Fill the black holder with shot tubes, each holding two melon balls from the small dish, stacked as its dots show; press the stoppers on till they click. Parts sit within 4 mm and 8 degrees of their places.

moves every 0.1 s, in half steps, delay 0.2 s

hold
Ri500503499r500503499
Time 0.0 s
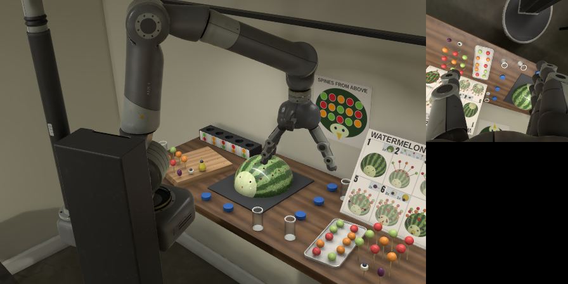C526 R550672562500600500410500544153t500408676i530590678m500590678r470590678e458569548

Ri500513494r500513494
Ri500521490r500521490
Ri500528482r500528482
Ri500521485r500521485
Ri500512490r500512490
hold
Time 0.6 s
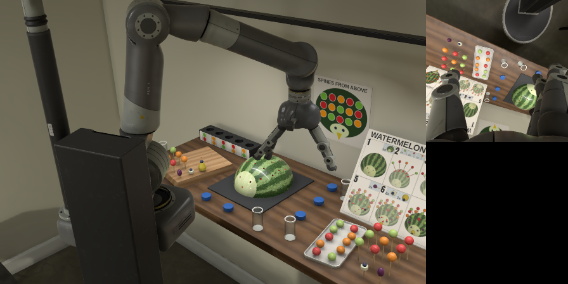C526 R550672562500600500410500544153t500407676i530614666m500590678r470614666e458569548

Ri500508494r500508494
Rt500501500i500507494m500499500r500507494
R500504500t500509500m500491500
R500512500t500512500m500488500
R500512500t500511500m500489500
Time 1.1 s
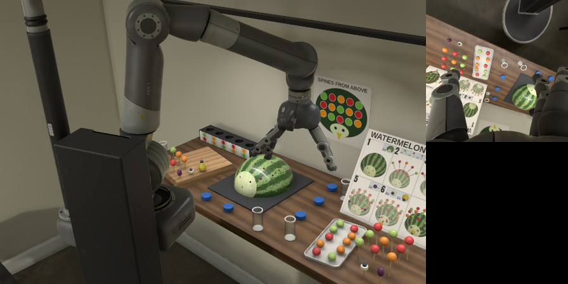C526 R550672562500600500410500544153t500408676i530623659m500589678r470623659e458569548

R500506500t500509499m500490499
Rt500508499m500489499
Rt500507500m500489500
Rt500507500m500488500
Rt500507500m500488500
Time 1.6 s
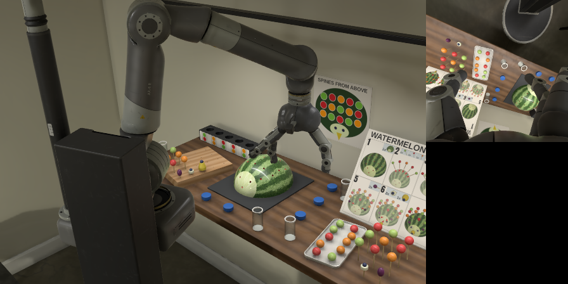C526 R550674562500600500410500544124t500424676i530625657m500570678r470625657e459569548

R500504500t500507500m500488500
R500518500t500508500m500488500e500518500
R500532500t500508500m500488500e498536501
R500544500t500509500m500488500e500544500
R500552500t500509500m500488500e504542498
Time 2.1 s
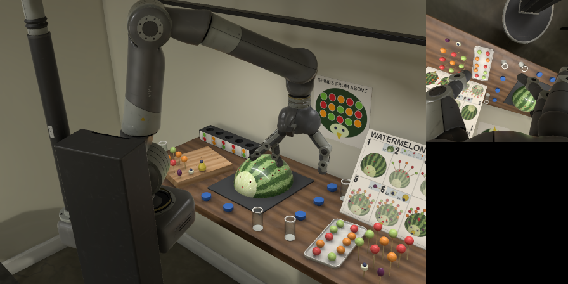C526 R550678562500600500410500544095t500434676i530625657m500552678r470625657e459573548

R500550500t500510500m500488500e504540498
R500542500t500510500m500495500e500540500
R500540500t500510500m500495500e498540501
R498536501t500510500m500496500e498540501
R500536500t500511500e498540501
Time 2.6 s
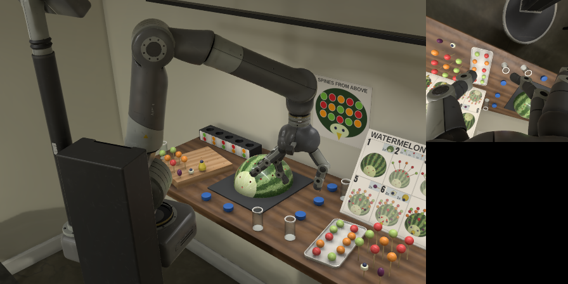C526 R550690562500600500410500544070t500445676i530625657m500539678r470625657e460582547

R500540500t500512500e500540500
R500536500t500501500m500498500e498540501
R499522498t500507498i500498502m500487497r500498502e494536501
Rt500505499i500500499m500500499r500500499
R500500500t500509498i500499501m500491498r500499501
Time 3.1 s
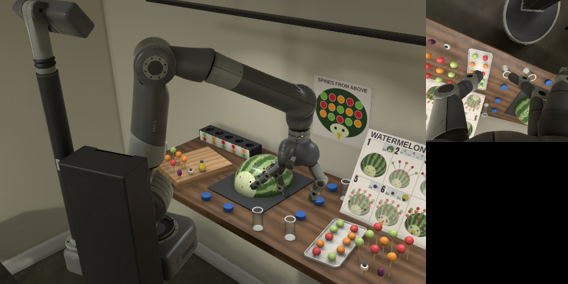C526 R550701562500600500410500544055t500457676i530625657m500535678r470625657e460594548

Rt500503500i500501499m500507501r500501499
Ri500504496r500504496
Ri500503497r500503497
Rt500500501m500503501 B500500501
Ri500504497r500504497 B500500507
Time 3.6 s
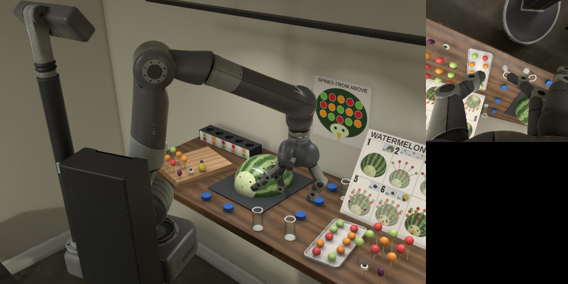C526 R550701562500600500410500544047t500463675i530623659m500533677r470623659e459596548

B500500517
Ri500503498r500503498 B500500528
R499500503 B500500538
B500500546
B500500554
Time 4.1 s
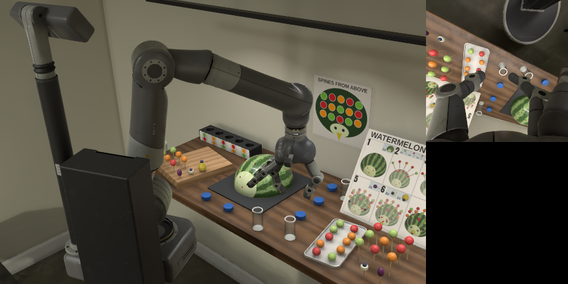C526 R547701571500600500407500537049t500463676i530626656m500535678r470626656e458596549

B500500562
B500500568
B500500572
B500500575
R498500501 B500500576
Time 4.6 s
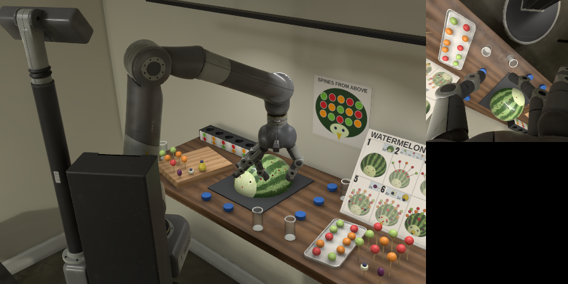C526 R537701594500600500401500516049t500463676i530624658m500535678r470624658e454596553

B500500577
B500500576
B500500573
B500500569
B500500564
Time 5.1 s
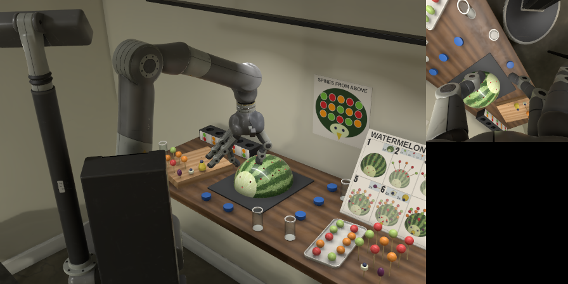C526 R514701620500600500401500487049t500463676i530624658m500535678r470624658e448596557

B500500557
R502500499 B500500549
B500500540
B500500531
R502500499 B500500521
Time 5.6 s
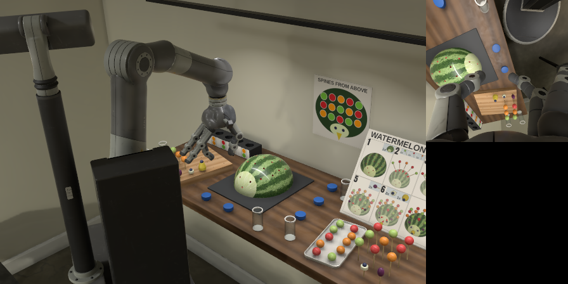C526 R492701635500600500407500464049t500463676i530624658m500535678r470624658e442596558

B500500510
R502500499 B504500502
B515500500
B529500500
B541500499
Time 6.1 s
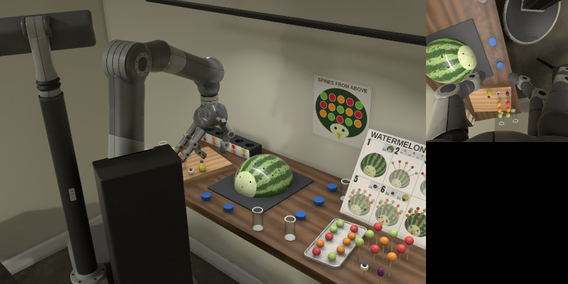C526 R488701638500600500408500460049t500463676i530624658m500535678r470624658e440596559

B550500499
B556500500
B558500500
B556500500
B551500500
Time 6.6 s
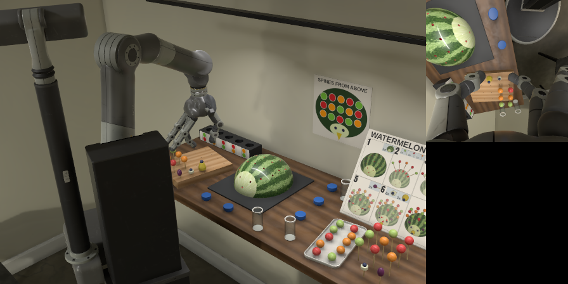C526 R477701662500600500408500460049t500463676i530624658m500535678r470624658e431596581

B542500500
B531500500
B517500500
B505500498
B499500490
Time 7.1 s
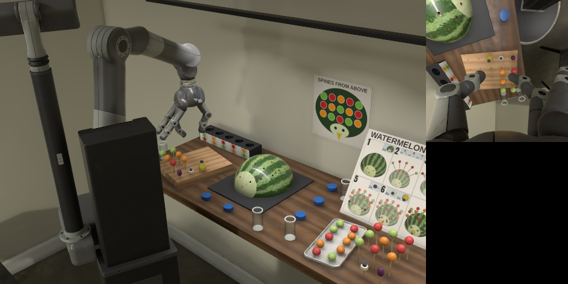C526 R468701684500600500408500460049t500463676i530624658m500535678r470624658e421596604

B499500480
B500500470
R501500502 B500500460
R504500498 B500500451
B500500444
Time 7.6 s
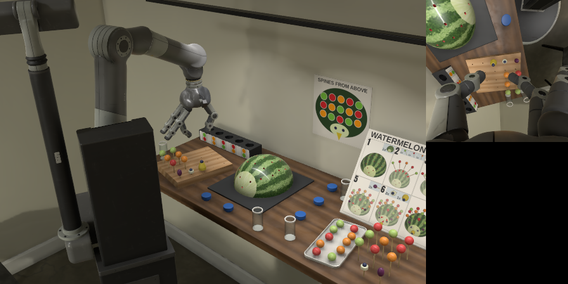C526 R475701680500600500406500467049t500463676i530624658m500535678r470624658e422596605

B499500437
B499500431
B500500427
B501500425
R500500500 B500500423
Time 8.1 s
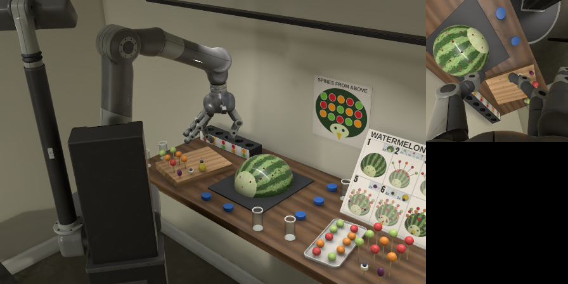C526 R500701661500600500400500493049t500463676i530624658m500535678r470624658e429596603

B500500423
B500500424
B500500426
B500500430
B500500436
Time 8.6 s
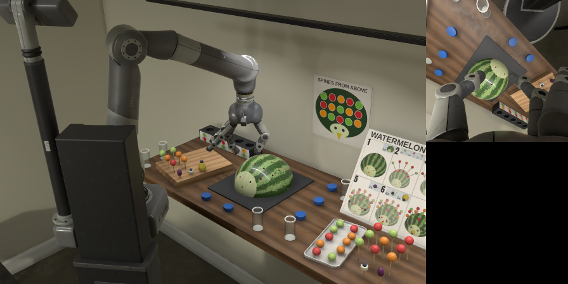C526 R519701636500600500402500520049t500463676i530624658m500535678r470624658e434596600

B500500442
B500500450
B500500458
R499500503 B500500468
B500500478
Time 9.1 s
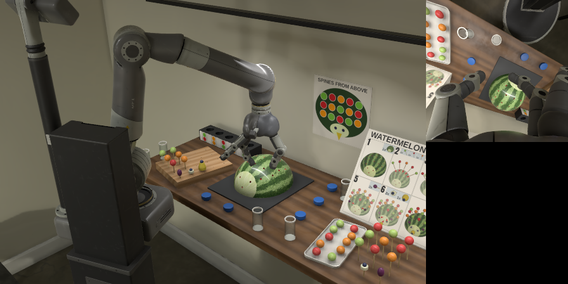C526 R529701612500600500409500541049t500463676i530624658m500535678r470624658e438596595

B500500488
hold
hold
hold
R505506493502506499500t500502500i500501499m500498500r500501499 B500500500
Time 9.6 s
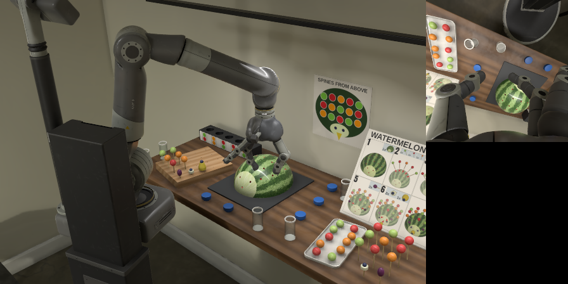C526 R530701605500600500412500547049t500463676i530624658m500535678r470624658e439596594

R511514483504512498500t500506499i500499501m500492498r500499501
R519524472507520496500t500503499i500501499m500497499r500501499
R523532463510526493500t500501500m500500501
R526536459510530493500m500503501
R527536456509532491500i500502498r500502498
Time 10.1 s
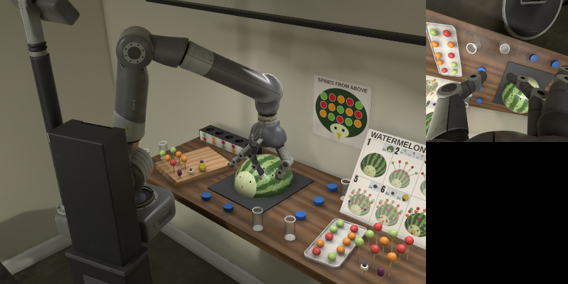C526 R534705601502600504418500557041t500466675i530623659m500530677r470623659e441596593

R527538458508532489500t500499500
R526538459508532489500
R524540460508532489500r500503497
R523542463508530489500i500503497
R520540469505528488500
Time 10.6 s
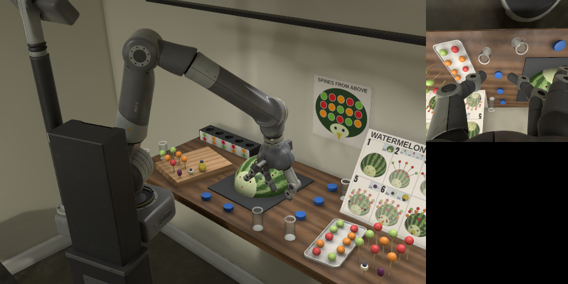C526 R542716589513599510439500579045t500465676i530623659m500533678r470623659e447597589

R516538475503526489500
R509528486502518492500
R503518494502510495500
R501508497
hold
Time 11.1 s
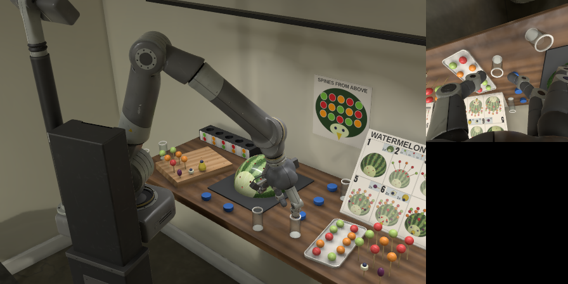C526 R546726583523597511459500591045t500465676i530622659m500533678r470623659e452599587

hold
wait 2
R512500510
R526500518
R541502526
R548502531
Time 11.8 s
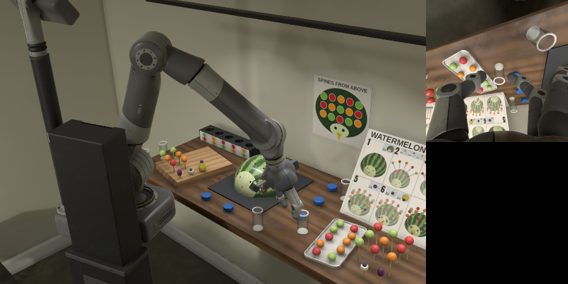C526 R547726583524597510460500591045t500465676i530622659m500533678r470623659e453599587

R539500527
R523500517
R511500508
hold
hold
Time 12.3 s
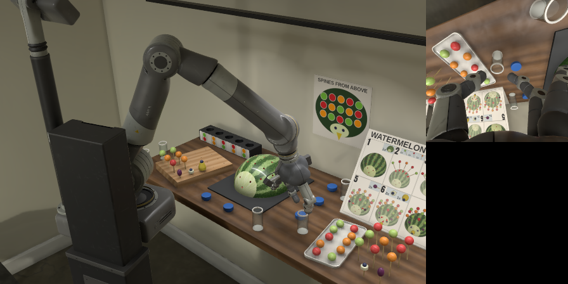C526 R557727590523597510459500591045t500465676i530622659m500533678r470623659e461602587

hold
hold
R500516500
R498532501
R498542501
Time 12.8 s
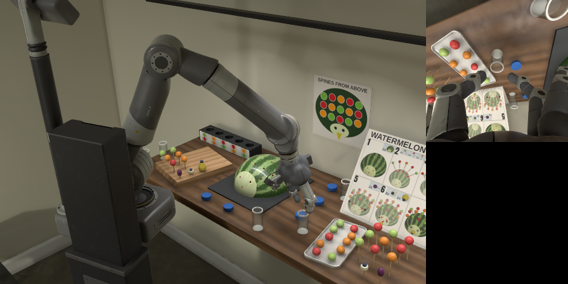C526 R558727590524597510459500591045t500465676i530622659m500533678r470623659e461602587

R500542500
R500530500
R500518500
R500508500
hold
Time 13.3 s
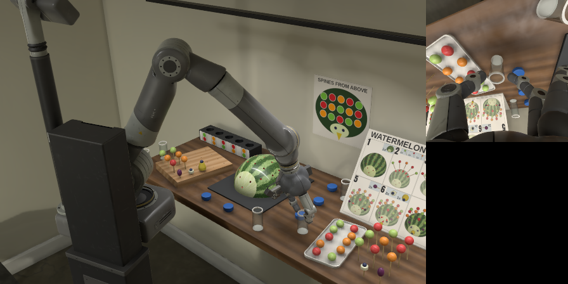C526 R558736590523597510459500591045t500465676i530622659m500533678r470623659e467605586

hold
hold
Rt500505500i500502498m500495500r500502498
hold
Rm500495500
Rt500505500i500503497m500495500
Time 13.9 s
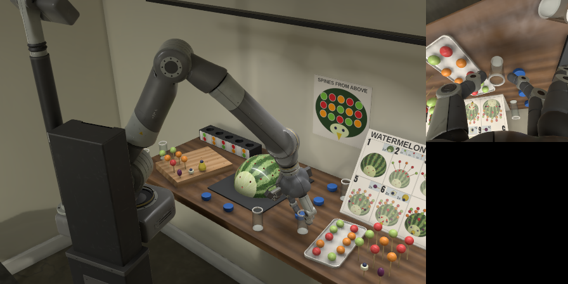C526 R558737590524597510459500591042t500466676i530622660m500531678r470622659e468605586

Rt500505500m500495500
Rm500495500
Rt500501500m500499500
Rt500505498i500502498m500491497r500501499
Rt500510497i500498501m500483494r500498502
Rt500514495i500494504m500478491r500494505
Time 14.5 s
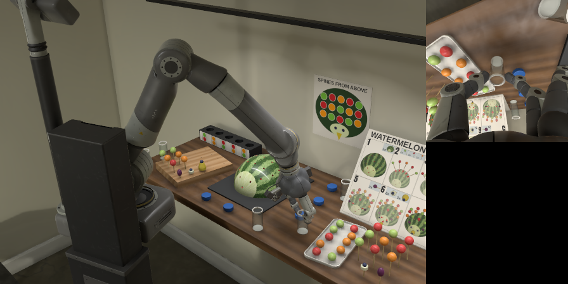C526 R558737590524597510459500591032t500472676i530621660m500526678r470621660e468605586

Ri500493505m500479492r500492506
Rt500515495i500495504m500479492r500491507
Ri500498501m500479493r500493505
Rr500493504
Rr500496502
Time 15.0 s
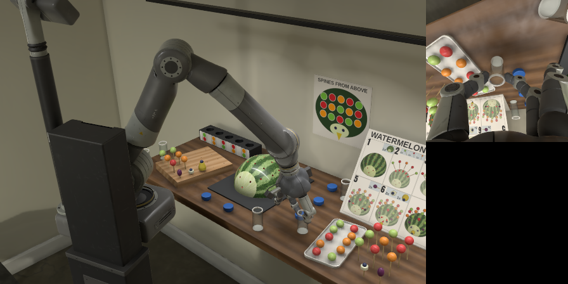C526 R558737590524597510459500591028t500473675i530608670m500524677r470613667e468605586

R498490501t500514496i500502498r500496503
R498472501r500493504
R491450509
R478430527500498500500r500501499
R463428549500496500500
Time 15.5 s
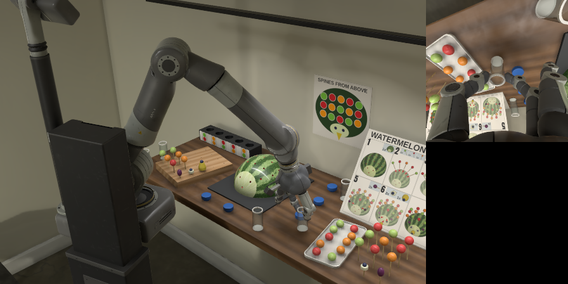C526 R557733591524597510459500591028t500473675i530602674m500525678r470604673e466604586

R449442566
R443458576501496502500
R439470580
R437480581501496502500
R438484583
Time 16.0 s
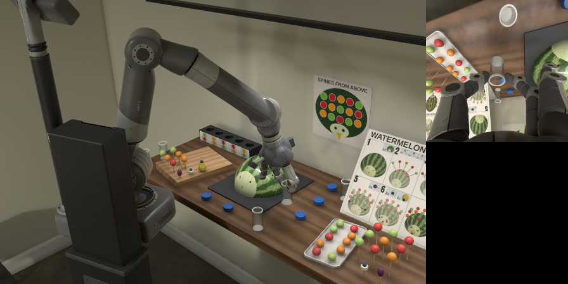C526 R545717607524596511457500590028t500473675i530602674m500525678r470603673e447597592

R438488583498496501500
R435492582
R436494584501496502500
R439496585503494501500
R441496584
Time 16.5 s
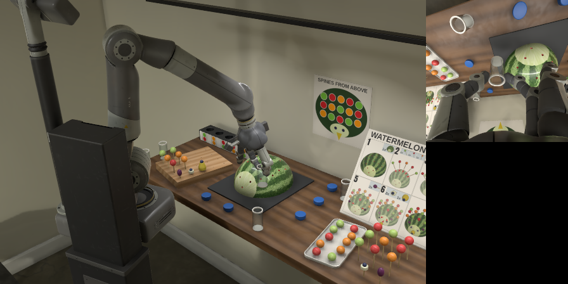C526 R527714630524597511454501589028t500473675i530602674m500525678r470603673e431595596

R444496587501496502500
R445496588501496502500
R449496591501496502500
R450496593501496502500
R453496595501494502500
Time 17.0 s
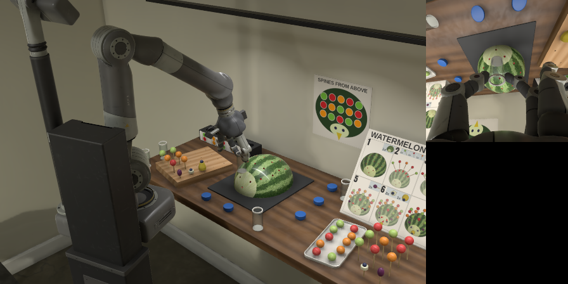C526 R510713654523596512451501587028t500473675i530602674m500525678r470603673e425595597

R458496595
R461496596502496499500
R464496599502496499500
R467496599501496502500
R471496599501496502500e565514533
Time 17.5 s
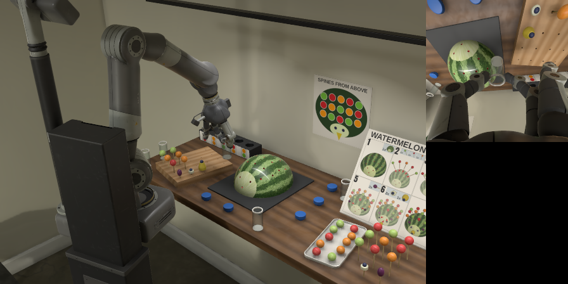C526 R498712681523597513447501585028t500473675i530602674m500525678r470603673e431595601

R472496601502496499500
R477496601502496499500
R478496603503494501500
R482496602
R485496603502496499500
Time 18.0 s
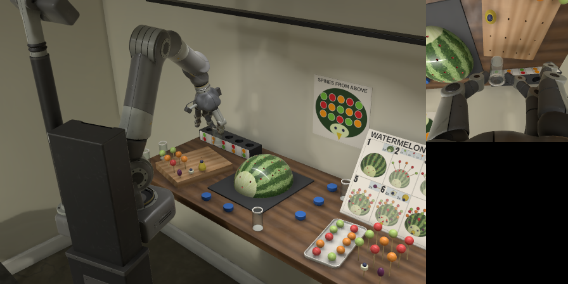C526 R489710712522597514444500583028t500473675i530602674m500525678r470603673e451601616

R488496604500494500500
R488496604
R488498601502496499500
R487496602
R488496604504496498500
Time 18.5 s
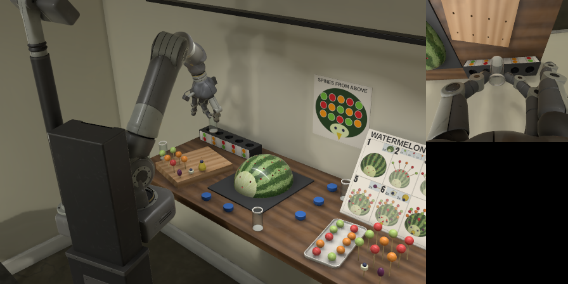C526 R485709741521597514441501581028t500473675i530602674m500525678r470603673e461613638

R488498604502494499500
R489502599
R490510592502496499500
R492516570
R495520541504498498500
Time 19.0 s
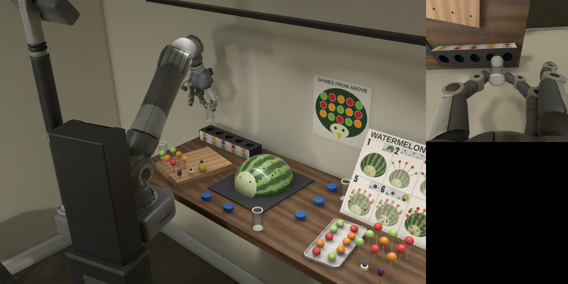C526 R482710767520597514439501579028t500473675i530602674m500525678r470603673e460628657

R498514517
hold
hold
hold
R502500499
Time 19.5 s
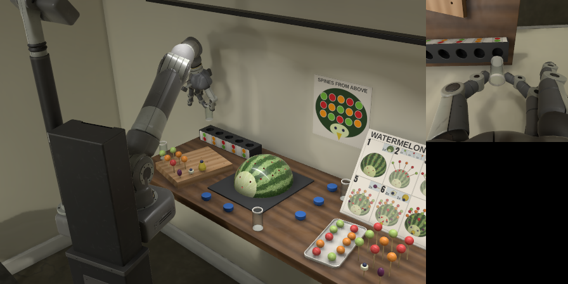C526 R480713775521597516438500578028t500473675i530602674m500525678r470603673e458637666

hold
R500500500
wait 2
R500512500
R500528500
R502546499
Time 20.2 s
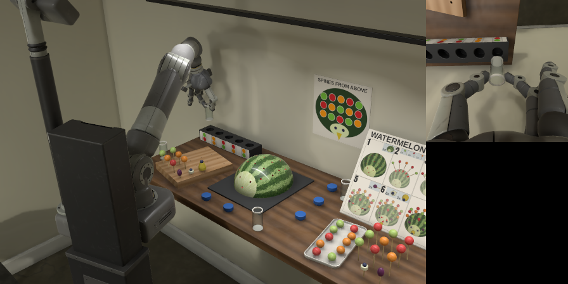C526 R481713775521596516438500578028t500473675i530602674m500525678r470603673e458637666

R502556499e517514502
R499554498
R500546500
R497536499
R500528500
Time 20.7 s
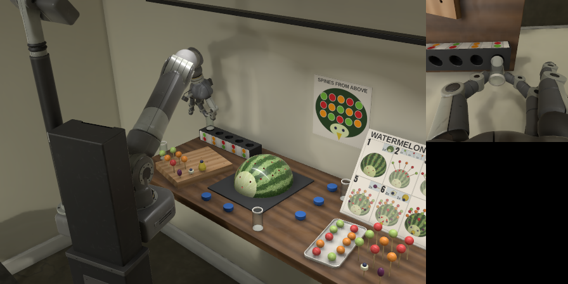C526 R481725775521597516438500578028t500473675i530602674m500525678r470603673e461640667

R502520499
R500512500
hold
hold
hold
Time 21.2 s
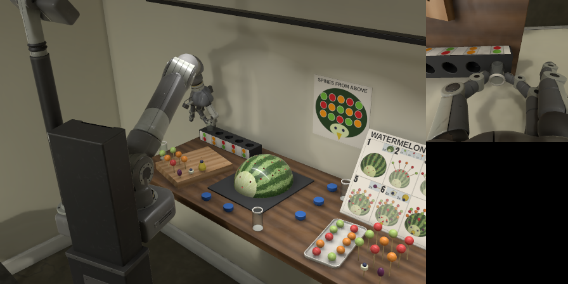C526 R481733775521596516438500578028t500473675i530602674m500525678r470603673e462642668

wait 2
Rt500507498i500503498m500489497r500503499
Rt500500501i500501500m500499500r500501500
Rt500498500m500501500
Rt500497500m500503500
R500502500t500496499m500504499
Rt500494500i500507496m500506500r500506496
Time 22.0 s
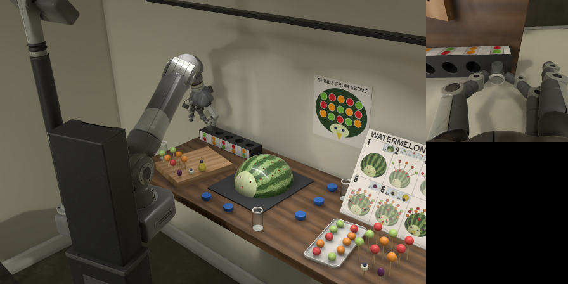C526 R481733775521596516438500578032t500471676i530602674m500526678r470604673e462642668

Ri500513491r500508495
Ri500515489r500515489
Ri500514490r500511492
Ri500511491m500501500r500515489
Ri500508494r500513490
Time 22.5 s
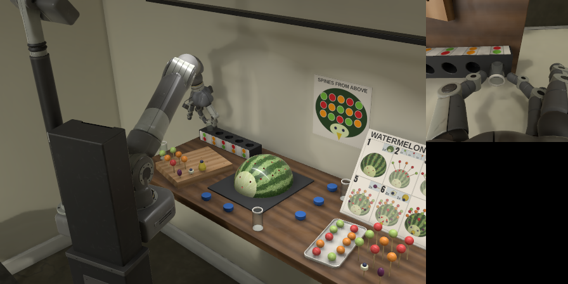C526 R481733775521597516438500578043t500466676i530614665m500532678r470610669e462642668

Ri500505496
hold
Rr500503497
hold
R500490500
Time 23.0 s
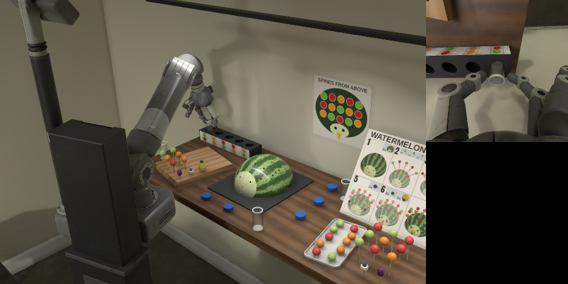C526 R481733775521596516438500578044t500465676i530624658m500533678r470623658e462642668

R499472498
R491452491498494501500
R477438478499482503500
R457442462499474503500
R438460443496470502500
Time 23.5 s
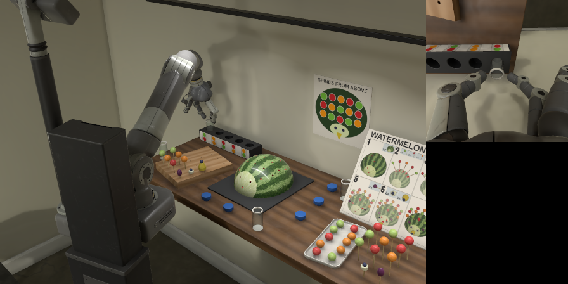C526 R479725774519597517435500576044t500465676i530624657m500533678r470624657e461639666

R422482435495466503500e501444443
R419496432495466503500
R420504431495468503500
R419508430496466505500
R420510431496466505500
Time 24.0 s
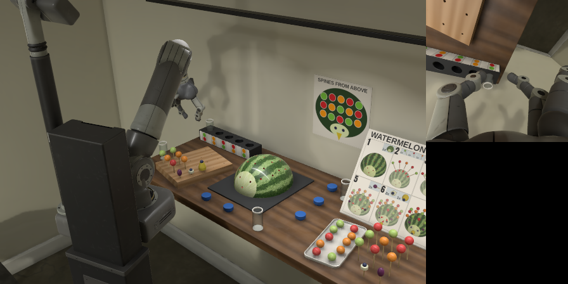C526 R458718755512597519413501549044t500465676i530624657m500533678r470625657e460620648

R420512431495466503500
R422518435495468503500
R428522441496470502500e497486477
R447524456496476502500
R471526475496484502500
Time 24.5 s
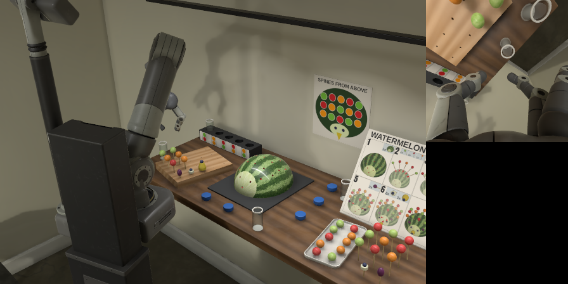C526 R438722738505598519402500522044t500465676i530624657m500533678r470625657e458613639

R487520489498490501500
hold
R500500500498500501500
hold
hold
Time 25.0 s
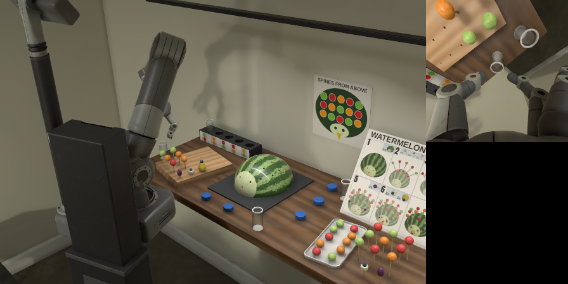C526 R431726733502598517401500511044t500465676i530624657m500533678r470625657e458612638

hold
hold
R501516497
R500534496
R499542498
R500542500
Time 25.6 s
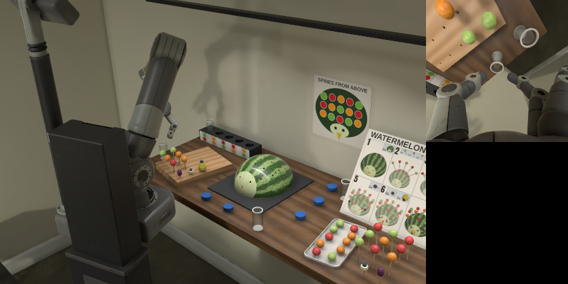C526 R432728733502599517401500511044t500465676i530624657m500533678r470625657e458613638

R500532500
R499520498
hold
hold
hold
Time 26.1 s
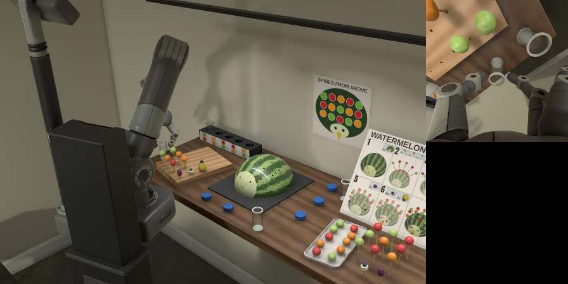C526 R431737732502599517401500511044t500465676i530624657m500533678r470625657e459616643

hold
Rt500504500m500496500
Rt500505500m500495500
Rt500505500
Rt500505500m500495500
Rt500505500m500495500
Rt500505500m500495500
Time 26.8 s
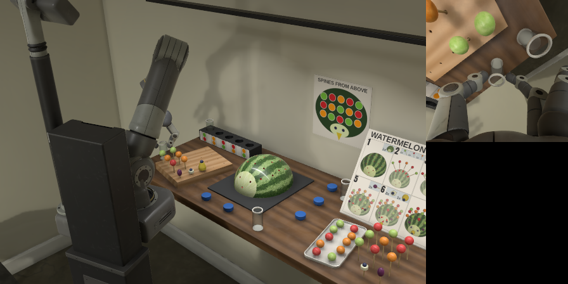C526 R431738732502599517401500511035t500470676i530624657m500528678r470625657e459616643

Rt500501500m500499500
Rt500505498i500499501m500491497r500497503
Rt500511496i500495504m500483494r500493506
Rt500514495i500491508m500478492
Rr500492506
Rt500514495i500492506m500478492r500492506
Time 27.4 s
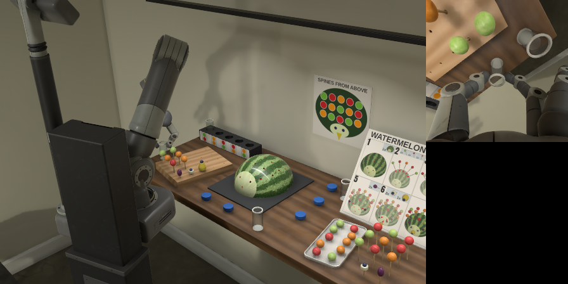C526 R431738732502599517401500511029t500473675i530620661m500525678r470619661e459616643

Ri500492506r500492506
Ri500492506r500492505
Ri500492505r500492505
R501498502i500496502r500492505
R503482501r500492505
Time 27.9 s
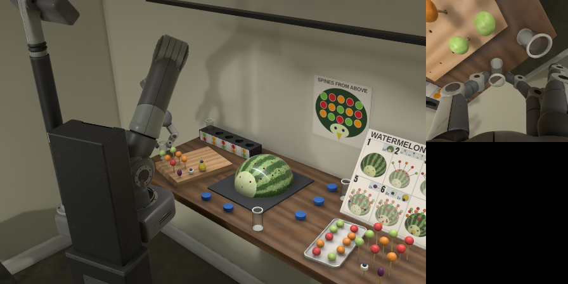C526 R431738732502599517401500511028t500473675i530610669m500525678r470609669e459616643

R505464502i500497502r500492505
R529446512i500494503r500494503
R555440527
R575448539
R586460542i500496502r500498501
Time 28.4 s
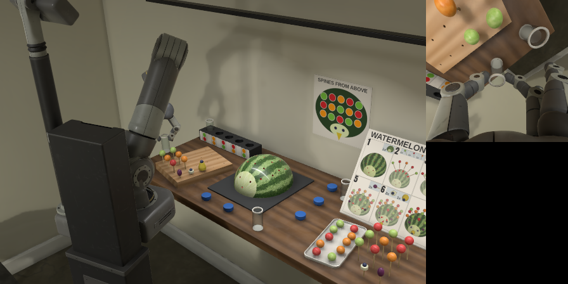C526 R436728735502598517401500511028t500473675i530602673m500525678r470598675e459614640

R590470545
R593476546i500496502r500497501
R593482548e535534522
R591482547e534538525
R593484546
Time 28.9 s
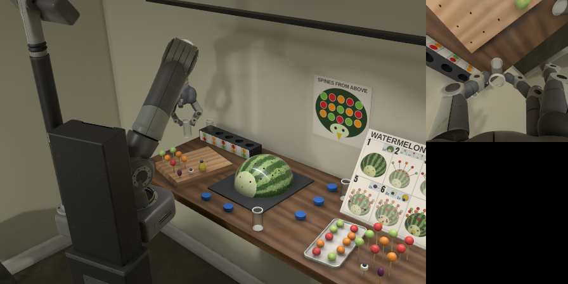C526 R460718747501599517401500511028t500473675i530597676m500525678r470595676e467619641

R593484546
R584486543
R574488537
R554492528
R532494517
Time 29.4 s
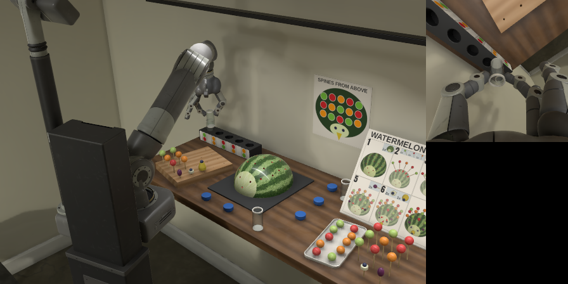C526 R485714760501599517401499511028t500473675i530596676m500525678r470594676e474631650

R515496508
hold
hold
hold
hold
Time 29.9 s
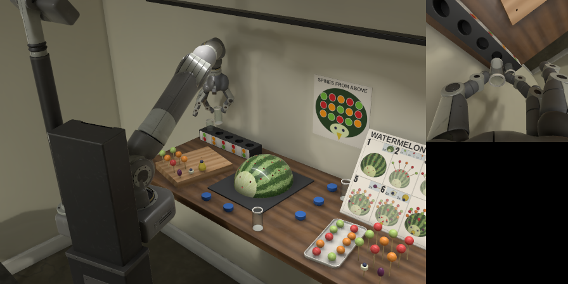C526 R491713763502599517401500511028t500473675i530596676m500525678r470594676e475636654

R498512501
R499528503
R499546503
R499556503
R500554500
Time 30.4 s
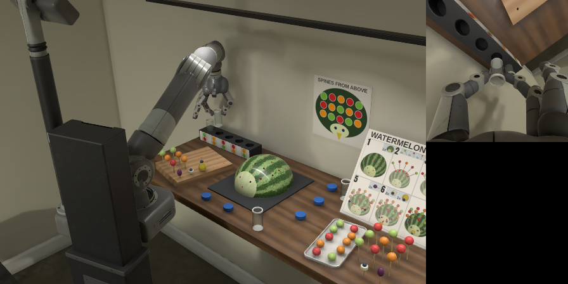C526 R491718764502599517401500511028t500473675i530596676m500525678r470594676e476636654

R500546500
R499536498
R500528500
R500518500
R500512500
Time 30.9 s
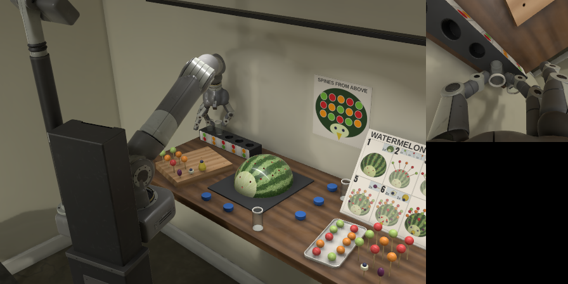C526 R491731764502599517401500511028t500473675i530596676m500525678r470594676e478640656

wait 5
Rt500507498m500489497
Rt500501500m500499500
Rt500498500m500501500
Rt500497500m500503500
Rt500496500m500503500
Rt500494500i500508496m500506500r500509496
Rt500494500i500517490r500519490
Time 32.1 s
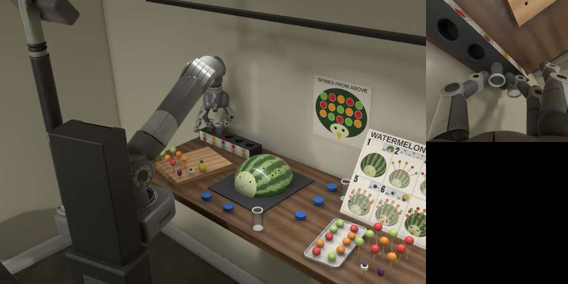C526 R491733764502599517401500511033t500471676i530596676m500527678r470594676e478641656

Rt500496500i500522486r500523486
R500500500i500519487r500519487
Ri500513490
Ri500508494r500508493
hold
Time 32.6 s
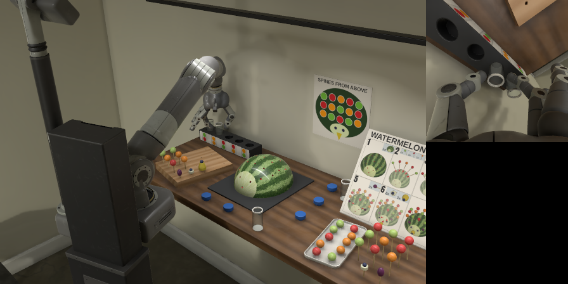C526 R491733764502599517401500511044t500465676i530616664m500532678r470616664e478641656

Ri500503498r500504497
hold
hold
R500480500i500501499e503496494
R496460497
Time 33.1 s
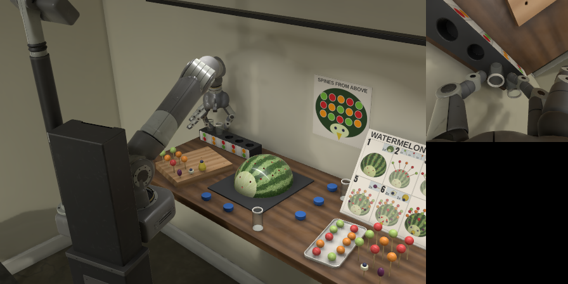C526 R491733764502599517401500511045t500465676i530624658m500533678r470625657e478641656

R482444487
R460440476500498500500
R434452461
R416472449500498500500
R412486445500496500500
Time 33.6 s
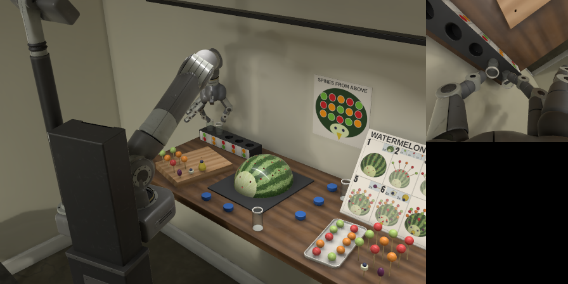C526 R487722761502598518401500510045t500465676i530623659m500533678r470625657e477635652

R409494444498496501500
R408500443e476460463
R408504443498498501500
R409506444498496501500
R407506445
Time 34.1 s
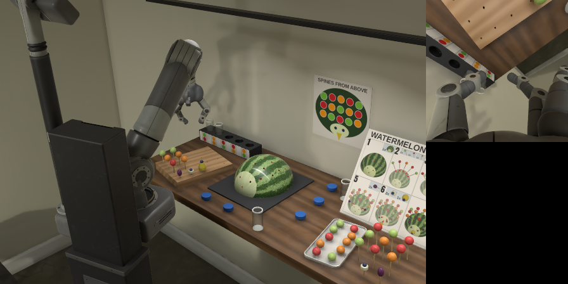C526 R459718744502598518400501508045t500465676i530623659m500533678r470625657e467617638

R407506445499496503500
R409506444
R411508443498496501500
R409510444
R415516450500498500500
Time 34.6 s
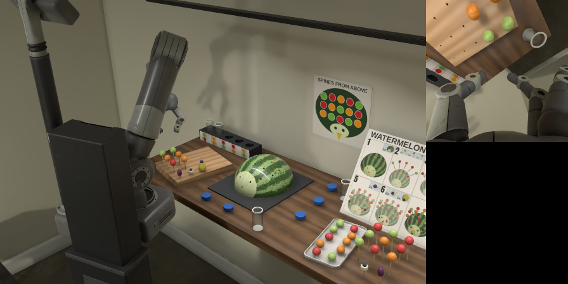C526 R434720728501598518400500505045t500465676i530623659m500533678r470625657e456608630

R428520455500496500500
R453522471
R476522485
R493514495
R497504499
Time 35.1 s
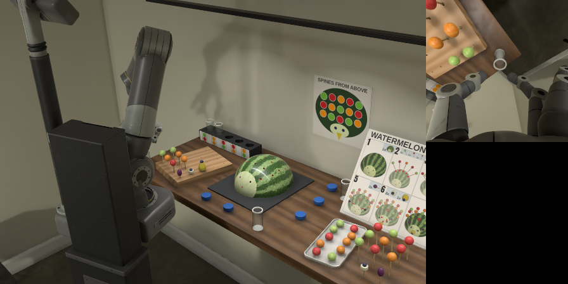C526 R416725717501598518400501502045t500465676i530623659m500533678r470625657e449604628

hold
hold
hold
R502516499
R502534499
R500542500
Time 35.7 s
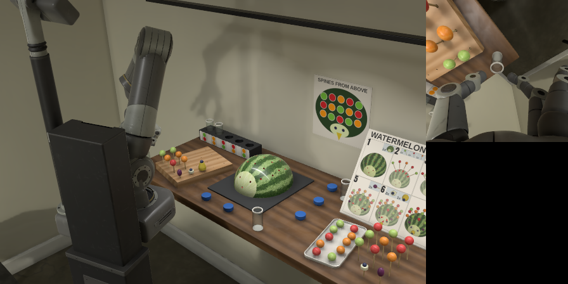C526 R415726716501598518400500502045t500465676i530623659m500533678r470625657e449605629

R500542500e514516526
R502532499
R500518500
R499508498
R499502498
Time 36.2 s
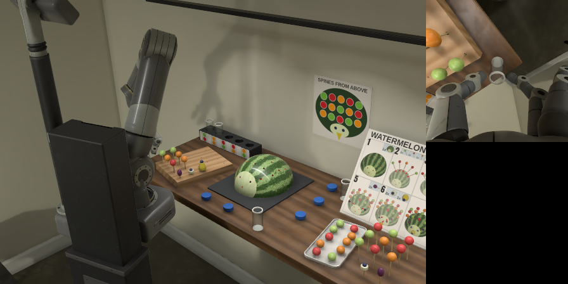C526 R415737716501598517400500502045t500465676i530623659m500533678r470625657e452609635

hold
hold
Rt500504500m500496500
Rm500495500
Rt500505500
Rt500504500m500495500
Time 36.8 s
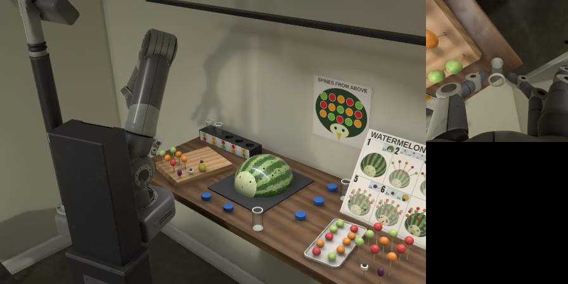C526 R415738716501598518400500502042t500466676i530623659m500531678r470625657e452609635

Rt500504500m500495500
Rt500504500m500495500
Rt500500501m500499500
Rt500505498i500500499m500492497r500498502
Rt500510497i500496503m500483494r500494505
Rt500515495i500492506m500478492r500493506
Ri500493506r500492506
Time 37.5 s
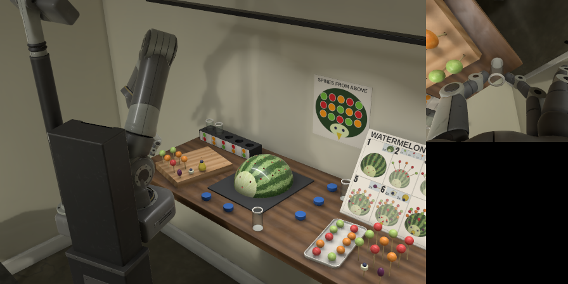C526 R415738716501598518400500502031t500471676i530622660m500525678r470624658e452609635

Rt500515495i500495504r500492506
Ri500497502r500492506
Rm500479493r500492505
Ri500497502r500492505
R500496500i500497502r500492505
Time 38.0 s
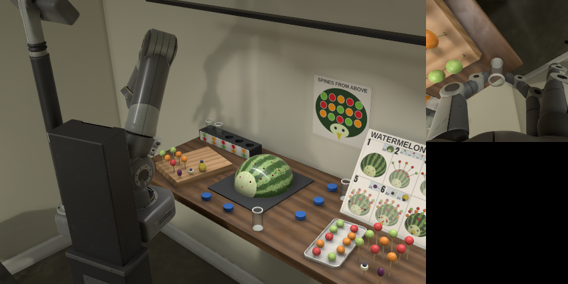C526 R415738716501598518400500502029t500472675i530610669m500524677r470612667e452609635

R503480501i500497502r500492505
R508462502i500498501r500492505
R532448513
R562442526
R584452534i500497501r500499500
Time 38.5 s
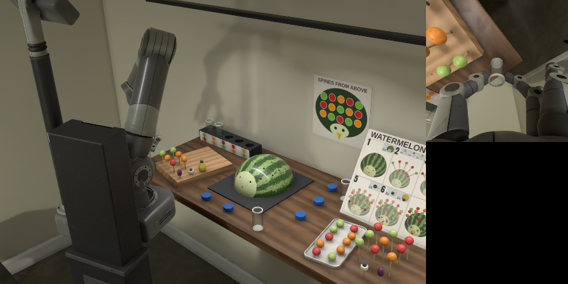C526 R418730717501598518400501502029t500472675i530606671m500524678r470600675e452606631

R593466539
R596476539i500496502
R599480540i500494503r500498501
R599484540
R599486540
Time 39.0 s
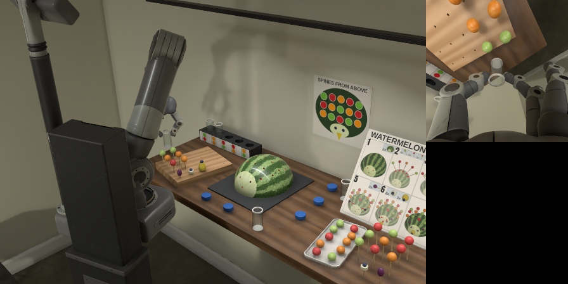C526 R440721727500598517400500502029t500472675i530602673m500524678r470598675e459608628

R600488539i500496501r500498500
R600488539
R599490540e543538520
R597490541
R599490540
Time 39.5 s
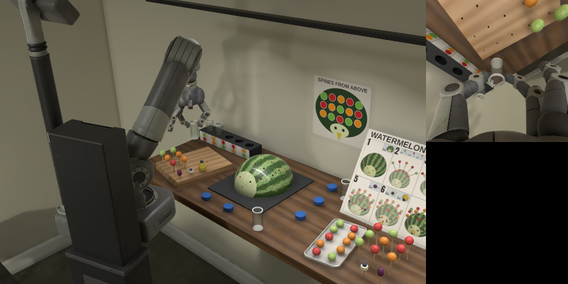C526 R468717738500599517400500502029t500472675i530595676m500524678r470595676e470615632

R597488541
R591488540
R583490533
R560494523
R535496515
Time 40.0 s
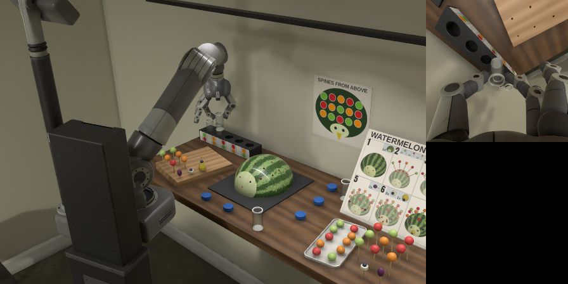C526 R495714750500599517400500502029t500472675i530595676m500524678r470595676e480627641

R515496508
R504498503
hold
hold
hold
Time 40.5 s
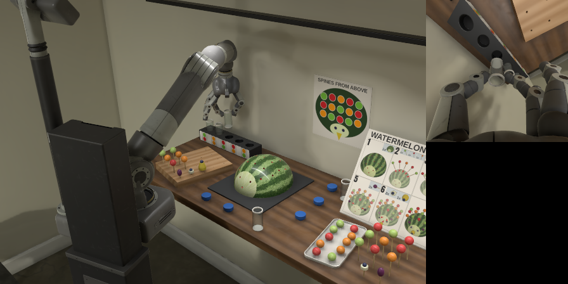C526 R502713753501598517400500502029t500472675i530595676m500524678r470595676e481632645

R499512498
R497528499
R498546501
R500556500
R500554500
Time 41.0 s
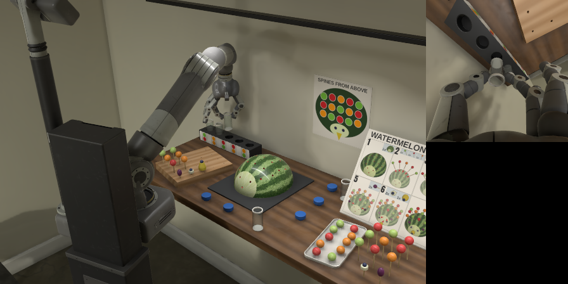C526 R502718752501598517400500502029t500472675i530595676m500524678r470595676e482633645

R499546498
R499536498
R500528500
R500520500
R500512500
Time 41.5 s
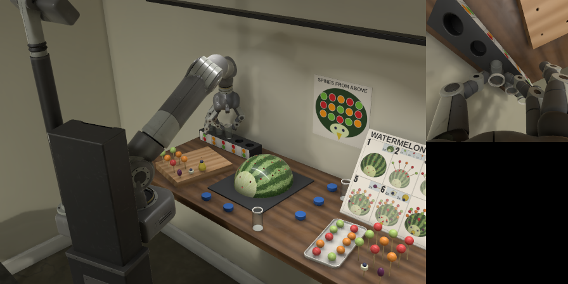C526 R502731752501598517400501502029t500472675i530595676m500524678r470595676e485637646

hold
hold
R498502501
hold
hold
Rt500510497m500484494
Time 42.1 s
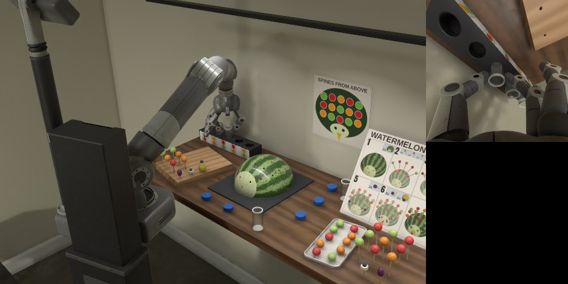C526 R502733752501598518400501502030t500472675i530595676m500525678r470595676e485638647

Rt500504499m500494498
Rt500499500m500501500
Rt500498500m500502500
Rt500497500m500503500
Rt500496500m500504500
Rt500494500i500513493m500507500r500514493
Rt500494500i500520489m500505500r500520489
Rt500496500i500518490r500517490
Rt500499500i500517488r500515489
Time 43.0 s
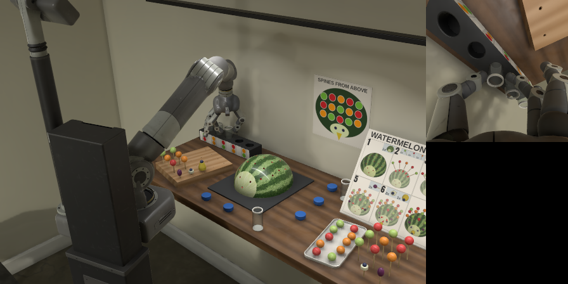C526 R501733753501598518400500502041t500466676i530600673m500531678r470601673e485638647

Rt500501500i500512491r500512491
hold
Ri500505496r500506495
hold
Ri500501499
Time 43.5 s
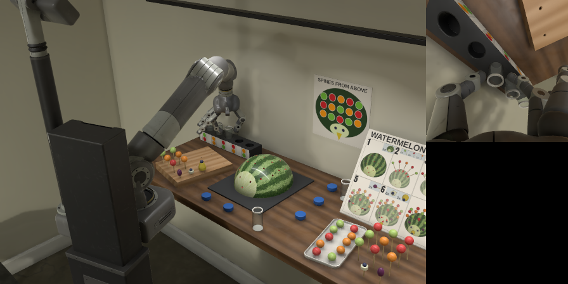C526 R502733753501598518400500502045t500464676i530623658m500532678r470623658e485638647

R500496500
R500482500e504498495
R500464496
R505448479500504500500
R505438459498508501500
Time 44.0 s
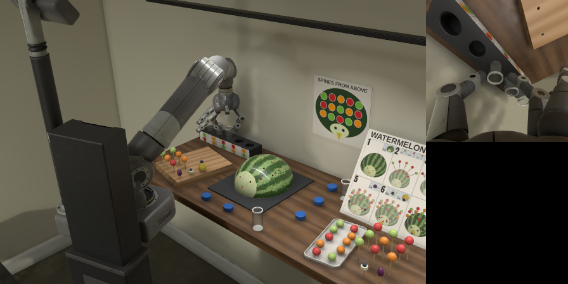C526 R502729752501598518400500502045t500465676i530624657m500532678r470624657e485636645

R508450430498510501500
R513468409498512501500
R514482399498514501500
R512490396496514502500
R511496397496512502500
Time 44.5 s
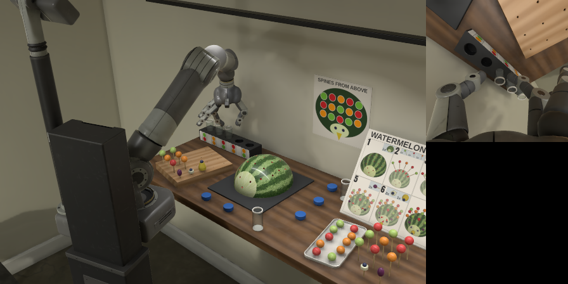C526 R504718735502598517401501511045t500465676i530624657m500533678r470624657e483625632

R512500396496512502500
R514502395496514502500
R513504398496514502500e470468435
R512504396496512502500e467470438
R512504396496512502500e459470445
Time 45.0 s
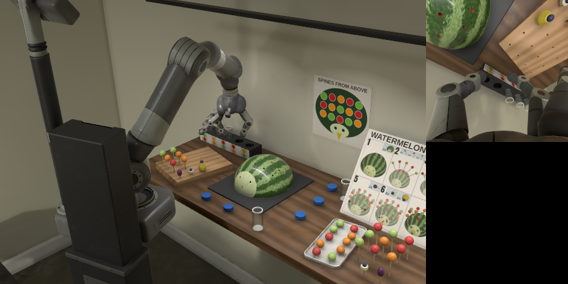C526 R508717706504599515403500524045t500465676i530624657m500533678r470624657e476611612

R512504399496512502500e453472450
R512504399496512502500e450474457
R513504398498514501500e446474463
R513504398498514501500e443478469
R512504396496512502500e443480478
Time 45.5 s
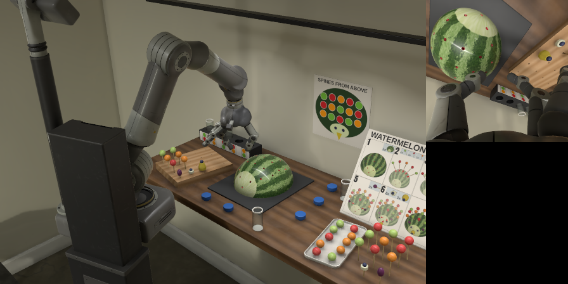C526 R512719674505599513407500537045t500465676i530624657m500533678r470624657e460601594

R513502398496512502500e442482488
R513502398496514502500e444484496
R512504396496514502500e446488509
R512504396496512502500e448490521
R512504399496512500500
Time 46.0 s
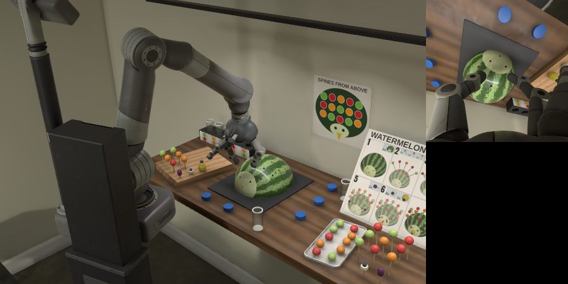C526 R516719648505599511412500547045t500465676i530624657m500533678r470624657e447597591

R512504399497514499500
R512504396498514501500
R514504395496514502500
R514508399496512502500
R512514408496512502500
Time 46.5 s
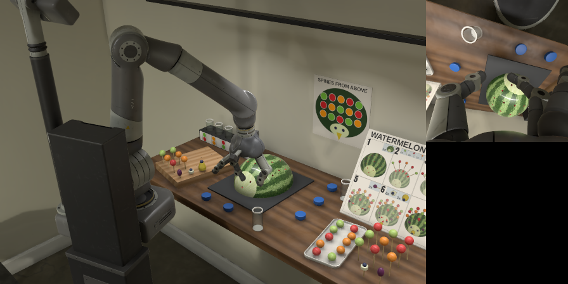C526 R519721619506599509419500558045t500465676i530624657m500533678r470624657e436596594

R509518420498512501500
R506522447498508501500e518502491
R502522474
R501516488497502499500
hold
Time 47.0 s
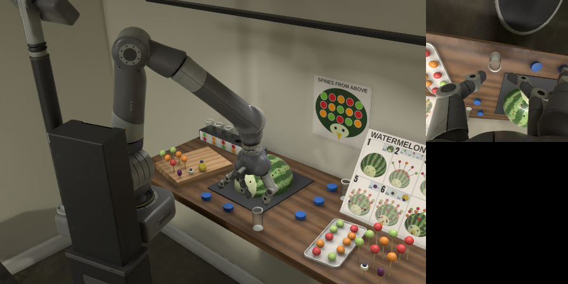C526 R522725599506600508424499565045t500465676i530624657m500533678r470624657e439596590

hold
hold
hold
hold
R501516502
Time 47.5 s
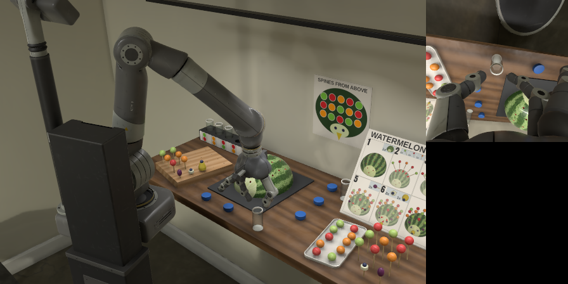C526 R522726597506600507425500566045t500465676i530624657m500533678r470624657e441596590

R501534502
R502542499
R500540500
R498532501
R499520498
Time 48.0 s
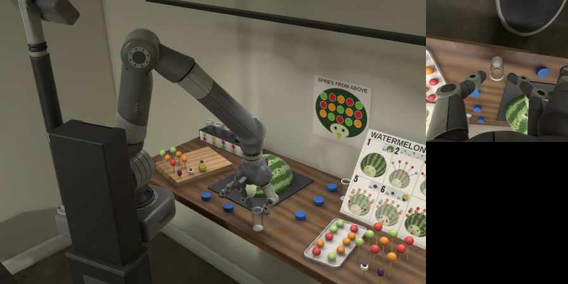C526 R523734598506600507425500566045t500465676i530624657m500533678r470624657e446597587

hold
R500502500
hold
hold
hold
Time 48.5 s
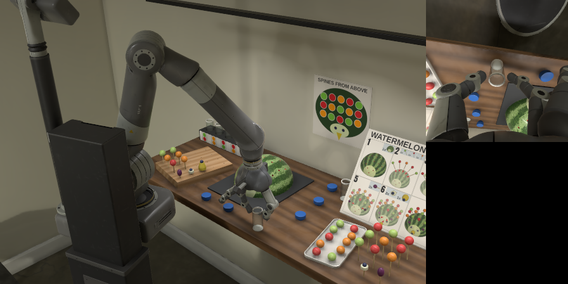C526 R522738597506600507425500566045t500465676i530624657m500533678r470624657e449598586

Rt500504500m500495500
hold
Rt500504500
Rt500504500m500495500
Rt500504500m500495500
Rt500504500
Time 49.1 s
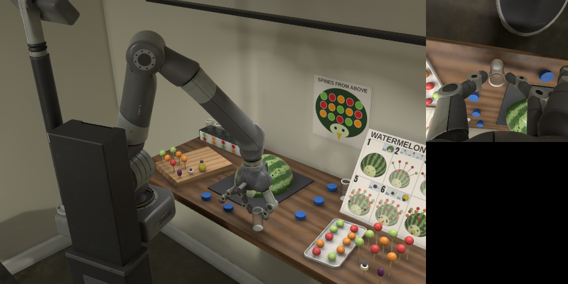C526 R523738597506600507425500566036t500469675i530624657m500527678r470624657e449598586

Rt500504500m500499500
Rt500504499i500498501m500493498r500498502
Rt500509497i500493506m500484494r500495505
Rt500513496i500493506m500477491r500493506
Ri500492506r500492506
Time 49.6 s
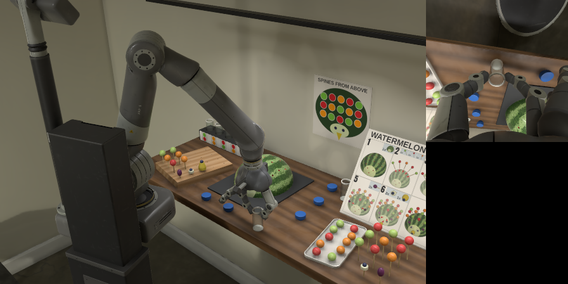C526 R523738597506600507425500566030t500472676i530622659m500525678r470623658e449598586

Rt500513496i500492506m500478492r500492506
Ri500492506r500492506
Ri500492505r500492505
Rt500514496i500492505r500492505
R500488500i500492505r500492505
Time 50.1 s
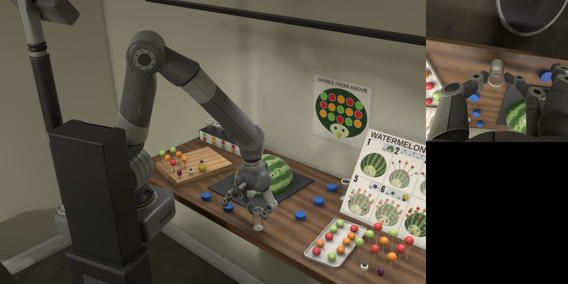C526 R523738597506600507425500566028t500472675i530611668m500523677r470611668e449598586

R498472501i500492505r500492505
R497448511500496500500i500492504r500492505
R493426529500492500500i500493503r500493504
R488424554498490501500
R482438577498488501500i500496502
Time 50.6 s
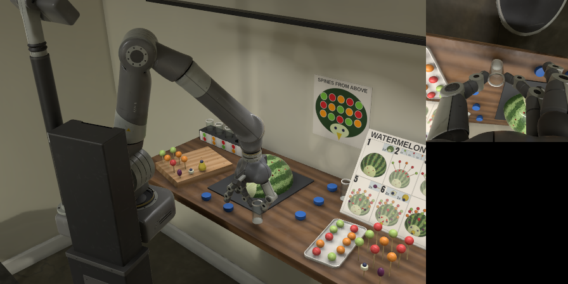C526 R522729599506600507423500564028t500472675i530599674m500523677r470601674e444597588

R480454590501486502500
R477468596501488502500
R477480601501488502500
R476488604501488502500
R478494603503488501500
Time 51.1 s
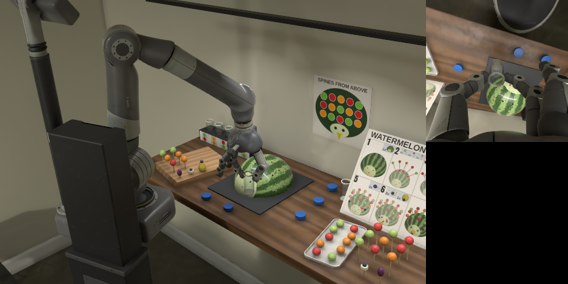C526 R516714625505600507416501554028t500472675i530594676m500523677r470598676e430595597

R480494603502488499500
R483494604502488499500
R483496604501488502500
R488494604501488502500e561508495
R490494605502488499500
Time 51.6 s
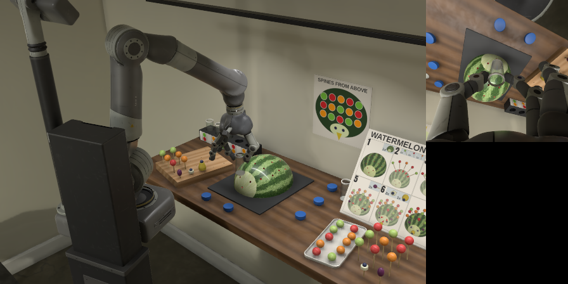C526 R510713651504600507411501545028t500472675i530594676m500523677r470598676e434595598

R495494605502488499500
R496496607503488501500
R500496606503488501500
R502494606502488499500
R504494605502488499500
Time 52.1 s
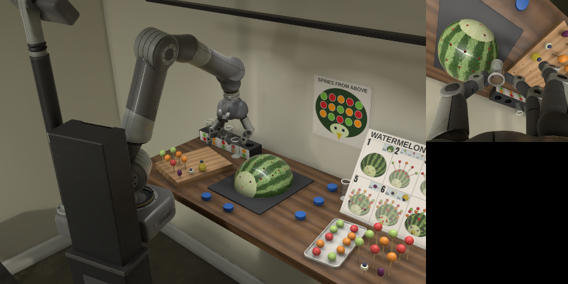C526 R508711684503600508406500534028t500472675i530594676m500523677r470598676e459601602

R506494605502488499500
R510494604502488499500
R511494605502488499500
R513496604502488499500
R513498604502488499500
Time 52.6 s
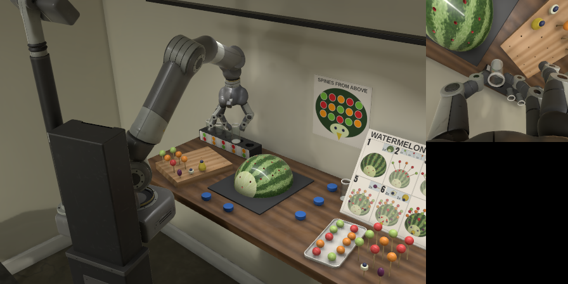C526 R509710711502600508403500524028t500472675i530594676m500523677r470598676e473610615

R513502600502488499500
R511508592502490499500t500514495m500479493
R508514570502492499500
R504518541502494499500
R502514517
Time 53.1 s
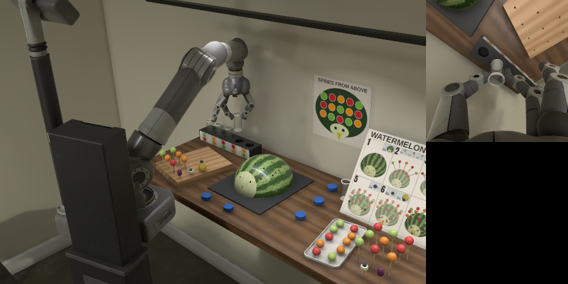C526 R512711738500600508401499513028t500472675i530594676m500524678r470598676e481626638

R502506504
hold
R500498500502500499500
hold
hold
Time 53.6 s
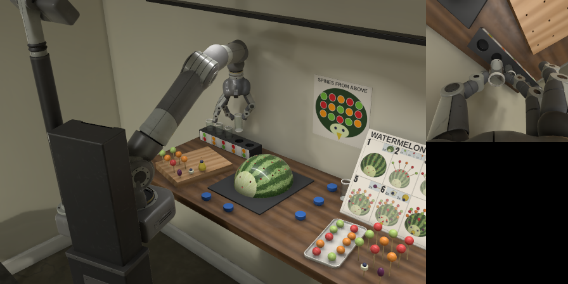C526 R513713742501600508401500511028t500473675i530594676m500524678r470598676e482631643

R499514498
R499528498e512508496
R499546498e515514499
R500556500e514516501
R500554500
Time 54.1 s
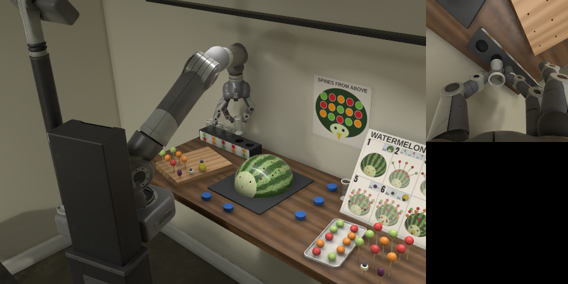C526 R513718742501600509401500511028t500473675i530594676m500524678r470598676e483632642

R500546500
R499538498
R499528498
R500518500
R500510500
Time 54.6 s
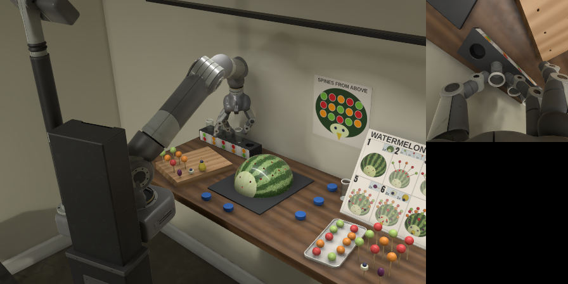C526 R512731741501600509401500511028t500473675i530594676m500524678r470598676e486636644

R500504500
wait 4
Rt500507498m500489497
Rt500499500m500499500
Rt500498500m500501500
Rt500497500m500503500
Rt500497500m500504500
Rt500494500i500509496m500508500r500508496
Rt500494500i500517491m500506500r500516491
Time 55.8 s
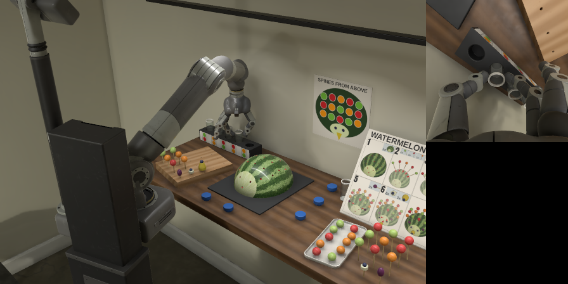C526 R513733741501600509401500511033t500470675i530594676m500526678r470598676e487637644

Rt500497500i500517491r500520487
Ri500516489r500516489
Ri500513490r500509492
Ri500511491r500509493
Ri500509493r500507494
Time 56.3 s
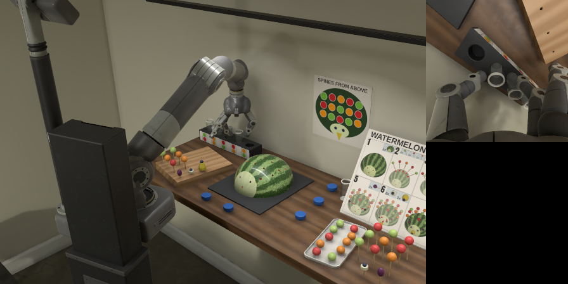C526 R513733741501600509401500511045t500465675i530612667m500533678r470615665e487637644

hold
hold
R500480500t500491501m500509500
R499462498500502500500t500483501m500517500
R501452493500518500500t500478500m500522500
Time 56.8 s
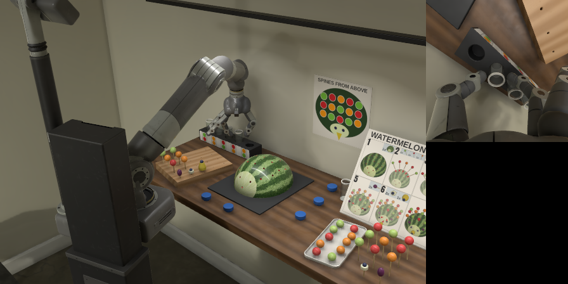C526 R513733741501600509401500511045t500465675i530625657m500533678r470625657e487637644

R504454486497534499500m500516500
R508460473496548500500
R511466458496558502500
R515474444498564501500t500498500
R519480438496564502500e490468464
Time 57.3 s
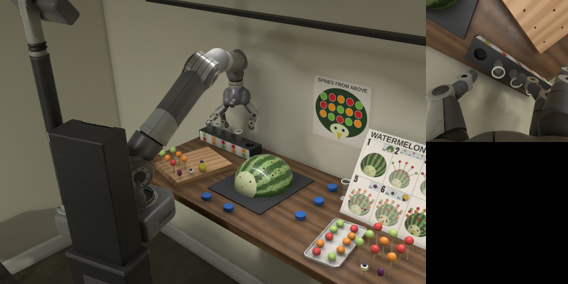C526 R513722738503600507406500535087t500444676i530625657m500554678r470625657e482630641

R519486438497566504500
R521490437497566504500
R520492435497566504500
R518494436497566504500
R520496435497566504500
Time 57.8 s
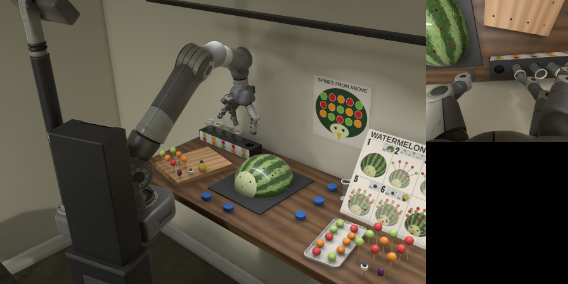C526 R519716721504600503446500584089t500442676i530625657m500555678r470625657e478621632

R521498437497564504500
R521498437500564504500
R522498436500566504500
R524498435500566504500
R525500437500566504500
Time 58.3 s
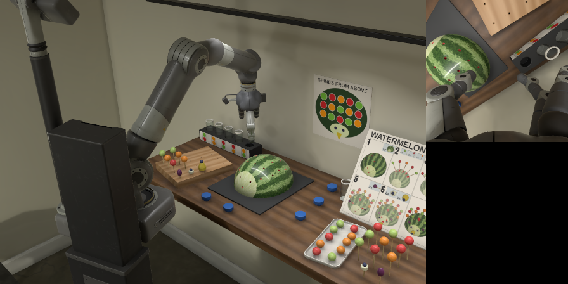C526 R525715701501600500514499599089t500442676i530625657m500555678r470625657e473613622

R528500438500566504500
R531498438501566502500e496490475
R534500441501564502500
R537500442502564504500
R538498443504566503500
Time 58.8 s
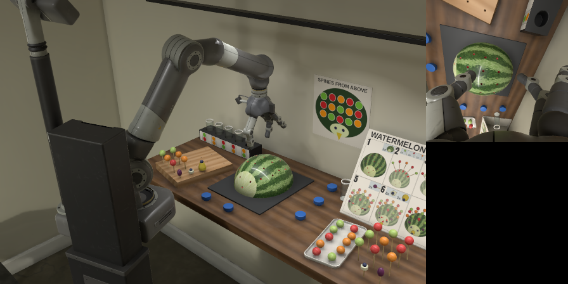C526 R532715686499600501567500574089t500442676i530625657m500555678r470625657e471610617

R540498443503566501500
R541498446503566501500
R545500449503566501500
R546500450502564499500
R547500452504564498500
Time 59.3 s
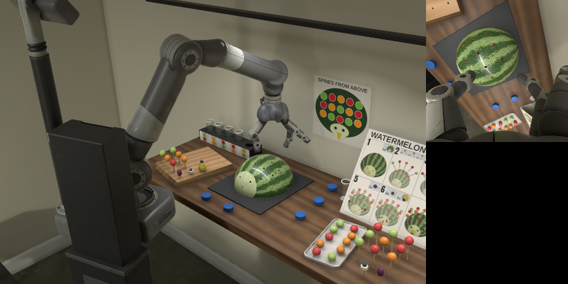C526 R543715670499600505598500519089t500442676i530625657m500555678r470625657e470608612

R549498456504566498500
R552498457502566499500
R553500458504566498500
R553500460503566496500
R555498464503566496500e519512501
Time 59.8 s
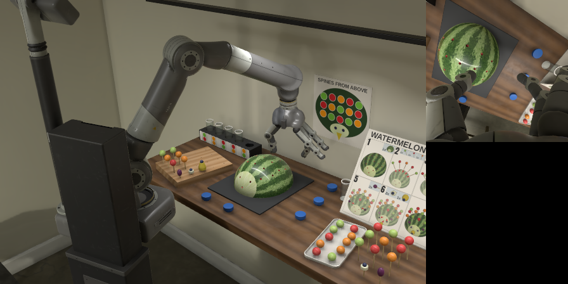C526 R557714657503600507590500455089t500442676i530625657m500555678r470625657e473609611

R556500465501564497500e522514502
R558502464500566496500
R556502465502566495500
R555504468502564495500
R555506468500566496500
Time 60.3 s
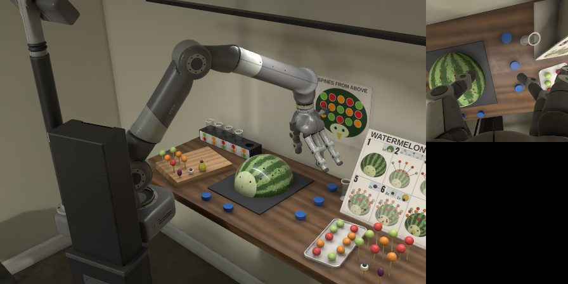C526 R573715646510599505544500410090t500442676i530625657m500555678r470625657e478613613

R555510468498566496500
R555512468500564496500
R555518468500564496500
R550524471498564496500
R539530479497556495500
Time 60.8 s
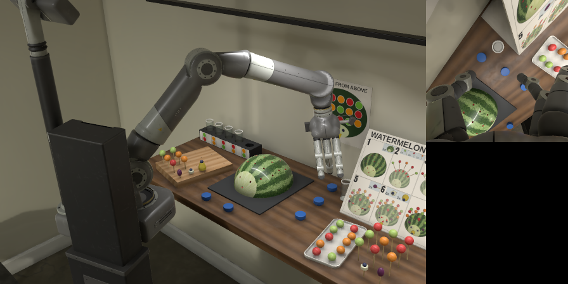C526 R589717637514599498481500402090t500442676i530625657m500555678r470625657e487621619

R526532486498546496500
R514524492498530496500
R505518497499518498500
R500508500499508498500
hold
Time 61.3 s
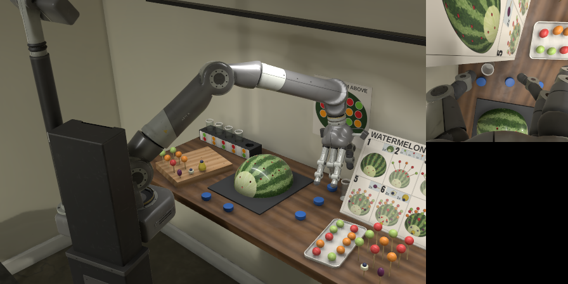C526 R599725632513599489436500423090t500442676i530625657m500555678r470625657e495633625

R500500500500500500500
hold
hold
hold
R500512500e503502494
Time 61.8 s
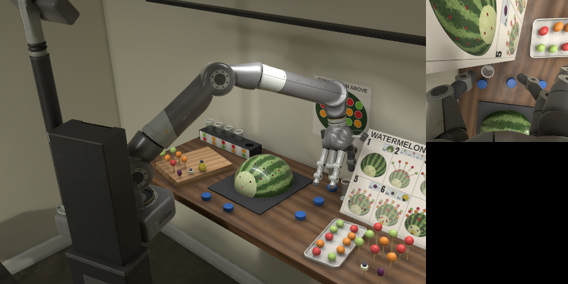C526 R599725632513599489434500425090t500442676i530625657m500555678r470625657e495633625

R500530500
R499552498
R500566500
R501566502
R500558500
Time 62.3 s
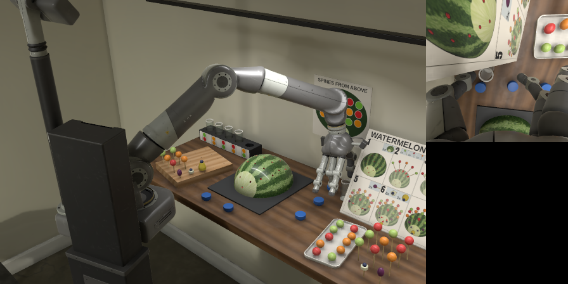C526 R599734632513599489434500425090t500442676i530625657m500555678r470625657e497635625

R498546501
R498536501
R500526500
R499514498
R494504492
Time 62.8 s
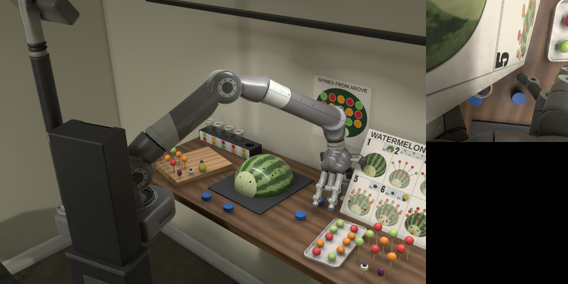C526 R599748632513599489434500425090t500442676i530625657m500555678r470625657e500640627

R488500486
R485498485
R485500485
R484500483
R486500482
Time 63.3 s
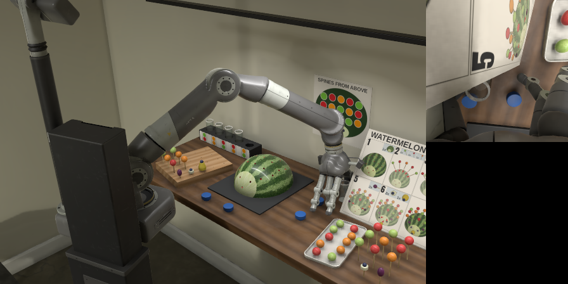C526 R596749629513599489434500425090t500442676i530625657m500555678r470625657e499638626

R487498484
R486500487
R493496495
R500490500
R504480503
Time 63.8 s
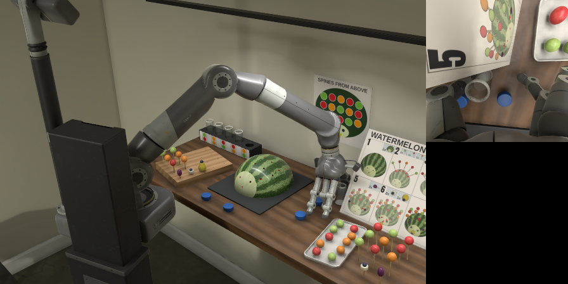C526 R593749625513599489434500425090t500442676i530625657m500555678r470625657e497635625

R501468502e494488492
R498446501e487478489
R499428498
R500424500
R501434502
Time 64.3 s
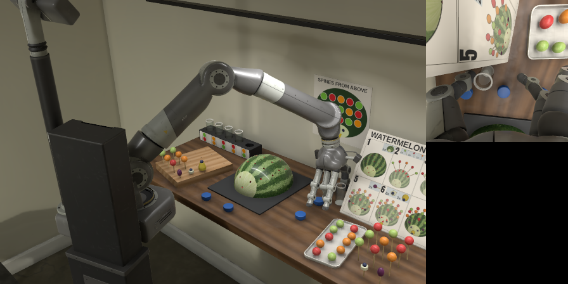C526 R593739625513598489434500425090t500442676i530625657m500555678r470625657e495631623

R500454500
R502472499
R500488500
hold
hold
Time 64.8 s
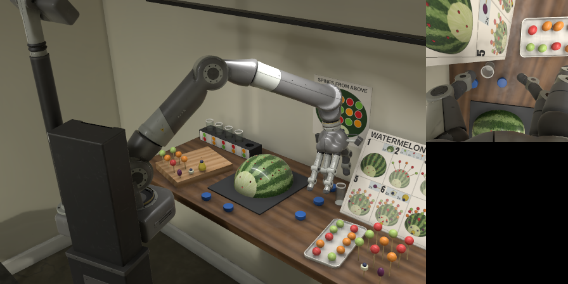C526 R593725625513598489434500425090t500442676i530625657m500555678r470625657e491626622

hold
R502500499500498500500t500509500m500492500
R503500501501496502500t500512500m500488500
R504502503502492504500t500512500
R506502506505488504500t500512500m500488500
R507500510506486508500t500512500m500488500
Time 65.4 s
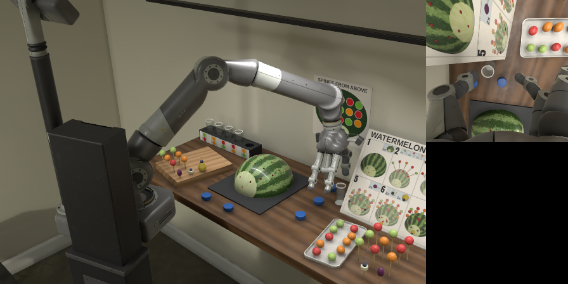C526 R593725625512599490437500422071t500451676i530625657m500546678r470625657e492627622

R509500509506484508500t500503500m500499500
R511502508506482508500t500505499i500499501m500493498r500499501
R508504507506484508500t500503500i500500499m500496500r500500499
R508502507506484508500i500499500m500494499r500499500
R506502508504486507500t500508499i500497502m500488498r500497502
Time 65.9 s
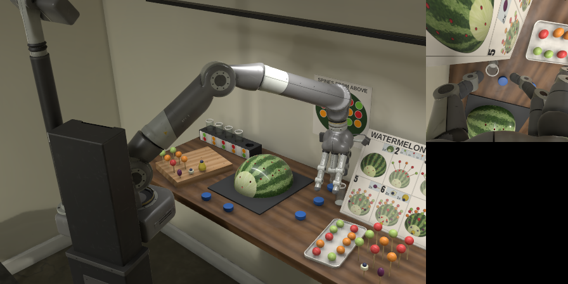C526 R596726628506600496448500414054t500460676i530624658m500537678r470624657e496631619

R506500506503488505500t500501500i500503497m500499500r500503497
R505502504503490505500t500506499i500504497m500491499r500503497
R504500503502494504500t500500501m500505502r500505496
R504500503i500505496m500504501r500505496
R501500502501498502500i500503497
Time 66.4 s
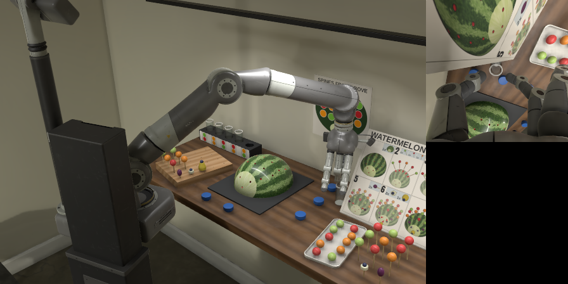C526 R597726629501600500459500409039t500465675i530620661m500528677r470619662e501636617

Ri500502498r500504496
R500500500i500502498
Ri500504496r500503497
Ri500504496r500505496
hold
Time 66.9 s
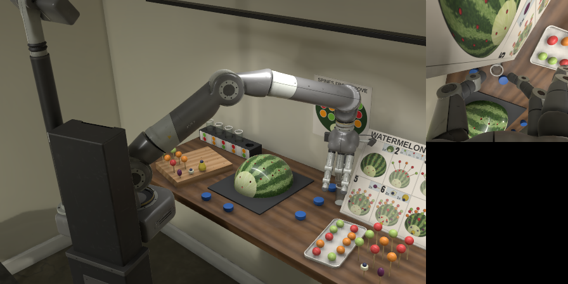C526 R597726630500600500460500408045t500465676i530622660m500533678r470621660e502637616

Rr500503497
Ri500504496
R500502500
R500516500
R500534500
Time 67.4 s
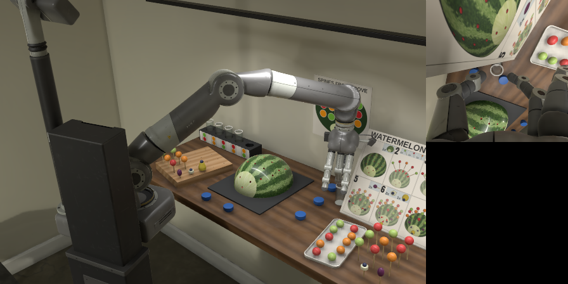C526 R597726630500600500460500408045t500465676i530622660m500533678r470625657e502637617

R500542500
R500542500
R497532499
R498520501
hold
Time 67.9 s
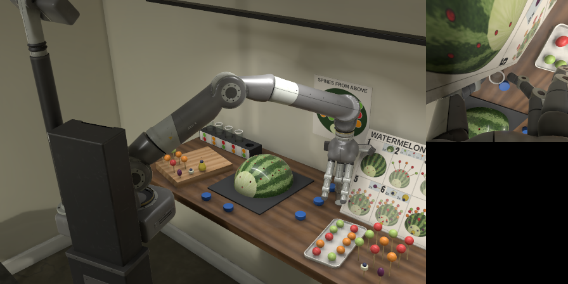C526 R597737630499600500460500408045t500465676i530622660m500533678r470625657e504640617

R500502500
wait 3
Rt500506500i500503497m500495500
hold
Rm500495500
Rt500506500m500495500
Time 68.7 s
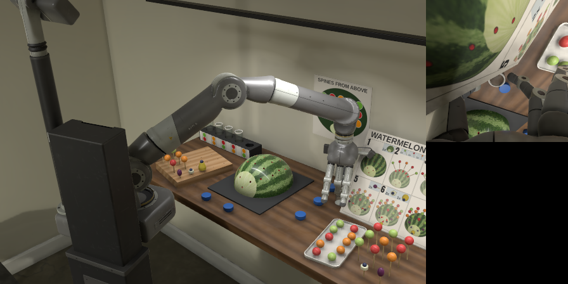C526 R597738630500600500460500408041t500467676i530622660m500531678r470625657e504640617

Rt500506500m500495500
Rt500506500m500495500
Rt500503498i500503497m500495498r500499501
Rt500508497i500500499m500486495r500494505
Rt500513495i500496503m500478492r500493506
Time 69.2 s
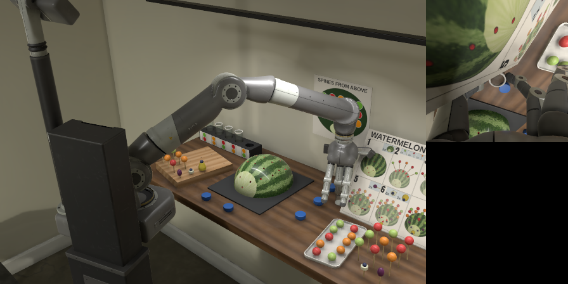C526 R597738630500600500460500408032t500473677i530621660m500527679r470625657e504640617

Rt500514495i500494505m500478492r500493506
Rt500515495i500494504m500478492r500492506
Ri500496503r500492506
Ri500496503r500492506
Ri500494504r500492505
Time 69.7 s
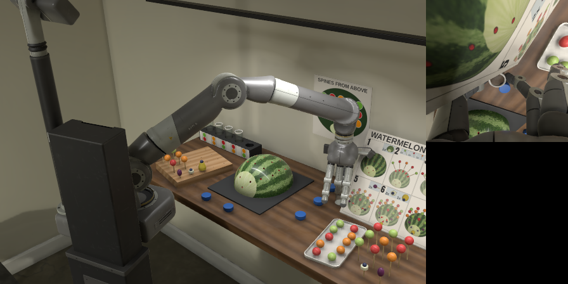C526 R597738630500600500460500408029t500473676i530613667m500525678r470617663e504640617

Ri500497502r500492505
R500490500r500492505
R500476500500496500500i500499500r500492505
R498464501500484500500
R496456502500468500500
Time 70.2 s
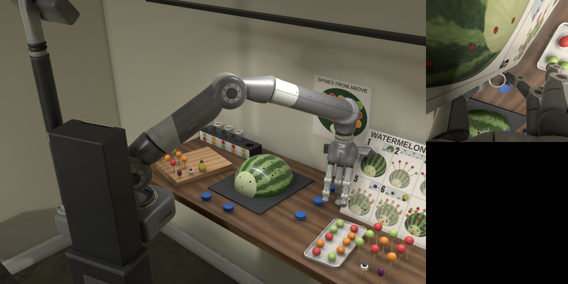C526 R597737630500600500460500408029t500474676i530607671m500525678r470605671e504640617

R495450503500456500500i500495503r500499500
R491448505500450500500
R484448508500448500500i500494503e484474483
R480450513500450500500i500497501r500498501
R474454514500450500500
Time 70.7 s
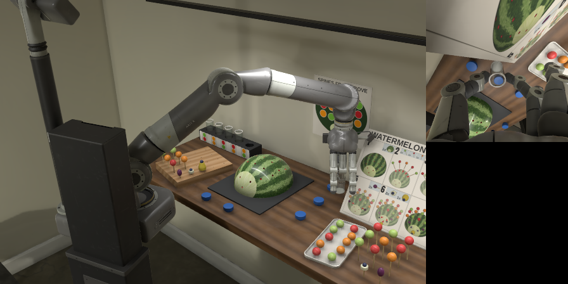C526 R596725631500600500492500400029t500474676i530603673m500525678r470599675e501635615

R469460519501450502500i500497501r500497501
R466464521499450503500i500496502
R462468523498450501500
R457474525500450500500i500497501r500498501
R455478526501448502500
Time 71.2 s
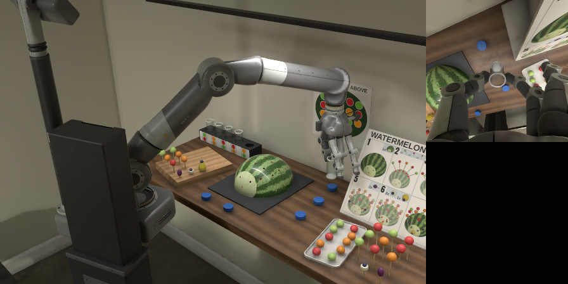C526 R587712636500600500545500411029t500474676i530597675m500525678r470596676e492624612

R455484526501448502500
R455488526498450501500
R453490527498450501500
R453492530501450502500
R454494529501450502500
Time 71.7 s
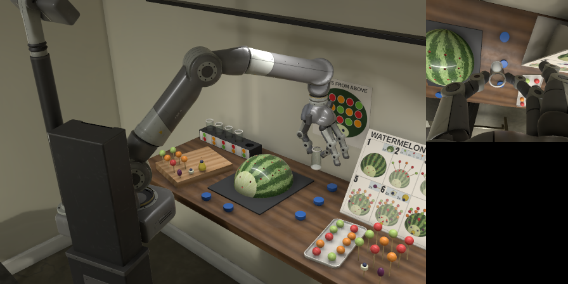C526 R575707643500600500583499444029t500474676i530595676m500525678r470594677e483616611

R454496529500450500500
R453496530500450500500e476482490
R453498532499450503500
R458498532499450503500
R458498536500450500500
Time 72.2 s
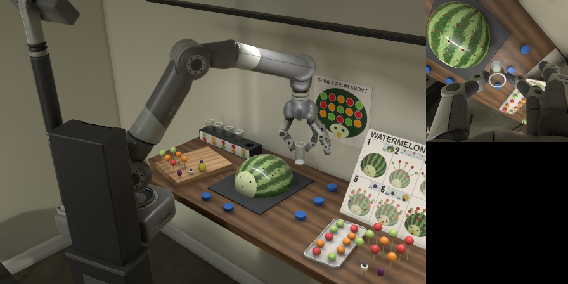C526 R561705651500600500600500490029t500474676i530595676m500525678r470594677e475610609

R458496536500450500500
R459496538501450502500
R462498539501450502500
R463498540500450500500
R466498543500450500500
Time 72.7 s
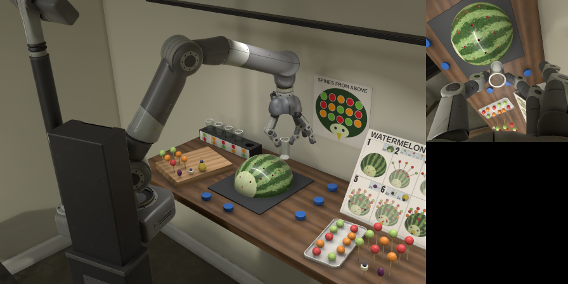C526 R550705661500600500592500539029t500474676i530595676m500525678r470594677e470608609

R469498544500450500500
R470498546500450500500
R471496547500450500500
R472496549501450502500
R475498550501450502500
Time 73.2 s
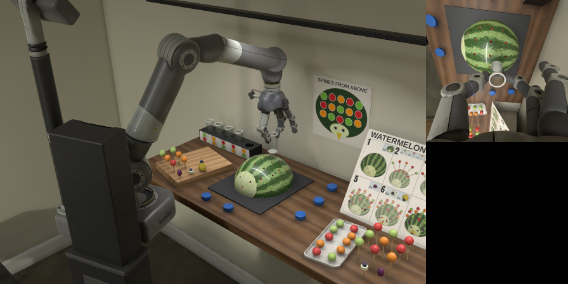C526 R541705672500600500566500575029t500474676i530595676m500525678r470594677e469607611

R478500548500450500500e514508509
R479498550500450500500
R482496551500450500500
R484498554500448500500
R484498554502448499500
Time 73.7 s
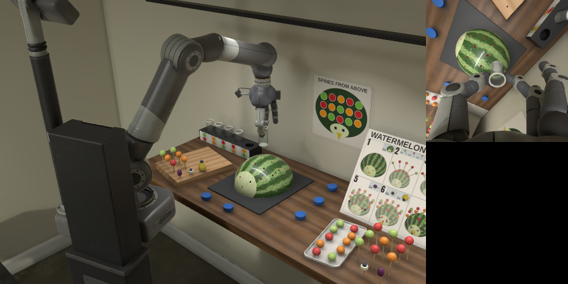C526 R534704686500600500522500598029t500474676i530595676m500525678r470594677e471609614

R487498552502450499500
R487498552500450500500
R488500554500450500500
R488500554500450500500
R488502554502450499500
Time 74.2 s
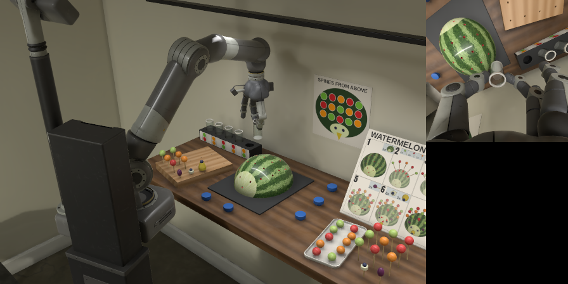C526 R530703701500600500472500596029t500474676i530595676m500525678r470594677e476614621

R490504553502450499500
R490506553500450500500
R489508551500450500500
R487512552502450499500
R488514550501450497500
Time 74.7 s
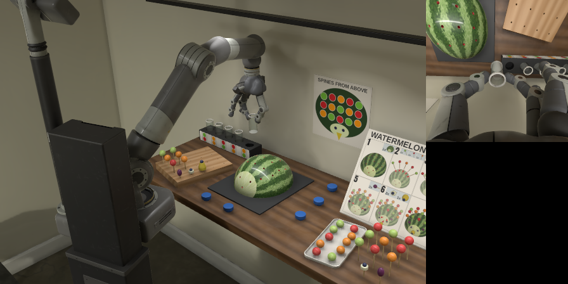C526 R526704717499600500426500567029t500474676i530595676m500525678r470594677e481623632

R490520544499452498500e516534530
R492526536500458500500e517532523
R497528524502464499500
R497522515502472499500
R497518506502482499500
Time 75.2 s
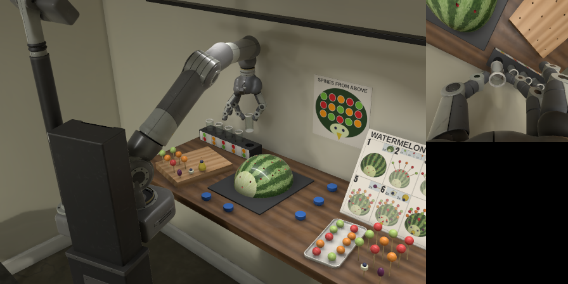C526 R524709729500600499405500531029t500474676i530595676m500525678r470594677e484630639

R501510502500490500500
hold
R500500500
hold
hold
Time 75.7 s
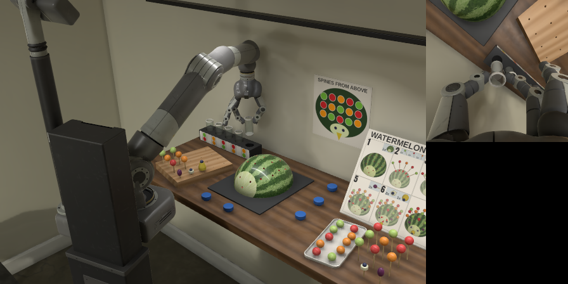C526 R523713731500600500401500515029t500474676i530595676m500525678r470594677e485632640

hold
R499512498501500502500
R501528497
R504546498502500504500
R502556499
R502554499501500502500
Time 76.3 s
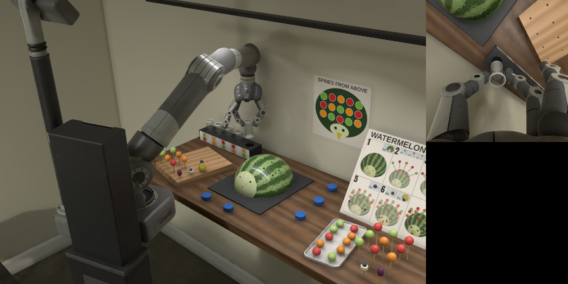C526 R524719730499600501401499515029t500474676i530595676m500525678r470594677e487634640

R500546500
R500536500
R500528500
R499520498
R499512498
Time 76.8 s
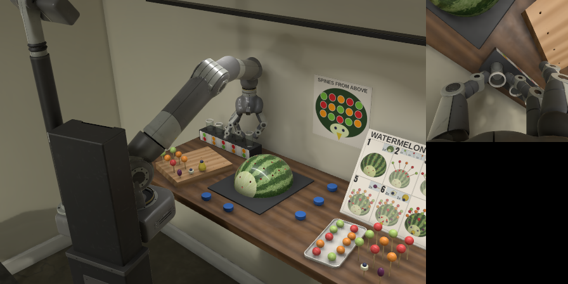C526 R524732730498600501401498516029t500474676i530595676m500525678r470594677e490638641

hold
R500500500
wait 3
Rt500507498m500489497
Rt500501500m500499500
Rt500498500m500501500
Rt500497500m500502500
Rt500496500m500503500
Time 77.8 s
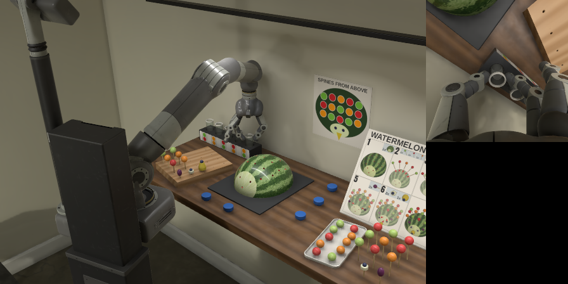C526 R524733730498600501401498515034t500471676i530595676m500528678r470594677e490638641

Rt500493500i500509496m500506500r500509496
Ri500519490r500517491
Ri500520489m500503500r500519489
Ri500516489m500501500r500516490
Ri500512491r500513490
Ri500509492r500511491
Ri500507494r500508493
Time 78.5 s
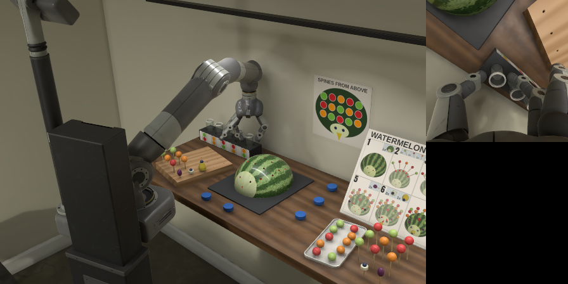C526 R524733730498600501401498515045t500465676i530614666m500533678r470613667e490638641

hold
Ri500505496
hold
R500494500
R500484500i500501499
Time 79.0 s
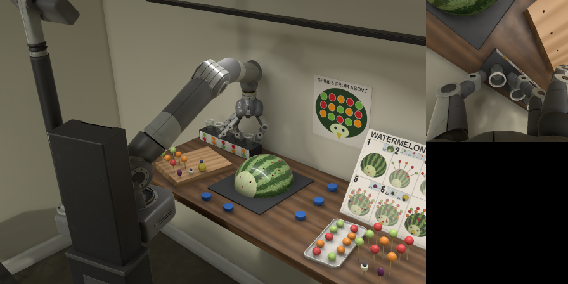C526 R524733730498600501401498515045t500465676i530621660m500533678r470624658e490638641

R500464500
R499444498
R494438494
R487444489
R484462486
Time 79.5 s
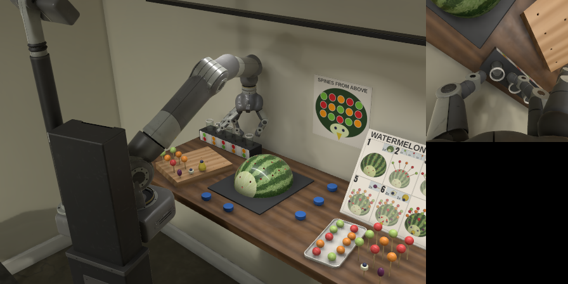C526 R524724730498600501401498515045t500465676i530625657m500533678r470624657e487634639

R484484486
R490498490
R497500495498500501500
hold
hold
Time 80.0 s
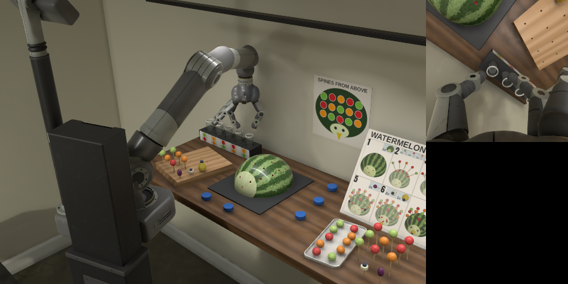C526 R520717727498600501401498515045t500465676i530625657m500533678r470624657e485629636

hold
Rt500505501i500495504m500499501r500496504
Rt500524503i500473519m500501506r500471520
Rt500549499i500429533m500487509r500429533
Rt500569487i500404529m500480509r500405529
Rt500566479i500411515m500479505r500413514
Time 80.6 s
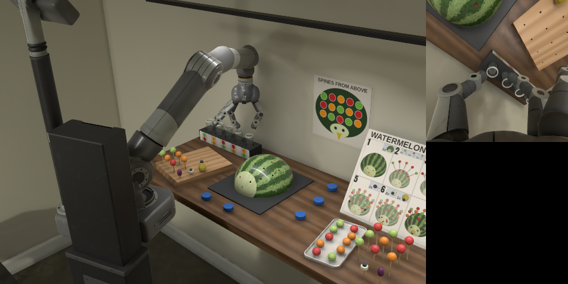C526 R520717727498600501401498515041t500469677i530619662m500533680r470619662e485629637

hold
Rm500480498
Rt500516489i500490498m500485499r500490498
Rt500510491i500489490m500470488r500492490
Rt500492499i500494471m500470469r500493471
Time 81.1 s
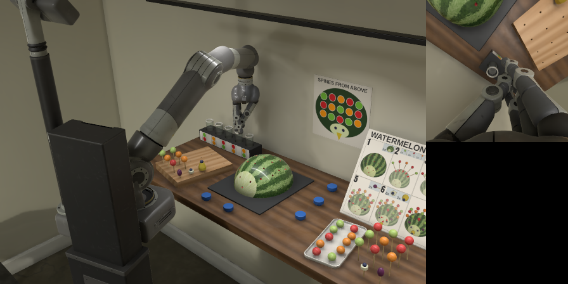C526 R520717727498600500401498515000t500524674i530514689m500539692r470515689e485629637

Rt500480500i500498452m500478449r500501452
Rt500478501i500512454m500482448r500509457
Rt500478504i500513471m500481457
Rt500489501m500488475r500506491
Rt500492501i500504496m500499493r500504496
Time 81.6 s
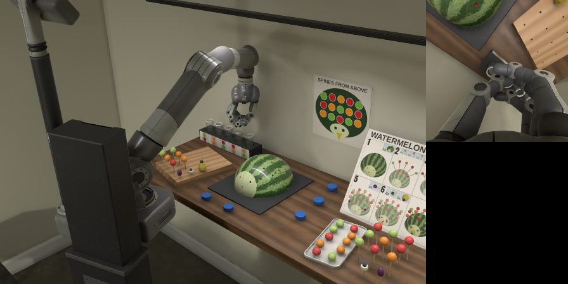C526 R520717727498600501401498515000t500508673i530507639m500522649r470509641e485629637

Rm500499497r500502496
Rt500493499i500501499m500496504r500493502
Rt500486501m500495503r500493502
Rt500486501m500495503
Rt500487501m500494503r500493502
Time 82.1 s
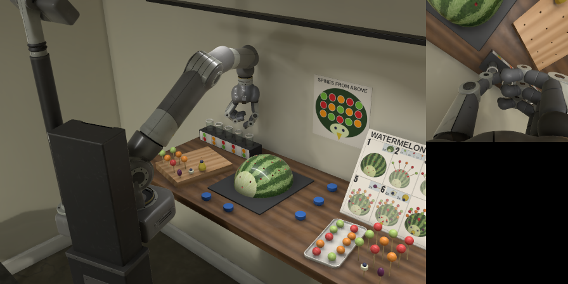C526 R520717727498600501401498515000t500498673i530514632m500516636r470511636e485629637

Rt500487500m500494503r500493502
Rt500487500m500494502r500493502
Rt500487499m500494502r500493501
Rt500488499m500493502r500493501
Rt500488499m500493502r500493501
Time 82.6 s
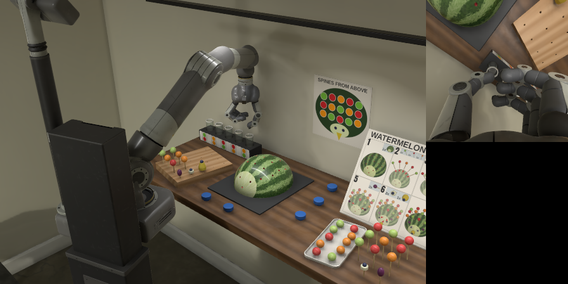C526 R520717727498600501401498515006t500479674i530514632m500508641r470501639e485629637

Rt500488498m500493501r500493501
Rm500493501r500493501
Rt500495498m500493501r500493500
Rt500499498m500493501r500493500
R503494494500502500500t500502498m500493501r500493500e506500490
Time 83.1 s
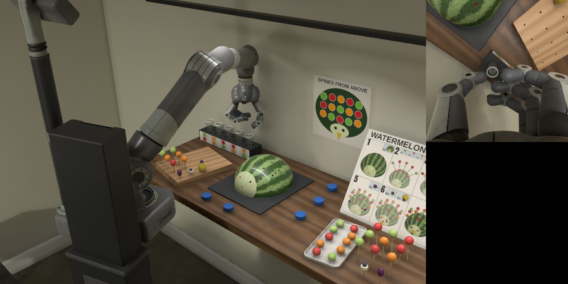C526 R520717727498600501401498515012t500464672i530514632m500499643r470492641e485629637

R510484481500506500500t500503498m500493501r500493500
R523484458500512500500t500503497m500495502r500495501
R538490432502518499500t500503498m500498503r500498503
R549500413502520499500m500500504r500500504
R553508408500522500500m500501505r500501505
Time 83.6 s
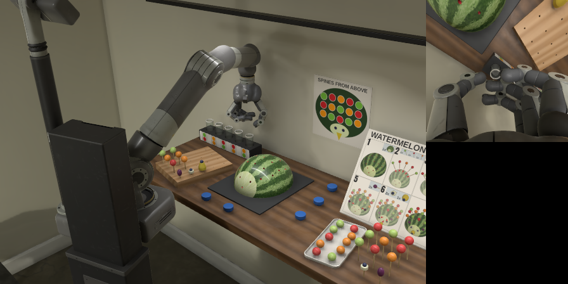C526 R523714722498600501402498520000t500465669i530514632m500489646r470482642e486627632

R553512408500522500500m500501505r500501505
R551514409499522498500m500502505
R550514407499522498500m500502505
R550514407500522500500t500499500m500502505r500500501
R550514407500522500500m500502505
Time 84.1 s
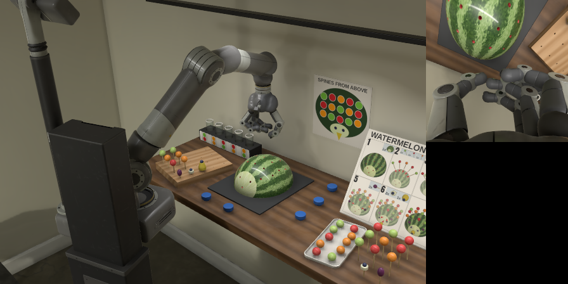C526 R537717697500600502409499540000t500467668i530514632m500490653r470483649e486620616

R548514407499522498500m500503505e502492453
R542514405499522498500m500503505
R541514403499522498500m500503505
R541514403499522498500m500503505
R538514402500522500500m500503505
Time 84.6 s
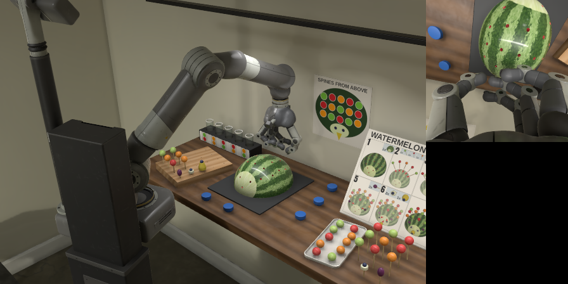C526 R551721671501600502419500559004t500466668i530514632m500494660r470483650e486617603

R536514401500522500500m500503505
R532516399499522498500m500504504
R529514401499522498500m500504504
R528514399499522498500m500504504
R525514398499522498500m500504504
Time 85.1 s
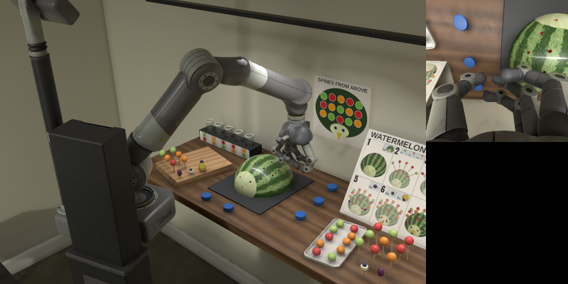C526 R562725643502600502434500575009t500466668i530514632m500499668r470483650e485615593

R522514397499522498500m500504504
R520514398499522498500m500504504
R521514396499524498500e503508462
R522516397499522498500
R520516398497522499500
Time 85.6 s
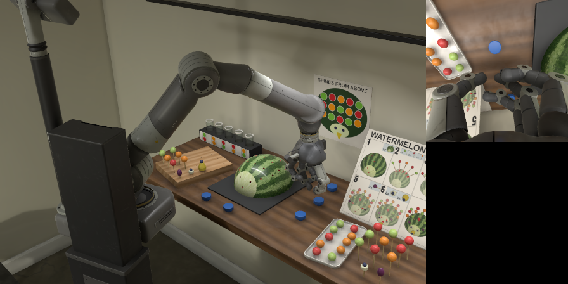C526 R569729615504600501452501587015t500466668i530514632m500505674r470483650e484615583

R519520404497522499500t500498502
R517526414499520498500t500492505
R513528432499516498500t500490506
R508526460500510500500
R502518483500506500500
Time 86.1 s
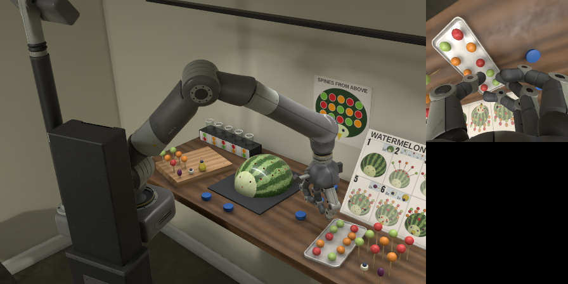C526 R575735587505600499471502596020t500463671i530514632m500507676r470483650e486619574

hold
hold
hold
hold
hold
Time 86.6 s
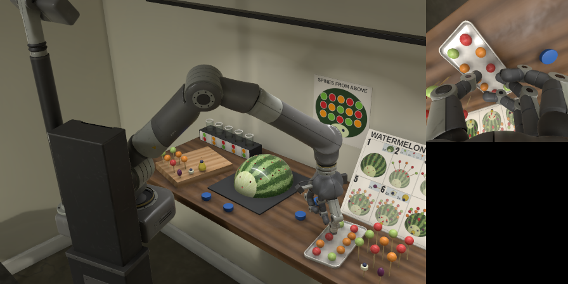C526 R576739582505600499477502597029t500455676i530514632m500507676r470483649e487621572

R500516500
R500532500
R500542500
R500540500
R500530500
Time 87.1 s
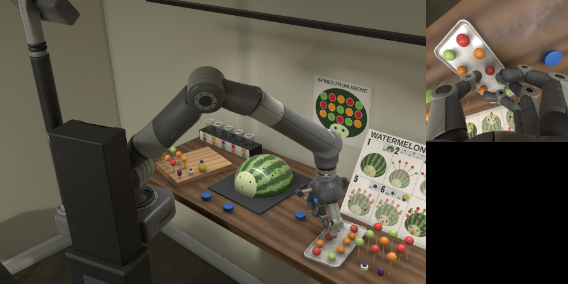C526 R576743582505600499477502597029t500455676i530514632m500507676r470483649e489622572

R500518500
hold
hold
R500500500
hold
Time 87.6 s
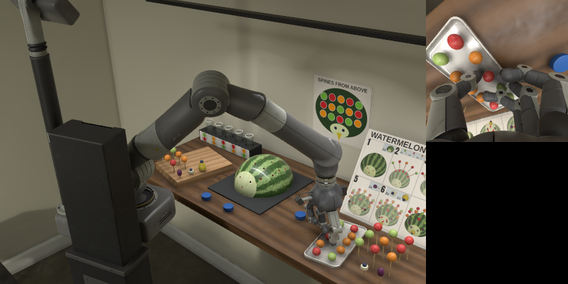C526 R576749582505600499477502597029t500455676i530514632m500507676r470483650e492625571

Rt500501501
Rt500502501
Rt500510501
Rt500515500
hold
R498502501500500500500t500510499m500499499
Rm500495498
Rm500492496
Rm500489495
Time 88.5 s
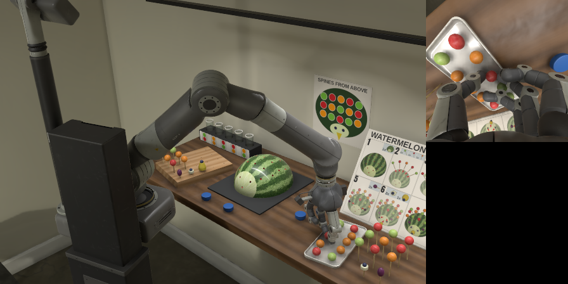C526 R576749581505600498477503597022t500465677i530514632m500509676r470483650e491625572

Rm500488494
hold
Rm500488494
hold
hold
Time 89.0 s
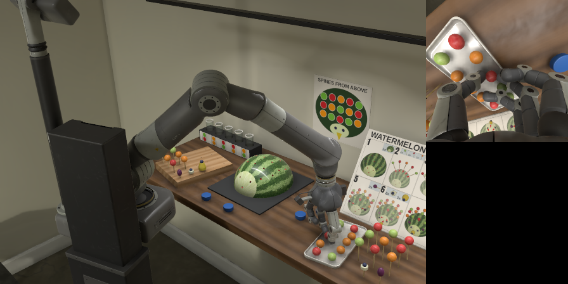C526 R576749582505600498476503597021t500464677i530514632m500508676r470483650e491625572

R500484500
R499460503
R492430511501496497500
R484412522501494497500
R473414542501496497500e449456516
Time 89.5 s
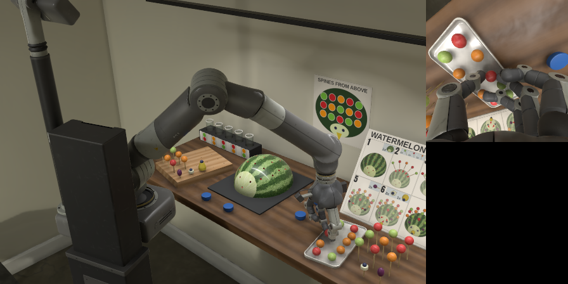C526 R576745582505600498476503597021t500464677i530514632m500508675r470483650e490623572

R461426562502494499500
R451444574500494500500
R447458583499494498500
R445470588502494499500
R445478588502494499500
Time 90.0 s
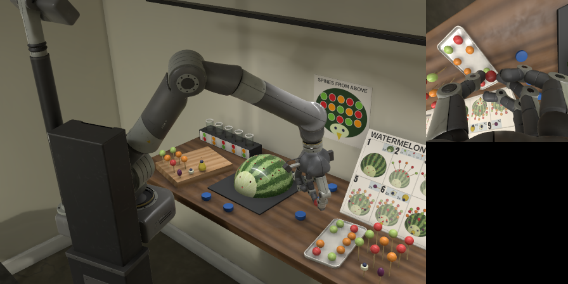C526 R566723597508600499471503596021t500464677i530514632m500508675r470483649e472608580

R443486589502494499500
R442492590502494499500
R442496590502494499500
R442498590502494499500
R443500592501494497500
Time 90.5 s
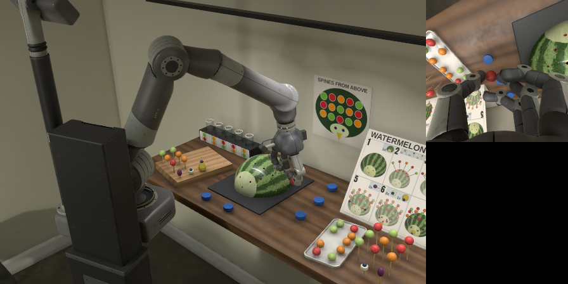C526 R551718620511599501466503594021t500464677i530514632m500508675r470483649e463603588

R443500592501494497500
R445502593502494499500
R447500592504494498500e493498517
R447502592504494498500
R448502594502494499500
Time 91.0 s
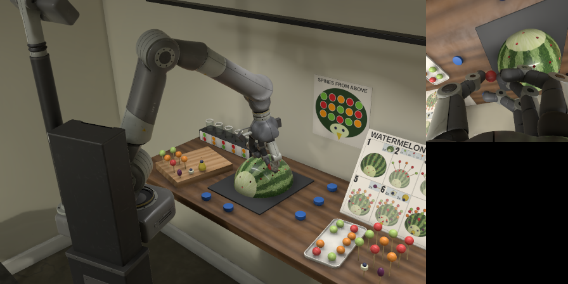C526 R535718645513599502461503592021t500464677i530514632m500508675r470483649e456600596

R452500596501494497500
R453500595501494497500
R451500594504494498500
R452502596504494498500
R454502597503494496500
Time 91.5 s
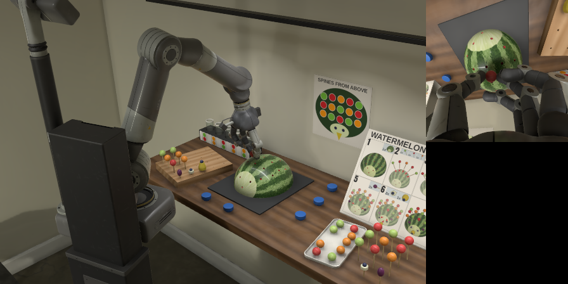C526 R521718672515599504456504590021t500464677i530514632m500508675r470483649e457601602

R457500598503494496500
R457500598502494499500
R459502597502494499500e530524547
R460502599504494498500e526526549
R460500599503494496500
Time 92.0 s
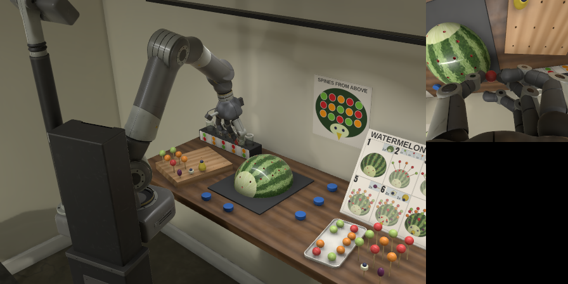C526 R508719699517598506451503587021t500464677i530514632m500508675r470483649e462605614

R461500600503494496500
R463502601504494498500
R465502600504494498500
R464500599503494496500
R462500599503492496500
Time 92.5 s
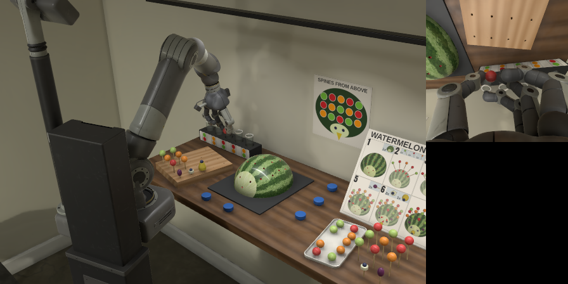C526 R496719727519598508446503584021t500464677i530514632m500508675r470483649e468614631

R465502600503492496500
R465502600504494495500
R464502599505494497500
R465504596504494498500
R470510589503494496500
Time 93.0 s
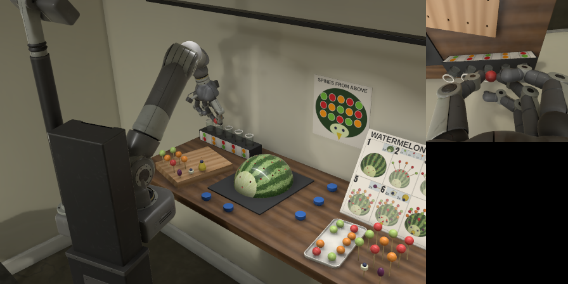C526 R485719758521597511441503581021t500464677i530514632m500508675r470483649e464630657

R475520572
R482524551504496498500
R491522525
R498518508e506510503
R501510502e509504500
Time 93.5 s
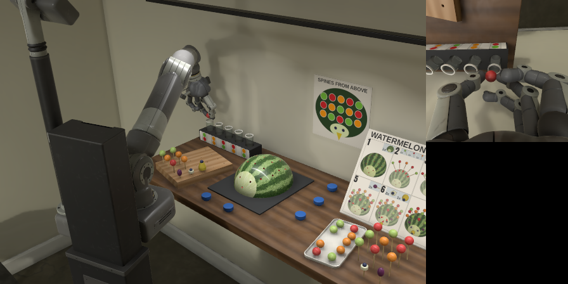C526 R478723777521597513438503578021t500464677i530514632m500508675r470483649e458643670

Re505500497
R502500499502500499500
hold
R500498500
hold
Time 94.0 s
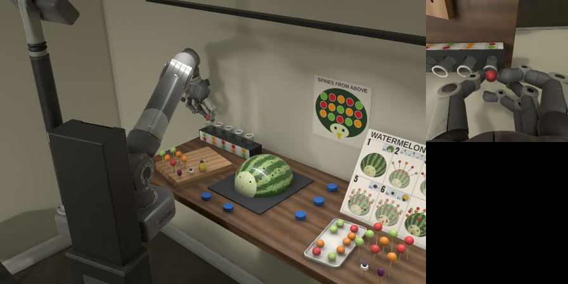C526 R478726778522596514438503578021t500464677i530514632m500508675r470483649e459644671

Rt500489500m500498500
Rt500483499m500496500
Rt500482499m500495500
Rt500486499m500498501
Rt500499500m500501500
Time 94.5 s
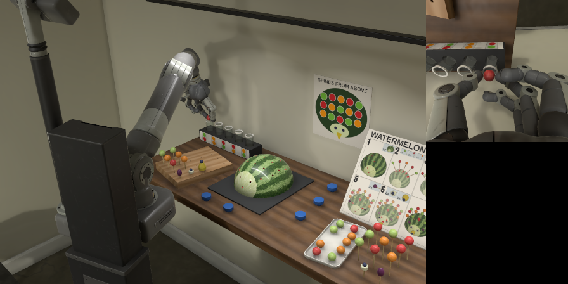C526 R478726778522596514438503578030t500451677i530514632m500505675r470483649e459644671

Rt500506500
Rt500509500
hold
Rm500501500
hold
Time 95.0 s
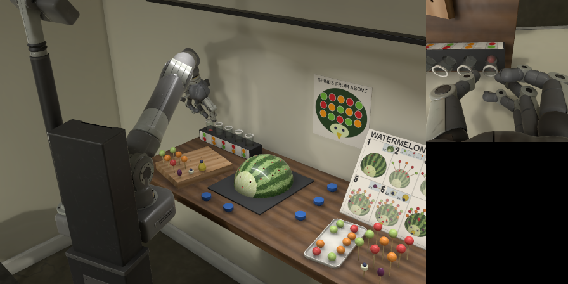C526 R478726778522596514438503578029t500453676i530514632m500505675r470483649e459644671

hold
R501482497
R502464492498502501500
R511454465498504501500
R520456435497506504500
R528464412497506504500
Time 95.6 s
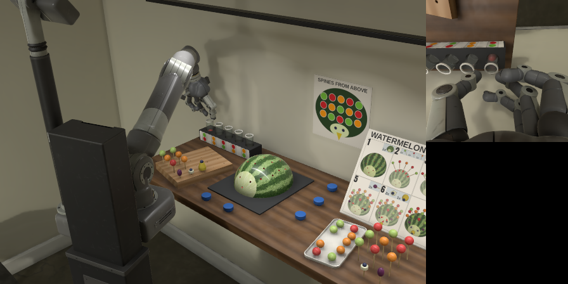C526 R478721776522597514438503579029t500455676i530514632m500506675r470483649e459640667

R530480404497506504500
R530492400497506504500
R530498400496506505500
R530502400496506505500e515456426
R530504400496508505500e511460428
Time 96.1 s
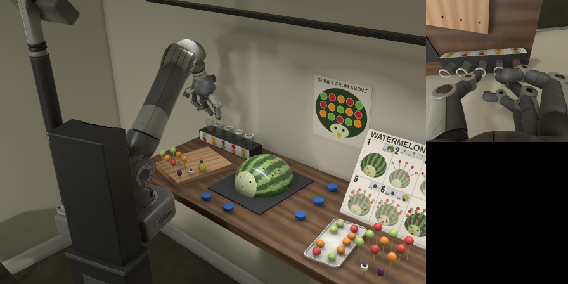C526 R485714754520597512442502582029t500455676i530514632m500506675r470483649e465624650

R532506399496508505500
R530506400497506504500
R530506400497506504500
R533506401496506505500
R533506401496508505500
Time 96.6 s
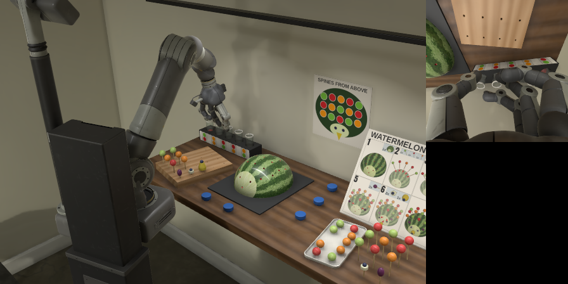C526 R494716726518598509447502585029t500455676i530514632m500506675r470483649e466612630

R533506401496508505500
R533506401497506504500
R535506404497506504500
R537506403496506505500
R537508403496506505500
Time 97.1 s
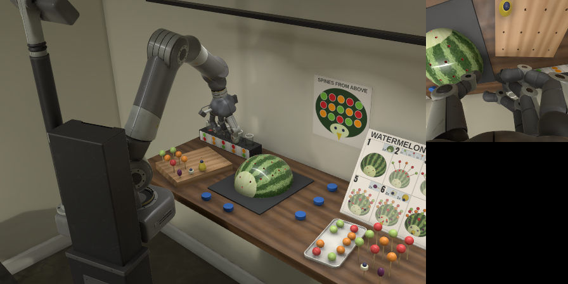C526 R505718695515599506453502588029t500455676i530514632m500506675r470483649e459603610

R538508402497508504500
R538506402497508504500
R539506404497506504500
R541506403497506504500e494496472
R542506405497506504500
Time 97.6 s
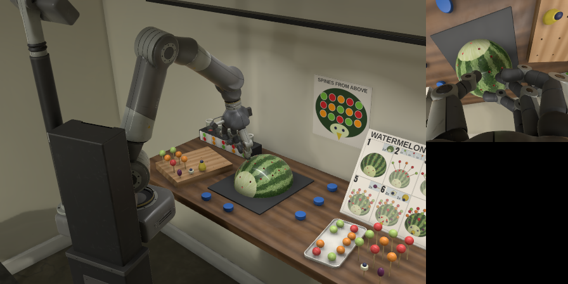C526 R515720668512599503459502591029t500455676i530514632m500506675r470483649e453599601

R544506404497508504500
R543506407497508504500
R545506406496506502500
R545508406496506502500
R546508407497506504500
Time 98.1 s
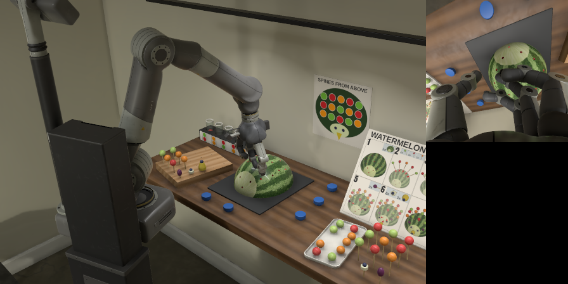C526 R526721644508600501464502593029t500455676i530514632m500506675r470483649e453599596

R548506408497506504500
R550506407497506504500
R548506408497508504500
R551506409499508503500e533516464
R551506409499506503500e536518461
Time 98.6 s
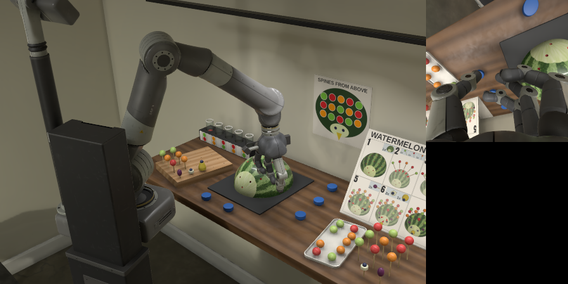C526 R541723615504600499470502595029t500455676i530514632m500506675r470483649e460602588

R550508407497506504500
R551508409496506502500
R551508409498508501500
R548510408499508503500
R549514410499506503500
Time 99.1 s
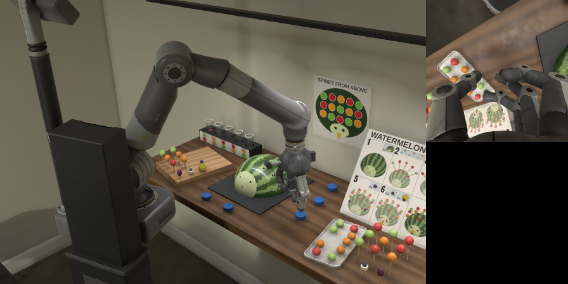C526 R555725592501600498475502597029t500455676i530514632m500506675r470483649e469606580

R550520412497506504500
R549526413496506502500
R543536423498506501500
R534542436499506503500
R521538464
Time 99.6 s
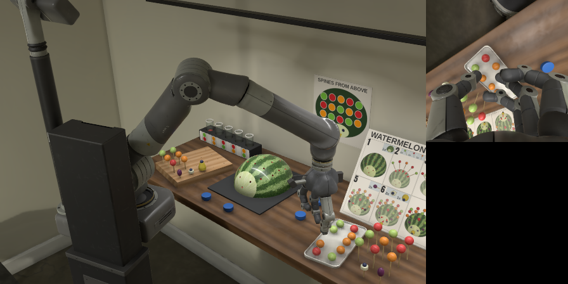C526 R569730567497600497482502598029t500455676i530514632m500506675r470483649e482617570

R509530486497502499500e513518486
R502514499
R500504500
hold
hold
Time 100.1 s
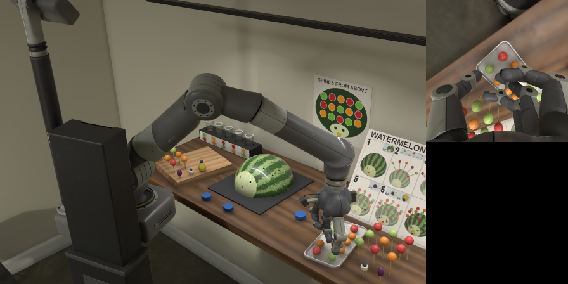C526 R574739558496600497485503599029t500455676i530514632m500506675r470483649e489625565

hold
R498514501
R498532501
R498540501
R500538500
R500528500
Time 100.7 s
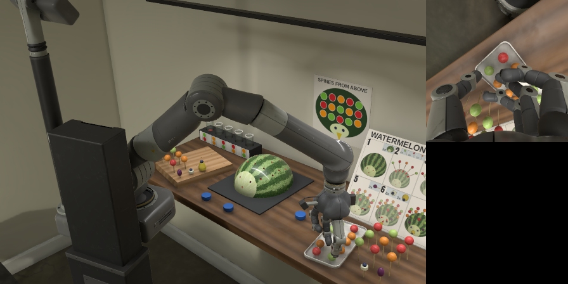C526 R574742558496600496485503599029t500455676i530514632m500506675r470483649e490626564

R498518501
R498508501
Rt500501499
hold
hold
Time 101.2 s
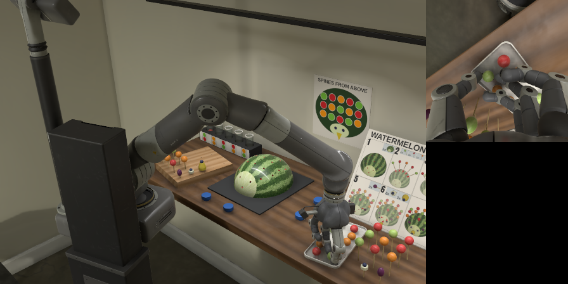C526 R574749558496600496485503599028t500455676i530514632m500506675r470483649e492628564

hold
Rt500512500
Rt500516500
Rt500512500
Rt500509500
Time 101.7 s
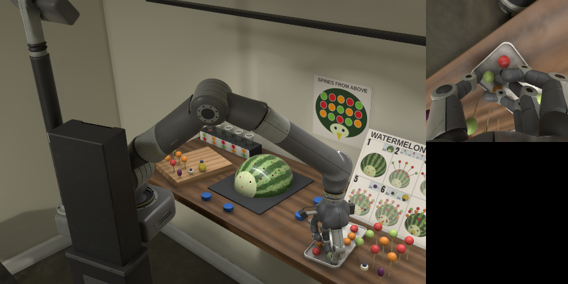C526 R573749558496600496485503599025t500458675i530514632m500506675r470483649e492628564

Rm500494498
Rt500505499m500490496
Rt500502499m500489496
Rt500500498m500488495
Rt500499497m500488495
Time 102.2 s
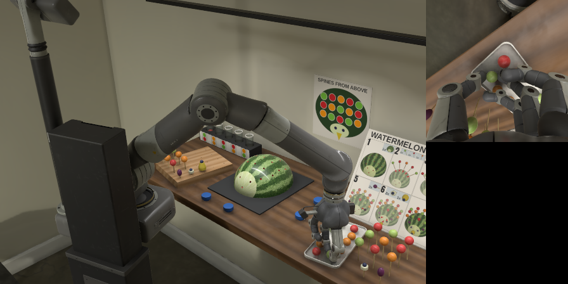C526 R573749558496600496485503599021t500466676i530514632m500510677r470483649e492628564

hold
hold
hold
R500482500
R497462504
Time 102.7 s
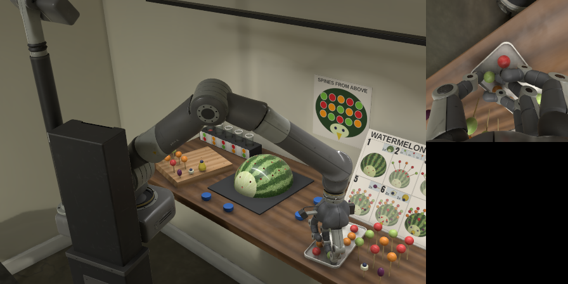C526 R573749558496600496485503599022t500460674i530514632m500505675r470483649e492628564

R486444521501498497500
R468440542501496497500
R453448561501494497500
R446464577501494497500
R441478581501494497500
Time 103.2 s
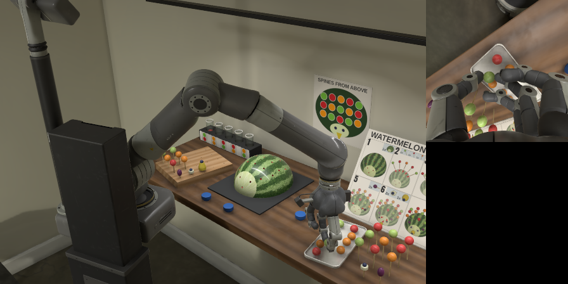C526 R570738563498600497483503599022t500460674i530514632m500504675r470483649e485621567

R441484584501492497500
R439486585502494499500
R438490583502494499500
R439492585501494497500
R438494583501494497500
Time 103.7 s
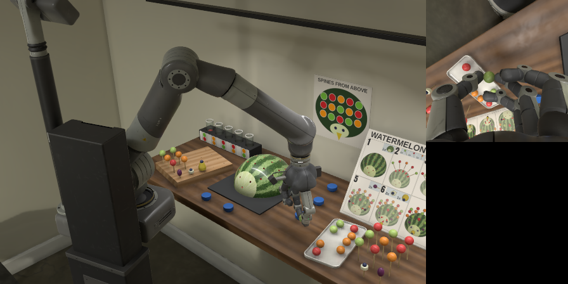C526 R554732585502600497477503597022t500460674i530514632m500504675r470483649e471608577

R439494585504492498500
R439494585504492498500e459482524
R441494584501494497500
R441494584501494497500
R442494587504494498500
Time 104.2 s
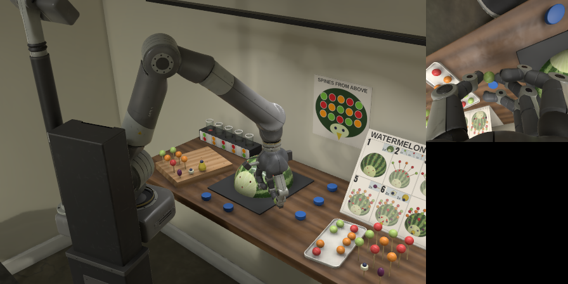C526 R536730609505600498471503596022t500460674i530514632m500504675r470483649e458601587

R445494588504494498500
R448494589501494497500
R451494590501494497500
R452494592504492498500
R453494591504492498500
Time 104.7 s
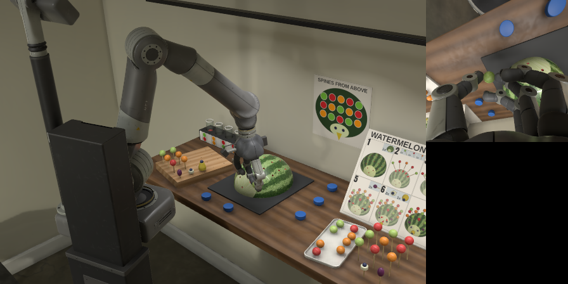C526 R520728633509600499466504594022t500460674i530514632m500504675r470483649e448597595

R456494592504494498500
R458494595504494498500
R459494597503494496500
R462494598503494496500e528508519
R463494597503492496500
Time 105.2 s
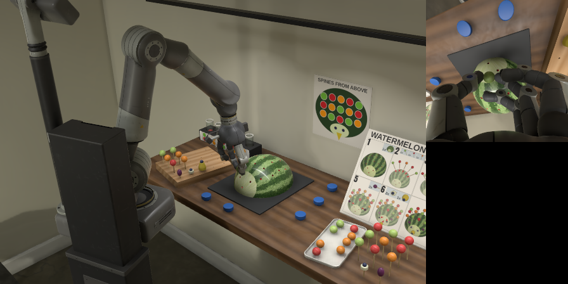C526 R506726662512599502459503591022t500460674i530514632m500504675r470483649e447598602

R468494597504492498500
R469494598504494498500
R470494600503494496500
R471494599503494496500
R474494600503494496500
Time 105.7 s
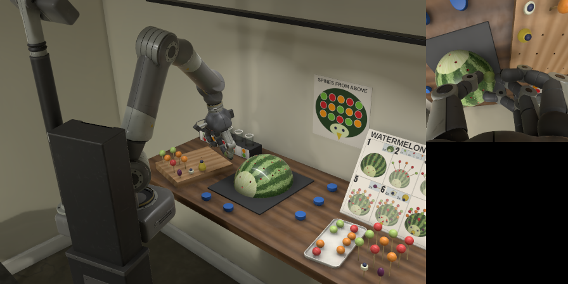C526 R496725689515599504454503589022t500460674i530514632m500504675r470483649e457602611

R477496601503492496500
R479496600504492498500
R480494602504494498500
R481492601504494495500
R481494601504494495500e514540565
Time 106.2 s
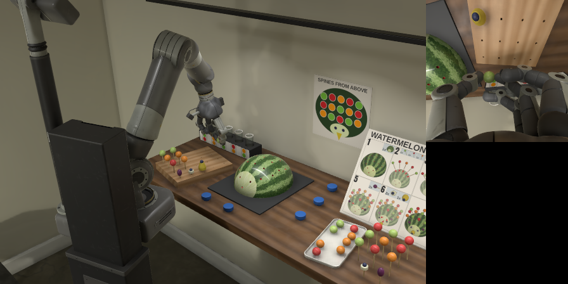C526 R489723715517598506449503586022t500460674i530514632m500504675r470483649e464609624

R481494601503494496500
R482494602503492496500
R482494602504492495500
R481494601504492495500
R483496600504494495500
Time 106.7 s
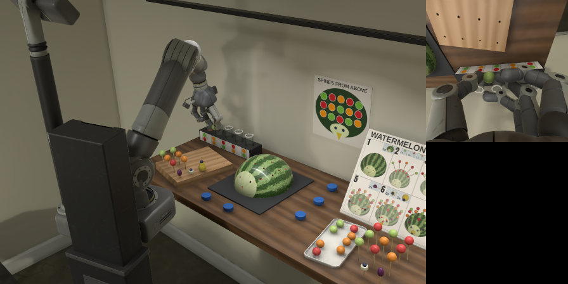C526 R484721744519598509444503583022t500460674i530514632m500504675r470483649e467621644

R482500598505494497500
R484506588504494498500
R488514570503494496500
R492522549
R495520525504498498500
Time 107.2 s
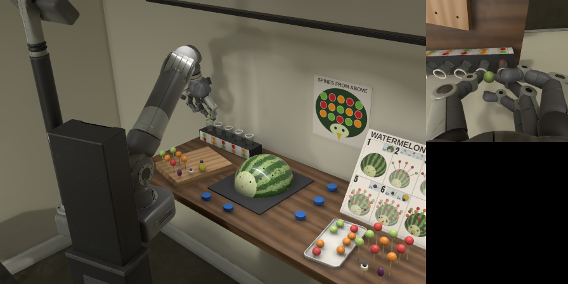C526 R479721771521597512439503579022t500460674i530514632m500504675r470483649e461637665

R500516509
R503508501
hold
R500500500
hold
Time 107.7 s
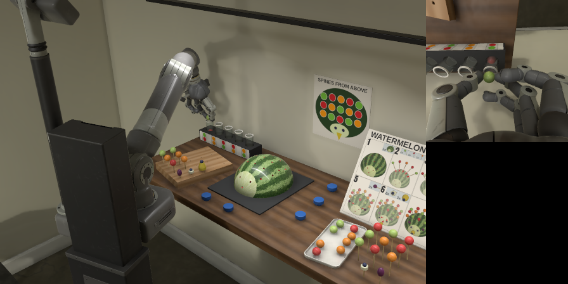C526 R478726778522597514438503578022t500460674i530514632m500504675r470483649e459644671

hold
Rt500497500m500499500
Rt500495500m500499500
Rt500494500m500499500
hold
Rt500499500m500500499
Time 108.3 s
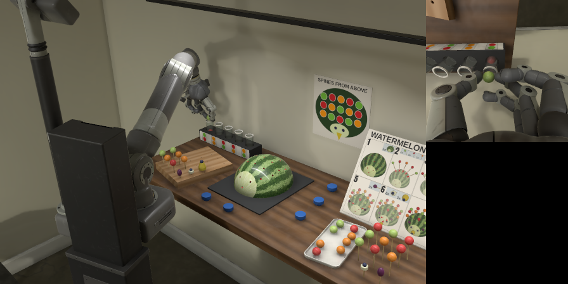C526 R478726778522597514438503578025t500457674i530514632m500504675r470483649e459644671

Rt500501501m500501500
Rm500502500
Rm500502501
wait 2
R501482497
R504462491
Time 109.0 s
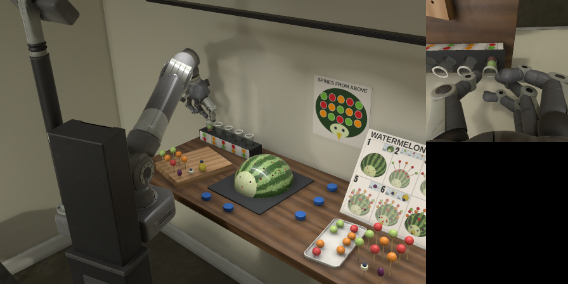C526 R478726778522597514438503578027t500455675i530514632m500505675r470483649e459644671

R518450466502504499500e515460465
R532454437502506499500e527440440
R544464417502506499500e529432428
R547478409499506498500e525434423
R548490407499506498500e520440423
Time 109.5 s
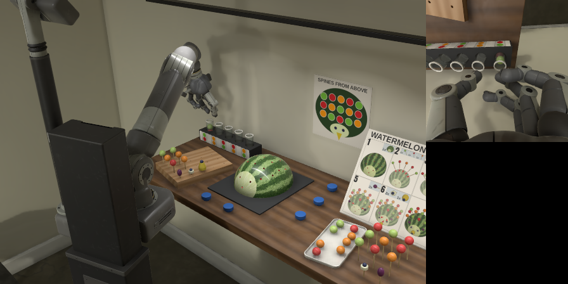C526 R482717771523596515439502580027t500455675i530514632m500505675r470483649e462635663

R549496406500508500500
R551498405500508500500
R549500406499506498500
R549502406499506498500
R549504406499508498500
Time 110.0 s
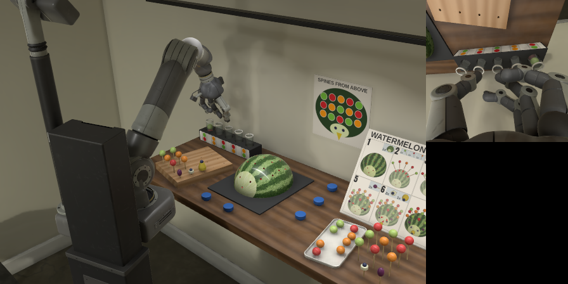C526 R496714745526596514445502583027t500455675i530514632m500505675r470483649e467618641

R549504406500508500500
R550502407500506500500
R549502406499506498500e491476441
R549504406499508498500
R549504406501508497500
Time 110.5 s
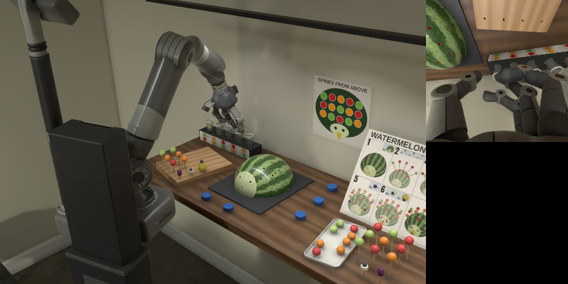C526 R510715718528595514450502587027t500455675i530514632m500505675r470483649e465608622

R550502407501506497500
R549502406499506498500
R549504406499508498500
R550504407499508498500
R550502407500506500500
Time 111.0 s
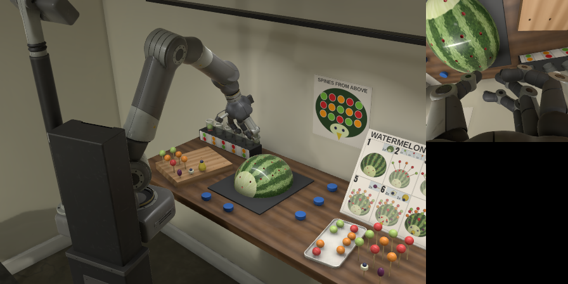C526 R524715692531594513456503590027t500455675i530514632m500505675r470483649e459602608

R549504406502506499500
R549504406501508497500
R549502406499508498500
R549504406499506498500
R550504407501506497500
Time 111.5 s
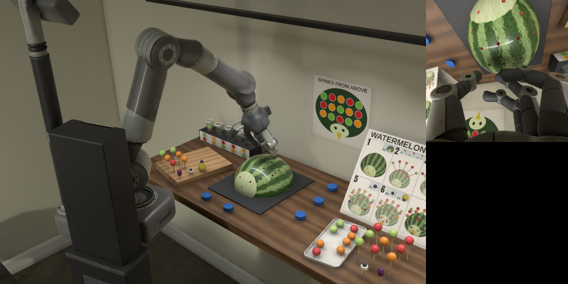C526 R538717666533594512462502592027t500455675i530514632m500505675r470483649e455600600

R549502406501506497500e505502470
R549502406499508498500e508504468
R551504405501508497500e512504471
R550504407501506497500e514504472
R549504406498506496500e516506471
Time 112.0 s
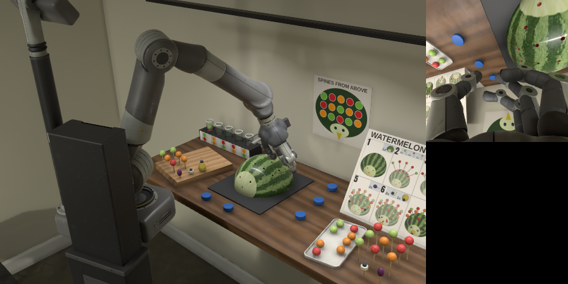C526 R554718637536593510469502595027t500455675i530514632m500505675r470483649e456600590

R549506406498508496500
R548508408501508497500
R548510407501506497500
R549514406501506497500
R548518408501508497500
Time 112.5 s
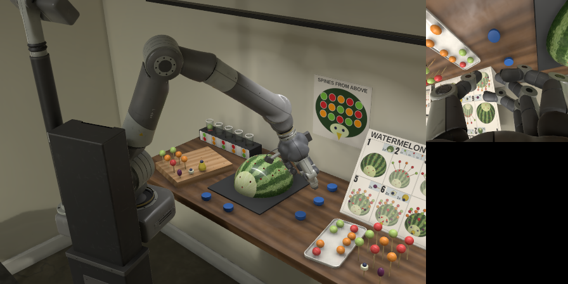C526 R568719610538592508474502597027t500455675i530514632m500505675r470483649e462603581

R548522408498508496500
R548530411498506496500
R543540416501506497500
R537552428501508497500
R528558446500506496500
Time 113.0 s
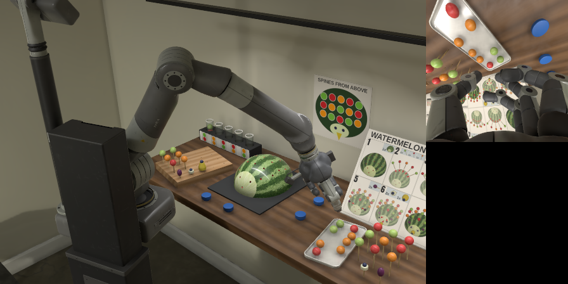C526 R581725587540591506480503598027t500455675i530514632m500505675r470483649e471609572

R516548471498504496500
R505532488
R500516500
hold
hold
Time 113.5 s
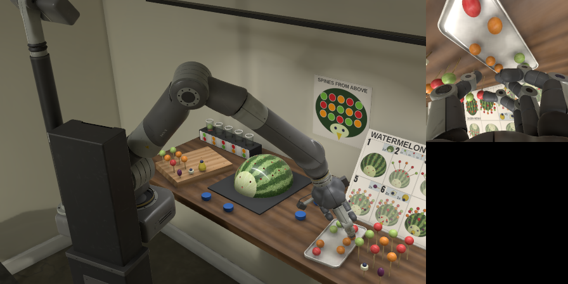C526 R588738574542591504484503599027t500455675i530514632m500505675r470483649e480617566

hold
hold
R499514503
R499530503
R501540502
R500540500
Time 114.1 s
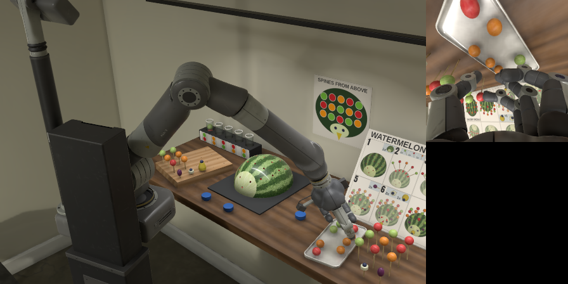C526 R588741575542591504485503599027t500455675i530514632m500505675r470483649e481618566

R500530500
R500518500
R498510501t500499501
Rt500498502
R500508500503500501500
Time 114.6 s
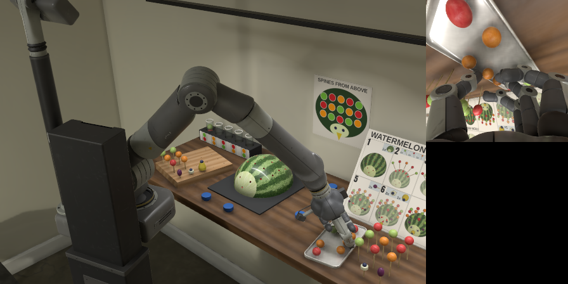C526 R588748575542591503485503599026t500456675i530514632m500505675r470483649e485620566

Rt500497503
Rt500496502
Rt500495502
Rt500505500
Rt500511499
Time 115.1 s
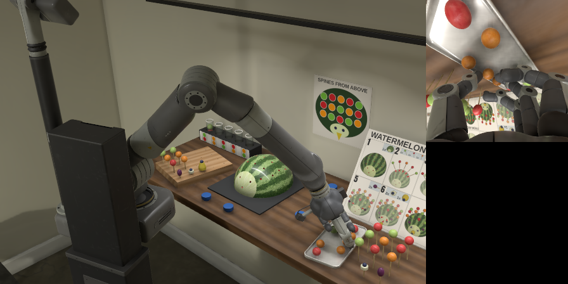C526 R587748575543590503485504599026t500457677i530514632m500505675r470483649e485620567

Rt500517497
Rt500519496
R500504500t500517496
Rt500513496m500496498
Rt500507497m500490496
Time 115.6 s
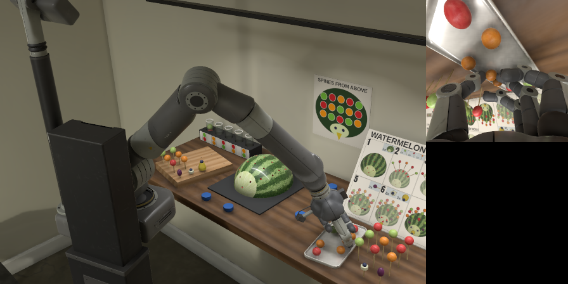C526 R588749575543590503485503599020t500466676i530514632m500509676r470483649e485620567

Rt500500498m500487494
Rt500494500
Rt500489501m500487494
Rt500488502m500488495
hold
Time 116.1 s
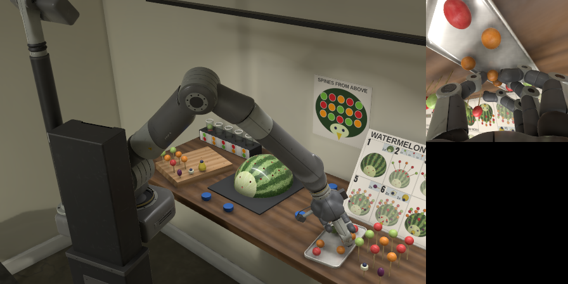C526 R588749575542591504485503599020t500467674i530514632m500509676r470483649e485621566

Rt500503501m500502502
Rt500510501m500507504
Rt500515500m500510505
R500500500t500517499m500509504
R499492503t500516498m500504502
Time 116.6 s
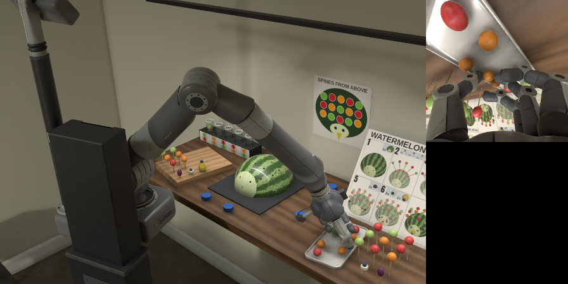C526 R588749575542591504485503599023t500462676i530514632m500507676r470483649e485621566

R499482503t500510497m500496498
R500470500t500501497m500488495
R499462498t500490497
R500468500t500490497
R500482500t500487498
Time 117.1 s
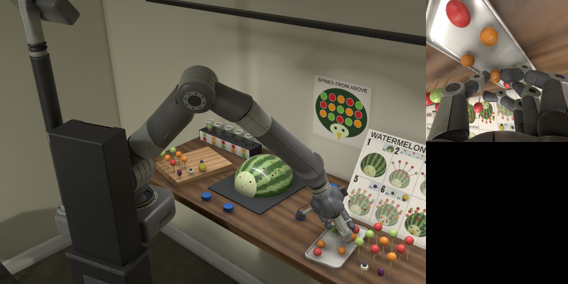C526 R588744575542591504485503599020t500471675i530514632m500515679r470483649e482618566

R502494499t500487500m500493497
hold
Rt500505503m500496498
Rm500498499
hold
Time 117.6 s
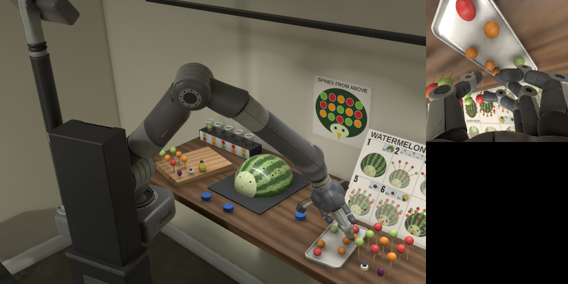C526 R588740575542591504485503599025t500455674i530514632m500504674r470483649e481617566

Rt500504501
hold
hold
hold
hold
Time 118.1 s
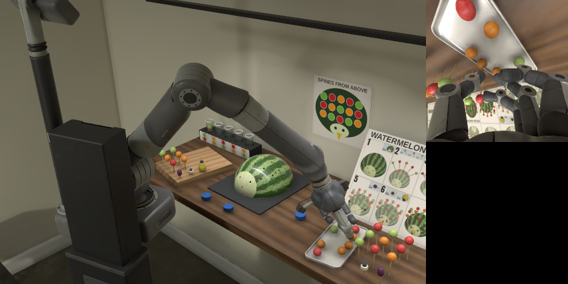C526 R588740575542591504485503599016t500463676i530514632m500502674r470483649e481617566

hold
hold
hold
Rt500492500m500504502
hold
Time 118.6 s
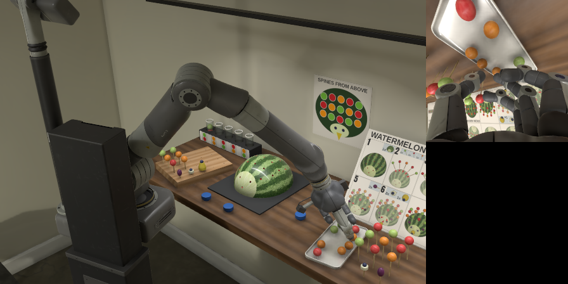C526 R588740575542591504485503599016t500463676i530514632m500502674r470483649e481617566

Rt500493500
hold
hold
hold
hold
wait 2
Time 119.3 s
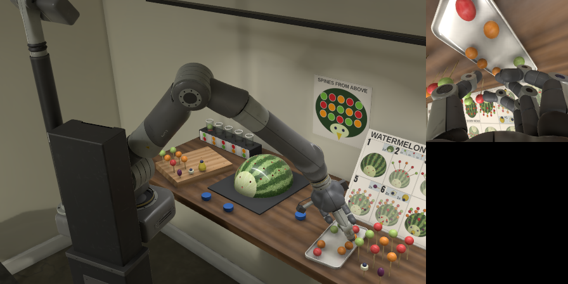C526 R588740575542591504485503599027t500456676i530514632m500506675r470483649e481617566

R498482501500502500500
R498464501498504501500
R495446498499510503500
R487444493501514506500
R475470484499514507500
R469506471499514507500
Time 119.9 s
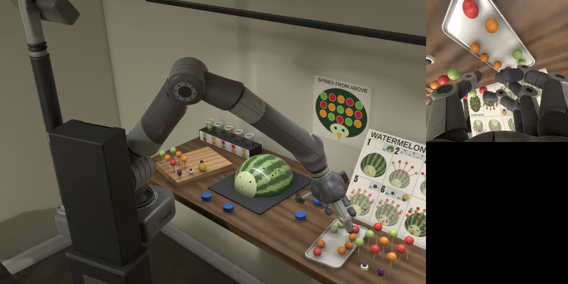C526 R587731574541591502490503599027t500456676i530514632m500506675r470483649e477614568

R481532460499514507500
R500540453501516506500
R505538468500512504500
R503528489499508503500
R500514500
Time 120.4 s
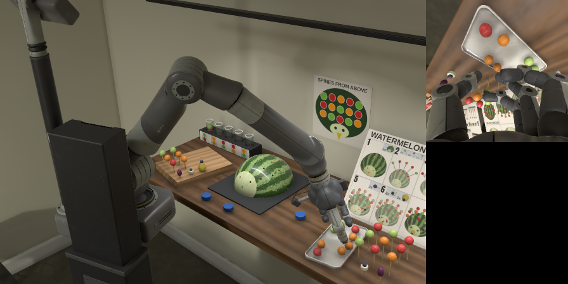C526 R583736565535594497504502600027t500455676i530514632m500506675r470483649e477614569

hold
R499500498
hold
hold
R500512500
R499524498
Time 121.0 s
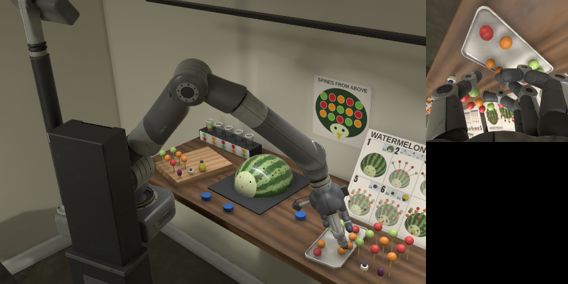C526 R583739564534594495507503600027t500455676i530514632m500506675r470483649e479615569

R500530500
R500530500
R498524501
R499514503e505506493
R499506507
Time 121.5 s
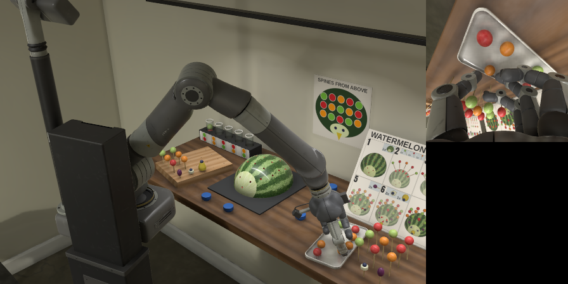C526 R583746564534594495506503600027t500455676i530514632m500506675r470483649e482618568

R500502509
R500498513
R501498515
R500500513
R499500512
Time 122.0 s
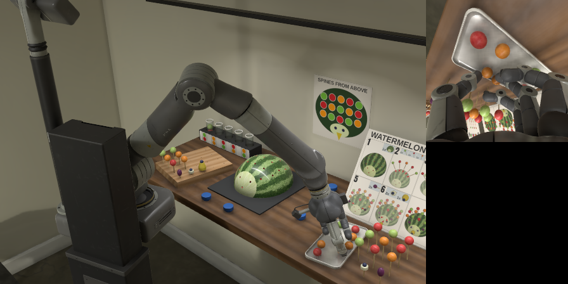C526 R583747567534594495506503600027t500455676i530514632m500506675r470483649e483618569

R499500507
hold
hold
hold
hold
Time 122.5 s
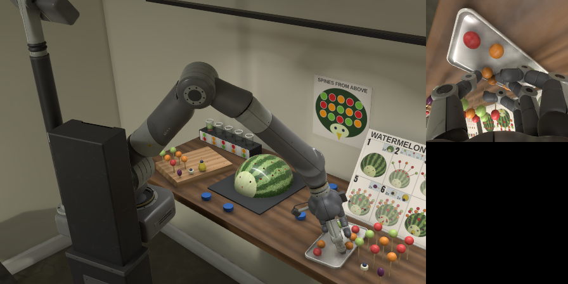C526 R583747568534594495507503600027t500455676i530514632m500506675r470483649e484618570

R501506497
R500512496
R500512496
R500506496
R501502497
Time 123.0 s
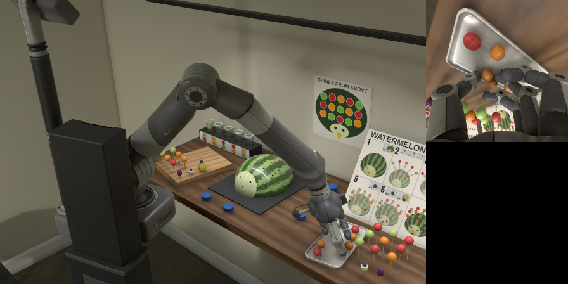C526 R583749568534594495507503600027t500455676i530514632m500506675r470483649e484619570

hold
Rt500500499
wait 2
Rt500512499
Rt500513499
hold
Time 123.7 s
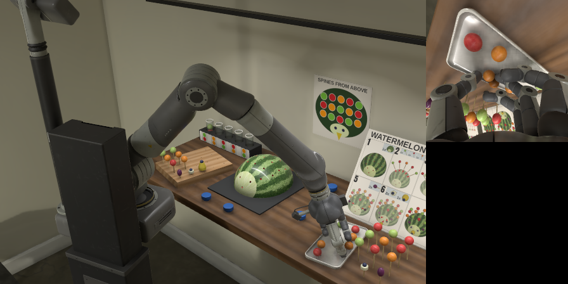C526 R583749567534594495507503600026t500457675i530514632m500506675r470483649e485619569

Rm500499499
Rm500496498
Rm500493496
Rm500490495
Rm500488494
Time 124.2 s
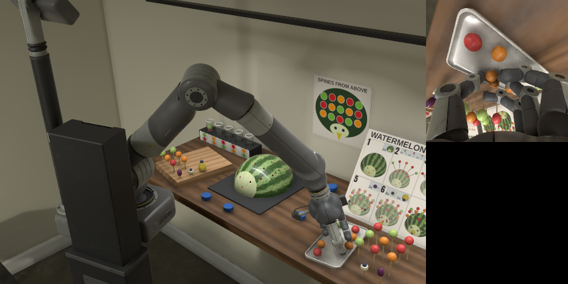C526 R583749567534594495507503600022t500464675i530514632m500509676r470483649e485619569

hold
hold
R500492500
R500482500
R500468500
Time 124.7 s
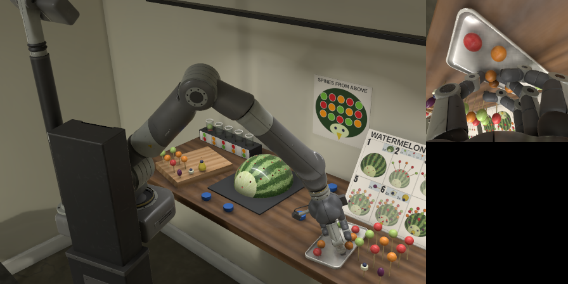C526 R583749567534594495507503600021t500464675i530514632m500508675r470483649e485619569

R500462500
R500470500
R500482500
R500492500
hold
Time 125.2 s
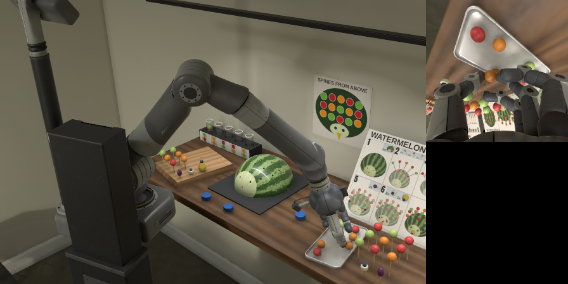C526 R583741567534594495507503600021t500463675i530514632m500507675r470483649e481616570

hold
R497482504
R495464512
R485446535501498502500
R473440560
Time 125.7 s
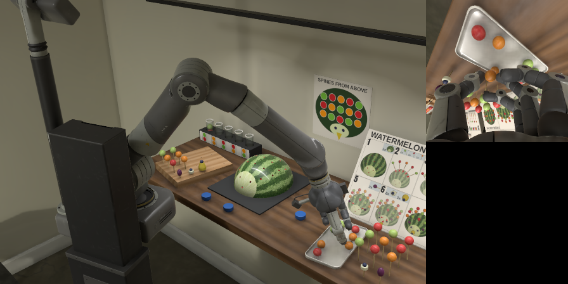C526 R582736568534594495507503600021t500463675i530514632m500507675r470483649e478614571

R466446577499498503500
R461460589499496503500
R460472591
R459476592501498502500
R457482593501496502500
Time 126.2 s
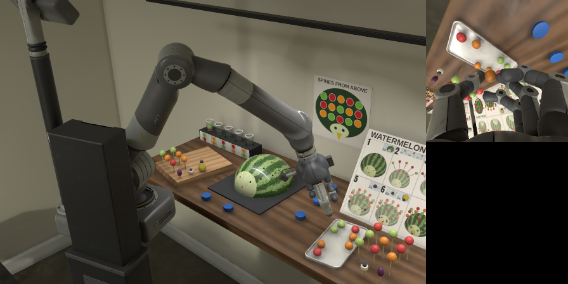C526 R574724587533594496504503600021t500463675i530514632m500507675r470483649e469607579

R457486593
R458490595499498503500
R458492595499496503500
R458494595501496502500
R458494595
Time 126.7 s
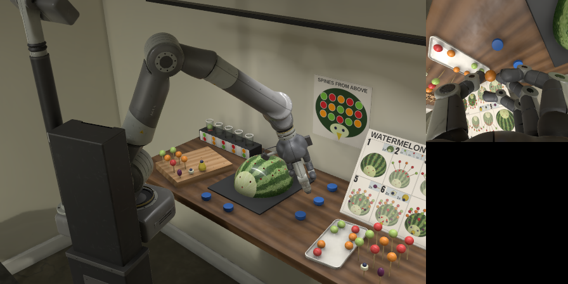C526 R562720613532595497501503600021t500463675i530514632m500507675r470483649e460602590

R458496595501498502500
R458496595501496502500
R457496593501496502500
R458496595501496502500e505504518
R459496597
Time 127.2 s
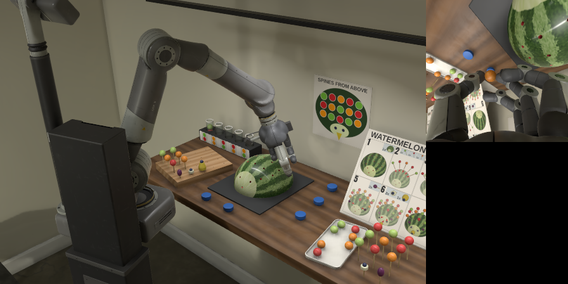C526 R549719640532595498499503600021t500463675i530514632m500507675r470483649e456600597

R460496594499498503500
R458494595501496502500
R458496595501496502500
R457496593501496502500
R458496595501496502500
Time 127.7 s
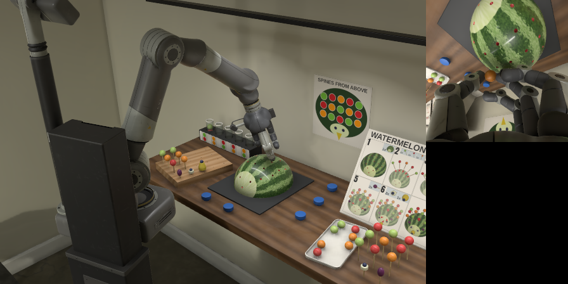C526 R536717669530595499496503600021t500463676i530514632m500507675r470483649e459602606

R458496595
R458496595501498502500
R458496595501496502500
R457496593
R457496593500496500500e521524548
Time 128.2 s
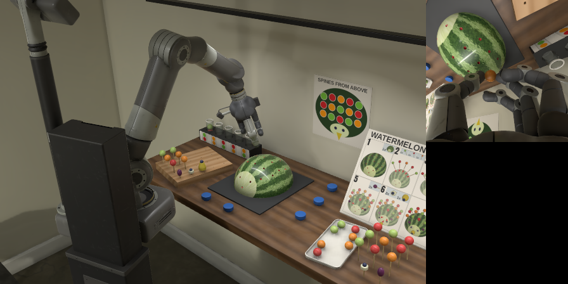C526 R524716696529596500493503600021t500463676i530514632m500507675r470483649e463606618

R458496595
R460496594501496502500
R458496595
R458496595
R458498595502496499500
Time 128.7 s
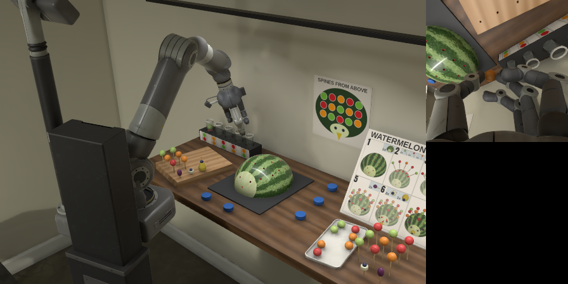C526 R512715722528596500490503599021t500463676i530514632m500507675r470483649e467614633

R458500595501496502500
R457500593501496502500
R457504593
R459508592502496499500
R461518589
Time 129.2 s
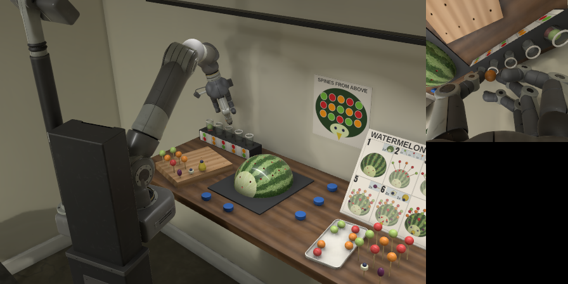C526 R499715749526596500488503599021t500463676i530514632m500507675r470483649e465627653

R467528579502498499500
R474536557501498502500
R485538535
R495530516502498499500e505524513
R498520505
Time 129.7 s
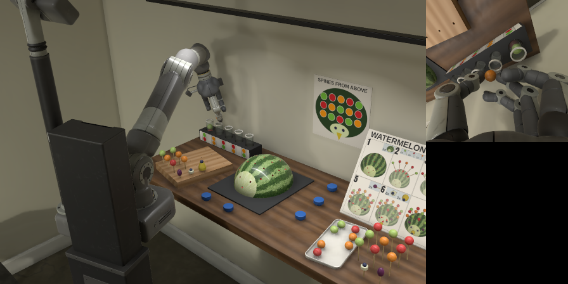C526 R491722767526597500486503599021t500463676i530514632m500507675r470483649e460641668

R500510500
hold
hold
hold
Rt500495500m500499501
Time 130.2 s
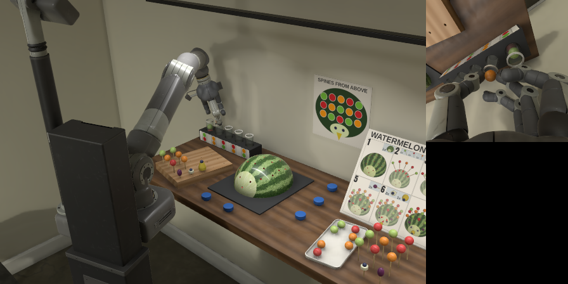C526 R490726768526597501485503599021t500463676i530514632m500507675r470483649e461645670

Rt500491500
Rt500489500m500498501
Rt500490500
Rt500498500m500499500
Rt500502500m500501500
hold
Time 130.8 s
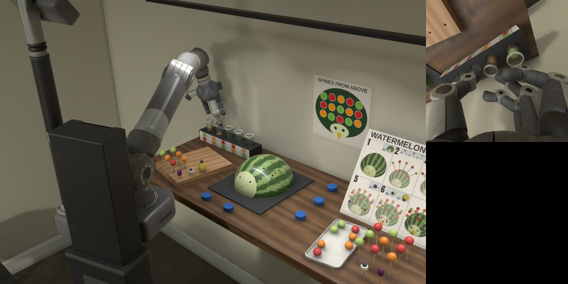C526 R491726768526597501485503599030t500452676i530514632m500505676r470483649e461644670

hold
Rm500500499
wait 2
R501482497500502500500
R505464493500504500500
R522454470500508500500
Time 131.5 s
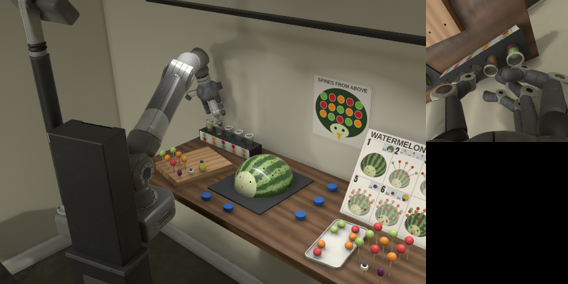C526 R491726768526597501485503599028t500455676i530514632m500506675r470483649e461644670

R542456443500514500500
R557466424500516500500
R559482416498516501500
R561494415498516501500
R561498415498518501500e528464442
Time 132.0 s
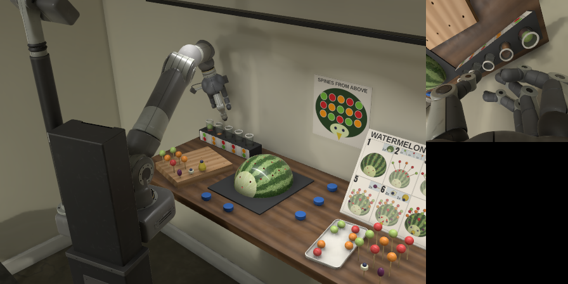C526 R499715757527596500494502600028t500455676i530514632m500506675r470483649e464634661

R562502412498518501500
R561506415500518500500
R559506416500516500500
R559506416498516501500
R563506414498518501500
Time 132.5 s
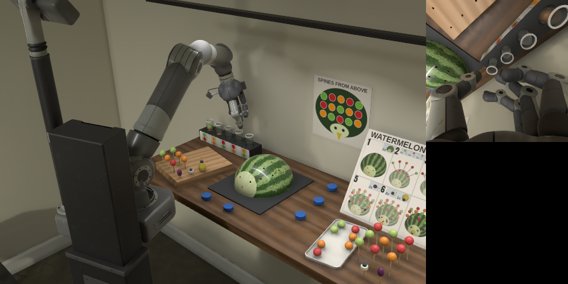C526 R516715733526596495511502599028t500455676i530514632m500506675r470483649e470624645

R562508412500518500500
R559506412500516500500e517486455
R558506413498516501500e518488457
R558508413498518501500e513490461
R555508412500518500500
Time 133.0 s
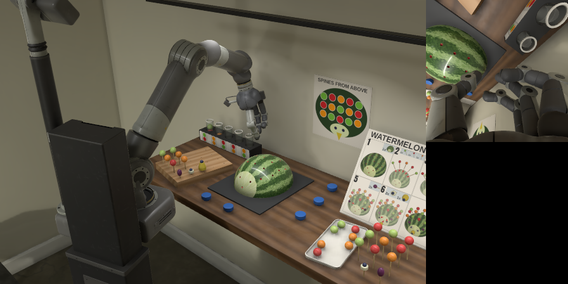C526 R535717706524597491528502596028t500455676i530514632m500506675r470483649e475617630

R554506410500516500500
R554506410500516500500
R554508410498518501500
R551506409498518501500
R550506407499516498500
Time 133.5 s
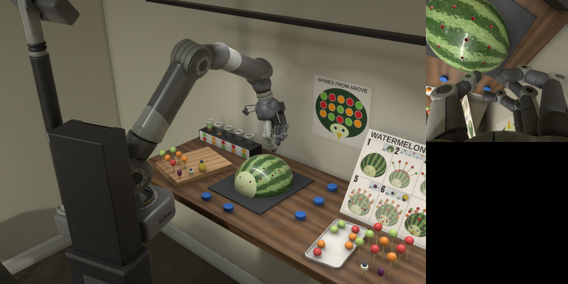C526 R549719684522597487542502591028t500455676i530514632m500506675r470483649e477615621

R549506406499516498500
R548508407500518500500e515502465
R548508407500518500500e517504464
R547508405500516500500
R544506404500516500500
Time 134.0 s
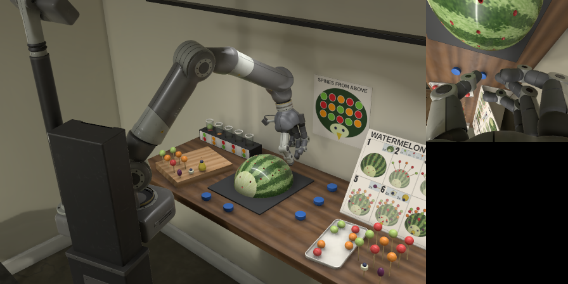C526 R565722655520597483558502581028t500455676i530514632m500506675r470483649e481615610

R544506404500516500500
R544508404500516500500
R541508403499518498500
R539506404499518498500
R539506404500516500500
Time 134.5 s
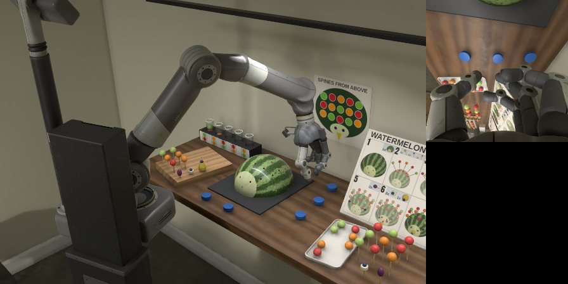C526 R577724631517597481569503572028t500455676i530514632m500506675r470483649e485616604

R541508403500516500500e527520465
R542512400498518501500e529524464
R541516403500516500500
R540520406499516498500
R537526408499516498500
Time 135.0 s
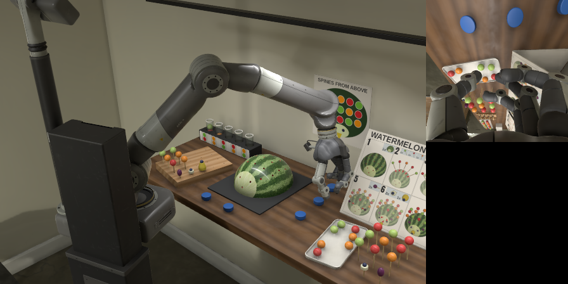C526 R588726604513597478580503559028t500455676i530514632m500506675r470483649e491621595

R534536419499516498500
R528542433499514498500
R518538461499510498500
R508530485499506498500
R501516497
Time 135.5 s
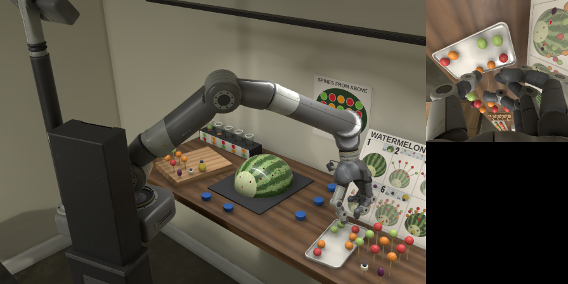C526 R598735580509597476588503547028t500455676i530514632m500506675r470483649e500631588

hold
R500498500500500500500
hold
hold
R498516501
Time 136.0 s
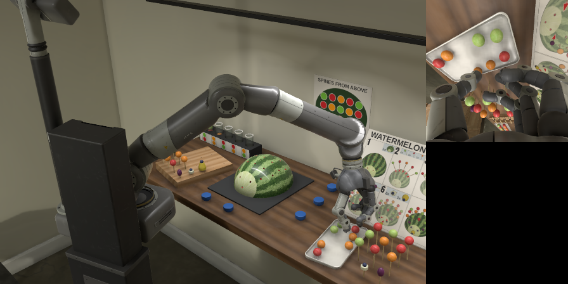C526 R599739578509597475590503544028t500455676i530514632m500506675r470483649e502633587

R497532499
R500542500
R500540500
R500528500
R500518500
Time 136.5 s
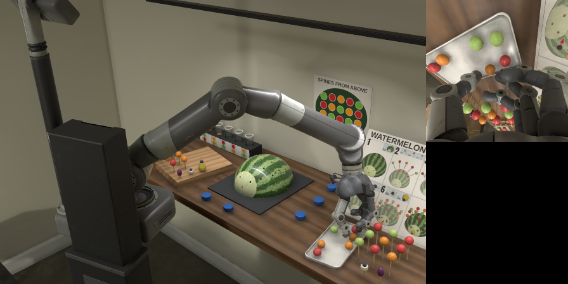C526 R599746578509597475590503544028t500455676i530514632m500506675r470483649e505637587

hold
hold
hold
Rt500513500
Rt500515500
hold
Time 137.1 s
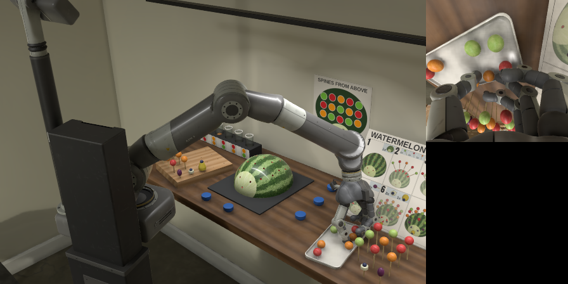C526 R599749578509597475590503544027t500456676i530514632m500506675r470483649e505638588

hold
Rm500497499
Rm500494498
Rm500491497
Rm500490497
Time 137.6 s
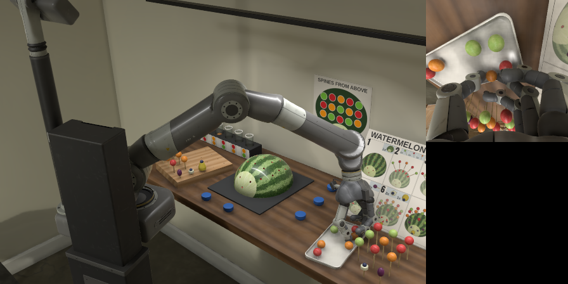C526 R599749578509596475590503544022t500465676i530514632m500509676r470483649e505637588

Rm500489496
Rm500489495
Rm500488494
hold
R500502500
R500486500
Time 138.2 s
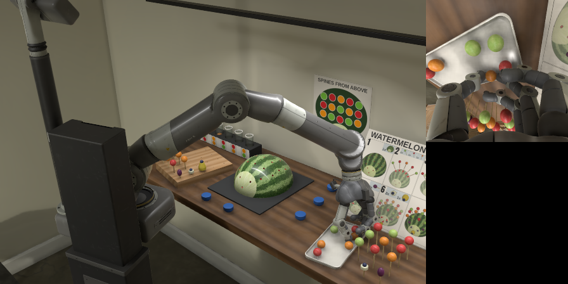C526 R599749578509596475590503544020t500464677i530514632m500507676r470483649e505637588

R497464504500498500500e487484493
R490436519500492500500
R481422537500488500500
R475428563500484500500
R466444581500484500500
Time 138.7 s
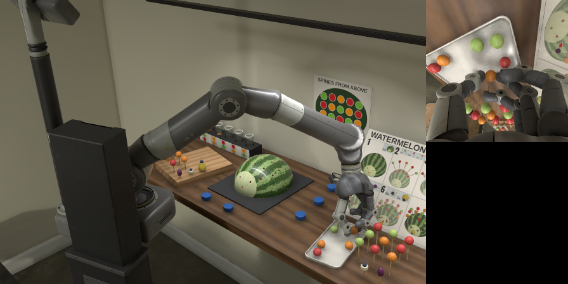C526 R598741580509597476588503546021t500463677i530514632m500507676r470483649e502633587

R462460591500484500500
R460470594500484500500
R461478596501484502500
R461482596499484503500
R461486596499484503500
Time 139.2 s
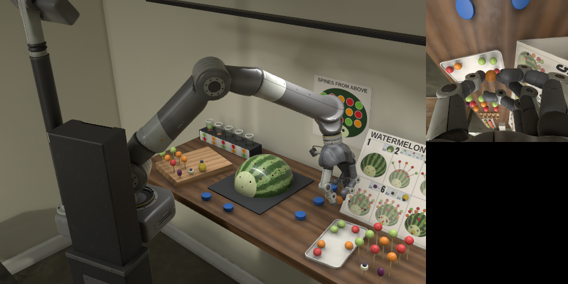C526 R588726604515596478579502561021t500463677i530514632m500507676r470483649e489619596

R459488597500482500500e480484522
R459490597500482500500
R459494597501484502500
R457496598501484502500
R456494596501484502500
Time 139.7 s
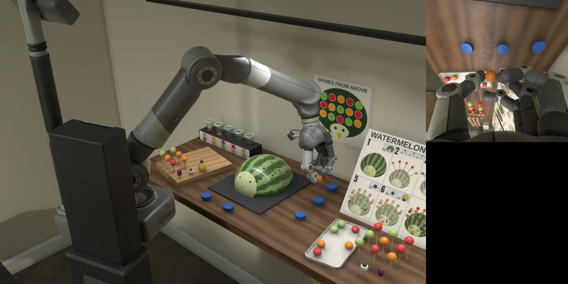C526 R576722631518596480568503573021t500463677i530514632m500507676r470483649e484615604

R453492595500484500500
R453494595500484500500
R453494595501484502500
R454494593503484501500
R452494592502484499500e492502527
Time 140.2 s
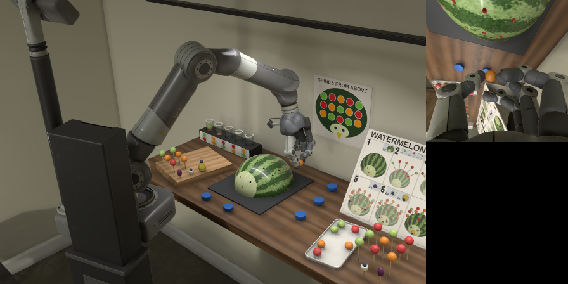C526 R565721656520596483557503582021t500463677i530514632m500507676r470483649e480614612

R448494594500482500500e493504529
R447494592500482500500e493506533
R449494591500484500500e491506534
R446492590500484500500e492508536
R446494590500484500500
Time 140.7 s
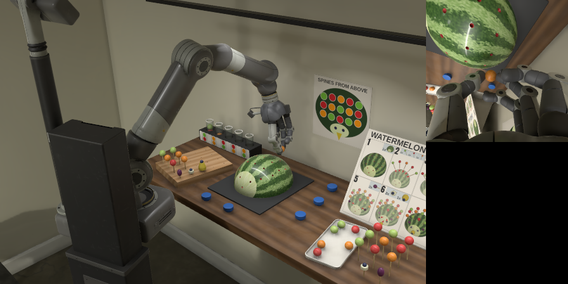C526 R551719682522597486543503590021t500463677i530514632m500507676r470483649e477615620

R445494588502484499500
R442494587503482501500
R442492587500482500500
R442494587500484500500
R438496588500484500500
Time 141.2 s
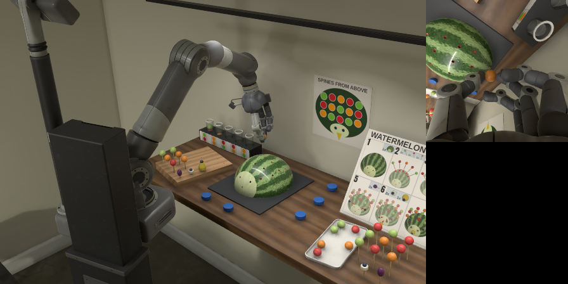C526 R535717707524597491527502596021t500463677i530514632m500507676r470483649e475618631

R439494585500484500500
R439494585502484499500e490524544
R439494585502482499500e491528546
R441496584500482500500
R439498585500484500500
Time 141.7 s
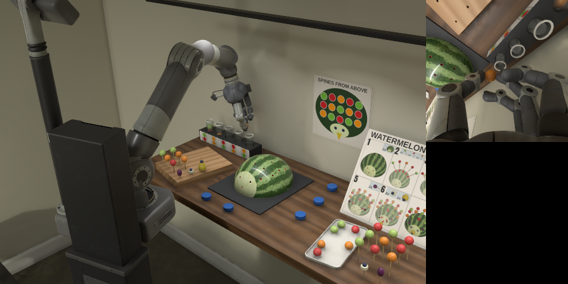C526 R518716732526597494512503599021t500463677i530514632m500507676r470483649e471624645

R437502586502484499500
R439506585503482501500
R443514580501484502500
R450524572502486499500
R462536552502488499500
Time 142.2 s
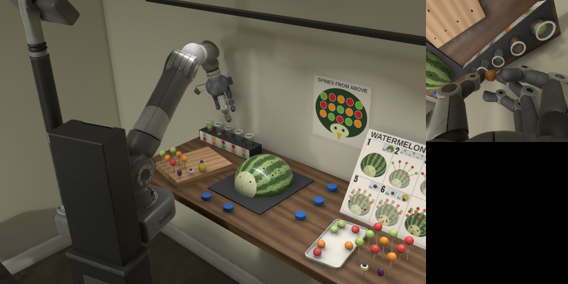C526 R500716755526597499495503600021t500463677i530514632m500507676r470483649e465634660

R476538531502490499500
R492532515502494499500
R498522505
R498512501
R499502498
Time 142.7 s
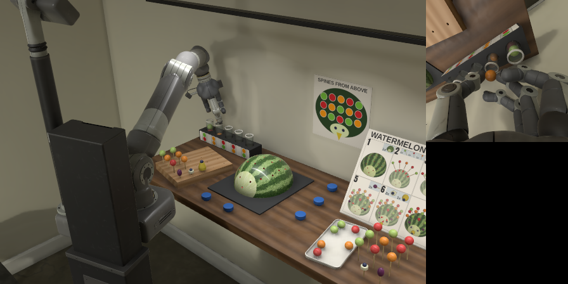C526 R491725768526597501485503599021t500463677i530514632m500507676r470483649e460645670

hold
hold
hold
Rt500489500m500499499
Rt500483499m500498499
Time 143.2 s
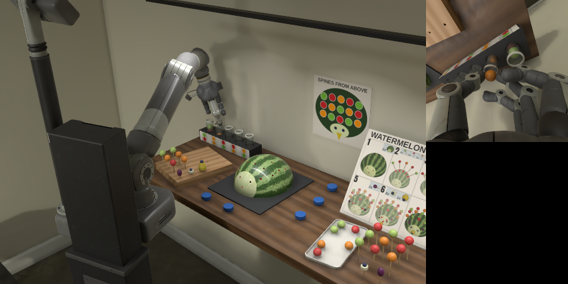C526 R491726768526597502485502599021t500463677i530514632m500507676r470483649e460644670

Rt500482499m500497499
Rt500486499m500499500
Rt500500499
Rt500506500m500501501
Rt500509500
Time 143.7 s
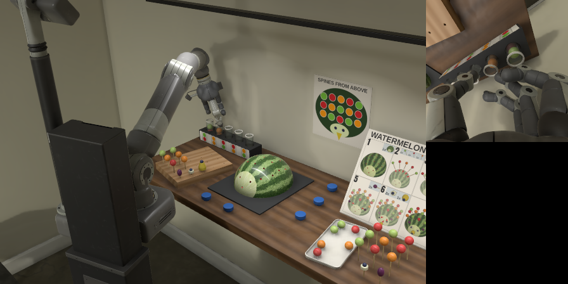C526 R491726768526597502485502599036t500446676i530514632m500505675r470483649e460644670

hold
Rt500504500
hold
hold
R502482499
R505462493498498501500
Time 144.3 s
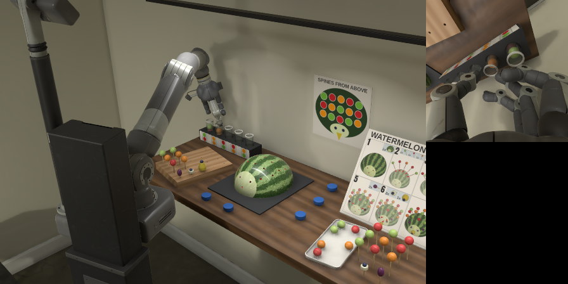C526 R491726768526597502485502599028t500454676i530514632m500506676r470483649e460644670

R521452468
R544456442499500503500e533450446
R559468423e543444432
R564484416499500503500
R561494415499498503500
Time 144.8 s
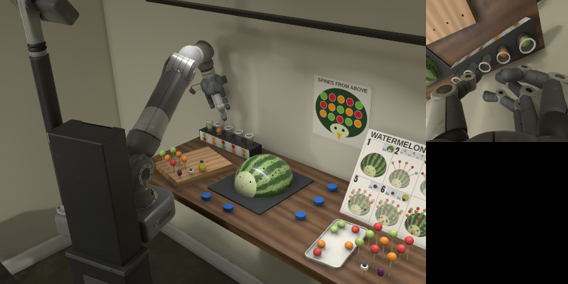C526 R500715757525597502484502599028t500455676i530514632m500506676r470483649e466634659

R561498415498498505500
R565504413
R566506415499500503500
R563506414499498503500
R562506412e523480440
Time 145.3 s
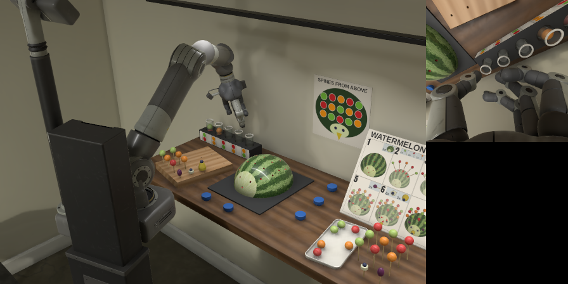C526 R516716735523597502483502599028t500455676i530514632m500506676r470483649e472624644

R562508412497500504500
R562508412
R559510412499500503500
R557508411499498503500
R557508408499498503500
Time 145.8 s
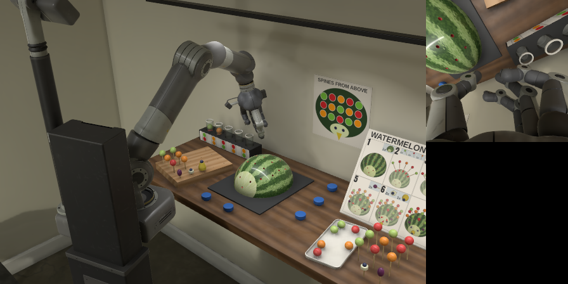C526 R533718711520598501482503598028t500455676i530514632m500506676r470483649e478618628

R556508409499500503500
R553508408499500503500e514494450
R553508408499498503500
R552508406
R548508407499500503500
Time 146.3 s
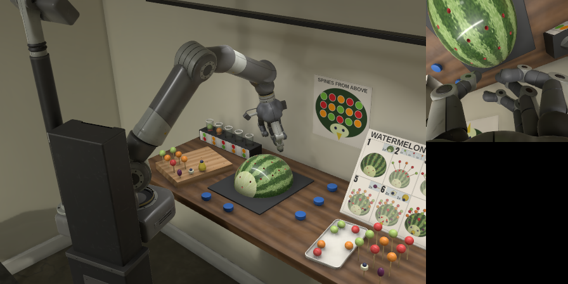C526 R549720686518598501480502598028t500455676i530514632m500506676r470483649e481615613

R547506405497500504500
R547508405
R546508403499498503500
R543508402499498503500
R543508402499500503500
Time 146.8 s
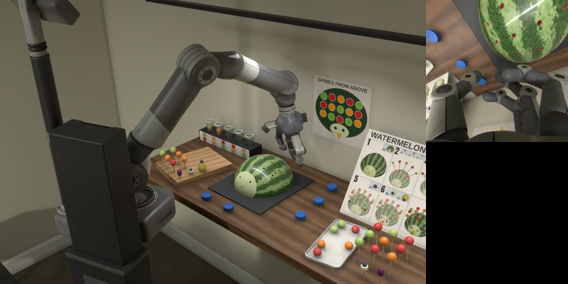C526 R564723656515599501479502598028t500455676i530514632m500506676r470483649e483614599

R543508402499500503500e514510454
R540508401e514512454
R540510401499498503500
R538512402
R538516402499500503500
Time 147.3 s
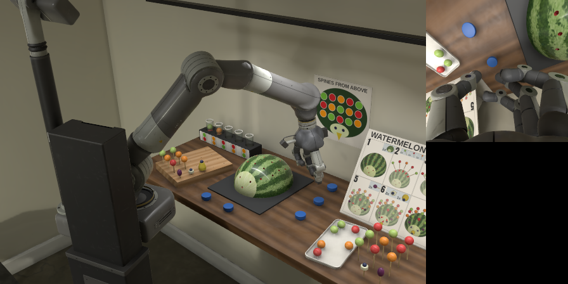C526 R575725631513599501478502598028t500455676i530514632m500506676r470483649e486616589

R539520404499500503500
R540526406498498501500
R534538416498498501500
R528544433498500501500
R517540459498500501500
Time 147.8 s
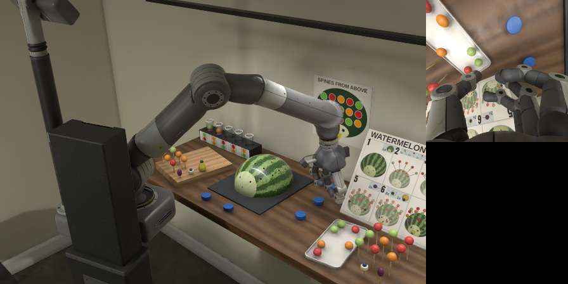C526 R586731605510599500477502597028t500455676i530514632m500506676r470483649e491622578

R507530483
R501514497
hold
R500500500
hold
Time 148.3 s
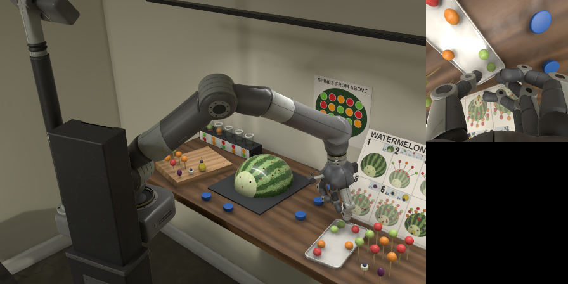C526 R589739597509600500476503597028t500455676i530514632m500506676r470483649e496628575

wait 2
R498514501
R498532501e509514491
R498540501
R500538500
R500528500
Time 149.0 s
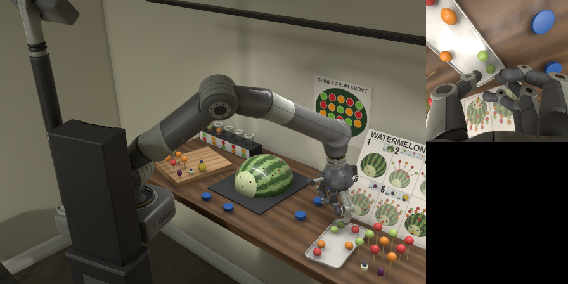C526 R589742597509600499476503597028t500455676i530514632m500506676r470483649e497630574

R500518500
R500508500
hold
Rt500501500
Rt500502500
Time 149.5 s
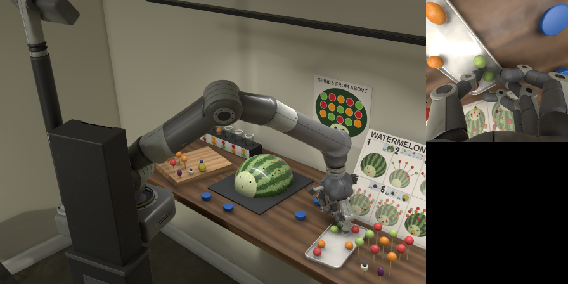C526 R589749597509600499476503597028t500455676i530514632m500506676r470483649e499633573

Rt500503499
Rt500504499
Rt500510499
Rt500507500
Rt500507501
Rt500508501m500499499
Rt500510500m500498498
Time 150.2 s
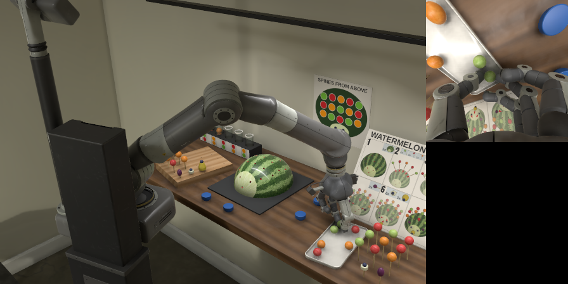C526 R589749597509600499476503597023t500461675i530514632m500507676r470483649e499633573

Rt500512499m500497497
R498502501t500511498m500495496
Rt500509497m500492496
Rt500506497m500488495
Rt500504496m500490497
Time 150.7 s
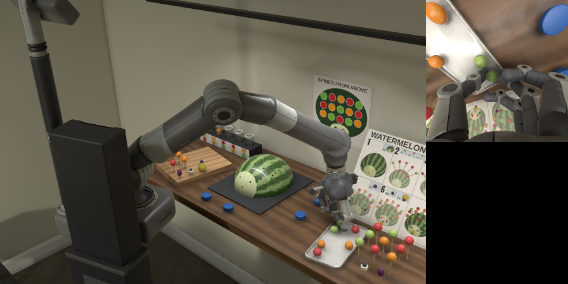C526 R589749597510600499476503597021t500466676i530514632m500510676r470483649e499633573

Rt500502496
Rt500501497m500491498
hold
R500498500
R500482500
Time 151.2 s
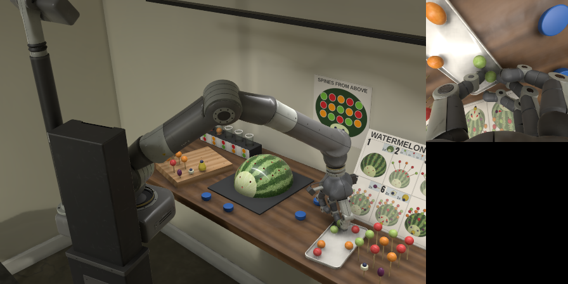C526 R589749597509600499476503597022t500462674i530514632m500507676r470483649e499633573

R499460503
R493436517t500503504m500499499
R486422537t500507504m500499498
R478428561500500500500t500507504
R469444578t500508503m500498497
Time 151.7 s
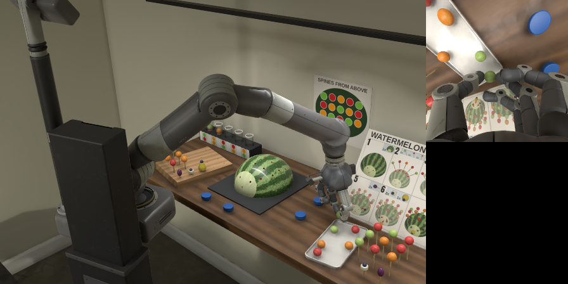C526 R588739600510600500476503597023t500461675i530514632m500507676r470483649e496629574

R466462589500500500500t500507501m500495497
R464472594t500506498m500492496
R463480597502500499500e486484533
R464486599e490488532
R463492597499500498500e493490538
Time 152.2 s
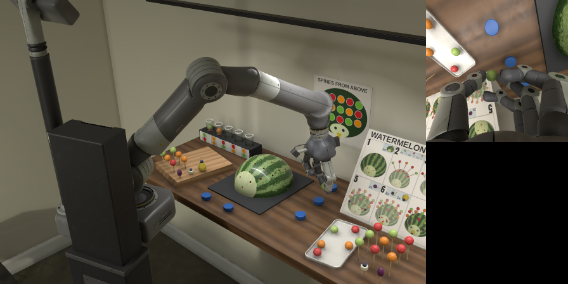C526 R579726623511599500476503597020t500465679i530514632m500509675r470483649e489620584

R464494599
R462496598
R461496596502500499500
R458496595
R456496596502498499500
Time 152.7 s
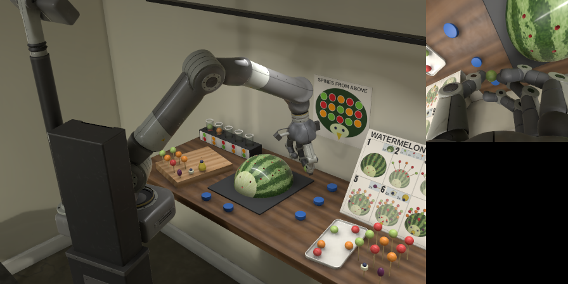C526 R567724653512599500477503597020t500465678i530514632m500508674r470483649e486617597

R455496594
R454496593502500499500
R452496593
R452496592501500497500
R449496591e496508543
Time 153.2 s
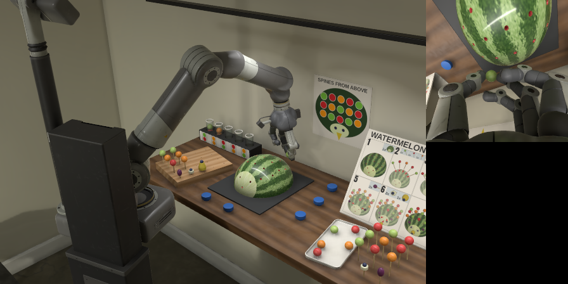C526 R555723677513599501476503597020t500465678i530514632m500508674r470483649e485617607

R446496590e498512542
R448496589502500499500e495512546
R446496590e492510549
R441496588e489512551
R441496586501500497500e489514551
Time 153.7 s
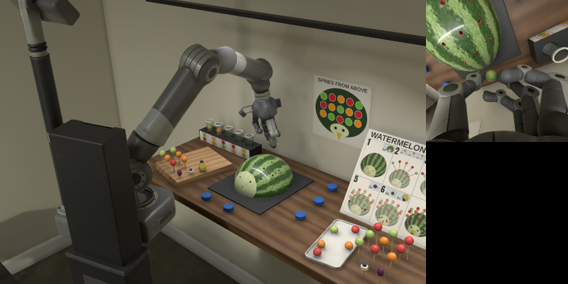C526 R539722705514599501477502597020t500465678i530514632m500508674r470483649e483620623

R441496584
R438496583
R439498585502498499500
R437496586
R439496585501500497500
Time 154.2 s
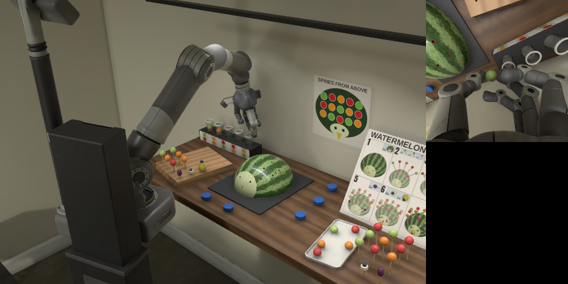C526 R524721726516599501477503597020t500465678i530514632m500508674r470483649e480623635

R439498585
R440502579
R446508572
R458516557
R470522541501500497500e492530532
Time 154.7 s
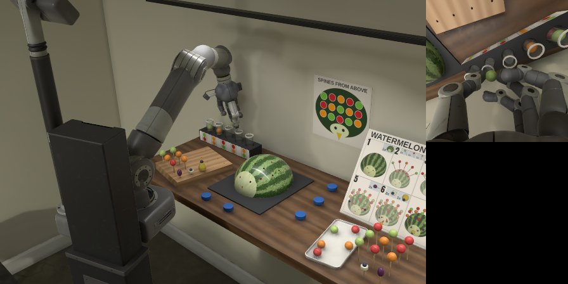C526 R506721749517599501477503597020t500465678i530514632m500508674r470483649e473632652

R484522522
R495518507
R500510500
hold
hold
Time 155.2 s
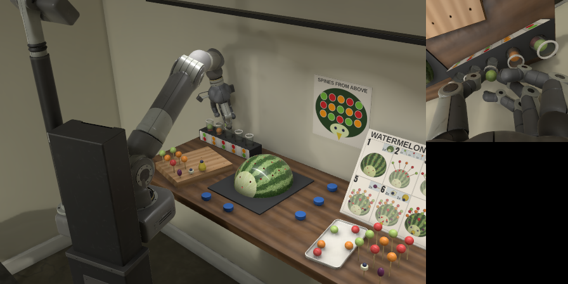C526 R500726757518598501477503597020t500465678i530514632m500508674r470483649e470639661

hold
Rt500483499m500496501
Rm500494500
Rt500483499m500494500
Rt500489499m500498500
Rt500500499m500502501
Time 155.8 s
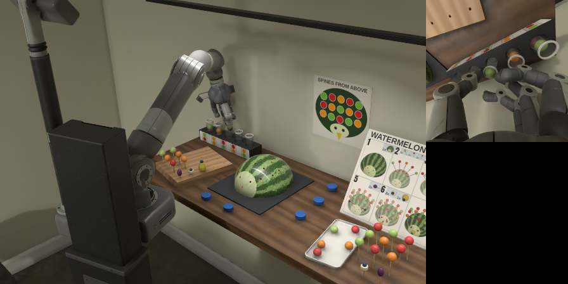C526 R501726757518598502477503597028t500453677i530514632m500504675r470483649e470638660

Rt500505499
Rt500507499m500503500
Rt500506500m500502500
Rt500504500
hold
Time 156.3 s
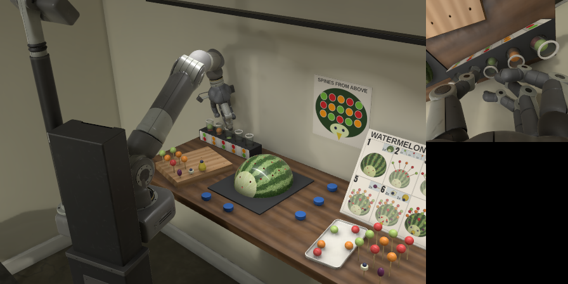C526 R501726757518598502477503597030t500452676i530514632m500505675r470483649e470638660

hold
R500482500
R502464492
R506454465
R512454433499498503500
R518466411
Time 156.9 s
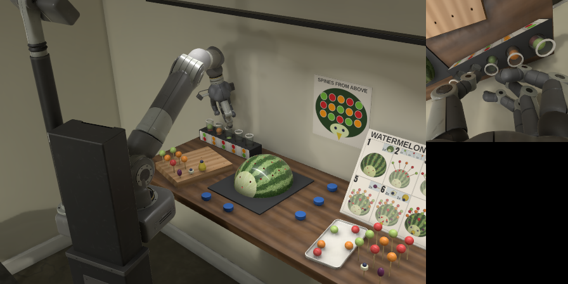C526 R501722756518598502476503597028t500455676i530514632m500506675r470483649e470637659

R520482401
R518494398499500503500
R518498398497498504500
R520502397497498504500
R519504399e494462429
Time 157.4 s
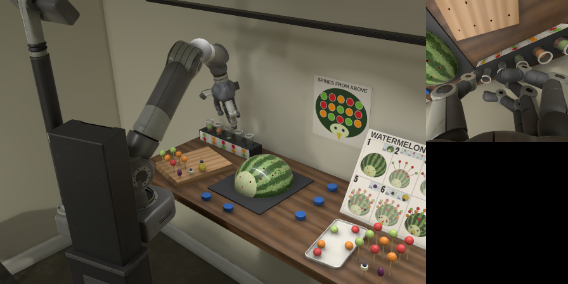C526 R505715732517599502475502597028t500455676i530514632m500506675r470483649e471619639

R519506399497500504500
R520508397
R520508398499500503500
R520506398499498503500
R523506399
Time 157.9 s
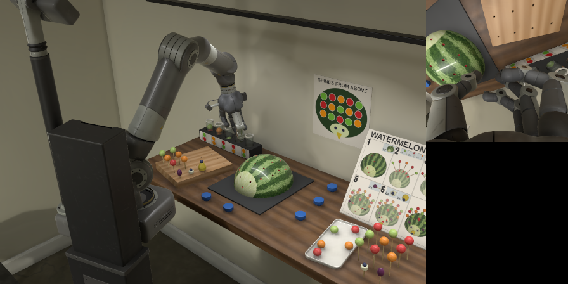C526 R511717703515599501474502597028t500455676i530514632m500506675r470483649e467608619

R525508398496500502500
R526508400497500504500
R526506400
R528506399
R529508401498498501500
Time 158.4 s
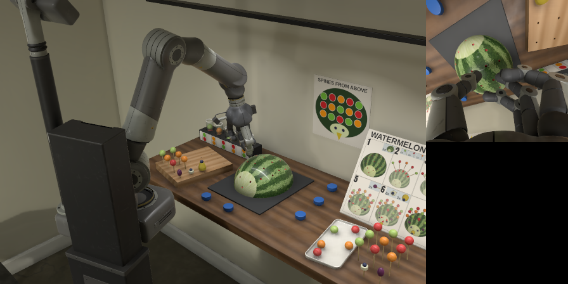C526 R519719672512599501473502596028t500455676i530514632m500506675r470483649e456601603

R531508402497498504500
R533508401
R534508402
R534508402498498501500
R537506403e510502472
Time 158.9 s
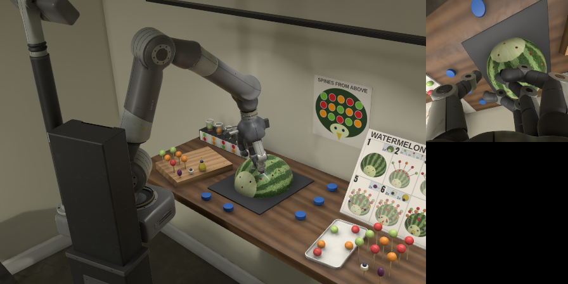C526 R526721647511599501472502596028t500455676i530514632m500506675r470483649e452599597

R539506404498500501500e513504470
R541508403499500503500
R540508406
R540508406498498501500
R542508405496498502500
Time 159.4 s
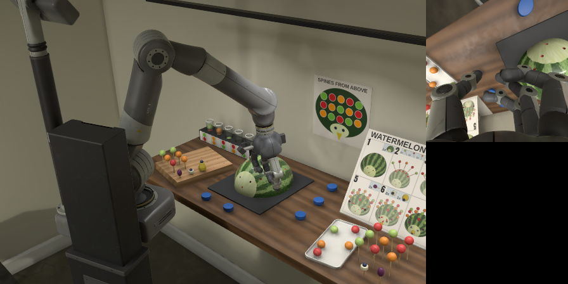C526 R537723620509600501471502596028t500455676i530514632m500506675r470483649e454599589

R542508405
R543510407498500501500
R543512407
R542514405498500501500
R541520408498498501500
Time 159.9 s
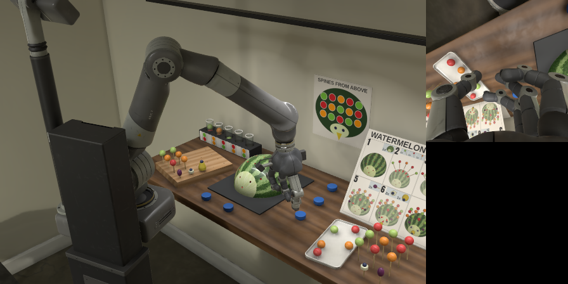C526 R550726591507600500469502595028t500455676i530514632m500506675r470483649e464604579

R540526410
R535536422498500501500
R528544438e536534461
R519540463
R508528485499498498500
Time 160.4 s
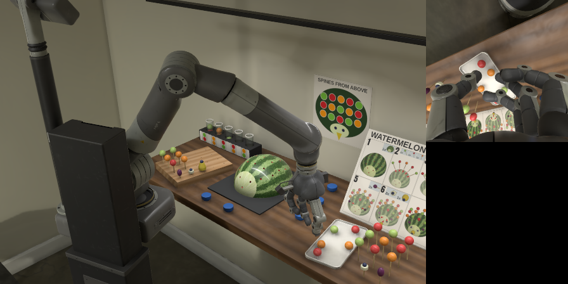C526 R561734567505600499468502595028t500455676i530514632m500506675r470483649e475613567

R502512499
hold
R500500500
hold
hold
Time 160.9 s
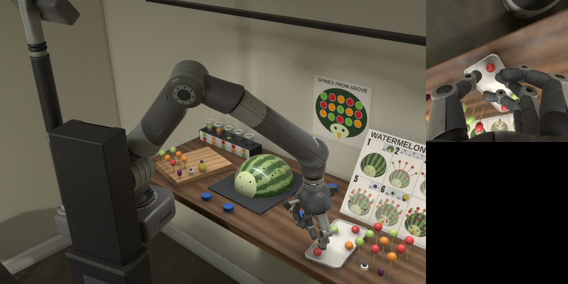C526 R563739563505600499468503595028t500455676i530514632m500506675r470483649e477615565

hold
R498514501
R498530501
R500540500
R500540500
R497530499
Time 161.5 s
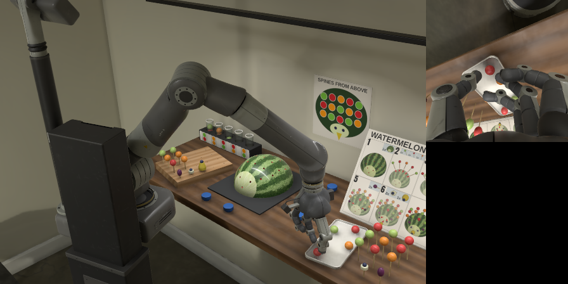C526 R563744563505600499468503595028t500455676i530514632m500506675r470483649e480617565

R497518499
R500508500
hold
Rt500500499m500501500
hold
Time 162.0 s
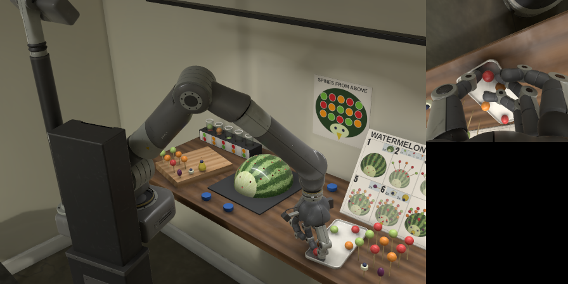C526 R563749563505600499468503595027t500456675i530514632m500506675r470483649e482619564

Rt500501499m500502500
Rm500502501
Rt500508500
Rt500507501
hold
Rt500506501m500501501
Rt500509500
Rt500511499m500499501
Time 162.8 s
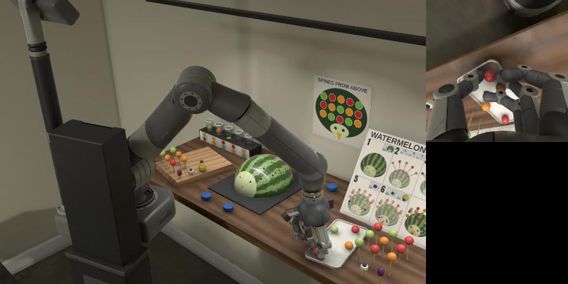C526 R563749563505600499468503595023t500461676i530514632m500507675r470483649e482619564

Rt500511498m500498500
Rt500510497m500496499
Rm500494497
Rt500508496m500492495
Rt500506496m500491495
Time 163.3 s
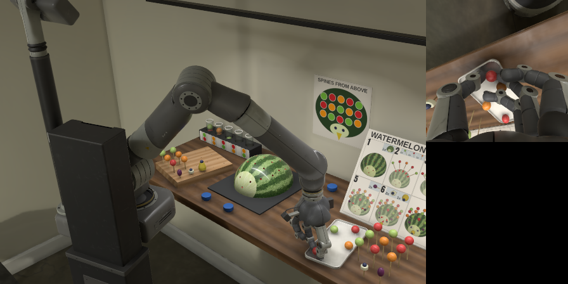C526 R563749563505600499468503595021t500465676i530514632m500509677r470483649e482619564

hold
hold
R500482500
R497460504
R492436518
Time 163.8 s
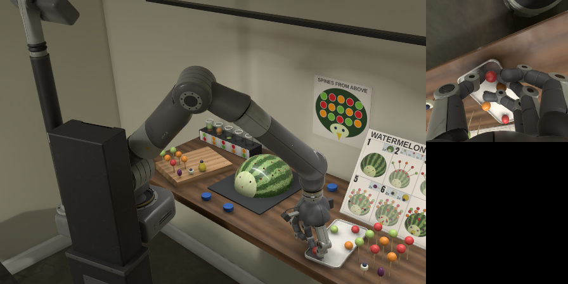C526 R563749563505600499468503595021t500464674i530514632m500508675r470483649e482619564

R483422536500502500500t500498503m500496499
R475428559t500498504m500494499
R466444577502502499500t500501504m500491498
R462460586t500502504m500490497
R458470591502500499500t500505501m500491496
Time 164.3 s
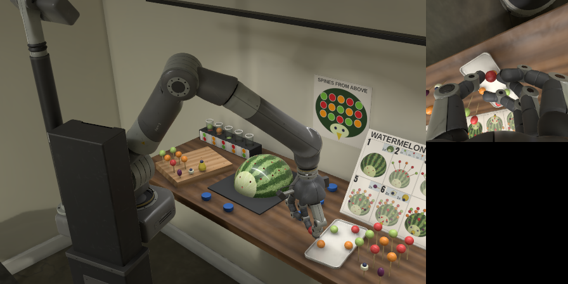C526 R559732571506600499469503595023t500462676i530514632m500508676r470483649e472610571

R457478593t500508498m500493496
R457482593500502500500
R458486595500502500500
R458490595502500499500
R457492593502500499500t500503496m500502500
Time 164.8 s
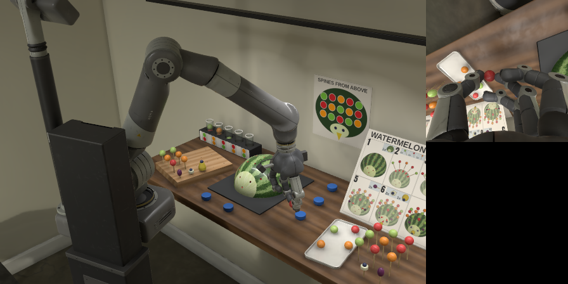C526 R548724596508600499470503595020t500461678i530514632m500504675r470483649e460602583

R458492595502502499500t500501496m500503500
R461494596502502499500t500499495m500504500
R462494595t500500496m500501499e489496517
R462494598502500499500t500501498m500498499e495498516
R463494597t500501501
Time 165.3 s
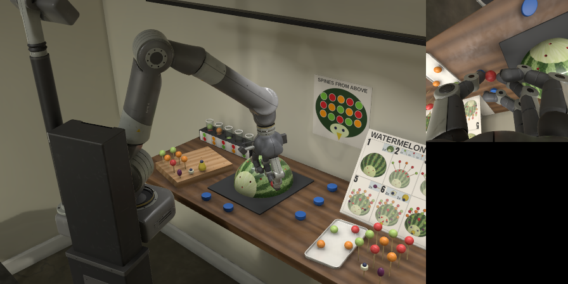C526 R535722626510600500471503596023t500462674i530514632m500509675r470483649e452599592

R464494599502502499500t500501503m500498500
R467492599501502497500
R469492598
R469494598502500499500t500500501
R471494599
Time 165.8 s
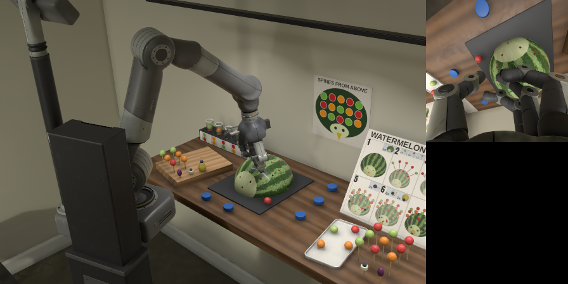C526 R525720650511599500472503596021t500463675i530514632m500507675r470483649e453599597

R470494600502500499500
R472494601
R474494600501502497500
R477494601
R478494603504500498500e536526546
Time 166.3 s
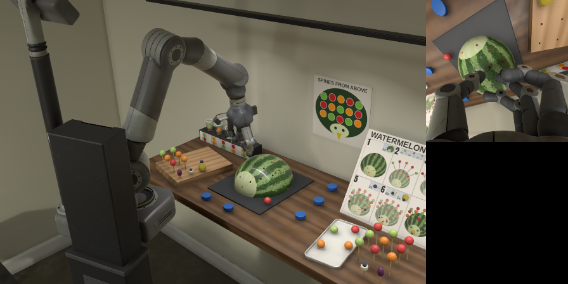C526 R516718681512599500473503596021t500463676i530514632m500507675r470483649e461603609

R480494602504500498500e534528550
R480494602e528532557
R480494603501500497500e522534563
R480494603501502497500e518536568
R481496601503502496500e513540570
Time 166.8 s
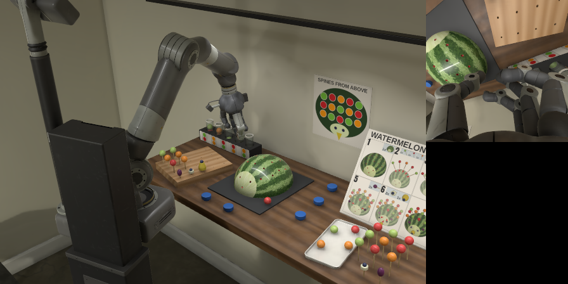C526 R510716710514599501474503597021t500463676i530514632m500507675r470483649e470612625

R481500601
R480502603
R482506602501500497500
R483516595503502496500
R484524585
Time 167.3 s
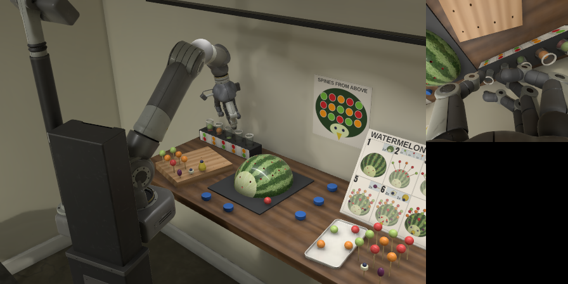C526 R504716739516599501475503597021t500463676i530514632m500507675r470483649e472626647

R490532562
R493538538
R498532517
R502520504
R502510499
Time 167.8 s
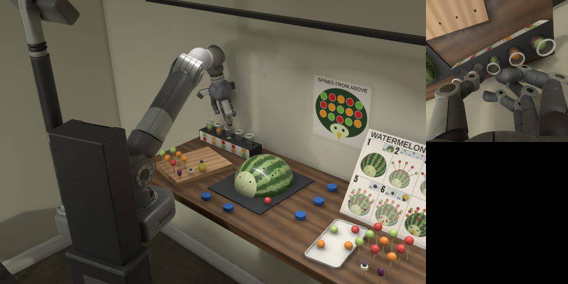C526 R501723756517599501476503597021t500463676i530514632m500507675r470483649e470638660

hold
R500500500
hold
hold
Rt500492500
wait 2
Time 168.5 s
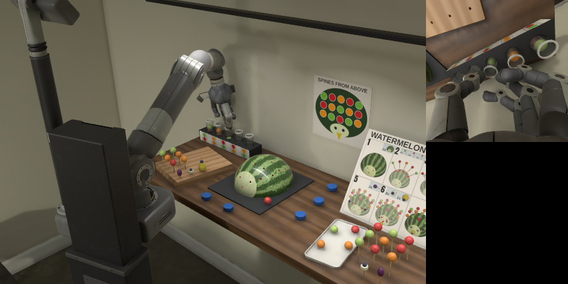C526 R501726757517599502476502597021t500462676i530514632m500507675r470483649e470638660

hold
hold
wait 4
R499482498500504500500
R500462491500508500500
R503450464500518500500
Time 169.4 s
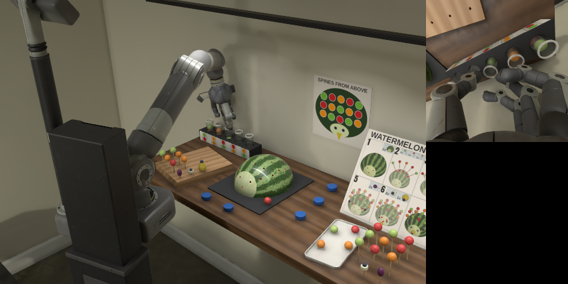C526 R501726757517599502476502597028t500456676i530514632m500507675r470483649e470638660

R508450434499528503500e503448451
R509464411499532503500e506442435
R510480400499534503500e503440428
R508492396499534503500
R510498395500534504500
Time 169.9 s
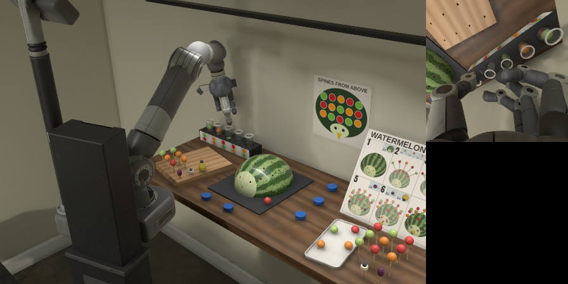C526 R502715743516599499496502600028t500456676i530514632m500507675r470483649e470627650

R511502394498536505500
R514504395498536505500
R518506398499534503500
R521506396499534503500
R524504396500536504500
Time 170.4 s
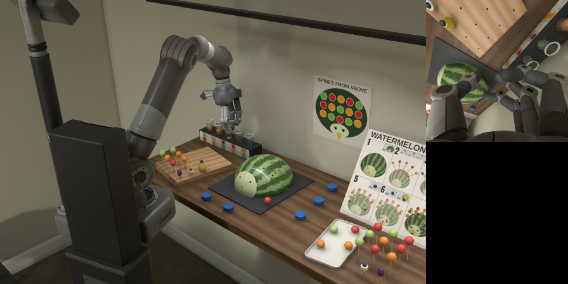C526 R506715711512599494533502594028t500455676i530514632m500507675r470483649e466610627

R528504399500536504500
R532504399499534503500
R535506400499534503500
R538506402502534504500
R541506403502534504500
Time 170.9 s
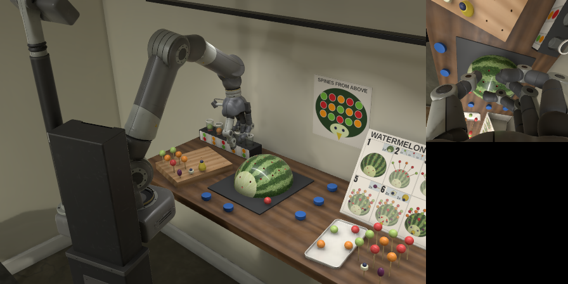C526 R514716682507599492562502578028t500455676i530514632m500507675r470483649e460603613

R544506404501534502500e500494466
R547506405501534502500
R549512406501536502500
R548520408501534502500
R544534413501534502500
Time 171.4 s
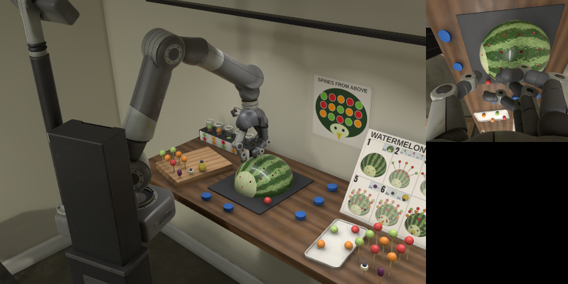C526 R525718658502600493583502556028t500455676i530514632m500507675r470483649e459602605

R540548417500534500500
R532562437502532499500
R523566458502528499500
R511554478500520500500
R502536492502512499500
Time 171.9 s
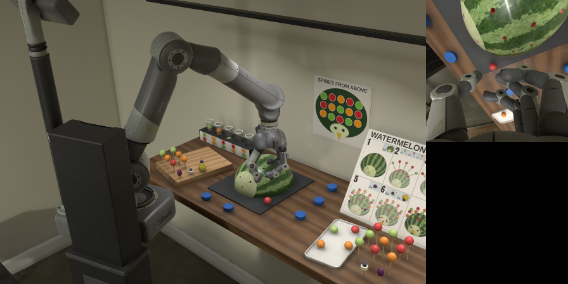C526 R537731634498600495597503523028t500455676i530514632m500507675r470483649e468605601

R500516500
R500504500
hold
hold
hold
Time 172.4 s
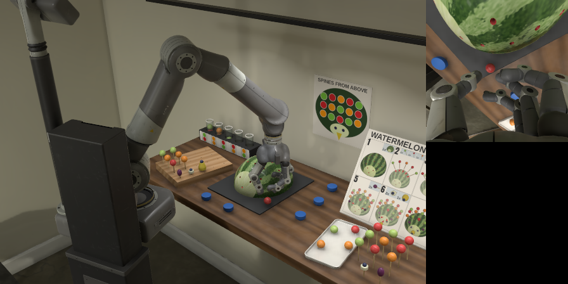C526 R538738633498600496599503516028t500455676i530514632m500507675r470483649e471607601

R499514498
R497530499
R500540500
R500540500
R500530500
R498516501
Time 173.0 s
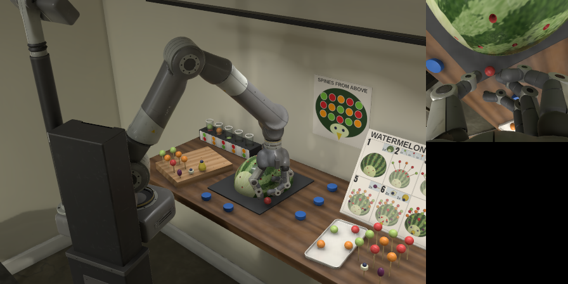C526 R538745632498600495599503516028t500455676i530514632m500507675r470483649e475609602

R498506501
hold
R500500500
hold
hold
Rt500508500
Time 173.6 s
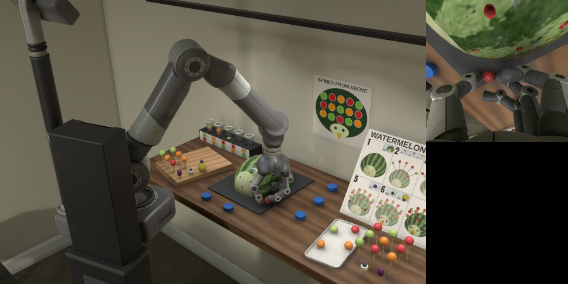C526 R538748632498600496599503516028t500455676i530514632m500507675r470483649e476610603

hold
hold
hold
Rt500504500m500499500
Rt500506500m500498500
Rt500507500m500496500
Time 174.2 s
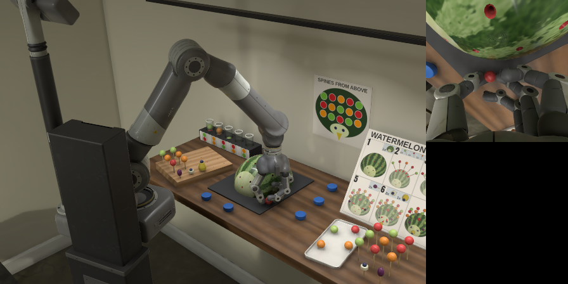C526 R538748632498600496599502516022t500462676i530514632m500507675r470483649e476610603

Rt500507499m500495500
Rm500493498
Rm500491496
hold
hold
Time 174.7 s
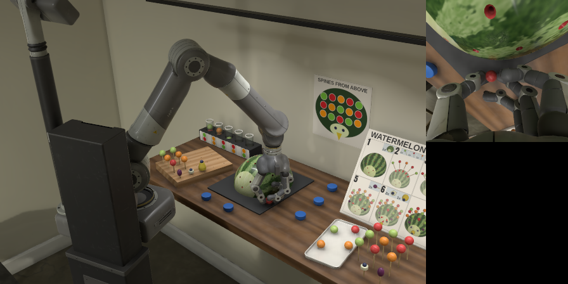C526 R538748632498600496599502516020t500465676i530514632m500508677r470483649e476610603

R500492500
R500480500
R500468500e485490490
R500464500
R499470498498502501500
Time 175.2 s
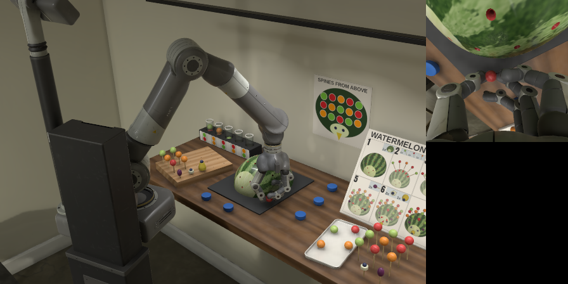C526 R538745633498600496599502516020t500465676i530514632m500508677r470483649e475609603

R498482501
R500492500
hold
hold
hold
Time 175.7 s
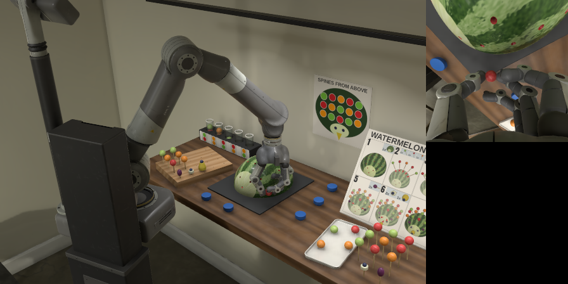C526 R538739632498600495599503515020t500465676i530514632m500508677r470483649e472607601

R500482504500494500500
R498460510500490500500
R492436527497484499500
R485424549495476498500
R480430569495474498500
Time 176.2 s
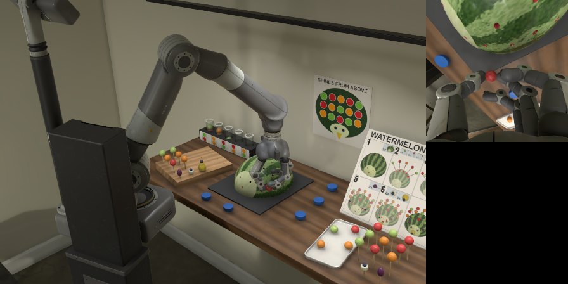C526 R538733634498600495598503520020t500465676i530514632m500508677r470483649e469606601

R475446586496474500500
R474464596496474500500
R472474601495474498500
R472482604495474498500
R472488604496474497500
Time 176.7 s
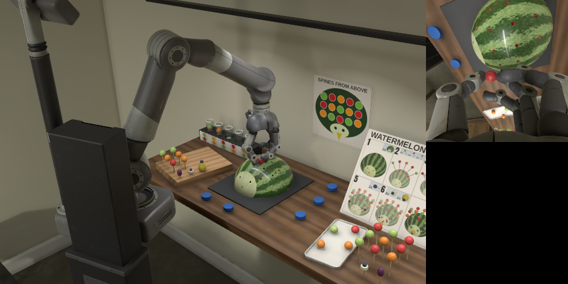C526 R532718656502600490590502544020t500465676i530514632m500508677r470483649e462603606

R473494603496474497500e520518537
R471498602496474497500
R472502604496474497500
R470504605498472496500
R472506604498472496500
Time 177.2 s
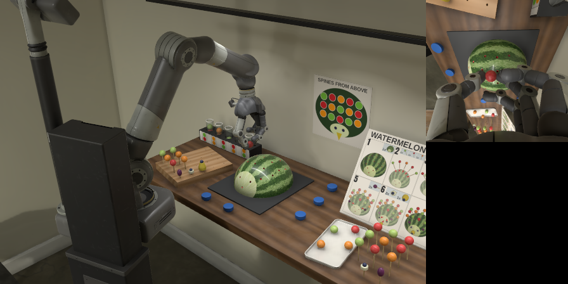C526 R523715685507599487576503565020t500465676i530514632m500508677r470483649e466608617

R471506602498474496500
R471506602498474496500
R471506602498474496500
R471506602500474496500
R472508604500474496500
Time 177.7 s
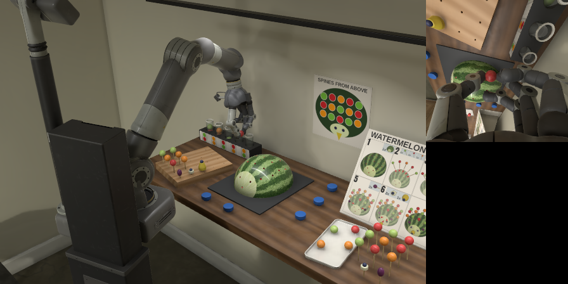C526 R515717714514598486556504582020t500465676i530514632m500507677r470483649e470616634

R471508602499474494500
R471508602499472494500e493554567
R472510596500474496500
R476516587500476496500
R480524569500480496500
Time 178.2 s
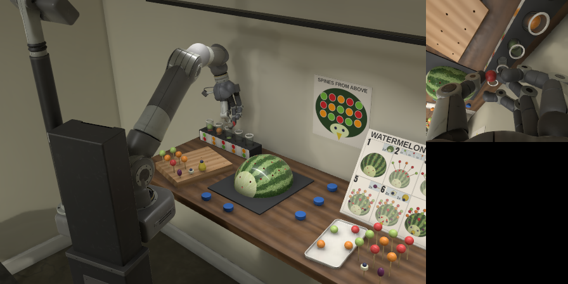C526 R506719743521597489534504594020t500465676i530514632m500507677r470483649e469630654

R486528550503484496500
R495524525
R499518507502496499500
R498510501
hold
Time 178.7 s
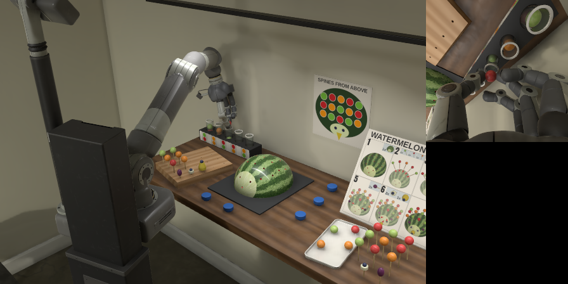C526 R503725757525597492520503598020t500465676i530514632m500507677r470483649e465643667

hold
R502498499
hold
hold
R500500500t500489500m500498498
Rt500483499m500497497
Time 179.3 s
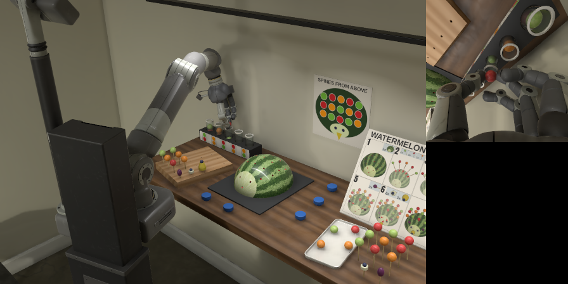C526 R502726757525597492519503598020t500465676i530514632m500507677r470483649e465643667

Rt500482499
Rt500486499
Rt500499500m500501501
Rt500506500
hold
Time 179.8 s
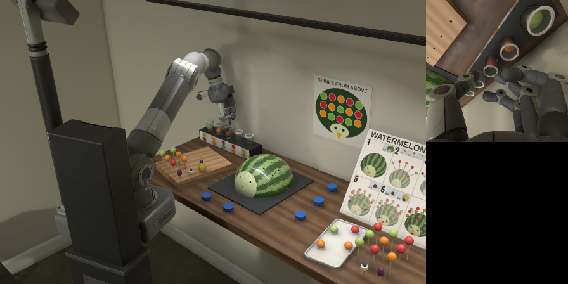C526 R502726757525597492519503598033t500448675i530514632m500504674r470483649e465643667

Rt500506500m500501501
hold
hold
R501482497
R504462491
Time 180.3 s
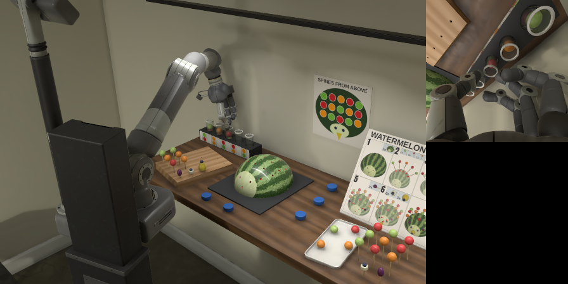C526 R502726757525597492519503598029t500454676i530514632m500506675r470483649e465643667

R512450464
R523454433501502502500
R534464411500502504500
R536478401500502504500
R535490400
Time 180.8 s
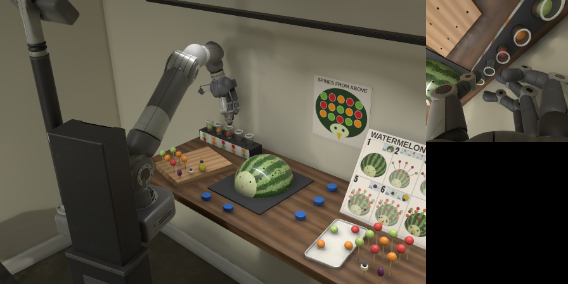C526 R506716747524597493520502598029t500454676i530514632m500506676r470483649e466634659

R535496400499502503500e515452422
R537500399
R538502398500502504500
R535502400500502504500
R537502399497502504500
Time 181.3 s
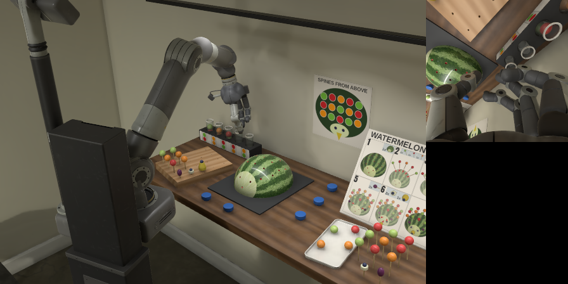C526 R517714718522597493521502598029t500454676i530514632m500506676r470483649e470617636

R538504398497502504500
R537504399499502503500
R535504400499502503500
R536504401500502504500
R538504401
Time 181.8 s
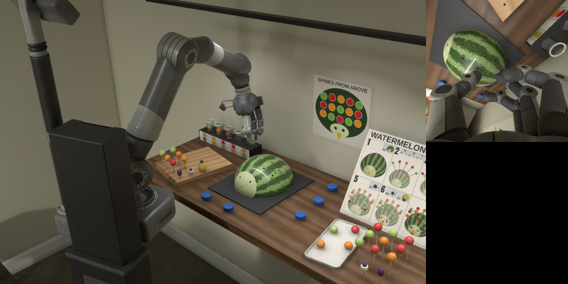C526 R528715687519598493523502597029t500454676i530514632m500506676r470483649e466607616

R537502399499502503500
R536502397499502503500
R537504399499502503500e493492458
R537504399501502502500
R537506399500502504500
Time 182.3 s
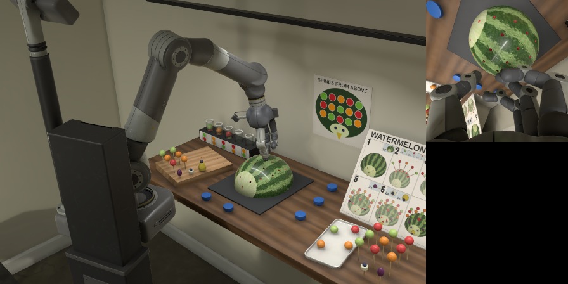C526 R538716662516598493524503597029t500454676i530514632m500506676r470483649e463604606

R536504401
R538504401499502503500
R536504397
R536504397501502502500
R535506400501502502500
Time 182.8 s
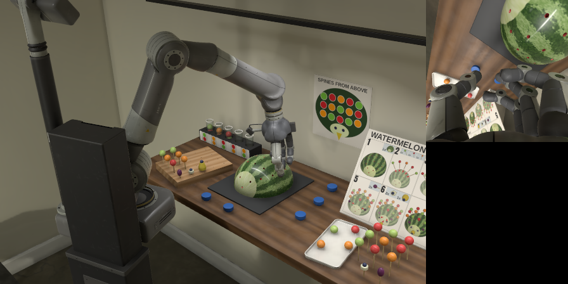C526 R549718631513599494525503597029t500454676i530514632m500506676r470483649e462602595

R536510401499502503500
R538512401499502503500
R538514401
R535518400501502502500e527516458
R534522402
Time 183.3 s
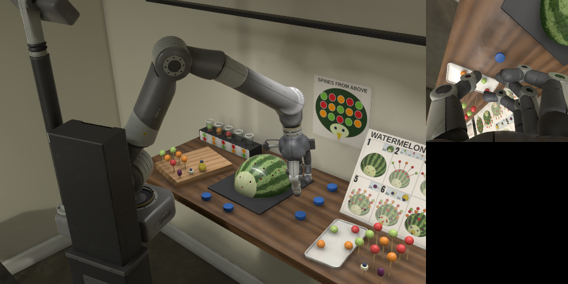C526 R559720605511599494526503596029t500454676i530514632m500506676r470483649e466604589

R535532404501502502500
R533540410
R527552424499500503500
R519558442
R512550467500502500500
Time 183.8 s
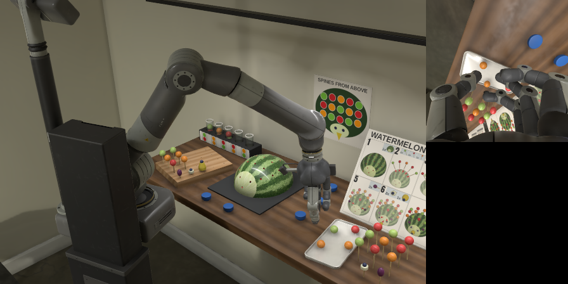C526 R569731577508600495527502596029t500454676i530514632m500506676r470483649e478612576

R505532488
R499516498
hold
hold
R501498502
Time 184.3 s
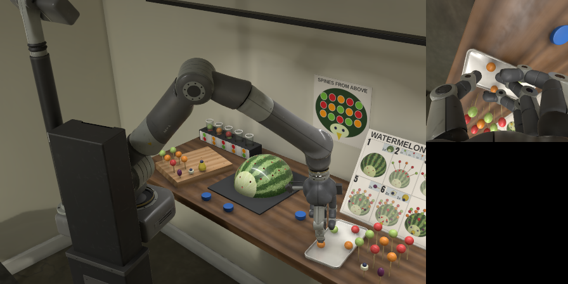C526 R570739573508600495528502596029t500454676i530514632m500506676r470483649e482616573

hold
hold
hold
R498516501
R498532501
R498540501
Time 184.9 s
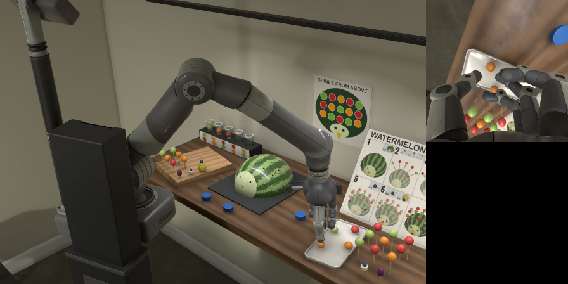C526 R571739573508600495528502596029t500454676i530514632m500506676r470483649e482616573

R500538500
R499530498
R499518498
hold
R498502501
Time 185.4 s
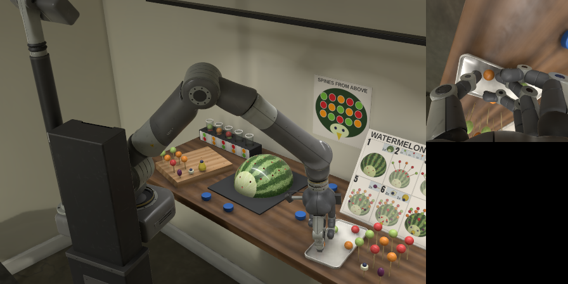C526 R570748573508600495528502596029t500454676i530514632m500506676r470483649e486620572

hold
R500500500t500501500
Rt500502501
Rt500503501
Rt500508500
Rt500516499
Rt500515499
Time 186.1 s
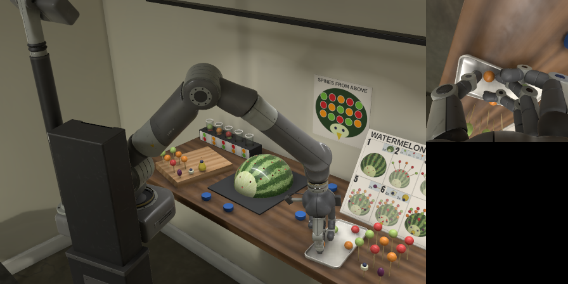C526 R570749573508600495528503596028t500456676i530514632m500506676r470483649e487620573

R501502502500500500500
Rm500496498
Rm500492496
Rm500489495
Rm500487494
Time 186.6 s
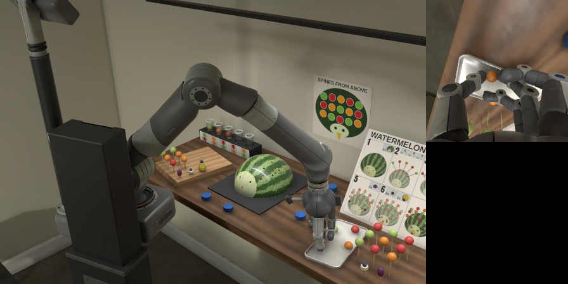C526 R570749573508600495528503596021t500466676i530514632m500510677r470483649e487620573

Rm500487494
hold
Rm500487494
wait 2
R500484500
R499460503
R495430512
R490412528
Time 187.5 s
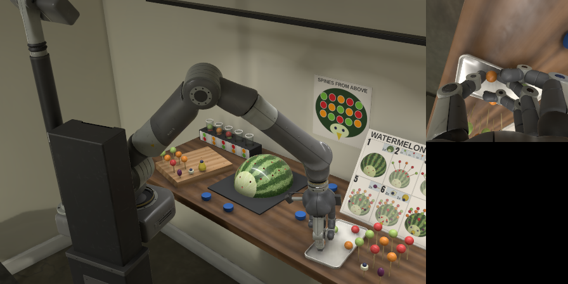C526 R570748573507600495528503596020t500465676i530514632m500508676r470483649e486619573

R483416550499500498500e453462523
R477428571
R473444585
R473456594500500500500
R470468596
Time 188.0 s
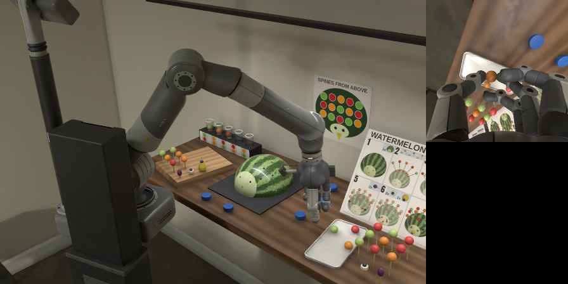C526 R567727584509599495528503596020t500465676i530514632m500508676r470483649e475610579

R467474599500500500500
R468480601
R470484600
R468490601500500500500
R468492601499500498500
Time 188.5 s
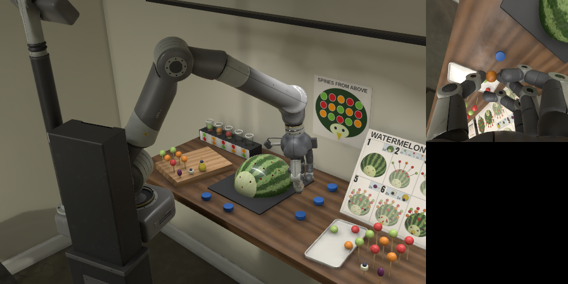C526 R558718611510599494528503596020t500465676i530514632m500508676r470483649e467604589

R466494602
R468496601
R468498601502500499500
R468498601e509506525
R467498604502498499500e512510527
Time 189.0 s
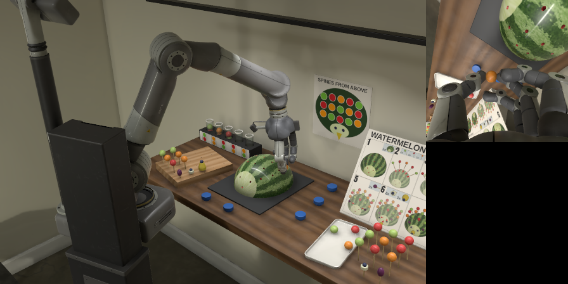C526 R548716639511599493528503596020t500465676i530514632m500508676r470483649e465603598

R469498603501498497500e513510534
R468498601
R468498601
R468498601
R468496601499500498500
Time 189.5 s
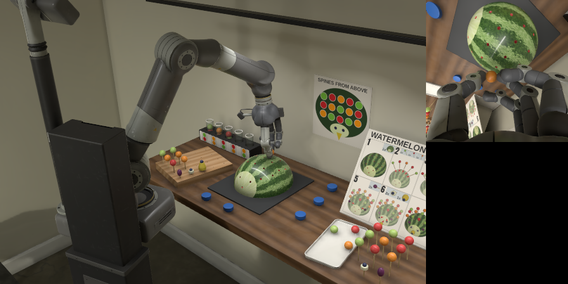C526 R538715670512599494528503596020t500465676i530514632m500508676r470483649e469607610

R466498602
R467498604501500497500
R468498601
R468498601
R468500601
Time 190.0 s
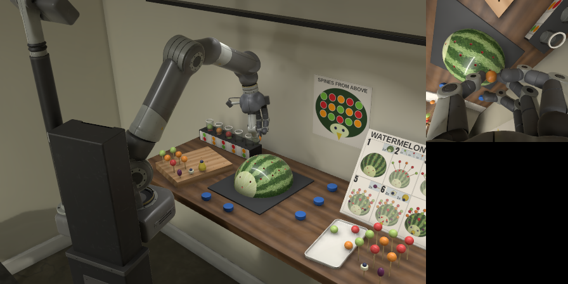C526 R529714699514599493528503596020t500465676i530514632m500508676r470483649e473614625

R468502601501498497500e510542565
R468506601
R468510601501500497500
R470518596
R471528586
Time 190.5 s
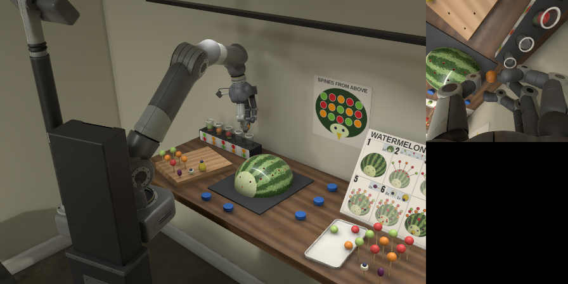C526 R520715727515599493528503596020t500465677i530514632m500508676r470483649e474626645

R481536562
R489540540
R496534518
R497522504
R500510500
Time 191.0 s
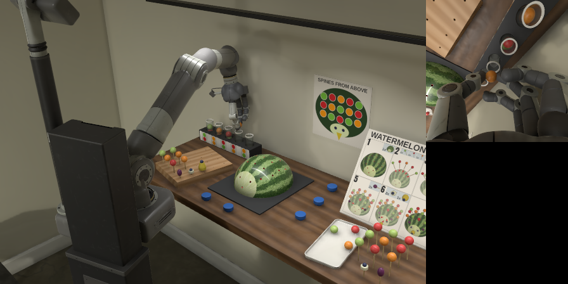C526 R514723745515599492528503596020t500465677i530514632m500508676r470483649e473638658

hold
hold
hold
R499498498499500498500
hold
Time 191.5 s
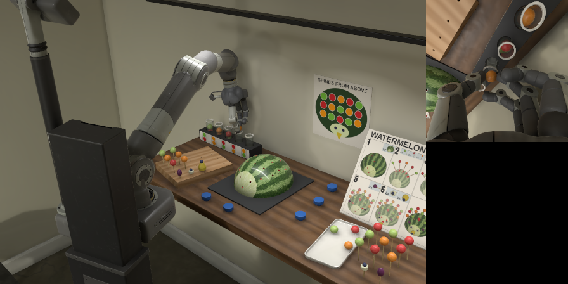C526 R513726746515599493528502596020t500465677i530514632m500508676r470483649e473638658

R500500500t500483499m500496498
Rm500494497
Rt500482499m500493497
Rt500488499m500498499
Rt500499500m500502501
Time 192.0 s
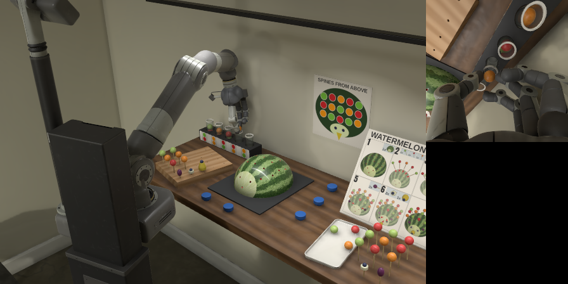C526 R514726746516598493528503596026t500456676i530514632m500505674r470483649e473638659

Rt500506500m500504502
Rt500508500
hold
Rt500504500
hold
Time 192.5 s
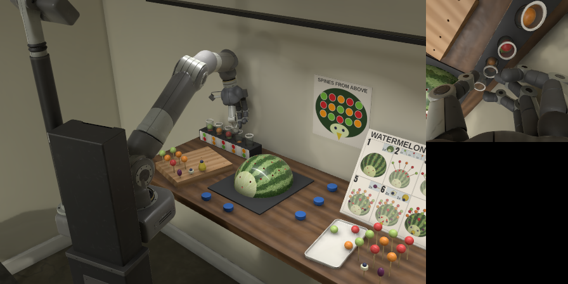C526 R514726746516598493528503596031t500451676i530514632m500505675r470483649e473638659

hold
R501486497
R504470491
R518466466501498502500
R534472436501494502500
R546482416501494502500e523454433
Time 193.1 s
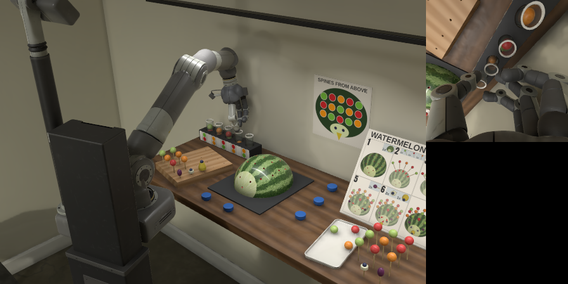C526 R514723745516598493528503596028t500455676i530514632m500506675r470483649e472637658

R548492411499494503500e524458430
R548498411499494503500e517462434
R548500411501494502500e513466434
R548500408501494502500e510470438
R550498407498494501500e509474441
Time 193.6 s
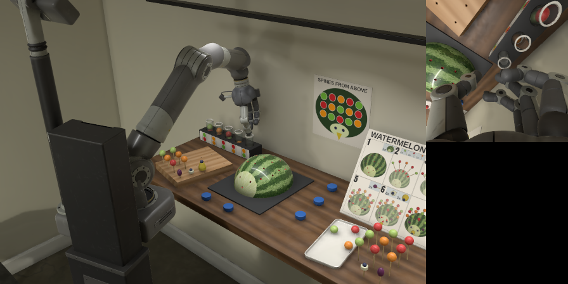C526 R527719721515599494522502598028t500455676i530514632m500506675r470483649e478623636

R548500408498494501500
R548502408499494503500
R548500408499496503500
R549500410499496503500
R549500410499494503500
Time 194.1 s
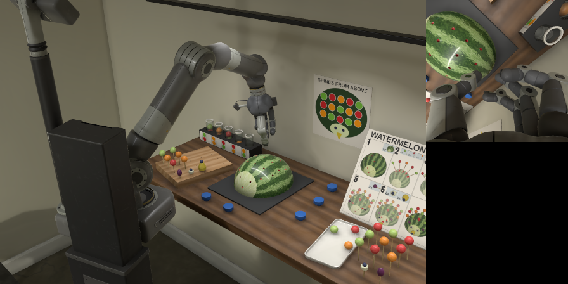C526 R541719695514599495516502599028t500455676i530514632m500506675r470483649e480616620

R548500408500494500500
R548500408500494500500
R548500408499494503500
R549502410499494503500e512502455
R549502410500494500500
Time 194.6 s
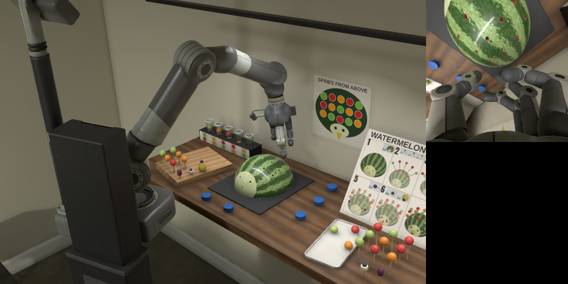C526 R554719672513599496510502599028t500455676i530514632m500506675r470483649e480614610

R548500408500494500500
R548500411498494501500
R549502410499494503500
R548504408501494502500
R548504408500494500500
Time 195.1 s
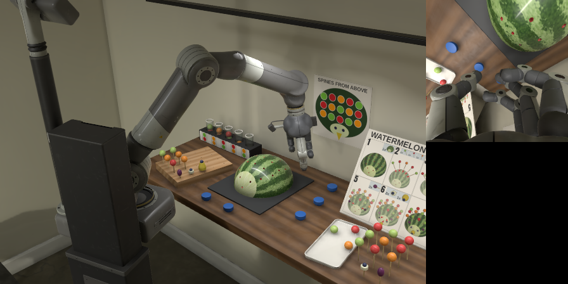C526 R568719647512599497504503600028t500455676i530514632m500506675r470483649e483614598

R549504410498494501500
R549508410498494501500e524522460
R548512408500496500500
R547516409501496502500
R547520414500494500500
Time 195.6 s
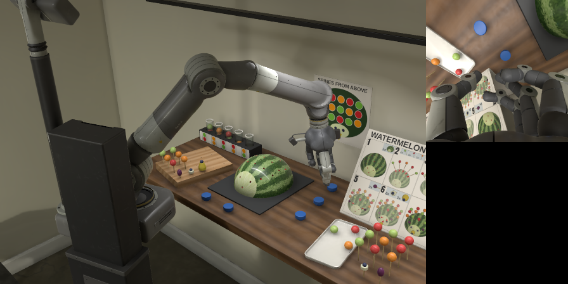C526 R583721619511599498497503600028t500455676i530514632m500506675r470483649e490620585

R547530414498494501500
R544538417498494501500
R537550433500494500500
R525556450500494500500
R514546472
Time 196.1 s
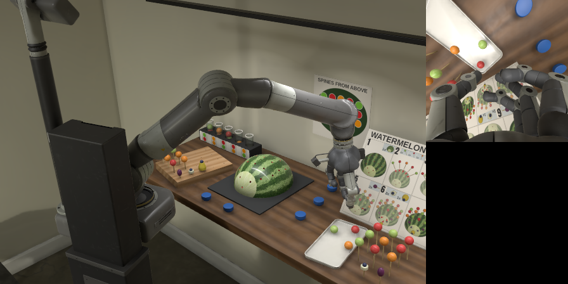C526 R595728597509600498492503600028t500455676i530514632m500506675r470483649e497629578

R506530490
R502514499
hold
hold
hold
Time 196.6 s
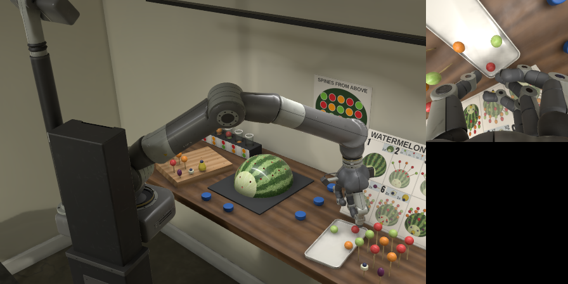C526 R599739590509600498490502599028t500455676i530514632m500506675r470483649e502635575

hold
R498514501
R498530501
R498540501
R498540501e509518491
R499528498
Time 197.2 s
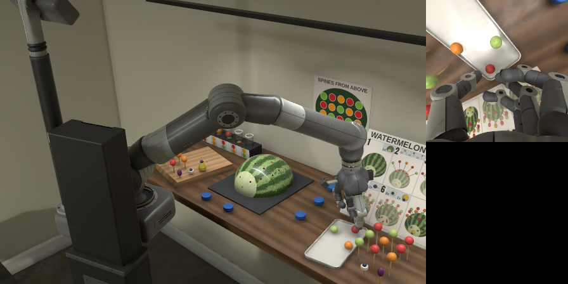C526 R599742590509600498490503599028t500455676i530514632m500506675r470483649e503636575

R499516498
R500508500
hold
hold
Rt500508500
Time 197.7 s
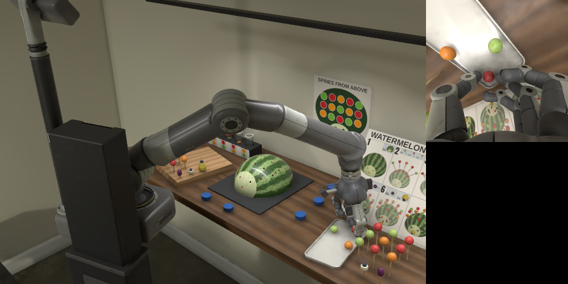C526 R599749590509600498490503599028t500455676i530514632m500506675r470483649e504640573

Rt500514500
Rt500515500
hold
Rm500497499
Rm500494497
Rm500490495
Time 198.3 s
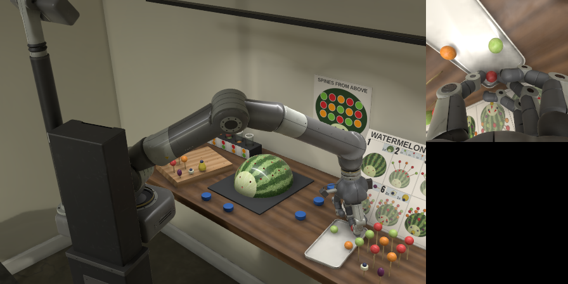C526 R599749590509600498490503599022t500465676i530514632m500510677r470483649e504639574

Rm500487494
Rm500487494
hold
hold
R500484500
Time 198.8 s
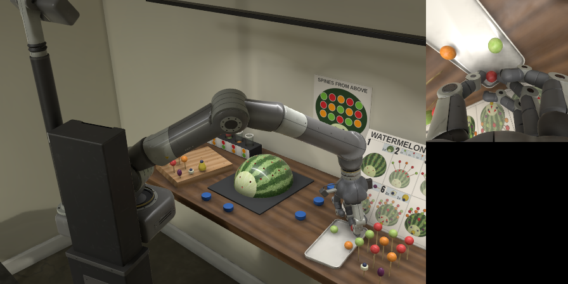C526 R599749590509600498490503599021t500465677i530514632m500509676r470483649e504639574

R499464503
R492436515
R486422533
R478428557499500498500
R471444577
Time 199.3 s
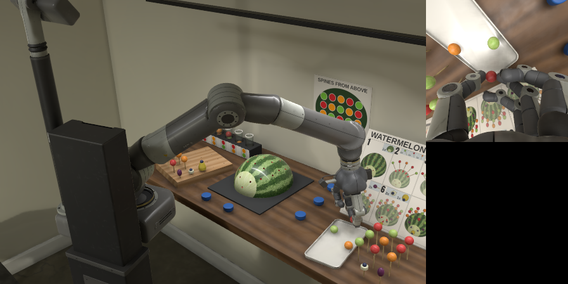C526 R598739592509600498490503599021t500464677i530514632m500508676r470483649e502636575

R468460588500500500500
R466472593
R464480594500500500500
R465486596e487482532
R463492597502502499500
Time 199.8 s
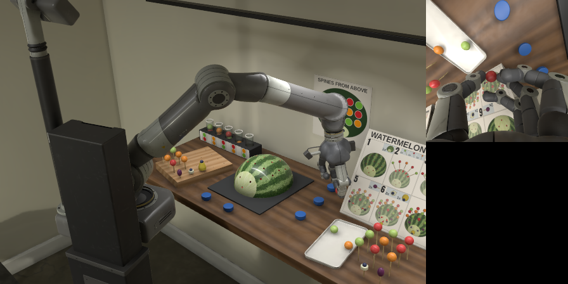C526 R589726615511599498490503599021t500464677i530514632m500508676r470483649e494625584

R464494594
R462494595
R461496596500500500500
R460496594501500497500
R457496593
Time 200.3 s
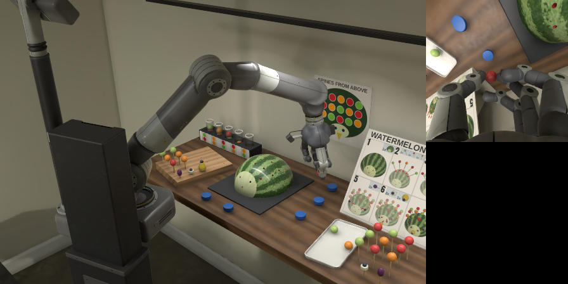C526 R579724642511599498491503600021t500464677i530514632m500508676r470483649e491621594

R456496592
R456496592
R454496593e493502538
R452496592501500497500e493502538
R450498588501502497500e489502540
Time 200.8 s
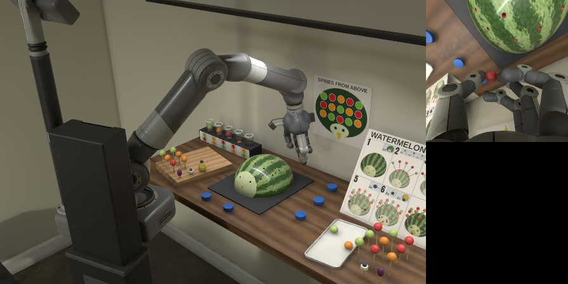C526 R565723670513599499491503600021t500464677i530514632m500508676r470483649e488620609

R447496587e489502542
R447496587e490504544
R444496587501500497500e490506544
R441496586
R441496586
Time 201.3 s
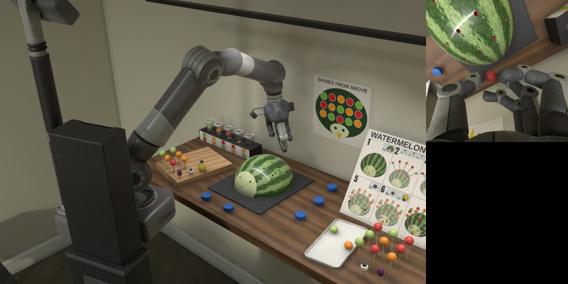C526 R550722695515599499492503600021t500464677i530514632m500508676r470483649e485621621

R441496584
R441496581
R440496582501500497500
R440496582501502497500
R438498583
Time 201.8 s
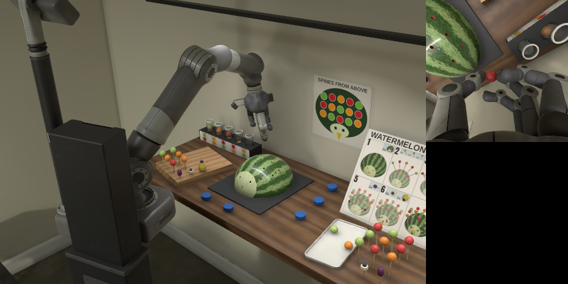C526 R533721718516599499492503600021t500464677i530514632m500508676r470483649e480624634

R440500582
R443502576501500497500e485526553
R448506569e487528548
R459516556
R472522540
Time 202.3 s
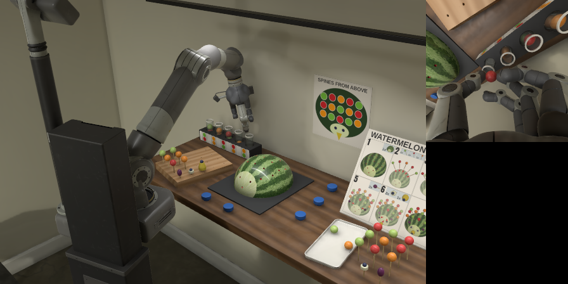C526 R518721738517598498493503600021t500464677i530514632m500508676r470483649e476629647

R484522520
R494518506
R500510500
hold
hold
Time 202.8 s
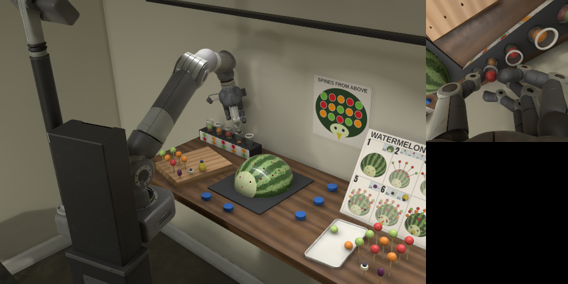C526 R512726746517598498493503600021t500464677i530514632m500508676r470483649e474635654

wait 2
Rt500487500m500497499
Rt500483499m500495499
Rt500482499m500494498
Rt500485498m500497499
Rt500499499m500501500
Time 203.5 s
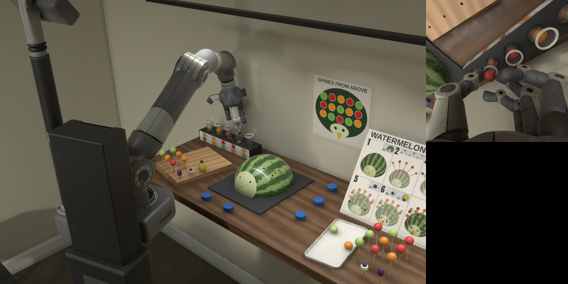C526 R512726746517598499493502600028t500454677i530514632m500505675r470483649e474634654

Rt500506500m500503501
Rt500509500
Rt500507500
hold
hold
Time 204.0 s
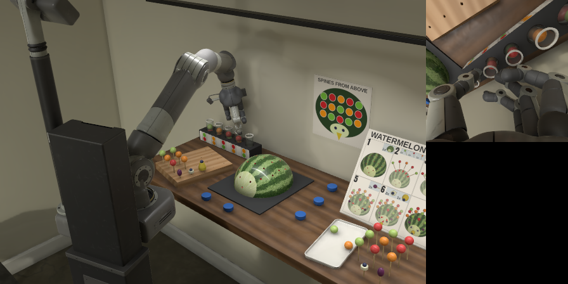C526 R512726746517598499493502600031t500451676i530514632m500505675r470483649e474634654

R502482499
R505464493500502500500t500501500
R520456469500504500500
R535460443498506501500
R550472423499506503500
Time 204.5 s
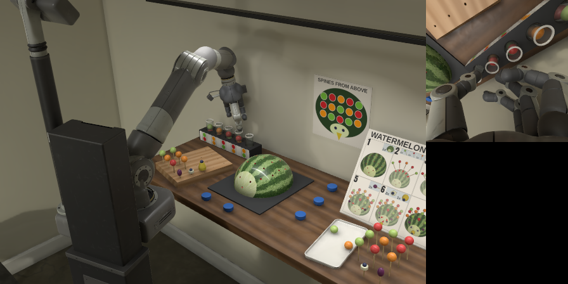C526 R513721744518598499494502600028t500454676i530514632m500506675r470483649e473633653

R555486416499506503500
R558498413499506503500
R557504411499506503500e520476440
R557508411500506500500e519480442
R556510413500506500500
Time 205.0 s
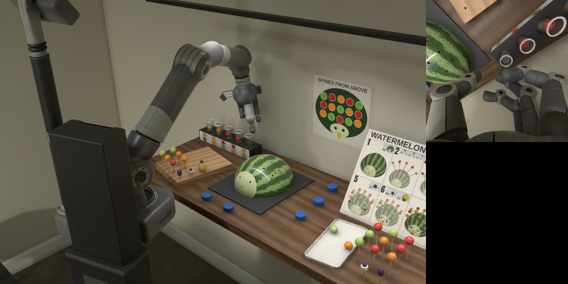C526 R528716722516599498500503600028t500455676i530514632m500506675r470483649e476623639

R554512414499506503500
R555512412499506503500
R554514410499506503500
R551512409498506501500
R547512409498506501500
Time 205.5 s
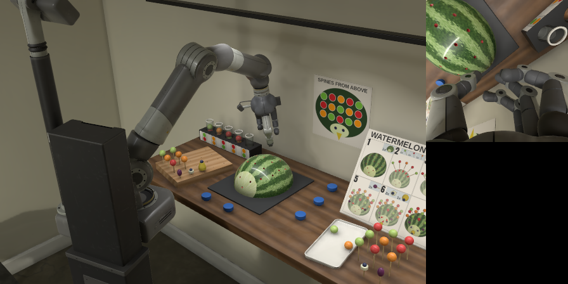C526 R543720697514599497505502600028t500455676i530514632m500506675r470483649e481619624

R547512409501506502500
R546512407501506502500
R544512404498506501500e512496455
R540514406499506503500
R539514404501506502500
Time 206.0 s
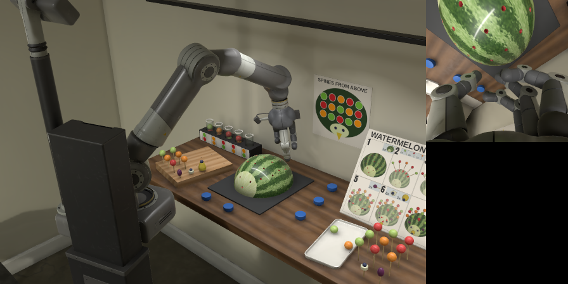C526 R558723669513599496511503599028t500455676i530514632m500506675r470483649e483616609

R537514403500506500500
R535512404500506500500
R534512402499506503500
R533512401499506503500
R531512402500506500500
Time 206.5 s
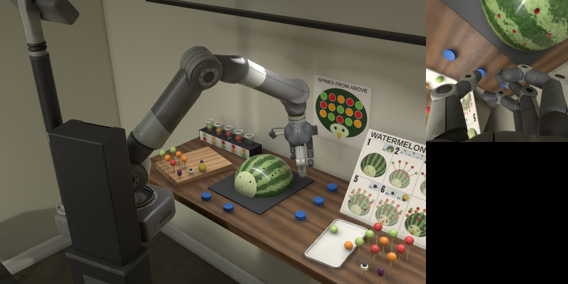C526 R569727642511599496517503599028t500455676i530514632m500506675r470483649e485616598

R527512402500506500500
R527512402499506503500
R530514400499506503500e513514457
R530516400500508500500e512516455
R527516402500508500500
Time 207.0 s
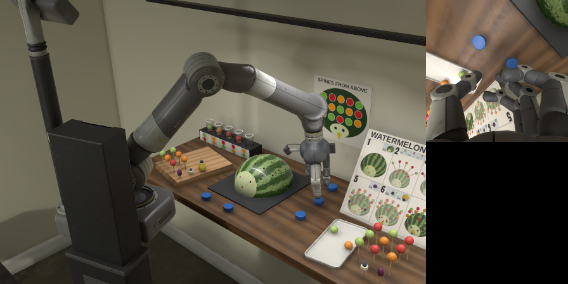C526 R577731614509599495523503597028t500455676i530514632m500506675r470483649e488618587

R524520413
R523526424500504500500
R516528449500504500500
R507522476500502500500
R501512493
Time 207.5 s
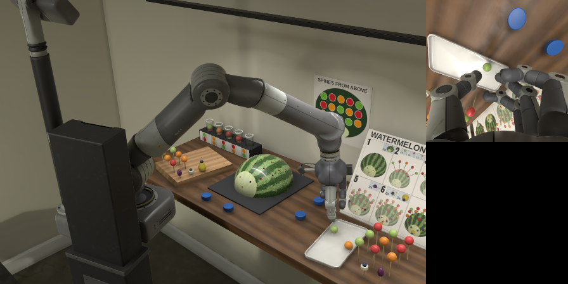C526 R584736593508600495527502596028t500455676i530514632m500505675r470483649e491622579

hold
hold
hold
hold
R500514500
R501530502
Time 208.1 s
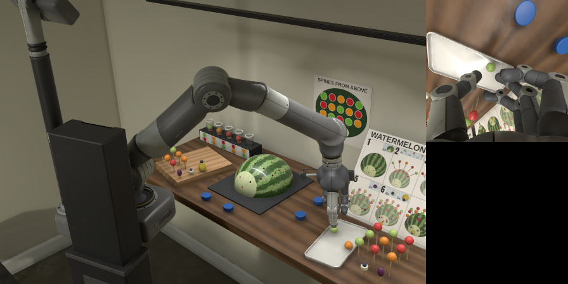C526 R584739591508600495528502596028t500455676i530514632m500506675r470483649e493624578

R501540502
R500540500
R500530500
R500516500
R500506500
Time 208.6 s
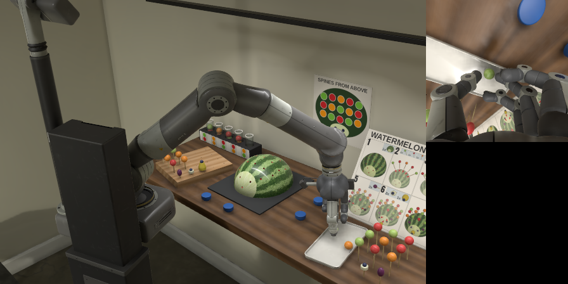C526 R584748591508600495528503596028t500455676i530514632m500506675r470483649e496628577

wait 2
Rt500507500
Rt500517499
hold
Rt500513499
hold
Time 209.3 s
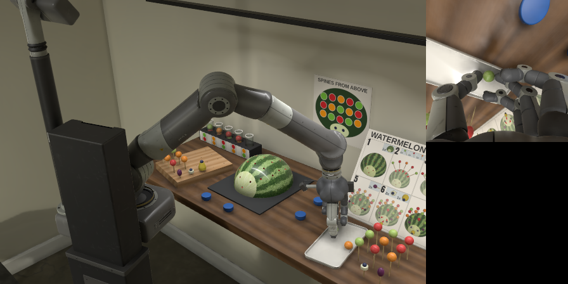C526 R584749591508600495528503596024t500459676i530514632m500506675r470483649e496628577

Rm500493497
Rm500489495
Rm500487494
hold
Rm500487494
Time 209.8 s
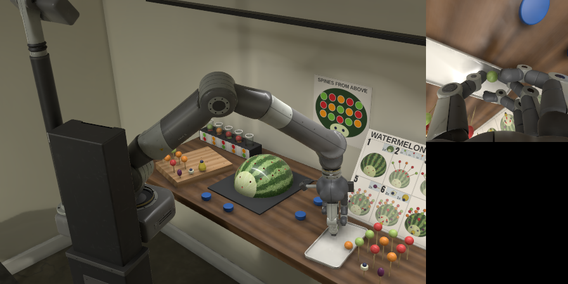C526 R584749591508600495528503596021t500467676i530514632m500510677r470483649e496628577

hold
hold
R500484500
R499462503
R492438520
R482424539
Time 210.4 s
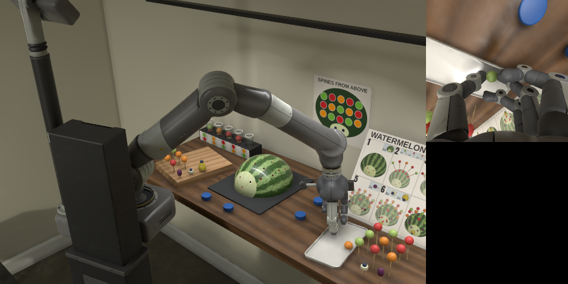C526 R584747591508600495528503596020t500466676i530514632m500509677r470483649e496628578

R477430562499500498500
R469446578e469468530
R465460587e473474530
R462468591e476476536
R461474593499500498500e479480536
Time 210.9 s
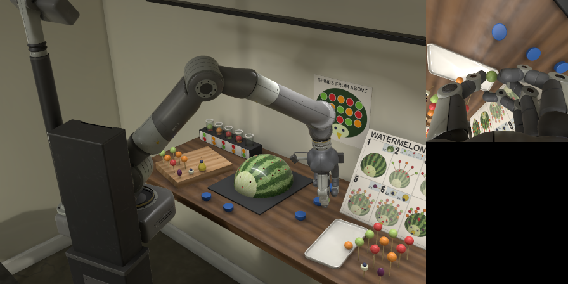C526 R578729607509599495528502596020t500466676i530514632m500509677r470483649e487618583

R461478593
R461482593
R462484595500500500500
R462486595
R460490594500500500500
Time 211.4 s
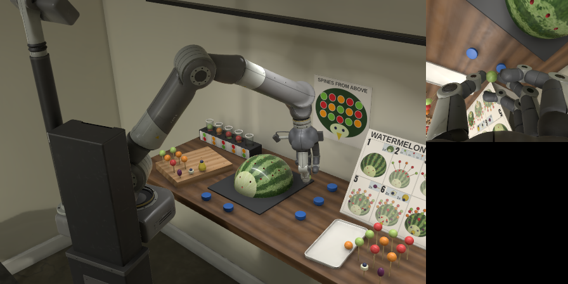C526 R567723633510599494528503596020t500466676i530514632m500509677r470483649e481613594

R461492593
R462490595501500497500
R461490596
R461490596
R462492595
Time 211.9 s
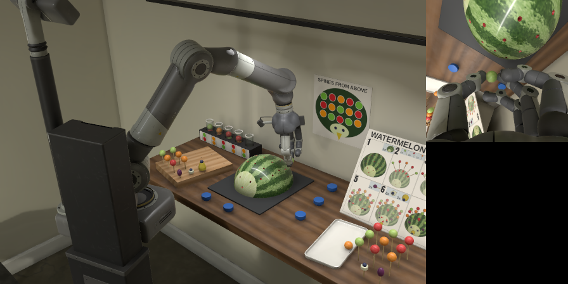C526 R556720659512599494528503596020t500466676i530514632m500509677r470483649e478612604

R462494595499500498500e506512540
R460492594
R461492596
R461492596501498497500
R462492595
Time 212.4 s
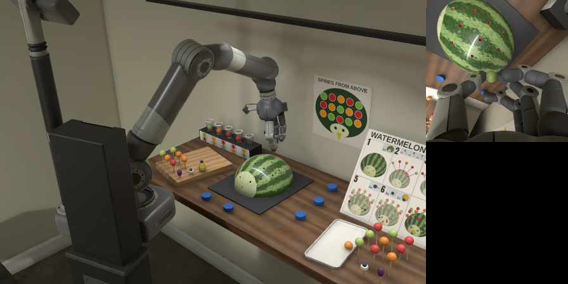C526 R544717686513599493528503596020t500466676i530514632m500509677r470483649e478614616

R460494594
R460496594
R461502596499500498500
R461506593
R464514590501500497500
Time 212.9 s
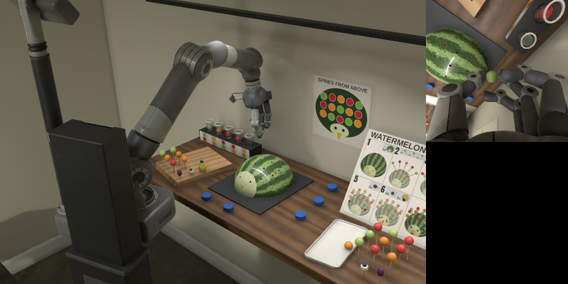C526 R532716715514599493528503596020t500466676i530514632m500509677r470483649e478622636

R469522578e500542555
R476532556e504538541
R487538534e503526528
R493530517e503514514
R498520505e505506504
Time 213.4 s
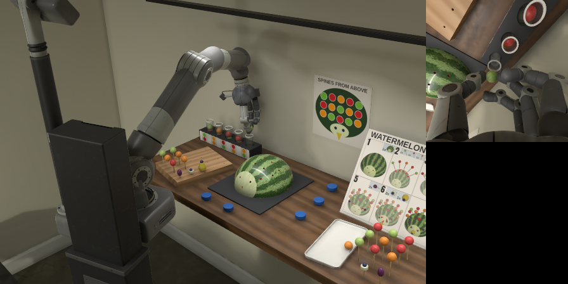C526 R524723734515599492528503596020t500466676i530514632m500509677r470483649e477633650

Re503502501
hold
R500500500
hold
hold
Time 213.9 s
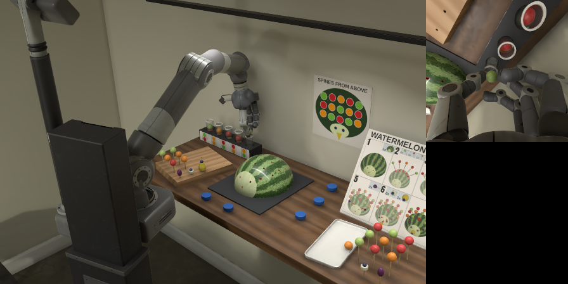C526 R524726734516599493528502596020t500466676i530514632m500509677r470483649e478634650

hold
Rt500483500m500494498
Rm500492496
Rt500482499m500491495
Rt500488499m500497498
Rt500499500m500502501
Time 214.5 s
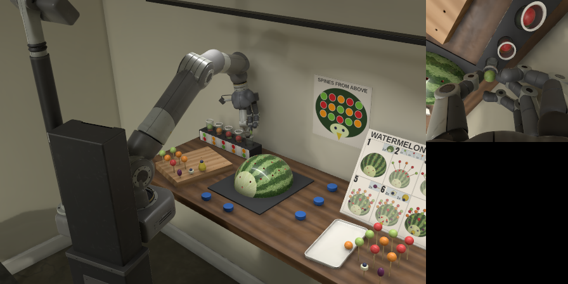C526 R524726734516599493528502596025t500457676i530514632m500504675r470483649e478634650

Rt500505500m500505503
Rt500507500
Rt500506500
hold
hold
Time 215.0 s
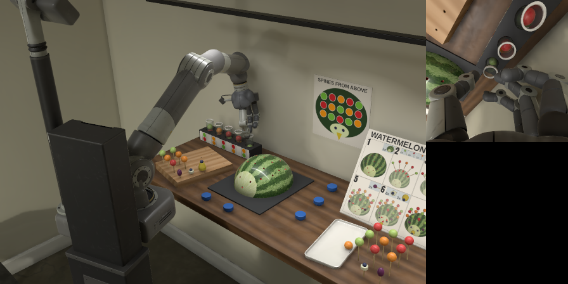C526 R524726734516599493528502596030t500452676i530514632m500505675r470483649e478634650

R501482497499500498500m500501500
R502464492499502498500
R513454468499504498500
R524456439499504498500
R533468417499504498500
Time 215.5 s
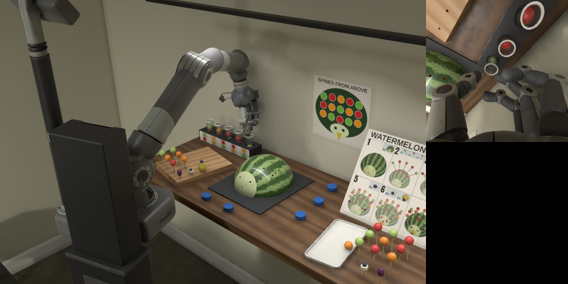C526 R524722734516598493528502596028t500455676i530514632m500506675r470483649e477632649

R537482408499506498500
R539494407499506498500e504464439
R538500405497506499500e503468442
R538504402497506499500e499472446
R538506405498506496500e495474448
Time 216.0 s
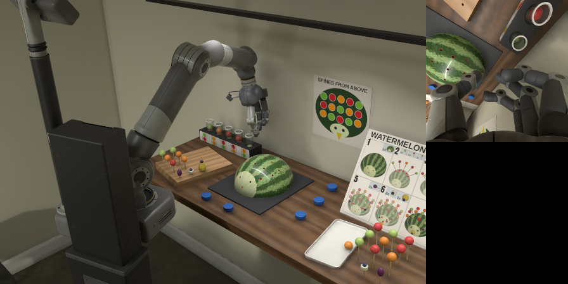C526 R535715709518598491533502594028t500455676i530514632m500506675r470483649e476618631

R538508405498506496500
R538508405499506498500
R538508405497506499500
R538508405497506499500
R538508405498506496500
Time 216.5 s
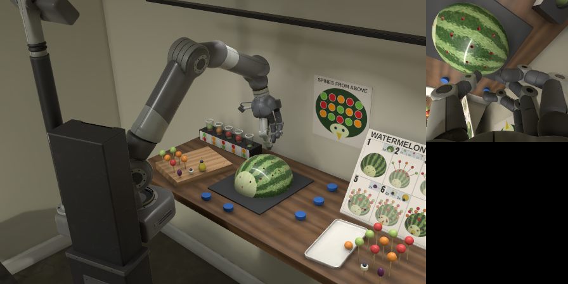C526 R544717685520597490538502592028t500455676i530514632m500506675r470483649e475613619

R538508405498506496500
R536508406499506498500
R539508407499506498500
R539508404496504497500
R538508405498504496500
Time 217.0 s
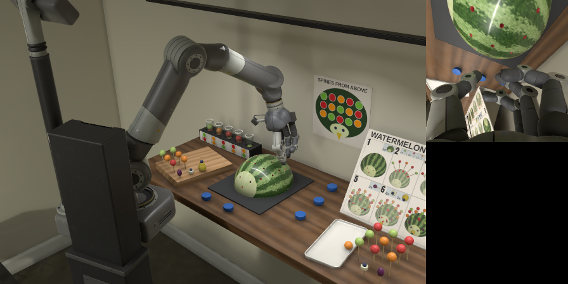C526 R555719658522597487543502590028t500455676i530514632m500506675r470483649e473609609

R538508405499506498500e506500465
R538508405498506496500e509502466
R538510405498506496500
R538508405498506496500
R538508405498506496500
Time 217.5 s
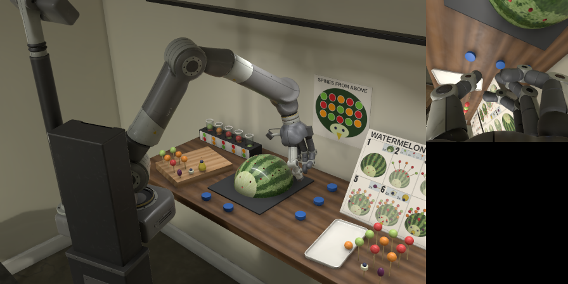C526 R568722629523596485548502588028t500455676i530514632m500506675r470483649e475609598

R538508405497506499500
R539510407497506499500
R538510405498506496500
R538512405498506496500
R536516406498504496500
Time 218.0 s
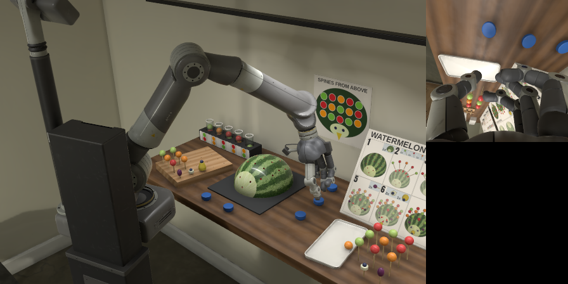C526 R578724605524595482553503585028t500455676i530514632m500506675r470483649e478611592

R537522408498504496500
R536528410498506496500e528526463
R531536422498506496500
R525544437498504496500
R515538465
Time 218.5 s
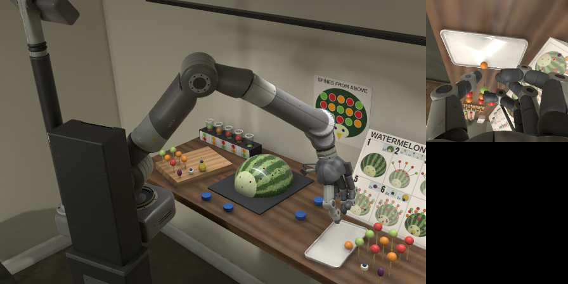C526 R588730579525595479557503582028t500455676i530514632m500506675r470483649e485616583

R506528486499502498500
R501514497
hold
hold
hold
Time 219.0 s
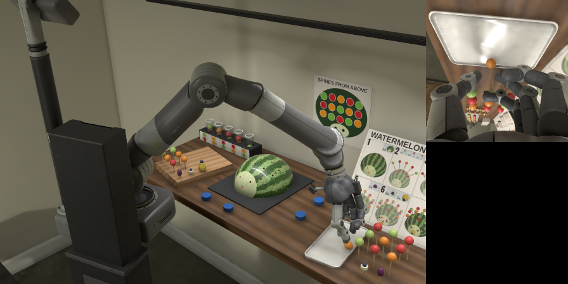C526 R592739569526594478559503580028t500455676i530514632m500506675r470483649e490622580

hold
R498516501
R496532502
R498540501
R500538500
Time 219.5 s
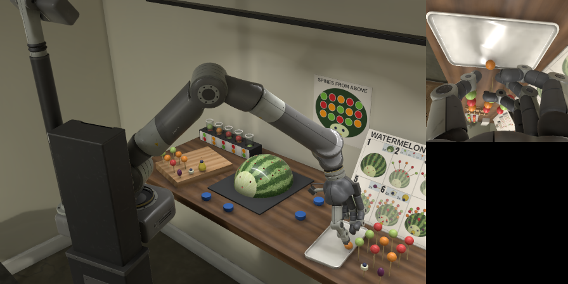C526 R592741570526594478559503581028t500455676i530514632m500506675r470483649e491622580

R498530501
R498518501
hold
R500502500
hold
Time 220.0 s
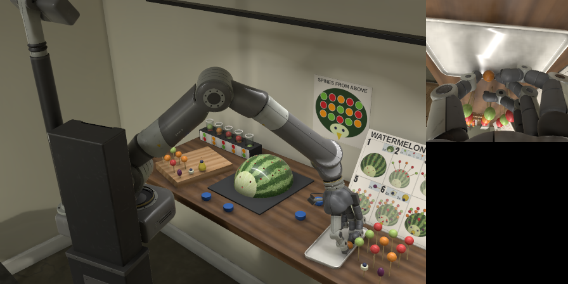C526 R592749570526594478559503581028t500455676i530514632m500506675r470483649e494625580

Rt500501500
Rt500502500
hold
Rt500511499
Rt500516499
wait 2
Rm500496499
Rm500492498
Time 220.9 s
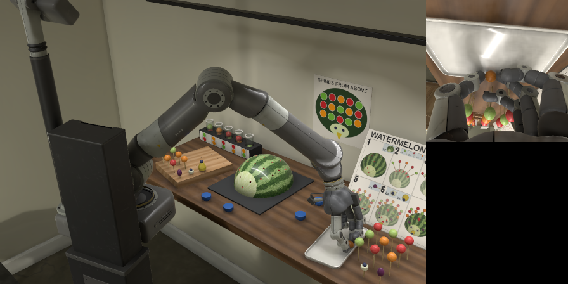C526 R592749570526594477559503581021t500465676i530514632m500509676r470483649e494625581

Rm500490497
Rm500488495
Rm500487494
hold
Rm500487494
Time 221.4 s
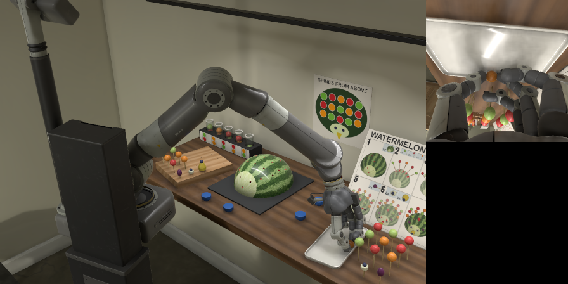C526 R592749570526594478559503581020t500466676i530514632m500509677r470483649e494625581

hold
hold
R499484498
R498464501
R492438518500498500500
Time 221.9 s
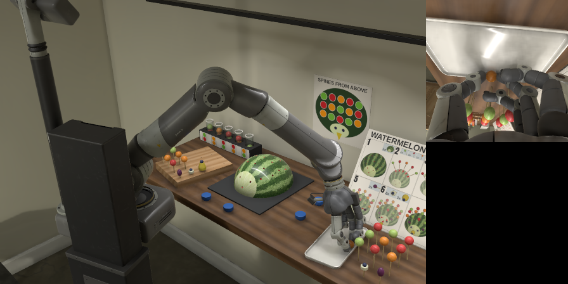C526 R592749570526594478559503581019t500465676i530514632m500507676r470483649e494625581

R485424540501496502500
R477430562502496504500
R469446578
R466460589502496504500e468472526
R463468592502496504500e472476524
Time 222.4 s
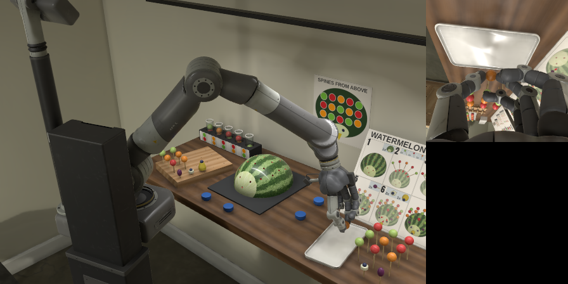C526 R588733578526594479557503582019t500465676i530514632m500507676r470483649e486617584

R462476591502496504500
R464480594502496504500
R462484595502496504500
R464486594502496504500
R464488594502496504500
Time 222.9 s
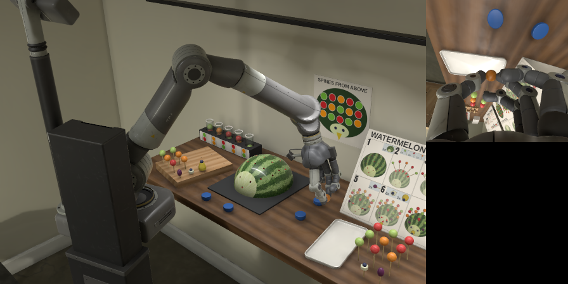C526 R577724606524595481554503584019t500465676i530514632m500507676r470483649e477610594

R462490595
R461492593502496504500
R462492595
R462492595502496504500e497502524
R462492595502496504500e501504522
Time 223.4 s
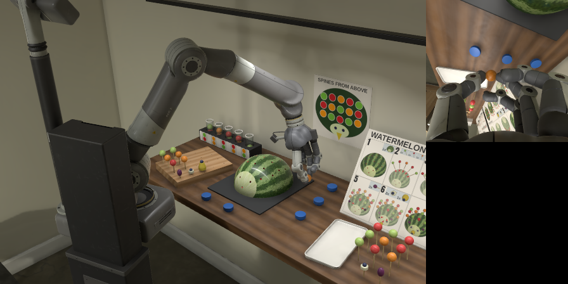C526 R566721632523596484551503586019t500465676i530514632m500507676r470483649e474608602

R464492594502496504500
R464494594501496502500
R462494595501496502500
R461492596502496504500
R462492595504494503500
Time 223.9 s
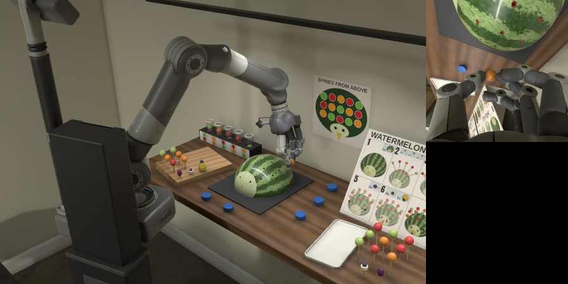C526 R556719656521597485548503588019t500465676i530514632m500507676r470483649e474610609

R464494594
R462494595502496504500
R462492595502496504500
R464492594501496502500
R462494595501496502500e510526544
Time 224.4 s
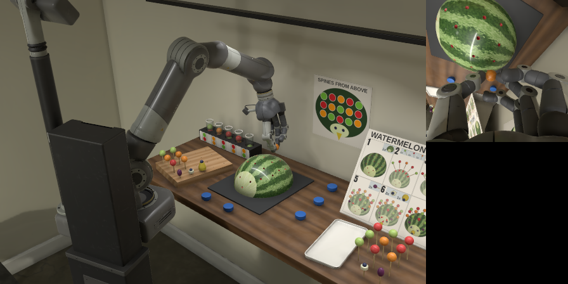C526 R545717683519597488544503590019t500465676i530514632m500507676r470483649e475613620

R461496596502496504500
R462498595504496503500
R462502595503494501500
R463506592501494502500
R465516587502496504500
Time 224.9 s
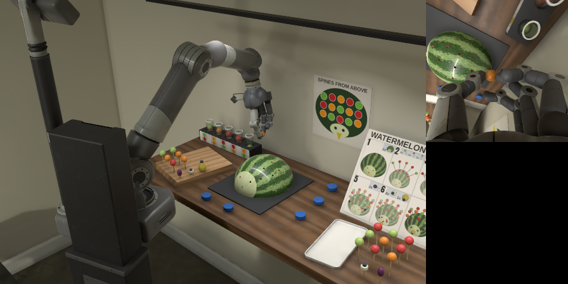C526 R535716710517598489541503591019t500465676i530514632m500506676r470483649e477621634

R469524578
R478532557503498501500
R485538535503496501500
R494532514
R500520504
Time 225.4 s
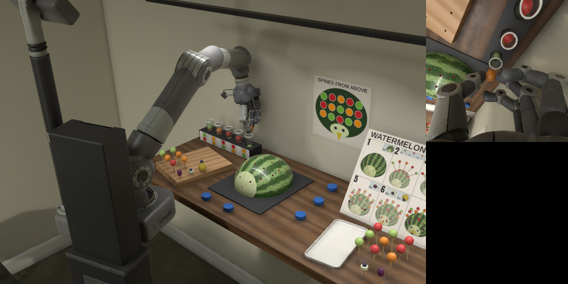C526 R525722733515598491537503593019t500465676i530514632m500506676r470483649e477634651

R500510500
hold
hold
hold
hold
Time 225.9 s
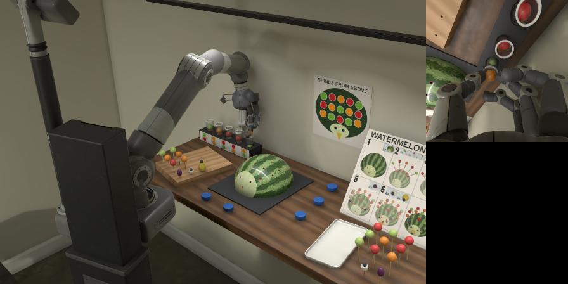C526 R525726734515598492536502593019t500465676i530514632m500506676r470483649e477635651

Rt500485500m500499499
Rt500483500m500499498
Rt500482499
Rt500490499
Rt500501500m500501501
Rt500506500
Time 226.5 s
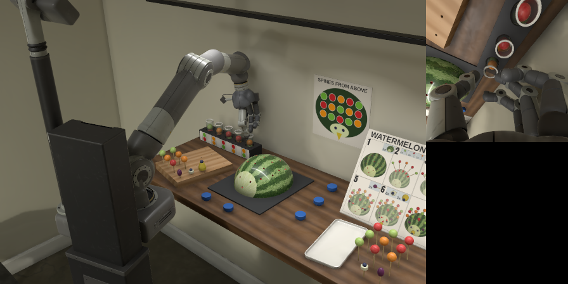C526 R525726734515598492536502593033t500449676i530514632m500505674r470483649e477634651

Rt500507500
Rt500505500
Rt500503500
hold
hold
R500482500
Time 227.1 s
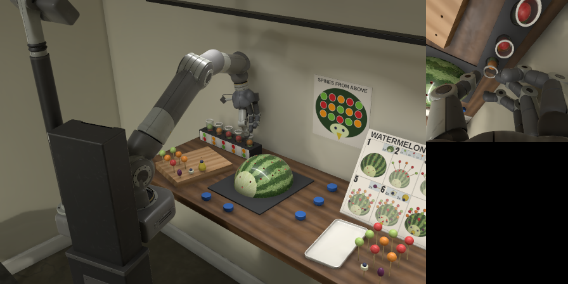C526 R525726734515598492536502593029t500454676i530514632m500506675r470483649e477634651

R495462496
R478450480e489466474
R460448463
R449464450
R442486447
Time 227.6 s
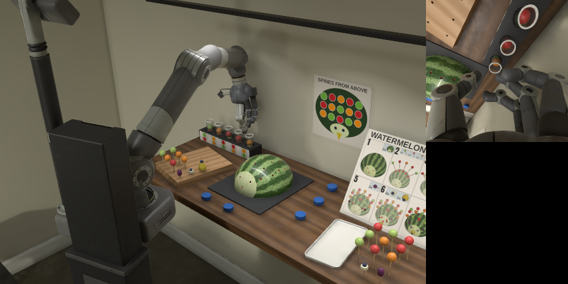C526 R520716730515598492536502593028t500455676i530514632m500506675r470483649e474627645

R456498460
R473500476
R490502490
R496502497498500501500
hold
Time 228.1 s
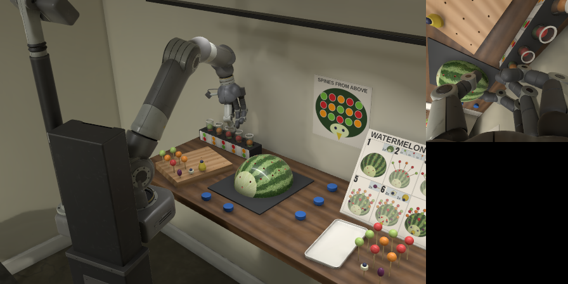C526 R510715721516598492536502593028t500455676i530514632m500506675r470483649e469617637

R500500500
Ri500500501m500501501r500500501
Rt500493502i500508516m500512505r500513514
Rt500478504i500540540m500539510r500554533
Rt500462503i500583537m500564507r500607525
Rt500459498i500596512m500567499r500625496
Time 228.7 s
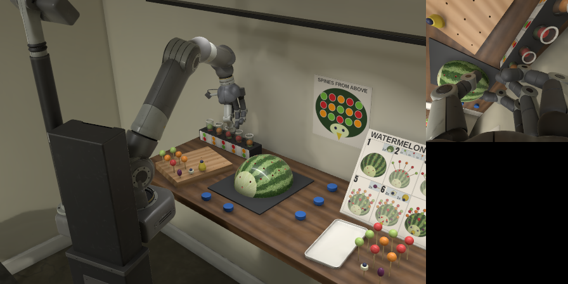C526 R510715720515598491536503593031t500454676i530515635m500508676r470484652e469617637

Rt500471496i500574488m500552493r500593478
Rt500485496i500537482r500547476
Rt500492497r500518487
Ri500506495
Rt500502499i500503498m500497499
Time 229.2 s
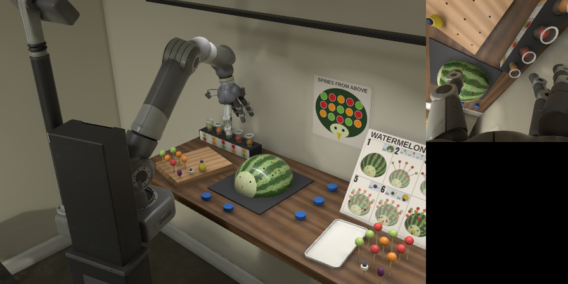C526 R510715720515598491536502593153t500411677i530619661m500587679r470617663e469617637

R503500494t500511500m500488500r500501499
R508500485t500512500
R512500471500498500500t500511500m500489500
R517500459t500508499m500489499
R522502448500496500500t500507500m500489500
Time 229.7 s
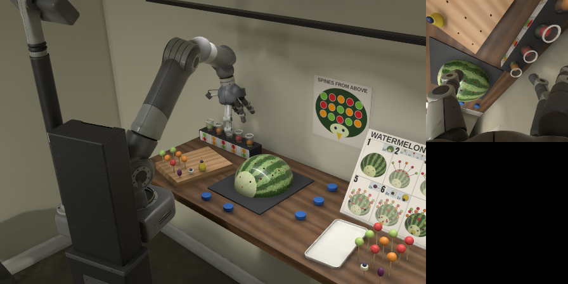C526 R511715719515598491536503593140t500417676i530625657m500580679r470624657e469617636

R526502443t500506500m500489500
R527502440500496500500t500506500m500488500
R524502439500496500500t500507500m500489500
R524502439t500508500m500489500e499484460
R527502440500496500500t500508499m500488500
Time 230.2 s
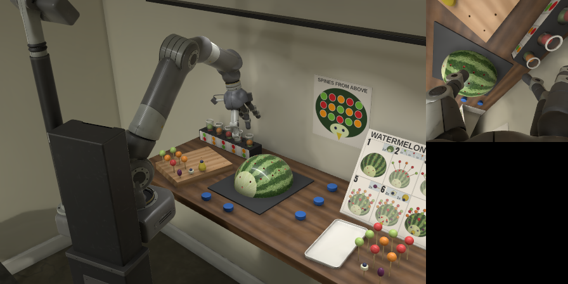C526 R517715705516598492533502594114t500427676i530625657m500564678r470625657e467611627

R527504440t500509500m500488500
R524504439500496500500t500509500m500488500
R525502441t500509500m500488500
R527502440500498500500t500509500m500488500
R527502440500496500500t500509500m500495500
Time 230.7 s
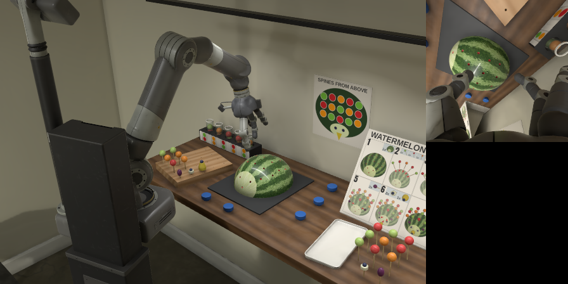C526 R525716686516598494529501596083t500439676i530625657m500545678r470625657e465606615

R524502439500496500500t500509500m500495500
R524502439500496500500t500511500m500496500
R525502441t500511500
R527502440500498500500t500512500m500498500
R526504438500496500500t500502499m500496499
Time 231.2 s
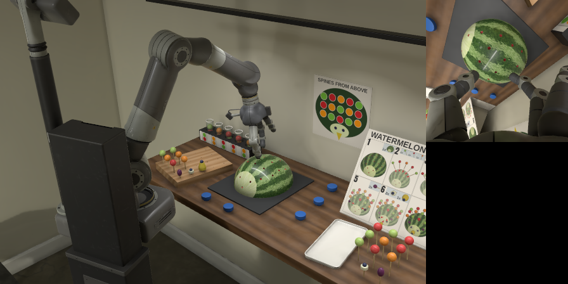C526 R532717671517598495526501597063t500450676i530625657m500536678r470625657e463604608

R527504440500496500500t500509498i500497502m500485496r500495504
R525504441498496501500t500502500i500499500m500499500r500500501
R525504441t500510499i500499501m500491498r500497503
R524506439500498500500t500502501i500503498m500508502r500503498
R524508439502496499500
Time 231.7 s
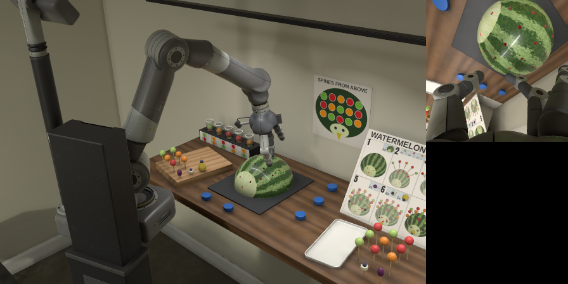C526 R540718653516599495522501598042t500462675i530622659m500527677r470622659e461602602

R527510440500496500500
R527510440500496500500
R526510443m500502500e508502477
R525512441499496498500e510504476
R525516441
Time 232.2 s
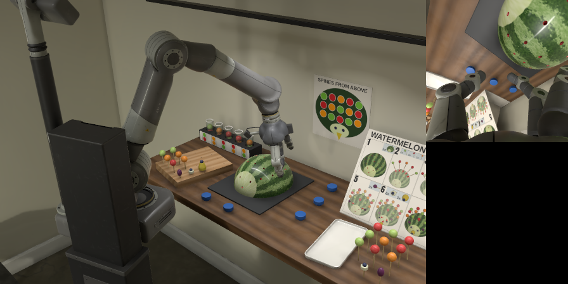C526 R547721638516599496518501598046t500463676i530624658m500533678r470624658e462602597

R523518442500496500500
R524520444
R523526445500498500500
R521532450500496500500
R519534456
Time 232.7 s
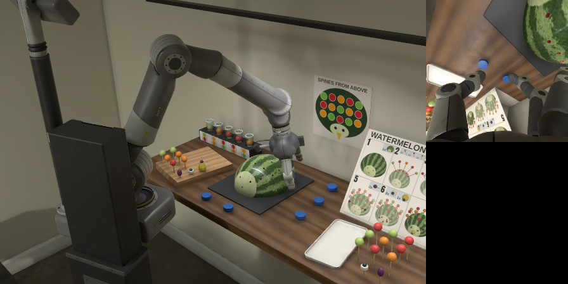C526 R554725621517599497515500599048t500463676i530624658m500534678r470624658e465604591

R515538465501496497500
R510536476
R504532486500498500500
R502522495
R501514497
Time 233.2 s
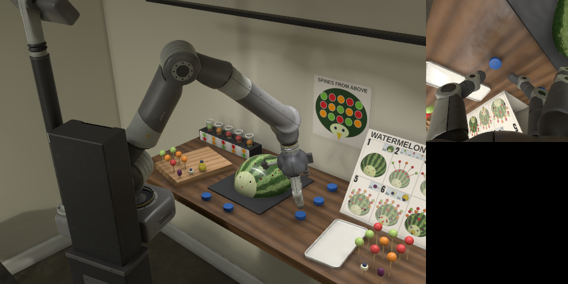C526 R559736610517598498511500599048t500463676i530624658m500534678r470624658e473608587

hold
hold
hold
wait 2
R498518501
R498536501
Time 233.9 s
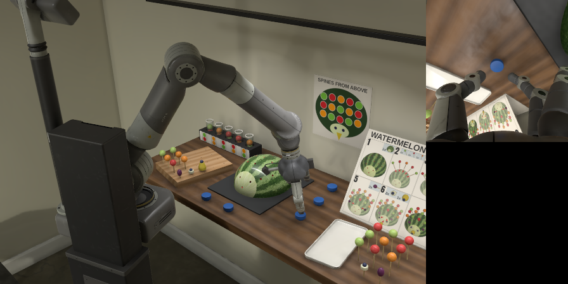C526 R559738610517598498511500599048t500463676i530624658m500534678r470624658e474608587

R500544500
R500542500
R500530500
R500518500
R500508500
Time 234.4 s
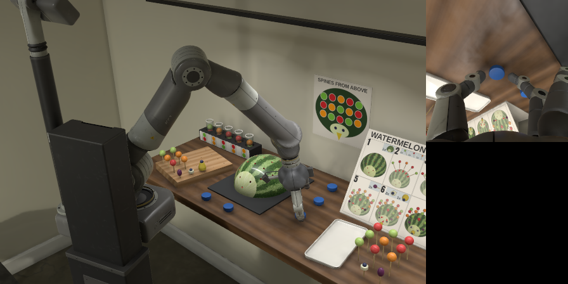C526 R559747610517599498511500599048t500463676i530624658m500534678r470624658e479612587

hold
hold
Rt500509500m500492500
Rt500513500m500488500
Rm500488500
Rt500508498i500499500m500489497r500499500
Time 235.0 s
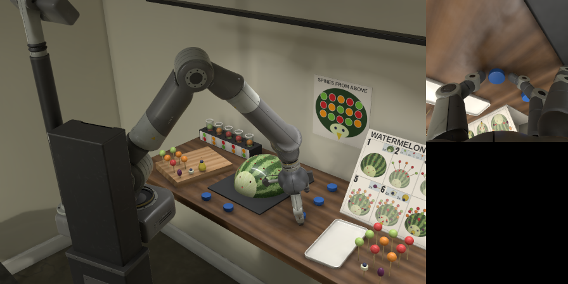C526 R559750610517598498511500599042t500466676i530624658m500531678r470624658e480612588

Rt500517493i500497503m500474489r500496503
Rt500526488i500493506m500461480r500493506
Rt500525490i500492506m500464483r500493506
Rt500520493i500491507m500470488r500494505
Rt500514496i500491506m500478492r500493505
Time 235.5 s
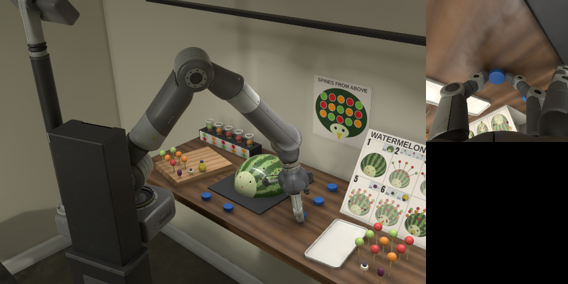C526 R559750610517598498511500599030t500472675i530620662m500525677r470617664e480613588

Rt500513496i500492505m500480493
Ri500495503
R500492500i500494503
R500474500500498500500i500494503
R497448506500492500500
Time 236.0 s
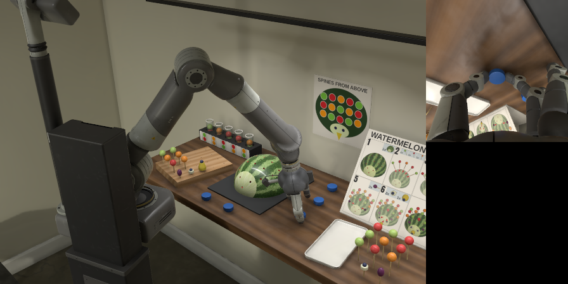C526 R559750610517598498511500599030t500472675i530607671m500525678r470607671e480613587

R490420515500486500500i500494503
R479412529500482500500t500516495i500494503m500475491
R469418548500480500500t500519493m500471488
R462430561500478500500t500522492i500496502m500467485e447474510
R455446572501478502500t500524491m500463483
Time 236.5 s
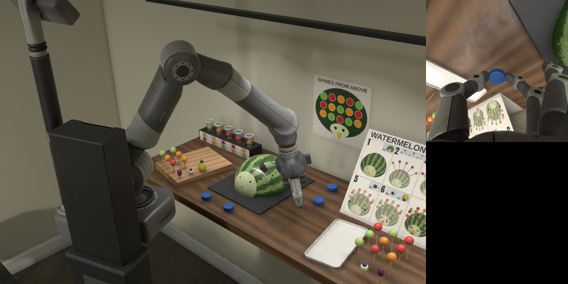C526 R556734613518598500501500600030t500472675i530599675m500525678r470607671e470606587

R449460579499480503500t500527489m500459480
R446470586499480503500t500528489m500458479
R444478587501480502500
R446484586500480500500t500525490i500499500m500462482r500501499
R444490587500478500500t500523491i500498500m500464483
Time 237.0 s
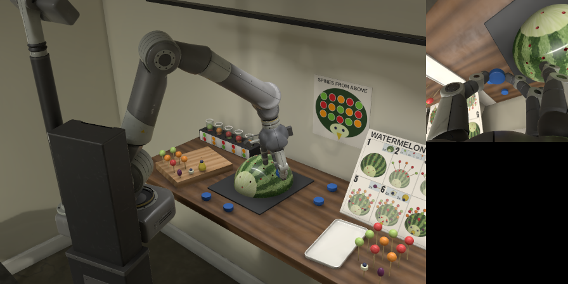C526 R543719634517598503481501598029t500473675i530595676m500525678r470607671e457600592

R445492588501478502500t500518494i500496501m500471489r500499500
R447494587501480502500t500512496i500496502m500480493
R448494589501480502500t500513496i500499501m500478492r500503498
R449496591501478502500t500512496i500501500m500480493r500506496
R451496590502478499500i500502499e516506514
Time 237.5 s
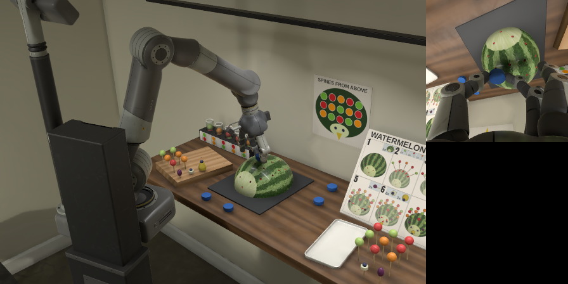C526 R528716658516598506462501592030t500473675i530592677m500525678r470601675e452599598

R453494591502480499500i500502499
R454492593501480502500i500502499r500507496
R455494594501480502500
R457496593502480499500
R460494594502478499500
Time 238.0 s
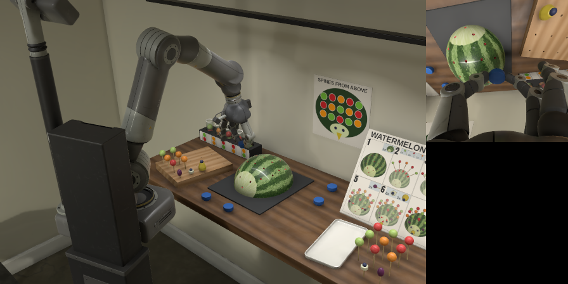C526 R514714683514599509444501583030t500472676i530593677m500525678r470602674e456601603

R461494596501478502500
R463496597501480502500
R465494596502480499500
R465494596502478499500t500514496m500478492
R466494598502478499500t500513496m500479492
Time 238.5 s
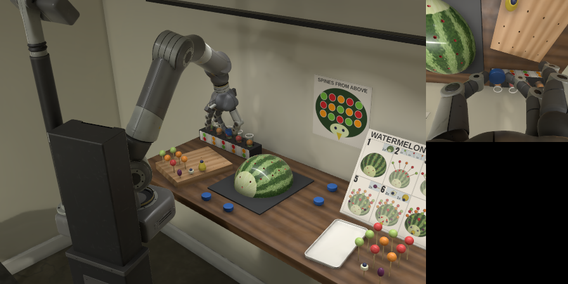C526 R502713710512599512429500570030t500472676i530594677m500525678r470606671e466607615

R470496600502480499500t500514496m500478492
R471494599502480499500t500517495m500474490
R470494597502478499500t500519493m500470487
R470494597503478501500t500522492m500466485
R471496599503480501500t500524491m500463483e504556575
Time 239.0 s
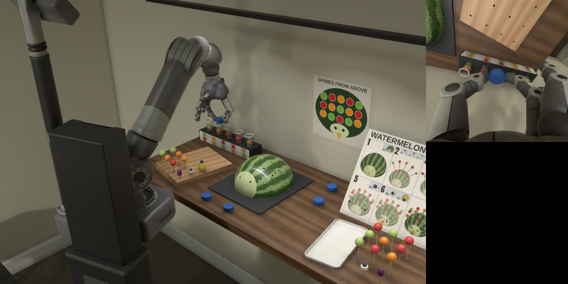C526 R493712738509599514416500554030t500472676i530594677m500525678r470606671e471617634

R471498599502480499500t500526489m500460480e495562580
R471502595502480499500m500461481e484564581
R472508588502482499500t500525490e477564576
R480514565502486499500
R490520537502490499500
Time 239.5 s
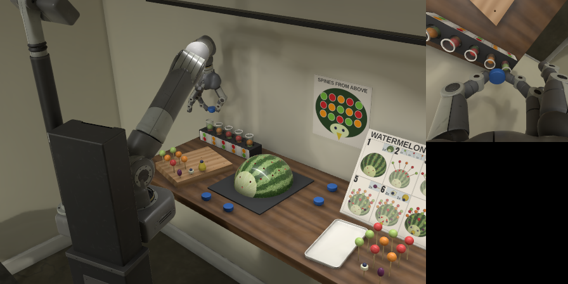C526 R483711767505599516406500534029t500473675i530594677m500525678r470606671e469638661

R497514515t500523491m500464483r500501499
R498504505t500520493m500467486
R498500501502500499500t500515495i500497501m500475490r500499500
Rt500511497i500498501m500481493r500502499
R502500499i500499500
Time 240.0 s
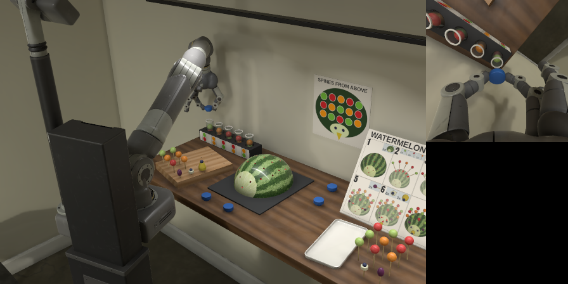C526 R481714775505599516404500528029t500473675i530594677m500525678r470604673e467643666

Ri500501500r500506496
hold
hold
R500512500
R500528500i500501499
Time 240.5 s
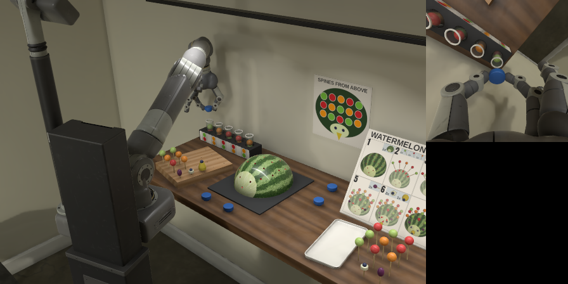C526 R481715775505598517404500528030t500472676i530593677m500525678r470603673e467642665

R500540500
R500544500
R499538498
R500530500
R502518499
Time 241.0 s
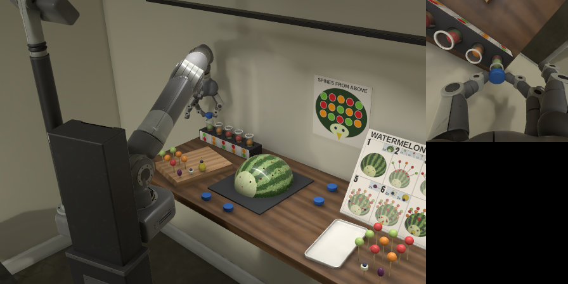C526 R481725775505598517404500528030t500472676i530594676m500525678r470603674e469645666

R502512499
hold
R500502500
hold
hold
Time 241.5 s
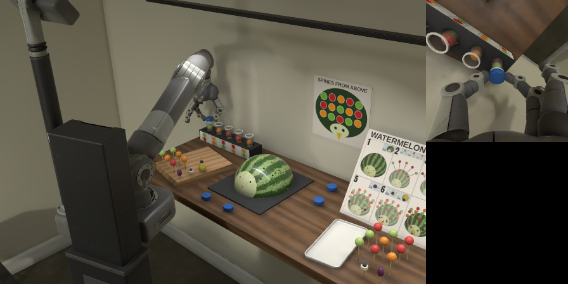C526 R481728775505598517404500528030t500472676i530594676m500525678r470603674e469646666

R500506500
R500512500
R500518500t500513496m500479493
R501522502t500517494m500474490
R501526502t500520493m500469488
R501528502t500524491m500465485
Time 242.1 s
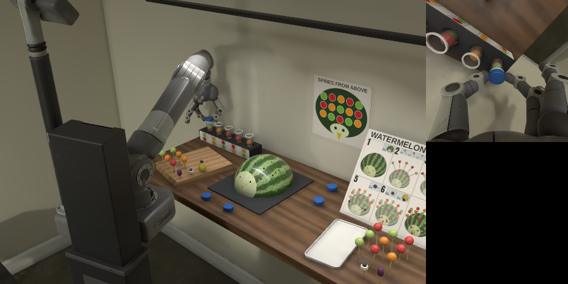C526 R481728775505598518404500528030t500472676i530594676m500525677r470603674e470646666

R501528502t500526489m500462482
R499528503t500529488m500458480
hold
Rm500458480
hold
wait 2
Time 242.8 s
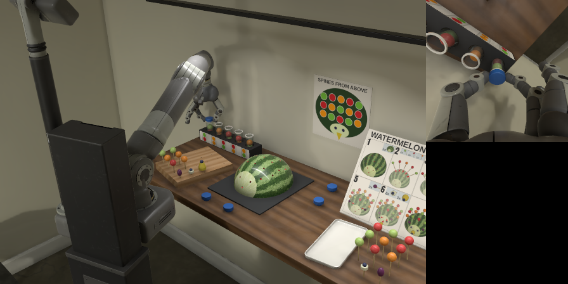C526 R481729775505598518404500528029t500473675i530594676m500525677r470603674e470646666

R499520503
R499512503
R501504502
R500496500
R500492500
R500492500t500526489m500460481
Rt500521493i500497501m500468487r500503498
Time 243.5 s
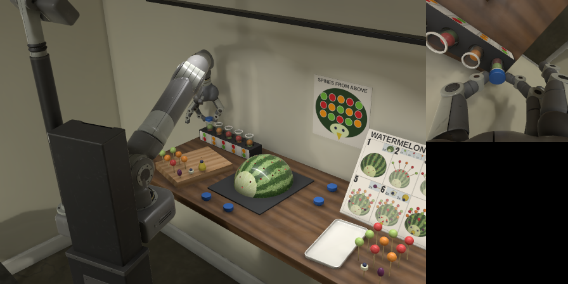C526 R481728775505598517404500528029t500473675i530594676m500525677r470603674e469646666

Rt500515495i500494502m500476491r500502499
Rt500513496i500497502m500479493r500503498
Ri500500501r500505497
Ri500503499
hold
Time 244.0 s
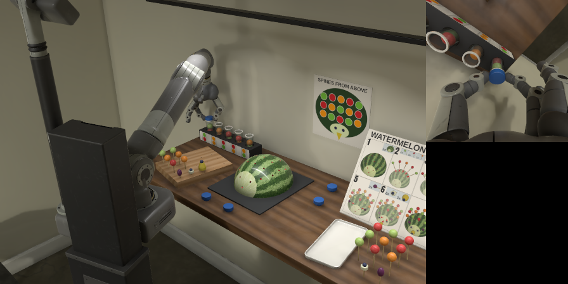C526 R481727775505598517404500528030t500473675i530590678m500525677r470603674e469646666

hold
R500504500
R500508500
R500508500
hold
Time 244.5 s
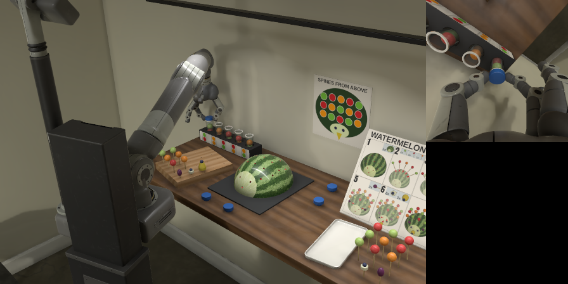C526 R481727775505598517404500528030t500473675i530593677m500526678r470607671e469646666

Rt500516495i500501500m500475491r500501499
Rt500519493m500471488
Rt500516495m500476491
Rt500505499i500499500m500492498r500502499
Rt500499500m500501500
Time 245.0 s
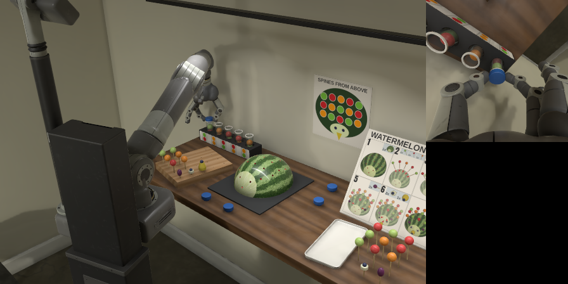C526 R481728775505598517404500528030t500473675i530594677m500525678r470605672e469646666

Rt500498500m500502500
Rt500497500m500503500
Rt500496500m500504500
Rt500493500i500514493m500507500r500508495
Ri500521489m500505500r500511492
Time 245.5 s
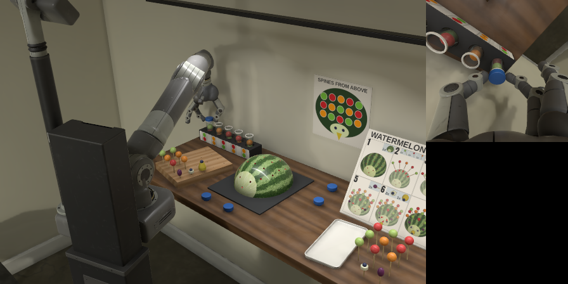C526 R481729775505598517404500528037t500469676i530593677m500529678r470606672e469646666

Rt500496500i500518490r500508494
Ri500516489r500512490
Ri500513490r500510492
hold
Ri500507495r500505496
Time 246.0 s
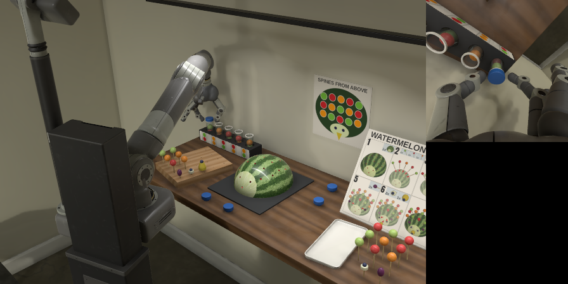C526 R481729775505598517404500528047t500464676i530615664m500534678r470618663e469646666

hold
Ri500501499
R499496498
R499482498i500502498
R504464495
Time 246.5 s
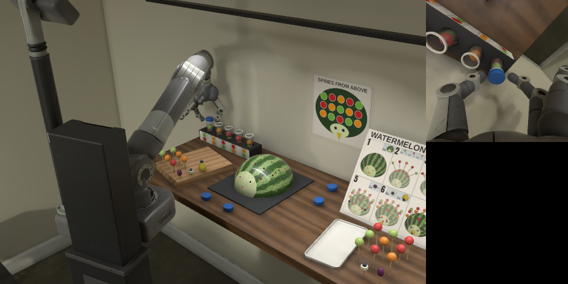C526 R481728775505598517404500528047t500464676i530623659m500534678r470625657e469646666

R519450481500502500500i500504496e508478482
R536448461498506501500e518468466
R555460441498508501500e526462452
R564478429498508501500i500504496e534460441
R569492422498506501500
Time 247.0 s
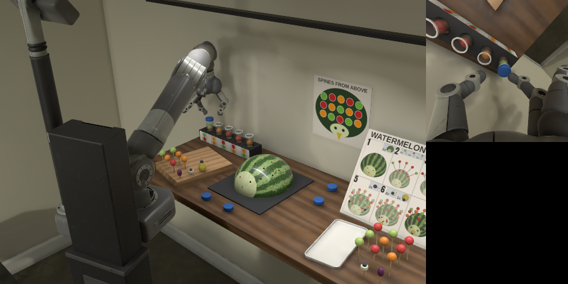C526 R487717769505598516405500531047t500464676i530622659m500534678r470625657e471640662

R571498421498506501500
R569502422496508502500
R570506424496508502500
R570508424498508501500
R569508422498508501500
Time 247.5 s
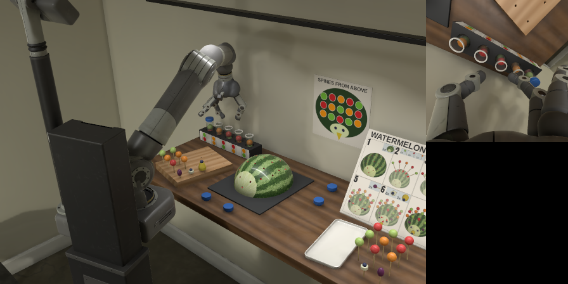C526 R506716748506599515407500538047t500464676i530622660m500534678r470625657e480630644

R569508422498508501500e523490449
R570510424496508502500e524494451
R572510423496508500500e521494455
R570508424497508499500
R568508423498506501500
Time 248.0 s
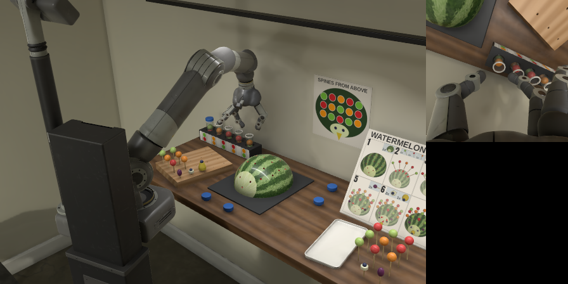C526 R528719724506599513411500545047t500464676i530622660m500534678r470625657e488626627

R569508422498508501500
R570510424498508501500
R570510424498508501500
R569510422498508501500
R569508422498508501500
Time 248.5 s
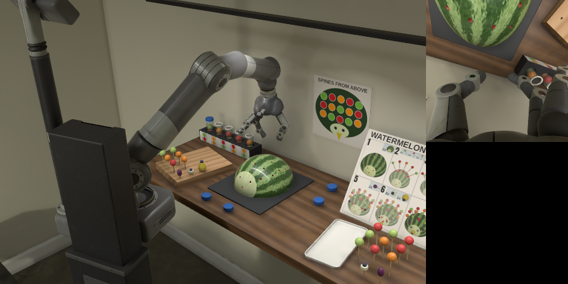C526 R546721705506599511414500551047t500464676i530622660m500534678r470625657e491625617

R570508424498508501500e521516466
R570510424498506501500e523518467
R569510422498508501500e521516471
R569510422497508499500e522518473
R569512425497508499500
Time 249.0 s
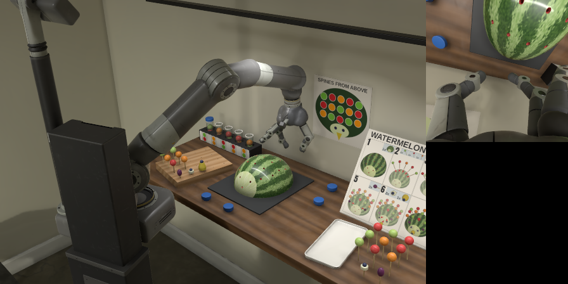C526 R566724683506599510418499557047t500464676i530622660m500534678r470625657e497628608

R569518425498508501500
R570522424498508501500
R566528428498508501500
R557538438497506499500
R548544449499506498500
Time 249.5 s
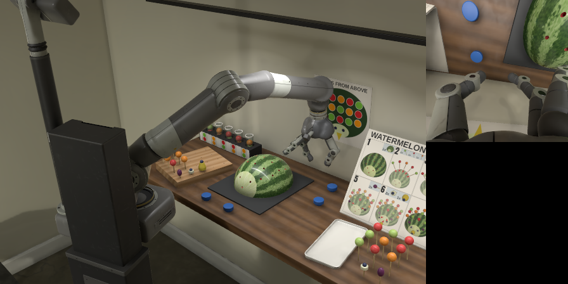C526 R588729660505600507423499563047t500464676i530622660m500534678r470625657e505637600

R529540469
R510530485499502498500
R501514497
hold
hold
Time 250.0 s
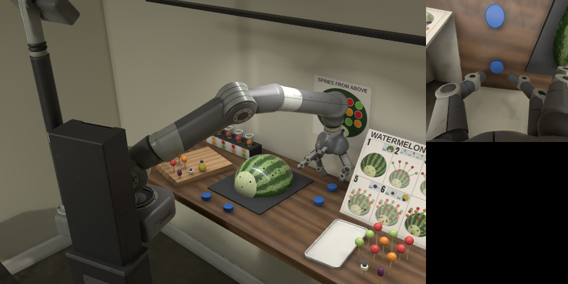C526 R594739652506600507425500566047t500464676i530622660m500534678r470625657e509643599

hold
R500500500
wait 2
R500516500
R500534500
R500542500
R500540500
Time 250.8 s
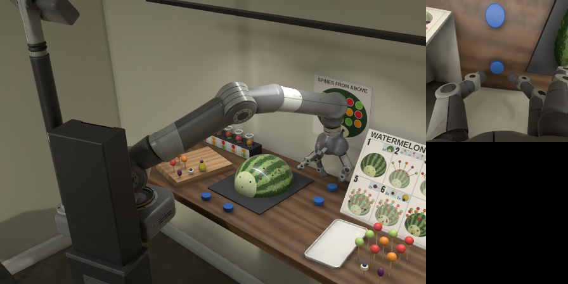C526 R595740652506600506425500566047t500464676i530622660m500534678r470625657e509644599

R499532498
R499520498
R500508500
hold
hold
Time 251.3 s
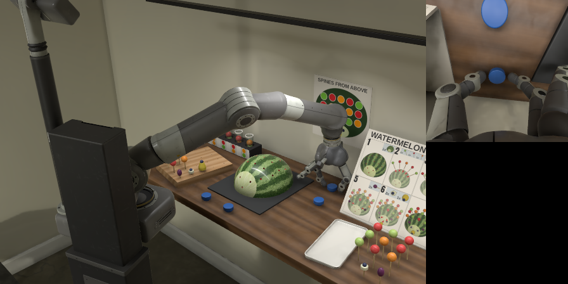C526 R595749652506600506425500566047t500464676i530622660m500534678r470625657e511648599

hold
Rt500508500i500503497m500492500
Rt500512500m500489500
Rm500489500
Rt500507498i500502498m500490497r500499501
Rt500515494i500499500m500475490r500496504
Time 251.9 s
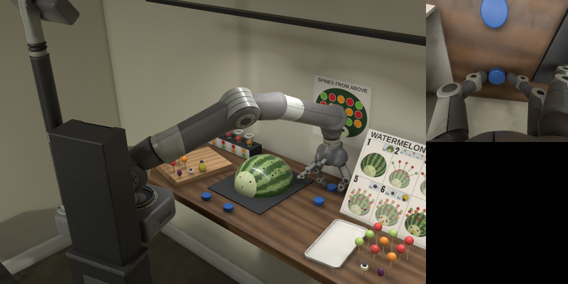C526 R595750652506600506425500566037t500469676i530621660m500529678r470625657e511648599

Rt500525489i500496503m500461480r500492507
Rt500527488i500494505m500460480r500491508
Rt500528488i500495504m500458479r500492507
Ri500496503r500491506
Ri500496502r500493505
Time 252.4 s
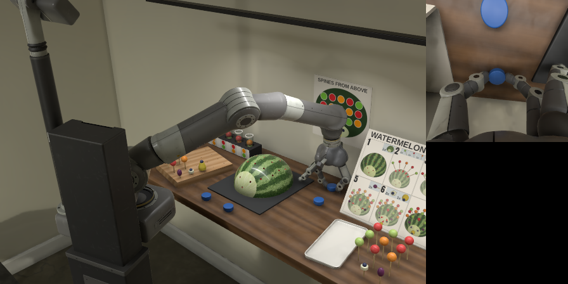C526 R595750652506600506425500566029t500473675i530613667m500525677r470617664e511648599

Ri500497502r500495503
R500490500
R500472500i500495503r500502499e496494493
R494448506500496500500i500496503
R483424516501492502500
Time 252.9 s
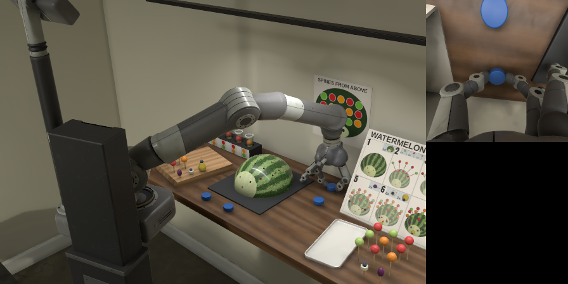C526 R595749652506600506425500566029t500473675i530609669m500525677r470604673e511647599

R468416533501490502500i500498501
R456424549500490500500i500501499
R446438561498490501500
R439452569498490501500i500499500
R437464572500488500500
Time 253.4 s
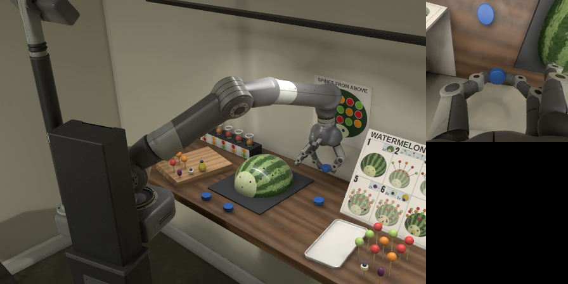C526 R587728661506600507420500559029t500473675i530605672m500525677r470607671e503636601

R434470572500488500500i500496502
R431476575499490503500i500495502
R431482578499490503500e485486526
R432486577500488500500i500495502
R431490575500488500500i500495502
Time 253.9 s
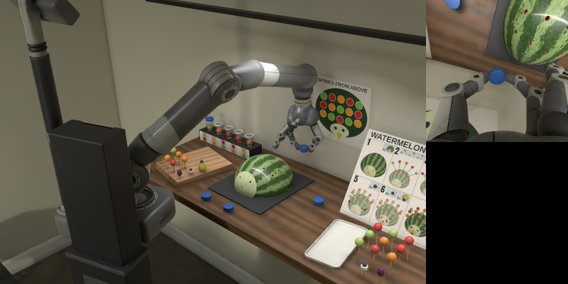C526 R570720679505600507414500551029t500473675i530602673m500525677r470607671e497629607

R431492575501490502500
R431494578501490502500
R431496575501488502500
R430496576500488500500
R431496578502490499500e489504538
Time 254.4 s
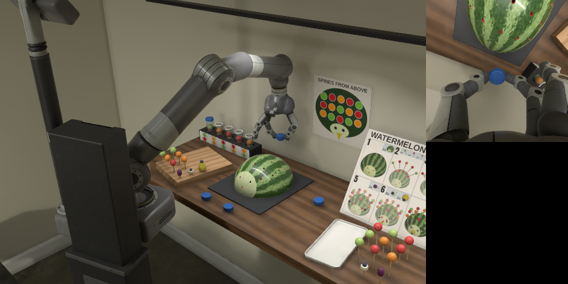C526 R551717700504600508409500542029t500473675i530595676m500525677r470607671e493626616

R431496578502488499500e489508540
R433496574500488500500e488510545
R431496575501490502500e485510549
R430498576501490502500e484514551
R430498576500488500500e483516552
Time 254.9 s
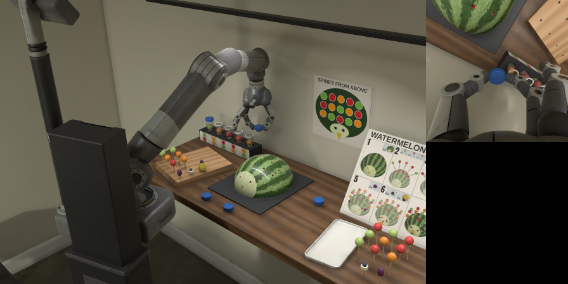C526 R531716721503600508405500532029t500473675i530595676m500525677r470607671e489628628

R431496578502488499500e481518553
R431496578502490499500e480522556
R431496575500490500500
R431498575500488500500
R435498573502488499500
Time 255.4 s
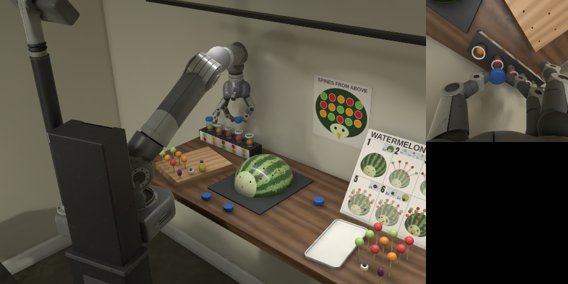C526 R511715743502600508402500522029t500473675i530595676m500525677r470607671e483633643

R439498569502490499500
R451498553502492499500
R469498535
R484498517500498500500
R495498507
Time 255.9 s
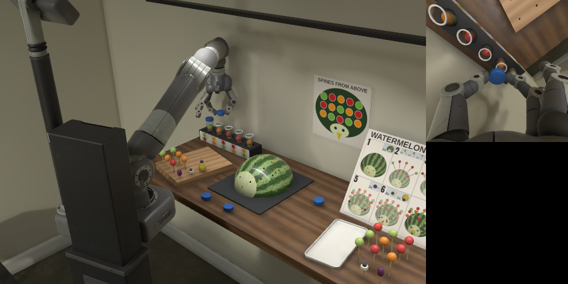C526 R494715762501600509401500512029t500473675i530595676m500525677r470607671e474640659

hold
hold
hold
hold
R500514500
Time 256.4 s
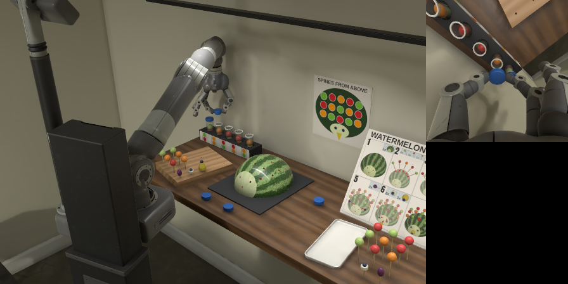C526 R492714764501600508401500511029t500473675i530595676m500525677r470607671e473642661

R501528497
R501542497
R502544499
R500540500
R500530500
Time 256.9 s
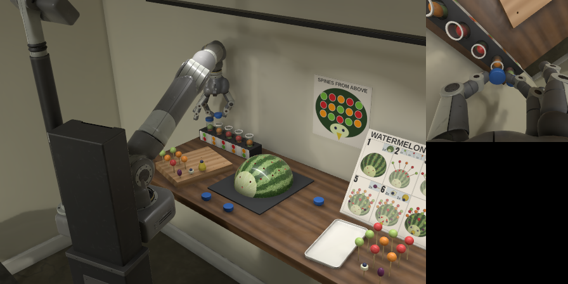C526 R492720764501600508401500511029t500473675i530595676m500525677r470607671e474643661

R500520500
R500512500
hold
hold
hold
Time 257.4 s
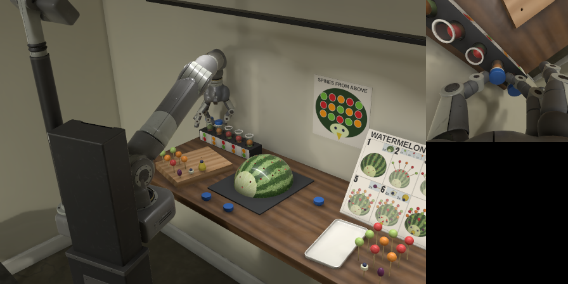C526 R492728764501600508401500511029t500473675i530595676m500525677r470607671e476645661

R500506500
R500512500
R500518500
R500522500
R500526500e512514501
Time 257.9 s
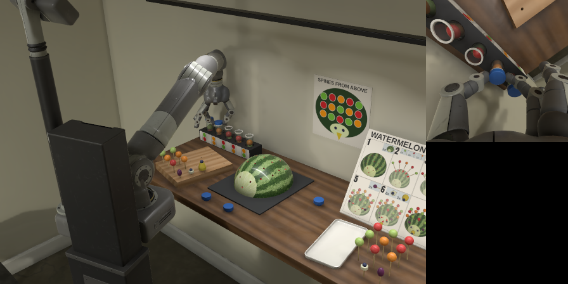C526 R492728764501600509401500511029t500473675i530595676m500525677r470607671e476645661

R500528500e512514501
R500530500
hold
hold
R500522500
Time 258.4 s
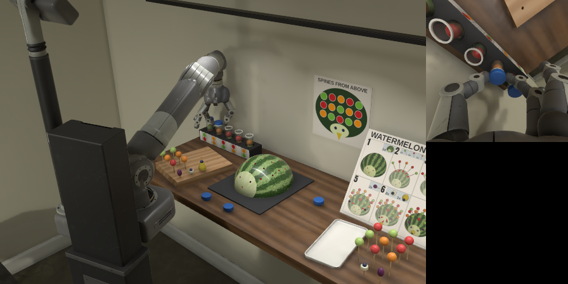C526 R492729764501600510401500511029t500473674i530595676m500525677r470607671e477646661

R500514500
R500504500
R500496500
R500494500
R500492500
hold
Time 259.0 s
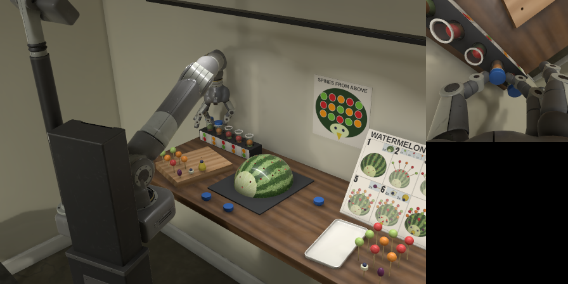C526 R492728764501600509401500511029t500473675i530595676m500525677r470607671e476646661

hold
hold
R500504500
R500508500
R500508500
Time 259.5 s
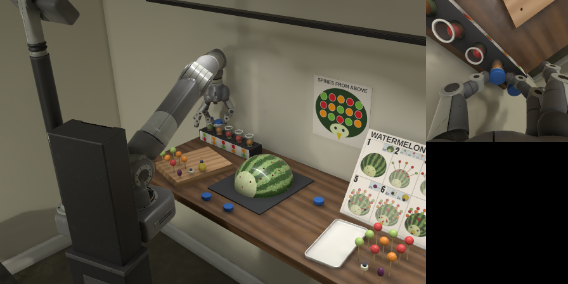C526 R492728764501600509401500511029t500473675i530595676m500525677r470607671e476646661

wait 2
Rt500514495m500477492r500501500
Rt500501500m500499500
Rt500498500m500501500
Rt500498500m500502500
Rt500497500m500503500r500499501
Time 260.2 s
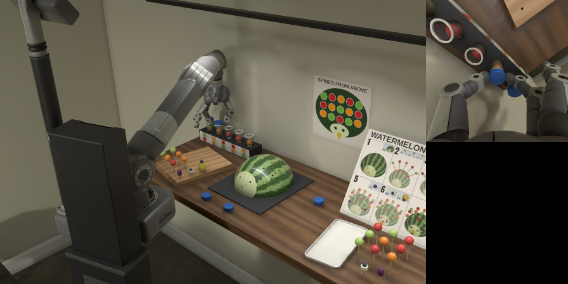C526 R492728764501600509401500511030t500472675i530595676m500526677r470606671e476646662

Rt500495500i500508496m500505500r500504497
Rt500493501i500516491m500506501r500511492
Ri500517491r500508494
Rt500497501i500516490r500516488
Ri500513491m500501500
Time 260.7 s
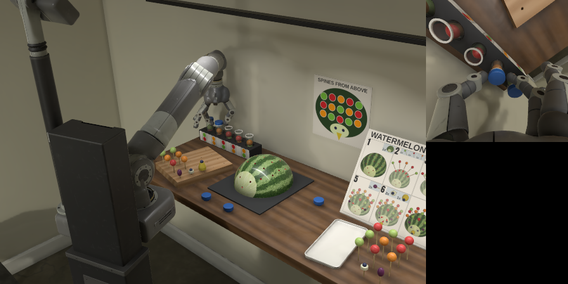C526 R492729764501600509401500511041t500467675i530601673m500531677r470608670e476646662

Ri500512491r500509492
Ri500509493r500505496
Rr500505496
Rr500505496
hold
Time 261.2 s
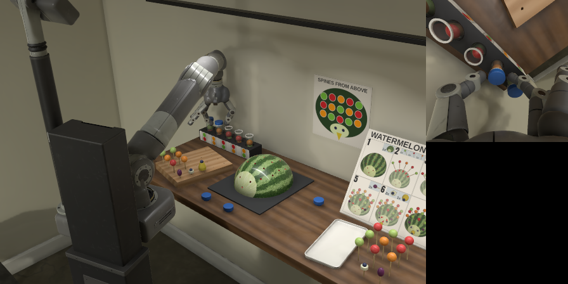C526 R492729764501600509401500511047t500464676i530623659m500534678r470620661e476646662

R500490500
R500472500
R500456484
R501450456r500502498
R503456430498502501500
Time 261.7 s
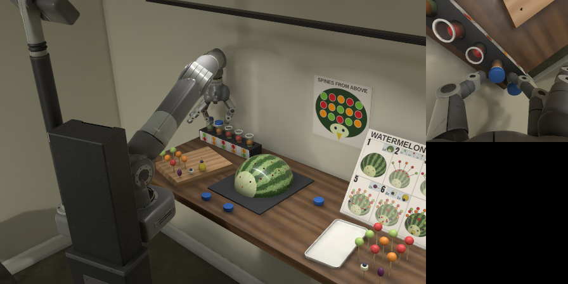C526 R492724764501600509401500511047t500464676i530625657m500534678r470623658e476643660

R505474407
R503494396496502502500
R503502392496502502500e510444413
R504508393496502502500e507452415
R504512393496502502500
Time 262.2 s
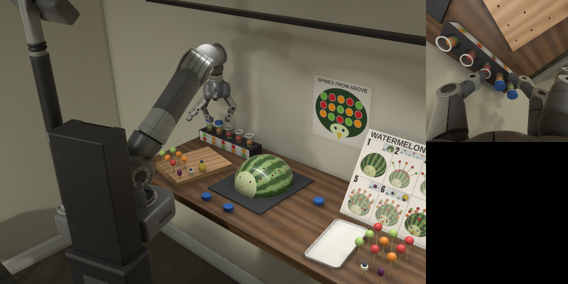C526 R493717744501600508401500512047t500464676i530625657m500534678r470623659e478628643

R504514393496502502500
R505516395496502502500
R505516395496502502500
R504516393496502502500
R504516393496502502500
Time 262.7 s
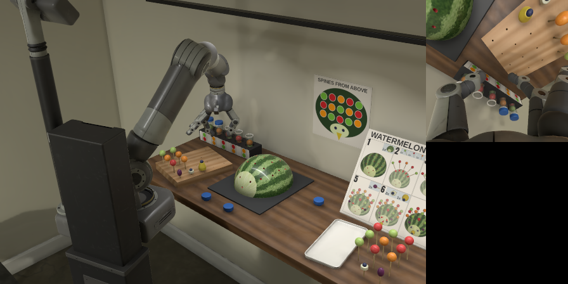C526 R494720714501600506401500514047t500464676i530625657m500534678r470623659e476614620

R505516395496502500500e468470440
R503514396
R505514395496502502500
R504516393496502502500
R505516395496502502500
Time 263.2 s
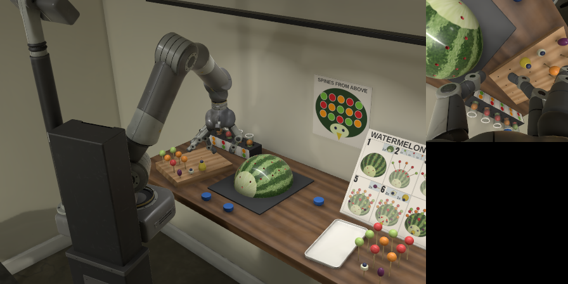C526 R496725684501600504401501516047t500464676i530625657m500534678r470623659e466604602

R503516396496502502500
R503516396
R504516393497502499500
R504518393496502500500
R504522401496502502500e451492515
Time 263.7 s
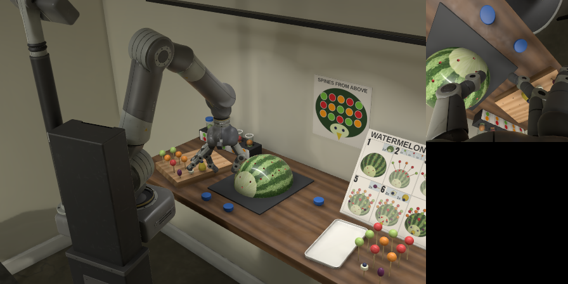C526 R497729655500600503402500517047t500464676i530625657m500534678r470623659e450598593

R504526410e469496514
R503526433497502499500e494498501
R500524462e515502490
R500518484e519504490
R500508496e509502495
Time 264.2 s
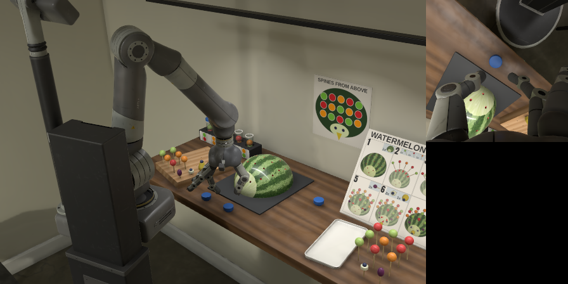C526 R498737628500600501402500519047t500464676i530624657m500534678r470623659e440596593

Re503502501
hold
hold
hold
R501516497
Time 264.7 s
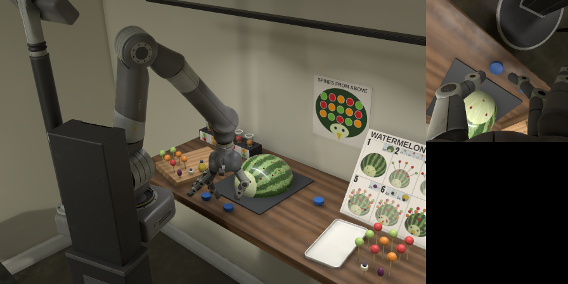C526 R499738627500600500402500519047t500464676i530624657m500534678r470623659e441596593

R501534497
R502542499
R502542499
R498532501
R498518501
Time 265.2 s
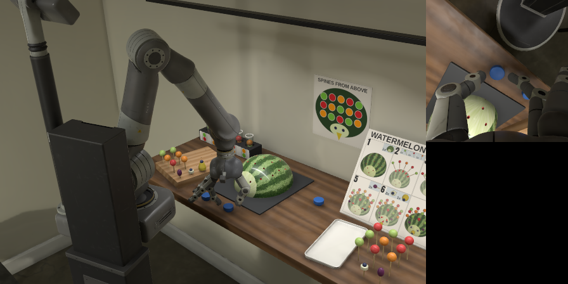C526 R499747627500600500402500519047t500464676i530624657m500534678r470623659e453599588

R500508500
R500502500
hold
hold
Rt500509500m500492500r500502498
Rt500512500m500488500
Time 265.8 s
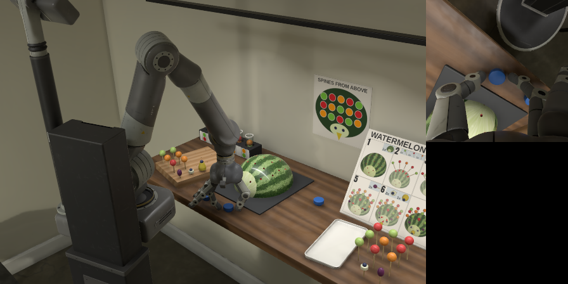C526 R499750627500600500402500519047t500464676i530624657m500534678r470623659e456600588

Rt500508500m500492500
Rt500508498i500499501m500489497r500501499
Rt500517493i500496504m500474489r500498501
Rt500526488i500492507m500460480r500495504
Rt500526489i500491507r500493506
Rt500528488i500492506m500458479r500494505
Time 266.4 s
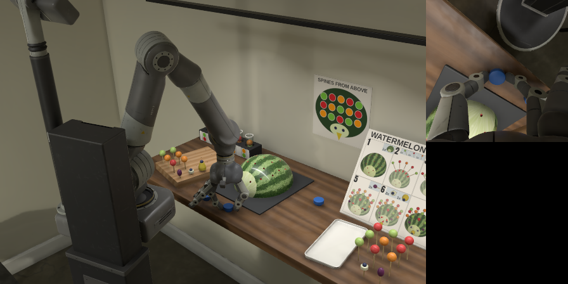C526 R499750627500600500402500519031t500472676i530624658m500526678r470620661e456600588

Ri500492506m500457479r500495503
Ri500492505r500496503
Ri500492505r500498502
R500490500i500493504
R500472500i500492504
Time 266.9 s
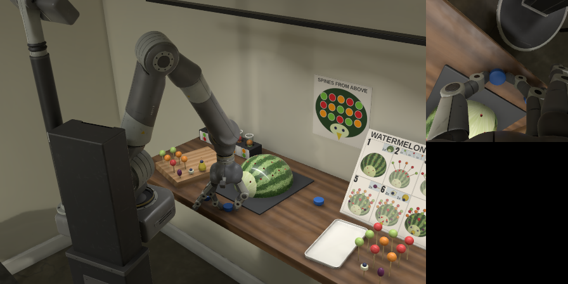C526 R499750627500600500402500519029t500474675i530611668m500526677r470607671e456600588

R496452518i500493504r500498501
R491438548i500493504r500496502
R489440574498498501500i500494503
R486452592i500496502r500496502
R485464599501498502500r500495502
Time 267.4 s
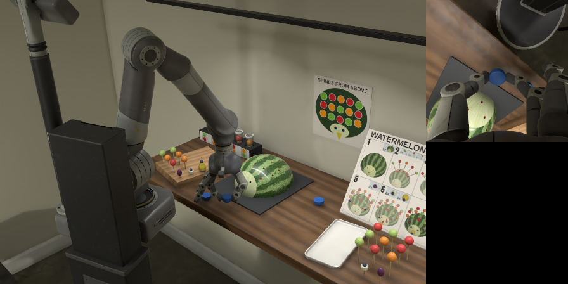C526 R498740631501600500402501520029t500474675i530600674m500526677r470606671e445597592

R485474603i500498501r500495502
R486480605501498502500r500495502
R486482605501496502500r500495502
R490484605
R496484607502498499500
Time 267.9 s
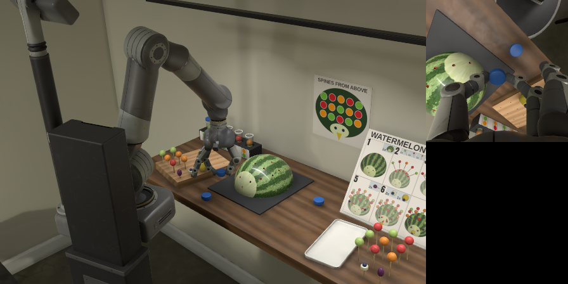C526 R493730659500600499402500518029t500474675i530595676m500526677r470599674e450598596

R502482606502498499500
R504482605e560534545
R506482605502498499500
R509482606502496499500
R511484605
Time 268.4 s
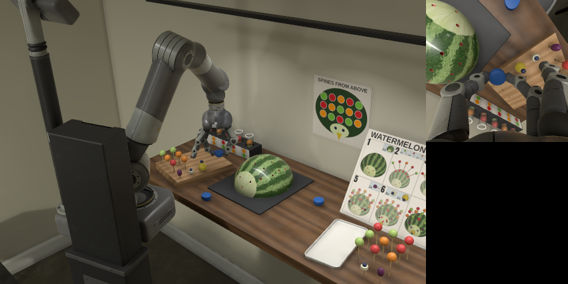C526 R492725688500600499401500516029t500474675i530595677m500526677r470595676e468606607

R513484604
R517482604502498499500
R517482604
R518484602502498499500
R521484602
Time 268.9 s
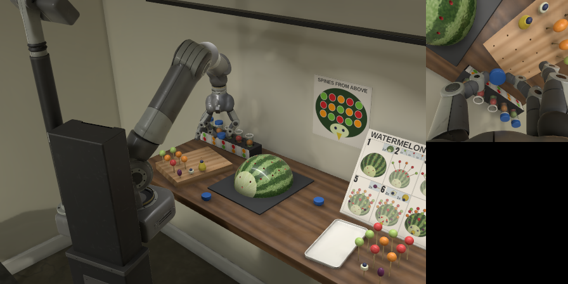C526 R495720718500600499401500514029t500474675i530595677m500526677r470595676e478618627

R520484601502498499500
R519484594
R516488573502498499500
R512492548
R509494525
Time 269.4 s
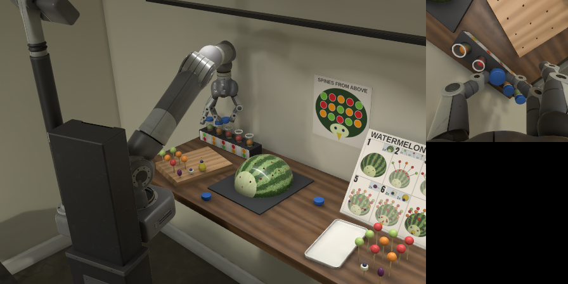C526 R501715748499600499401499512029t500474675i530595677m500526677r470595676e477638654

R503496510
hold
hold
hold
hold
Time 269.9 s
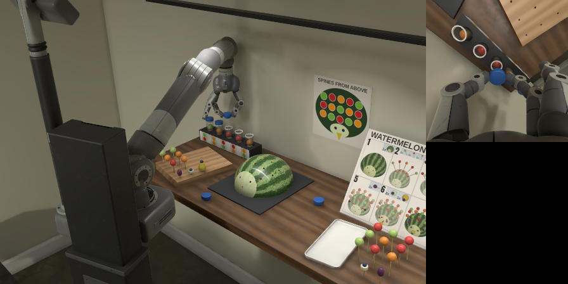C526 R502714753500600500401500511029t500474675i530595677m500526677r470595676e476641658

R502514499
R502528499
R502540499e514512497
R500544500e517514498
R500540500
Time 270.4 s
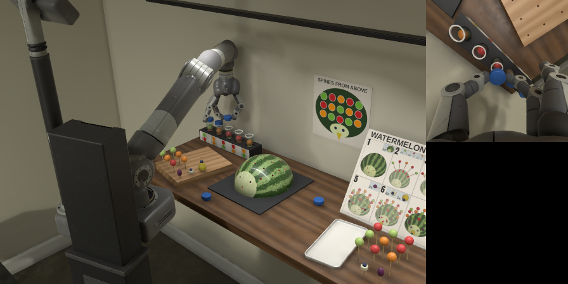C526 R502720753500600500401500512029t500474675i530595677m500526677r470595676e478642658

R500532500
R500520500
R501512497
hold
R500500500
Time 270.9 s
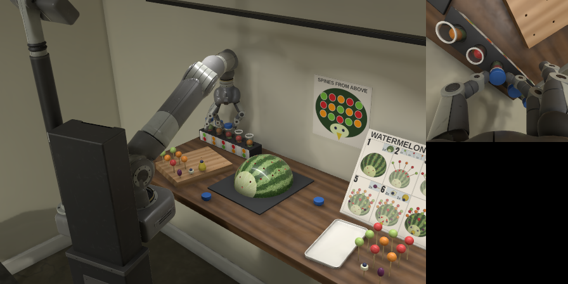C526 R502728753500600500401500511029t500474675i530595677m500526677r470595676e480644658

hold
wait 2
R500506500
R500512500
R500518500
R500522500
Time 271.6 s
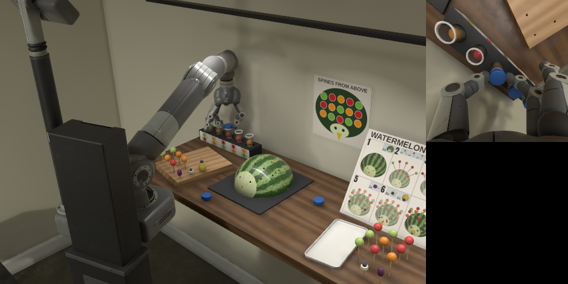C526 R502728753500600500401500511029t500474675i530595677m500526677r470595676e480645658

R500526500
R500528500
R500528500
hold
hold
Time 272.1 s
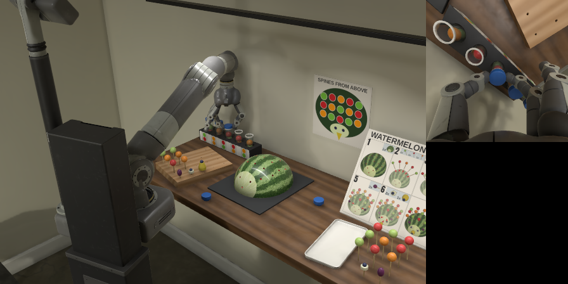C526 R503729753500600501401500512029t500474675i530595677m500526677r470595676e481645658

R500522500
R500514500
R500504500
R500496500
R500494500
R500492500
hold
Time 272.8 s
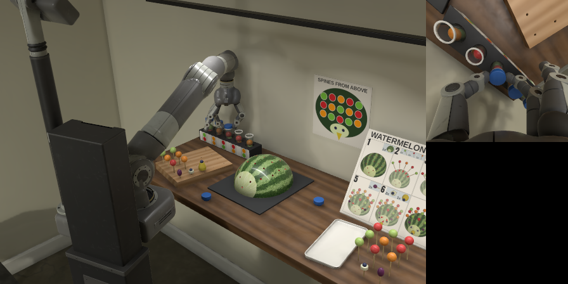C526 R502728753499600500401499511029t500474675i530595677m500526677r470595676e480645658

hold
hold
R500504500
R500508500
R500508500
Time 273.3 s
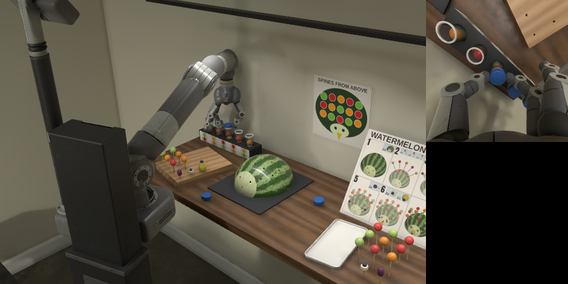C526 R502727753500600500401500511029t500474675i530595677m500526677r470595676e480644658

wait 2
Rt500514495m500477492
Rt500500501m500499500
Rt500498500m500501500
Rt500498500m500502500
Rt500497499m500503500
Rt500494500i500508496m500506500r500508496
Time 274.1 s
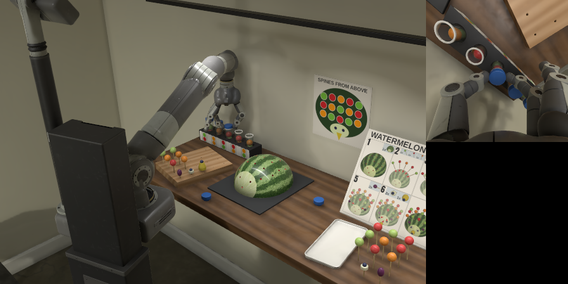C526 R503728753500600500401500511032t500472676i530595677m500528678r470595676e480645658

Rt500492500i500517491m500506500r500516491
Rt500494501i500522486m500504500r500517491
Ri500519487r500516490
Ri500511491r500513491
Ri500509493r500511491
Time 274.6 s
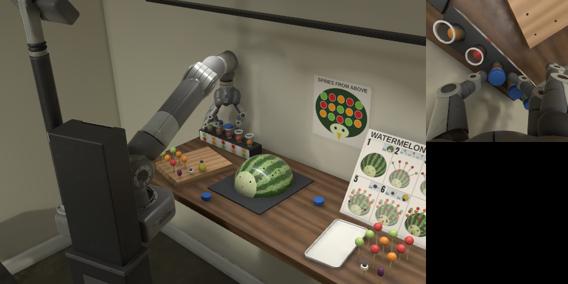C526 R502729753500600500401500511046t500465675i530611669m500534678r470608669e480645658

Ri500509492r500508493
Ri500505496r500505496
Ri500504496r500503498
hold
R502490499
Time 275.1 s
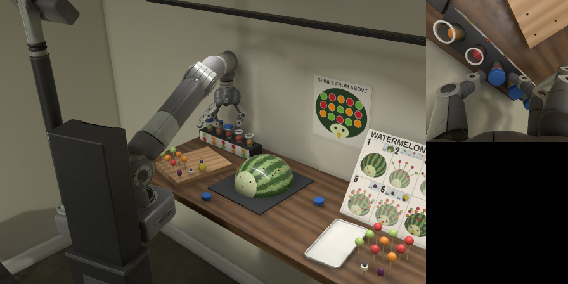C526 R502729753500600500401500511047t500464676i530623658m500534678r470623658e480645658

R502472499
R510454488500504500500
R525444471500514500500
R545452449500522500500
R561470431500524500500e524468444
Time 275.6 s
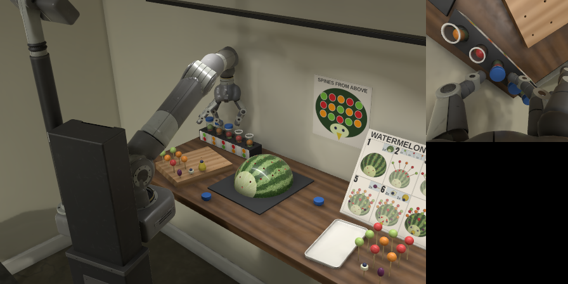C526 R504721751500600500401500514047t500464676i530625657m500534678r470624657e480640655

R567488421498526501500e529472439
R569498420498526501500e526476443
R569504420500526500500
R569508420500524500500
R569508420498524501500
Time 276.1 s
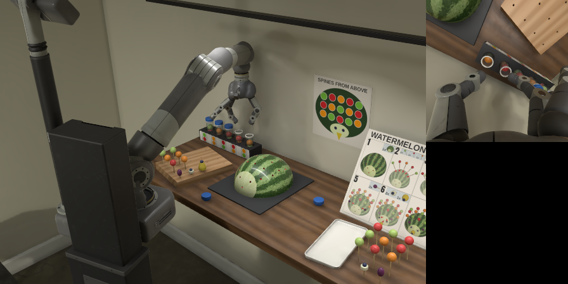C526 R520716734500600500407500536047t500464676i530625657m500534678r470624657e485633642

R568510419498526501500
R564512416500526500500
R560510413500526500500
R558508413500526500500
R558510413500526500500e512492450
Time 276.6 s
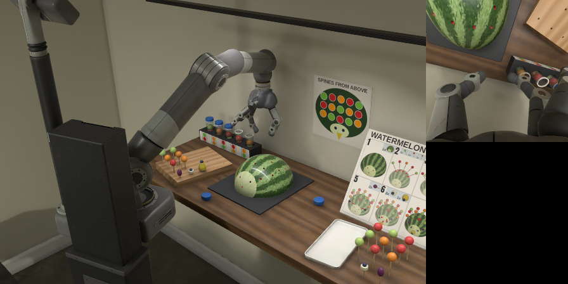C526 R539719711500600500418500558047t500464676i530625657m500534678r470624657e490628627

R556510409497524499500e512494450
R550510407497524499500
R548510407500526500500
R545510406500526500500
R544510404500526500500
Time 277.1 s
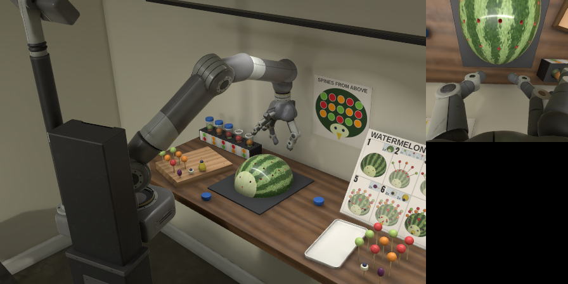C526 R555721686500600500435500576047t500464676i530625657m500534678r470624657e493625613

R541510403500526500500
R539512404500524500500
R539514404498524501500
R538520402498526501500
R536526406500526500500
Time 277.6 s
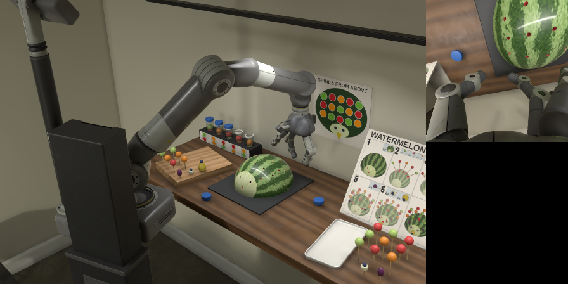C526 R567724659500600501456499590047t500464676i530625657m500534678r470624657e493623601

R532534412500524500500e513514461
R530544425500522500500
R522546448499518498500
R511536474499512498500
R502522492499506498500
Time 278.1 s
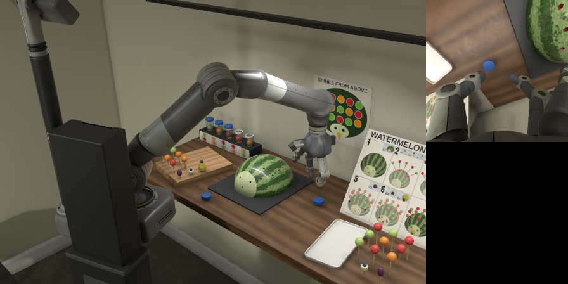C526 R577733634499600501479499598047t500464676i530625657m500534678r470624657e497626591

hold
hold
R498498501500500500500
hold
R500500500
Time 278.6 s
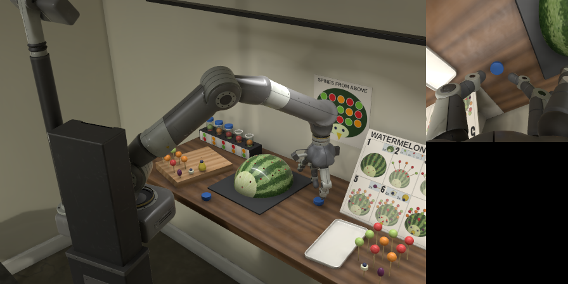C526 R579738631500600500485500599047t500464676i530625657m500534678r470624657e498628590

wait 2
R500516500
R501534502
R499544503
R500542500
R499530498
R500518500
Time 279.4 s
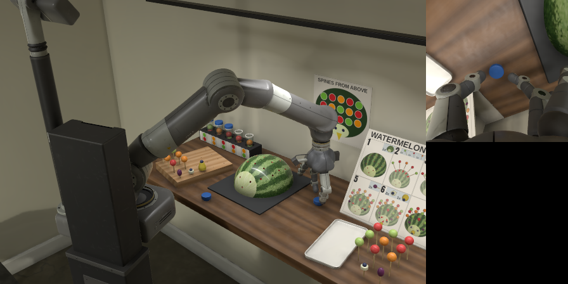C526 R579745631500600500485500599047t500464676i530625657m500534678r470624657e500631591

R498508501
hold
hold
hold
Rt500504500m500496500
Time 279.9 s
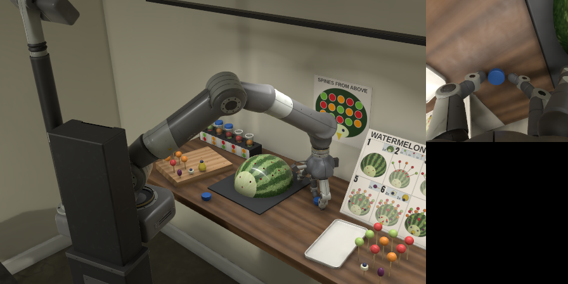C526 R579750631500600500485500599047t500464676i530625657m500534678r470624657e502633591

Rt500512500m500488500
Rt500512500
Rt500503499i500499501m500496499
Rt500511496i500495505m500482494r500498502
Rt500521491i500493506m500466485r500494505
Rt500528488i500493506m500458479r500490508
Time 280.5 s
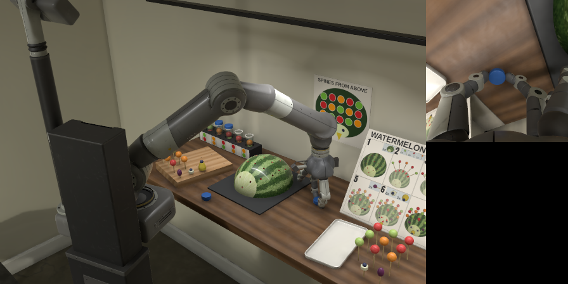C526 R579750631500600500485500599034t500471676i530625657m500527678r470624657e502633591

Ri500492506r500491507
Rt500528488i500492506m500459479r500492506
Rt500528489i500492506r500492505
Ri500492505r500492505
R500496500i500492505r500492505
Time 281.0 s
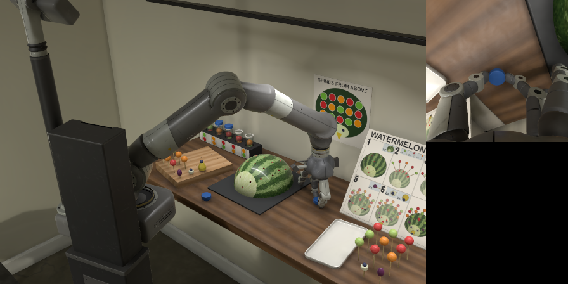C526 R579750631500600500485500599029t500473675i530612667m500525677r470612667e502633591

R500480500500498500500i500492505r500492505
R499460503500496500500i500492505r500492505
R496432509500486500500
R492410520500478500500
R487406539500474500500
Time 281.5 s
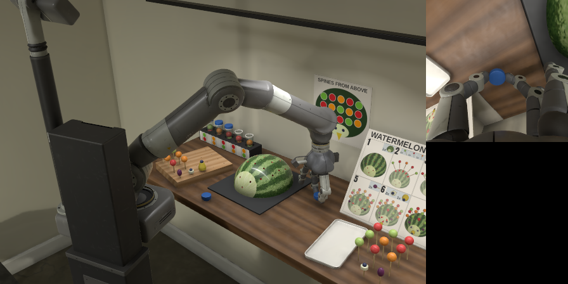C526 R578741632500600500479500598029t500473675i530601674m500525677r470600674e499629591

R479418559498472501500e480478518
R473438578498472501500
R468454589499474503500
R466470598501474502500
R465482600500472500500
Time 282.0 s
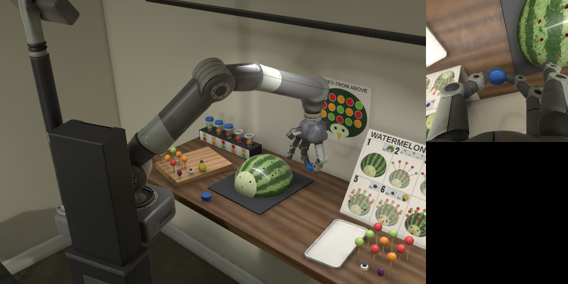C526 R573721646500600500457500590029t500473675i530600675m500525677r470599675e493623594

R462490599500472500500
R460494599500474500500
R455498594500474500500
R451498594500472500500
R448496594500472500500e498510539
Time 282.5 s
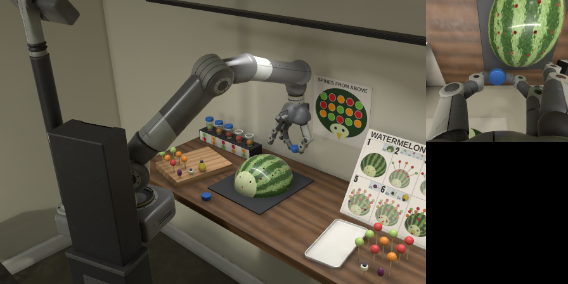C526 R561717676500600500433500574029t500473675i530600675m500525677r470599675e493624609

R445494593502474499500e498510539
R443496589502474499500e495510541
R441496588500472500500
R438496588500472500500
R437496586503474501500
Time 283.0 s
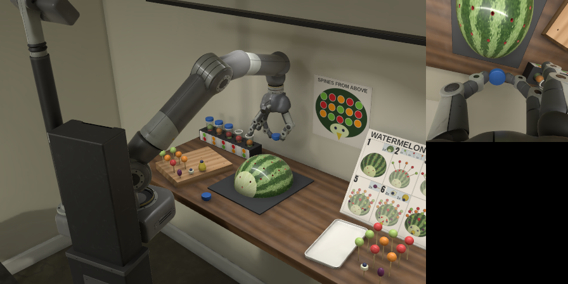C526 R547716699500600500417500556029t500473675i530600675m500525677r470599675e492626619

R436496584503474501500
R435496582500472500500
R433496583500472500500
R432496581500474500500
R439496576502476499500
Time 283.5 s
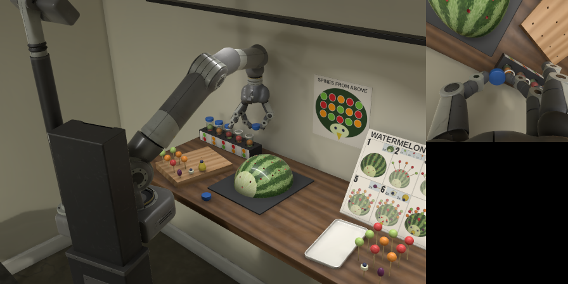C526 R526715726500600500404500529029t500473675i530600675m500525677r470599675e487631636

R444496569502478499500e486522546
R459498547500484500500
R475500529500490500500
R489500513
hold
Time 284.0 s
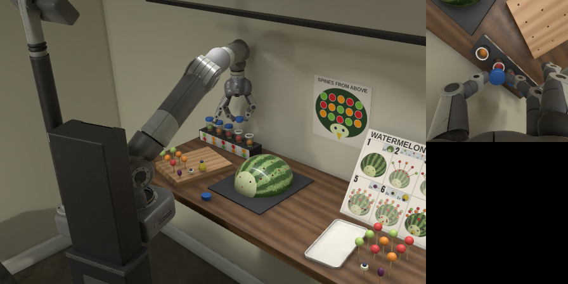C526 R513715741500600500401500511029t500473675i530600675m500525677r470599675e483636648

hold
hold
hold
R499512498
R501528497
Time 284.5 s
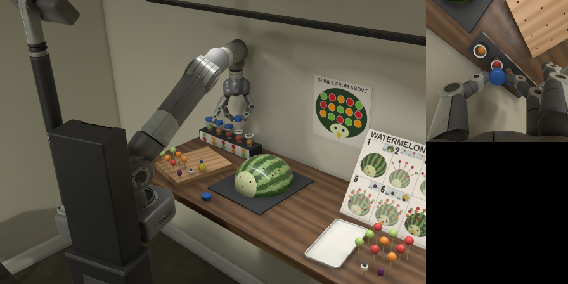C526 R513715742500600500401500511029t500473675i530600675m500525677r470599675e483636648

R502540499
R502544499
R499540498
R500530500
R500520500
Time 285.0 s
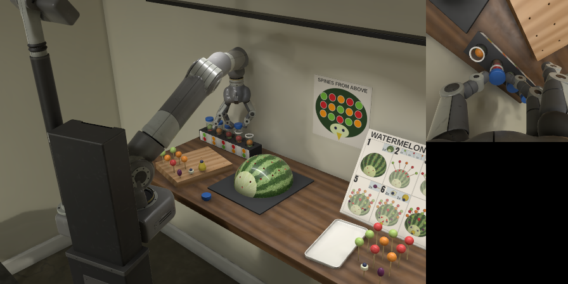C526 R513725741500600500401500511029t500473675i530600675m500525677r470599675e485639648

R500512500
hold
hold
hold
R500506500
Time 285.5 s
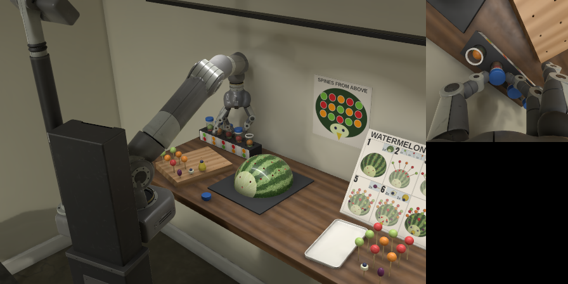C526 R513728741500600500401500511029t500473675i530600675m500525677r470599675e485640648

R500512500
R501516497
R501522497
R500524500
R500528500
hold
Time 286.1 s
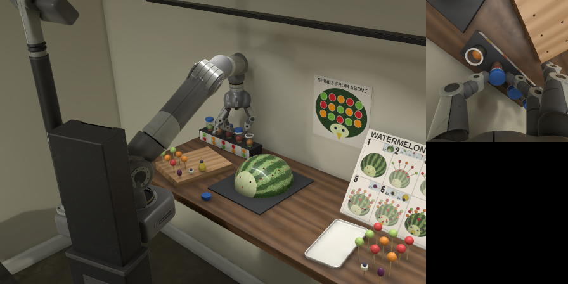C526 R513728741500600501401500511029t500473675i530600675m500525677r470599675e486640648

R499528498
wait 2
R500520500
R500512500
R500504500
R500494500
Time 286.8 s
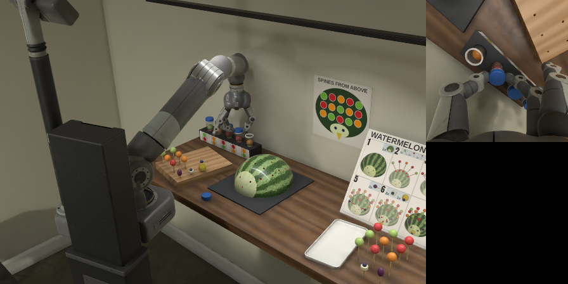C526 R513729742500600501401500511029t500473675i530600675m500525676r470599675e486640648

R500492500
R500492500
hold
hold
hold
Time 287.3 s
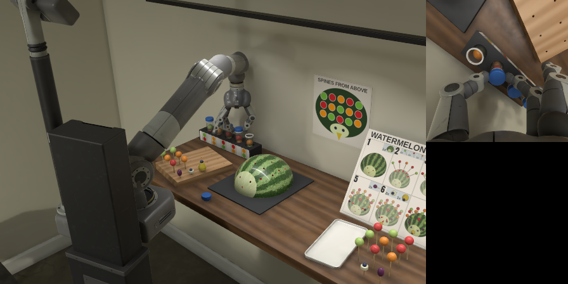C526 R513727742500600500401500511029t500473675i530600675m500525677r470599675e485640649

R497504499
R498508501
R500506500
hold
hold
hold
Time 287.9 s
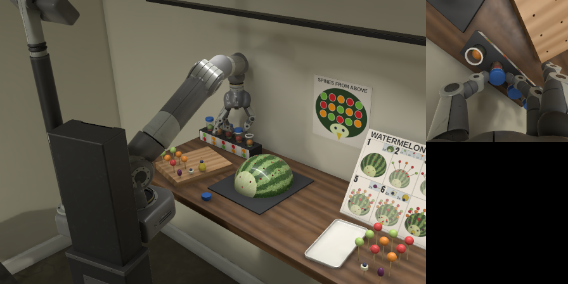C526 R513728742500600500401500511029t500473675i530600675m500525677r470599675e485640649

Rt500521492m500468486
Rt500507498m500488497
Rt500499500m500501500
R500502500t500498500m500502500
Rt500497500m500503500
Rt500496500m500503500
Rt500494500i500512492m500505500r500512492
Ri500518488m500505501r500515491
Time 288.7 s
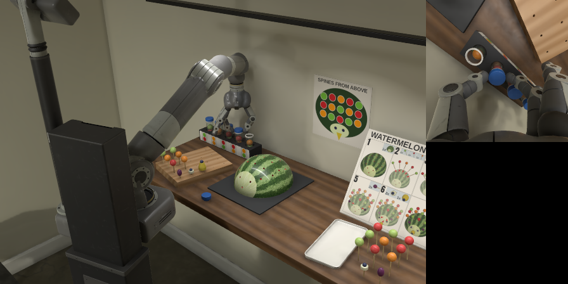C526 R513728742500600500401500511037t500469675i530600675m500529677r470599675e485640649

Rt500496501i500519487r500516490
Ri500515489r500515489
Ri500509493r500508493
Ri500506495
Rr500505496
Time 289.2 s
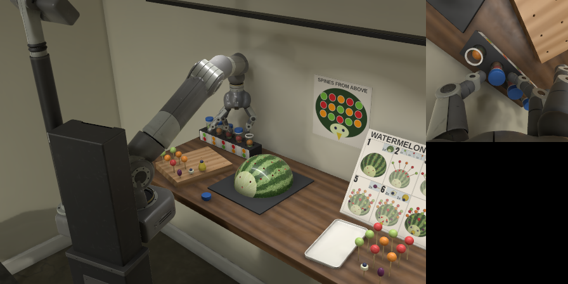C526 R513729742500600500401500511047t500464676i530622660m500533678r470618662e485640649

Rr500509492
hold
R500496500r500505496
R500480500r500503497
R497464495
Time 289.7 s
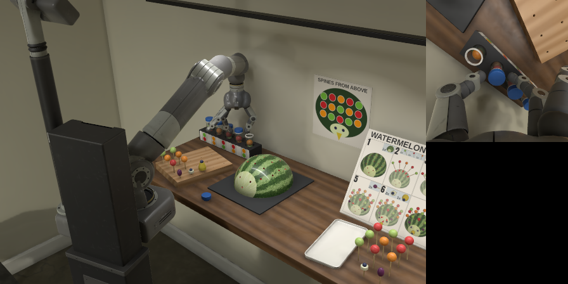C526 R513728742500600500401500511047t500464676i530624657m500533678r470623658e485640649

R490454473r500501499e497468470
R482454449
R474470421
R466488407
R463504402
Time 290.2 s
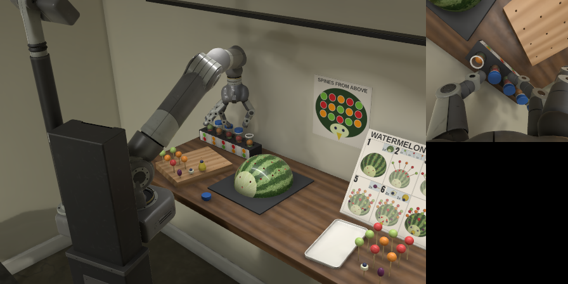C526 R509718731501600500401501511047t500464676i530624657m500533678r470625656e483628637

R462512400
R462516400e476452425
R463518402e473456428
R463520402
R463520402
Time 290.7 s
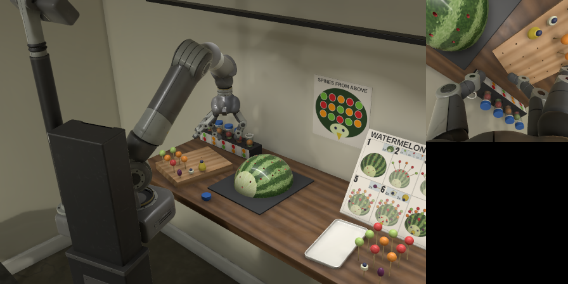C526 R500721706501600501401501511047t500464676i530624657m500533678r470625657e478615619

R463520402
R464522403
R464522403
R464520403
R466520407
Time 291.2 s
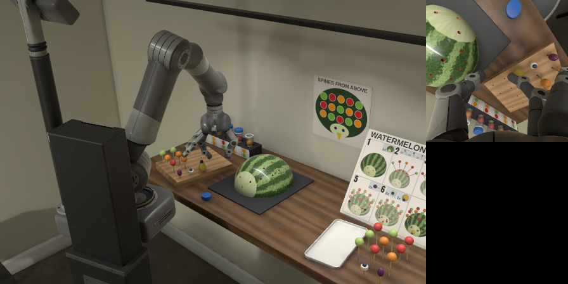C526 R490727678501600501401501511047t500464676i530624657m500533678r470625657e463603602

R467520413
R468526419
R470532423
R479530443
R490526469
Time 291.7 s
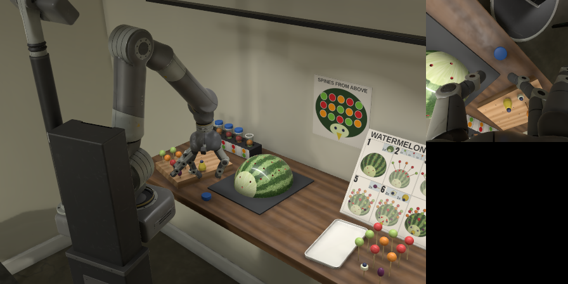C526 R481734653501600500401500511047t500464676i530624657m500533678r470625657e437596598

R497518486
hold
hold
hold
hold
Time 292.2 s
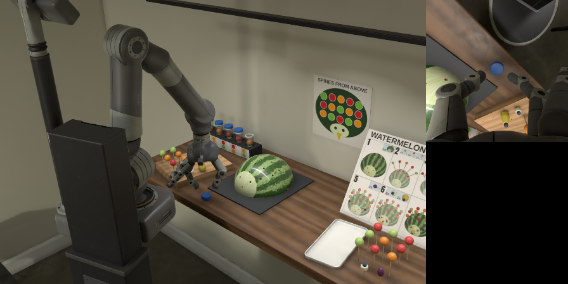C526 R479739647500600500401500511047t500464676i530624657m500533678r470625657e433595600

hold
R500516500
R500532500e581512466
R502542499
R500542500
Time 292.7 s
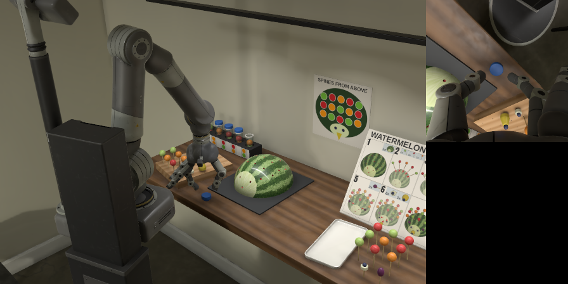C526 R478741647500600500401500511047t500464676i530624657m500533678r470625657e437596598

R496532502
R498520501
hold
R500502500
hold
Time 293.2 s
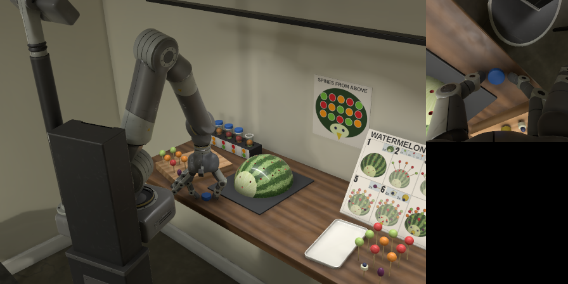C526 R478750647500600500401500511047t500464676i530624657m500533678r470625657e455600595

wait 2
Rt500509500m500491500
Rt500512500m500488500
Rt500503499m500495499r500499501
Rt500513496i500497502m500481494r500496504
Rt500522491i500494505m500467485r500493506
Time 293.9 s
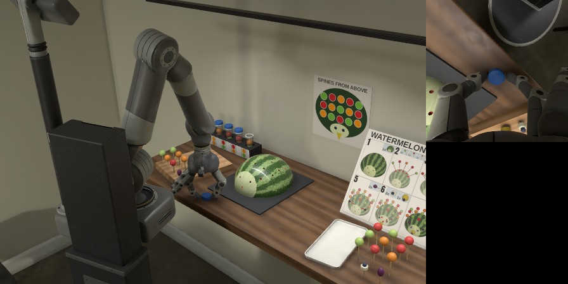C526 R479750647500600500401500511033t500470676i530624657m500527678r470625657e455600595

Rt500530488i500492507m500458479r500492506
Ri500492506r500490508
Ri500492506r500493505
Ri500492506r500496503
Ri500492505r500498501
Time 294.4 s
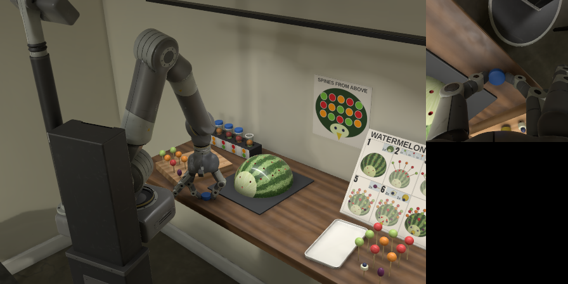C526 R478750647500600500401500511029t500473675i530615665m500525677r470612668e455600595

Ri500492505
R501490502
R503472501i500493504r500497502
R508454514i500494503r500495503
R519440535
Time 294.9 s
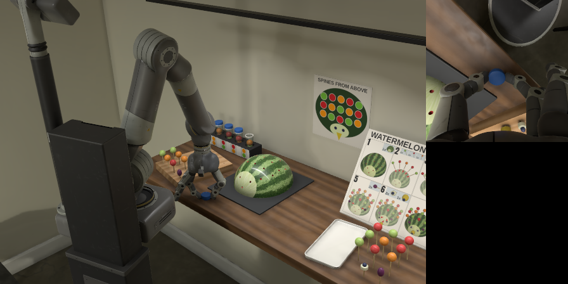C526 R479749647500600500401500511029t500473675i530605671m500525677r470608670e454599595

R530438556i500496502r500498501
R540446571i500496502r500498501
R544456578
R545462585i500497501r500497501
R546466586
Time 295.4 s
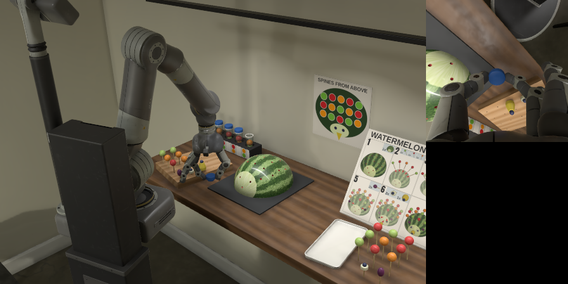C526 R485734658500600500401500511029t500473675i530598675m500525677r470603673e448598596

R546470586i500498500r500497501
R548472585i500499500r500496502
R546472586
R546472586r500496502
R546474586
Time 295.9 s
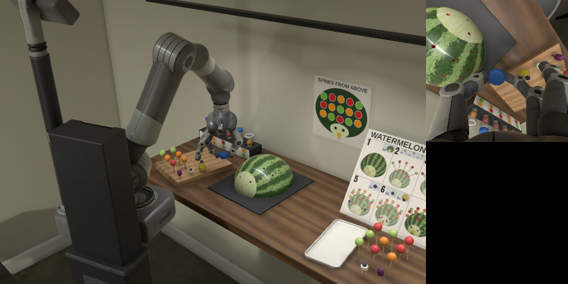C526 R498724682500600500401500511029t500473675i530594676m500525677r470599674e468606603

R546474586e546542552
R546474586
R548474585
R546476586
R544482583
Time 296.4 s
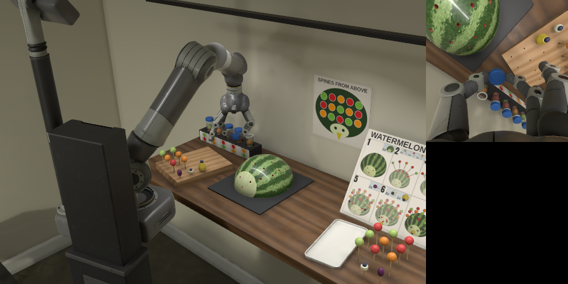C526 R511717707499600499401499511029t500473675i530594676m500525677r470596676e482617618

R541490578
R532500560
R519510535
R509512513
R504506503
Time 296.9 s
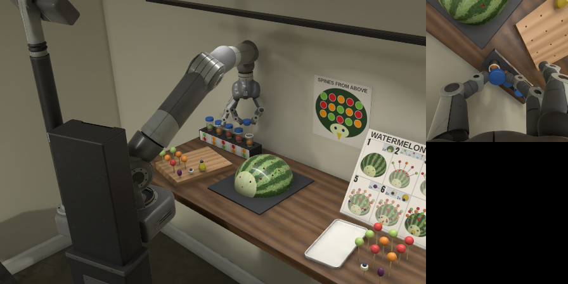C526 R522713728499600499401499511029t500473675i530594676m500525677r470596676e487632638

hold
hold
hold
R500500500
hold
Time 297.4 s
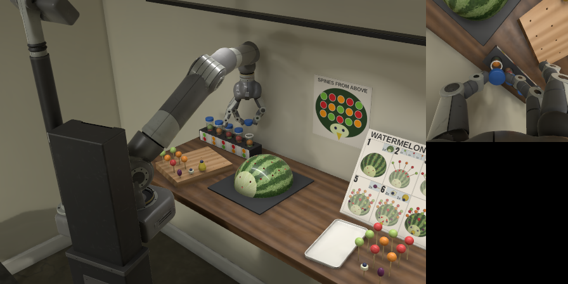C526 R523714730500600500401500511029t500473675i530594676m500525677r470596676e487633639

hold
R500514500
R502528499
R502540499
R500544500e517516498
R500540500
R502532499
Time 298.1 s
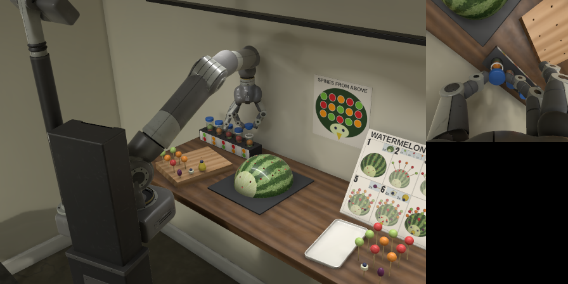C526 R523720730500600500401500511029t500473675i530594676m500525677r470596676e488635639

R500520500
R499512498
hold
R500500500
hold
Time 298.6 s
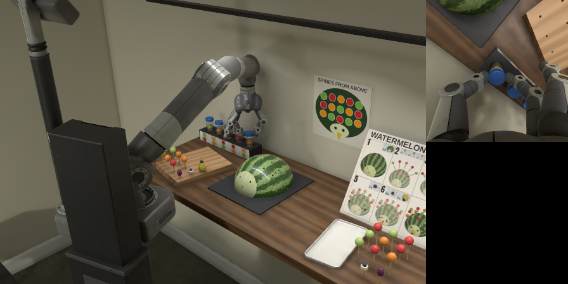C526 R523728730500600500401500511029t500473675i530594676m500525677r470596676e491638639

hold
hold
R500506500
R500512500
R500516500
R500522500
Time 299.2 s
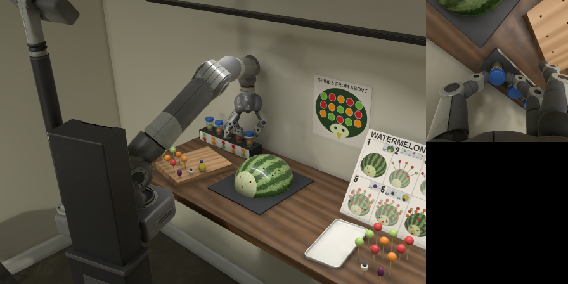C526 R523728730500600500401500511029t500473675i530594676m500525677r470596676e491638639

R500526500
R500528500
R500528500
hold
hold
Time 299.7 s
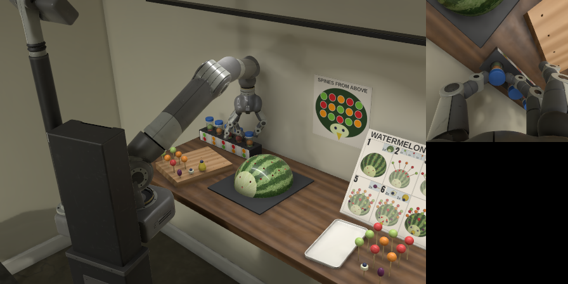C526 R523729730501600501401500511029t500473675i530594676m500525677r470596676e491638640

R500520500
R500512500
R500504500
R500496500
R500494500
R500492500
hold
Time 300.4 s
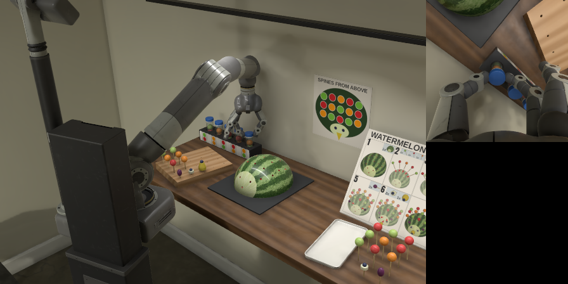C526 R523728730500600500401500511029t500473675i530594676m500525677r470596676e491638640

hold
hold
R500506500
R500510500
hold
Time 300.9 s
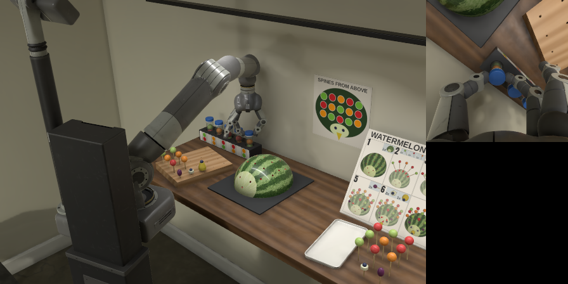C526 R523728731500600500401500511029t500473675i530594676m500525677r470596676e491638640

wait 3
Rt500521492m500468486r500499500
Rt500507498m500488497
Rt500499500m500501500r500501500
Rt500498500m500502500r500501500
Rt500497500m500503500
Rt500496500m500503500
Rt500494500i500514493m500506500r500514492
Rt500494501i500517491m500505501r500517490
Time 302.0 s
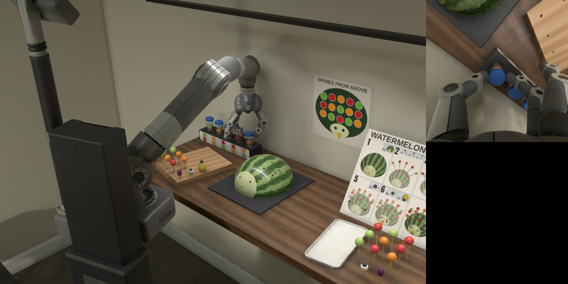C526 R523729730500600500401500511035t500470675i530594676m500528677r470596676e491638640

Rt500496501i500521488r500517490
Ri500518488r500516489
Ri500514490m500501500r500513490
Ri500508493
Ri500504496r500505496
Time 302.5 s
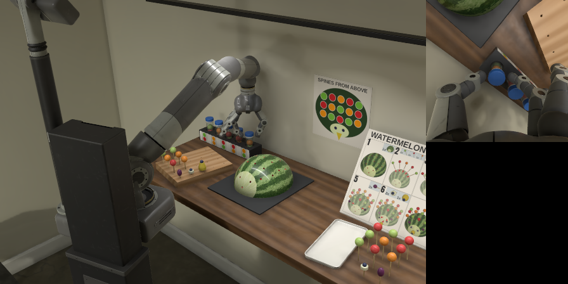C526 R523729730500600500401500511046t500464676i530616664m500533678r470615665e491638640

Ri500503497r500504496
Ri500505496
R500498500t500496500m500504500r500502498
R500482500t500488500m500512500
R498462496t500489500i500501499
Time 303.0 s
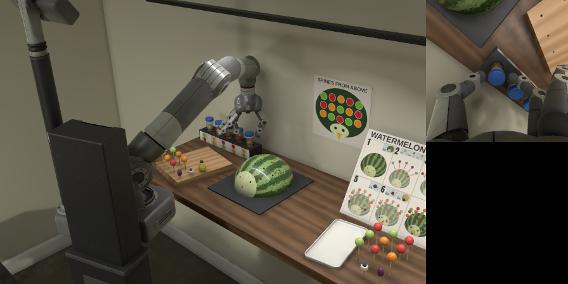C526 R523729731500600500401500511047t500464676i530621660m500534678r470624658e491638640

R484438483
R468422470
R450424457
R439438446e467436438
R438452443
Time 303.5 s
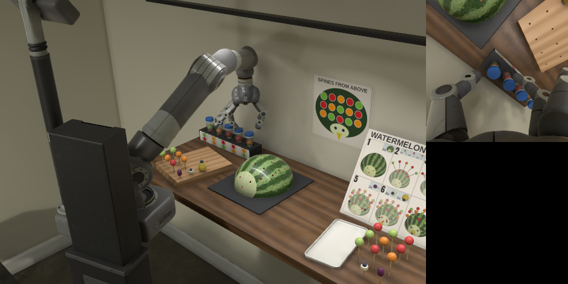C526 R520716727500600500401500511069t500453676i530625657m500545678r470625657e487630635

R444462446
R456476460
R472486477
R488496490
hold
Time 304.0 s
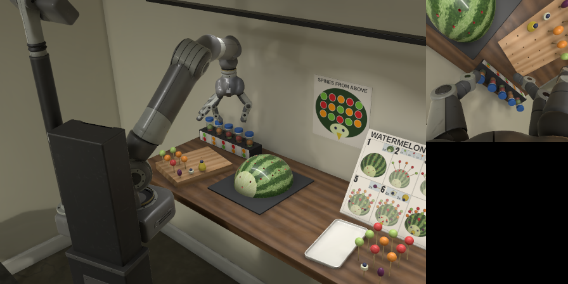C526 R505703713501600501401501511070t500453676i530625657m500545678r470625657e476614620

hold
R500500500
hold
hold
hold
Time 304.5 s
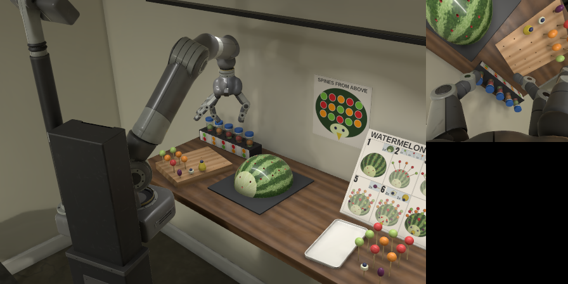C526 R503703712500600500401500511070t500453676i530625657m500545678r470625657e475613619

hold
hold
hold
hold
hold
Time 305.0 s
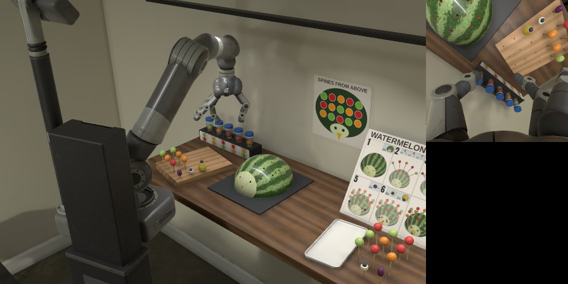C526 R503703712500600500401500511070t500453676i530625657m500545678r470625657e475613619

hold
hold
hold
hold
hold
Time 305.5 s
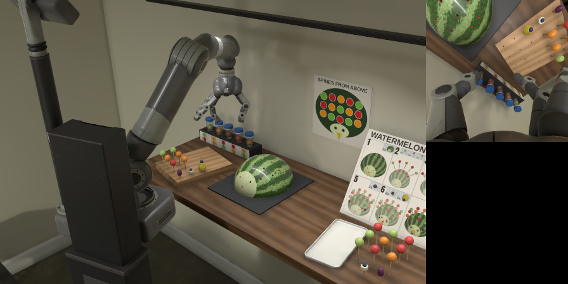C526 R503703712500600500401500511070t500453676i530625657m500545678r470625657e475613619

done
